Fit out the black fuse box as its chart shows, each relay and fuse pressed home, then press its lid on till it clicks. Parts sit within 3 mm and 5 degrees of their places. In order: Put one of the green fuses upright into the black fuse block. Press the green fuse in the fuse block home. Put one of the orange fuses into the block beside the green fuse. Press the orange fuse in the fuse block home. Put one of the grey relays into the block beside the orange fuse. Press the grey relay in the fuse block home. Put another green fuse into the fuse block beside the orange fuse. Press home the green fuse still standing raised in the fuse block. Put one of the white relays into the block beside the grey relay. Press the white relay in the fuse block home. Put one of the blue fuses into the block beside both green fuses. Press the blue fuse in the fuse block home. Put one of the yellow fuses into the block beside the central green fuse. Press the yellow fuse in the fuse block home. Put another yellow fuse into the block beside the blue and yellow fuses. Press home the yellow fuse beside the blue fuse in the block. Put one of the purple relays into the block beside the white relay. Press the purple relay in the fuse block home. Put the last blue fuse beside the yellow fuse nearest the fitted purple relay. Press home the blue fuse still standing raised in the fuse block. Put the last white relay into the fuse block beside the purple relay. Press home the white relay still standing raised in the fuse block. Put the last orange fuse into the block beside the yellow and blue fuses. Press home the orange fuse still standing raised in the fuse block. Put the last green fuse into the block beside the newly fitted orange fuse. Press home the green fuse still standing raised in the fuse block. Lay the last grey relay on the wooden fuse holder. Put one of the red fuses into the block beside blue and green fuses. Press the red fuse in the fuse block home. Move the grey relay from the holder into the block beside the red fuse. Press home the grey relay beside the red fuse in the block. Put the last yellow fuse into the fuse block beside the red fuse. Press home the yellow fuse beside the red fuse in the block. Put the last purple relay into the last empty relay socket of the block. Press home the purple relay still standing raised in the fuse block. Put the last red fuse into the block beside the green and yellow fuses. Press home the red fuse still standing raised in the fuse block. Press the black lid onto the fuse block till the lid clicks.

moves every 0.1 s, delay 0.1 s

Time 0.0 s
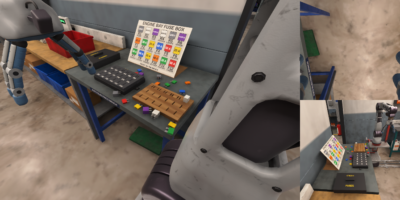C540 R448540316501600500437501423126t518426647i518574647m482574647r482426647e528470267 E449539

hold
B500497500
B500490500
B500479500
B500467500
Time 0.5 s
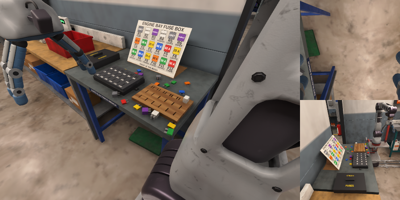C540 R448540316501600501437501423126t518426647i518574647m482574647r482426647e527470267 E449539

B500456500
B500447500
B500440500
B501435500
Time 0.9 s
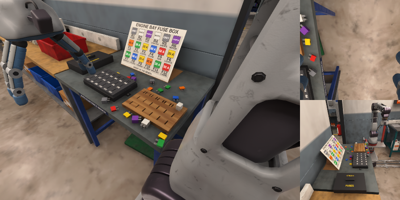C540 R448540316501600501437501423126t518426647i518574647m482574647r482426647e526470265 E449539

B501431500
B500428500
B500427500
B500428500
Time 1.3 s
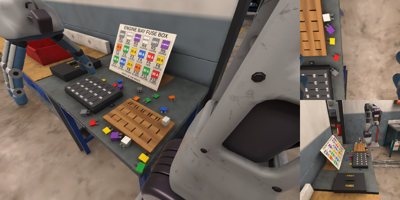C540 R448540316501600500437501423126t518426647i518574647m482574647r482426647e525470264 E449539

B500432500
B500437500
B500443500
B500450500
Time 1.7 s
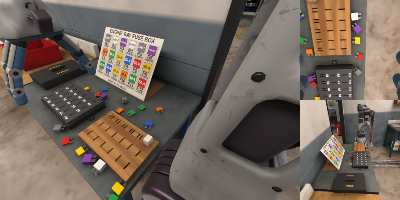C540 R448540316501600500437501423126t518426647i518574647m482574647r482426647e526470265 E449539

B501459500
B500470500
B500481500
hold
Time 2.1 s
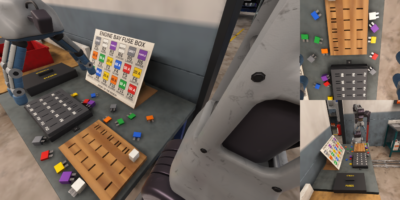C540 R448540316501600500437501423126t518426647i518574647m482574647r482426647e527470267 E449539

hold
hold
hold
hold
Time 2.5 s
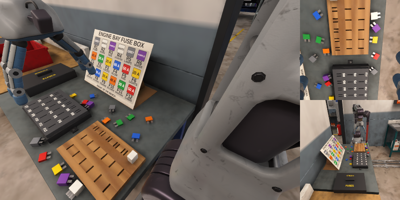C540 R448540316501600500437501423126t518426647i518574647m482574647r482426647e528470267 E449539

hold
E509501
E532504
E564507
E593511
E605512
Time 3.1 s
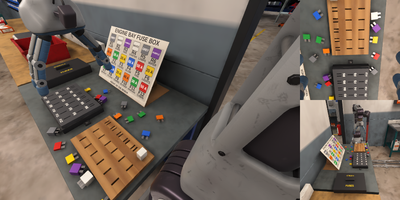C541 R461539322501600500426501432126t518426647i518574647m482574647r482426647e533470263 E457540

E594511
E564507
hold
hold
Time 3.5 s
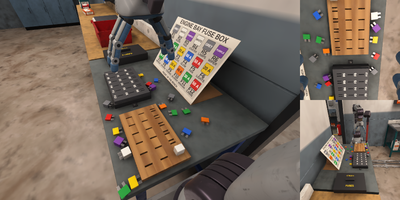C543 R497539330501600500407501463126t518426647i518574647m482574647r482426647e543469249 E478543

hold
hold
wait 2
R504499497496500499500
R510498493490500496500
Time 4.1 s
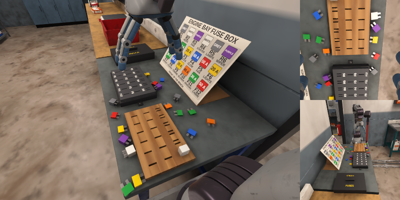C543 R500538330501600500406501466126t518426647i518574647m482574647r482426647e544469247 E479543

R520499486480500492500
R526499482473500490500
R523500484476500491500
R515500489483500494500
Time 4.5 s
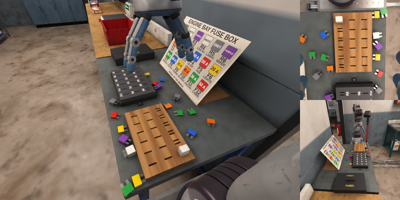C543 R507538324509597476406500466126t518426647i518574647m482574647r482426647e540468254 E479543

R507500494
hold
hold
hold
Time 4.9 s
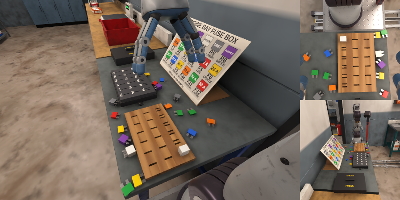C543 R511538320514592462406500466126t518426647i518574647m482574647r482426647e538468258 E479543

hold
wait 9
R501502500
R500507500e499507501
R500514501e499515502
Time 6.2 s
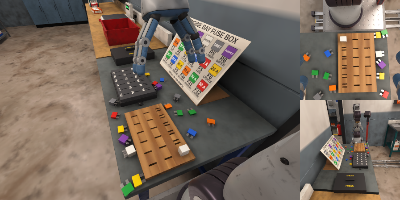C543 R511538320514592462406500466126t518426647i518574647m482574647r482426647e538468258 E479543

R499522501e499521502
R500527500e499522502
R500527500e500522501
R501524500e500522501
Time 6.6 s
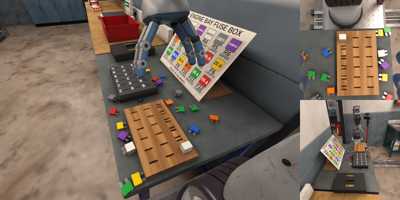C543 R511540319514592462406500466126t518426647i518574647m482574647r482426647e538467257 E479543

R501521499e500522500
R500521499e500522500
R500520500e500522501
R500521500e500522501
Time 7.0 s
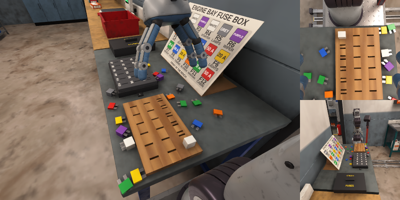C543 R512540318514592462406500466126t518426647i518574647m482574647r482426647e538467256 E479543

R500522500e500522501
R500522499e500522501
R500519500e500522500
R500513500e500521500
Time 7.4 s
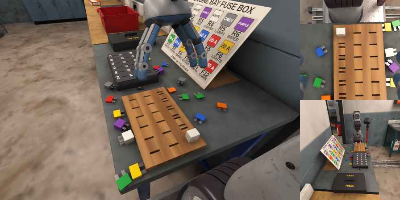C543 R512540318514592462406500466126t518426647i518574647m482574647r482426647e538467256 E479543

R500506500e500513500
hold
hold
hold
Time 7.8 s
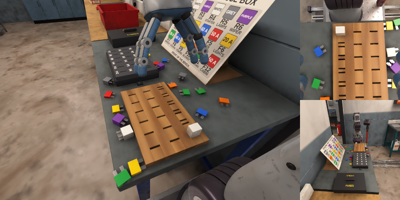C543 R512537318514592462406500466126t518426647i518574647m482574647r482426647e539468256 E479543

R500501500
hold
R500501500500501500500t500503500i500497500m500497500r500503500
R501501501501503501500t500507500i500493500m500493500r500507500
R502502502502507502500t500510500i500491500m500491500r500509500
R504503503503512503500t500510500i500490500m500490500r500510500
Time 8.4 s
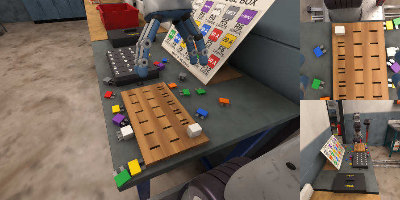C543 R512538318513592462406500467124t518430647i518570647m482570647r482430647e539468255 E479543

R505505505503516504500t500509500i500490500m500490500r500510500
R506505506504520506500t500507500i500489500m500489500r500511500
R506506507504523507500t500505500i500489500m500489500r500511500
R507506507503524507500t500505500i500489500m500489500r500511500
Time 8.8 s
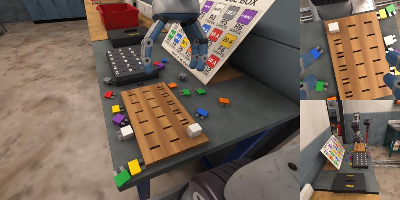C543 R513540320500594465401495488099t518442647i518557647m482557647r482443647e539468252 E479543

R507507508502524508500t500506499i500489498m500489498r500511498
R507507509500525508500t500507500i500489494m500489494r500511494
R508507509499525509500t500508499i500489489m500489489r500511489
R508507510498524509500t500509497i500490486m500490486r500510486
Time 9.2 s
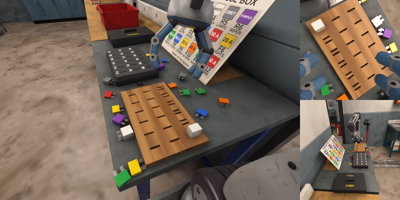C543 R515542323478593472404484522077t518449647i518543645m482543645r482457645e538468249 E479543

R508506509497524509500t500509494i500490490m500490490r500510490
R508507510495523510500t500509490i500491494m500491494r500509494
R508507509494523510500t500509488i500496498m500496498r500504498
R508508510493522511500t500509490i500497499m500497499r500503499
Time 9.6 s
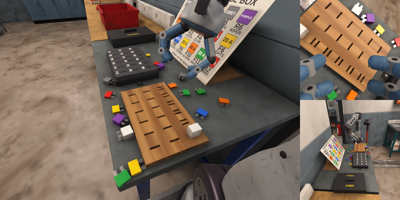C543 R518545327458588478419474553052t518461640i518530631m482530631r482470631e535468250 E479543

R509508510492522511500t500509495i500498500m500498500r500502500
R509508511490521511500t500505502i500495499m500495499r500505499
R509509511489521512500t500506502i500483493m500483493r500517493
R510510511488520512500t500495500i500500501m500500501r500499500
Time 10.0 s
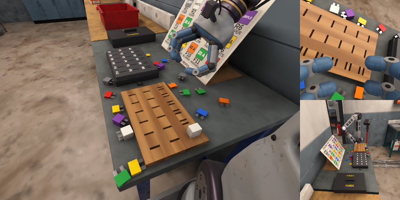C543 R521548331439578485444471578038t518472632i518526630m482526630r482474630e535468255 E479543

R511511511487519513500t500498497i500505502m500505502r500495502
R511512511487518513500t500502497i500507503m500507503r500493503
R511514511486517513500t500504499i500504501m500504501r500496502
R511516511485516513500r500499500
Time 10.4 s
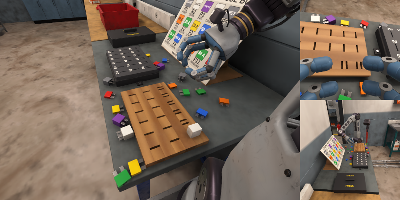C543 R524551336423563492473479594036t518472631i518524631m482524631r482475630e539468265 E479543

R511520510485514513500r500499500
R510525509486511512500
R507527506490508509500
R504525504495504504500
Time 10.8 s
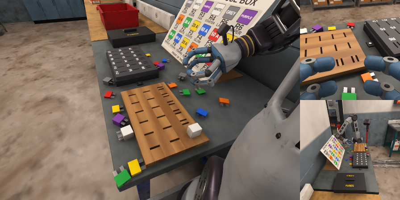C543 R528559340411546497495496600035t518474631i518526631m482526631r482474631e547470279 E479543

R501520500498501501500
R500516500
R500512500
R500508500
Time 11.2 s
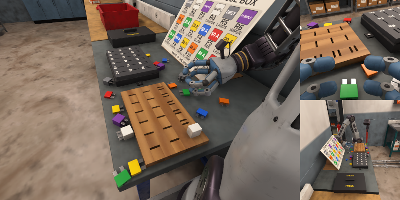C543 R529567341409542498498501600035t518474631i518526631m482526631r482474631e552472287 E479543

R500505500
R500502500
hold
hold
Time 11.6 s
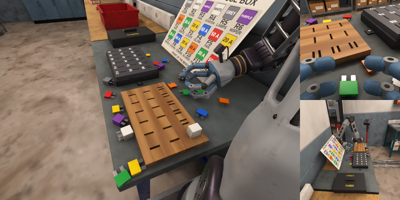C543 R529570341409542498498501600035t518474631i518526631m482526631r482474631e553473289 E479543

R500501500
R500504499
R500506498
R501506498
R501505498501500500500
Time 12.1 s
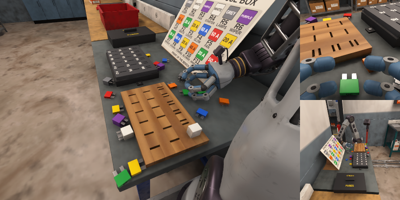C543 R529571341410543498498501600035t518474631i518526631m482526631r482474631e554473289 E479543

R501505499
R500505500
R500506500
R500505500
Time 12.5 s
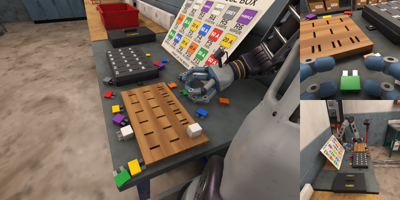C543 R529573340409542498498500600035t518474631i518526631m482526631r482474631e555474290 E479543

R500505500
R500500500
hold
hold
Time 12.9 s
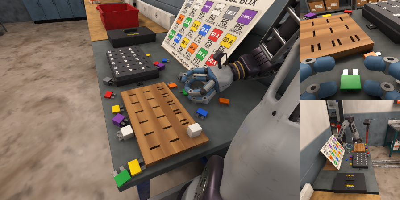C543 R529574340410543498498500600035t518474631i518526631m482526631r482474630e555474291 E479543

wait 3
Rt500503500i500498500m500498500r500502501
R500501500t500506500i500494500m500494500r500505501
Rt500509500i500491500m500491500r500509500
Rt500510500i500489500m500489500r500511500
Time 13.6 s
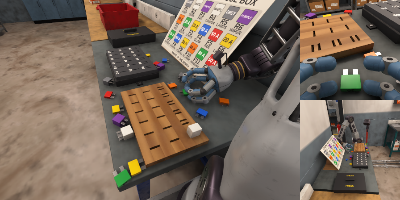C543 R529574340410543498498500600031t518477631i518524631m482524631r482475631e555474291 E479543

Rt500498499i500498499m500498499r500503499
R499500501t500496498i500499498m500497497r500503497
R499495501i500501498r500503497
R497486502502499499500m500497498
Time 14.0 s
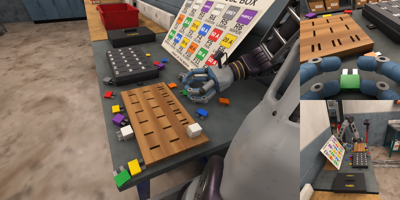C543 R529574340410543498498500600020t518480630i518517630m482520631r482479631e555474291 E479543

R487473509510497496500
R473464519519494491500
R460466527527489487500
R453474533531486484500
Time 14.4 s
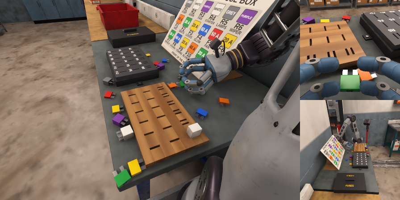C543 R524565344413548500494487599021t518479629i518517629m482520630r482479630e547471282 E479543

R449482537533483481500
R448487538534481480500
R449492539533479479500
R449496540532477478500
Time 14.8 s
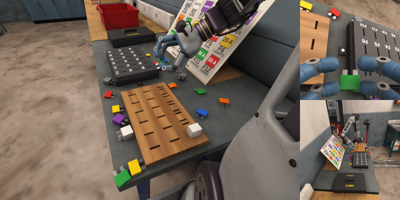C543 R505557359427568507464453580021t518479629i518517629m482520630r482479630e538469273 E479543

R449499541530476477500
R450501542528474476500
R451502543526473475500
R452504544525472474500
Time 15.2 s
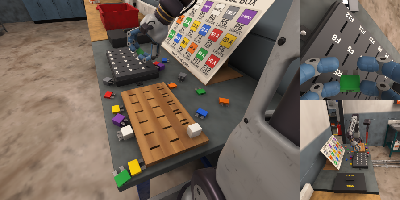C543 R486556376448584517425446539021t518479629i518517629m482520630r482479630e533469279 E479543

R452506545522471473500
R453508545520471472500
R458510541516473474500
R465511535513477478500
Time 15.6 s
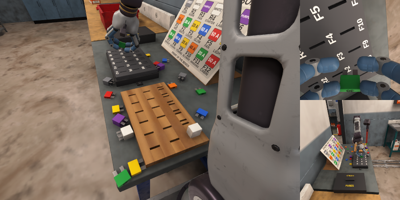C543 R468558394472592527404474490021t518479629i518517629m482520630r482479630e522474294 E479543

R478512523508485485500
R489511512504493492500
R497507504
hold
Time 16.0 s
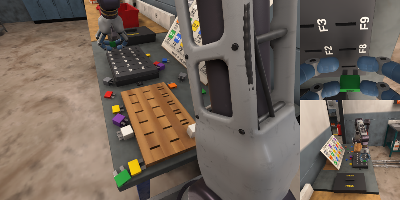C543 R459562405487593533406499466021t518479629i518517629m482520630r482479630e511480304 E479543

hold
hold
hold
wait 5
R500501501501500499500t500502499i500497498m500494497r500507497
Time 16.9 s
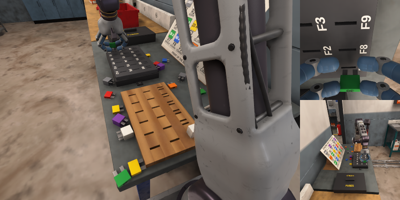C543 R459563405487593534406499466021t518479629i518517629m482520630r482479630e511481305 E479543

R500502502502499498500t500506498i500492496m500489495r500512495
R500504503502499498500t500507497i500490495m500486493r500514493
R501504503502500498500t500505498
R500505502i500497499
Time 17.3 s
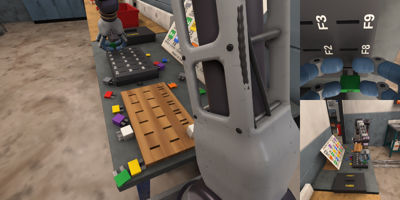C543 R459564406489593536406502465007t518485627i518509625m482520629r482480629e511481305 E479543

R500505501r500513494
R500506500
R500505500499500500500
R500505500498500500500
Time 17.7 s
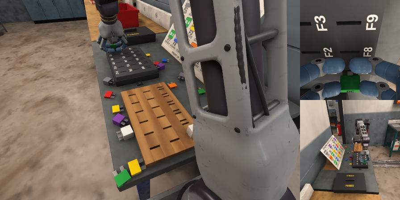C543 R459566406490593536406503465004t518487626i518507624m482520629r482480629e510481306 E479543

R500506500
R500507500
hold
hold
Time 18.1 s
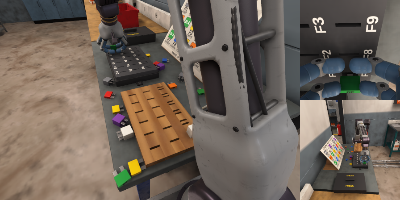C543 R459567407489593535406503465004t518487626i518507624m482520629r482480629e510482306 E479543

hold
hold
R500504500499500499500
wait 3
R500502500500500500500t500498501i500502501m500489495r500511495
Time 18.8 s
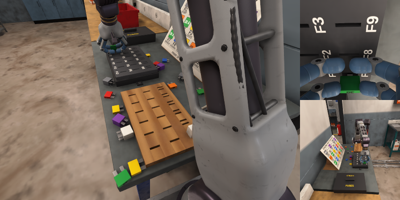C543 R459567407490593535406503465004t518487626i518507624m482519629r482480629e510482306 E479543

R500500500t500494503i500509504m500496499r500504499
Rt500489504i500516506m500504501r500496501
R500501500500500500500t500489504i500516505m500506502r500494502
Rt500493502m500507502r500494502
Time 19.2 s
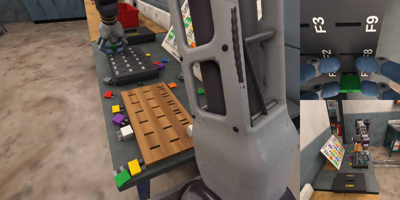C543 R459567406490593535406503465023t518479630i518518629m482521630r482478630e510482306 E479543

R500500500m500505501r500496501
R500498500i500503501m500502500r500499500
R500497500
R500493500i500501500m500499500
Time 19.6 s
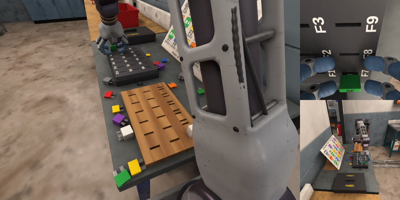C543 R459567406490593535406503465036t518474631i518526631m482527631r482473631e510482306 E479543

R500490500
R500487500
R501488500499500500500
R505490501492500496500
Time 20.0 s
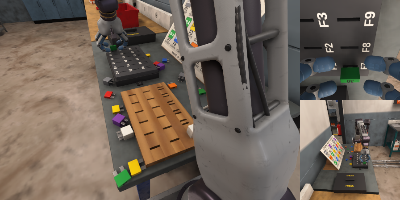C543 R459563406490593535406503465036t518474631i518526631m482526631r482474631e510481305 E479543

R510494503485501491500
R512497505481501488500
R512498504481501488500
R507503502487501492500
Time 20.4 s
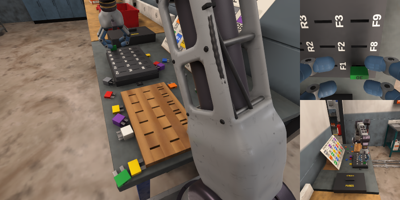C543 R463560407501599516406507465036t518474631i518526631m482526631r482474631e507486313 E479543

R503508501
R500511500
R500513500
R500513500
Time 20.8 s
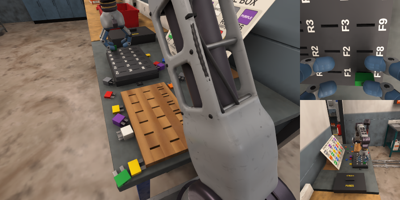C543 R464563407506599508406508466036t518474631i518526631m482524629r482474631e504491319 E479543

R501513500m500503503
R501512501
Rm500504506
Rm500505506
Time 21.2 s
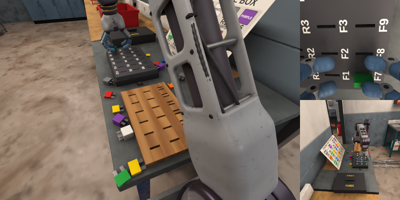C543 R464565407505599509406508465036t518474631i518526631m482523627r482474631e505491319 E479543

Rm500506507
Rm500506507
R502504500m500507508
R503497498500501499500
R511494491499502500500m500508507
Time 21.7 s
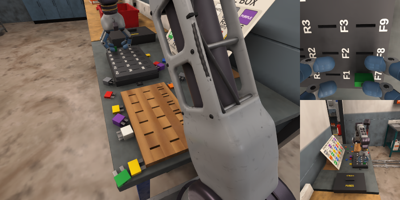C543 R464564407505599509406508466036t518474631i518526631m482524630r482474631e505491319 E479543

R524496479498505501500
R538499469497507501500
R545499463497508501500m500497497
R548500460497509502500m500495496
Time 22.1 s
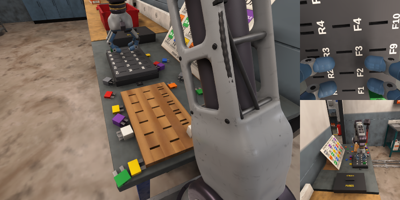C543 R475563398504600506404505472036t518474631i518526631m482531635r482474631e511484312 E479543

R549500459497510502500m500495496
R550500459496510501500
R549500460495509501500m500499499
R550501460496509501500
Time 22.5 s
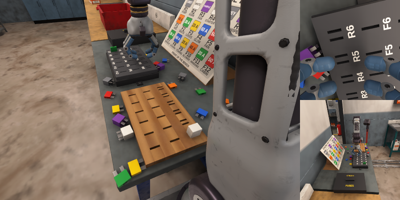C543 R495563380501600501401502485036t518474631i518526631m482526631r482474631e523475296 E479543

R550502460496509501500
R549501460496510500500
R549502460495510500500
R550502460495509500500
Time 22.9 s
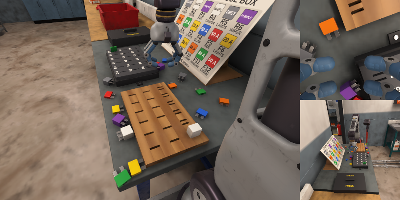C543 R514564364499600496400499499036t518474631i518526631m482526631r482474631e532470281 E479543

R550503460496509500500
R549503460496509500500
R549504461496510500500
R550505461495509500500
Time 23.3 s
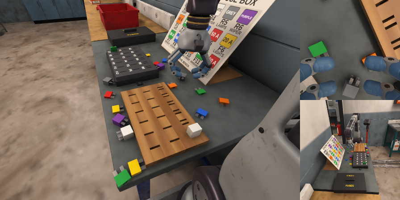C543 R534565347497600491401498512036t518474631i518526631m482526631r482474631e536468266 E479543

R550507461495509499500
R547509463495508499500
R542511467496508499500
R532511475497506499500
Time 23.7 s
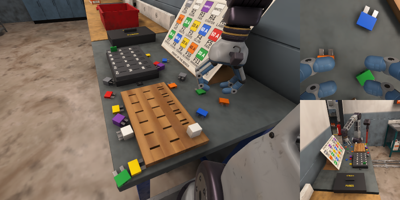C543 R553568331495599486403498524036t518474631i518526631m482526631r482474631e536468257 E479543

R520511485498504499500
R510509493
hold
hold
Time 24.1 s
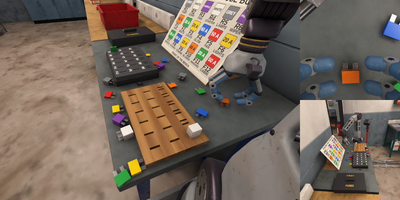C543 R560572324494599484404499529036t518474631i518526631m482526631r482474631e535468256 E479543

hold
hold
hold
R500502500
R500505500
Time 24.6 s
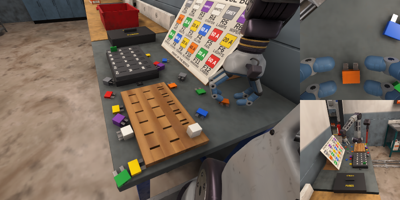C543 R560572325495599484404500529036t518474631i518526631m482526631r482474631e535468256 E479543

R500506500
R499506500499499500500
R499506499
R499507499
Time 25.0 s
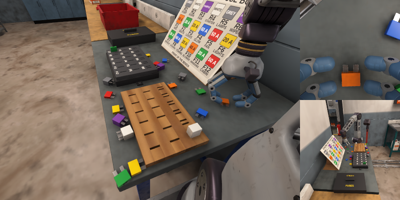C543 R560575325495598483404500528036t518474631i518526631m482526631r482474631e535468257 E479543

R500506499
R500505500
R500504500
R500505501
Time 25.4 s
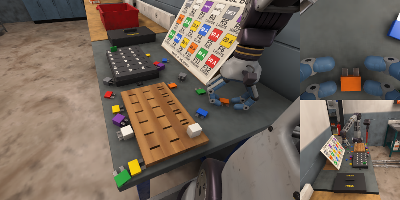C543 R560577324495598483404500528036t518474631i518526631m482526631r482474631e536468258 E479543

R500505501
R500505500
R500504499
R500500500
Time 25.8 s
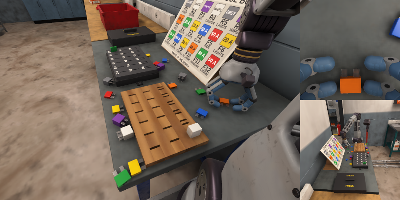C543 R560579324495598483404500528036t518474631i518526631m482526630r482474630e536468260 E479543

R500499500
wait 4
R500501500t500502500i500498500m500498500r500502500
Rt500506500i500494500m500494500r500506500
Rt500509500i500491500m500491500r500509500
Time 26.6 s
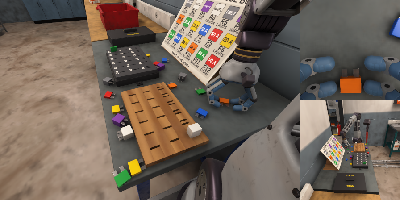C543 R560578324495598483404500528036t518474631i518526631m482526631r482474630e536468259 E479543

Rt500510500i500489500m500489500r500511500
Rt500497499i500500499m500500499r500500499
R500500499t500496499i500499498m500497498r500503498
R499496499t500496498m500496497
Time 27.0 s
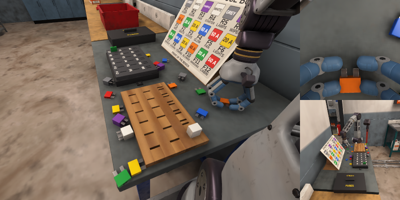C543 R560578325495598483404500528018t518483631i518517631m482520631r482479631e536468259 E479543

R496489500500501500500t500503499i500496499m500493498r500507498
R483482502500503499500t500503499
R467478503500507500500t500502500m500494498
R451480504500510500500
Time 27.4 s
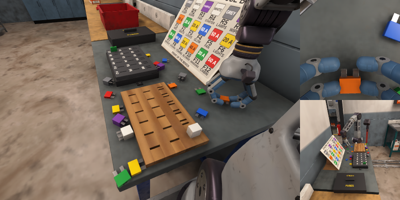C543 R557575324495598483405500530018t518481629i518515629m482520630r482479630e535468256 E479543

R442486505500512501500
R437492506500513501500
R436496506500514501500
R436501506500514501500
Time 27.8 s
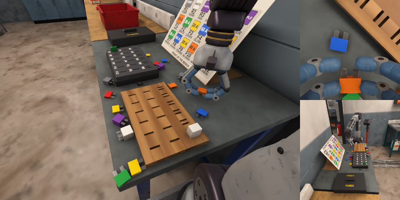C543 R536568327494599484410501544017t518481629i518514629m482520631r482480631e536468251 E479543

R437504505500513501500
R445509504500512502500
R455512504500510502500
R474514503
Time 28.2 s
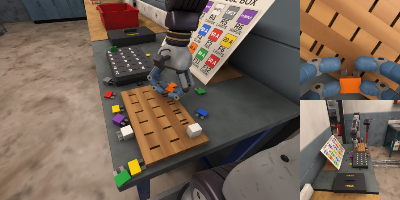C543 R511570329491599486420501559017t518482629i518514629m482520631r482480631e538468256 E479543

R488513502500503501500
R498508500
hold
hold
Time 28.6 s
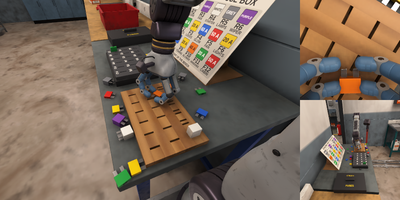C543 R504574330490599487423501564017t518482629i518514629m482520630r482480630e537468260 E479543

hold
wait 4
R500500500500500499500t500498501i500503501m500497499r500503499
Rt500495501i500508501m500502500r500498500
R500499500499500501500t500493501i500511502m500506500r500494500
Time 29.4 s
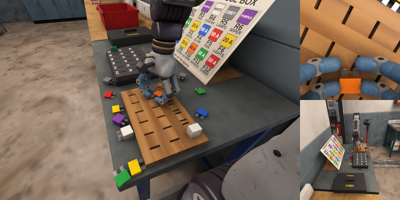C543 R504574330490599487423500564017t518481629i518515629m482520630r482480630e537468260 E479543

R501495501493500506500t500494501i500509501m500506500r500494500
R502491502486500511500
R503489504474500520500
R504489505464500529500
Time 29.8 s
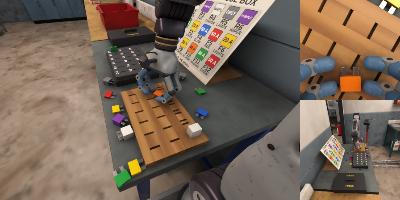C543 R504572330483596478423501564035t518474631i518525630m482526630r482474630e536468264 E479543

R505492508459500534500i500501500
R506494508460500533500
R505501506472500524500
R502506503485500513500
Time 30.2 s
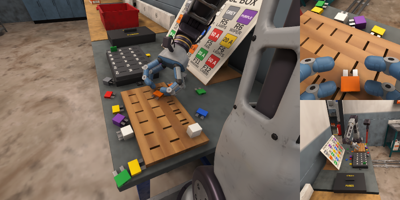C543 R505567331448558437423501564037t518473631i518526630m482527630r482473631e536474296 E479543

R500505500494500505500
R500503500
hold
hold
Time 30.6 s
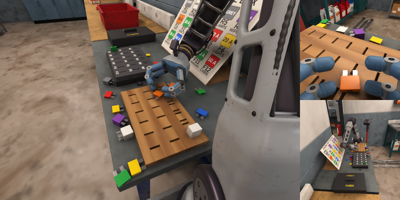C543 R505568332442542430423500564037t518473631i518527630m482527630r482473631e538478306 E479543

R500501500
hold
R500502499
R500503499t500502500i500498500m500498500r500502500
R500503500t500506500i500495500m500495500r500505500
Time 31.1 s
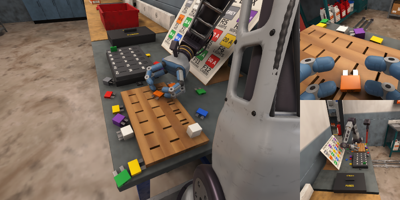C543 R505569331442543430423500564037t518473631i518527630m482527630r482473631e538478306 E479543

R500502500t500509500i500492500m500492500r500508500
R500502500t500510500i500490500m500489500r500511500
Rt500505500i500496500m500493500r500508500
Rt500496499i500499499m500498499r500503499
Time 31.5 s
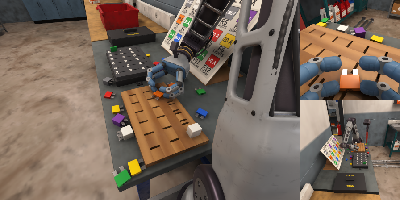C543 R505569332442543430423500564018t518484631i518518631m482520631r482478631e538478307 E479543

R499501500i500500498m500498497r500504497
R498496501t500496499
R497489504502500500500r500504498
R491482516512498501500
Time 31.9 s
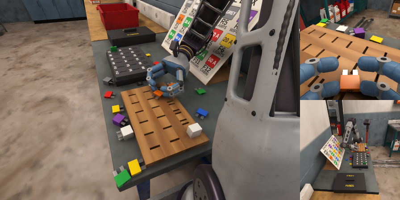C543 R505568332442543431423500564022t518479630i518517629m482520630r482479630e538478306 E479543

R483479530522495501500m500497499
R476481542530492501500
R473487549535490500500
R472492552537489499500
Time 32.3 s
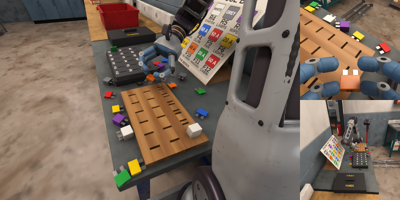C543 R498561345447563443418481554022t518479630i518517629m482521630r482479630e535475300 E479543

R471495554537487497500
R471498555536486496500
R472500556536485494500
R473502557536484492500
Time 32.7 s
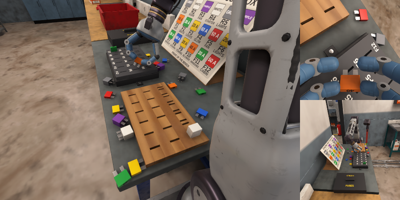C543 R488560368459587472409465523022t518479630i518517629m482520630r482479630e530475298 E479543

R472502558535483490500
R472503559534482488500
R474503558533482487500
R477503552529484487500
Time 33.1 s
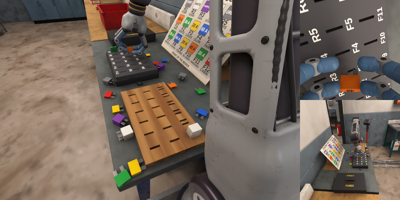C543 R477561393476597508404477485022t518479630i518517629m482521630r482479630e523477301 E479543

R481503543524487488500
R487505529516492491500
R494506516509496495500
R498504506
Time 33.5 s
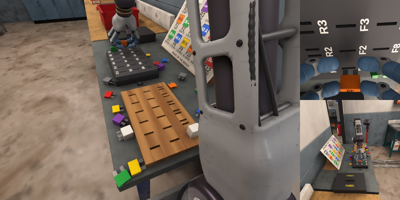C543 R471562408486594530406497466022t518479630i518517629m482521630r482479630e516480306 E479543

R500502502502500499500
hold
hold
hold
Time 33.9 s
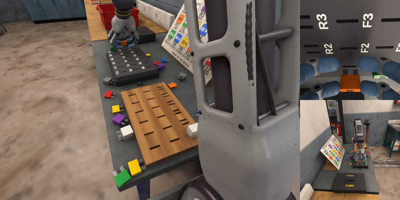C543 R471563410488593534406500465022t518479630i518517629m482521630r482479630e516480306 E479543

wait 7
R500501501t500502499i500496499m500494498r500507498
R500503501501500498500t500506497i500491496m500489495r500512495
R500504502502500497500t500507496i500490495m500486493r500514493
R500505501t500505498m500487494
R500505501i500497499m500487494r500513494
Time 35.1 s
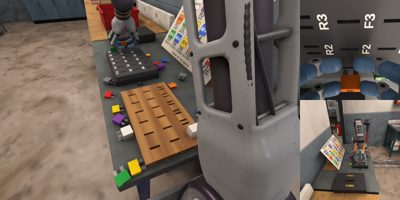C543 R471564411490593535406503465010t518484627i518510625m482520629r482480629e515480306 E479543

R500505501
R499504501499500500500i500500501
R500504500497500499500
R500505500497500499500
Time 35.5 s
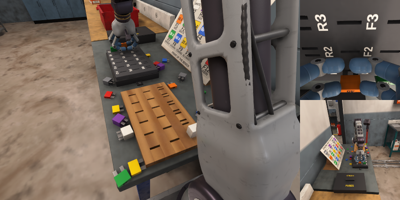C543 R471566411490593535406503465005t518486627i518507624m482520629r482480629e515481307 E479543

R500507500
hold
R500500500500500500500
hold
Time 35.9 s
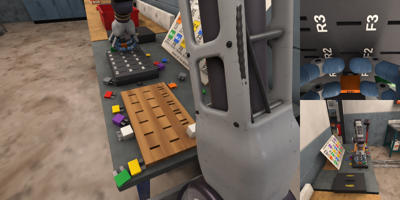C543 R471567411491594533406503465005t518486627i518507625m482520629r482480629e514482308 E479543

hold
hold
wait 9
R500501500499500500500t500498500i500502500m500489495r500511495
Rt500494502i500508503m500495498r500504498
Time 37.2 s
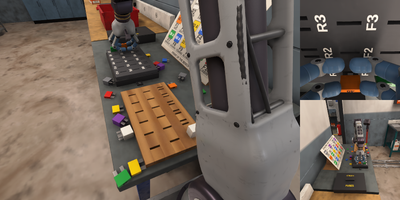C543 R471566411491594533406503465005t518486627i518507625m482520629r482480629e514482308 E479543

Rt500490504i500516505m500503501r500497501
Rt500490503i500516505m500506501r500494501
R500500500t500493502m500507501r500494501
Rr500495501
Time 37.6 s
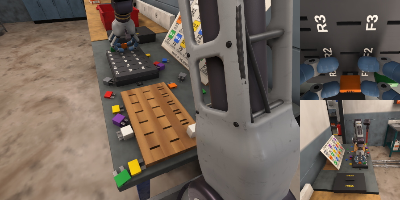C543 R471566411491594532406503465027t518477630i518520629m482522629r482477630e514482308 E479543

R500499500m500506502r500498501
R500498500
R500494500r500501500
R499491500
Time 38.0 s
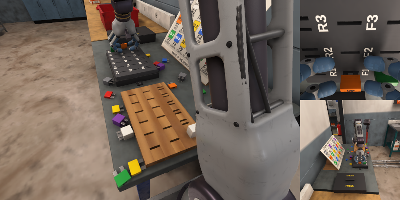C543 R471566411491594532406503465036t518474631i518525630m482527630r482473631e514482308 E479543

R499488500m500499500
R501489500499500499500m500498499
R505491501493501495500
R510495503486501491500m500498500
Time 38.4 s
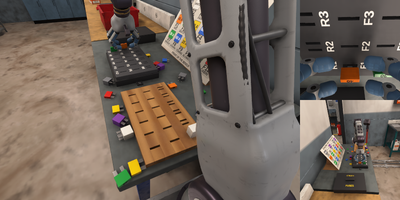C543 R471562411491594532406503465036t518474631i518525630m482528631r482474631e515481308 E479543

R512497504482501489500m500499500
R512497504483501489500
R508502502488501493500
R503508501
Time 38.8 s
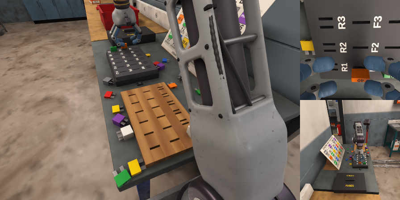C543 R475560411502599514406507465036t518474631i518525630m482526631r482474631e510489319 E479543

R501512500
R500514500
R500513500
R500514500
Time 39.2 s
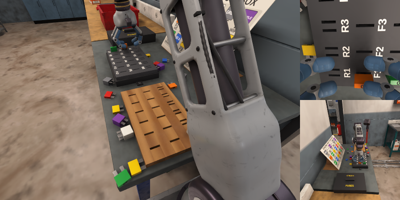C543 R476563411506600507406508466036t518474631i518525630m482525628r482474631e510491321 E479543

Rm500502505
Rm500503507
Rm500504507
R501507501m500505507
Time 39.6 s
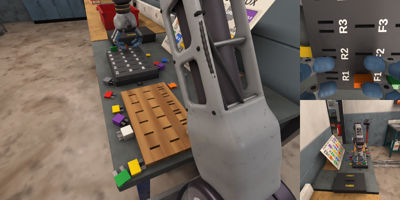C543 R476565411505600507406507465036t518474631i518525630m482524627r482474631e510491321 E479543

Rm500505507
R502504499t500501500m500503505r500501500
R503497497499501499500m500503505
R511494489499505500500m500503505
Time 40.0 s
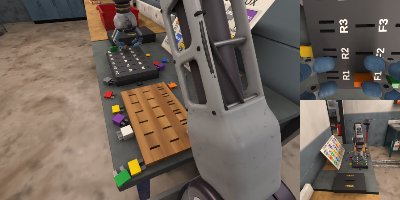C543 R476564411505600507406507465035t518474631i518525630m482524629r482474631e510491321 E479543

R524495477499511501500
R537497465499517501500
R545500459499520502500m500499498
R547500456499521502500m500498497
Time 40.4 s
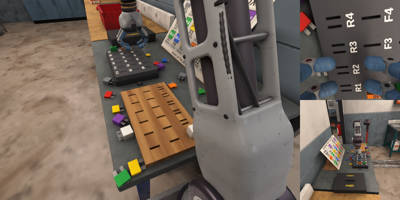C543 R485563403505600505403506479035t518475631i518525630m482527634r482475631e515484313 E479543

R548501456498522502500
R548502456498522502500
R549503456498521501500
R548503456498521501500
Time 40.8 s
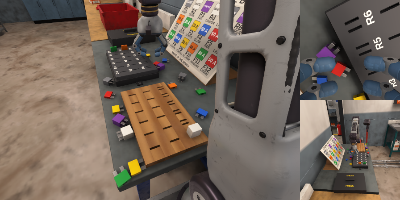C543 R504563384503600503400502509035t518475631i518525630m482525631r482475631e526474296 E479543

R548506458498521501500
R546509460498520501500
R540513465498518501500
R529515474498513500500
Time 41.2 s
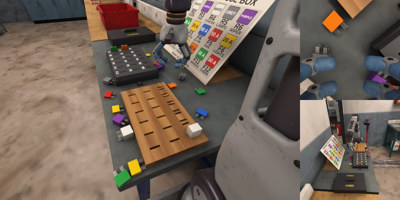C543 R521565369501600501406501534035t518475631i518525630m482525631r482475631e534469280 E479543

R515516487499507500500
R505513496
hold
hold
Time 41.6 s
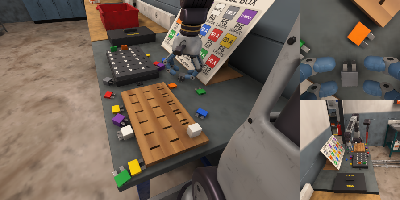C543 R531572360500600499412500548035t518475631i518525630m482525631r482475631e536469275 E479543

hold
R500505501
R501510501501500499500
R501514500
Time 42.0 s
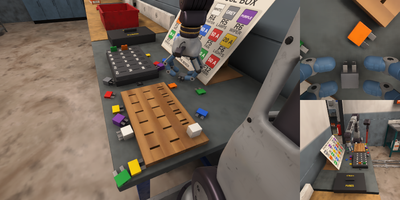C543 R531573360500600499412501548035t518475631i518525630m482525631r482475631e535469276 E479543

R500512500t500502500i500499500m500498500r500502500
R500509500t500505500i500495500m500495500r500505500
R500504500t500508500i500492500m500491500r500508500
Rt500510500i500489500m500490500r500510500
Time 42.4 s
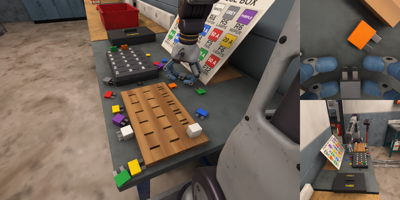C543 R531578360501600500412501548029t518478631i518523630m482522631r482478631e535469278 E479543

Ri500495500m500498500r500502500
Rt500501500i500495500m500501499r500499499
Rt500500499
Rt500501500r500500499
R500499500t500499500i500498499m500495499r500505499
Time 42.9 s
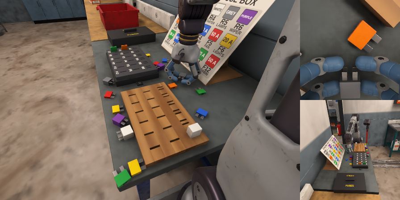C543 R531578360501600500412501548013t518485630i518514630m482521631r482479631e535469278 E479543

R499494499t500500499i500496498m500493498r500507498
R495487495500501500500
R483483480500504500500m500494497r500506497
R469483465500506500500i500499499
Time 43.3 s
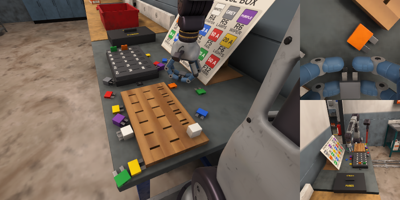C543 R529574358501600500413501549009t518485629i518511629m482519631r482480631e535469276 E479543

R459487453500508501500
R456493450499509501500
R458499451499509501500
R463504458499508500500r500506498
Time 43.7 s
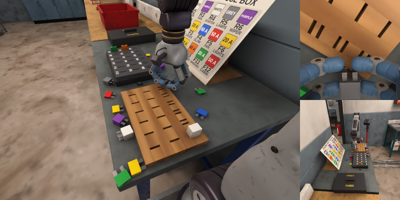C543 R513570340501600500419501559008t518485629i518510628m482519630r482480630e537468260 E479543

R475507472
R487510486499503501500
R496507495
hold
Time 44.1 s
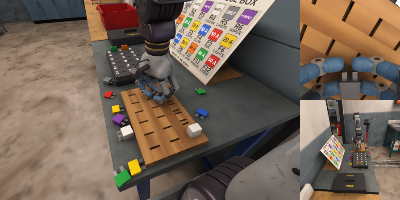C543 R504573331501600500423501564008t518485629i518510628m482519630r482480631e539468254 E479543

hold
hold
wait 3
R500500500500500499500
R500499500t500498500i500503501m500496498r500504498
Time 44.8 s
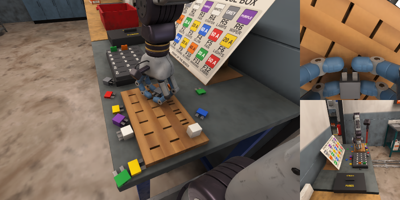C543 R504573330500600500423500564008t518485629i518510628m482519630r482480631e539468255 E479543

Rt500494501i500509502m500501499r500499499
R500499500499500501500t500490501i500514502m500506500r500495500
R500498501492500506500t500491501i500513502m500506500r500495500
R501496502484500513500m500505501r500495501
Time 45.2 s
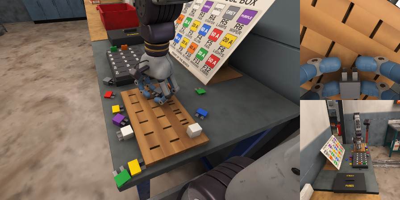C543 R504573330501600499423501564021t518480630i518517630m482521630r482479630e539468255 E479543

R503495504473500522500m500502500r500498500
R504494505465500529500
R505494508459500534500
R506494508458500535500
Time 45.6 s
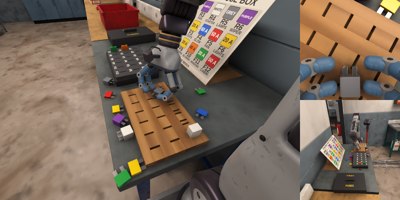C543 R504571330474591467423501564035t518474630i518525631m482525631r482475631e535468270 E479543

R505496508464500529500
R504498505474500521500
R502499502485500512500
hold
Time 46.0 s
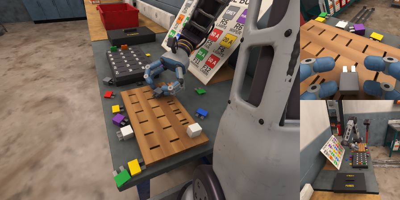C543 R505567332444549433423500564035t518474630i518525631m482525630r482475631e538476302 E479543

hold
hold
R501501500
R501502500
R501502500
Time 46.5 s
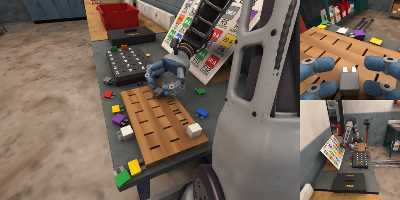C543 R505567332442542430423500564035t518474630i518525631m482525630r482475631e538478306 E479543

R500502500t500504500i500498500m500498500r500502500
R500502500t500507500i500495500m500495500r500505500
R500502500t500510500i500491500m500492500r500508500
Rt500509500i500489500m500490500r500510500
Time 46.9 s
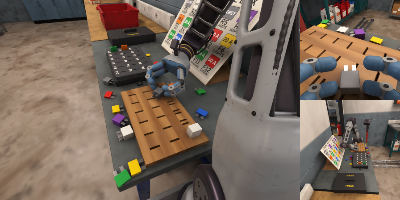C543 R506568332442542430423500564030t518478631i518524631m482524630r482476631e538478306 E479543

Rt500498499i500498499m500498499r500502499
Rt500496499i500500498m500498498r500502498
hold
Rr500503498
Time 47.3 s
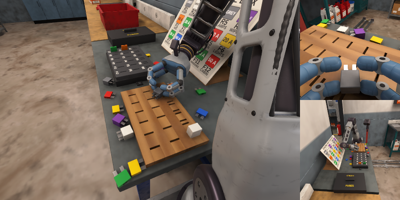C543 R506568332442542430423500564020t518481630i518517630m482520631r482480631e538478307 E479543

R500499500
R500494501501500500500
R499488504503500500500
R494482517512498501500
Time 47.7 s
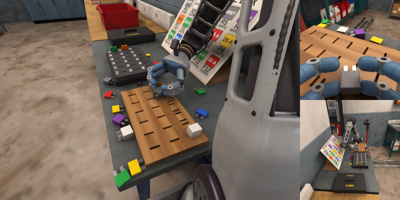C543 R506567332442543430423500564021t518480630i518518629m482520630r482480630e538478306 E479543

R488480531522496501500
R483482544531493501500
R481487551536491500500
R480493556538489499500
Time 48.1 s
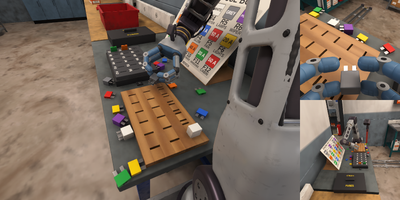C543 R502561344446560441420483557021t518480630i518518629m482520630r482480630e536475300 E479543

R480496557539488497500
R481499558539486495500
R481500558538485494500
R481502560537484492500
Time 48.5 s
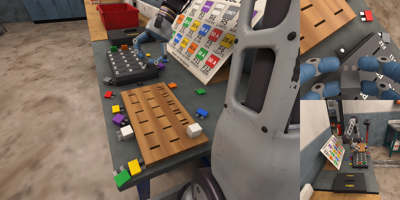C543 R495559368457586471411464527021t518480630i518518629m482520630r482480630e532474298 E479543

R481503561536484490500
R482503562536484487500
R483503561535484486500
R485503554531485486500
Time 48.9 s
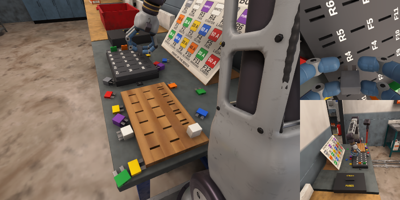C543 R488561393472596508404473489021t518480630i518518629m482520630r482480630e527476300 E479543

R487504545525488487500
R491504530516492491500
R495506517509496495500
hold
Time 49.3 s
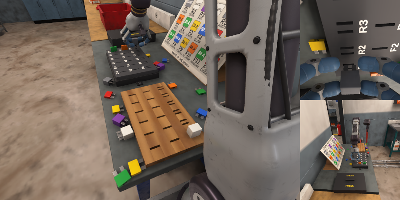C543 R483561413484592536406497466021t518480630i518518629m482520630r482480630e522478304 E479543

R500502502502500499500
hold
hold
hold
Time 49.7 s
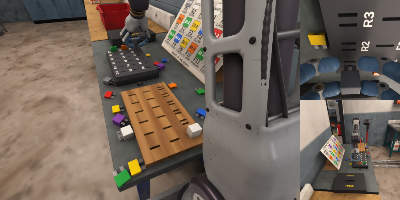C543 R483562414486591540406500465021t518480630i518518629m482520630r482480630e521478304 E479543

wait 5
R500501500t500502499i500497499m500495498r500505498
R500503501t500505497i500492496m500490495r500510495
R500505501499500500500t500507496i500489494m500486493r500513493
R500506502t500505498i500492496
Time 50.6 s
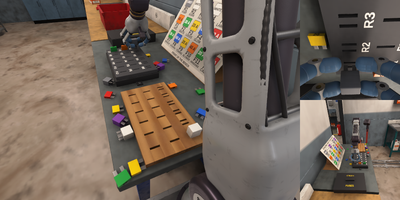C543 R483563415486591540406500465013t518483628i518513627m482519629r482481629e521478305 E479543

R500505502i500496499
R500505502i500500501
R500505501
R500505500
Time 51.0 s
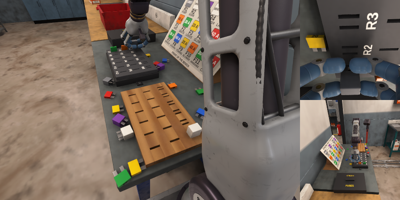C543 R483565415486591539406500465004t518487626i518508625m482519629r482481629e521479306 E479543

R500506500
R500507500
R500507500
Rm500488495
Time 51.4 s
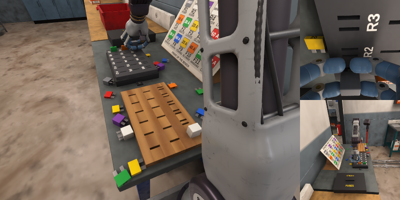C543 R483566415485591539406500465004t518487626i518508625m482519629r482481629e521479307 E479543

hold
R500504500
hold
hold
hold
Rr500512495
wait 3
R500502500
R501500499500500500500t500496502i500505502m500493498r500507498
Rt500491503i500512504m500501500r500499500
R500501500t500488504i500516505m500506502r500494502
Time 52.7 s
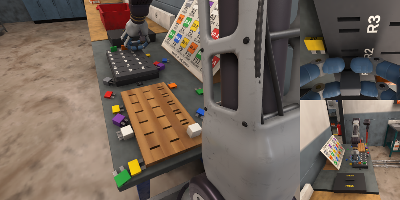C543 R483566415485591540406500465009t518485627i518510626m482519629r482481629e521479306 E479543

Ri500513504m500507502r500493502
R500500500m500506502r500494502
Rt500498501m500504501r500497500
R500497500t500499500
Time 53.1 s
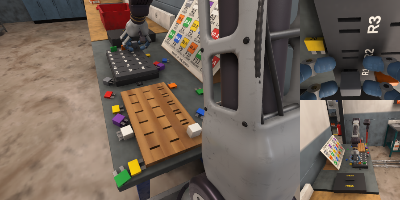C543 R483567415485591540406500465034t518475631i518525631m482525631r482474631e521479306 E479543

R500493500r500501500
R500488500
R500486500m500499500
R501486500498500499500
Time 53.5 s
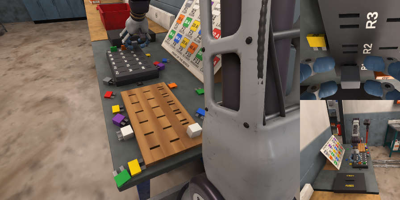C543 R483563415485591540406500465035t518474631i518525631m482527631r482475631e521479306 E479543

R504490501491500494500
R508494503483501488500
R511497504477501485500
R511497504478501485500
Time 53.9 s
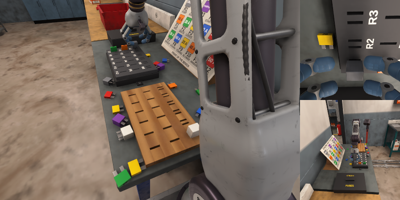C543 R486560415495597525406505466035t518474631i518525631m482526631r482475631e519481310 E479543

R508502502485501490500
R503507500
R501511500
R500514500
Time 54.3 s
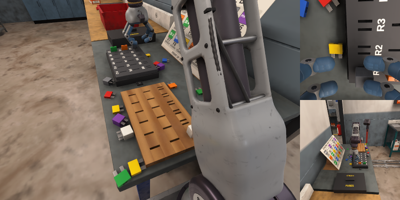C543 R489561416506599508407509466035t518474631i518525631m482526631r482475631e515490322 E479543

R500514500
R501516501
Rm500503505
Rm500503507
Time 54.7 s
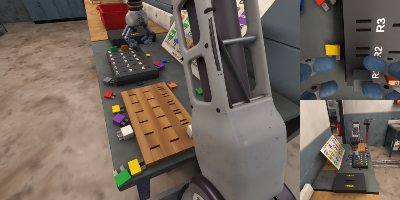C543 R488563416505599509407508465035t518474631i518525631m482523625r482475631e515490322 E479543

R501509500m500504508
Rm500504508
Rm500505508
R502505499i500501500m500507509r500499500
R503498498499500499500
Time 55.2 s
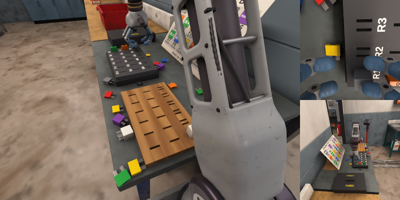C543 R488563416505599509406508465035t518474631i518525631m482523627r482475631e515490322 E479543

R509495489499500500500m500508508
R519497475
R528500462499501500500m500506503
R534501455499501500500m500500498
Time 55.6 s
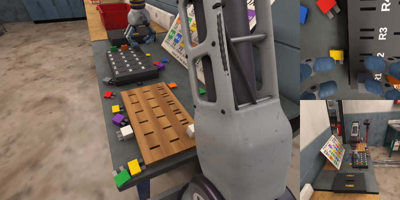C543 R492561411504600508406507466036t518474631i518526631m482529635r482474631e518486317 E479543

R537500451498501501500m500496495
R539500450498501501500m500495495
R539501450498501501500
R539502450498501500500
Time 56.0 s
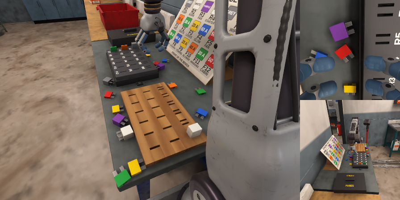C543 R506562392503600506406505467036t518474631i518526631m482527632r482474631e526476299 E479543

R539503450498502500500
R538503451498502500500
R538504451497501501500
R538505451497501501500
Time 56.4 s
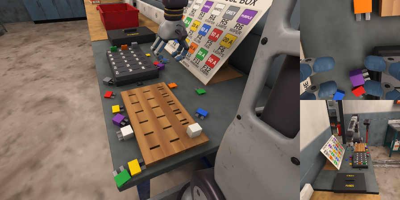C543 R521563371502600505405503469036t518474631i518526631m482526631r482474631e533470280 E479543

R539507450
R539508450498501500500
R536511454498501500500
R531513460498501500500
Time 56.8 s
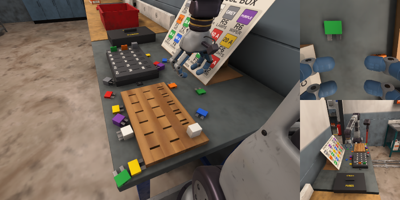C543 R537566350500600502405501470036t518474631i518526631m482526631r482474631e536468262 E479543

R523514470
R514513482
R507510492
hold
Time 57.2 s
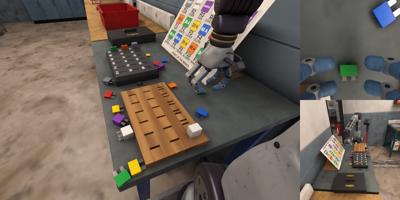C543 R546572337500600501404500471036t518474631i518526631m482526631r482474631e535468253 E479543

R500502500499500500500
hold
R500500500
R500501500
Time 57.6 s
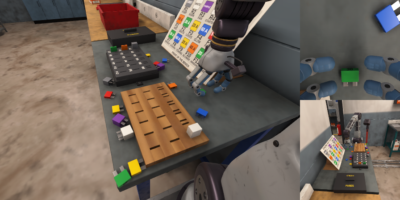C543 R547573337500600500404500471036t518474631i518526631m482526631r482474631e536468254 E479543

R500509500500501500500
R500517501
R500517501
R500511501
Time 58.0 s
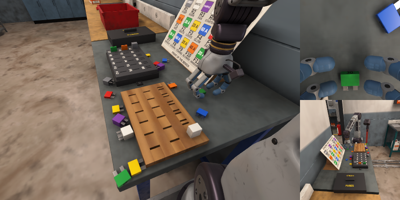C543 R547576337500600500404500471036t518474631i518526631m482526631r482474631e536468256 E479543

R500506500
Rt500501500i500498500m500498500r500502500
R500501500t500504500i500495500m500495500r500505500
R500501500t500508500i500491500m500491500r500509500
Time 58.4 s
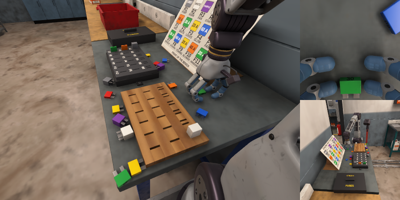C543 R547579337500600500404500471035t518474631i518526631m482526631r482474631e536468258 E479543

Rt500510500i500489500m500489500r500511500
R500501500t500509500i500495500m500498500r500501500
Ri500495500m500501500r500499500
R500501500t500495499i500499499m500496498r500504498
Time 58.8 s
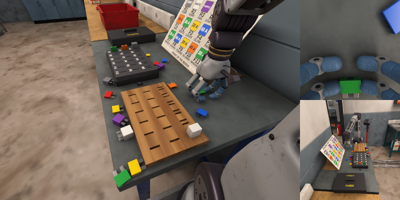C543 R547579337500600500404500471015t518484631i518516631m482521632r482480632e536468257 E479543

R499495500500501500500t500495498i500496497m500492497r500508497
R495489500500504500500m500492497
R479484499500517500500
R462483498500531500500i500499500
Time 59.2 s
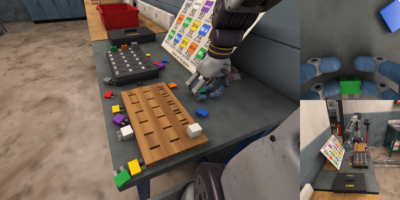C543 R546577337500600500404500474015t518481629i518513628m482520631r482480631e536468256 E479543

R451486499500540500500
R448491500499542500500
R447496501499544501500
R447499501500544501500
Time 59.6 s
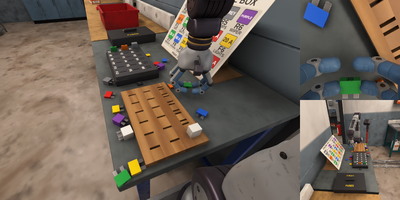C543 R529572337501600500403501522014t518481629i518512628m482520631r482480631e537468253 E479543

R448501502500544501500
R451504503500540502500
R466508503500528502500
R483510501500515501500
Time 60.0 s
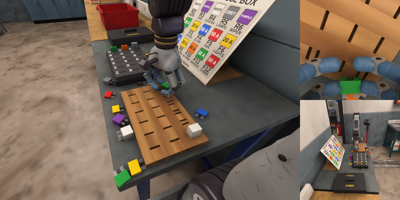C543 R508572338501600500432501573014t518481629i518512628m482520631r482480631e537468259 E479543

R495508500
hold
R500500500500500501500
hold
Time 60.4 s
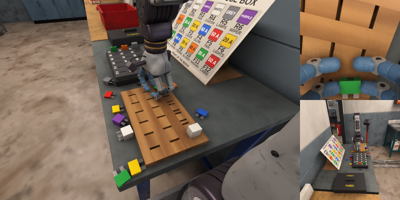C543 R504575338501600500442500582014t518481629i518512628m482520631r482480631e536468262 E479543

hold
hold
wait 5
R500499501t500498501i500504501m500496498r500504498
Rt500495501i500510502m500502499r500498499
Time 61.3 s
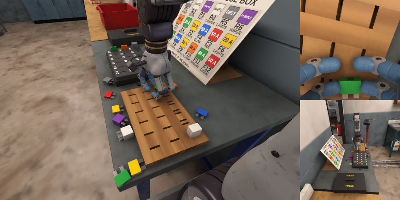C543 R504575338500600500442500582014t518481629i518512628m482520631r482480631e536468262 E479543

R500498500t500493502i500514502m500506500r500494500
R500493499500498499500m500506500r500494500
R501488499501493497500
R502486497504477492500t500499500
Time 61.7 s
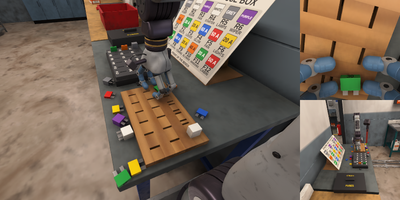C543 R504573338501600500441500581034t518474631i518525630m482526631r482475630e536468261 E479543

R504488495506460486500
R506492495505450482500
R507495496503449479500
R507496497500449477500
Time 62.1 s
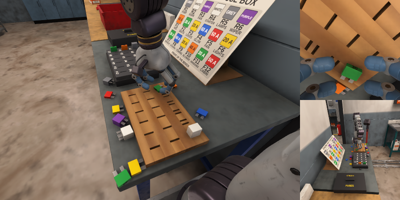C543 R506568337517598512408512538036t518474631i518526631m482527631r482473631e539468257 E479543

R506497499497450475500
R506497501494452473500
R506497501492454471500
R506496502489455470500
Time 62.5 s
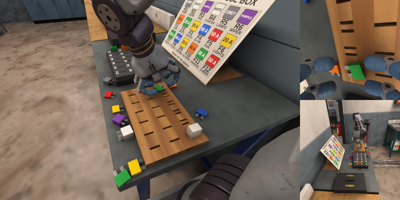C543 R510567337538589526416545471036t518474631i518526631m482527631r482473631e540468257 E479543

R504496503487457468500
R502496505485459467500
R501497505483461465500
R499497505480463463500
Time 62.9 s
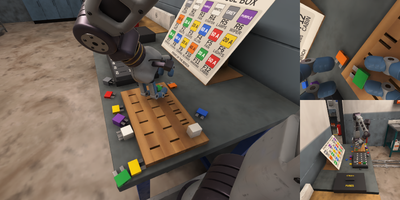C543 R512565339554576537465560428036t518474631i518526631m482527631r482473631e536468261 E479543

R497499505479465462500
R496501505477468461500
R496504505477472461500
R495508504481480468500
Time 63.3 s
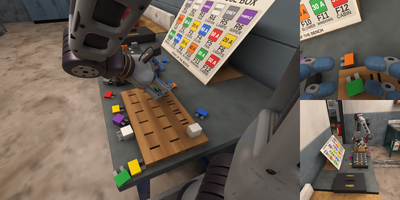C543 R511563342569553548539528413036t518474631i518526631m482527631r482473631e527468268 E479543

R496509502486487477500
R498506501492494488500
R500503500
hold
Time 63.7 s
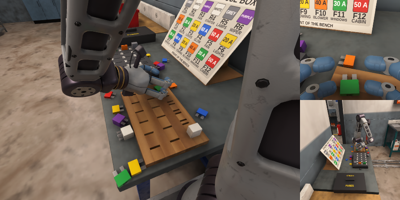C543 R510566343574542552557499418036t518474631i518526631m482527631r482473631e516471274 E479543

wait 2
R498503500501499500500
R497506500
R498508501500499500500
R500507501
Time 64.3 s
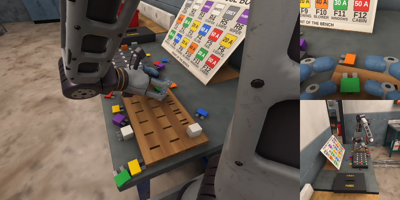C543 R509567343574542553558500418036t518474631i518526631m482527631r482473631e515471275 E479543

hold
R500502499t500503500i500498500m500498500r500502500
R500501500t500507500i500495500m500495500r500505500
R500502500t500509500i500492500m500491500r500508500
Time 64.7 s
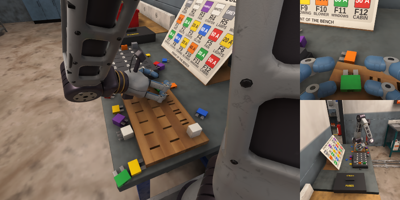C543 R509569343574542553558500419035t518474631i518526631m482527631r482473631e514471276 E479543

Rt500510500i500490500m500489500r500510500
Rt500497499i500499499m500498499r500501499
Rt500496499i500498498m500497498r500502498
R500501501501500501500t500496499r500502498
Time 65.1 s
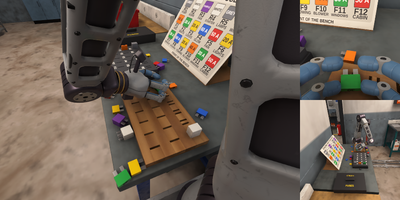C543 R509569343574542553558500419018t518483631i518517630m482522631r482480631e514471276 E479543

R499495501t500502499i500497499m500494498r500505498
R498487504502501504500r500505499
R492480517508506517500t500502500
R486478532514512531500
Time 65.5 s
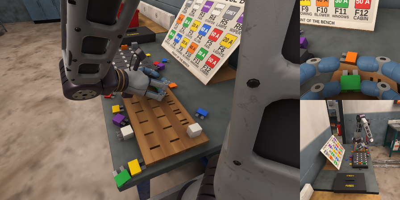C543 R509567344573543553558502419019t518481629i518516629m482521630r482480630e516471275 E479543

R481482543517518542500
R479488547517522546500
R476494549515525547500
R474497549513527546500
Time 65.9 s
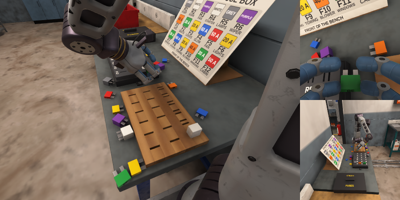C543 R502561359556566550526543414018t518482629i518516629m482521630r482480630e524469273 E479543

R472500549510530546500
R471501549507532545500
R469502549503534544500
R468502549499534543500
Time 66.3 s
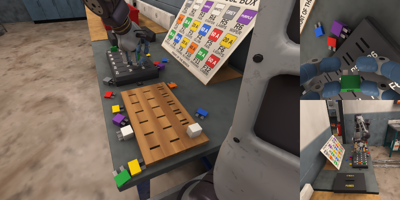C543 R490561378527586544458551425017t518482629i518515629m482521630r482480630e523470280 E479543

R469502546496533540500
R472501541495529535500
R480503528495520525500
R489504516497511514500
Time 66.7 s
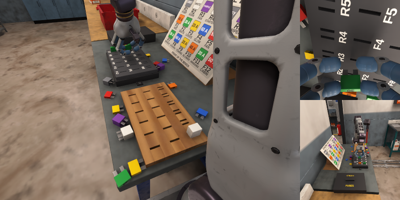C543 R478561397496593536411513456017t518482629i518515629m482521630r482480630e520474294 E479543

R495504506498505506500
hold
hold
hold
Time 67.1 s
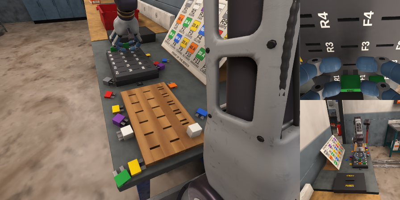C543 R475562401488593534406500466017t518482629i518515629m482521630r482480630e519476298 E479543

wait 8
R500502500t500503498i500495498m500491496r500509496
R500504500t500506497i500490495m500486493r500514493
R500506501501500499500t500506497i500490495m500485493r500515493
R500505501i500494497r500515493
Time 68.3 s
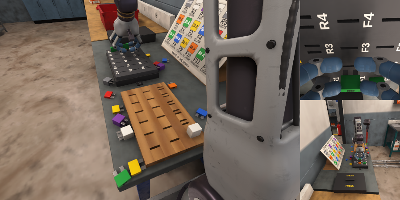C543 R475563401487593534406500465010t518485628i518511627m482520630r482480630e519476298 E479543

R499505501
R499505501i500500501
R500505501
R500504500499500500500
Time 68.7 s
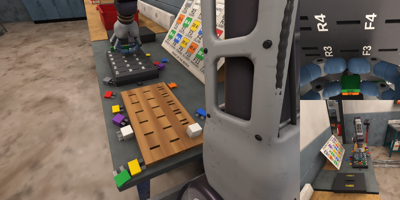C543 R474565401488593534406501465001t518488626i518506624m482520630r482481630e519476299 E479543

R500505500498500500500
R500506500
R500507500
hold
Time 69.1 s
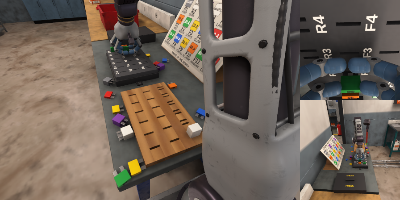C543 R474567401488594533406500465001t518488626i518506625m482520629r482481629e518477300 E479543

hold
R500504500499500499500
hold
hold
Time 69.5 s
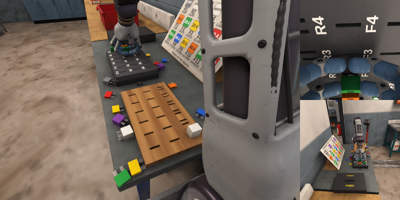C543 R474567401488594533406501465001t518488626i518506625m482520629r482481629e518477300 E479543

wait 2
R500501500500500500500
R500500500500500501500t500497502i500504502m500489496r500510496
Rt500491503i500512504m500498499r500501499
R500501500t500487505i500518505m500505501r500494501
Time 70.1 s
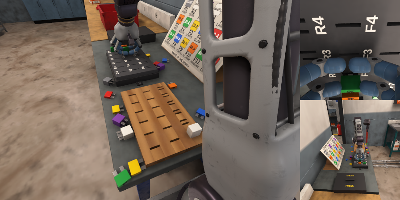C543 R474567401488593534406500465005t518487627i518508626m482520630r482481630e518477300 E479543

Rt500489503i500516504m500506501r500493501
R500500500m500506501r500493501
R500498500m500503501r500497501
R500497500m500501500r500499500
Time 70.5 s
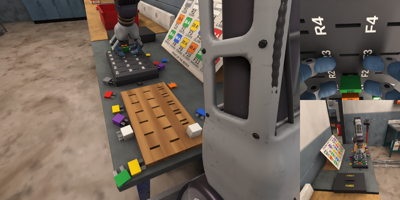C543 R474567401488593533406500465034t518474631i518525630m482526631r482474631e518477300 E479543

R500493500r500501500
R500489500
R500487500
R501488500499500499500
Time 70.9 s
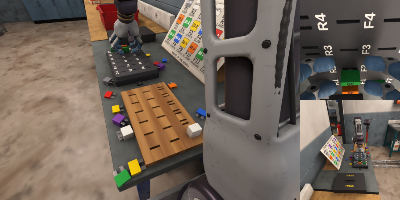C543 R474564401488593533406500465035t518474631i518526631m482526631r482474631e519476299 E479543

R505491501493500495500
R509494503486500490500
R512497505482501487500
R512498504483501487500
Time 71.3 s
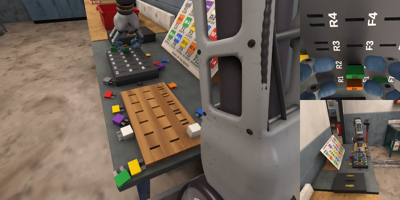C543 R477560401496598521406504465035t518474631i518526631m482526631r482474631e517478303 E479543

R508503502489501491500
R503508501
R500511500
R500513500
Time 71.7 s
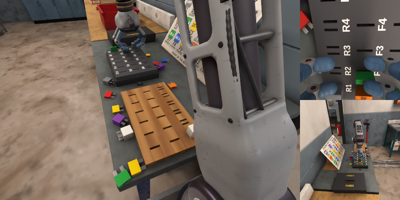C543 R480561402506599509407509466035t518474631i518526631m482526631r482474631e514484312 E479543

R500512500m500500501
R501513501
R501511501m500503505
hold
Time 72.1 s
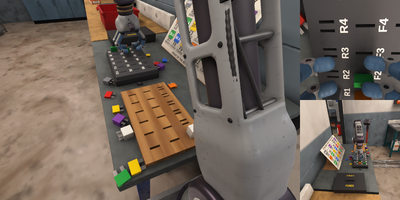C543 R480565402505599509407508465035t518474631i518526631m482523627r482474631e513484312 E479543

Rm500504507
R501507500m500505507
Rm500506507
R501504499499500499500t500501500i500499500m500503505r500501500
R502497497m500504505
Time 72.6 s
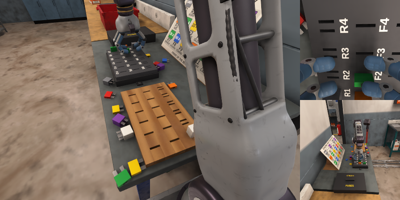C543 R480564402505599509407508465035t518474631i518526631m482523628r482474631e514484312 E479543

R506494485498500499500m500504505
R514495468495500498500m500504504
R521496453492500498500m500502501
R525498445490500497500m500499498
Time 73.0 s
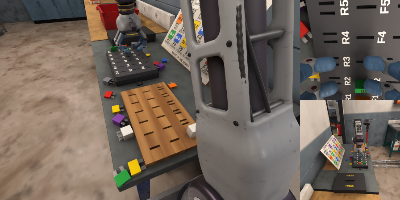C543 R482563396506600506407507465034t518475631i518525631m482527633r482475631e516481308 E479543

R527498441490500497500m500498497
R528499440489500497500
R528498439489501497500m500499499
R528499439489501497500
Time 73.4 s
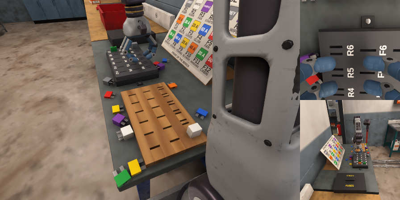C543 R493562372509599493407506464034t518475631i518525631m482526631r482475631e522474293 E479543

R528499439489501497500
R528499440489500497500
R527499440489500497500
R527499440489500497500
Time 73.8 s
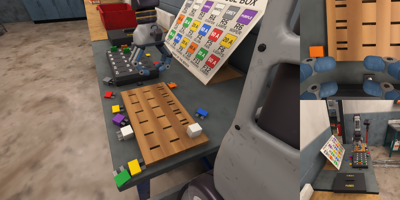C543 R504562347513597479407504465034t518475631i518525631m482525631r482475631e529469278 E479543

R528500440488501497500
R528500440488501497500
R528501440489501497500
R528501440489500497500
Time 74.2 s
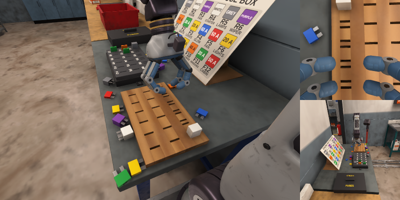C543 R515562322516592464406502465034t518475631i518525631m482525631r482475631e536468263 E479543

R526502443489500497500
R523503449490500498500
R518503460492500498500
R512504474
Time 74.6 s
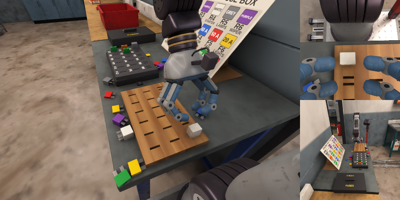C543 R525563299518586452406500465034t518475631i518525631m482525631r482475631e541469248 E479543

R506503487497500499500
R503502495
hold
R500500500
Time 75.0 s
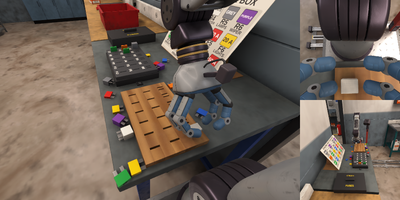C543 R528564291519583448406500465033t518475631i518525631m482525631r482475631e542469244 E479543

hold
R500500500501500500500
R500502500506500502500
R501504500512500504500
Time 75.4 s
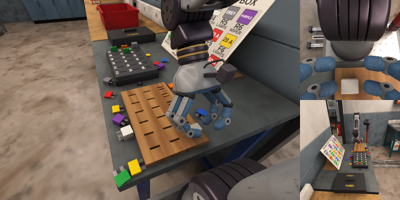C543 R528564291519584449406500465033t518475631i518525631m482525631r482475631e542469244 E479543

R501505500516500506500
R501506500516501506500
R500509500510501504500
R500511500t500502500i500498500m500498500r500502500
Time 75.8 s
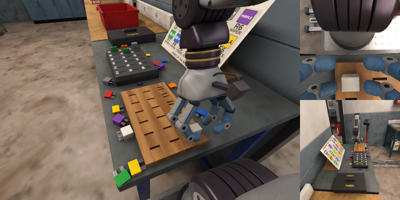C543 R528567292512593467406500466033t518475631i518525631m482525631r482475631e546473231 E479543

R500509501t500505500i500495500m500495500r500505500
R500504500t500508500i500492500m500491500r500508500
Rt500510500i500490500m500489500r500510500
Rt500499499i500498499m500498499r500502499
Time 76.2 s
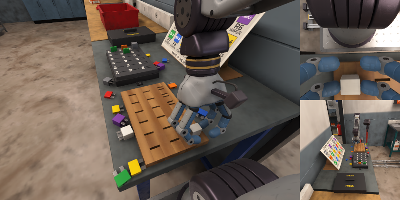C543 R528570292512594468406500466021t518481631i518519631m482520631r482480631e546473230 E479543

Rt500498498i500498498m500497497r500504497
Ri500500498
hold
R500499500
R500492500
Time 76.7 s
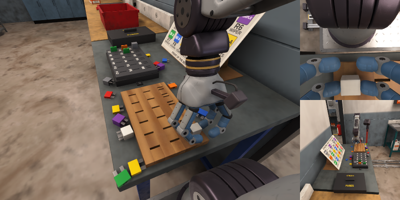C543 R528570292512594468406500466018t518481629i518516629m482520630r482481630e546473230 E479543

R499485503
R493481519
R485482539
R479486554
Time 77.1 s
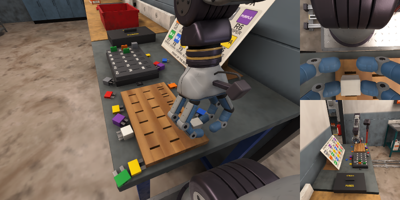C543 R527565294512594468406500466018t518481629i518516629m482520630r482481630e546473231 E479543

R477491560
R476495563
R475496564
R475497563
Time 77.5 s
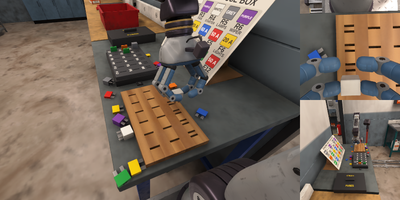C543 R519560318512594467406500466018t518481629i518516629m482520630r482481630e538468255 E479543

R476497563
R476498563
R476498563
R476499563501499501500
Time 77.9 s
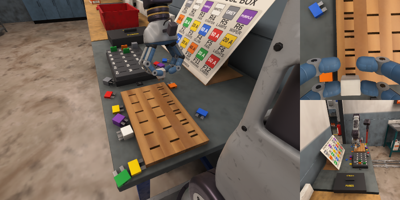C543 R509558344512594467406500466018t518481629i518516629m482520630r482481630e530470280 E479543

R476499563
R476499563
R476499563
R476500563
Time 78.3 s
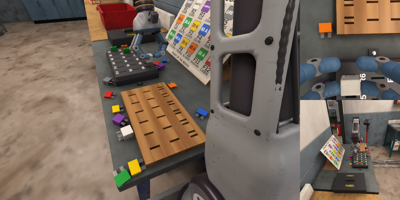C543 R500558369512594468406500465018t518481629i518516629m482520630r482481630e522478303 E479543

R476501561
R479501555
R482500546
R488502530
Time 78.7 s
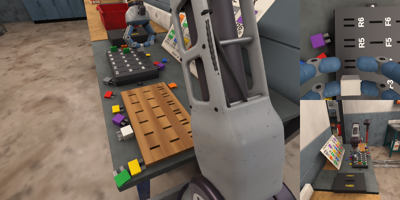C543 R491558394512594468406500465018t518481629i518516629m482520630r482481630e514493326 E479543

R494504516
R498502506
hold
hold
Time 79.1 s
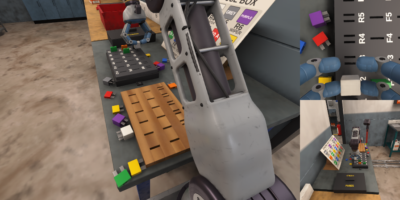C543 R488559403512594468406500465018t518481629i518516629m482520630r482481630e511501334 E479543

hold
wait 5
Rt500501500i500498499m500494497r500506497
R500502502499501500500t500504498i500493497m500489495r500511495
R499503504t500506497i500491495m500486493r500513493
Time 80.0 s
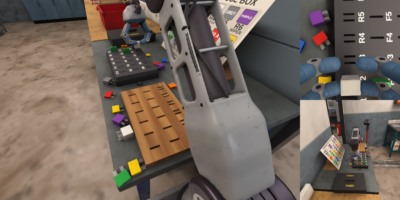C543 R488559403512594468406500465017t518482629i518515628m482520630r482481630e511501334 E479543

R499505505
R499504503i500497499
R499505502500500499500
R499504501t500500501
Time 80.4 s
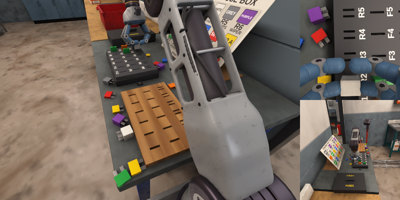C543 R487560405511594467406500466004t518487626i518507624m482519629r482481629e510504336 E479543

R500505500
R500505500
R500505500m500487494
R500506500
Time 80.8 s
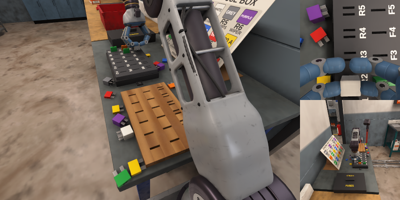C543 R487562405512594467406500466004t518487627i518507625m482519629r482481629e510504336 E479543

hold
R500505500499500500500
hold
Rr500513495
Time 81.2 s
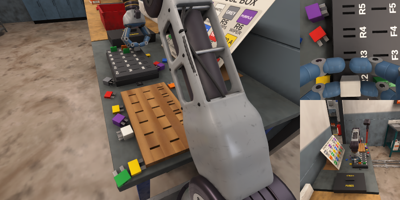C543 R487563405512594467406500466004t518487627i518507625m482519629r482481629e510504336 E479543

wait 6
R500501500500500500500
R500499500t500498500i500503501m500491496r500510496
Rt500493502i500510504m500498499r500502499
R500500500t500489503i500516505m500505501r500495501
Rt500490503i500515504m500507501r500493501
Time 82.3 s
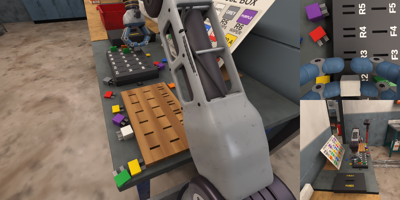C543 R487562405512594467406500466010t518484627i518510626m482519629r482481629e510504336 E479543

R500500500m500507502r500493502
R500499500m500504501r500496501
R500497500m500501500r500499500
R500493500i500501501
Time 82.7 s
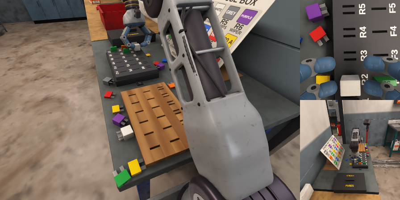C543 R487562405512594467406500466034t518475630i518525630m482526631r482474631e510504336 E479543

R500489499
R500486500
R501487500502500500500
R505493501512500502500
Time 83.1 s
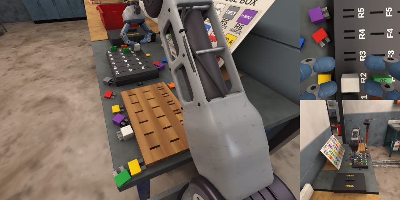C543 R487558405512594467406500466035t518474630i518526631m482526630r482474630e510504336 E479543

R510498502522499504500
R513501502528499504500
R512505503528499504500
R507505501519499503500
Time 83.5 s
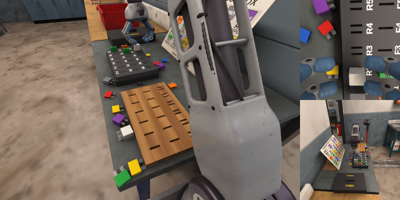C543 R490558406509599491406505466035t518474630i518526631m482526630r482474630e515490323 E479543

R503508500
R501513501
R500513500
R500513500
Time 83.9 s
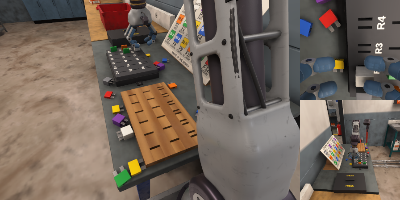C543 R492561407506599508406509466035t518474630i518526631m482526630r482474630e518484314 E479543

R501513500m500501503
R501512501
Rm500502506
Rm500502507
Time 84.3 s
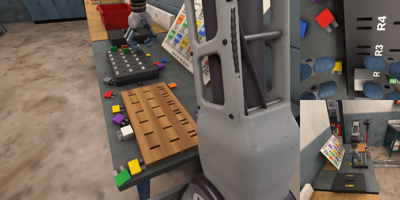C543 R492563407505599509406508465035t518474630i518526631m482524626r482474630e518484314 E479543

Rm500503508
hold
R501503500m500505507
R501495500500500500500m500506507
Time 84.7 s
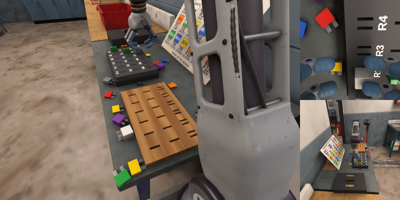C543 R492563407505600509406507465035t518474630i518526631m482523628r482474630e518484314 E479543

R509487499499492499500m500507507
R523483496497478496500
R537485494495465493500m500500498
R545493493493457492500m500497495
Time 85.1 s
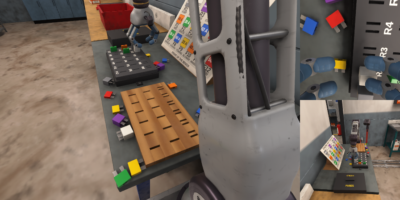C543 R496559406505600508412508453035t518474630i518526631m482529636r482474630e520483312 E479543

R548503494491454492500
R548513495490453492500
R542521496491458493500
R533530497493466495500
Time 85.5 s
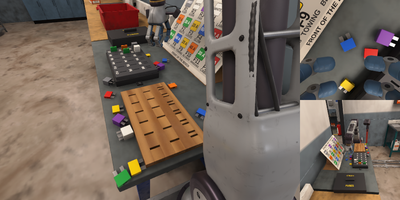C543 R515559403513599502457507410035t518474630i518526631m482526631r482474630e526481311 E479543

R521531498495478497500
R511525499497489498500
R503515499
R500506500500499500500
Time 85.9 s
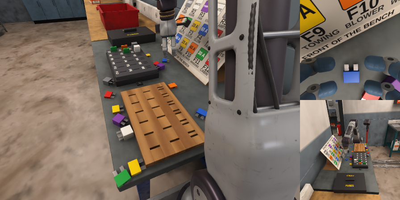C543 R524569402517599499489500401035t518474630i518526631m482526631r482474630e528482314 E479543

hold
hold
hold
R500501500
R500503500
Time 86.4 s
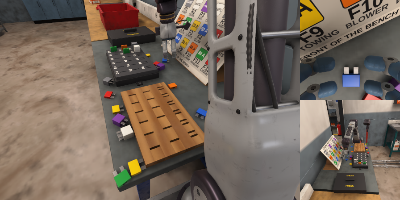C543 R525572402517599499491500400035t518474630i518526631m482526631r482474630e528482314 E479543

R499506499500501500500
R499506499
R499506500
R500506500
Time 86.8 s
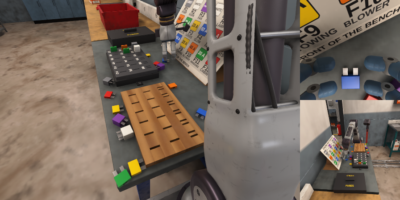C543 R524574402517599499490500400035t518474630i518526631m482526631r482474630e528483314 E479543

R499507500500501500500
R499506499
R499506500
R500505500
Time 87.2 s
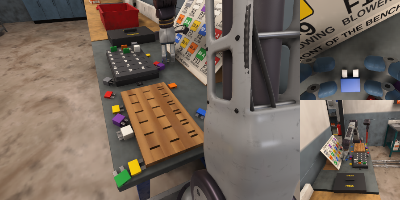C543 R524576402517599498489500401035t518474630i518526631m482526631r482474630e527483315 E479543

R500505500
R500505500
R500505500
R500505500
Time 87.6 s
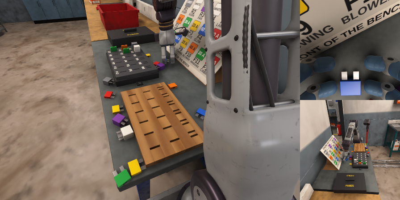C543 R524578402517599498489500401035t518474630i518526631m482526630r482474630e527483316 E479543

R500500500
Rm500500501r500500501
hold
hold
R500500500
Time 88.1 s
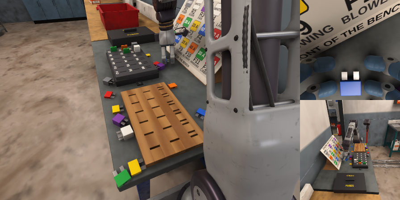C543 R524578402517599498489500401035t518475630i518526631m482526630r482474631e527484316 E479543

hold
Rt500502500i500497500m500497500r500503500
R500501500t500506500i500493500m500494500r500506500
Rt500509500i500490500m500491500r500509500
Rt500510500i500493500m500489500r500510500
Ri500495500m500501500r500499500
Rt500495500i500499499m500498499r500502499
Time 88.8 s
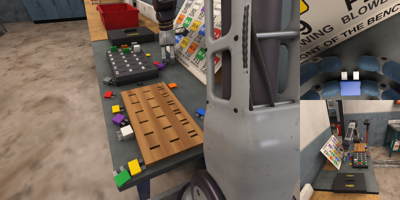C543 R524578402517599499489500401018t518483631i518517631m482521631r482480631e527484316 E479543

R501500499t500495499i500496498m500495497r500506497
R500494499i500496497m500493497r500507497
R499487493t500500499
R497481479500501500500
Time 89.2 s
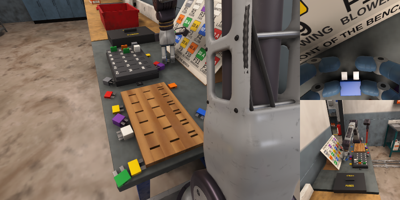C543 R524577401517599498489500401017t518481630i518514629m482521630r482480631e527483315 E479543

R496478462m500494498
R494481449500501500500
R493487442500502500500
R493492439
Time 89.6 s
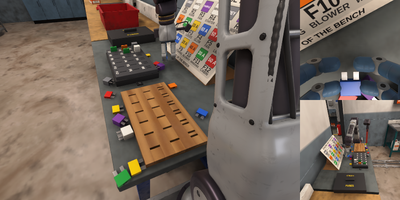C543 R522570388517599499488501401015t518481629i518512628m482521630r482480630e528476302 E479543

R494495438499502500500
R493497438499502500500
R493499438499502500500
R492502438499502500500
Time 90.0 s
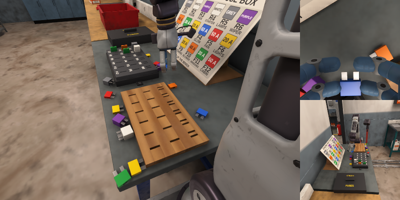C543 R519568363517599498486501401015t518481629i518512628m482521630r482480630e531470280 E479543

R493505441499502500500
R494509449
R496511462499501500500
R498513480
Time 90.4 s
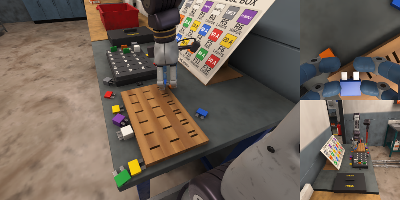C543 R516570340517598498484501401015t518481629i518512628m482521630r482480630e536468262 E479543

R499511493
hold
hold
R500500500
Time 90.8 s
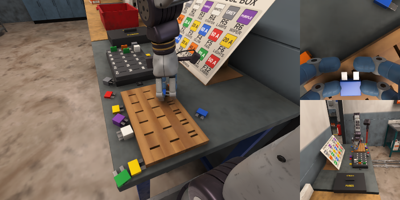C543 R516574334517598497483500401015t518481629i518512628m482521630r482480630e537468259 E479543

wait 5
R500499500i500500501
Rt500498500i500504501m500497498r500503498
R499499500t500495501i500510502m500502500r500497500
R499499500500500498500t500493501i500513502m500505500r500494500
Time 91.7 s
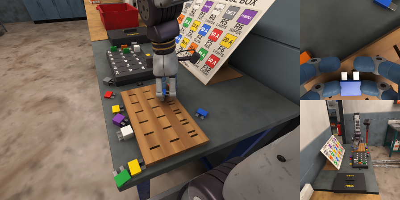C543 R516573334517598497483500401016t518481629i518513629m482521630r482480630e537468259 E479543

R498497500499500492500i500511501m500506500r500494500
R497496500497500483500
R494495500494500470500m500502500
R492495501493500459500
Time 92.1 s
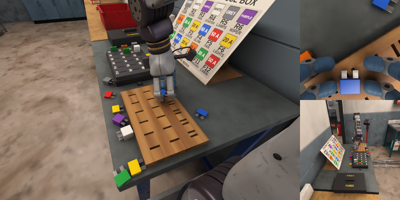C543 R515572334528596496483500401035t518474630i518526630m482526630r482474630e535468263 E479543

R490495502493500453500
R489496501493500454500
R491497501494500462500
R494499501495501473500
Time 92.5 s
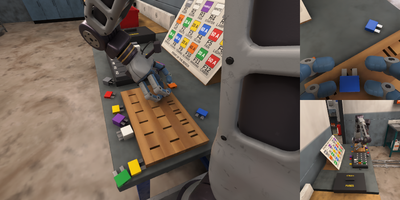C543 R513569335577563487483501401037t518474630i518527630m482527630r482473630e515473286 E479543

R497499500497501486500
hold
hold
R501501500
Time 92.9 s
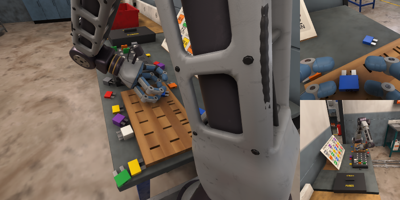C543 R512567335589542485483500401037t518474630i518527630m482527630r482473630e504478294 E479543

hold
hold
R501500501500499500500
R502501502
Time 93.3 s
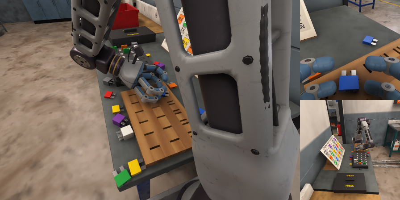C543 R512568335589542484483500401037t518474630i518527630m482527630r482473630e504478294 E479543

R501502502500499500500
R500503501t500503500i500499500m500498500r500501500
R500503500t500507500i500495500m500495500r500505500
Rt500509500i500492500m500492500r500508500
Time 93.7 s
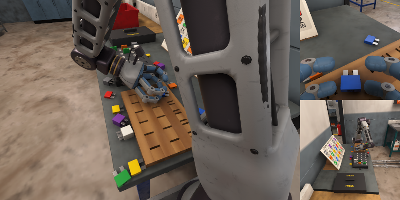C543 R512568335590542485484500401035t518475630i518526630m482526630r482474630e504479294 E479543

R500501500t500510500i500489500m500490500r500511500
Rt500497500i500499500m500499500r500501500
Rt500496499i500499499m500497498r500502498
R500500500
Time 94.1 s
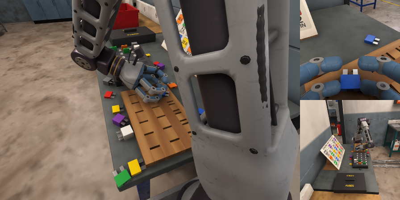C543 R512569335590542485484500401021t518481630i518519630m482521631r482479631e504479295 E479543

R500494501t500502499i500497499m500495498r500505498
R497487504503501502500
R488481516511503510500
R477478529520506518500
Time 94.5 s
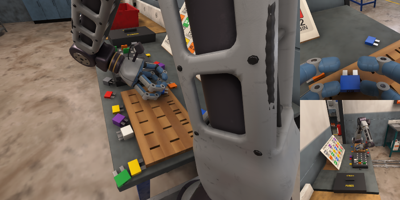C543 R511566337588544486483503401019t518481629i518517629m482520630r482479630e505478294 E479543

R469482541527509524500
R464488546530512527500
R461494550529515530500
R460496550528517532500
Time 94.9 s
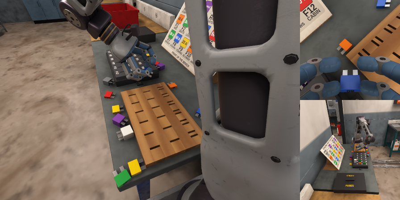C543 R498560354567574498464530411019t518482629i518516629m482520630r482479630e511475290 E479543

R459500552526518534500
R458501551524519535500
R457502552521520536500
R457503552519521536500
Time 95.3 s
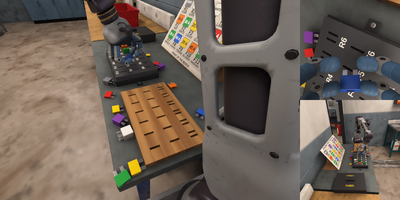C543 R481561375529594515429532437019t518482629i518516629m482520630r482479630e514475291 E479543

R460503548515519534500
R466503541511516530500
R477503527507511521500
R487505515504506512500
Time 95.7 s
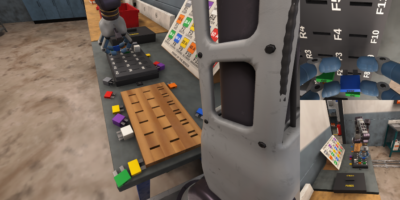C543 R465562394494595531408506462019t518482629i518516629m482520630r482479630e515476296 E479543

R495504505502502506500
hold
R500501500
hold
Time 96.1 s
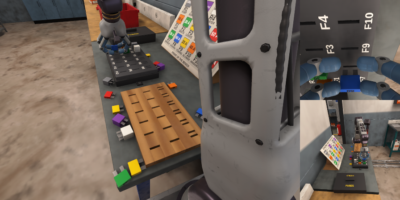C543 R463563396488593533406500465019t518482629i518516629m482520630r482479630e515477297 E479543

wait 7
Ri500499499m500494498r500506498
R499502500501500499500t500504499i500494497m500490496r500510496
R499504501t500507497i500489495m500485493r500515493
R499505501501500499500m500485493r500515493
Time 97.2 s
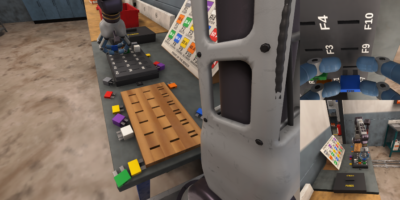C543 R462563396488593534406500465016t518482629i518515628m482520630r482480630e515477297 E479543

R499505502i500495497m500485493
R499505501i500499500
R500505501
R500505500499500500500
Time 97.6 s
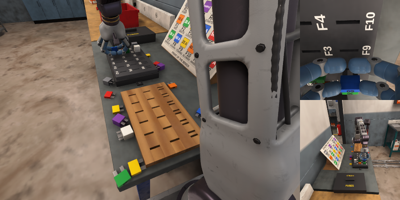C543 R462565397489593535406502465002t518488626i518506624m482520630r482480630e514477298 E479543

R500505500498500499500
R500506500
R500507499
hold
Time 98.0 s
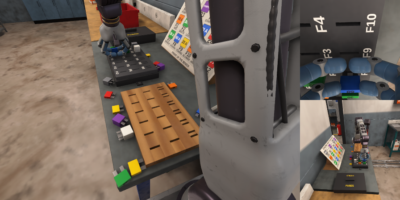C543 R462566397489594533406502465002t518489626i518507625m482520630r482480630e514478299 E479543

R500500500500500500500
hold
hold
hold
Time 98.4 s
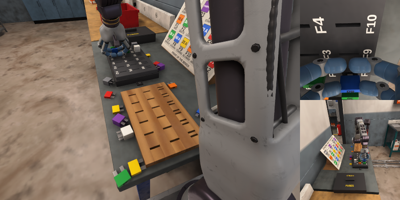C543 R462567397489594534406502465002t518489626i518507625m482520630r482480630e514478299 E479543

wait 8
R500501500499500500500t500498501i500502501m500487495r500512495
R500502500t500493503i500509503m500495498r500505498
Rt500487504i500517505m500504500r500496500
R500501500t500488504i500517505m500506501r500494501
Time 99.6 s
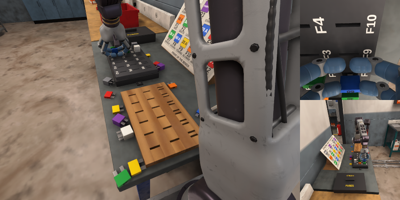C543 R462567397489594533406501465007t518486627i518509626m482520630r482480630e514478299 E479543

Rt500492502m500507501r500494501
R500499500r500494502
Ri500502500m500502500r500494502
R500497500
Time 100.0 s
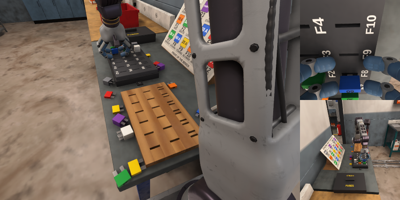C543 R462567397489594533406502465035t518474631i518525631m482526631r482476630e514478299 E479543

R500494500m500499500r500496501
R500490500r500498501
R500488500r500501500
R501488501499500499500r500503499
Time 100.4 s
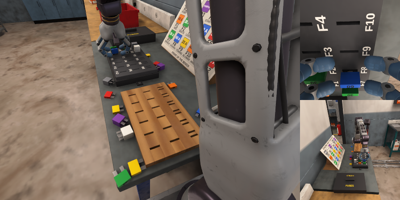C543 R462564397489594533406501465036t518474631i518526631m482526631r482471631e514477299 E479543

R505491502493500495500
R510494503486501491500
R512497504482501488500
R512498504482501488500
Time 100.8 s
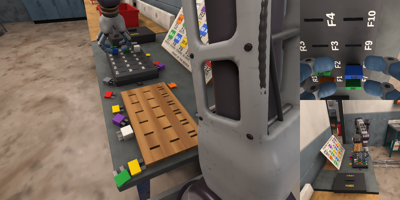C543 R464561397495597524406504466036t518474631i518526631m482526631r482474630e513479302 E479543

R508503503488501492500
R504507502
R501511500
R500513500
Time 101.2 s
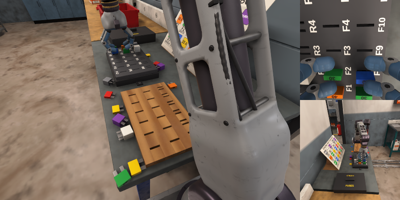C543 R468561398506600507406508466036t518474631i518526631m482526631r482474630e508485311 E479543

R500513500
R500513500m500502503
R501511500m500504505
Rm500505506
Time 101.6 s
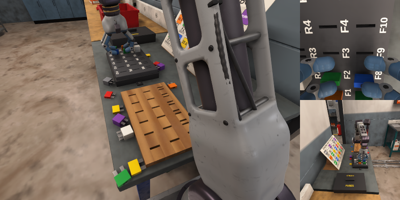C543 R468564398505600508406508466036t518474631i518526631m482523626r482474630e508485312 E479543

Rm500505506r500500501
Rm500506506
R500508500m500506507
R500504499m500507507
R501497497499499499500
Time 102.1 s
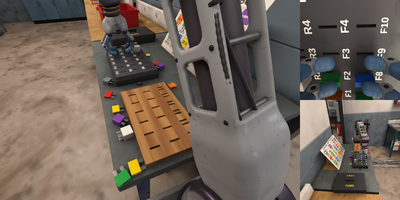C543 R468564398505600508406507466036t518474631i518526631m482524628r482474630e509485311 E479543

R504494486500495496500m500508507
R508496469501489492500m500507505
R511498453502483487500
R513499444502479484500m500497497
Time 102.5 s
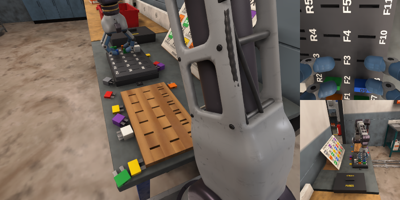C543 R470563392509599509409512459036t518474631i518526631m482530635r482474631e510482306 E479543

R514498440501478482500m500495496
R514498438499478482500m500496496
R514498439498478481500
R514499439497479481500
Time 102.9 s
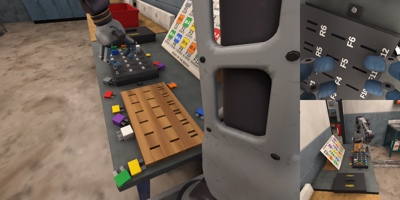C543 R475562369528595516430531435036t518474631i518526631m482527632r482474631e514474289 E479543

R513499439496479480500
R513499439494480480500
R512499439493481480500
R512500439492482480500
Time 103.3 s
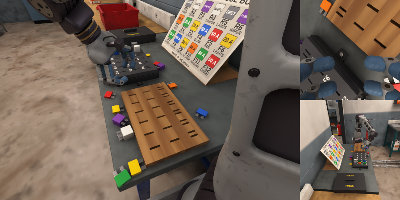C543 R481561344547585523463542417036t518474631i518526631m482526631r482474631e518470275 E479543

R511500439491482479500
R511501439490483478500
R510501439490484478500
R510502438489485478500
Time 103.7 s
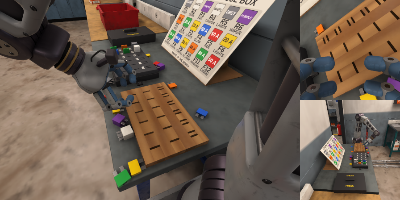C543 R486561320563572528498538408036t518474631i518526631m482526631r482474631e521469268 E479543

R509504438488486478500
R509506439487488478500
R508508443487490479500
R505507460490494485500
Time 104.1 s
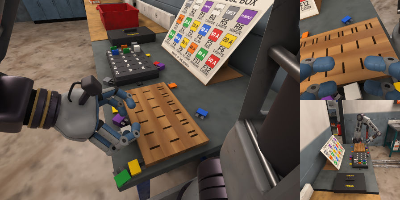C543 R490562296576556534527520406036t518474631i518526631m482526631r482474631e516470264 E479543

R502504482495498493500
R500501496
hold
hold
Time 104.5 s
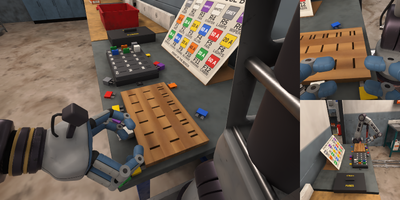C543 R492563286581548534534508407036t518474631i518526631m482526631r482474631e511471262 E479543

hold
R500500500
R502500501 B500500502
R504500503500501500500 B500500506
R507500506500502500500 B500500510
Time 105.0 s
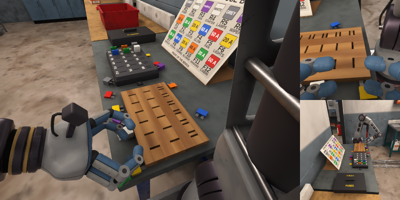C543 R492563286581548533534508406036t518474631i518526631m482526631r482474631e511471262 E479543

R510500508500503500500 B500500514
R512500509500504500500 B500500517
R514500510500504500500 B500500520
R515500511500504500500 B500500522
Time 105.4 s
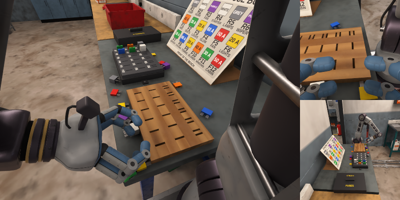C543 R496563288582548530530508405036t518474631i518526631m482526631r482474631e514470263 E479543

R516500511500504500500 B500500523
R516500511500504500500 B500500522
R515500510500504500500 B500500521
R514500508500504500500 B500500520
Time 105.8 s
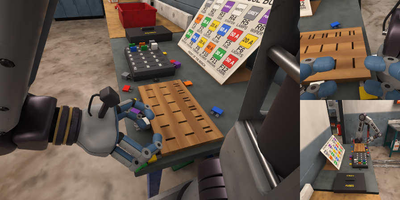C543 R502563292584548525524508403036t518474631i518526631m482526631r482474631e518469264 E479543

R512500507500503499500 B500500518
R510499506500503500500 B500500514
R507500505 B500500510
R504500502
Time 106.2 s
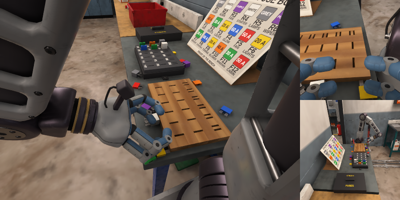C543 R507563295585548521519507402036t518474631i518526631m482526631r482474631e521469265 E479543

hold
R501500500
hold
hold
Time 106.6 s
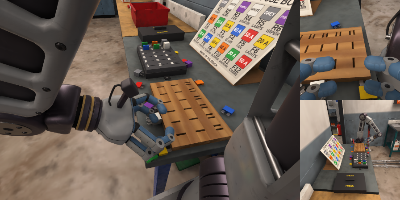C543 R508563296585549520519508402036t518474631i518526631m482526631r482474631e521469265 E479543

hold
R500496499
R500494496499499498500
R500501488497497495500
R500512481495496492500
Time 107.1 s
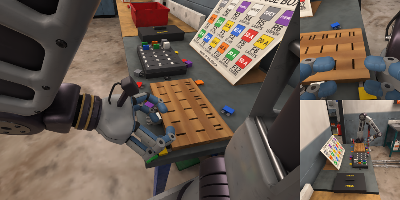C543 R508562295585548520519507402036t518474631i518526631m482526631r482474631e522469264 E479543

R500516484496497494500
R500513492498499497500
R501508498
hold
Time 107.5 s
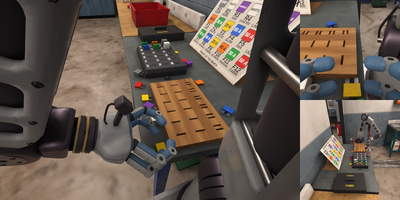C543 R508567290588542522524501403036t518474631i518526631m482526631r482474631e515470265 E479543

hold
hold
R499501500
R499503500
R500505500499500500500
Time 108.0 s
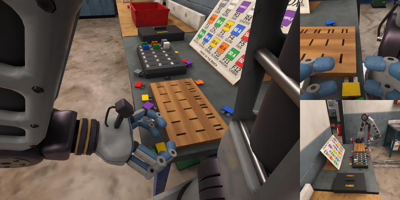C543 R508568290588542521523500403036t518474631i518526631m482526631r482474631e514470265 E479543

R501506499
R500506499
R499506500
R500507500
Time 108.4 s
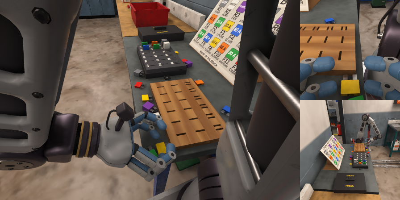C543 R508570289588542521523500403036t518474631i518526631m482526631r482474631e512471265 E479543

R500506500
R500505500500499500500
R500505500
R500505500
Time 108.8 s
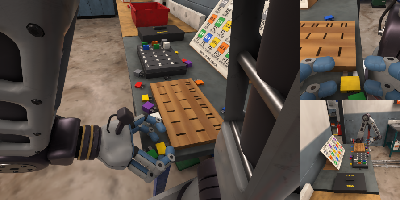C543 R508572289588542521524500403036t518474631i518526631m482526631r482474631e510471265 E479543

R500505500
R500504500
R500500500
hold
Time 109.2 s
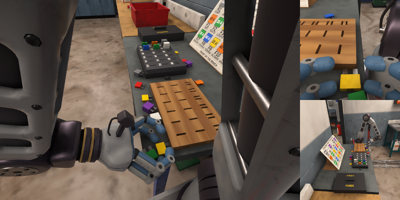C543 R508574289588542522524500403036t518474631i518526631m482526631r482474630e508472266 E479543

hold
hold
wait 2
R500499500t500501500i500498500m500498500r500502500
Rt500505500i500495500m500495500r500505500
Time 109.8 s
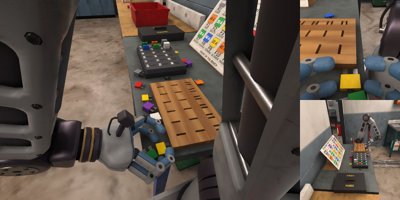C543 R508573289588542522524500403036t518474631i518526631m482526631r482474631e509472266 E479543

Rt500508500i500492500m500491500r500508500
Rt500510500i500490500m500489500r500511500
Rt500509500i500495500m500498500r500505500
R500499500i500495500m500501499r500499499
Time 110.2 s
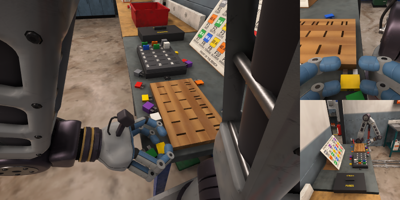C543 R508573289588542522524500403018t518483631i518517631m482520632r482480632e509472266 E479543

R501492500t500500499i500497500
R501482503501501501500t500501499i500497500
R502470515505502506500t500498499i500498499m500495499r500505499
R503463531511505512500t500499499i500497498m500494498r500507498
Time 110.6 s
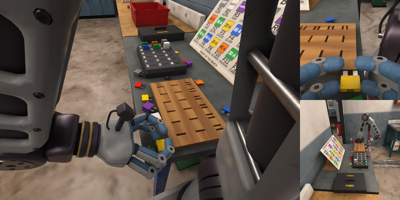C543 R509568290588543522523501403011t518486630i518514631m482522631r482478631e512471265 E479543

R505467547516508519500t500500499m500494498r500507498
R506476557520510523500
R506484563521512525500r500506498
R505489565521513525500
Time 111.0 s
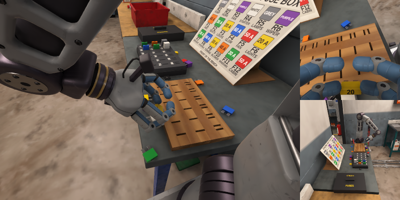C543 R510558306578558523511523403009t518486629i518511629m482521631r482480631e532468262 E479543

R505494567520515526500
R505496567519516527500
R504498568518517527500
R502499568517518527500
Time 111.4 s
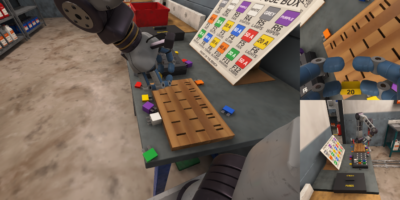C543 R512555336556578527473548417009t518486629i518511629m482521631r482480631e538468259 E479543

R502501568515519528500
R501502568513520528500
R501504569511521529500
R500505569510521529500
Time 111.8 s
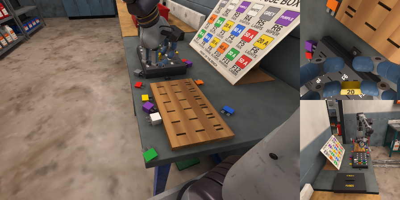C543 R513556363532590530434544439009t518486629i518511629m482521631r482480631e535468264 E479543

R500506569508522529500
R499507568506522528500
R499510563504520526500
R499511554503517523500
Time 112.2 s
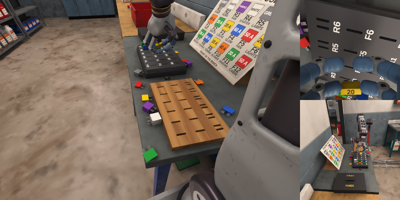C543 R512558390506594533407517467009t518486629i518511629m482521631r482480631e531470280 E479543

R499512536502511516500
R499512519501505508500
R499508506501502503500
R499505502500501501500
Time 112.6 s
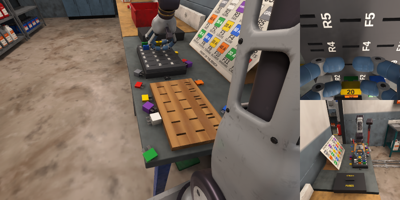C543 R512562402493593535402500480009t518486629i518511629m482521631r482480631e531473292 E479543

hold
hold
R500500500
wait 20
R500499499494500499500
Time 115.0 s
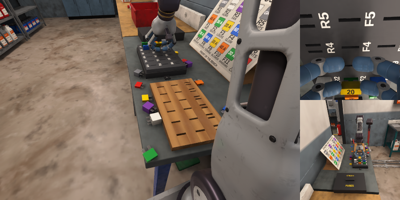C543 R512563403493593535402500481009t518486629i518511629m482521631r482480631e531473293 E479543

R500498498488500497500
R500497498485500496500
R500497498484500496500
R500498498484500496500
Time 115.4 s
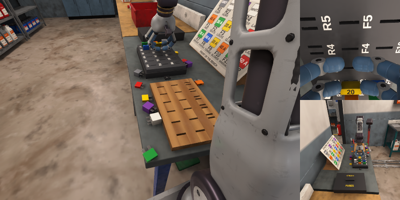C543 R512562402496597523402500481009t518486629i518511629m482521631r482480631e530475298 E479543

R499499499484500496500
R499499499484500496500
R499499499484500496500
R500499499484500496500
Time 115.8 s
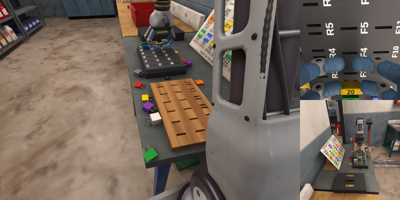C543 R512561400501600501402501481009t518486629i518511629m482521631r482480631e527480309 E479543

R500499499485500496500
R500500500490500497500
hold
hold
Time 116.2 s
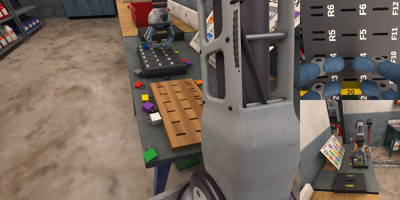C543 R512561399506598481402502481009t518486629i518511629m482521631r482480631e525486320 E479543

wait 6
R500501501t500502499i500496498m500491496r500509496
R500503502t500504498i500493496m500487494r500513494
R500505503t500504498r500513494
R500505503i500496498
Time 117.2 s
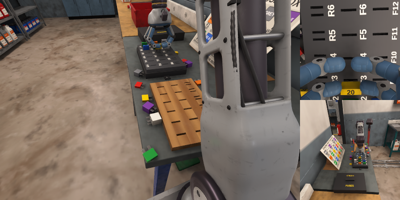C543 R512561400506598481402502481004t518488628i518508627m482520630r482481630e525487320 E479543

R499505502
R499505501
R500505500
R500506500
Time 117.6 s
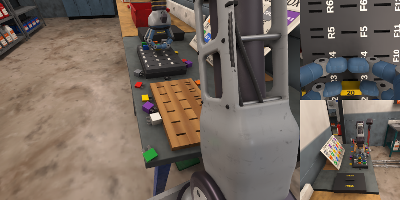C543 R512563401506598481402502481000t518490627i518505625m482520630r482481630e525487321 E479543

R500507500
R500508500500500500500
R500500500
hold
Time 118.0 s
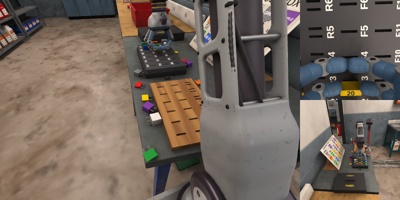C543 R512564401506598482402502481000t518490627i518505625m482520630r482481630e525487321 E479543

hold
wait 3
R500501500
Rt500498501i500503501m500490496r500510496
Rt500491503i500511504m500497499r500502499
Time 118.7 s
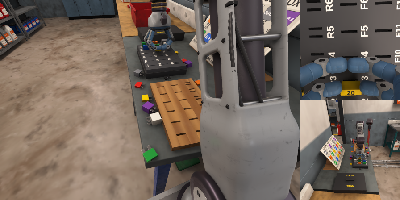C543 R512564401506598481402502481000t518490627i518505625m482520630r482481630e525487321 E479543

Rt500485504i500519505m500504500r500495500
Rt500486503i500518504m500506500r500493500
R500500500t500492501m500506501r500493501
R500498500r500496501
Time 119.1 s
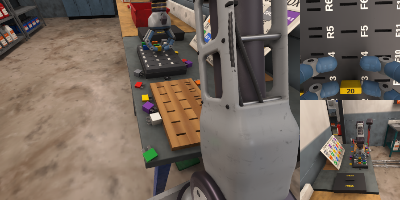C543 R512564401506598481402502481031t518475631i518522630m482524630r482476630e525487321 E479543

R500497500m500501500r500499500
R500494500
R500490500m500499500
R500488500
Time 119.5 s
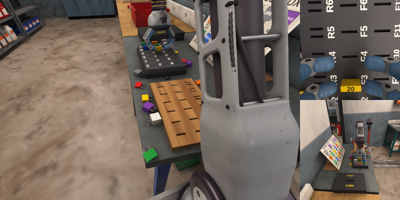C543 R512562401506598481402502481036t518474631i518525630m482526630r482474630e525487321 E479543

R501489500501500500500
R506494501507500500500
R510498503514499500500
R513501504517499499500
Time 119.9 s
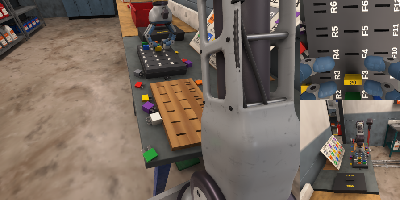C543 R513559401506599487402503481036t518474631i518526630m482526631r482474630e526486319 E479543

R512502504517499499500
R508505503511500499500
R503508501505500500500
R500513501
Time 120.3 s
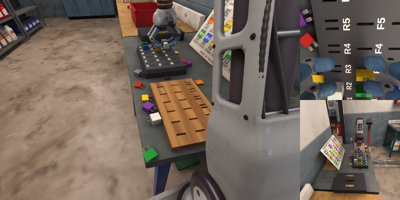C543 R517561403507600506402508481036t518474631i518526630m482526631r482474630e528479309 E479543

R500512500
R500512500
R501512500
R501511500m500504504
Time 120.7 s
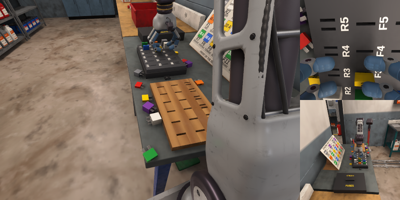C543 R517564403506600507402508481036t518474631i518526630m482523627r482474630e528480309 E479543

Rm500505505
Rm500505506
Rm500506507
Rm500507507
R501501500499502499500t500498499i500502500m500510507r500498500
R500494500500505500500m500511507
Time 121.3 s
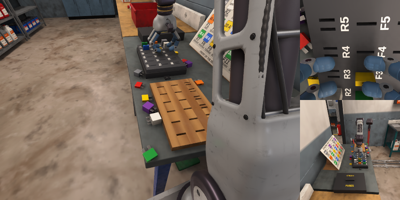C543 R517565403506600508402507481035t518474631i518526630m482523628r482474630e528480309 E479543

R499489502501516502500t500499500i500502500m500511507
R498488505502534504500m500509504
R499490508503548506500m500499499
R500494510503553506500m500495496
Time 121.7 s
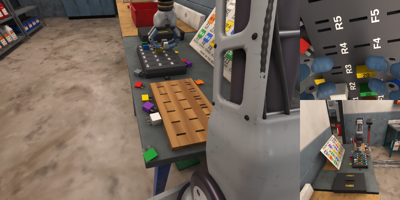C543 R517561404505600508400505496039t518472630i518527631m482533635r482472630e528479308 E479543

R500496511503554506500m500494496
R501498512503554507500
R502497513503554508500
R504498515502554508500
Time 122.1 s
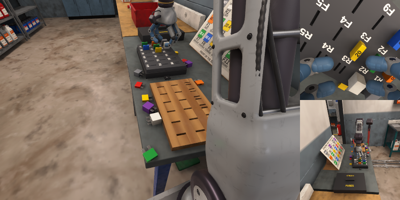C543 R517559409503599510430495571039t518472631i518528631m482529631r482472630e529480311 E479543

R504498515502554508500
R506499515502554508500
R508499516502554508500
R510500516501554509500
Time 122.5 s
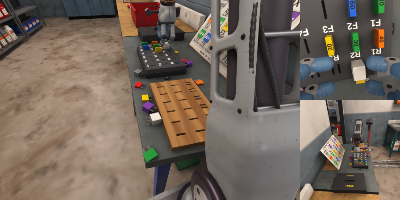C543 R519558415501599513499487599039t518472631i518528631m482529631r482472630e530483314 E479543

R511500515501554509500
R512501514501554509500
R513501513501554510500
R515502512501553510500
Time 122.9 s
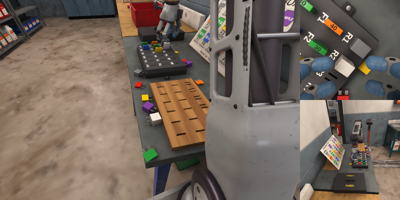C543 R523558421499599515569490572039t518472631i518528631m482529631r482472630e531485319 E479543

R516503510500553510500
R515504509500553511500
R516505508499554511500
R516506506499554511500
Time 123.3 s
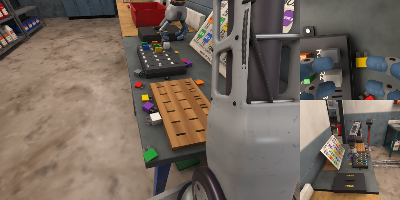C543 R529559425496598517600503505039t518472631i518528631m482529631r482472630e534486321 E479543

R515508504499553511500
R515509503499553512500
R513515502498552512500
R512521501498551512500
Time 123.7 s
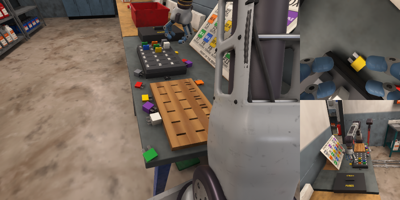C543 R535562427495598520575517436039t518472631i518528631m482529631r482472630e537487322 E479543

R509524500498540509500
R504520500499521505500
R501514500500507502500
hold
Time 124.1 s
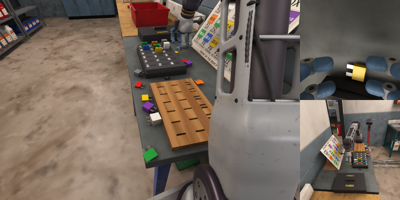C543 R539571427493598521529522407039t518472631i518528631m482529631r482472630e539488323 E479543

hold
hold
hold
R499500500
R498501499
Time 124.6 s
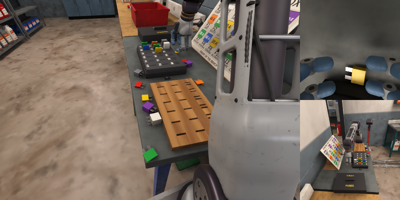C543 R539572427493597521527523407039t518472631i518528631m482529631r482472630e539488323 E479543

R496503498500499499500
R495503498
R494503498
R495503499500499500500
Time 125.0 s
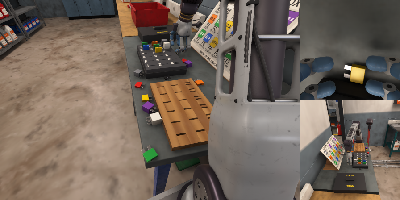C543 R537573427494597521528522407039t518472631i518528631m482529631r482472630e538488323 E479543

R497504499
R499505500
R500505500
R500505500
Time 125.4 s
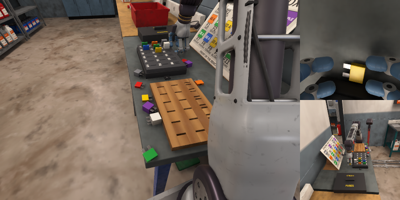C543 R536575426494597521529522407039t518472631i518528631m482529631r482472630e538488323 E479543

R500504500
R500504501
R501502503
R501501505
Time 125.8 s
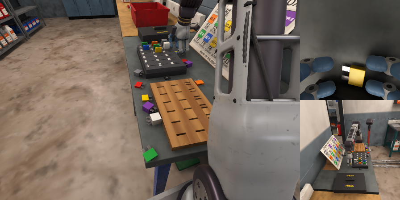C543 R536577427493598521529522407039t518472631i518528631m482529631r482472630e538488323 E479543

R501500506
R500501506
R500500505
R500500506
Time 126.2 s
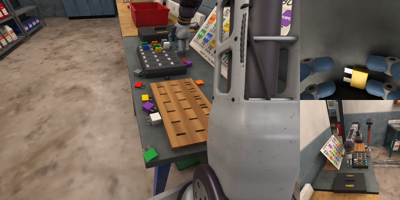C543 R537577429493597521529522407039t518472631i518528631m482529631r482472630e538489325 E479543

R500500506
R500500506
R501499506
R501500506
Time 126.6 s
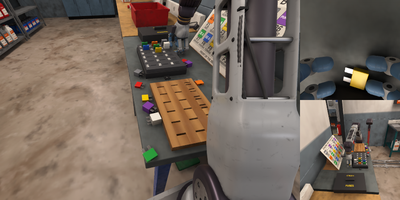C543 R537577431493598521529522407039t518472631i518528631m482529631r482472630e538491327 E479543

R501501506
R500500506
R500500506
R500500506
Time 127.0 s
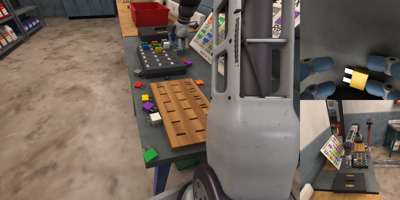C543 R537577434493597521529522407039t518472631i518528631m482529631r482472630e538493329 E479543

R500500506
R500500506
R501500506
R501500506
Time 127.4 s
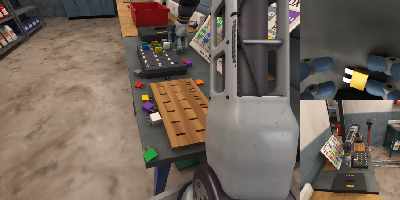C543 R537577436493598521529522407039t518472631i518528631m482529631r482472630e538494331 E479543

R501500505
R500501505
R500500506
R500500506
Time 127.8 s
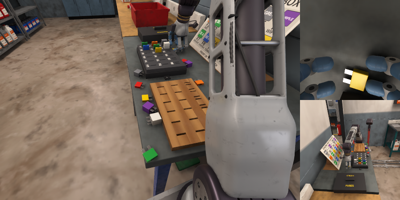C543 R537577438493598521529522407039t518472631i518528631m482529631r482472630e538496333 E479543

R500500506
R500500506
R500500506
R501500505
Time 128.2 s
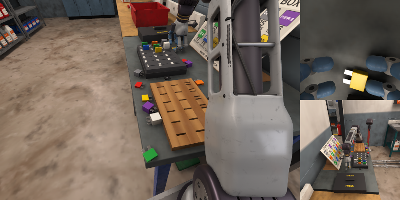C543 R538577441494597521529522407039t518472631i518528631m482529631r482472630e538498335 E479543

hold
R500500501
hold
hold
R500493500500499500500m500499500
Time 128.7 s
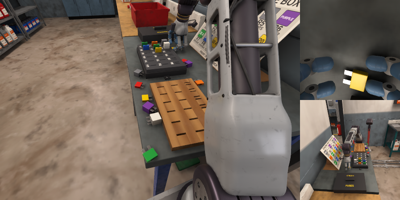C543 R538577442493597521529522407039t518472631i518528631m482529631r482472630e538499336 E479543

R500485499500494499500
R501479496501477495500
R501479493501459490500
R502483493501448488500
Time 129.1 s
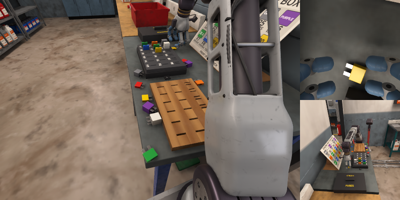C543 R538571441494598521549521415039t518473631i518528631m482528631r482472630e538498335 E479543

R503488494501446489500
R505492494500445489500
R505493495500445490500
R505495498500444490500
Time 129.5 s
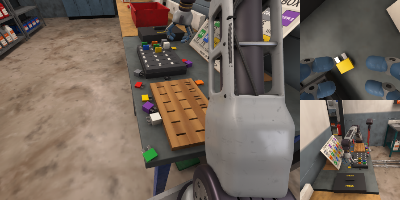C543 R539566438495599516596509473039t518473631i518528631m482528631r482472630e539497334 E479543

R505495499500445491500
R504496501500445491500
R504496502500444492500
R504497504500444493500
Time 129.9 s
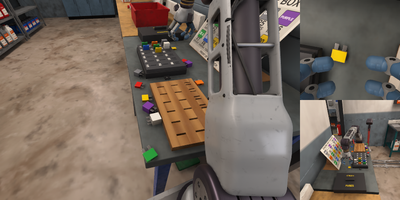C543 R541564438496599512588497548039t518473631i518528631m482528631r482472630e539499336 E479543

R503497504500444493500
R501498506499444493500
R499497507499444494500
R497499507499444495500
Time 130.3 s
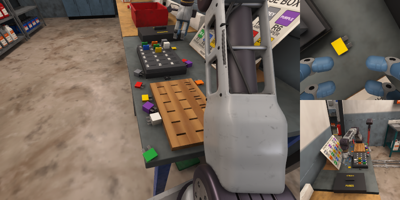C543 R542562440498600509527492596039t518472631i518528631m482528631r482472630e539503340 E479543

R496499506499444495500
R494500507499444495500
R493500506498444496500
R491501505498444497500
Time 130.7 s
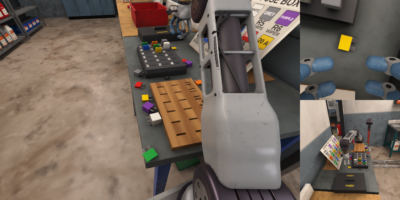C543 R540562442499600505451495587039t518472631i518528631m482528631r482472630e538509345 E479543

R491504504498445498500
R491512502498453498500
R493521501498464498500
R496524501499480499500
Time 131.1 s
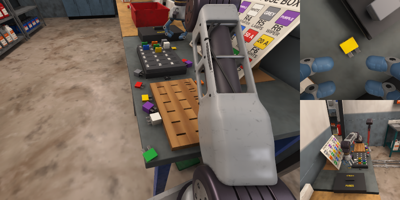C543 R537565444500600501406500534039t518472631i518528631m482528631r482472630e536516350 E479543

R499522500
R500512500
hold
hold
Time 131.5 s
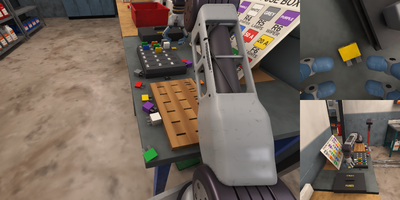C543 R536572444500600500403500523039t518472631i518528631m482528631r482472630e536516350 E479543

hold
R499501499
R499503499
R499505499
R500506500
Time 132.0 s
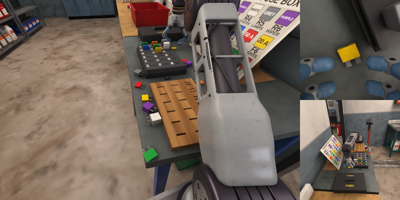C543 R536573444500600500403500523039t518472631i518528631m482528631r482472630e536515350 E479543

R500505500
R500505500
R500506500
R500506500
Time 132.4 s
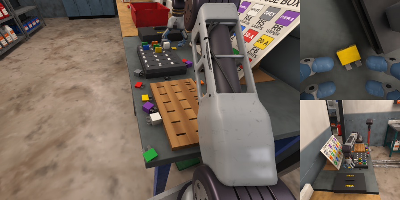C543 R536575444500600500403500523039t518472631i518528631m482528631r482472630e536515349 E479543

R500505500
R500505500
R500505500
R500506500
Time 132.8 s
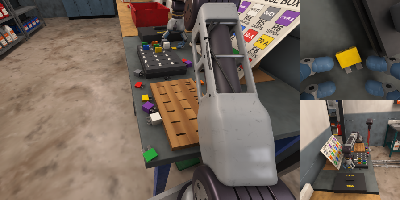C543 R536577444500600500403500523039t518472631i518528631m482528631r482472630e536515349 E479543

R500505500
R500505500
R500504500
R500500500r500501500
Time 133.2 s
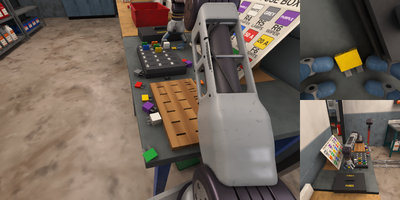C543 R536579444500600500403500523039t518473631i518528630m482528631r482472630e536515349 E479543

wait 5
Rt500501500i500499500m500499500
R500501500t500504500i500496500m500495500r500504500
Rt500508500i500492500m500492500r500508500
Rt500510500i500490500m500490500r500510500
Rt500509500i500489500m500489500r500511500
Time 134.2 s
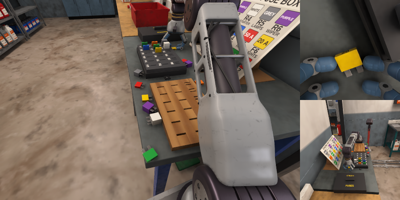C543 R536579444500600500403500523029t518478631i518523630m482522631r482478630e536515349 E479543

Rt500495500i500501500m500495500r500505500
Rm500496500r500504500
R500501500t500499498i500495498m500499499r500501499
R500495500t500505498i500491497m500495497r500504497
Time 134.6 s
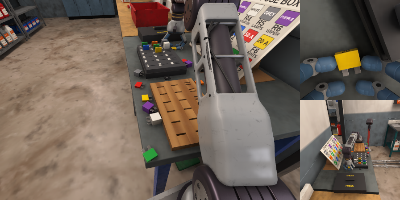C543 R536579444500600500403500523030t518476630i518522631m482515631r482485630e536515349 E479543

R500486498500501500500r500504498
R500470491500504500500t500505499i500493498m500496498r500504499
R500458482500507501500t500505499
R500454468500512501500
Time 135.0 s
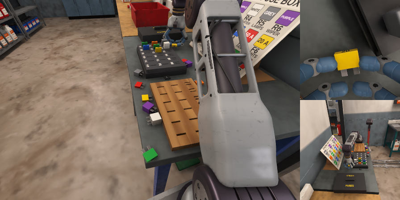C543 R536571441500600500404500527025t518478631i518519630m482510628r482490628e536513348 E479543

R500460455500517500500m500499500
R500466445500521500500
R500474441499523500500
R500482438499524500500
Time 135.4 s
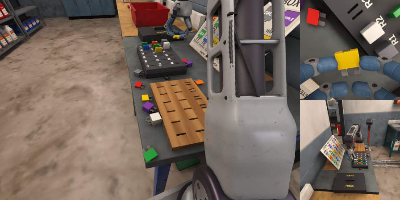C543 R535556423500600501413499550025t518478631i518519631m482509628r482490628e536494331 E479543

R499487436499524500500
R499492434499524500500
R499496434499525500500
R499501434499525500500
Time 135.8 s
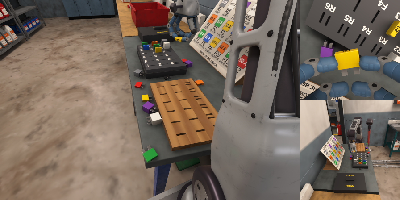C543 R535552396500600501435499576025t518478631i518519631m482509628r482490628e536478306 E479543

R498505434499524500500
R498511434499524501500
R498516436499524501500
R498524440499523500500
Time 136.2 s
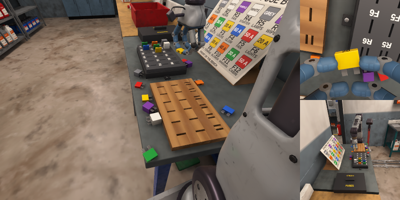C543 R534555369500600501465499594025t518478631i518519631m482509628r482490628e536470281 E479543

R497532446499520500500
R498538459499514500500
R499539474499509500500
R499530489499505500500
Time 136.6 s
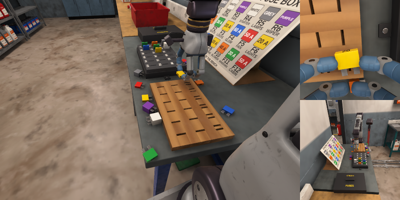C543 R533568350500600501489499599025t518478631i518519631m482509628r482490628e536468264 E479543

R499519496
R500509500
hold
hold
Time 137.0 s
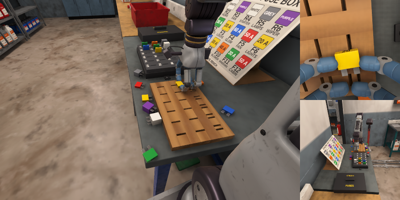C543 R532575348500600500492500600025t518478631i518519631m482509628r482490628e536468265 E479543

R499501500t500503498i500495498
R498500500t500501499i500498499
Rt500499500i500500501
R500498500i500501500m500501500r500499500
R500493500500499500500t500499500i500501500m500502500r500498500
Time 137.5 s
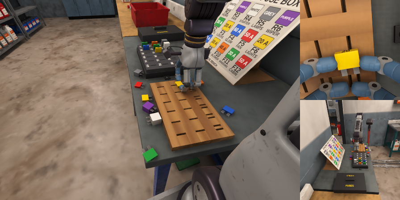C543 R532575348500600500492500600026t518477630i518519631m482509628r482490628e536468265 E479543

R499487499500494498500t500499500i500501500
R498484497501477492500t500497500i500503500m500504500r500496500
R497486493500460486500t500495500i500507500m500510501r500491501
R497490493498451482500t500493500i500509500m500515502r500485502
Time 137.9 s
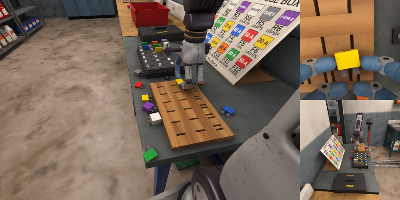C543 R532571347504600501479500598030t518475631i518521631m482511628r482488628e536468262 E479543

R497493493495449481500t500496501i500506500m500513502r500487502
R499495494492450480500t500501500i500502499m500509501
R500495494489451479500t500498500i500497499m500503501r500498500
R500496496485452479500t500501500
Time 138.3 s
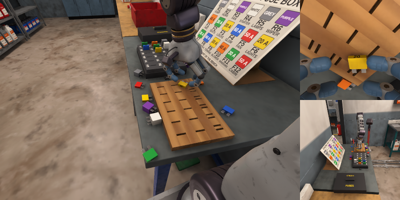C543 R532567345528596505423519561043t518470631i518529631m482526630r482474630e537468259 E479543

R500495498482453478500t500501500i500498500
R501495499479455478500
R501494500477456477500t500503499
R499494502474458477500t500503499i500497499m500497499r500502499
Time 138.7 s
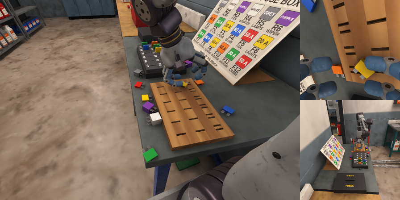C543 R532565344551586510414551495039t518471631i518526630m482527630r482474630e536468262 E479543

R498493503472460476500t500502500i500499500m500499500r500500501
R497493504470462476500i500500501
R496494504467464475500i500501501r500499501
R494495505465467474500i500501500
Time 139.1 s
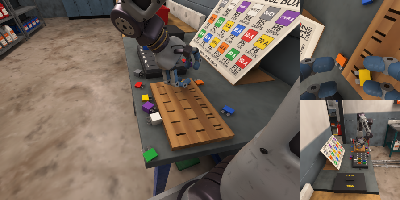C543 R533561345570570514455558432035t518474630i518525630m482525630r482474631e531468269 E479543

R493496506464470474500m500501500
R492499507464474475500
R492503506466478478500
R495510503478487486500
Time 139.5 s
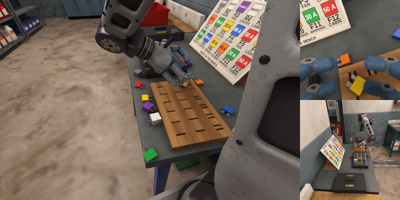C543 R530559348585550516506521402036t518474631i518526630m482526630r482474631e523470279 E479543

R499514501
R500511500
hold
hold
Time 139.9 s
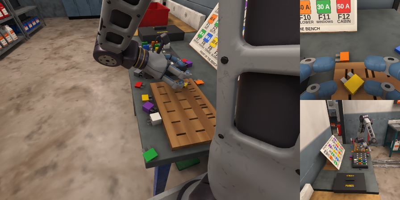C543 R529563349589543517519500402036t518474631i518526630m482526630r482474631e517472284 E479543

R500500500500500500500
hold
R500498500502501501500
R501494499505503504500
R503494497514509512500
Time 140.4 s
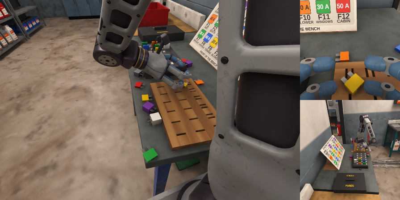C543 R529562349589543517518502402036t518474631i518526630m482526630r482474631e517472284 E479543

R505498494525517522500
R506502493533526528500
R506504493534531531500
R504505494532535531500
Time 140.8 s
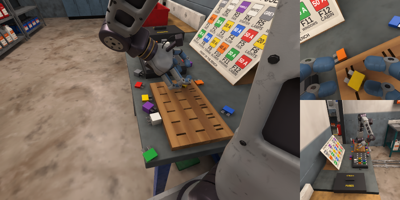C543 R531563346577563514486538409036t518474631i518526630m482526630r482474631e525469276 E479543

R502505494529538530500
R500505495525541529500
R499504495522543529500
R498504497518545528500
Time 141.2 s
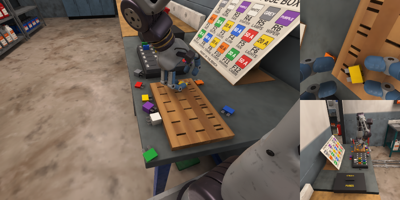C543 R531566343552585509427549453036t518474631i518526630m482526630r482474631e534468265 E479543

R498503498515546527500
R497503500511548526500
R497501500507549525500
R497502502503544522500
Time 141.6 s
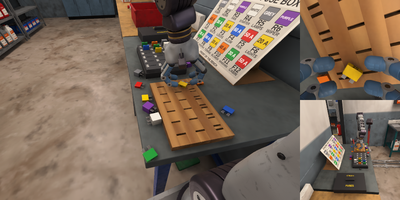C543 R528568342521598504404520520036t518474631i518526630m482526630r482474631e537468258 E479543

R498501502500534517500
R498502501499521511500
R499501500499509505500
hold
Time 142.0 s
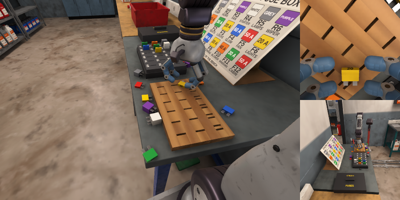C543 R527568343500600500419500559036t518474631i518526630m482526630r482474631e537468257 E479543

R500500500500500500500
hold
R500501500
R501509500
R501516500
R500516500
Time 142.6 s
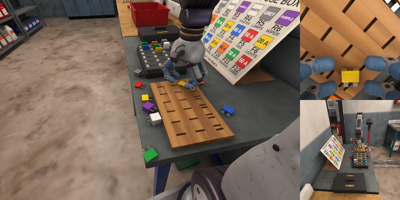C543 R527569343500600500419500559036t518474631i518526630m482526630r482474631e537468258 E479543

R500511500
R500506500
Rt500502500i500498500m500499500r500502500
R500501500t500506500i500495500m500495500r500505500
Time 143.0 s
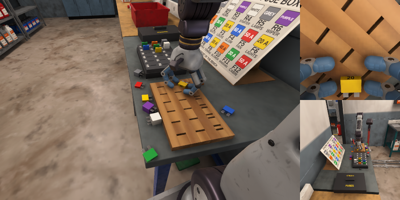C543 R527574343500600500419500559036t518474631i518526630m482526630r482474631e537468260 E479543

R500501500t500509500i500492500m500492500r500509500
R500501500t500510500i500490500m500489500r500511500
Rt500498499i500499499m500499499r500501499
Rt500497499i500499498m500497498r500503497
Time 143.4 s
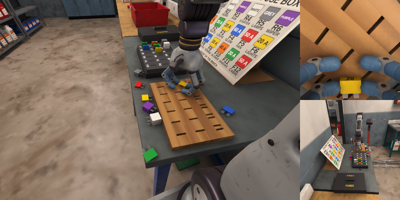C543 R527575343500600500419500559020t518483631i518519631m482521631r482480631e536468260 E479543

R500500500t500496499i500500498m500497497r500504497
R497494500500503500500t500502499i500496499m500494498r500507498
R493489500500509500500m500494498
R481491501500525500500r500506498
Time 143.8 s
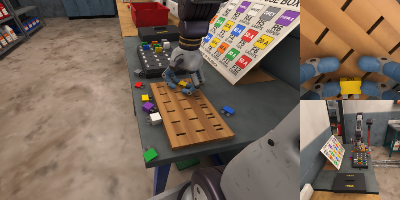C543 R527574343500600500420500560021t518480629i518517629m482521630r482480630e537468260 E479543

R472498502499539500500
R475506502499533500500
R486510501500519501500
R495508501
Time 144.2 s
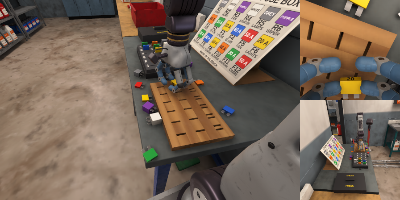C543 R518573344501600500450501587017t518482629i518515628m482521630r482480631e536468262 E479543

R499504500
R501501500500500500500
hold
hold
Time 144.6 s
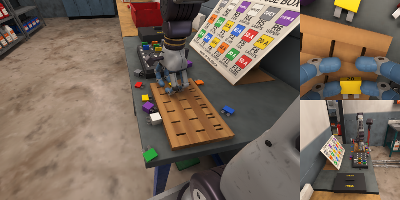C543 R517575344500600500456500590017t518482629i518515628m482521630r482480631e536468263 E479543

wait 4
R500499500
Rt500499500i500502500m500496498r500504498
R500499500t500495501i500507501m500501499r500498499
R500498500t500492501i500511502m500505500r500494500
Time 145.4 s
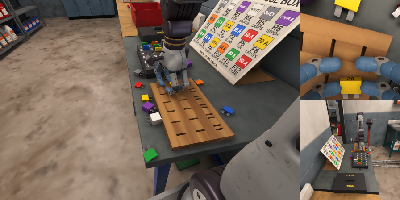C543 R517575344500600500456500590017t518482629i518515629m482521630r482480631e536468263 E479543

R500493499501498499500t500493501i500510502m500505501r500494500
R500487499501493497500t500496501m500504501r500495500
R501486497502476492500
R503488495503459486500r500499500
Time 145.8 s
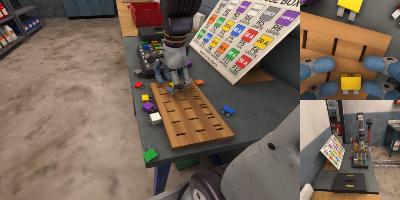C543 R517572343502600501452500588036t518474630i518526631m482526631r482474630e536468261 E479543

R504492494502450481500
R505495495500449479500
R506496497497450477500
R507496498494450476500
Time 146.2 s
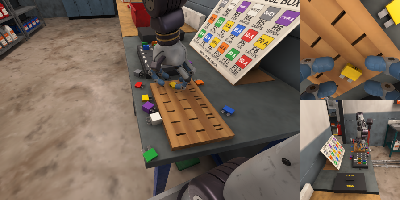C543 R519568342522597510411516543037t518473631i518526631m482526631r482473630e538468257 E479543

R506497500490452474500
R506497500488453473500
R505497502485455472500
R504496503483457471500
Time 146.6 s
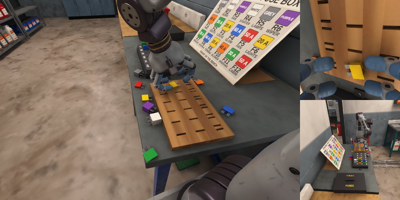C543 R523566342544587521416548476037t518473631i518527631m482526631r482473630e538468258 E479543

R503496504480459469500
R502496504478461467500
R500497506475463466500
R497499506473466466500
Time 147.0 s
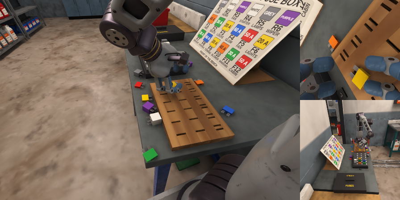C543 R525564344563571531471558424037t518473631i518527631m482526631r482473630e534468263 E479543

R496501506471469465500
R495504506471472465500
R496508505476479471500
R497509503483487480500
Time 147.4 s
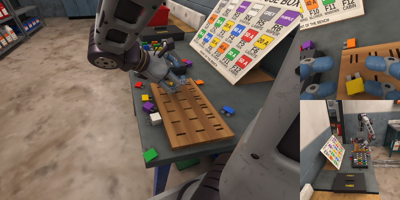C543 R524563347577551538531522407037t518473631i518527631m482526631r482473630e524469273 E479543

R499507501491494490500
hold
hold
hold
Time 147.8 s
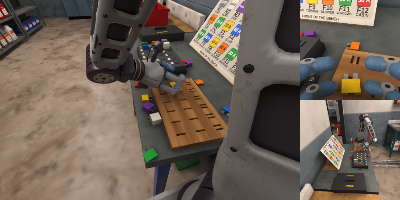C543 R523566347581542540544500410037t518473631i518527631m482526631r482473630e518471278 E479543

R499503500501499500500
R499505499
R500507499
R500506499
R500505500
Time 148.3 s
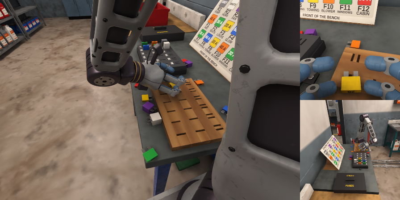C543 R523567347581542541545501411037t518473631i518527631m482526631r482473630e517471279 E479543

Rt500503500i500498500m500498500r500501500
R501502500t500506500i500495500m500495500r500505500
Rt500509500i500491500m500491500r500508500
R500501500t500510500i500489500m500489500r500511500
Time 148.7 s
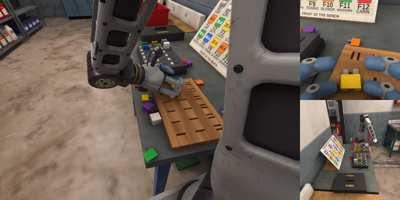C543 R523569347581542541545501411032t518476631i518525631m482525631r482475630e517471279 E479543

Rt500508500i500495500m500495500r500507500
Ri500495500m500500499r500499500
R500500501t500499500i500497500
R500495501t500500499i500497500m500500499r500499499
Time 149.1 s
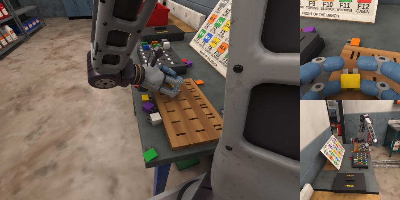C543 R523569347581542541545500411014t518486631i518516631m482521632r482480632e517471279 E479543

R499487504502502503500t500498499i500498499m500496499r500505498
R496480515510506516500t500500499i500497498m500494498r500507498
R492478528519512529500r500507498
R489482537524518538500m500494498
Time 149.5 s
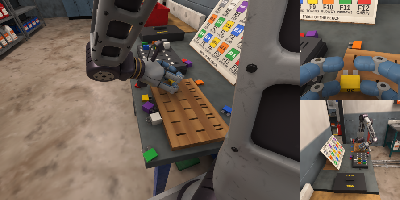C543 R522565350579547540541509409011t518485630i518513630m482521631r482479631e520470277 E479543

R487489542524521541500r500506498
R485494543522524543500
R484497543520527543500
R482499543517529543500
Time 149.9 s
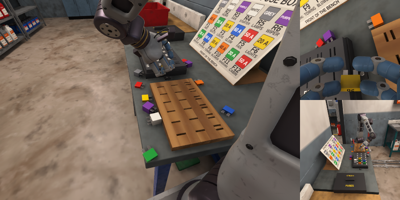C543 R517560366557571540497551414010t518485630i518511629m482521631r482480631e527469274 E479543

R481501544514531543500
R479501544510532543500
R478502544506533542500
R478501543503533540500
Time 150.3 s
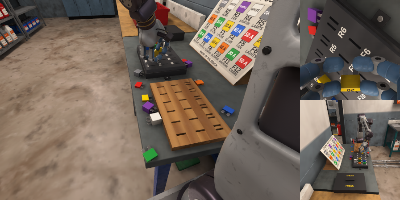C543 R508561383526589539434545440009t518485630i518511629m482521631r482480631e528470280 E479543

R479502539500531536500
R485503528499522526500
R491505516499512515500
R496504505499505507500
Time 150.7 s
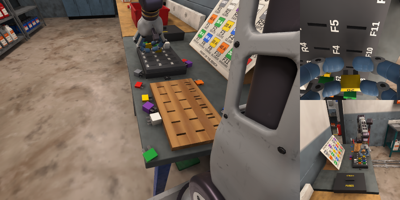C543 R500561398497593536403506476009t518485630i518511629m482521631r482480631e527472291 E479543

hold
hold
hold
hold
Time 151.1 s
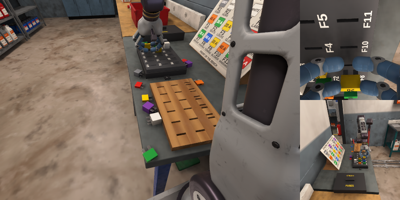C543 R499562400493593536402500481009t518485630i518511629m482521631r482480631e527473292 E479543

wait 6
Ri500499500r500507498
R500502500501499499500t500503498i500496498m500490496r500510496
R501504500t500505497i500493496m500487494r500513494
R501506500501500499500
R501506501m500487494r500513494
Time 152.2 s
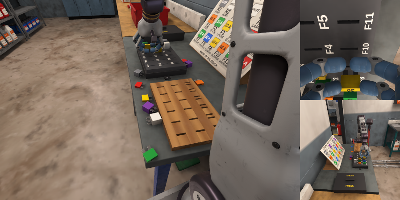C543 R499563400494593536402501480001t518489627i518506626m482520630r482480631e527473292 E479543

R500505501t500501500
R500504501i500499500
R500505500
R500505500
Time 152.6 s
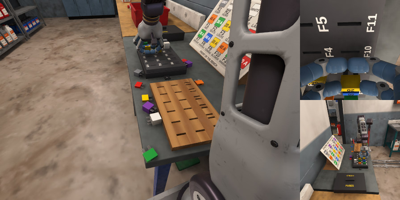C543 R499565400494593537402502480000t518490627i518505626m482520630r482481631e527473293 E479543

R500506500
R500507500
R500507500
hold
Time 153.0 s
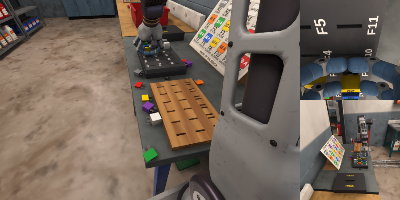C543 R499567400494593537402502480000t518490627i518505626m482520630r482481630e527473293 E479543

R500500500
hold
hold
hold
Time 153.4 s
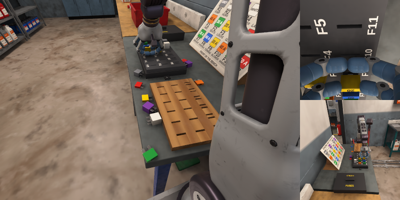C543 R499567400494593537402502480000t518490627i518505626m482520630r482481630e527473293 E479543

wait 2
Ri500500499
R500502500t500496502i500506502m500492497r500507497
Rt500488504i500515504m500500499r500499499
R500501500t500485503i500520505m500505500r500494500
Rt500488501m500506500r500493500
R500499501t500494501m500506501r500494501
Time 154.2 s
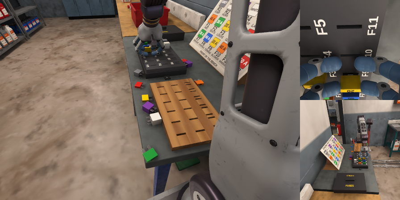C543 R499567400494593537402502480021t518480631i518517629m482522630r482479630e527473293 E479543

Rt500498500m500503500r500495501
R500498500m500501500r500496501
R500494500m500499500r500497501
R500490500r500498501
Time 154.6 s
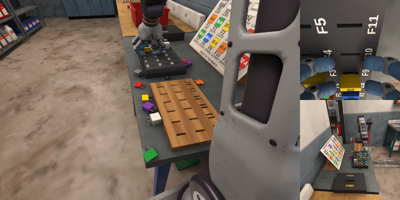C543 R499566400494593537402502480035t518474631i518525631m482527630r482473630e527473293 E479543

R500488500r500501500
R500488500499500499500r500502500
R504490501492500496500
R509494502483501492500r500502500
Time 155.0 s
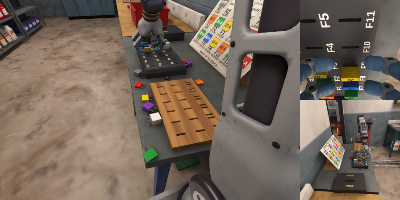C543 R499562400495593536402502480035t518474631i518525631m482526630r482472631e527473292 E479543

R512497503479501490500
R512498503479501491500
R508502502486501494500
R503508502
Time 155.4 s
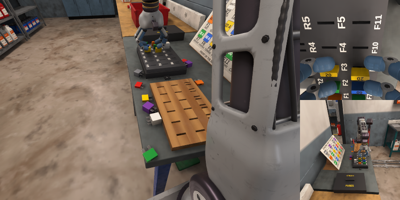C543 R503560400506599512402508480035t518474631i518525631m482526630r482474631e524478304 E479543

R501511500
R500513500
R500513500
R501513500m500502503
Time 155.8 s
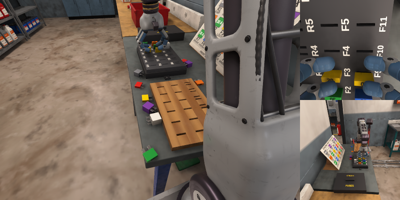C543 R504563400507599507402509480035t518474631i518525631m482524628r482474631e523480308 E479543

R502511500m500503505
Rm500504506
Rm500504506r500499501
Rm500505507
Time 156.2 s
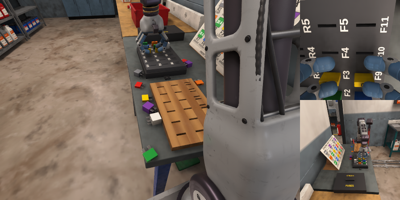C543 R504565401507599508402508480035t518474631i518525631m482524627r482475630e523480308 E479543

Rr500498501
R501504499499499498500i500501500m500506507
R500497496499498498500m500507507r500498501
R499494483498494496500m500508507r500499500
R499496464496487493500
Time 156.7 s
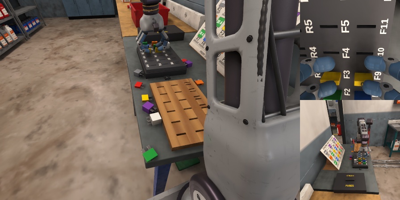C543 R504563399507599508403509478036t518474631i518526631m482526632r482473631e523479307 E479543

R499499447493481490500m500504502
R499499438491477489500m500497497r500501500
R499499434490476489500m500496496
R499500433488475489500m500496496
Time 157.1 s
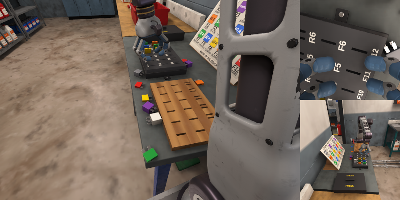C543 R504563378519598502414518452036t518474631i518526631m482529634r482473631e524474295 E479543

R498501433487476490500
R498502434486476490500
R498502434485477491500
R497505435484477491500
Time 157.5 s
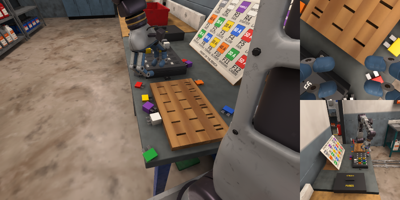C543 R504563351534594494438517423036t518474631i518526631m482526631r482474631e526470280 E479543

R497507437484478492500
R497511443485480493500
R497512456488485495500
R498513473492491497500
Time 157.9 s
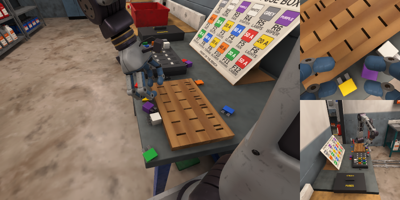C543 R503566327546588487465505407036t518474631i518526631m482526631r482474631e528469271 E479543

R499510487
R500506495498499500500
hold
hold
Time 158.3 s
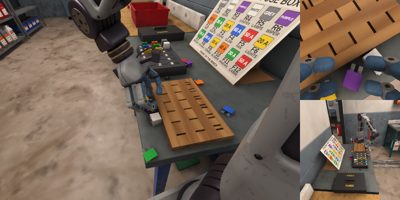C543 R502569321549586486470501405036t518474631i518526631m482526631r482474631e527469271 E479543

hold
R500505500499501501500
R500510500499502501500
R500513500
R500512500t500501500i500498500m500498500r500502500
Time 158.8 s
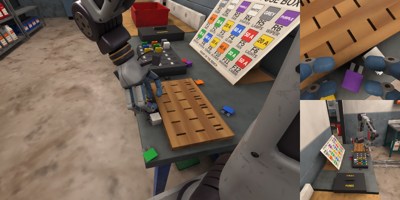C543 R502571321547587484469499405036t518474631i518526631m482526631r482474631e527469272 E479543

R500509500t500504500i500495500m500495500r500505500
R500505500t500508500i500491500m500491500r500509500
Rt500510500i500489500m500489500r500511500
Rt500509500i500495500m500499500r500501500
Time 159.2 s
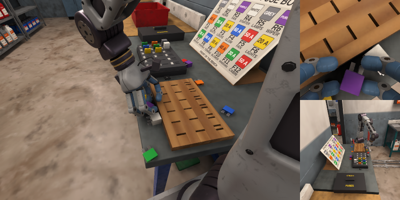C543 R502575321547586484469499405024t518480631i518520631m482522631r482479631e525469273 E479543

Ri500495500m500501499r500499499
Rt500495499i500498498m500495497r500504497
Rt500495499i500496498m500492497r500508497
Rt500496499i500497498
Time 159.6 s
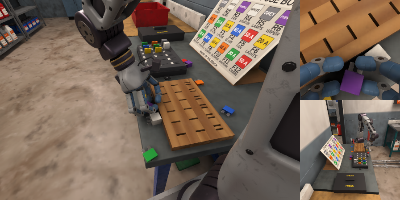C543 R502575321547587484469499405015t518483630i518514630m482521631r482479630e525469273 E479543

hold
R500499500
R500495500
R501488501m500492497
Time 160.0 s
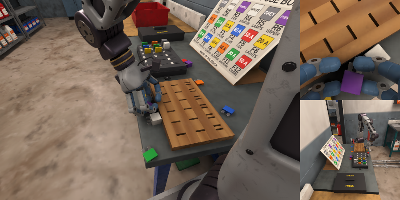C543 R502575321547587484469499405015t518481630i518512629m482521631r482481630e525469273 E479543

R503475505500497501500
R508466511500492501500
R516469525501483501500
R523482537501476500500
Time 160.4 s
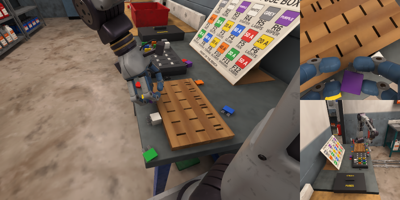C543 R504564325547587487476499403015t518481629i518512629m482521631r482481630e529468269 E479543

R522504535500478499500
R515522524500484498500
R507526512500491499500
R503517505
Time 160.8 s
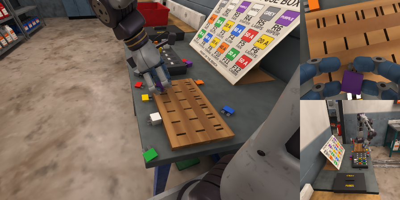C543 R512567337550587500502499400015t518481629i518512629m482521631r482480630e530468269 E479543

R501508501501499500500
hold
hold
hold
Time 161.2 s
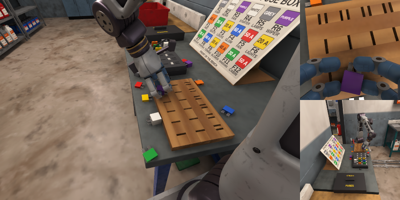C543 R512570338550587502504500400015t518481629i518512629m482521631r482480630e529468271 E479543

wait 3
Rm500493497
R500499501499501500500t500498500i500504501m500496498r500503499
Rt500494501i500511502m500502499r500497500
R500499501500500499500t500492501i500514502m500506499r500493500
R499498499500501493500m500506499r500493500
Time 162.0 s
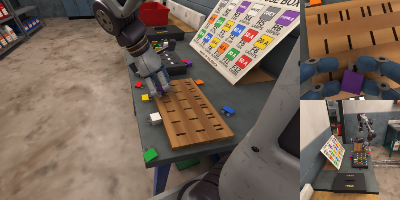C543 R512570338550587500503499400021t518479630i518516629m482521631r482480631e529469271 E479543

R497498499499503483500t500502500i500502500m500500499r500499500
R495498499499505470500t500501500i500501500m500499500r500499500
R494498499500506461500m500499500r500501500
R494498499501505464500
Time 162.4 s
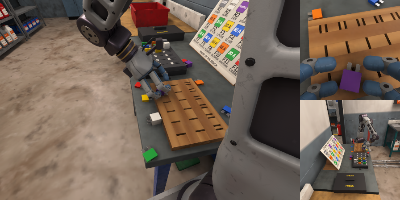C543 R512568337572569497498498400033t518476630i518524631m482524630r482475631e521470279 E479543

R495499500501504473500
R498499499500502486500
R499500500500501494500
hold
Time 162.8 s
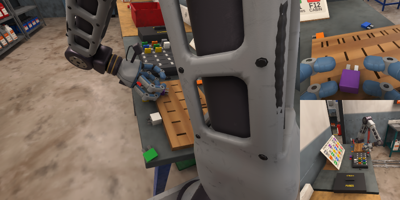C543 R511567337590543494493500400034t518475630i518525631m482525630r482475631e505477292 E479543

hold
hold
R501500500500505500500
R501501500500509500500
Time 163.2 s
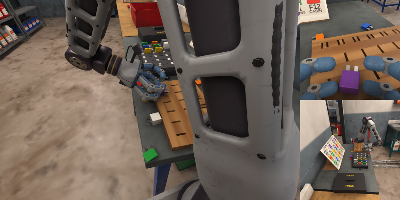C543 R511567337590542493493500400034t518475630i518525631m482525630r482475631e504478292 E479543

R501501501499511500500
R500501500499511500500
R501501501500508500500
R500501500t500501500i500498500m500499500r500502500
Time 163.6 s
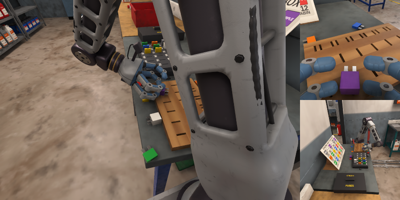C543 R511567337588542479478499403034t518475630i518525631m482525630r482475631e504479296 E479543

R500501500t500505500i500495500m500495500r500505500
R500502500t500508500i500492500m500492500r500508500
Rt500510500i500490500m500490500r500510500
Rt500508500i500495500m500498500r500502500
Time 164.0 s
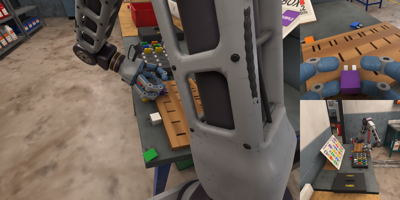C543 R511568337588542478476500403022t518481630i518519631m482520631r482480631e503480297 E479543

Rt500501500i500495500m500501499r500499499
Rt500501500m500501499r500499499
Rt500498500i500499500m500499499r500501499
R500499500t500499499i500498498m500495498r500505498
R500494500t500500499i500497498m500494498r500506498
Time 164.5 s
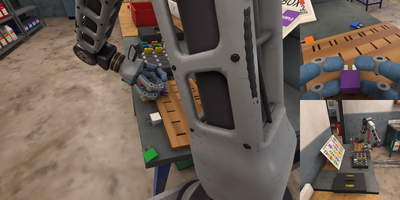C543 R511568337588542478476500403012t518485631i518514631m482521631r482479631e503480297 E479543

R501488504503500502500t500501499m500494498r500506498
R505482517512503508500
R510480532522506514500
R514483545531510521500
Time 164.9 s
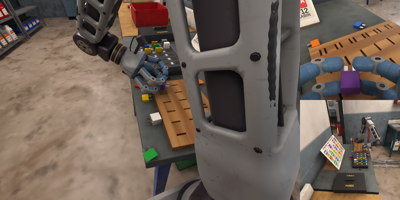C543 R512563341584551481474508404009t518485629i518511629m482520630r482481630e507478295 E479543

R516488552535512525500
R517493557536515529500
R515497559535518530500
R514500560533520532500
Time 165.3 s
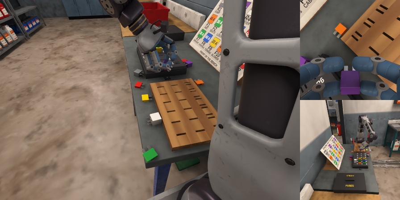C543 R518560363559581499448537423009t518485629i518511629m482520630r482481630e521472288 E479543

R513502560530521534500
R513502561527521536500
R512502561525521537500
R510502555520520534500
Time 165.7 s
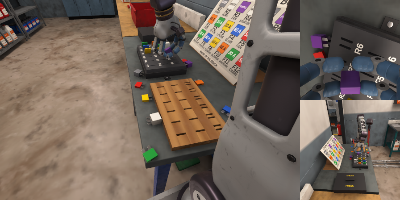C543 R522561387520595523414528458009t518485629i518511629m482520630r482481630e529471286 E479543

R508502546516516529500
R505503530510511520500
R504505516506506511500
R501504506
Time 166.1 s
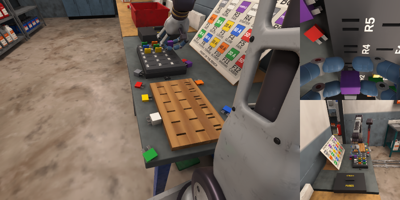C543 R525562404494592540402502480009t518485629i518511629m482520630r482481631e534472290 E479543

hold
R499500500500500501500
hold
hold
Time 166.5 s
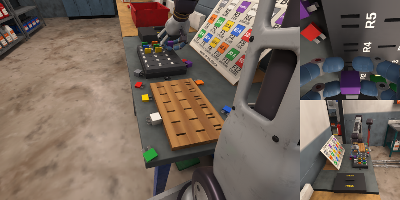C543 R525562404492591541402500481009t518485629i518511629m482520630r482481631e535472291 E479543

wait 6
R500501500t500501499i500498499m500493497r500507497
R498503501501500499500t500504498i500494497m500489495r500511495
R497505501t500505497i500492496m500487494r500514494
R497505502501499499500t500504498m500487494
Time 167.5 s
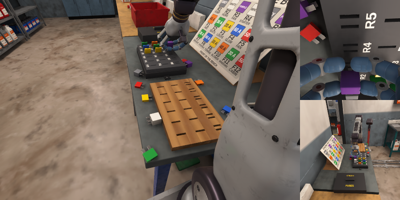C543 R524563405492591542402500481003t518488628i518507627m482519630r482481630e535472291 E479543

R499505502i500497498r500513494
R500505502t500501500
R500505501i500499500
R500505500
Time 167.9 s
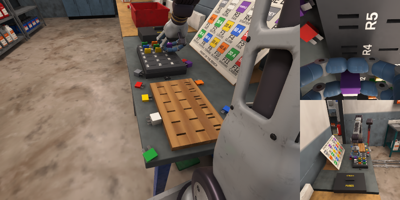C543 R524565405492590542402501480000t518490627i518504625m482519630r482482630e534473292 E479543

R500506500
R500507500
R500508500i500499499
hold
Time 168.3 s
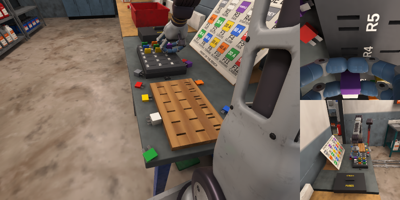C543 R524566406492590543402501480000t518490627i518504626m482519630r482481630e534473293 E479543

R500500500500500500500
Rm500487495
hold
R500500501499500500500
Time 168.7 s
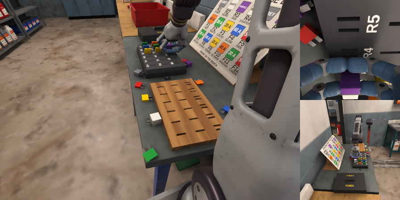C543 R524566405492590543402501480000t518490627i518504626m482519630r482481630e534473293 E479543

hold
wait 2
R500501500
Rt500497501i500504501m500491496r500509496
Rt500490504i500513504m500499499r500501499
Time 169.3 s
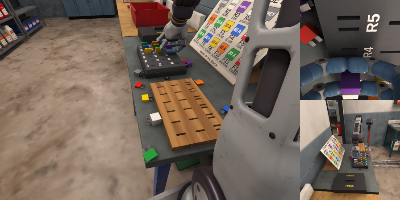C543 R524566406492590542402501480000t518490627i518504626m482519630r482482630e534473293 E479543

Rt500486504i500520505m500505501r500494501
Rt500488502i500517504m500506501r500493501
R500500500t500493501m500506501r500493501
R500498500t500497500r500497500
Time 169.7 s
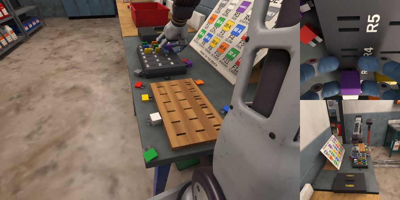C543 R524566406492590542402501480027t518477631i518521630m482523630r482477631e534473293 E479543

R500496500i500502500m500501500
R500493500
R500490500
R499487500
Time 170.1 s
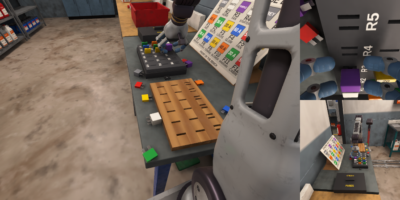C543 R524565406492590542402501480035t518474631i518525631m482526631r482474631e534473292 E479543

R500487500498500499500
R504490501490501496500
R510495501480501492500
R512497502475501489500
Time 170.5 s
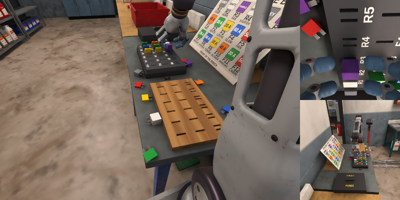C543 R525560405494593537402502480035t518474631i518525631m482526631r482474631e534473293 E479543

R512497502475502489500
R508501501484502493500
R504507500493501497500
R501511499
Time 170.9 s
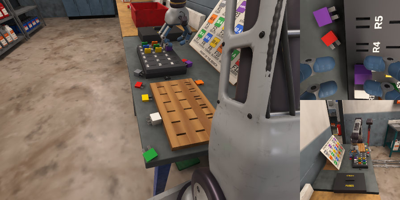C543 R529559405507599508402508481035t518474631i518525631m482526631r482474631e532479308 E479543

R500514501
R500514500
R501515500m500502503
R502513501499500499500m500503506
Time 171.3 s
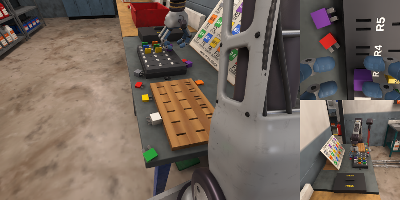C543 R529562405507600507402508481035t518474631i518525631m482523626r482474631e532479309 E479543

Rm500505507
R501508501m500505508
Rm500506509
hold
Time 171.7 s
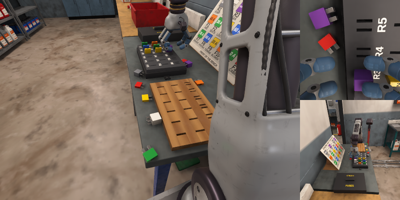C543 R529564405506600507402508481035t518474631i518525631m482523626r482474631e532480310 E479543

R501505499499501499500i500501500m500508509
R502498496499502500500m500509509
R505495483497506502500m500510509
R510496465495511505500
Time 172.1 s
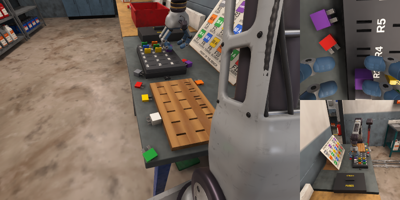C543 R530562404505600507402506482036t518474631i518526631m482525632r482474631e533479308 E479543

R516499449493517507500
R520499440491520508500m500499498
R521499436490521508500m500495495
R521500436489521508500m500495495
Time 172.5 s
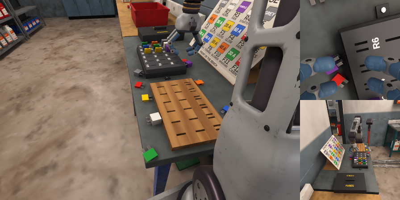C543 R536562383496600497400496506036t518474631i518526631m482531635r482474631e536474296 E479543

R521500436488521508500m500497496
R521501436487521507500
R522501436487521506500
R522503437486521506500
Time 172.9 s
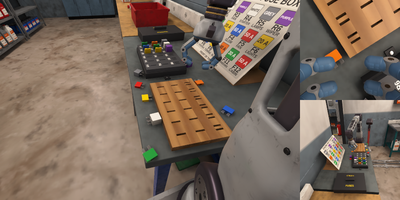C543 R542562360484598487406489532036t518474631i518526631m482526631r482474631e539470280 E479543

R522504438485520505500
R522506438484520504500
R521509441485518503500
R520512446486516503500
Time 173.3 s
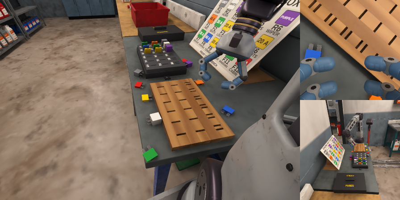C543 R551564331470592474422492563036t518474631i518526631m482526630r482474631e539468268 E479543

R516514459488512502500
R510514474492508501500
R505511488496504500500
R502505496498501499500
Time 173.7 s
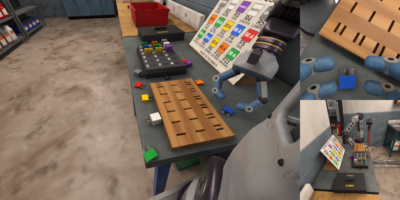C543 R556569316462587467433499575036t518474631i518526631m482526630r482474631e539468265 E479543

hold
R500500500
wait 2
R500502500
R500505501
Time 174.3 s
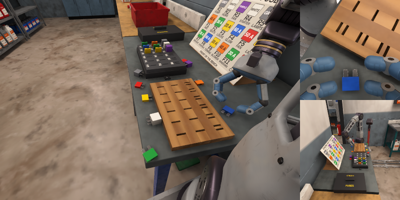C543 R556570315463587466433501575036t518474631i518526631m482526630r482474631e539468266 E479543

R501507501
R501506501
R501506500
R501506500
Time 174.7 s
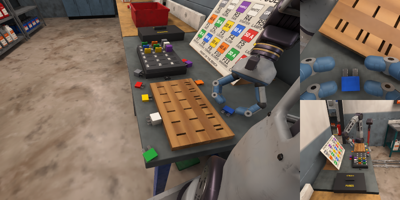C543 R556572315463587466433501575036t518474631i518526631m482526630r482474631e540468267 E479543

R501506500
R501506501501499501500
R501506501
R500506500
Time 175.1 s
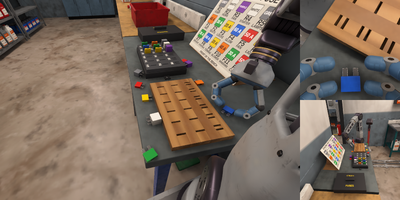C543 R557575316462586467433499574036t518474631i518526631m482526630r482474631e541468269 E479543

R500505500
R500505500
R500504500
R500500500
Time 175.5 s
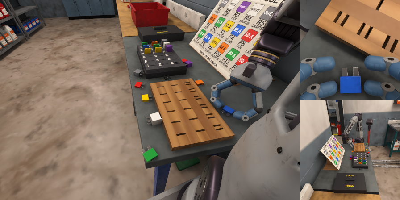C543 R557577316462586467433499574036t518474631i518526631m482526630r482475630e542468270 E479543

Rr500499501
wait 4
Rt500501500i500499500r500500501
R500501500t500504500i500495500m500496501r500504501
Rt500508500i500492500m500492501r500508501
Rt500510500i500490500m500489500r500511500
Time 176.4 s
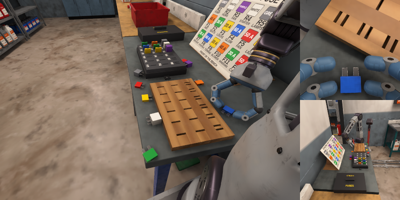C543 R557576316463587467433499574035t518475631i518526631m482526630r482474630e542468270 E479543

Rt500509500i500495500m500490500r500505500
R500500500i500495500m500500499r500499500
R499496500t500499500i500496500m500501499
R497490501499501500500t500500499r500500499
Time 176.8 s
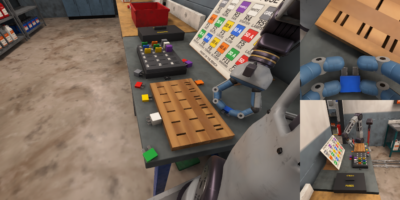C543 R557576316463587467433499574014t518486631i518517631m482520632r482479631e541468270 E479543

R486481508500503500500t500498499i500498499m500495498r500504498
R474475515500506500500t500501498i500497497m500492497r500507497
R459478523500509500500i500497497
R451485528500511500500
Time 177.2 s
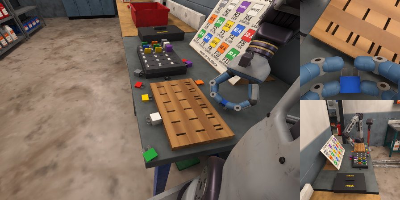C543 R552570319462587468436500577011t518485630i518513630m482520631r482479631e539468266 E479543

R446494531500512501500i500499500
R446499531500512501500
R452507528500511501500
R461512522500509501500
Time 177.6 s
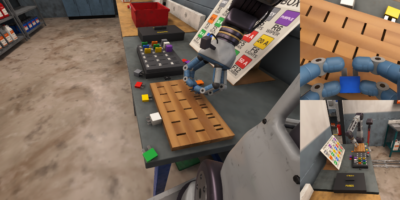C543 R531566331458587474448501586008t518486629i518511628m482520630r482479630e538468266 E479543

R477515513
R490513506501503501500
R499508502
hold
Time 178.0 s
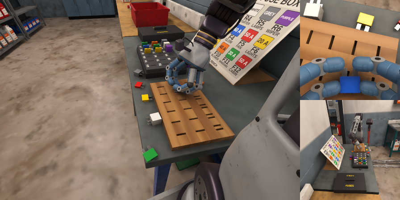C543 R521570337456587477455501589008t518486629i518511628m482520630r482479630e538468271 E479543

hold
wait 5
Rt500499500
R500499500t500496501i500505501m500498499r500503499
Rt500491502i500512502m500503500r500497500
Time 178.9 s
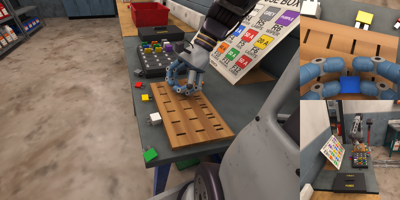C543 R521572337455587479456500590008t518486629i518511628m482520630r482479630e538468271 E479543

R500499501499500501500t500489502i500515502m500506500r500495500
R501498501496500507500m500506500r500494500
R503497502492500515500r500496500
R506497502486500526500t500498500m500502500
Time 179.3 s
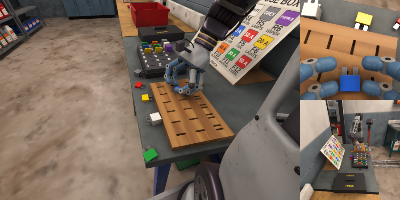C543 R521571338452585477456500590033t518475631i518524631m482525631r482475631e538468273 E479543

R507497503482500534500
R507498503484500532500
R505498503489500524500
R502499501494500513500
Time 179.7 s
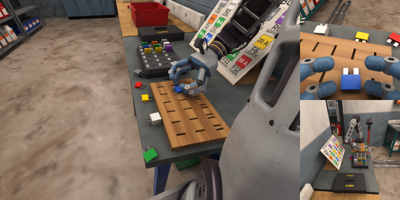C543 R522569338424553463456501590037t518473631i518526631m482527631r482473631e547474294 E479543

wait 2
R500500500
hold
R500501500
R499502499500501500500
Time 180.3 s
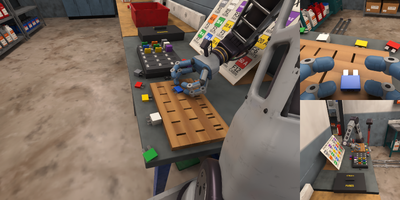C543 R523568338419542460456500590037t518473631i518526631m482527631r482473631e550476300 E479543

R498503499
R499503499500501500500
R500504500t500505500i500496500m500496500r500504500
Rt500509500i500493500m500493500r500507500
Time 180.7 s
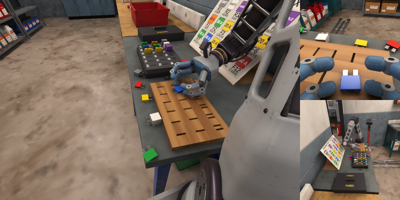C543 R522569338418542461457500590037t518473631i518526631m482527631r482473631e550476300 E479543

R500502500t500511500i500490500m500490500r500510500
Rt500509500i500490500m500489500r500512500
Ri500495500m500495500r500505500
Rt500498500i500496500m500501500r500499500
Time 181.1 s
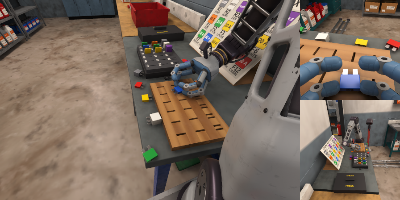C543 R522569338418542461457500590017t518484631i518517631m482520631r482479631e550476300 E479543

R499500500t500499500m500501499r500499499
R499494500t500499500i500499500m500498499r500502499
R498486507507498498500t500500499i500497498m500494498r500506498
R494478518520495495500t500501498m500493497r500507497
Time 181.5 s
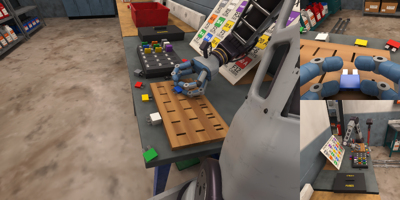C543 R522568338418543461457500591013t518484631i518514631m482521631r482478631e550476299 E479543

R490477529532491492500i500497498
R488482536539487488500r500506498
R488489541542483485500m500494498
R488494543542481483500
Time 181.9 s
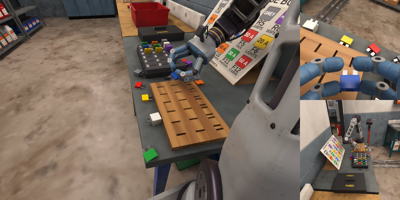C543 R519561349428564473446473579009t518485629i518511629m482520631r482479631e544472289 E479543

R489498544540479481500
R489500545539477479500
R490501546537475476500
R491503547534474474500
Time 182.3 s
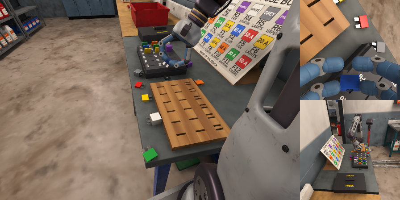C543 R516561367454589498418457537009t518486629i518511629m482520631r482479631e538470282 E479543

R493503546530475473500
R494503542526477473500
R495503533519482478500
R496504521512489487500
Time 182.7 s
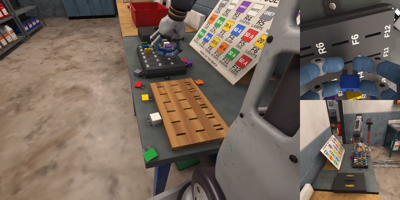C543 R514562386484595526401486491009t518485629i518511629m482520631r482479631e534470282 E479543

R499505510506496494500
hold
hold
R500500500500500500500
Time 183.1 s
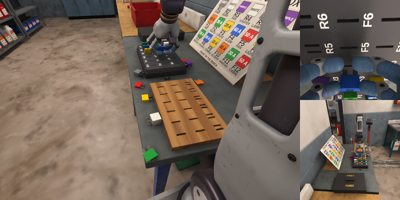C543 R513563392493593535402500480009t518485629i518511629m482520631r482479631e532470284 E479543

R500500500
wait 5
Rt500501500i500498499m500493497r500507497
R500502500501500498500t500503498i500495497m500489495r500512495
R500504500502499497500t500505497i500492496m500486493r500514493
R500505500t500504498i500494497
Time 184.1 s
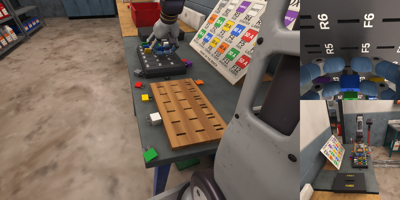C543 R513563392494593536402501480004t518487628i518508627m482519631r482480631e532470284 E479543

R500505500501500499500
R500505501i500499500
R500505501
R500505500
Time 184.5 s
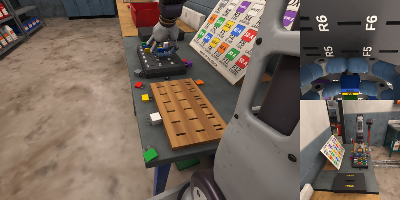C543 R513565393495593537402503480000t518490627i518504625m482519630r482480630e532471284 E479543

R500505500
R500506500
R500507500
Rr500513495
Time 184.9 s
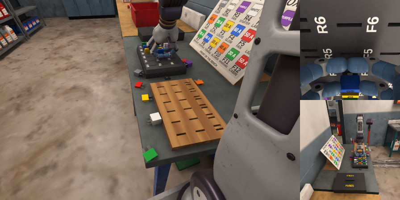C543 R513567393495593537402503480000t518490627i518504626m482519630r482480630e532471285 E479543

hold
hold
R500501500
R500500500t500496502i500505502m500492497r500508497
Rt500488505i500515504m500501499r500500499
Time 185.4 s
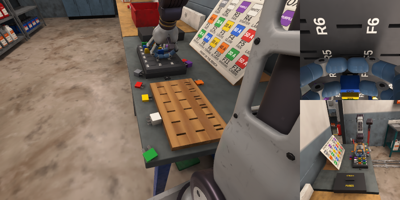C543 R513567393495593537402503480000t518490627i518504626m482519630r482480630e532471285 E479543

Rt500485503i500521504m500506500r500495500
Ri500517503m500507500r500494501
R500500500t500494501m500506501r500494502
R500498500t500498500m500503501r500497501
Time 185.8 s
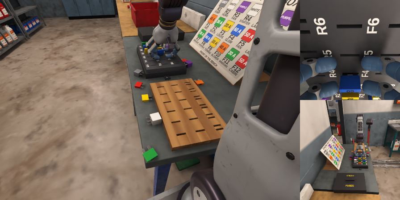C543 R513567393495593537402503480032t518475630i518524630m482525630r482475630e532471285 E479543

R500497500
R500494500m500499500r500501499
R500490500m500499500r500501500
R500487500
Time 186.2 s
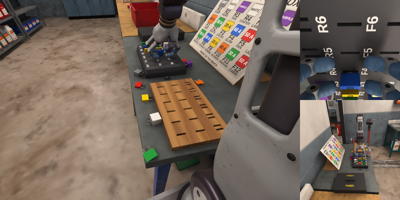C543 R513565393495593537402503480036t518474631i518526630m482526631r482474630e532471285 E479543

R501487500499500499500
R505491501492500496500
R509494502483501493500
R512497503478502492500
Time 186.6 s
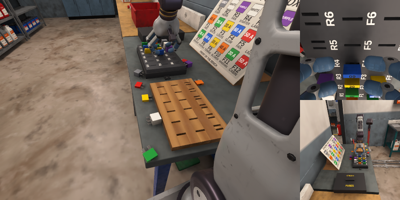C543 R515561393498595530402505480036t518474631i518526630m482526631r482474631e532471285 E479543

R512497503479502492500
R508502502486501494500
R504508501
R501512500
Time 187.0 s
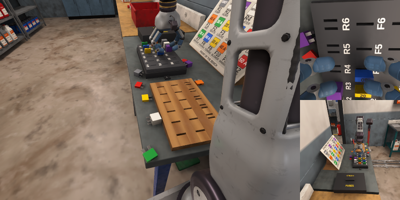C543 R519561393508599507402509480036t518474631i518526630m482526631r482474631e530475298 E479543

R500513500
R500512500
R501513500m500502503
Rm500503504
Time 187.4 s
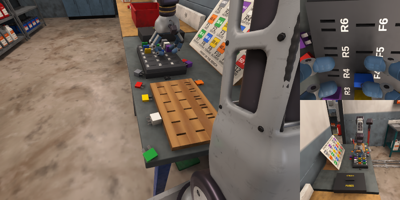C543 R519564393507599507402508480036t518474631i518526630m482524627r482474631e530475300 E479543

Rm500504506
R501506500m500505506
Rm500505507
Rm500506507
R501503499t500501500i500499501m500503506r500501500
R500497497499498498500i500499500m500504506
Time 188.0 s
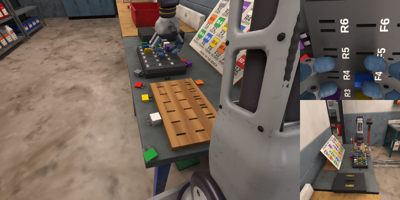C543 R519565393507599507402508480035t518474631i518526630m482523628r482474631e530475300 E479543

R499494486500492496500
R498495470500483492500m500504504
R496497454499475488500
R495499445497469485500m500499498
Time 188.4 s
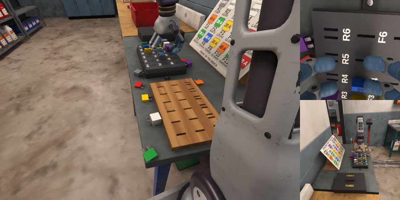C543 R519563387511599508406513469034t518475631i518525630m482527633r482475631e530473294 E479543

R494499440496467484500m500498497
R494500439494466484500
R493500440492467483500
R492500441491468483500
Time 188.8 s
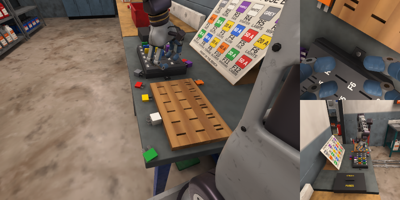C543 R517562364527595512433528431034t518475631i518525630m482525631r482475631e531469275 E479543

R491501441490468482500
R491502440488469482500
R490503441486470482500
R490505441485471482500
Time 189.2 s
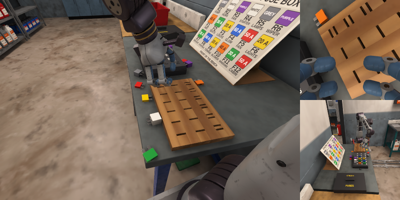C543 R514563340544588516478528406034t518475631i518525630m482525631r482475631e536468261 E479543

R489507445485473483500
R490510451485477484500
R492512462488484488500
R495513477492491493500
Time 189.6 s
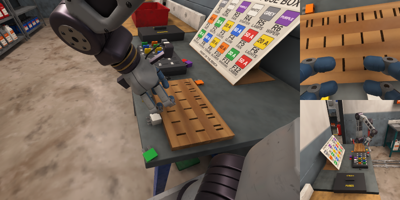C543 R510565319558579520521509403034t518475631i518525630m482525631r482475631e539468259 E479543

R497509489495496497500
R499505496
hold
hold
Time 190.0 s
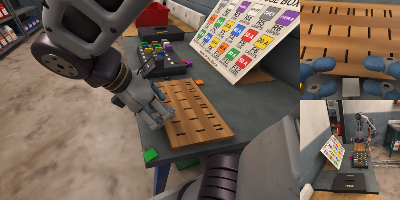C543 R509568312562576519530500405034t518475631i518525630m482525631r482475631e537468261 E479543

hold
R499506500
R499511500
R499514500
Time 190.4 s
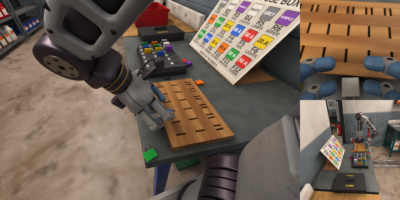C543 R509570312562577519529499404034t518475631i518525630m482525631r482475631e536468261 E479543

R499512500501500500500t500501500i500499500m500498500r500502500
R500509500t500505500i500495500m500494500r500505500
R500504500t500508500i500492500m500491500r500509500
R500501500t500510500i500489500m500490500r500510500
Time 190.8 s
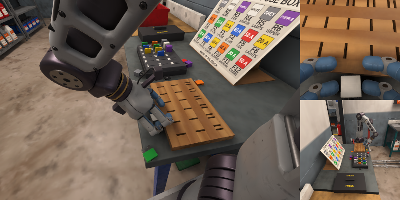C543 R508574312562576519530500404028t518478631i518522630m482522631r482478631e533468263 E479543

Rt500499499i500499499m500498498r500502498
Rt500497499i500499498m500496497r500504497
hold
Rt500500499
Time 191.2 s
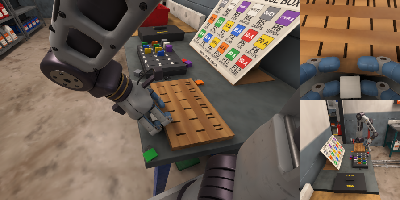C543 R508574312562576519530500404021t518480630i518517629m482520630r482480630e533468263 E479543

R500498500m500496498
R500490500
R501481503500499500500
R508475517500496500500r500504498
R516476533500493500500
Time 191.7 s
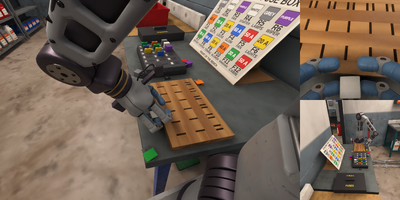C543 R508571313561576519530500405020t518480629i518517629m482520630r482480630e536468261 E479543

R521490545500490500500
R521505546500489500500
R515514532
R507514515501496500500
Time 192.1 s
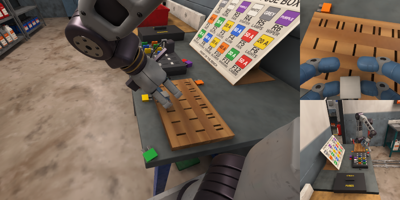C543 R516566328559577526541499409020t518480629i518517629m482520630r482480630e539468259 E479543

R501510504
hold
R500501500
hold
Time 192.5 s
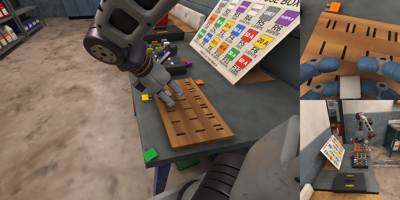C543 R518570332558577528544500410020t518480629i518517629m482520630r482480630e537468261 E479543

hold
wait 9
R500499500t500499500i500501500m500497498r500503498
R499499500t500497501i500504501m500501499r500499499
R499499500t500495501i500508501m500505500r500495500
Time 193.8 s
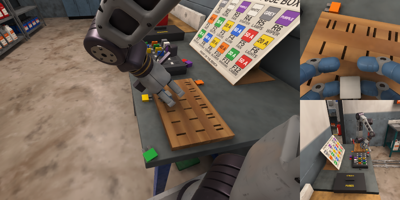C543 R518570332558577528544500410020t518480629i518517629m482520630r482480630e537468261 E479543

R499498500t500495502i500508502m500505501r500495501
R500491500t500497501m500505501r500495501
R500484500500502501500m500502501r500498501
R502480499503508508500m500501500r500499500
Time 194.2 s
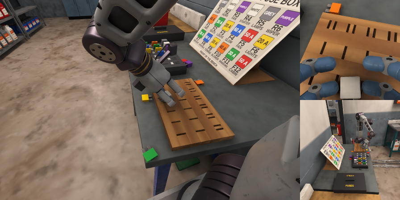C543 R517568332558577528544500410034t518475631i518525630m482524630r482476630e537468260 E479543

R503482498505517516500
R504489496507528525500
R504499495507537530500
R503503494505543532500
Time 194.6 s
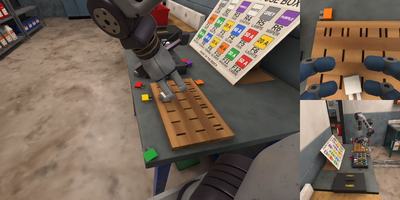C543 R518562331547586522522513403035t518475631i518526631m482525631r482475631e544468252 E479543

R501504494502545531500
R499503495498546529500
R499502495494547527500
R497502496489547525500
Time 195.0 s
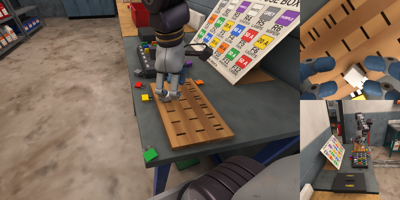C543 R518564328515599506455512411035t518475631i518526631m482525631r482475631e544470243 E479543

R496501496485547523500
R495500497481546521500
R496498498477546519500
R496497499473544516500
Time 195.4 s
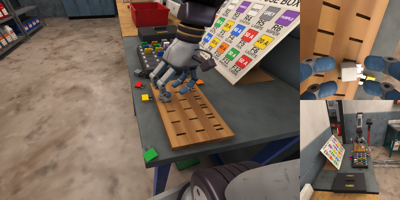C543 R515565325480597489411477460035t518475631i518526631m482525631r482475631e538469245 E479543

R496496501469542515500
R496496502466540513500
R497496504462538512500
R498496505459534510500
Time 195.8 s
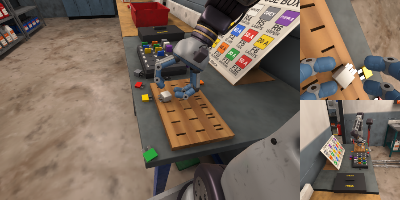C543 R512562325448581474416456530035t518475631i518526631m482525631r482475631e536468258 E479543

R499497506457531509500
R500501506457526507500
R500505506460521506500
R500511504474512503500
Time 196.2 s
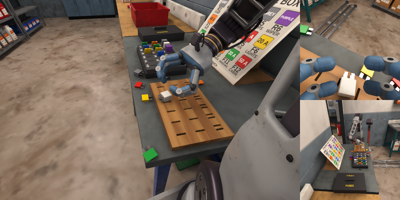C543 R511560327424554463446481582035t518475631i518526631m482525631r482475631e540469278 E479543

R500514501489504501500
R500511500
hold
R500501500501500500500
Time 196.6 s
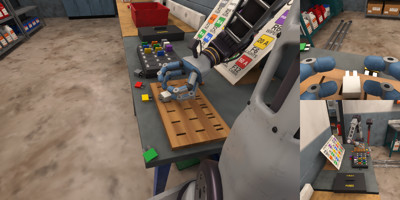C543 R510564328419542460456501590035t518475631i518526631m482525631r482475631e544472288 E479543

hold
hold
R500501501
R500503501
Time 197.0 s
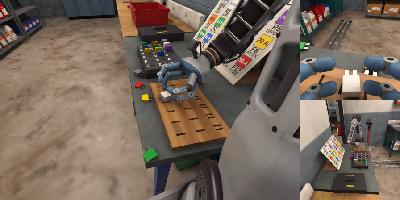C543 R510565328419542460456500590035t518475631i518526631m482525631r482475631e544472288 E479543

R500507501
R500510500t500502500i500498500m500498500r500502500
R500508500t500506500i500495500m500495500r500505500
R500504500t500509500i500491500m500492500r500508500
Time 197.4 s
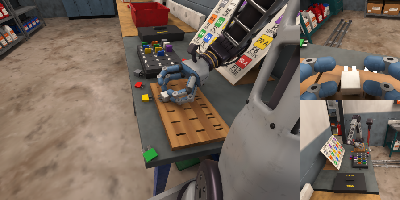C543 R510568328419542460456500590033t518476631i518525631m482525631r482475630e544472291 E479543

Rt500510500i500489500m500490500r500510500
R500501500t500498499i500498499m500498499r500502499
Rt500496499i500500498m500498498r500502498
Rt500496499
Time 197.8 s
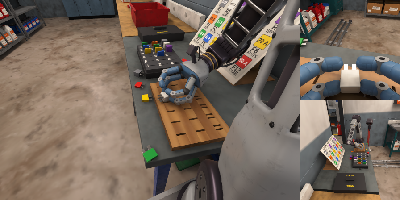C543 R510568328419543460456500590018t518482630i518517630m482520631r482480631e545473291 E479543

Ri500500499m500497498r500503498
R500499500
R500494501
R501488503503499500500
R502481515514497497500
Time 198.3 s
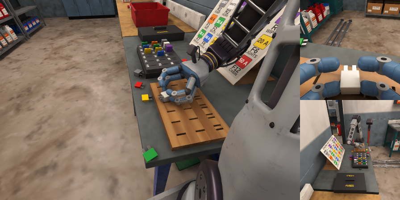C543 R510567328419543460456500590021t518480630i518518629m482520630r482480630e544472291 E479543

R504478529527494493500
R506481542538489489500
R508488550543485486500
R509493555544483484500
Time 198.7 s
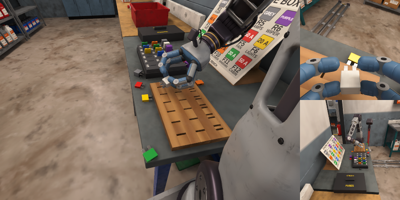C543 R513561339427561470447476582021t518480630i518518629m482520630r482480630e541470281 E479543

R510496556544481482500
R511500557542478479500
R512501557540477476500
R513503559537476473500
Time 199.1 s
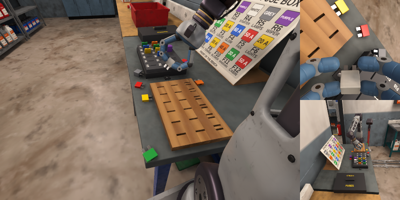C543 R517560359446584495424455547021t518480630i518518629m482520630r482480630e538469277 E479543

R513503558535476472500
R512503554530478472500
R510502545524482475500
R507504530515489483500
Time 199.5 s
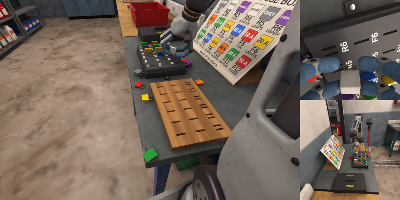C543 R524561386480593530402481494021t518480630i518517629m482520630r482480630e536469279 E479543

R504505516508494491500
R502504505504498496500
R501503501
hold
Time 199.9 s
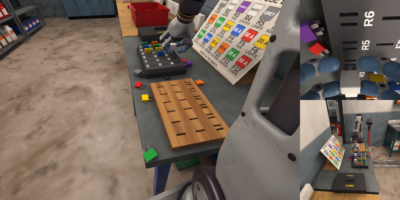C543 R526562395491591541402499480021t518480630i518517629m482520630r482480630e535470282 E479543

hold
hold
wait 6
R500501501t500502499i500497499m500495498r500505498
R499503501500499499500t500505497i500492496m500490495r500510495
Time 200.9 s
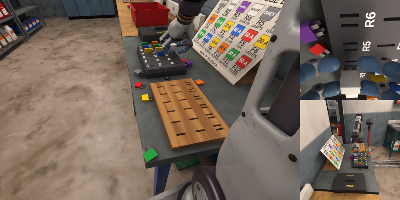C543 R527562395492590542402500481021t518480629i518517629m482520630r482480630e535470282 E479543

R498505502t500507496i500490494m500486493r500513493
R498505502499499499500t500505498i500492496
R499505502i500496499
R499505502i500499501m500488494
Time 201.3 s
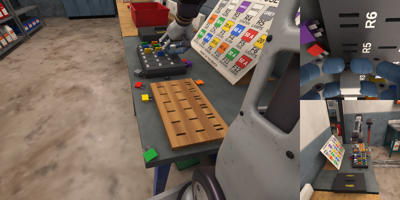C543 R526564395492591541402501480005t518487626i518508624m482519629r482481629e535470283 E479543

R500505501
R500505501
R500505500
R500506500
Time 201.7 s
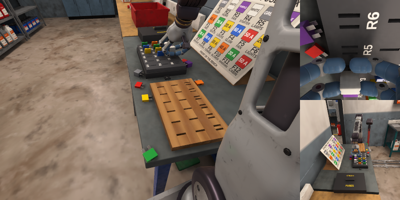C543 R526566396492591541402501480004t518487626i518508625m482519629r482481629e535470284 E479543

R500507500
R500507500
Rr500512495
hold
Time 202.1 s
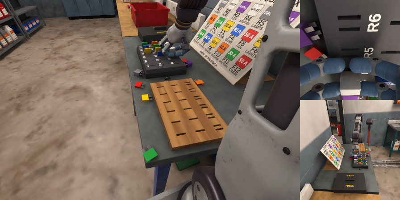C543 R526567396492591541402501480004t518487626i518508625m482519628r482481628e535471285 E479543

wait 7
R500502500t500499500i500502500m500489496r500511496
R500500500500500500500t500494502i500508503m500496499r500504499
Rt500489504i500515505m500504502r500496502
R500501500t500489504i500516505m500507502r500494502
Ri500511503m500507502r500493502
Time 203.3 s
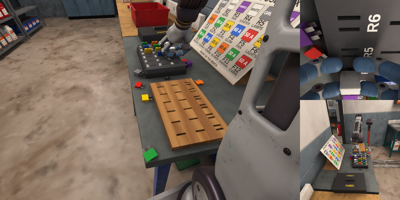C543 R526566396492591542402501480017t518481628i518514628m482520629r482480629e535470285 E479543

hold
R500498500r500498501
R500497500
R500493500m500501500r500501500
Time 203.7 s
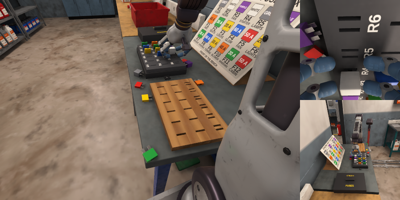C543 R526567396492591541402501480034t518474631i518525630m482525631r482474631e535470285 E479543

R500488500
R500485500m500499500
R501486500498500499500
R504490501490500496500
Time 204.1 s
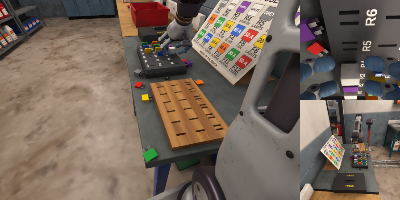C543 R526562396492591542402501480035t518474631i518525630m482526631r482474631e535470283 E479543

R509494501481501492500
R512497502475502489500
R512497501476502489500
R507502501484501493500
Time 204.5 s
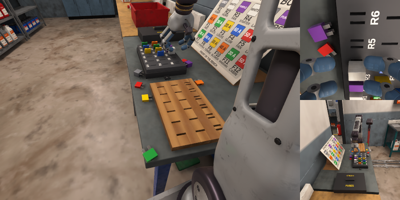C543 R529559395501598521402505480035t518474631i518525630m482525631r482474631e534473292 E479543

R503507500493501497500
R501512500
R500513500
R500514500
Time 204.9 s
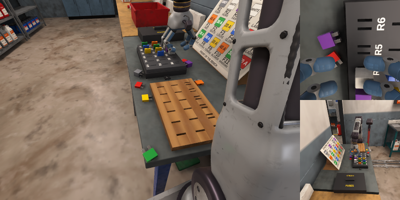C543 R532561395507599507402509481035t518474631i518525630m482525630r482474631e533475300 E479543

R501515501m500502503
R502513501m500503505
Rm500503507
R501508500m500504507
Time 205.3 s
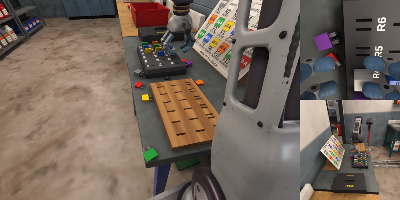C543 R531564395506600507402508481035t518474631i518525630m482523626r482474631e533476301 E479543

Rm500505508
Rm500505509
R501504500t500498500i500503500m500509509r500498500
R501496499500501500500m500510509
R503492490500510505500t500498500m500511508r500498500
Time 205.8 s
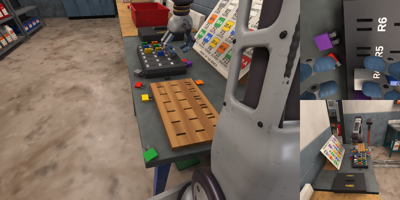C543 R531563395506600508402508481035t518474631i518526630m482523628r482474631e533475300 E479543

R506492475499523513500m500511506
R510494463497534519500m500507502
R512496459494540523500m500497496
R512498458491542524500m500494495
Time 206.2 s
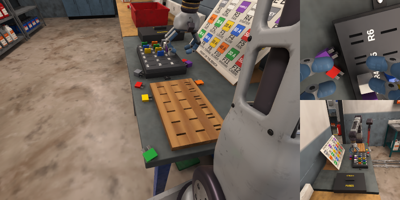C543 R533560387493599507401492508040t518472631i518528631m482535636r482472631e537472292 E479543

R513500459488542524500m500494495
R514502459484540524500
R516506461481539524500
R516511463480536522500
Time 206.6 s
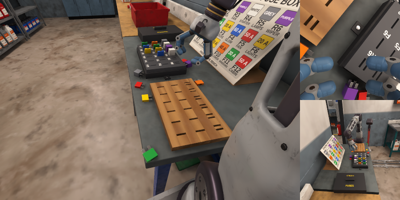C543 R537560370463593506430468564040t518472631i518528631m482528631r482472631e541470280 E479543

R515517467480531519500
R511519476484522514500
R506518487490512508500
R502512495496504503500
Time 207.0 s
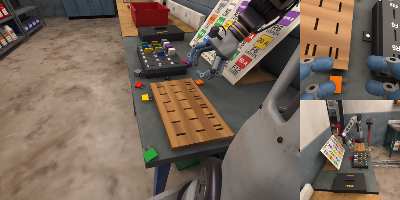C543 R542566356441581505474475593040t518472631i518528631m482528631r482472631e544470278 E479543

R501506498
R501501499500500500500
hold
hold
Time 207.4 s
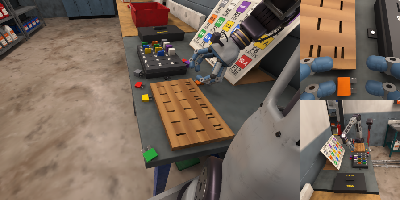C543 R542569355439579504478478595040t518472631i518528631m482528631r482472631e546470280 E479543

R499501500
R498502500
R497504500
R496504500
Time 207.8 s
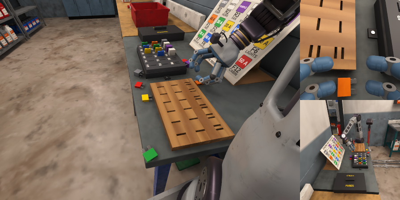C543 R542569355439579504478478595040t518472631i518528631m482528631r482472631e546470280 E479543

R496505499
R496504499
R498505500
R499505500
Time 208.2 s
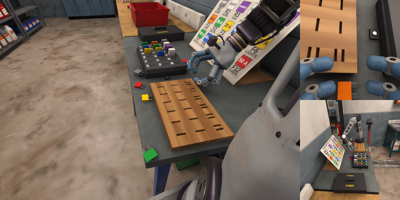C543 R540571354439579504478478595040t518472631i518528631m482528631r482472631e545470280 E479543

R500505500
R500504500
R501505500
R500504501
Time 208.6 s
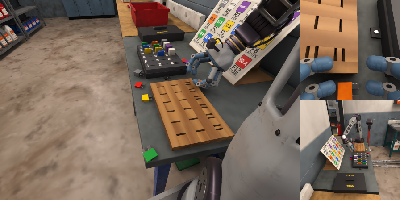C543 R540573354439579504478478595040t518472631i518528631m482528631r482472631e546470281 E479543

R499502503
R499500505
R499500506
R499500506
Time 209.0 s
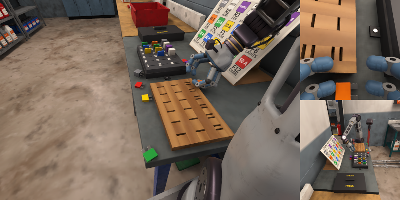C543 R540574356439579504478478595040t518472631i518528631m482528631r482472631e546470283 E479543

R500500506
R500500505
R500500505
R501500506
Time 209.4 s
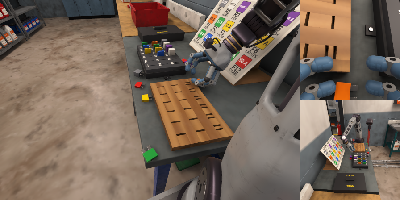C543 R540574358439579504478478595040t518472631i518528631m482528631r482472631e547471284 E479543

R501500506
R501500504
hold
hold
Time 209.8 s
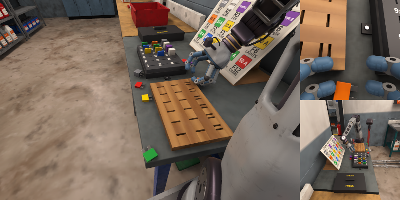C543 R540574360439579504478478595040t518472631i518528631m482528631r482472631e547471286 E479543

hold
R500495500500499500500r500501500
R500490500500496498500t500503499i500495499m500495499r500505498
R501487499501483492500t500501500i500499500m500499500r500502500
R502489497501469485500t500502499i500497499m500497499r500504499
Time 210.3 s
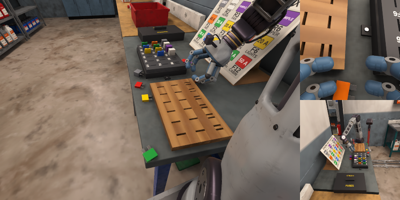C543 R540571360440580502473478594037t518473630i518526630m482526630r482475630e547471286 E479543

R504492496499458483500t500501500i500500501m500500501r500499500
R505496496496455485500r500499500
R507499497492454489500t500500501
R507499498488454493500
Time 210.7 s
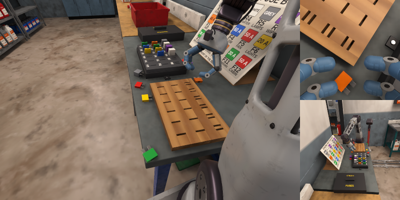C543 R543569357466590472423491564035t518475630i518526631m482526631r482475630e544472291 E479543

R508500499485455497500
R507502500483458499500
R506504500485468501500
R504505501488479501500
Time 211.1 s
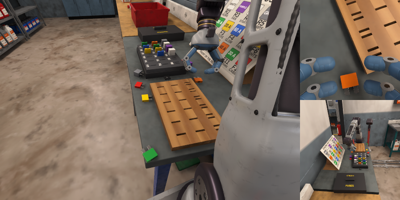C543 R547568356496582442400502509035t518474631i518526631m482526631r482475630e541478305 E479543

R502503500494490501500
hold
hold
hold
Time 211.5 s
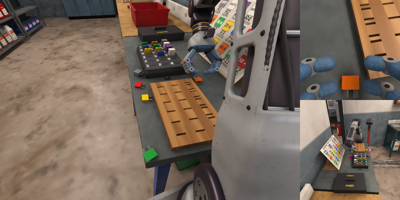C543 R548569356503577436400500495035t518474631i518526631m482526631r482475630e540481312 E479543

R500506501499500500500
R501511501
R501515501
R500513500
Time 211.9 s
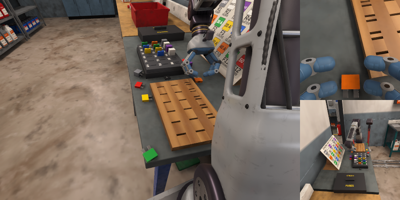C543 R548572357503576435400500495035t518474631i518526631m482526631r482475630e540482313 E479543

R500509500
R500504500t500502500i500498500m500498500r500501501
Rt500506500i500494500m500494500r500505501
R500502500t500509499i500491499m500491499r500508500
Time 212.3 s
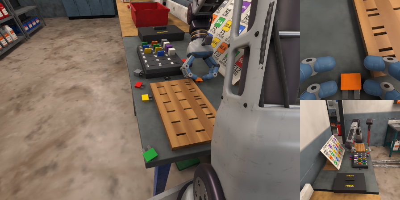C543 R548575357503576436400500495033t518475631i518525631m482525631r482475631e540482315 E479543

R500501500t500510500i500489500m500489500r500511500
Rt500507500i500495500m500499500r500501500
Rt500499500i500495500m500501499
Rt500499500m500501499r500499499
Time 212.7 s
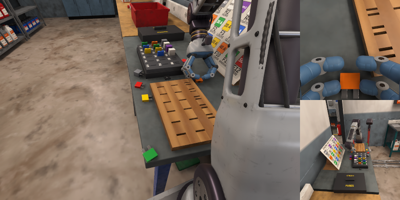C543 R548575357503577436400500495013t518486631i518515631m482520632r482479632e540482315 E479543

R500495500500501500500t500501500
R498488499501504500500t500499500m500499500r500501500
R491480493506518498500t500500498i500497498m500495498r500505498
R484477488511534496500t500501498i500495497m500494497r500507497
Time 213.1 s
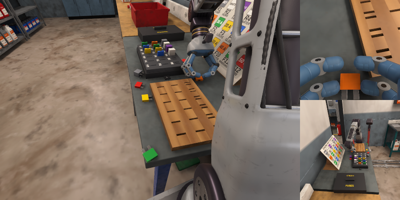C543 R548572356501577437400501500012t518484631i518513631m482521631r482478631e540482313 E479543

R480480485512546497500m500493497r500507497
R479488486509550499500i500497499m500494498r500506498
R479495487504552502500
R479499488500552506500
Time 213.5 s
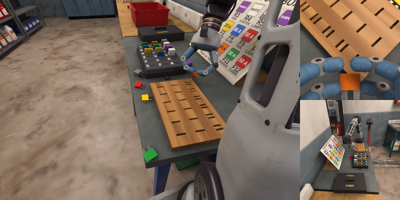C543 R539566351470586458419501559006t518486629i518508628m482520630r482480630e542474296 E479543

R481505490496551510500
R484509491493547512500
R490513494494531509500
R496513497497514505500
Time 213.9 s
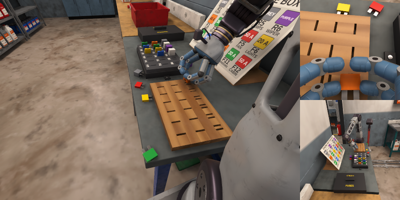C543 R530568348440578484475500597006t518486629i518508628m482520630r482480630e543470283 E479543

R499509499
R500504500500501500500
hold
hold
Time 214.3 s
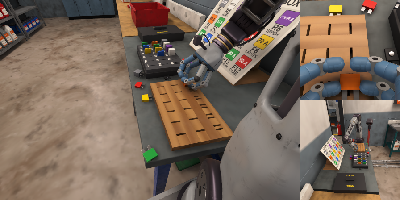C543 R529571348437577488481500598006t518486629i518508628m482520630r482480630e544470282 E479543

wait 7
R500499500t500497501i500505501m500497499r500503499
Rt500492502i500513503m500502500r500498500
R500498500t500488502i500517502m500506500r500494500
R500493500501499499500i500514501m500506500r500494500
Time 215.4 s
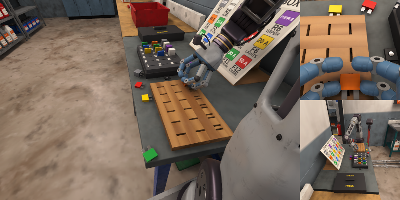C543 R529571348437577488481500598013t518483630i518512629m482521631r482479631e544470282 E479543

R500487499504495497500t500495500
R499487496514483490500m500502500r500498500
R498490494524469484500
R498493493527460479500
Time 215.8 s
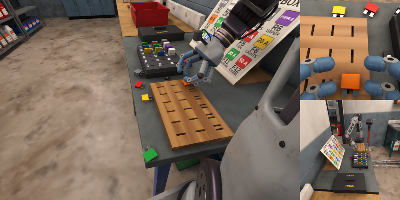C543 R530567347443581488471494596036t518474631i518526630m482527631r482473631e541469277 E479543

R500497494524457478500
R501500495520456477500
R502501496516454476500
R503500497512453475500
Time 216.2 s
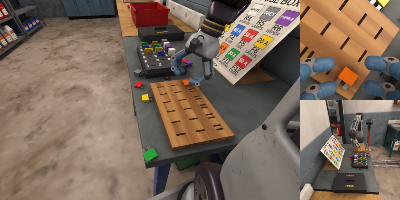C543 R531566345476597494420483558037t518473631i518526630m482527631r482473631e537468263 E479543

R504500498507453474500
R505500499502454473500
R504499500499454472500
R504498501494455472500
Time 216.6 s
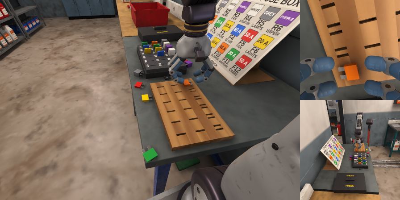C543 R533566344514599501401514494037t518474631i518526630m482527631r482473631e537468258 E479543

R503498502490456471500
R502498504485458469500
R501497504482460468500
R499498505478463468500
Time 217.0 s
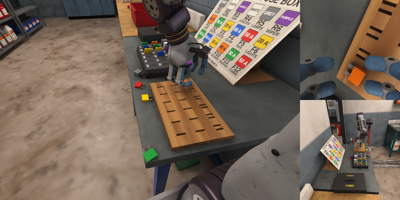C543 R536565346549587509436543436037t518474631i518526630m482527631r482473631e536468262 E479543

R498499505475465468500
R497502506472469467500
R496504505471473467500
R495508505475480473500
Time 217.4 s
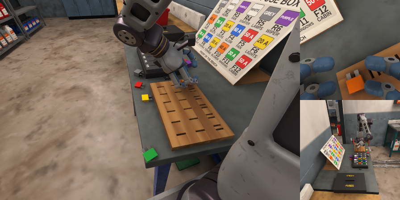C543 R536563348577562515495529404037t518474631i518526630m482527631r482473631e528469275 E479543

R496509503482487482500
R499506502491494491500
R500502500
hold
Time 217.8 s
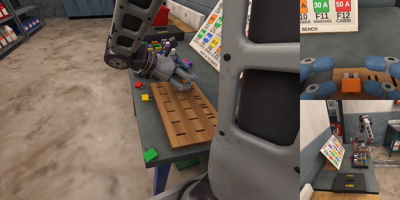C543 R535566350589543518520500402037t518474631i518526630m482527631r482473631e518472285 E479543

hold
R500503499500502500500
R500506499500503500500
R500507500
R500506500
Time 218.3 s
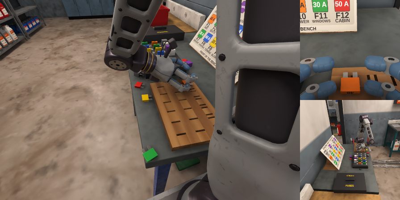C543 R535567349589542516518500402037t518474631i518526630m482527631r482473631e517473287 E479543

R500504500
R500503500t500503500i500499500m500498500r500502500
Rt500507500i500495500m500495500r500505500
R500502499t500510500i500492500m500491500r500509500
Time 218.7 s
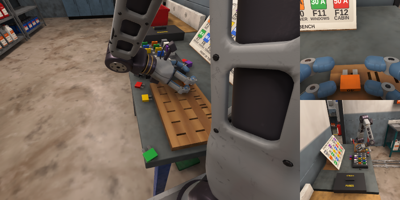C543 R535569350589542516517500401036t518474631i518526630m482527631r482473631e517473288 E479543

Rt500510500i500489500m500489500r500511500
Rt500497500i500499500m500499500r500501500
Rt500495499i500499499m500497498r500502498
R500500501r500502497
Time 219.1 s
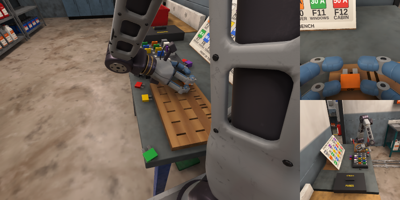C543 R535569349589542516517500401018t518484631i518517630m482521632r482480632e516473288 E479543

R500495501t500499499
R499488502503501502500i500500499
R493481510512505511500
R487478520521509522500
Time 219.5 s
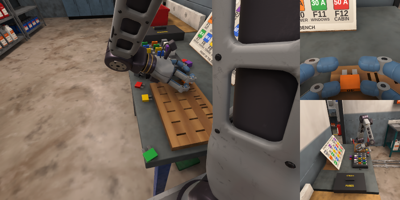C543 R535567350589543516517501401023t518479630i518518629m482521630r482479630e518473287 E479543

R482481527527514530500
R479488530529518534500
R476494533528521536500
R475497533526523537500
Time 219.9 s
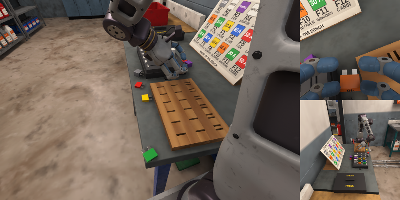C543 R528561359572567520492537407024t518479630i518518629m482521630r482479630e525470279 E479543

R474499533523525538500
R473501533521527539500
R472502534517528539500
R471502534514529539500
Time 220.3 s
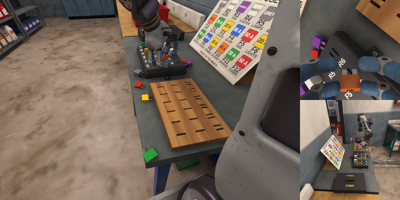C543 R517561373539588527440547435024t518479630i518518629m482521630r482479630e529469277 E479543

R471502534510528539500
R473502531506526536500
R481503522503518526500
R490505512501510514500
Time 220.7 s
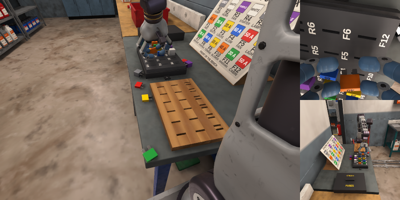C543 R504561387502594534405512472024t518479630i518518629m482521630r482479630e530470282 E479543

R496504504501504506500
hold
hold
hold
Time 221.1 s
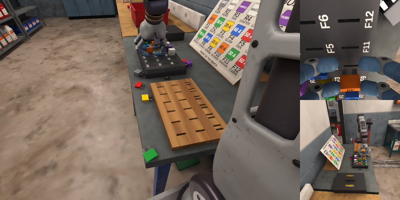C543 R501563390493593535402500482024t518479630i518518629m482521630r482479630e530470284 E479543

hold
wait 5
Rt500501500i500499500m500497498r500503499
R499501500500499501500t500504498i500495498m500492496r500508497
R499503501t500507497i500490495m500487493r500513494
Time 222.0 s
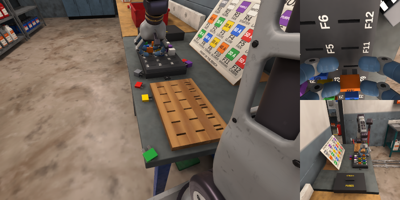C543 R501563390493593535402500481023t518479629i518518629m482521630r482479630e530470284 E479543

R499505501500499501500i500490495m500487494r500514494
R499506501i500494497
R499505500i500498500r500513494
R500505500i500500501
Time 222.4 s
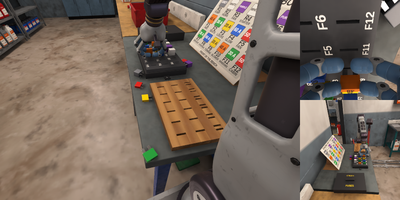C543 R501564390492593535402499480007t518485627i518509624m482520629r482480629e530471285 E479543

R500505500
R500505501
R500505500
R500506500
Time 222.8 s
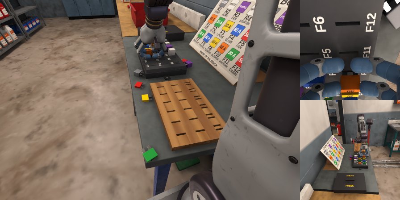C543 R500566391492593536402499480007t518486627i518509625m482520629r482480629e529471285 E479543

R500506500
hold
R500500500
hold
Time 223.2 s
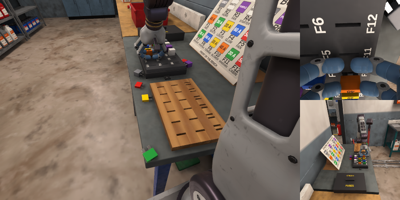C543 R501567391492593536402499480007t518486627i518509625m482520629r482480629e529471285 E479543

hold
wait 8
R500501500t500499500i500501500m500488495r500511495
R500502500t500495502i500507503m500495498r500505498
Rt500490504i500514505m500503501r500497501
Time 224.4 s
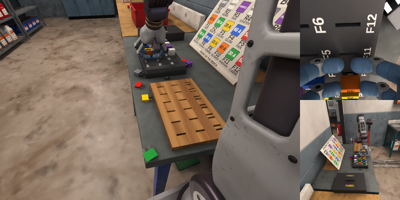C543 R501567391492593535402499480008t518485627i518509625m482520629r482480629e529471285 E479543

R500501500t500490504i500516505m500506502r500494502
Rt500493502m500506502r500493502
R500500500r500493502
R500499500r500494502
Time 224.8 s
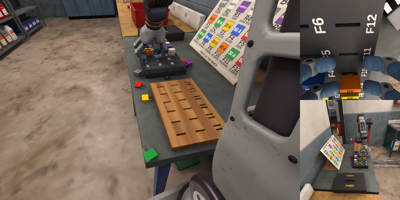C543 R501567390492593536402499480034t518475631i518525630m482525631r482477630e529471285 E479543

R500498500r500494502
R500494500
R500490500m500499500
R500488500r500501500
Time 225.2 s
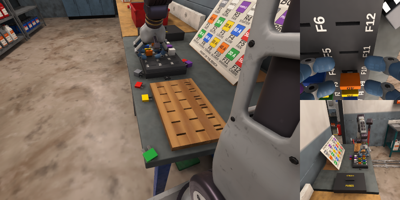C543 R501565390492593535402499480036t518474631i518526631m482526631r482471631e529471285 E479543

R501489500498500500500r500503499
R505491501492500496500
R510494502484500491500
R513497503480501489500
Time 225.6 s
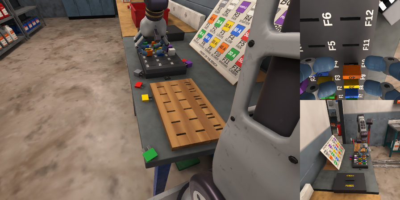C543 R502561390495596529402501480036t518474631i518526631m482526631r482473631e529471285 E479543

R513498503480501489500
R508502502487501492500
R503508501
R501511499
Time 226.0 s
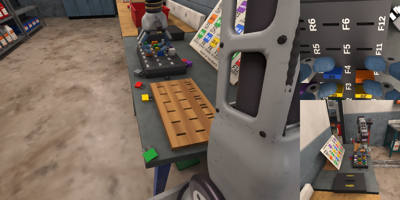C543 R506561390507600507402509481036t518474631i518526631m482526631r482474631e526475298 E479543

R500513500
R500513500m500502501
R500513500m500503503
R501511500m500505505
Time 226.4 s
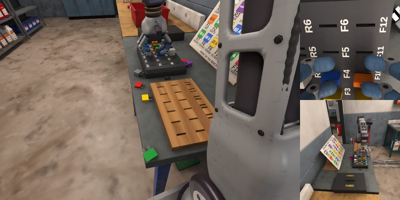C543 R506564391507600507402508480036t518474631i518526631m482522627r482474631e526475299 E479543

R501508500
Rm500505506
Rm500506506r500500501
Rm500506507
R500504498m500507507
R500497496498499499500m500508508r500499501
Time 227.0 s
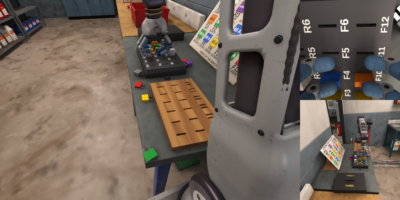C543 R506565391506599508402508481036t518474631i518526631m482524627r482474630e526475299 E479543

R499494483496497498500
R499495464494495496500m500508505
R498498446491494494500
R498498436488493493500m500497497
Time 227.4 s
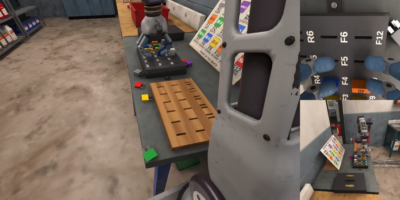C543 R506563383508600504403509477036t518474631i518526631m482531635r482473631e526474295 E479543

R498498433487492493500m500495496
R498498431486491493500m500495496
R498500431486492493500
R498500431485492494500
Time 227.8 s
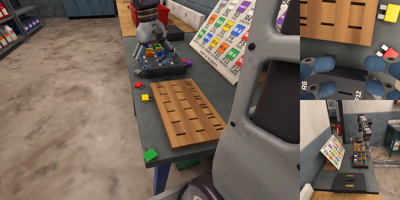C543 R505562357518598489407513465036t518474631i518526631m482528632r482473631e528470282 E479543

R498500432485492494500
R498501432485492495500
R497502432485493495500
R497502432485493495500
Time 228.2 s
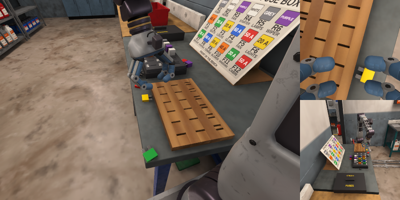C543 R505562329528592473413513452036t518474631i518526631m482527631r482473631e531468271 E479543

R497503432484493496500
R498505432484493496500
R498508436485494497500
R497510441486495497500
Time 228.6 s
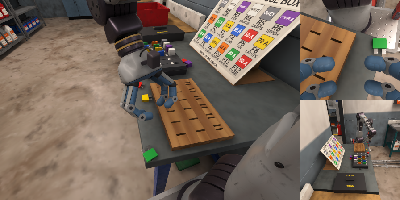C543 R504563301537583459419507441036t518474631i518526631m482527631r482473631e534468264 E479543

R498512454489496498500
R498512471492498499500
R499510486
hold
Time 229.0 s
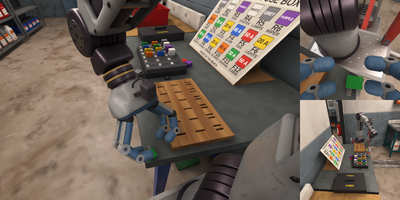C543 R503567282543575450423501436036t518474631i518526631m482527631r482473631e535468262 E479543

hold
hold
R500501500
R500504500
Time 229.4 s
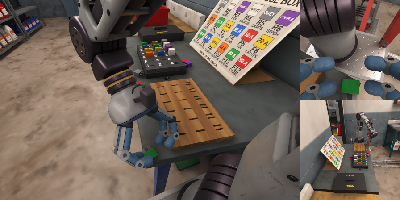C543 R503569281542574448423500436036t518474631i518526631m482527631r482473631e534468263 E479543

R499506500
R499506501
R500506501500499499500
R500506501
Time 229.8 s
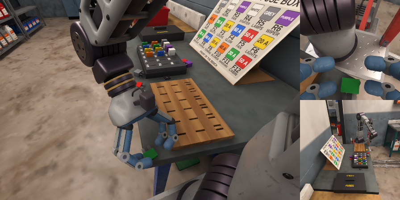C543 R503571281542574448423499436036t518474631i518526631m482527631r482473631e533468264 E479543

R500507500
R500506500
R500506500
R499505501
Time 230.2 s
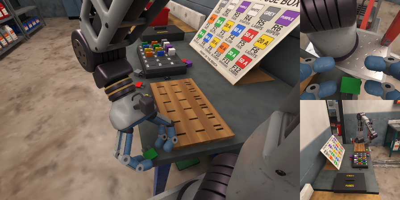C543 R503573281543574449424500436036t518474631i518526631m482527631r482473631e531468266 E479543

R499505501
R500504500
R500505500
R500505500
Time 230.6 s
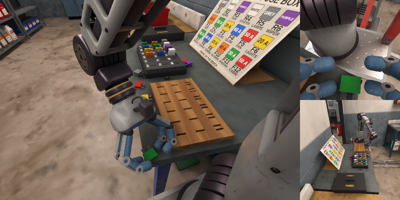C543 R502575282543574449424500436036t518474631i518526631m482527631r482473631e530468267 E479543

R500500500
hold
R500499500
hold
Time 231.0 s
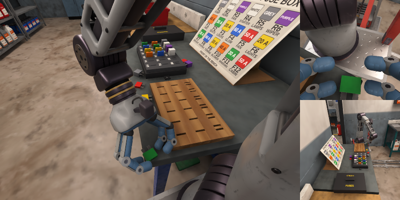C543 R503575281543574449424500436036t518474631i518526631m482527631r482473630e530468266 E479543

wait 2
Rt500501500i500498500m500498500r500502500
R500499500t500505500i500494500m500494500r500506500
Rt500508500i500491500m500491500r500509500
Rt500510500i500489500m500489500r500511500
Rt500509500i500495500m500498500r500502500
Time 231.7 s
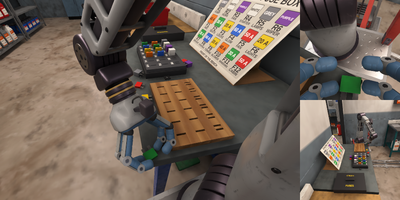C543 R502575282543574449424500436027t518478631i518521631m482522631r482478631e530468267 E479543

R500499500i500495500m500501499r500499499
R500495500t500494499i500499498m500495497r500505497
R501490503500498501500t500494499i500496498m500492497r500508497
R504483516501491503500m500492497
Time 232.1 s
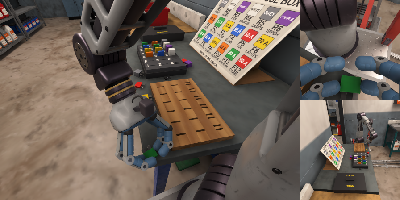C543 R503574282543574449424500436013t518485630i518514630m482521631r482479631e530468266 E479543

R508479531503482505500i500498499
R512482546504473506500t500500499
R515488556505467505500
R515493562504463503500
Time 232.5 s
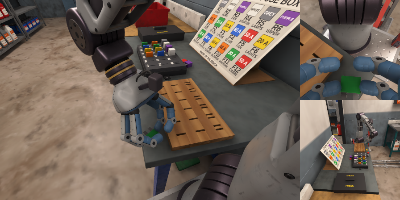C543 R506567293548579461440498420015t518481630i518512628m482520631r482480631e534468263 E479543

R514496563503462500500
R513500564502462497500
R513504563502463494500
R510508555501467493500
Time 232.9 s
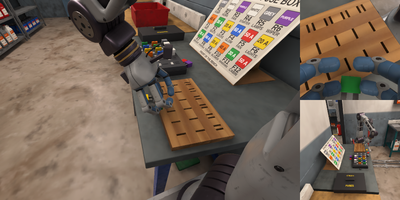C543 R512565319559580491486500401015t518481629i518512628m482520631r482480631e532468266 E479543

R507512544501474493500
R504513526501484495500
R502513511
R501508502
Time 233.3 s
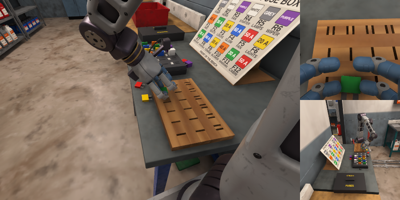C543 R516569337565575514521500402015t518481629i518512628m482520631r482480631e527469271 E479543

R500504500500499500500
hold
hold
hold
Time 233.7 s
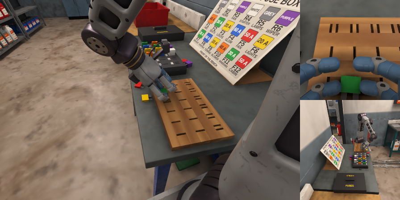C543 R516571338565575515523500403015t518481629i518512628m482520631r482480631e526469272 E479543

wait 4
R500501500
R500500500t500498501i500503501m500496498r500504498
Rt500495501i500510502m500501499r500498499
R500499499500501500500t500493502i500514502m500506500r500494500
R501495499501502502500i500512501m500506500r500493500
R501490499503506505500m500506500
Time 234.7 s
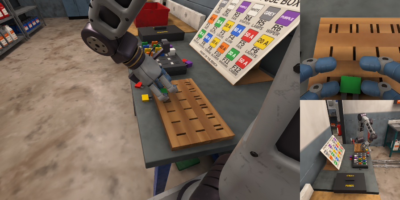C543 R516570338565575515523500403031t518475630i518522630m482523630r482476630e526469272 E479543

R502490497509517515500t500499500i500503500m500503500
R503493495515529524500m500501500
R504496494516537530500r500501500
R502499495514541530500r500501500
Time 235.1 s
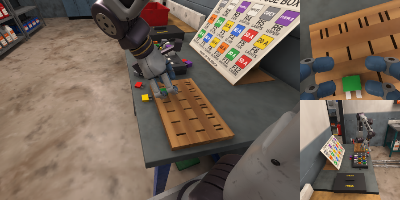C543 R516567336549586511493517402037t518473631i518526630m482527631r482472631e533468265 E479543

R500500495510543530500
R499500495506544529500
R498500495501544528500
R497500496497545527500
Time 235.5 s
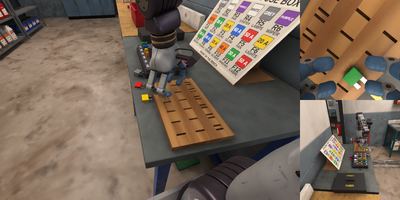C543 R515568334514599504432513428037t518473631i518527630m482527631r482473631e540468253 E479543

R496499497493545526500
R496498498490545525500
R495497500485544524500
R495496500481543523500
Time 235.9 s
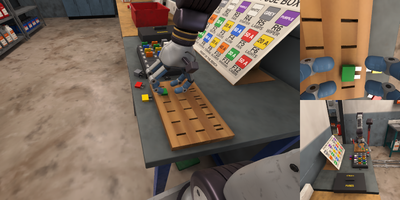C543 R512567332478597496404477484037t518473631i518527630m482527631r482473631e538468249 E479543

R496496502477541522500
R497495502474539521500
R498495504470537521500
R499495504467535520500
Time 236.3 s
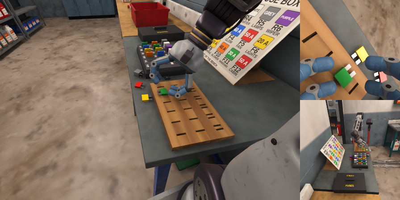C543 R510565333445583489424456548037t518473631i518527630m482527631r482473631e536468256 E479543

R500496506463532519500
R501496506461529519500
R502500507461524517500
R503504506465519515500
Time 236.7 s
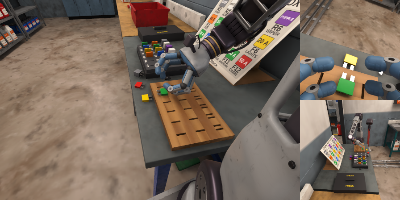C543 R509562335419556484467478592037t518473631i518527630m482527631r482473631e539468272 E479543

R502511504478511509500
R501513501
R499510500
hold
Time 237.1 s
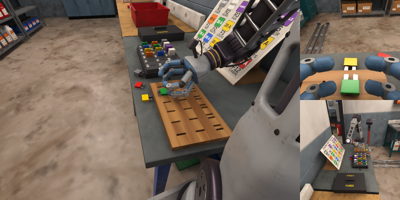C543 R509566336411542483481501598037t518473631i518527630m482527631r482473631e544471285 E479543

R500501499
R500500499500500500500
R500500500
R500501500500502500500
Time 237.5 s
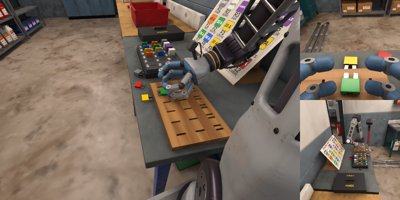C543 R509566336411542483481500598037t518473631i518527630m482527631r482473631e545471286 E479543

R500504499500505500500
R500506498500506500500
R500507500
R500506500
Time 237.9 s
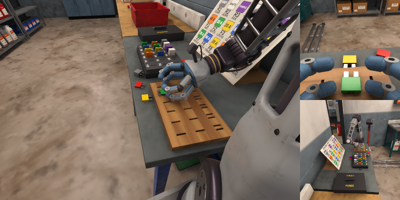C543 R509568335410542488487500599037t518473631i518527630m482527631r482473631e545471285 E479543

hold
R501502500t500503500i500497500m500497500r500503500
Rt500507500i500493500m500493500r500507500
R500501500t500510500i500490500m500490500r500510500
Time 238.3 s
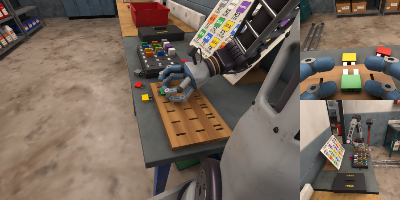C543 R509569336410542488487500599034t518475631i518525630m482526631r482474631e545471286 E479543

Rt500510500i500489500m500488500r500511500
Rt500507500i500495500m500498500r500502500
Rt500501500i500496500m500501499r500499499
R499499500501500500500t500494499i500499499m500495497r500505497
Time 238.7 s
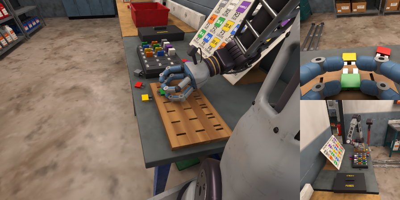C543 R509569336410542488487500599013t518486631i518515630m482521632r482480632e545471286 E479543

R500493501t500494498i500498498m500494497r500506497
R498484506509498496500t500497499
R494477515521493490500m500494498r500506498
R490477523533488484500
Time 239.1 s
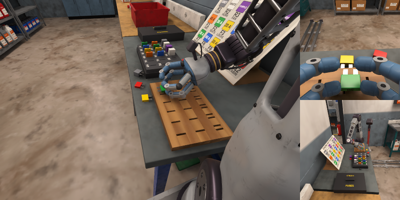C543 R509565337412547490485493599017t518480629i518513629m482521630r482480630e544470282 E479543

R488483530539484480500
R489490532540480477500
R490495533538477475500
R491498534536475474500
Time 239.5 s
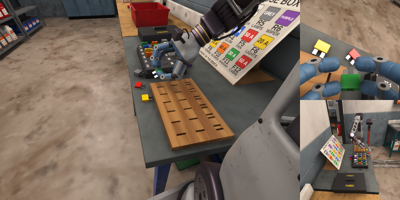C543 R505560350431573502454454576016t518481630i518513628m482521630r482480631e538468269 E479543

R492500535534474472500
R493501536531472471500
R494502536529471469500
R495503537525470468500
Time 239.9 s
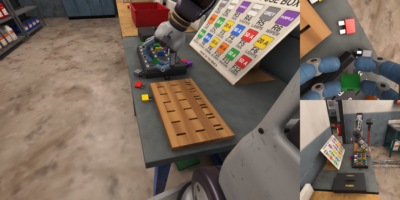C543 R503561365460590518414457528016t518481630i518513628m482521630r482480631e536468267 E479543

R495502536522471467500
R496503531516476472500
R498504519510485481500
R500505509504493490500
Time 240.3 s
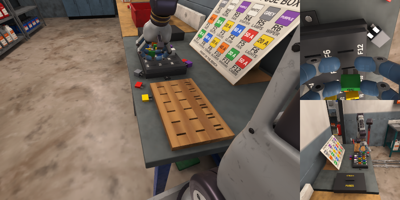C543 R503562379489594533401494484016t518481630i518513628m482521630r482480631e533468273 E479543

R501503503
hold
hold
hold
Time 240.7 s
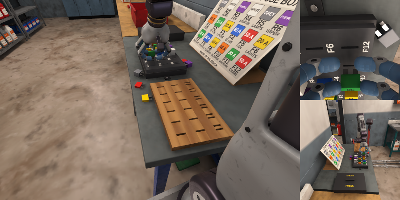C543 R503563380493593535402500481016t518481630i518513628m482521630r482480631e532469275 E479543

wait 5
R500500500501499500500t500501499i500498499m500492497r500508497
R499502500503499500500t500504498i500493497m500488495r500512495
R499505500504499500500t500507497i500490495m500483492r500516492
R500506501503500500500r500516492
R500505501r500516492
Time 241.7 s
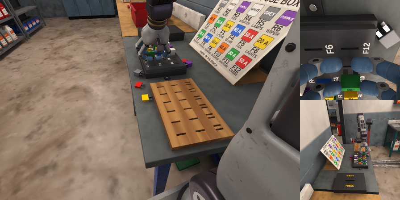C543 R503564380493592538402501480007t518484628i518508626m482520630r482481630e532469274 E479543

R500505501i500499500
R500505501
R500505500t500499500
R500505500
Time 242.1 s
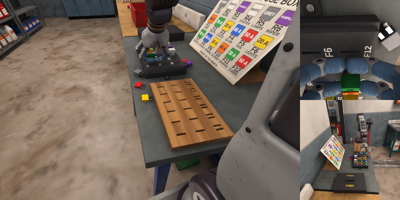C543 R503566381493592539402501480000t518488626i518504624m482520630r482481630e532469275 E479543

R500506500
R500507500
hold
hold
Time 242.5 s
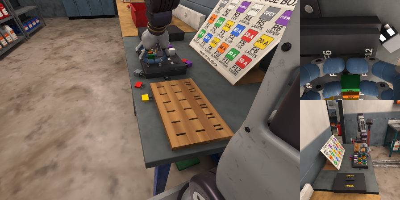C543 R503567381493592539402501480001t518487627i518504624m482520630r482481630e532469275 E479543

R500500500500500500500
hold
hold
hold
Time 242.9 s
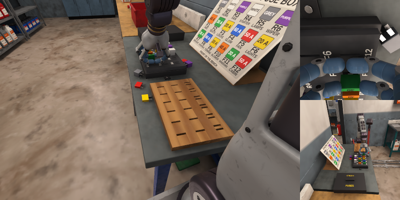C543 R503567381493592539402501480001t518487627i518504624m482520630r482481630e532469275 E479543

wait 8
R500502500499500500500t500498501i500504502m500488495r500512495
Rt500492503i500514505m500498498r500502498
Rt500488504i500520506m500505500r500495500
R500501500t500490503i500518504m500506500r500493500
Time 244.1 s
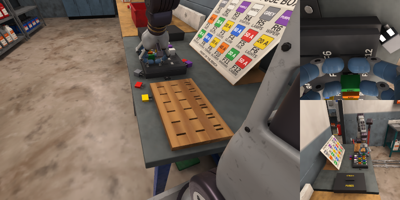C543 R503567381493592539402501480008t518484628i518508626m482520630r482480630e532469275 E479543

R500500501i500511502m500506501r500493501
R500498501t500497502r500496501
R500497500t500499500m500501500r500499500
R500493500r500501500
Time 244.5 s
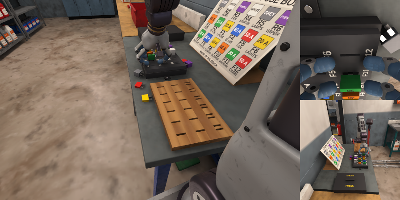C543 R503567381493592539402501480035t518474631i518525630m482526630r482473630e532469275 E479543

R500490500m500499500
R500488500
R501488500499500499500
R505491501491500495500
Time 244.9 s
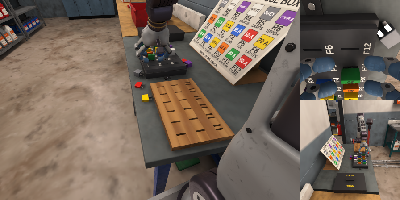C543 R503564381493592539402501480036t518474631i518526630m482526630r482474630e532469274 E479543

R509494502482501492500
R512497503477501490500
R512497503477501490500
R507502503485501493500
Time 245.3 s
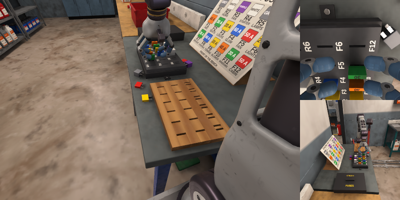C543 R506561381502598520402505481036t518474631i518526630m482526630r482474630e530470282 E479543

R503508501
R500511499499500499500
R500513500
R500513500
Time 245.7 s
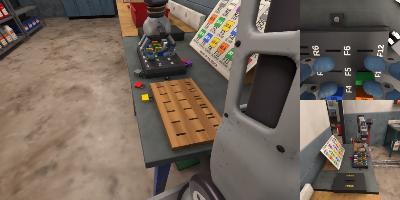C543 R508563381508599506402509481036t518474631i518526630m482525629r482474630e528472290 E479543

R501513500m500502503
R501511500m500503505
R501508500m500504506
Rm500505507
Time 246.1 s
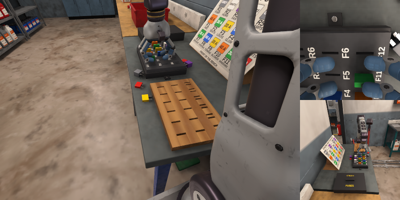C543 R508565381507600507402508480036t518474631i518526630m482523626r482474630e528472291 E479543

Rm500505508
Rm500506508
R500503500499502499500t500499500i500501500m500508508r500499500
R498496499499504500500m500509508
R491492497499515501500m500510507
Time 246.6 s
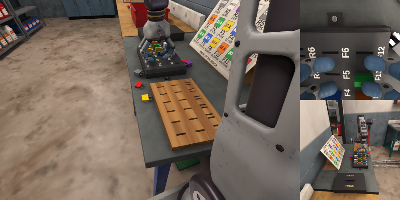C543 R508564381506600507402508481036t518474631i518526630m482523629r482474630e528472291 E479543

R482492492500532502500i500501500m500509505
R475495490500546503500m500504501
R473498489500552504500m500497496
R473502491500553504500m500495495
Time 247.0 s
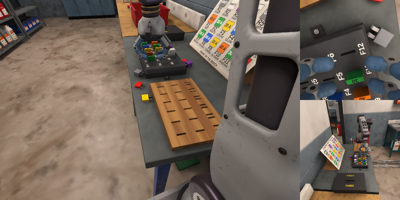C543 R502561378506600505402505520038t518473631i518527630m482533636r482473630e527472290 E479543

R474503491500553504500m500495496
R476505493499553503500
R477507494499553503500
R478512495499552503500
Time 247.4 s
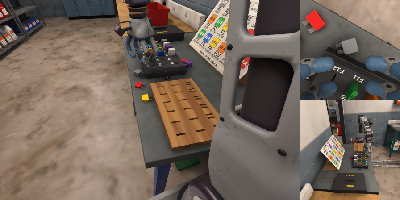C543 R491563375503600502441500581038t518473631i518527630m482528631r482473630e524473291 E479543

R479517495499551503500
R485520496499542502500
R491519498499526501500
R496513499499511501500
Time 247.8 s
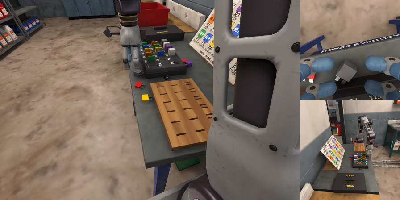C543 R483569373501600500505500600038t518473631i518527630m482527631r482473630e521474293 E479543

R499507500500503500500
hold
R500500500500500500500
R500500500
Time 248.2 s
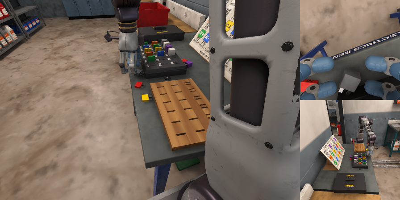C543 R482572373501600499515501599038t518473631i518527630m482527631r482473630e520475295 E479543

R500501500
R501504501
R502509501501501501500
R502511501
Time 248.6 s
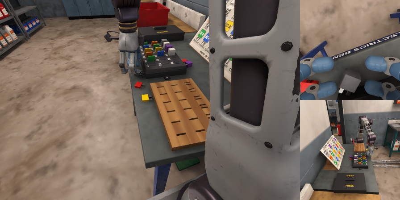C543 R482573373500600499516501599038t518473631i518527630m482527631r482473630e520475295 E479543

R501509500t500501500i500498500m500498500r500501500
R499506501t500505500i500495500m500495500r500505500
R499503500t500508500i500492500m500492500r500508500
Rt500510500i500490500m500490500r500511500
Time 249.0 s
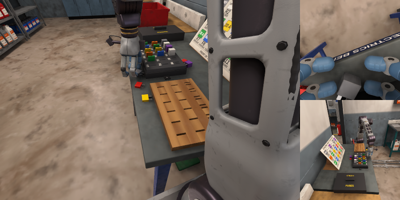C543 R483576373500600500517500599035t518474631i518525630m482525631r482475630e520475296 E479543

Rt500509500i500493500m500493500r500510500
Rt500507500i500495500m500501499r500499500
Rt500494500i500499500m500497499r500502499
Rt500494499i500497498m500493497r500506497
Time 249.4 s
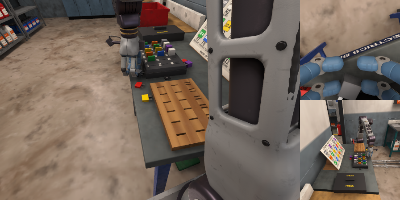C543 R482577373500600500516500599014t518486631i518516631m482522632r482479632e519475296 E479543

Rt500496499i500496498m500491497r500508497
Rt500501499
R501499500t500501499i500498499
R501492500
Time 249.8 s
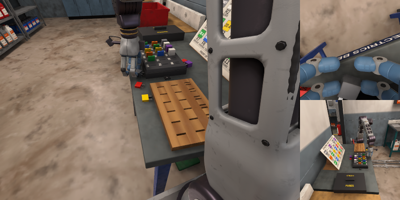C543 R482577373500600500516500599016t518481630i518513629m482521631r482479631e519475296 E479543

R501482499500499500500
R504467494500498500500
R509459486500497500500
R520464471500494500500
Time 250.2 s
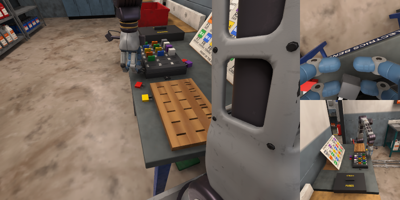C543 R483570372500600500515500599015t518481629i518512628m482521631r482479631e521474293 E479543

R529478458500490500500
R534495449500488500500
R533509450500489500500
R527523460499491499500
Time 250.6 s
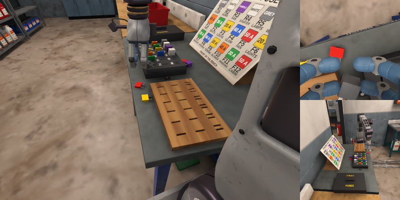C543 R493560357499600501503499600015t518481629i518512628m482521631r482479631e530469275 E479543

R519530472499494499500
R510527485
R504518494500499500500
R501509500
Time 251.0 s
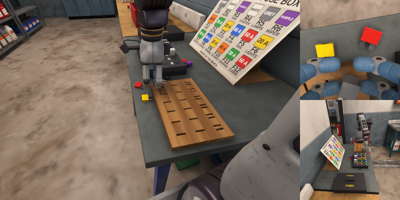C543 R501570344499600500494500600015t518481629i518512628m482521631r482479631e534468266 E479543

hold
R500500500
hold
hold
hold
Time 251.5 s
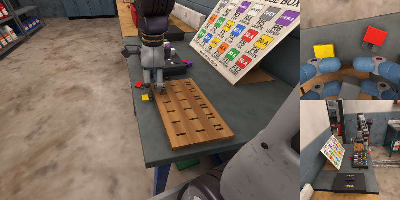C543 R502573344499600500494500600015t518481629i518512628m482521631r482479631e534468266 E479543

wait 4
Rm500493497
R500499500t500499501i500502501m500495498r500505498
Rt500495501i500508502m500500499r500500499
Rt500492501i500514502m500505499r500494499
Rt500493501i500513502m500506500r500493500
R500498500i500509501m500506500r500494500
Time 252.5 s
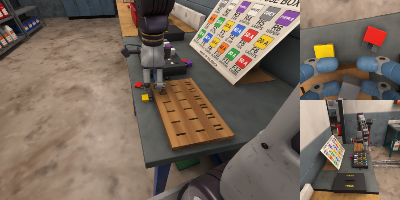C543 R502572344499600500494500600026t518477630i518519630m482522631r482478631e534468266 E479543

R500492500i500504500r500497500
R500486500499497500500m500501500
R497485500498484495500
R494488499495469489500
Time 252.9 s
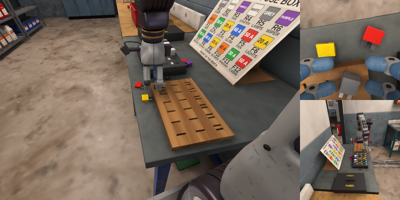C543 R502569344499600500493500600038t518472631i518527631m482528631r482472631e535468265 E479543

R491493498492458486500
R491497499489454486500t500501500i500499500m500499500r500502500
R492500500485453486500
R494500500482453486500t500501500m500499500
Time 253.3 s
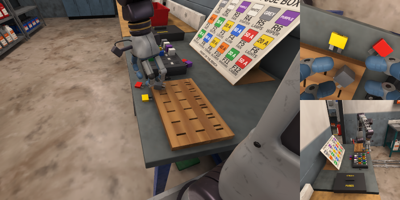C543 R499566343518598494445515582038t518473631i518527631m482527631r482472631e530468271 E479543

R494500501480454487500
R495499502477455489500
R494499504474457489500
R495498505472458490500
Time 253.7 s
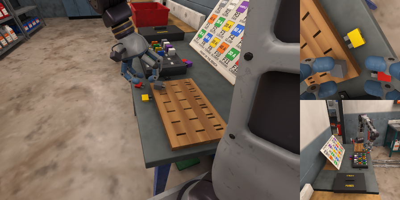C543 R498565344541590487414544525037t518474631i518526631m482526631r482474631e521471282 E479543

R494499507469460491500
R494499508466461491500
R492501510464463491500
R491502510462466492500
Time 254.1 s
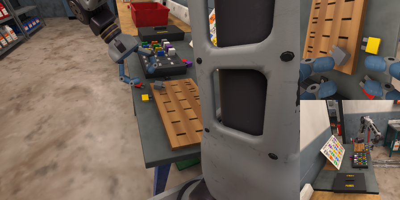C543 R496564346562576480425550456037t518474631i518526631m482526631r482474631e510476293 E479543

R491505512460468493500
R491508512461471494500
R493511509469479496500
R495512505480488497500
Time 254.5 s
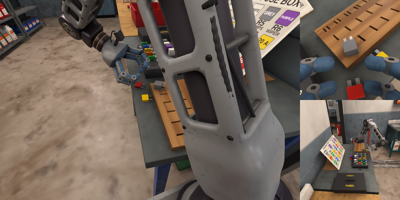C543 R493565351579557476460517410037t518474631i518526631m482526631r482474631e498485304 E479543

R498508502490495499500
hold
R500500500500500500500
hold
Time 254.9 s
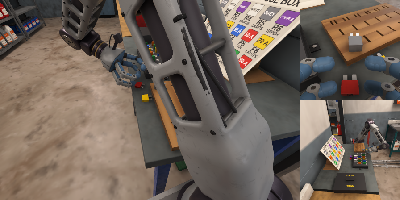C543 R492568352582550474470500405037t518474631i518526631m482526631r482474631e494489308 E479543

hold
R500507500500499500500
R500514501
R500515501501499499500
R500509501
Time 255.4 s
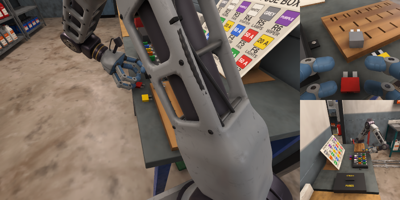C543 R492571353583550475471500404037t518474631i518526631m482526631r482474631e493490309 E479543

R500504500500500500500
R500503500t500501500i500498500m500498500r500502500
Rt500505500i500495500m500495500r500505500
R500501500t500508500i500492500m500491500r500508500
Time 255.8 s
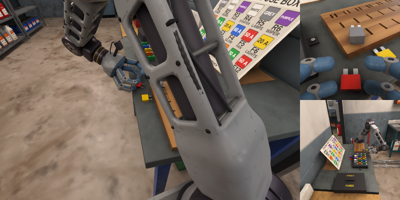C543 R492573353583550475471500404035t518474631i518525630m482525631r482475631e492491310 E479543

Rt500510500i500490500m500489500r500510500
Rt500509500i500495500m500498500r500502500
Ri500495500m500501499r500499499
Rt500500499i500496500
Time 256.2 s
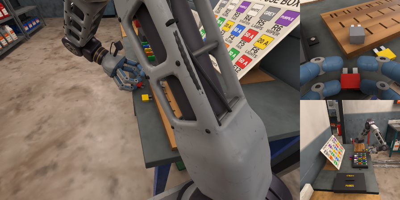C543 R492573353583550475471500404015t518486631i518517631m482521632r482479632e492491310 E479543

R501494500t500501500
R502486501503501501500t500498499i500499499m500496499r500503499
R508473507512503507500t500500499i500498498m500494498r500506498
R516464514523507514500
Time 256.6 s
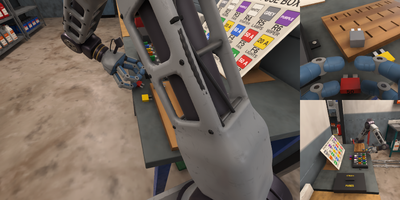C543 R492570353582552476470503404012t518486630i518513630m482521631r482479630e493490309 E479543

R524466521533512522500i500498499m500495498r500506498
R527478525538516527500
R529487528539520530500
R528493529537522532500
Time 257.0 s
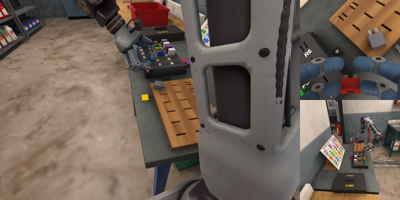C543 R501560362559581495449532420010t518486629i518512629m482521631r482480630e511477295 E479543

R527497530534523535500
R525500531531524537500
R524504531527524539500
R521506530523522538500
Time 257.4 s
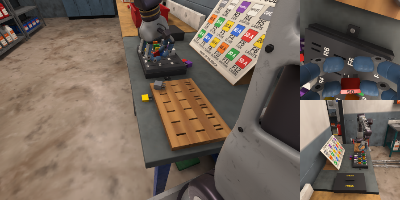C543 R511559375518596524413526459009t518486629i518511629m482521631r482480630e529469278 E479543

R516507522516516527500
R509508513509509515500
R503507505503503506500
hold
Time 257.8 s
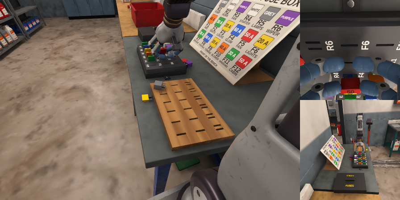C543 R515562383493591541402501480009t518486629i518511629m482521631r482480630e534468272 E479543

hold
hold
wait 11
R500500498493501499500
R500500497486501497500
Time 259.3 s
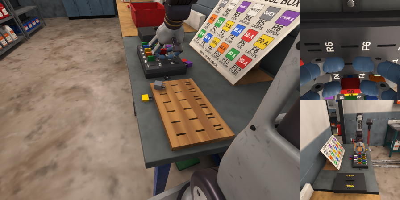C543 R515563383492591541402501480009t518486629i518511629m482521631r482480630e534468272 E479543

R500500497481501496500
R500499496482501496500
R500499497488501497500
hold
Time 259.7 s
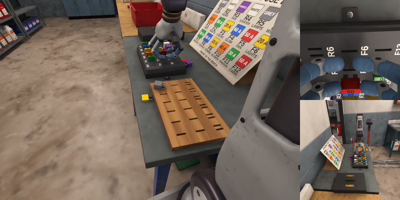C543 R516563381497598521402501482009t518486629i518511629m482521631r482480630e533470281 E479543

hold
hold
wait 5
R500501501499500500500t500502499i500498499m500492497r500507497
R499503502498500499500t500504498i500494497m500488495r500511495
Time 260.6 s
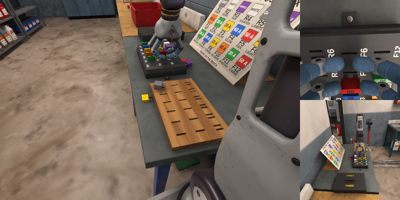C543 R516562380498599516402501482009t518486629i518511629m482521631r482480630e532470283 E479543

R499504503497501499500t500505497i500493496m500487494r500512494
R499504503t500503498i500495497
R500505502i500498499r500512495
R500505501
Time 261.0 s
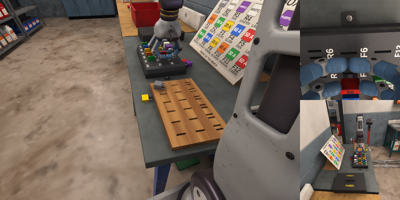C543 R515564381499599514401501483000t518490627i518505625m482519630r482480630e532471286 E479543

R500505501
R500507501
R500500500
Rt500500501
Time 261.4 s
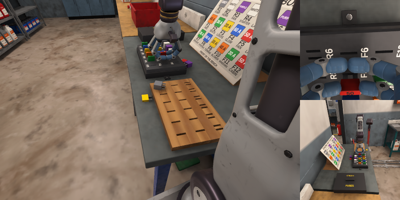C543 R515565382499599514401501483000t518490627i518505625m482520629r482480629e532471286 E479543

hold
hold
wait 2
R500499500
R500497500
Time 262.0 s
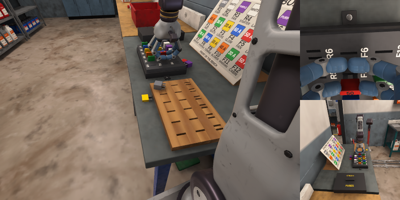C543 R515564382499599514401501483000t518490628i518505625m482519630r482480630e532471286 E479543

R500495499
R501496498
R501497498
hold
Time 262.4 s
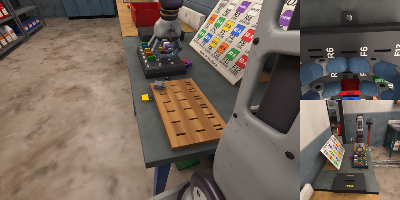C543 R515563381499599514401501483000t518490628i518505625m482519630r482480630e532471285 E479543

R500500500
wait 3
R500501500
R500503499501499501500
R500505499502499501500
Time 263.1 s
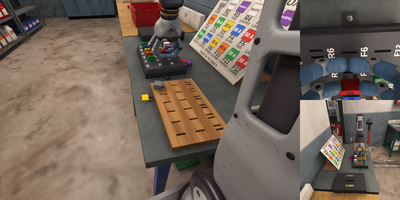C543 R516563381499599514401501483000t518490628i518505625m482519630r482480630e532471285 E479543

R500505500
R500504502
R500505501
R500505501
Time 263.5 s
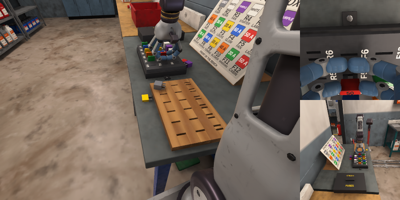C543 R516565381498599515402501482000t518490628i518505625m482519630r482480630e532471285 E479543

R500506501
R500507501
R500508500
R500507500
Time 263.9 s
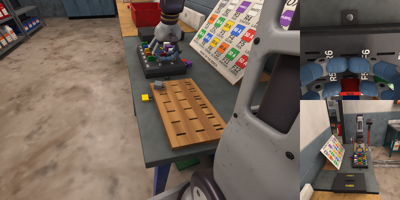C543 R516566382498599516402501482000t518490628i518505625m482519630r482480630e532471285 E479543

R500500500m500489496
hold
hold
hold
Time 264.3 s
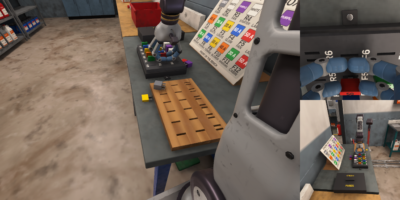C543 R516566382498599516402501482000t518490628i518505625m482519630r482480630e532471285 E479543

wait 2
Rt500499500i500501501m500490496r500510495
R500502500t500493502i500509503m500497498r500504498
Rt500486503i500517505m500504500r500497500
R500501500t500486503i500519504m500507501r500494501
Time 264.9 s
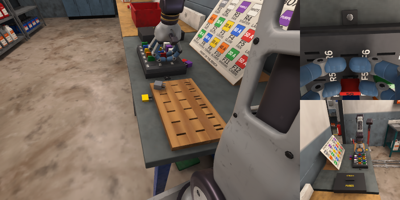C543 R516566382498599516402501482007t518486629i518510627m482519629r482480630e532471286 E479543

Rm500508501r500493501
R499499500m500507502
Rm500506502r500498500
R499498500m500505502
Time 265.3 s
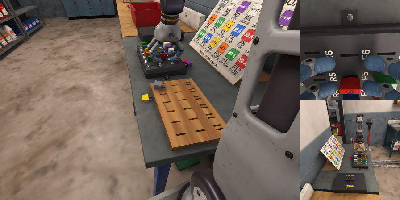C543 R515566382498599515402501482035t518474631i518526630m482525630r482473631e532471286 E479543

R500494500
R500490500m500504501r500501500
R500488500m500499500
R501488500499500500500
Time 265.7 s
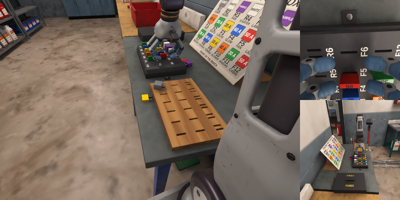C543 R515563382498599515402501482036t518474631i518526631m482529631r482474631e532471285 E479543

R505492502497500498500m500497499
R510496503495500495500
R512499505494499493500
R512499504495499493500
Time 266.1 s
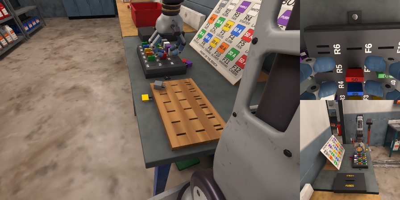C543 R518560382502599511402504482036t518474631i518526631m482527631r482474631e532471286 E479543

R508503503496499495500
R503508501
R501512500
R500513500
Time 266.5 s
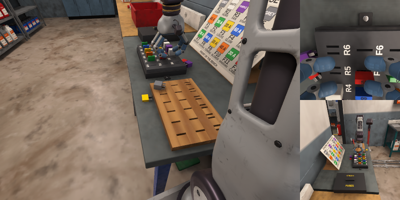C543 R521562383507600506402509480036t518474631i518526631m482526630r482474631e531472291 E479543

R500513500
R500513500m500501503
R501511500m500502505
Rm500503507
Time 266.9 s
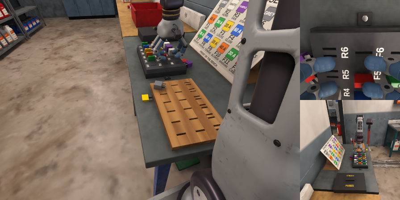C543 R521565383507600507402508480036t518474631i518526631m482524626r482474631e531472291 E479543

Rm500504507
Rm500505508
Rm500506508
R501503499t500501500i500499500m500503506r500501500
R499497498499499498500m500504506
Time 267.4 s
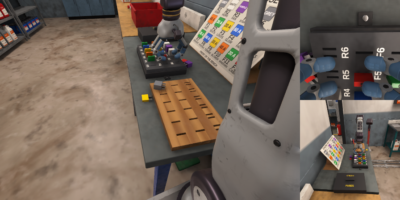C543 R521565383506600507402507480035t518474631i518526631m482523628r482474631e531472291 E479543

R497494489496493492500
R493495476490483482500m500504504
R489496465485475474500m500503502
R488496460480471471500m500500498
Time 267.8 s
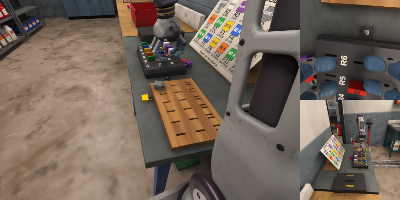C543 R519562377521598500409520465034t518475631i518525630m482527634r482475631e530472290 E479543

R487495457475470470500m500498497
R486496458471471471500
R484496458468474472500
R484496459466477473500
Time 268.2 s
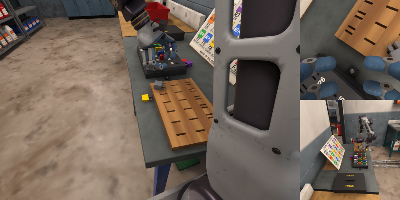C543 R515560360560579486443530424034t518475631i518525630m482525631r482475631e520474292 E479543

R484500462466480475500
R486505467469485479500
R489511477477491485500
R495513489488496493500
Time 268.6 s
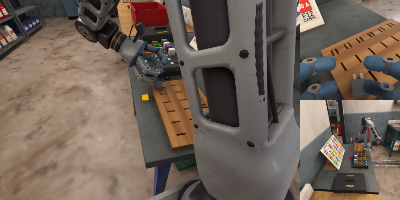C543 R510559345585547476471505404034t518475631i518525630m482525631r482475631e507479298 E479543

R499511497
R500506500
R500502500500501500500
hold
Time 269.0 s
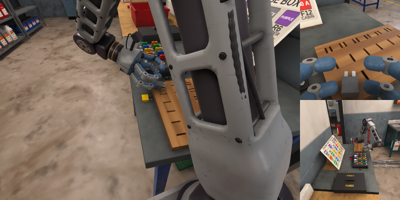C543 R509563344587542475473499404034t518475631i518525630m482525631r482475631e503481301 E479543

hold
R500504501
R501508501501499500500
R501511500
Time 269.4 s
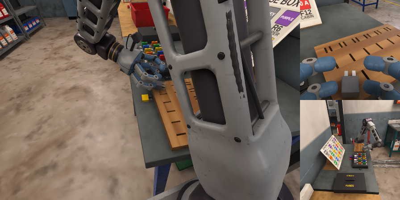C543 R509564344587542475472500404034t518475631i518525630m482525631r482475631e503482301 E479543

R500511499t500501500i500498500m500498500r500502500
R499509500t500505500i500495500m500494500r500505500
R500504500t500508499i500492500m500491499r500508500
Rt500510499i500490500m500494499r500510500
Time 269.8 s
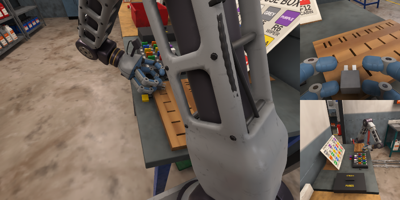C543 R509568344587542476473500404028t518478631i518522630m482522631r482478631e501483302 E479543

Rt500507500i500495500m500499500r500501500
Rt500500501i500495500r500499499
Rt500500501
Rt500499500i500499500r500502499
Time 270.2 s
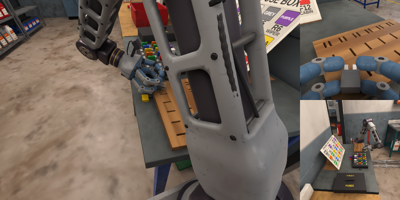C543 R509568344587542476473500404014t518485631i518515631m482521631r482479631e501483302 E479543

Rt500500498i500498498m500495497r500506498
R500494501t500500498i500497498m500494497
R502487503503501502500t500501499r500506498
R509480513516504510500m500494498
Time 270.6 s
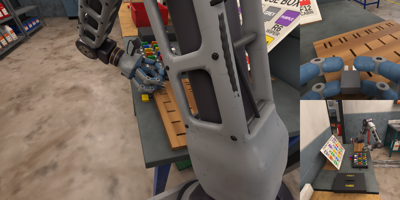C543 R509566344587542476473500404011t518485630i518512629m482520630r482481631e502483302 E479543

R517478524529508519500
R522481532538512526500i500499500
R523489536540515530500
R523495538539518532500
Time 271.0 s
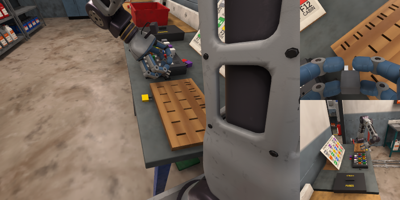C543 R516560354569571489457529415009t518486630i518511629m482520630r482481631e515475292 E479543

R523499539537521534500
R521501540534523537500
R520502540531523539500
R518503540526522539500
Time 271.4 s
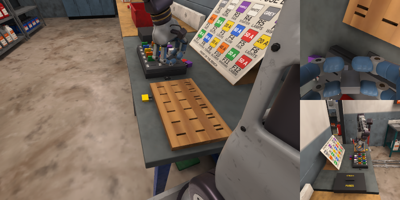C543 R523560371529594517420534451008t518486630i518510629m482520630r482481631e530469277 E479543

R516502538522521537500
R512503528516515528500
R508504516509509516500
R503504507504503507500
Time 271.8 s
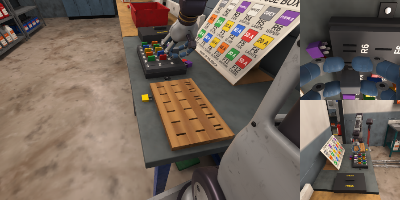C543 R528561384495592540402503479008t518486630i518510629m482520630r482481631e536468272 E479543

hold
hold
R499500500500500500500
hold
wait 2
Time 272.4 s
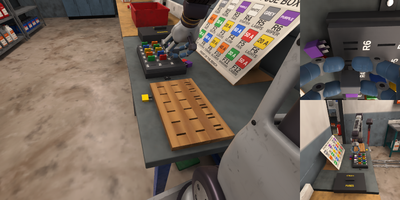C543 R528562385492591542402500481008t518486630i518510629m482520630r482481631e536468273 E479543

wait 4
R500501499t500501499i500499499m500493497r500507497
R499503499t500503498i500495498m500490496r500511496
R499505500501500499500t500505497i500494496m500488494r500513494
R499506501i500495497
R499505502t500502499
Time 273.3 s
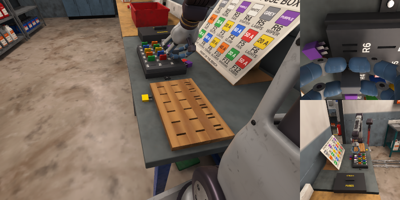C543 R528563385493590542402501481000t518490627i518506626m482519630r482482630e536468273 E479543

R499505502i500499500m500488495
R500505501
R500505500
R500505500
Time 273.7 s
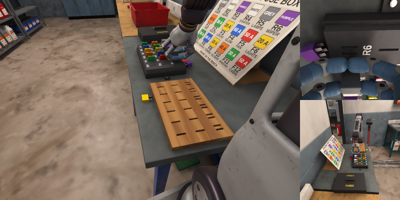C543 R528565386493590543402501481000t518490627i518505626m482519630r482482630e536469274 E479543

R500506500
R500507500
R500507500
hold
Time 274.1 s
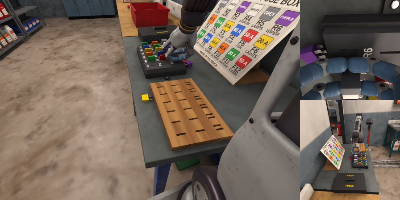C543 R528567386493590543402501481000t518490627i518505626m482519630r482482630e536469275 E479543

R500500500
hold
hold
hold
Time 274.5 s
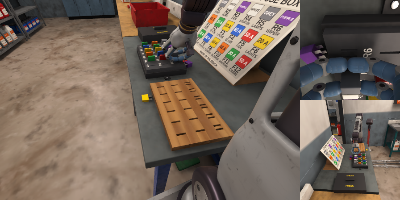C543 R528566386493590543402501481000t518490627i518505626m482519630r482482630e536469275 E479543

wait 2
Rt500499500i500500501r500511495
Rt500495502i500506502m500494497r500506497
Rt500488505i500515504m500502500r500498500
Rt500486504i500519504m500506501r500493501
Ri500515503m500506501r500493501
Rt500495500m500505501r500494501
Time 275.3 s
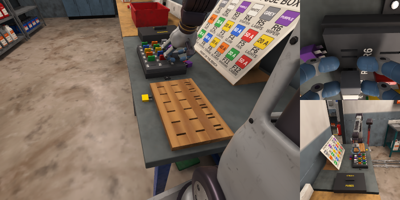C543 R528567386493590542402501481026t518477631i518520630m482523631r482478630e536469275 E479543

R500498500t500498499m500502500r500498500
R500496500
R500493500
R500490500
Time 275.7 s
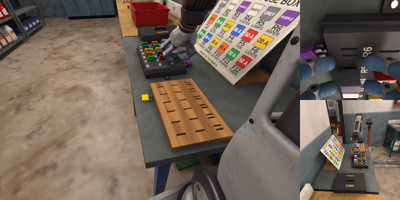C543 R528566386493590542402501481034t518474631i518525631m482526631r482474631e536469274 E479543

R500487500
R501487500498500499500
R505490501490500496500
R509494502480500492500
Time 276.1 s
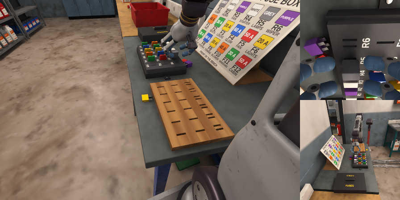C543 R528561386494591541402502481034t518474630i518525631m482526631r482474631e536468273 E479543

R512496503474501489500
R512497502475502489500
R508502502483501493500
R503508501
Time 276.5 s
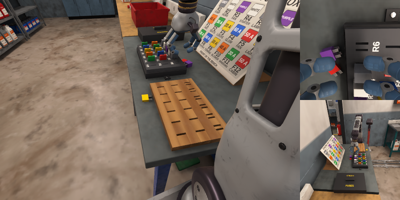C543 R533559385507599510402508481034t518474630i518525631m482526631r482474631e535471287 E479543

R501512500
R500513500
R500513500
R500515500
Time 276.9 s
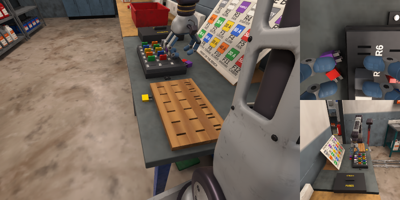C543 R533562386507600507402508480034t518474630i518525631m482523627r482474631e534472292 E479543

R501513500m500504506
Rm500506508
Rm500506508
Rm500506509
Rm500507509
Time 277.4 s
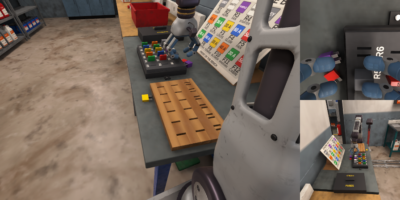C543 R533564386506600507402507480035t518474630i518525631m482523626r482474631e534472292 E479543

R500504500i500501500m500508509
R500495500499499499500m500509509
R494489492499493494500
R486485478499483486500m500509506
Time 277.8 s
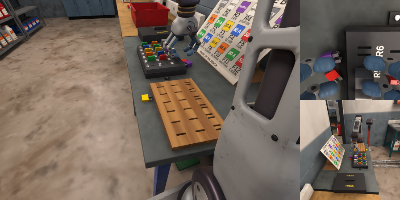C543 R533562386506600507402507480035t518474630i518526631m482524631r482474631e535472291 E479543

R477486464496473477500m500505502
R473489455493467472500m500497496
R469494452489465469500m500494495
R468496451486465468500m500495495
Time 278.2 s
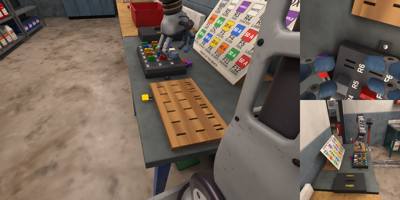C543 R526557373530595508419530449036t518474630i518526631m482532636r482474631e531470282 E479543

R466500453482467468500
R465502452478470468500m500499499
R464507453475473468500
R464512454473476468500
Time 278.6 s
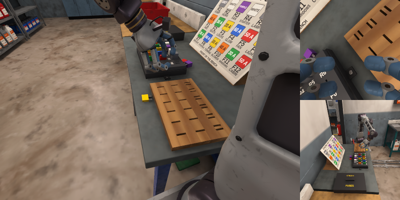C543 R514556354565576510469538413036t518474630i518526631m482526631r482474631e524470278 E479543

R467518459474480471500
R472525465477485476500
R481526476483491483500
R490523487490496491500
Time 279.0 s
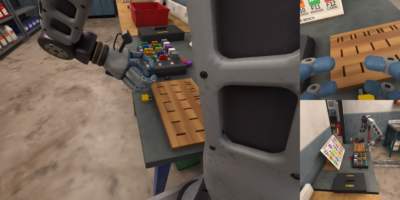C543 R501561338587548512508510401035t518474630i518526631m482526631r482474631e506475284 E479543

R497515495
R500507498498501500500
hold
hold
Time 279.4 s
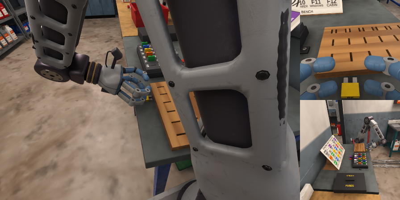C543 R498567335590542511512500401035t518474630i518526631m482526631r482474631e499478287 E479543

R499509501
R498516501
R498516501
R500509500
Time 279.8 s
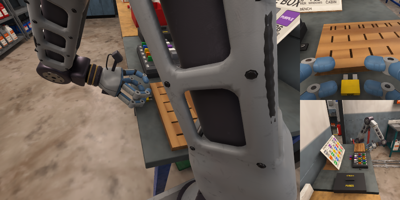C543 R498570335590542510512499401035t518474630i518526631m482526631r482474631e497479288 E479543

R500505500
Rt500501500i500498500m500498500r500502500
R500502501t500505500i500494500m500494500r500505500
Rt500508500i500491500m500491500r500508500
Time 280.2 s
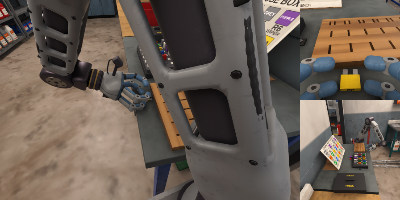C543 R498573335590542510512499401035t518474630i518526631m482526631r482475631e496480289 E479543

R500501500t500510500i500489500m500489500r500510500
Rt500508500i500495500m500499500r500501500
Rt500502500m500498499r500502499
R500500500t500495499i500498498m500495497r500505497
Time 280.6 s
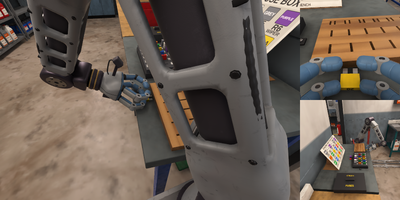C543 R498573335590542510512500401015t518485631i518515631m482520632r482479632e495480290 E479543

R500495500501500500500i500497498m500493497r500506497
R501487502502501501500
R506475508509504509500
R512466516518507517500
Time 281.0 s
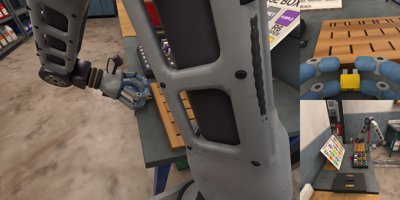C543 R498571335590543511511501401017t518480630i518513629m482520631r482479631e497479289 E479543

R519468523526512526500
R521477528530516532500
R522486531530520535500
R521491531528522536500
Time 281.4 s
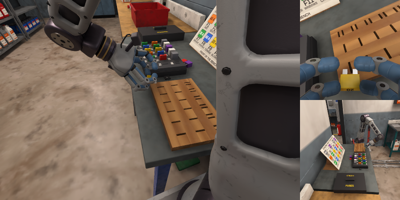C543 R504560344574566515490533406017t518480630i518513629m482520631r482479631e517471279 E479543

R520496532525525537500
R519498532523526538500
R517501533519528538500
R516502533516528539500
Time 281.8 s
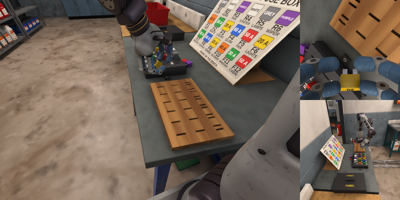C543 R511559356540588524440545434017t518480630i518513629m482520631r482479631e532468268 E479543

R515504533512528539500
R514505531509526537500
R509506523505519526500
R505507513503510514500
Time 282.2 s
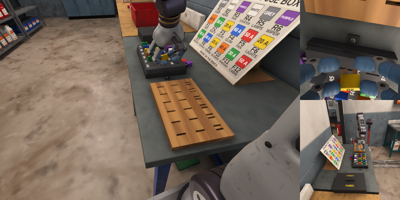C543 R516561369502595533405512471017t518480630i518513629m482520631r482479631e536468264 E479543

R501506504501503505500
hold
R500501500500500500500
hold
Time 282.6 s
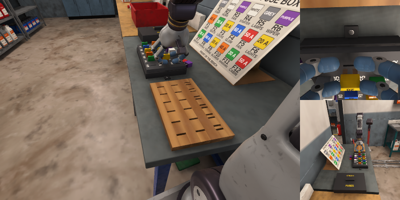C543 R518563373493593535402500481017t518480630i518513629m482520631r482479631e536468265 E479543

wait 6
R499501500501500500500t500503499i500496498m500490496r500510496
R499503501502500500500t500507497i500491495m500485492r500515493
R499505501502500500500t500507496i500490494m500483491r500517492
R500505501
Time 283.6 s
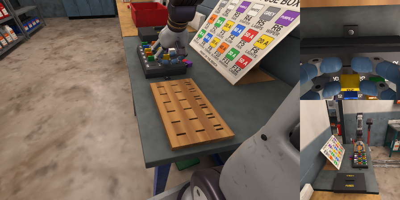C543 R517564373493593537402500481007t518484628i518507626m482519631r482480630e536468265 E479543

R500505501t500501499i500498499m500484492
R500505501t500500501i500500501
R500506500t500500501
R500505500
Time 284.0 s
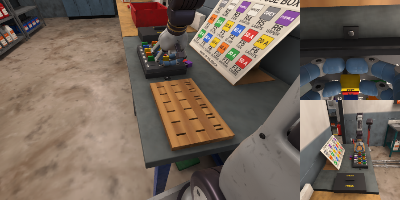C543 R517566373493593537402501481000t518487626i518503624m482519630r482480630e536468266 E479543

R500506500
R500506500
R500506500
hold
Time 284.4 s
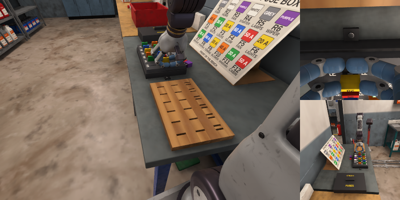C543 R517567374493592538402501480000t518487627i518503625m482520630r482480630e535468267 E479543

hold
R500500500r500516493
hold
R500500500500500500500
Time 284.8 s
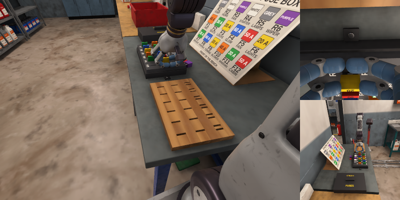C543 R517567373493592538402501480000t518487627i518503625m482519630r482480630e535468266 E479543

hold
hold
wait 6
R500501500t500499501i500502501m500486494r500514494
R500502500t500494502i500511504m500495497r500505497
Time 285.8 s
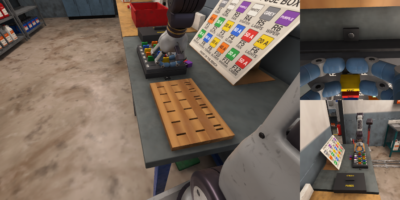C543 R517567373493592538402501480001t518487627i518503625m482520630r482480630e535468266 E479543

Rt500489504i500520506m500504500r500496500
R500501500t500489504i500520505m500506501r500494501
R500500500t500493502m500507501r500494501
R500499500
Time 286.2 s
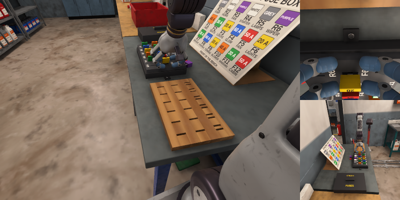C543 R517567373493592538402501480030t518476631i518522630m482524631r482476630e535468266 E479543

R500498500m500502500
R500497500
R500494500m500499500
R500491500r500501500
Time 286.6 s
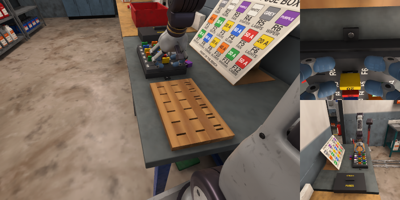C543 R517566373493592538402501480035t518474631i518526631m482527631r482473631e536468266 E479543

R500488500
R500488501498500499500
R505491501491500496500
R510495502483500492500
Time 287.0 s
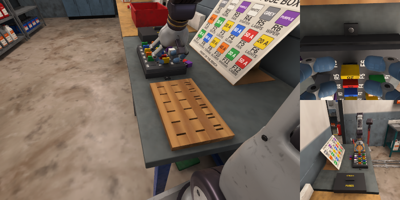C543 R517562373494593536402501481035t518474631i518526631m482526631r482474631e536468265 E479543

R513497502478501490500
R512497502479501490500
R508502502486501493500
R503508501
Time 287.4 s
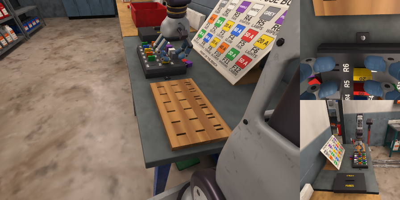C543 R523560373506599509402508480035t518474631i518526631m482526631r482474631e534469278 E479543

R500512500
R500513499
R500513500
R501513500
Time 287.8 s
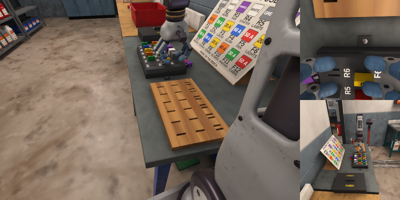C543 R523564373507599507402508480035t518474631i518526631m482524627r482474631e533470282 E479543

R501511500499500499500m500503505
Rm500504506
R501507500m500505507
hold
Rm500506508
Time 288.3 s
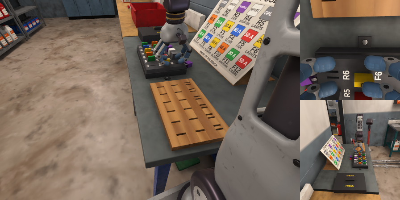C543 R523565373506600507402508480035t518474631i518526631m482524627r482474631e533470282 E479543

R501503500m500507508
R500494500499500499500
R505485505499507501500m500508508
R515475514500518502500
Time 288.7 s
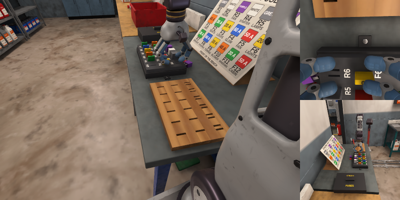C543 R523563373506600507402507481035t518474631i518526631m482527633r482474631e533470281 E479543

R527475523499531503500m500499499
R535485529499542504500m500496495
R539501532498548504500m500496495
R541514532498549504500m500498497
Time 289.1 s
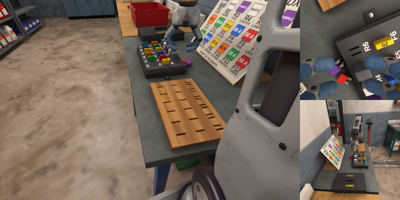C543 R534555383504600504404502527036t518474631i518526631m482528633r482474631e535471287 E479543

R536527528498543503500m500499499
R527536520499533502500
R516536512499521501500
R507527505500510500500
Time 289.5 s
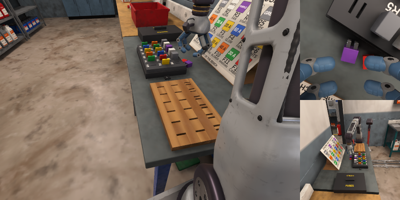C543 R547566392500600500432500574035t518474631i518526631m482526631r482474631e539476302 E479543

R502515502500503500500
R500506500
R500502500500500500500
hold
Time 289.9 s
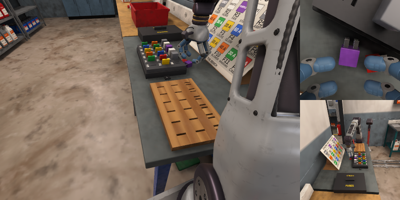C543 R548572393500600499436501577035t518474631i518526631m482526631r482474631e540478306 E479543

R500500500
R500501500
R500506499501500500500
R500511498
R500510499
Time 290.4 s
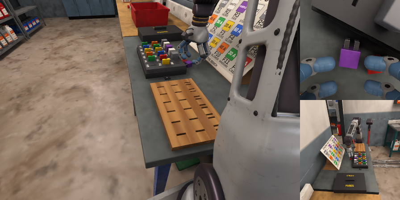C543 R548574393500600500436500577035t518474631i518526631m482526631r482474631e540478305 E479543

R500508500500501500500t500501500i500498500m500498500r500502500
R500504500t500505500i500495500m500494500r500505500
R500503500t500508500i500491500m500491500r500508500
Rt500510500i500489500m500489500r500510500
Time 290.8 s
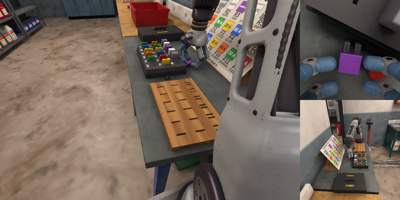C543 R548577393500600500437500578030t518477631i518523631m482523631r482477631e540478306 E479543

Rt500498499i500499499m500498499r500501499
Rt500499498i500497497m500498498r500502498
Ri500496497m500500498
Rt500504498i500494498m500496498r500504498
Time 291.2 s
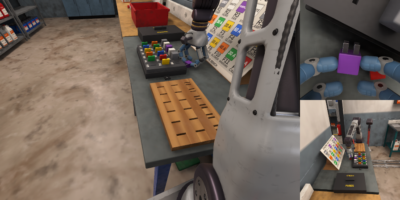C543 R548577393500600500437500578025t518478630i518520630m482517630r482482629e540478306 E479543

R500499500t500505499r500504499
R500493500
R499485498t500505499i500495499m500498500r500502500
R496471491i500494498
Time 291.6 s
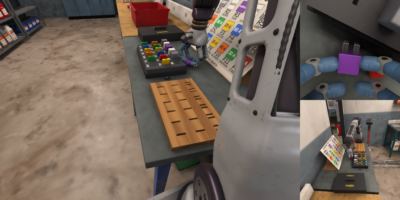C543 R548575393500600500437500578023t518480630i518519630m482514628r482486628e540478306 E479543

R491460480500502500500
R484459466500504500500
R479467454500505500500
R475480445499506500500
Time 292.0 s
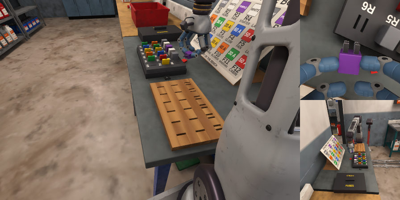C543 R543561383500600501440500580023t518480631i518519631m482513628r482487628e538473295 E479543

R474492441499506500500
R473506442499506501500
R475517445499506501500
R480529457499505501500
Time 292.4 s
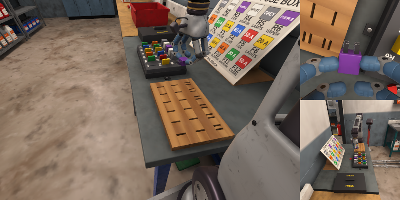C543 R533559360500600501447499585023t518480631i518519631m482513628r482487628e536468272 E479543

R487535471500504500500
R493530485
R497519494
R500509499
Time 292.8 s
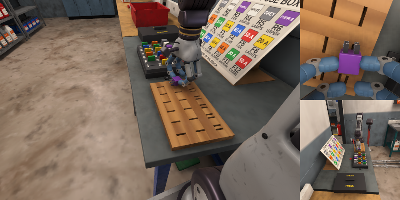C543 R528570349501600501451499587023t518480631i518519631m482513628r482487628e536468264 E479543

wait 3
Rt500502499i500497499
R500500500t500501500i500499500
R500499500t500499500i500501500m500501500r500499500
R500498500
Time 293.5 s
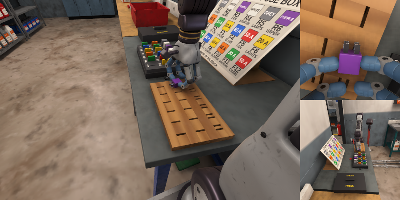C543 R528572349500600501451500587024t518480631i518520631m482513628r482487628e536468265 E479543

R500495500500500501500t500499500i500501500m500502500r500498500
R499491499498500505500t500501500i500499500m500501500r500499500
R497489498490501518500t500497499i500502499m500503500r500497500
R495490497483501532500t500494501i500506500m500508501r500492501
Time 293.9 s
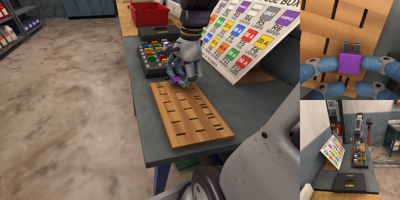C543 R527570349495600499451499587026t518479631i518521631m482514628r482485628e536468264 E479543

R495492498479502540500t500494500m500509502r500491502
R494493498478502542500t500498500i500503500m500508502
R495494499477501542500t500501499i500500499r500496501
R496495499478501540500i500499500
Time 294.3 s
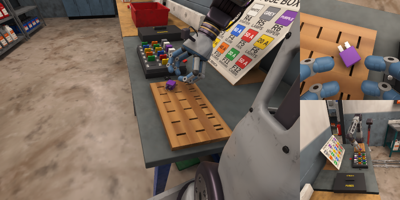C543 R523566347445579473454498589036t518474631i518526631m482523630r482477630e540470280 E479543

R498497500482501532500t500501500i500499500
R499499499487501522500m500501500
R499500499493500512500
hold
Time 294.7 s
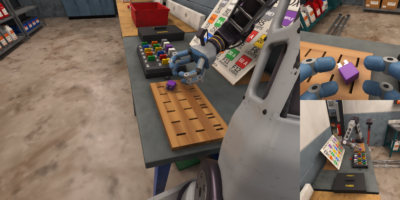C543 R521563346420545461456500590034t518475631i518525631m482525631r482476630e549476300 E479543

R500500500
hold
hold
R500483500t500497500i500503500m500503500r500496500
R499466500t500495500i500505500m500506500r500494500
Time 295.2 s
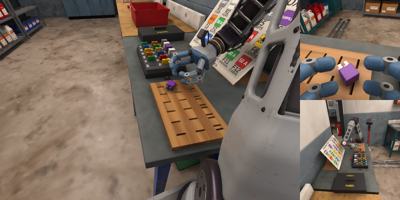C543 R521563346419543460456500590034t518475631i518525631m482525631r482476630e550477302 E479543

R499456499t500495500i500505500m500505500
R500460499
R500473499
hold
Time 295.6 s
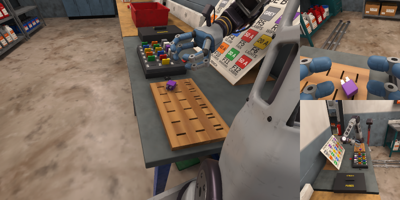C543 R521547346419543460456500590044t518470631i518530631m482530631r482470630e547474294 E479543

hold
hold
R499497499501497500500t500501500i500496500m500496500r500503500
R498496498502492498500t500503500i500495500m500495500r500505500
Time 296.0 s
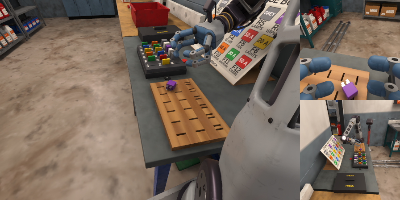C543 R521546346419543460456500590045t518469631i518530631m482530631r482470630e547473293 E479543

R493506495504477496500t500503500i500495500m500495500
R488521493505464494500i500499500m500499500r500501500
R488537494503463496500t500503499i500496498m500497498r500503499
R492542495501472499500t500501500i500499500m500499500r500501500
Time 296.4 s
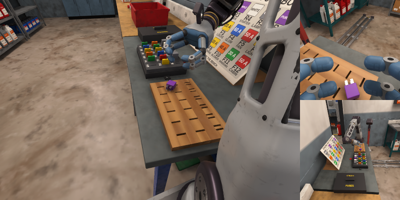C543 R519551343440550437427499568037t518472631i518526631m482526631r482474630e544475299 E479543

R496537498499485500500t500499500r500500501
R498523498500494500500t500502500i500497500m500496500r500503500
R500511499t500502500i500501500m500500501r500500501
Ri500501500m500501500
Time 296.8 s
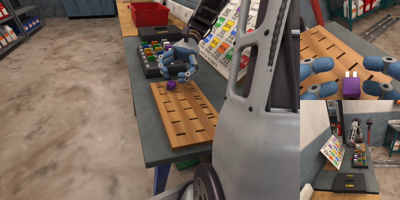C543 R518563342454549426415499553033t518474630i518523630m482523630r482476630e540480310 E479543

Rr500499500
hold
hold
R499504501499500499500
R499509502
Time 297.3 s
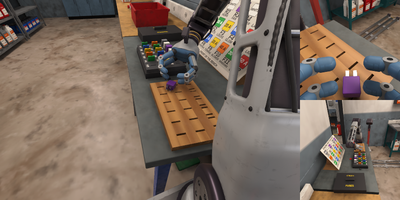C543 R518564342454550427415499553033t518475630i518525630m482525630r482475630e540480310 E479543

R499512502500499499500
R500512501t500502500i500499500m500499500r500502500
R500508500t500506500i500495500m500495500r500505500
R500504500t500509500i500492500m500492500r500508500
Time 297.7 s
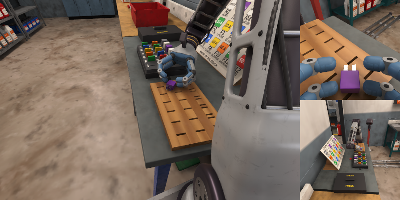C543 R517568342455550426415500552032t518476630i518524630m482525630r482476630e540481313 E479543

Rt500509500i500489500m500489500r500510500
R500501500t500499499i500499499m500498499r500502499
Ri500500499m500498498r500503498
Rt500496499
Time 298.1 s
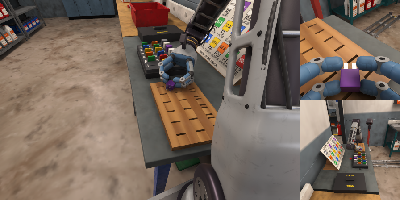C543 R517569342455550426415500552018t518483630i518517630m482520631r482480631e540482313 E479543

Ri500500499r500503498
R500499500
R500493500
R501486503505499500500
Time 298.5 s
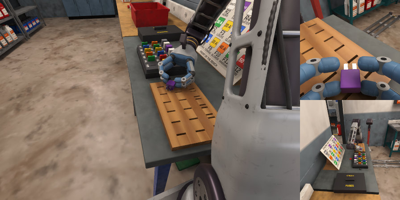C543 R517568342455550426415500552021t518480629i518517629m482520630r482481630e540482313 E479543

R504478512521496500500
R508475521538492500500
R511480528549488499500
R512489532553486496500
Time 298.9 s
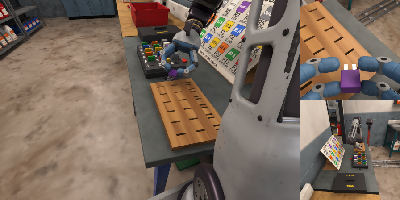C543 R520561348460573445411484543021t518480629i518517629m482520630r482481630e539476302 E479543

R512496535553483492500
R513499536553482489500
R514502538552481485500
R514503536549482483500
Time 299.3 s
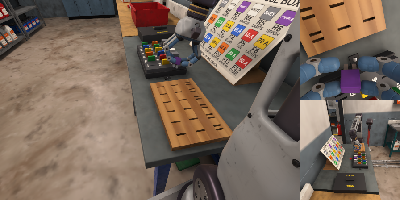C543 R526560364477597502403477503021t518480629i518517629m482520630r482481630e537469278 E479543

R510505528536487485500
R506505517522492490500
R503504508511497495500
R501502502
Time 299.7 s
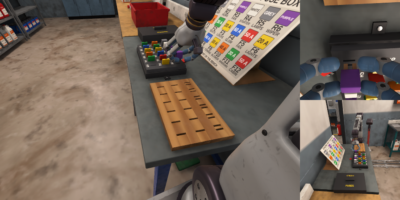C543 R530562376491591541402499481021t518480629i518517629m482520630r482481630e536468264 E479543

hold
hold
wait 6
R500501501t500503499i500497499m500494497r500506497
R500504501501499500500t500506497i500492496m500489494r500511494
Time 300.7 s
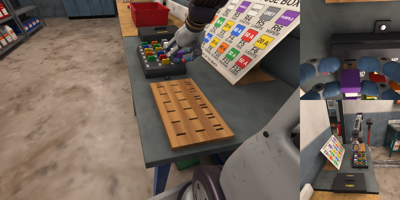C543 R530562376492590543402500481021t518480629i518517629m482520630r482481630e536468263 E479543

R499506502502499500500t500507497i500490495m500487493r500513493
R499506502m500487494
R499505502t500502500i500497499
R500504501
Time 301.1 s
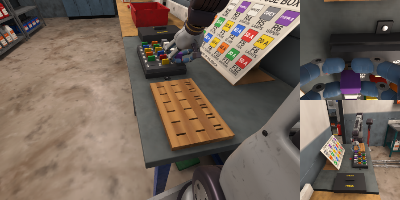C543 R530564377491589544402500480005t518487626i518509624m482519629r482481629e536468264 E479543

R500505501
R500505501
R500505501
R500506500
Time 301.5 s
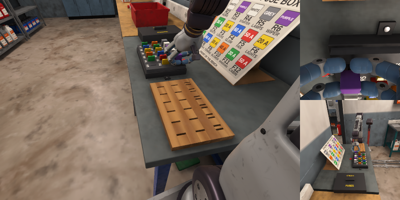C543 R530566377491589544402500480004t518488627i518508624m482519629r482481629e536468265 E479543

R500507500r500512495
hold
hold
hold
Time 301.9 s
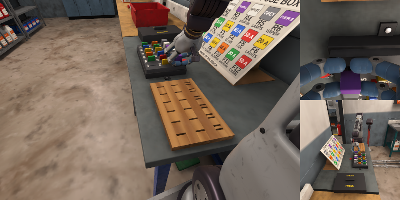C543 R530567377491589545402500480004t518488627i518508624m482519629r482481628e536468266 E479543

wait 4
R500502500
R501501500t500498500i500502501m500490496r500510496
R501501500500500499500t500493502i500509504m500497499r500502499
Rt500488504i500515506m500504502r500495502
Ri500515505m500506502r500493502
R500501501t500494502m500506502r500493502
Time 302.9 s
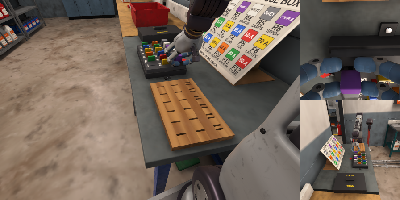C543 R530567377492589545402501480018t518481629i518515628m482520629r482480629e536468265 E479543

R500499500r500496501
R500497500t500499500
R500493500
R500489500m500499500
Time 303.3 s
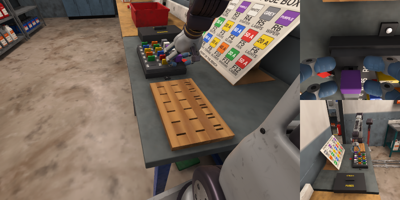C543 R530566377492589545402501480034t518475631i518525631m482526631r482474631e536468265 E479543

R500485500
R500486500498500500500
R504490499489500496500
R509493499479501491500
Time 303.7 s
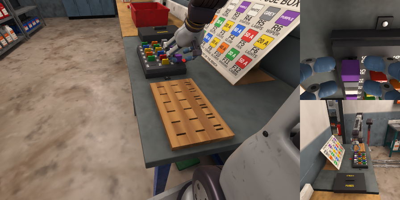C543 R530561377492589544402501480034t518475631i518525631m482525631r482474631e536468263 E479543

R513495499473501488500
R512497499473502488500
R508502500482501492500
R503508500
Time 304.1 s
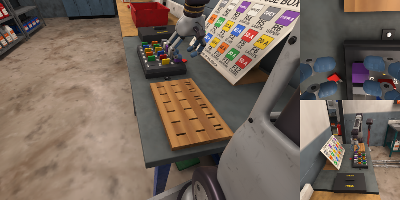C543 R535559376505599514402508480034t518475631i518525631m482525631r482474631e536469277 E479543

R501511499498500499500
R500513500
R500514500m500502501
R501515500m500503503
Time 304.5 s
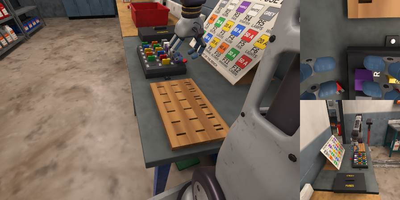C543 R535562375508599507402509480034t518475631i518525631m482523628r482474631e535470282 E479543

R501513501m500504505
Rm500504508
Rm500505508
Rm500505509
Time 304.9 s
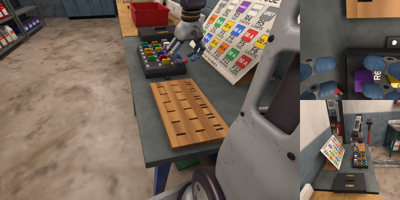C543 R535564375507599507402508480034t518475631i518525631m482523626r482474631e535470283 E479543

Rm500506509
R501502501t500497500i500503500m500510509r500498500
R501490500499500499500m500511509
R502480504500493497500m500512508
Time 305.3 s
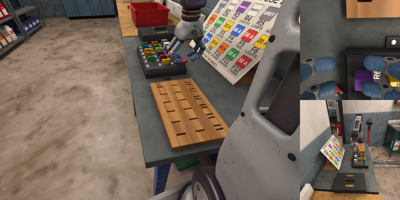C543 R535563375507599508402508480035t518474631i518526631m482523629r482474631e535470282 E479543

R504475510502481492500m500508503
R508479518502469486500m500498497
R511489523501459481500m500495495
R512499528499454477500m500495496
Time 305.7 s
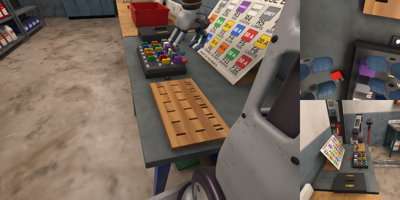C543 R538555379514598511411518458040t518472631i518528631m482533635r482472631e535470281 E479543

R511503529497453475500
R509507530495454474500m500499499
R509511530492455473500m500499499
R507520529491458473500
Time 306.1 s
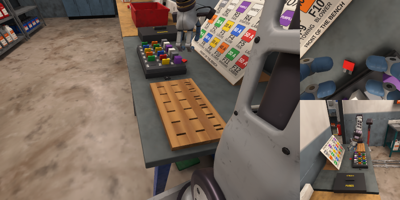C543 R543555391535591523464535414040t518472631i518528631m482529631r482472631e533471287 E479543

R505530526490463474500
R503533519492473480500
R502528511496486488500
R501516504499495496500
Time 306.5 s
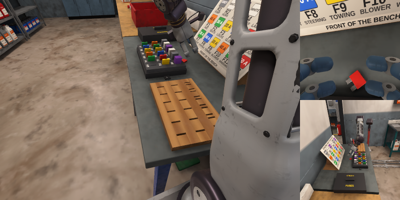C543 R546565402550580532522524406040t518472631i518528631m482528631r482472631e530475297 E479543

R500508500500499499500
hold
hold
hold
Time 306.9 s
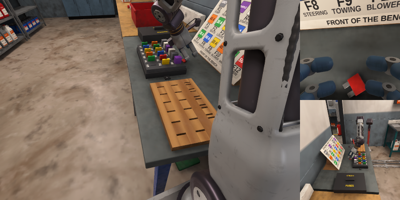C543 R546569403552579534527522406040t518472631i518528631m482528631r482472631e529475300 E479543

R500501501
R502502502
R504503503
R504504503
R504504503
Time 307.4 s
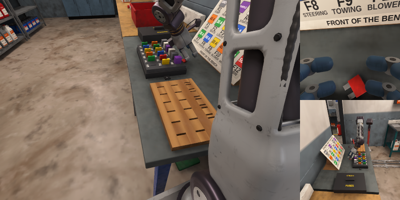C543 R547569403552579534527522406040t518472631i518528631m482528631r482472631e529476301 E479543

R504504503
R504504503
R504504503
R504504503
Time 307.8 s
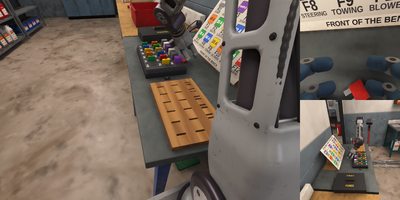C543 R548571404552579534527522406040t518472631i518528631m482528631r482472631e529476302 E479543

R503504502
R501504501
R500503501
R499502503
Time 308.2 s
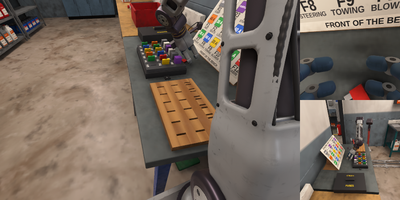C543 R549573405552579534527522406040t518472631i518528631m482528631r482472631e529477303 E479543

R499501505
R498500505
R498500505
R498499505
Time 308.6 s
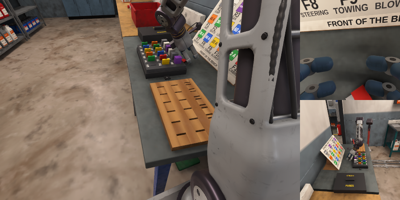C543 R549573407552579534527522406040t518472631i518528631m482528631r482472631e529478305 E479543

R499500505
R499500505
R498500505
R498500505
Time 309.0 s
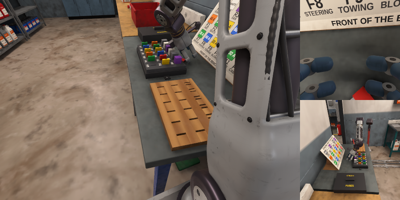C543 R549573409552579534527522406040t518472631i518528631m482528631r482472631e529478307 E479543

R498500506
R499500506
R498500505
R499500505
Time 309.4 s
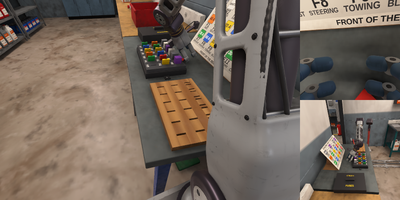C543 R548573411552579534527522406040t518472631i518528631m482528631r482472631e528479308 E479543

R499500504
hold
hold
hold
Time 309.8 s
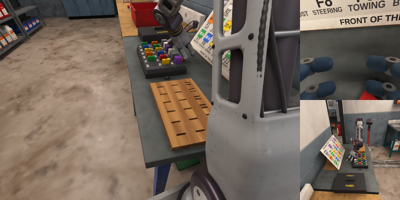C543 R547573413552579534527522406040t518472631i518528631m482528631r482472631e528480309 E479543

R500493500500500501500t500501500i500499500
R499485501501503502500
R497472501507515509500
R495466502513529517500
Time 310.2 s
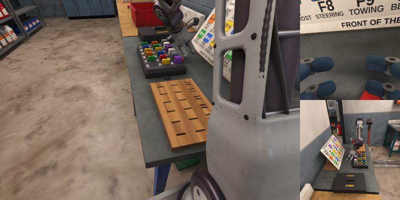C543 R547569413551579533524524406039t518472631i518528631m482528631r482472631e528479308 E479543

R495467502517539523500
R495477503517544524500
R497483502516546524500
R498487501515547523500
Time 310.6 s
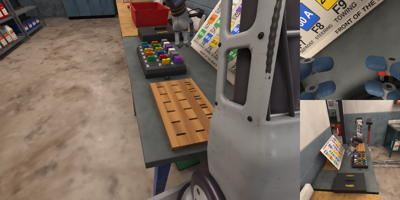C543 R545558413542587527462544418039t518473631i518527631m482528631r482472631e530478306 E479543

R500490500514548522500
R500493500512549521500
R502496499510550520500
R502498497509551519500
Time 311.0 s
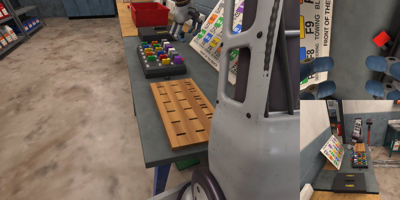C543 R544554413531593520411535472038t518473631i518527631m482528631r482472631e532479308 E479543

R503501495508551518500
R502503494506552517500
R502507493504552516500
R502509491502553515500
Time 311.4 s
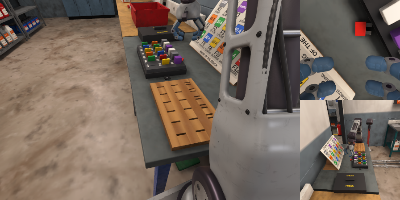C543 R545555411519597512411512544038t518473631i518527631m482528631r482472631e535480310 E479543

R501514490501553514500
R499519489499553513500
R498527489497551511500
R498533489496546509500
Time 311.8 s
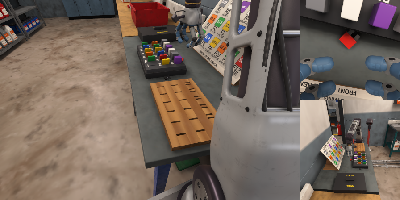C543 R544561407506600504463498593039t518473631i518527631m482528631r482472631e537481311 E479543

R498531492497531506500
R499523496499516503500
R499513499
hold
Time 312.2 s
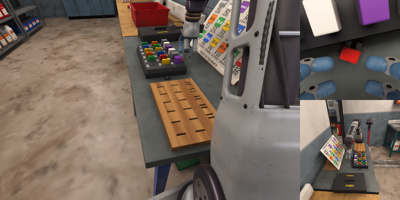C543 R543572404500600500501500600038t518473631i518527631m482528631r482472631e539482314 E479543

hold
hold
R501508500
R501515500500500499500
R501516500
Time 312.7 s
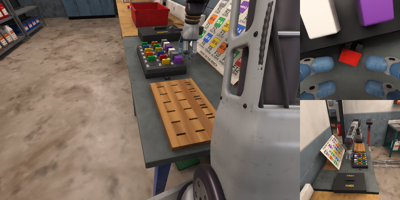C543 R543575404500600500501500600038t518473631i518527631m482528631r482472631e539482314 E479543

R500509500
R500505500
R500503500t500501500i500498500m500498500r500502500
Rt500505500i500495500m500495500r500506500
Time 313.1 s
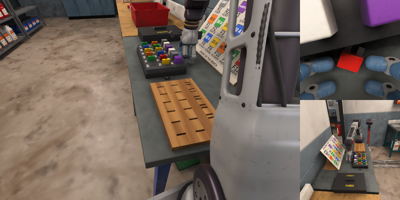C543 R544579404500600500501500600038t518473631i518527631m482528631r482472631e539483316 E479543

R500501500t500508500i500491500m500491500r500509500
R500501500t500510500i500489500m500489500r500511500
Rt500509500i500493500m500489500r500506500
Rt500495499i500500499m500495500r500506499
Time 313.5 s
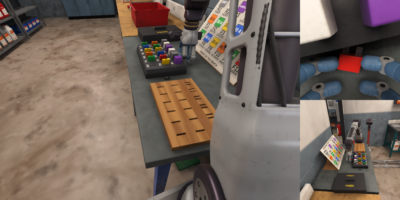C543 R544579404500600500501500600026t518479632i518521632m482518631r482482631e539483316 E479543

Rt500497498i500497498m500500499r500501499
Rt500499498i500493497m500498498r500504498
R500499500t500503498i500492497m500497497r500504497
R500494500t500505499i500492498m500495498r500505498
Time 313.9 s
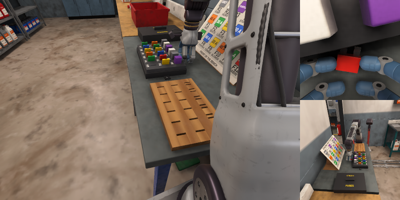C543 R544579404500600500501500600027t518476630i518519630m482514629r482486630e539483316 E479543

R500485499t500506499m500496499r500504499
R499470495500499500500
R497457488500498500500
R493451477500496500500i500492497
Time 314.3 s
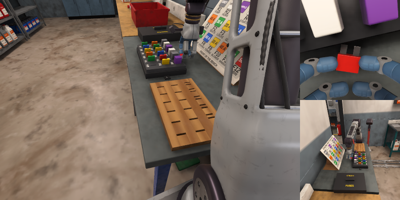C543 R543571402500600500500500600025t518478631i518519631m482510628r482490628e539482314 E479543

R491454466499494500500
R488463455499493500500
R487472449499492500500
R485483444500491500500
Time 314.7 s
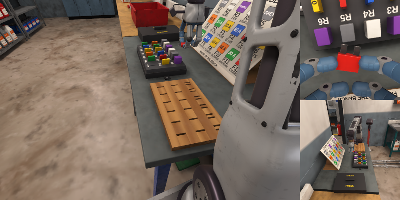C543 R539554388500600500492500600025t518478631i518519631m482510628r482491628e537475298 E479543

R485493442500490500500
R485505442499490500500
R486514444499491500500
R487527450499492501500
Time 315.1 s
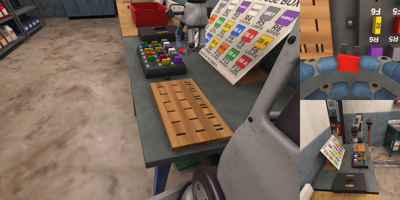C543 R533553364501600500478500598025t518478631i518519631m482510628r482491628e536469275 E479543

R488536457499493501500
R492542470499495500500
R496540482
R499532493
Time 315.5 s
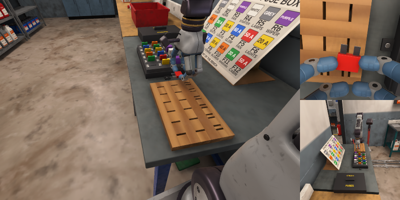C543 R529565350500600500470500595025t518478631i518519631m482510628r482491628e536468263 E479543

R499520498
R500509500
R500503500
hold
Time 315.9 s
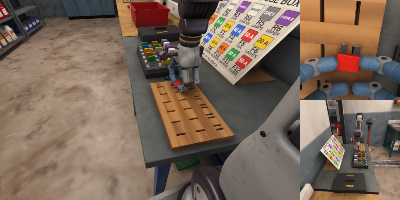C543 R528575348500600500470500595025t518478631i518519631m482510628r482491628e536468265 E479543

hold
R501499500t500503498i500494497
Rt500501499i500498499
R501498500t500499500i500501500
R501498500m500501500r500499500
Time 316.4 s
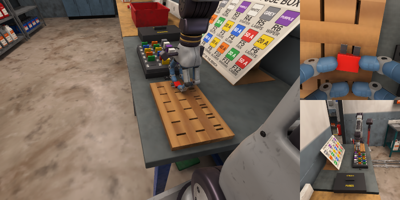C543 R529574348500600500470500595026t518477631i518519631m482510628r482491628e536468265 E479543

R500494499t500499500i500501500m500502500r500498500
R499490499499500504500t500501500i500499500m500501500r500499500
R496486498495501519500t500499500i500501500m500502500r500498500
R495485499491503535500t500495499i500505499m500505500r500495500
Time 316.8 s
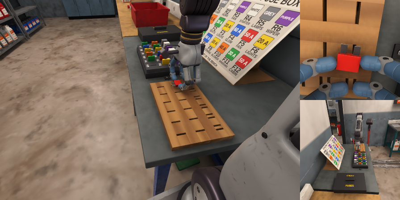C543 R529572348499600499470500595028t518476631i518521632m482511628r482489628e536468264 E479543

R494486499489505544500t500492500i500509499m500513502r500487502
R493489500488505547500t500496499i500506499m500513502r500487502
R494492500488504547500t500501500i500502500r500490502
R496494500488503545500t500504500i500499500m500505501
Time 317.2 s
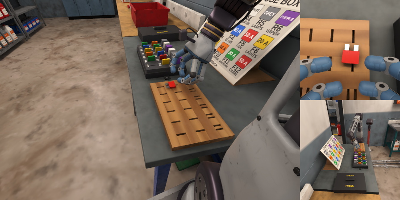C543 R524566346447584488476498597041t518470631i518527631m482521629r482479629e539469273 E479543

R497496499490502535500
R498498500493502525500
R499499500496501513500
hold
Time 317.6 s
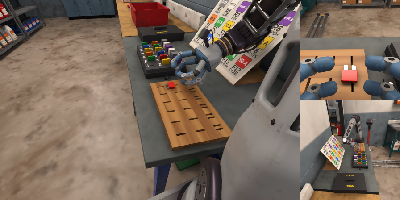C543 R521563346413547482480500598037t518474631i518527631m482526630r482475630e549473291 E479543

hold
hold
R495505498500502500500
R491510496500503501500
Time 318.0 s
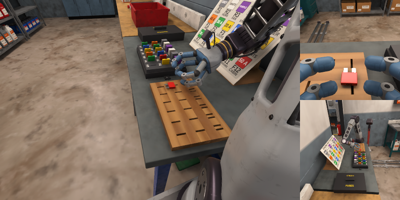C543 R521563346411543482480500598036t518474631i518526631m482526630r482475630e550474293 E479543

R488511495500504501500
R489510496500504500500
R493507497500503500500
R497506499
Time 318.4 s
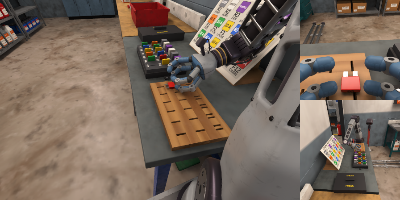C543 R517567344410542487486500599036t518474631i518526631m482526630r482475630e549473292 E479543

R500505500
R500504500
R500503500
R500502500t500503500i500498500m500499500r500502500
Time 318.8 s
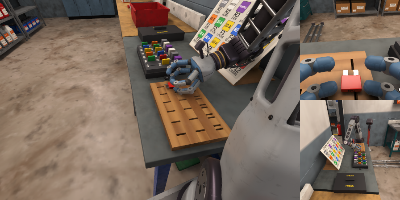C543 R517569344410542487486500599036t518474631i518526631m482526630r482475630e549474293 E479543

Rt500506500i500495500m500495500r500505500
R500501500t500509500i500491500m500492500r500508500
Rt500510500i500489500m500489500r500511500
Rt500498499i500499499m500499499r500501499
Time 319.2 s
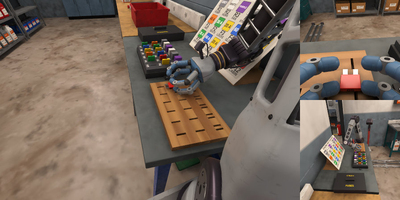C543 R517569344410542487486500599023t518481631i518520631m482521630r482479631e549474294 E479543

Rt500496499i500500498m500498498r500503498
hold
R500496500t500499499
R499489501503499498500
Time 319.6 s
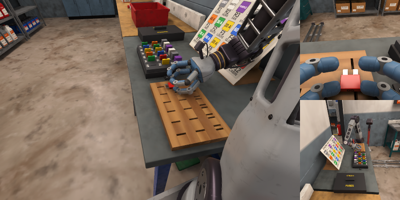C543 R516569344410542487486500599023t518479630i518518629m482521630r482479630e549474294 E479543

R494480505515495493500
R489476510528491487500
R486479514537486482500
R485487516540482479500
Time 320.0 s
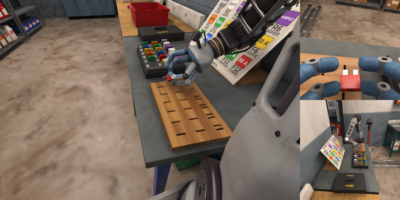C543 R514562347417555492476478595023t518479629i518518629m482521630r482479630e544471284 E479543

R485493517539479477500
R486496517537477475500
R487499518535475474500
R488501519532474472500
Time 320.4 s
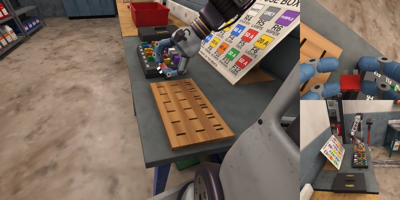C543 R509560355441580507438449560023t518479629i518518629m482521630r482479630e537468269 E479543

R489502520529473471500
R490501521527471469500
R491501521523470468500
R492502521520472469500
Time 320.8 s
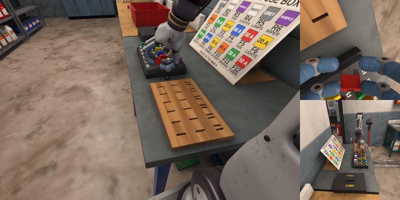C543 R506561364472593524405469509023t518479629i518518629m482521630r482479630e536468263 E479543

R494503516514479476500
R496504509508488485500
R499503504503495493500
hold
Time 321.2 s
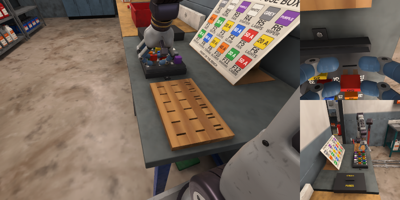C543 R505563370492593535402499481023t518479629i518518629m482521630r482479630e535468265 E479543

hold
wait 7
Rt500501500i500499500m500496499r500504499
R500502501501500499500t500504498i500494497m500492496r500508496
R500505501t500507497i500489495m500487494r500514494
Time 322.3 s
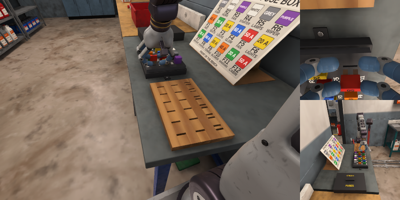C543 R505563370493593535402500481022t518480629i518518629m482521630r482479630e535468265 E479543

R499506501500501499500m500487493r500513493
R499505502500501499500m500487494r500513494
R500504502t500501500i500499500
R500505501
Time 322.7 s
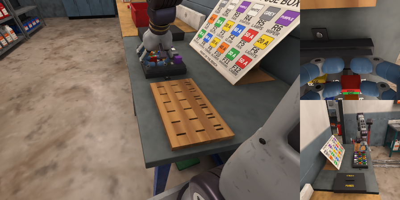C543 R505565371495593535402502482006t518486626i518508624m482520629r482481629e534468267 E479543

R500505500
R500505500
R500505500
R500506500
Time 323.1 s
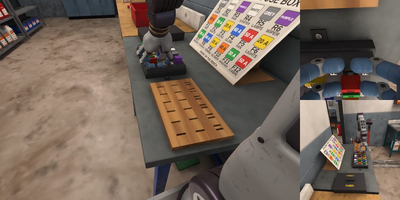C543 R505566371495593536402502481006t518486627i518509625m482520629r482481629e534468268 E479543

R500506499
hold
R500500500500500500500
hold
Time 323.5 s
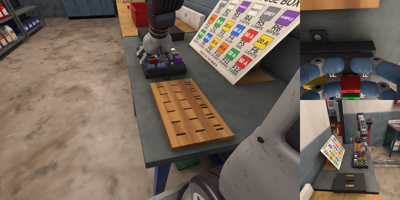C543 R505567371495593536402502481006t518486627i518509625m482520629r482481629e534468268 E479543

hold
hold
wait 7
R500501500499500500500m500488495r500512495
R500502500t500496501i500505502m500493497r500507497
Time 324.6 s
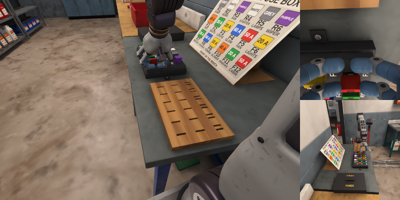C543 R505567371495593536402502481006t518486627i518509625m482520629r482481629e534468268 E479543

Rt500491503i500513505m500501500r500498500
R500501500t500489503i500516505m500505501r500494501
R500500500t500492503i500513504m500506502r500493502
Rm500506502r500493502
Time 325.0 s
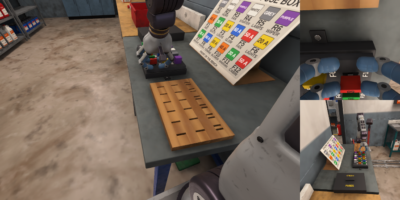C543 R505567371495593536402501481024t518478629i518519629m482522629r482479629e534468268 E479543

R500499500m500503501
R500498500i500501500m500501500r500495502
R500494500m500499500
R500490500
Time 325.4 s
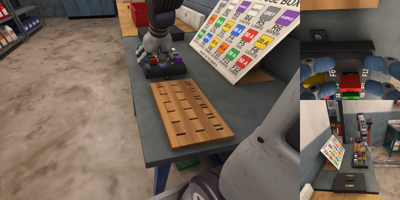C543 R505567371495593535402502481035t518474631i518526631m482527631r482473631e534468268 E479543

R500487500r500501500
R501487500499500499500r500502499
R505490501492500496500
R510494502484500493500r500502499
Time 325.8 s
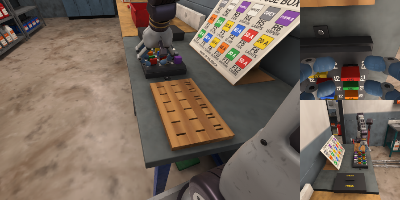C543 R505562371495593535402502481035t518474631i518526631m482526631r482472631e535468266 E479543

R512497503479500491500
R512498502480500491500
R508503502486501494500
R504508501
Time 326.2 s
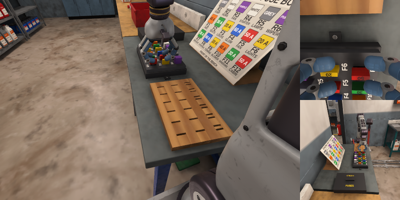C543 R509560371505599511402507480035t518474631i518526631m482526631r482474630e531469278 E479543

R501512500
R500513499
R500513500
R500513500m500502503
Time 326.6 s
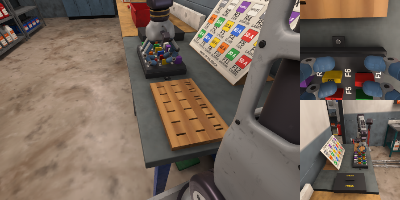C543 R510563371507600506402508481035t518474631i518526631m482524628r482474630e530470282 E479543

R501511500m500503505
Rm500504506
Rm500504506
Rm500505507
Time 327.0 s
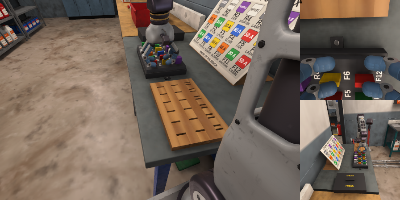C543 R510565371506600507402507481035t518474631i518526631m482524627r482474630e530470282 E479543

Rm500506507r500500502
R501503500499500499500
R500496500m500507508
R500489500499500500500t500497500i500503500m500511507r500496501
R499483500t500493501i500507501m500516505r500493500
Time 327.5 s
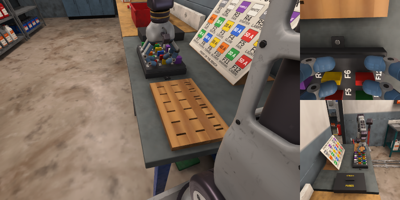C543 R510563371506600506402507481036t518474631i518526631m482526633r482474632e530470281 E479543

R500481502499503502500t500490505i500510505m500513504r500490504
R499482505499508505500t500489510i500511510m500508506r500489509
R500485512496519512500t500490513i500510513m500505509r500489513
R499486520492533520500t500490510i500511511m500506508r500489511
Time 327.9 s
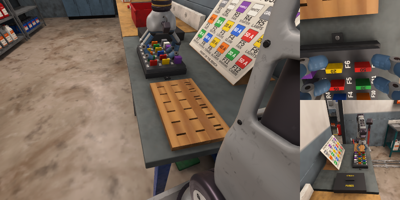C543 R510556372501600505401502488060t518462639i518538638m482542640r482462638e531470281 E479543

R499488528487543525500t500492505i500508506m500505505r500492506
R499488531483545526500
R500491532479544525500
R502491533474542524500t500499500
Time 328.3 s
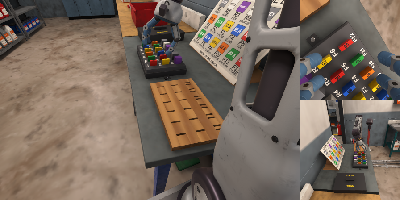C543 R508551382468595495416474547078t518453646i518547647m482548646r482452646e534472292 E479543

R503493534470540523500
R504494534467538522500
R504496530469532519500
R504498524474523515500
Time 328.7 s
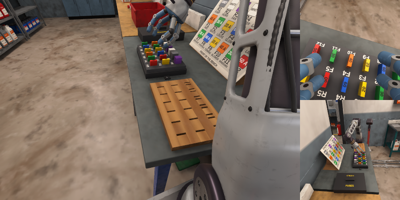C543 R509547396435575487463485592079t518452646i518548647m482548646r482452646e540480310 E479543

R502499515483513509500
R501500506492506504500
hold
hold
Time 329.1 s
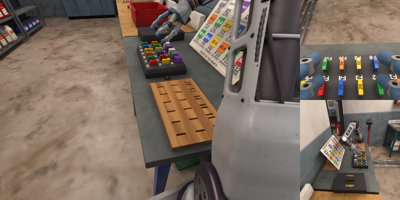C543 R509546401425564484481501598079t518452646i518548647m482548646r482452646e544486320 E479543

hold
R500500506500502499500t500497500i500504500m500503500r500496500
R500500514499506497500t500493500i500507500m500507500r500493500
R500500529498513492500t500493500i500508500m500508500r500493500
R500500543498520489500t500495500r500495500
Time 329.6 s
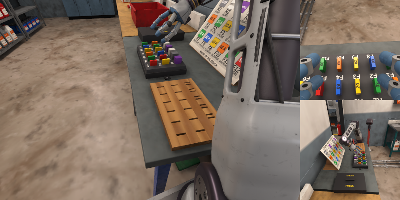C543 R509546403426565487484502599086t518449646i518551647m482551647r482449647e544486320 E479543

R501501555498527488500
R502501561499531488500
R502501563500533490500
R502502563502534492500
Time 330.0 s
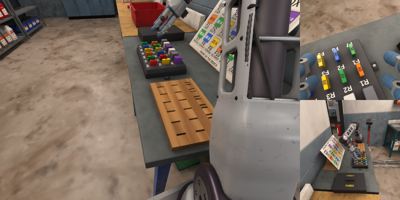C543 R511547424436577508518505598096t518444646i518556647m482556647r482444647e542490326 E479543

R504502563503534495500
R504501563505534497500
R506502563507534500500
R505502562508534502500
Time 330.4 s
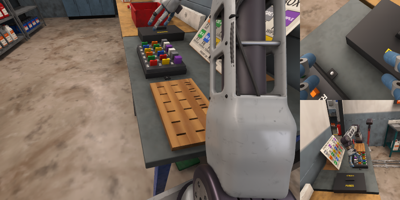C543 R513548450453581536560500580096t518444646i518556647m482556647r482444647e539497334 E479543

R506504562510534505500
R506505560511532507500
R506505552511527508500
R505507543510522507500
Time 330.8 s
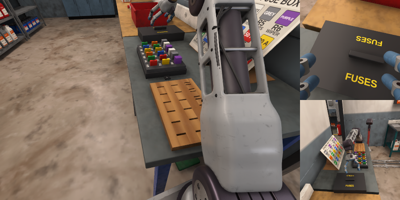C543 R516548476471573562590497544096t518444646i518556647m482556647r482444647e535506343 E479543

R503508527508514504500
R501510514504507502500
R501506504
hold
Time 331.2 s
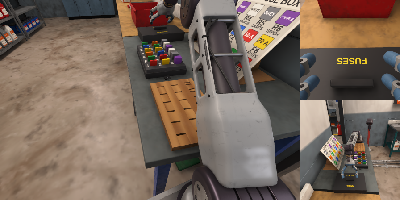C543 R518551488481564574597500525096t518444646i518556647m482556647r482444647e533513348 E479543

hold
hold
R501507500
R501513499500501500500t500506500i500498500m500498500r500502500
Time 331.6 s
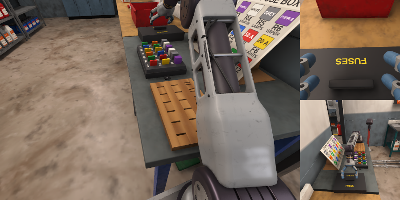C543 R518552489481564574597500524096t518444646i518556647m482556647r482444647e533513348 E479543

R501517499t500509500i500495500m500494500r500505500
R500513499t500507500i500492500m500491500r500508500
R501510500t500502500i500495500m500495500r500505500
R500506500t500499500i500495500m500495500r500505500
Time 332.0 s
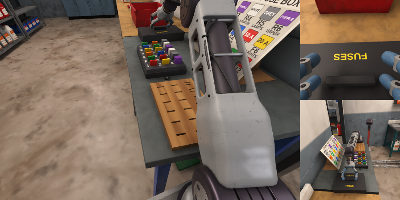C543 R518557488482564575597500523084t518452647i518552647m482551646r482449647e533513348 E479543

Rt500499500i500495500m500495500r500505500
R500502500t500501500m500496500
Rt500503500m500499500
Rt500504500r500501500
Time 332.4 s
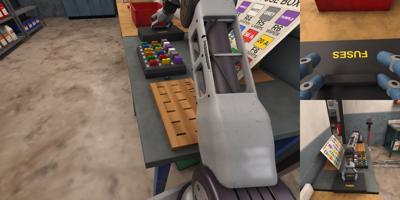C543 R518559488482564575597500523079t518451647i518546647m482547646r482453647e533513348 E479543

Rt500508500i500486499m500486499r500514499
Rt500520498i500468494m500467495r500533495
Rt500529494i500456487m500453487r500547487
Rt500494500i500513501m500499500r500501500
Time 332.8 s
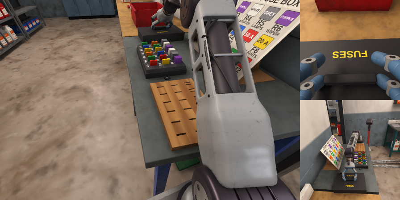C543 R518559488482564575597500523054t518462646i518532645m482545646r482455646e533513348 E479543

hold
R500500500
R500498500r500503500
R500496500i500504500
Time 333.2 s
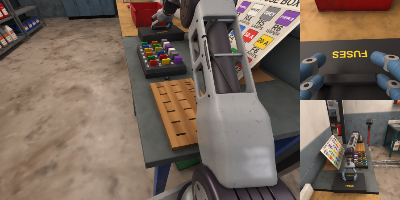C543 R518559488482564575597500523067t518457646i518540647m482546646r482453646e533513348 E479543

R500492500m500497500r500504500
R500488499m500496500r500505500
R500484498
R501484497m500495501r500505500
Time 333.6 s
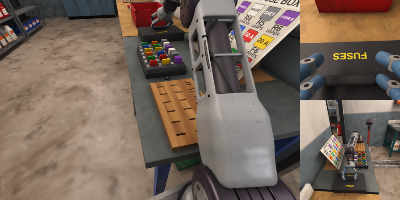C543 R518557488482564575597500523072t518456646i518544647m482546646r482454646e533513347 E479543

R500490498m500499500r500501500
R500496499m500501500r500499500
Rr500498500
hold
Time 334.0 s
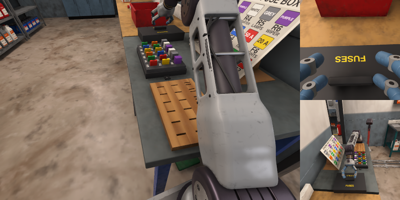C543 R518552488482564575597500523072t518456646i518544647m482543647r482458646e533511347 E479543

Rm500501500
Rt500497500i500503500m500504500r500496500
R500500501500500499500t500493500i500507500m500507500r500493500
R500500502t500490500i500510500m500510500r500490500
R500501502
R500502502
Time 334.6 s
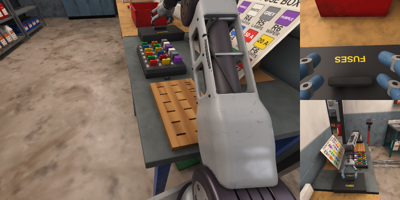C543 R518552488483564575597499523085t518449646i518550647m482550647r482450647e533512347 E479543

R500503501
R500505500
R500507500
R500510500
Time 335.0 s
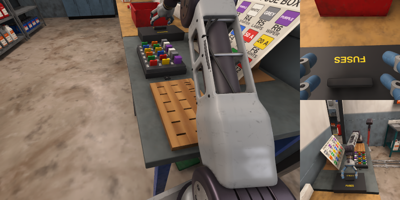C543 R518553488483564575597499523093t518446646i518554647m482554647r482446646e532512347 E479543

R500512500
R500511500t500507500i500497500m500496500r500504500
R500508500t500511500i500493500m500493500r500507500
R500504500t500513496i500490500m500490500r500510500
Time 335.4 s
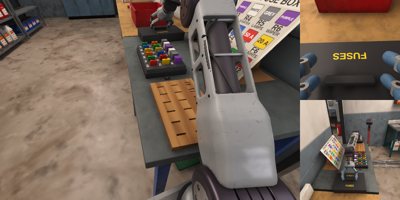C543 R518558488483564575597499523091t518447646i518554647m482554647r482446646e532513348 E479543

Ri500489495m500489495r500511495
R500501500t500504496i500488491m500489490r500512490
Rt500504494i500494493m500500501r500499501
Rt500505493i500496493
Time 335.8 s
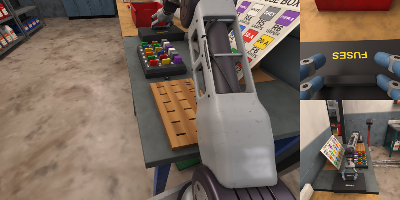C543 R518559488483564574597499523064t518460642i518540642m482546642r482454642e532513348 E479543

Ri500497494
Rt500502497r500501502
hold
Rt500500499
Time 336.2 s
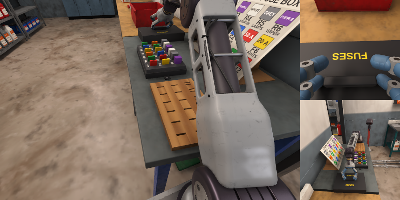C543 R518559488483564575597499523053t518465635i518534633m482547646r482452647e533513348 E479543

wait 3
Rt500500503i500498500m500496500r500503500
Rt500502505i500491498m500487500r500513500
Rt500508503i500484495m500477498r500523498
Rt500513499i500482493m500470495r500530495
Ri500488495
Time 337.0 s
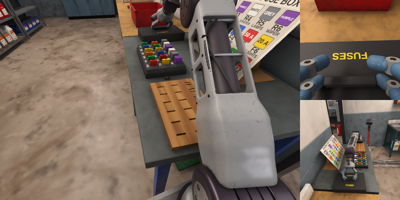C543 R518559488483564575597499523047t518466638i518529632m482546647r482454647e532513348 E479543

Ri500495498
Rt500501500i500500501
hold
hold
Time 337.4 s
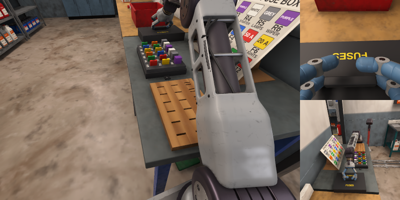C543 R518559488483564575597499523021t518478637i518515627m482545647r482455647e532513348 E479543

R500498500
R500496500
R500492499
R500487499
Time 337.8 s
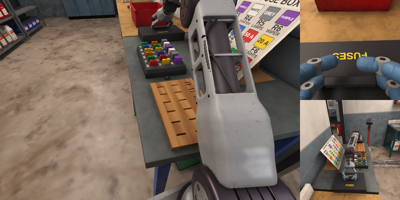C543 R518558488483564574597499523022t518478637i518516628m482545647r482455647e532513348 E479543

R501484497
R501484496
R501488497
hold
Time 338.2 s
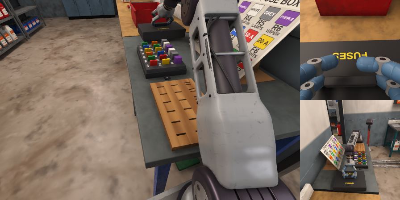C543 R519552487483564575597500523022t518478637i518516628m482545647r482455647e533511346 E479543

hold
hold
hold
R500491497
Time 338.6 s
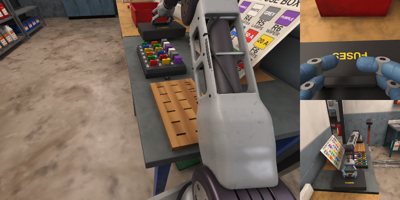C543 R519552487483564575597499523022t518478637i518516628m482545647r482455647e533511346 E479543

R500483493
R500475487501499500500
R499476481500498500500
R499474472500494500500
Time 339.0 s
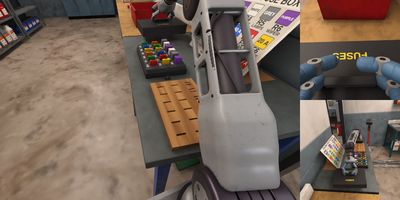C543 R518545484482564575597499524022t518478637i518516628m482545647r482455647e533508344 E479543

R497476464499488500500
R497479458500481500500
R496484455500476500500
R496488454500473500500i500499500
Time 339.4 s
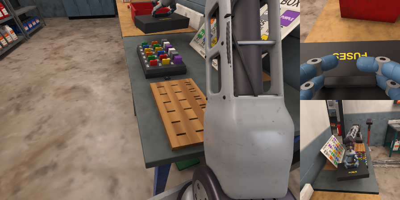C543 R517537469468564570591499542022t518478637i518516628m482545647r482455647e535495332 E479543

R495490453499470500500
R496493453499468499500
R496495452499467499500
R495497453499467500500
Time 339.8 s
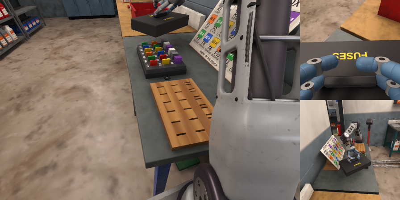C543 R514533449444565552567498575021t518478637i518515628m482545647r482455647e541489324 E479543

R496498453499467500500
R496500453499466500500
R497501452499466500500
R497503452499467500500
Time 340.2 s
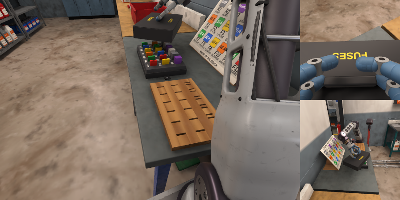C543 R511533429427565521527499596021t518478637i518515628m482545647r482455647e544488323 E479543

R497505452499469500500
R497509454499474500500
R497513458499479499500
R498517466499487499500
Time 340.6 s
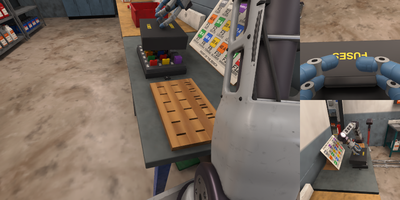C543 R510535410424565492489499599021t518478637i518515628m482545647r482455647e544488322 E479543

R499522476
R500522486
R500520493500499500500
R500512498
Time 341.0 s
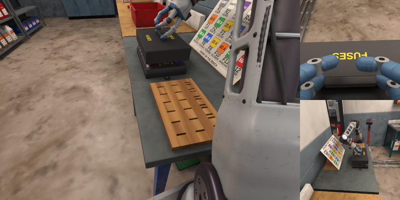C543 R509544401425565486481500598021t518478637i518515628m482545647r482455647e544485318 E479543

hold
R500500500
hold
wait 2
R500501501
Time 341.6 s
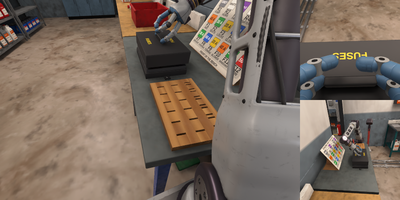C543 R509546400426565485480499598021t518478637i518515628m482545647r482455647e544485318 E479543

R499502501499500500500
R499504501
R500505501
R500506501
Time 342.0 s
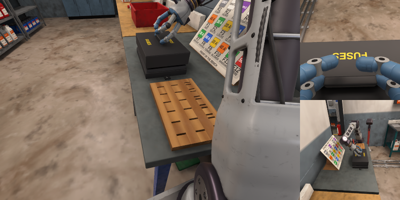C543 R509547400426565485480500598021t518478637i518515628m482545647r482455647e544485319 E479543

R500506500
R500505500
R500505500
R500506500
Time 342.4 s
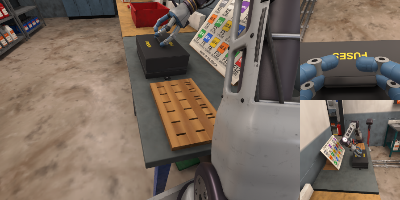C543 R509550401425565485480500598021t518478637i518515628m482545647r482455647e544486320 E479543

R500506500
R501505500
R501505500
R500505500
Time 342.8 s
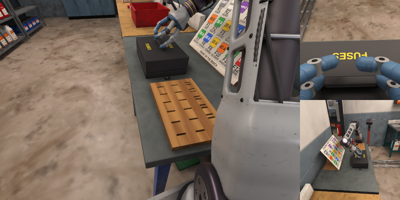C543 R509552401425565485480500598021t518478637i518515628m482545647r482455647e544486320 E479543

R500506500
R500509500
R500511500r500528496
R500512500
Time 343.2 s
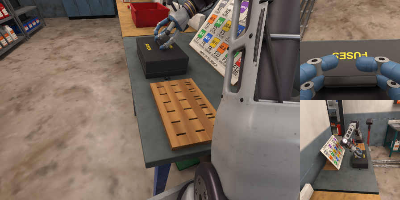C543 R509553401425565485480500598021t518478637i518515628m482545646r482455646e544486321 E479543

R500514500
R500515500
R500517500m500471496
hold
R501501501
hold
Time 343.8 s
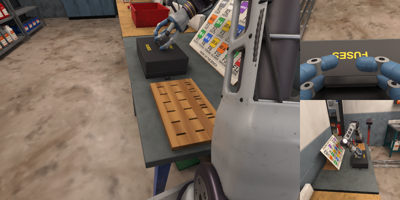C543 R509553401425565485480500598021t518478637i518515628m482545646r482455646e544487321 E479543

hold
hold
R501502500
hold
R500500500
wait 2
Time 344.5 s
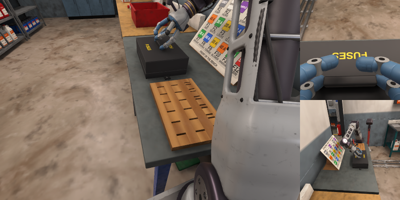C543 R508553401425565485480500598021t518478637i518515628m482545646r482455646e544486321 E479543

hold
Rt500498501i500502502m500473497r500527497
Rt500489505i500513510m500485499r500515499
Rt500476509i500530517m500502501r500498501
Rt500472508i500535515m500510500r500490500
Rt500479504i500528508m500511500r500489500
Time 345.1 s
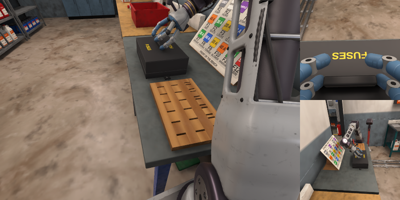C543 R509553401426565485480500598058t518461645i518535642m482546647r482453647e544486321 E479543

Rt500489501m500510499
Rm500504500r500497500
hold
Rm500499500r500501500
hold
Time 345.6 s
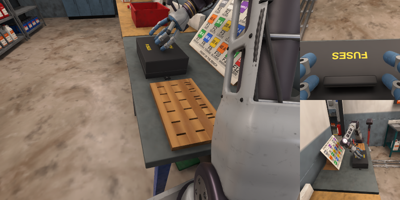C543 R509553401426565485480500598095t518445647i518556647m482556647r482444647e544486321 E479543

hold
R501501500
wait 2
R500499500
R500497500
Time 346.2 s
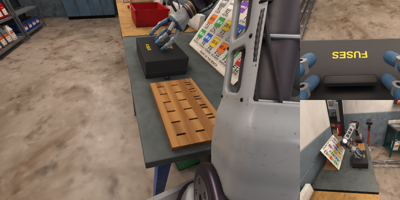C543 R509553401426565485480500598095t518445647i518556647m482555647r482444647e544486321 E479543

R500493500
R500487500
R500479499
R500469496
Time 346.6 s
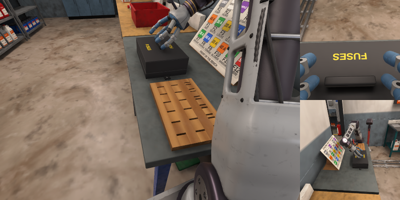C543 R509550401426565485480500598095t518445647i518556647m482555647r482444647e544486320 E479543

R501462494
R502455491
R502455489
R502460489
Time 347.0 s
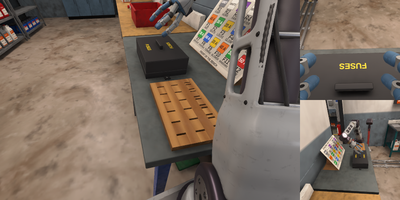C543 R509536399426565485480500598095t518445647i518556647m482555647r482444647e543483316 E479543

R501471492
R501485496
hold
hold
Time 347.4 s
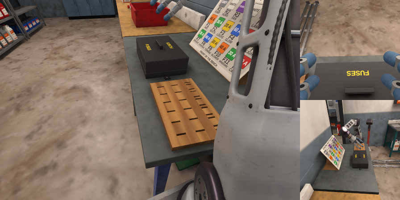C543 R510523395426565485481500598095t518445647i518556647m482555647r482444647e543481312 E479543

hold
hold
hold
hold
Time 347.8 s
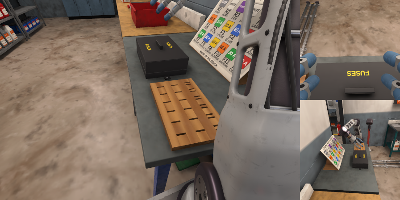C543 R510523395426565485480500598095t518445647i518556647m482555647r482444647e543481312 E479543

hold
hold
hold
hold
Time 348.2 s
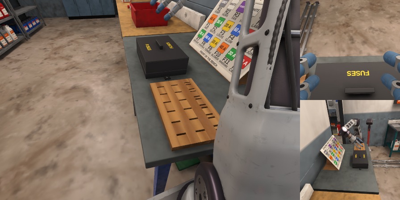C543 R510523395426565485480500598095t518445647i518556647m482555647r482444647e543481312 E479543

done
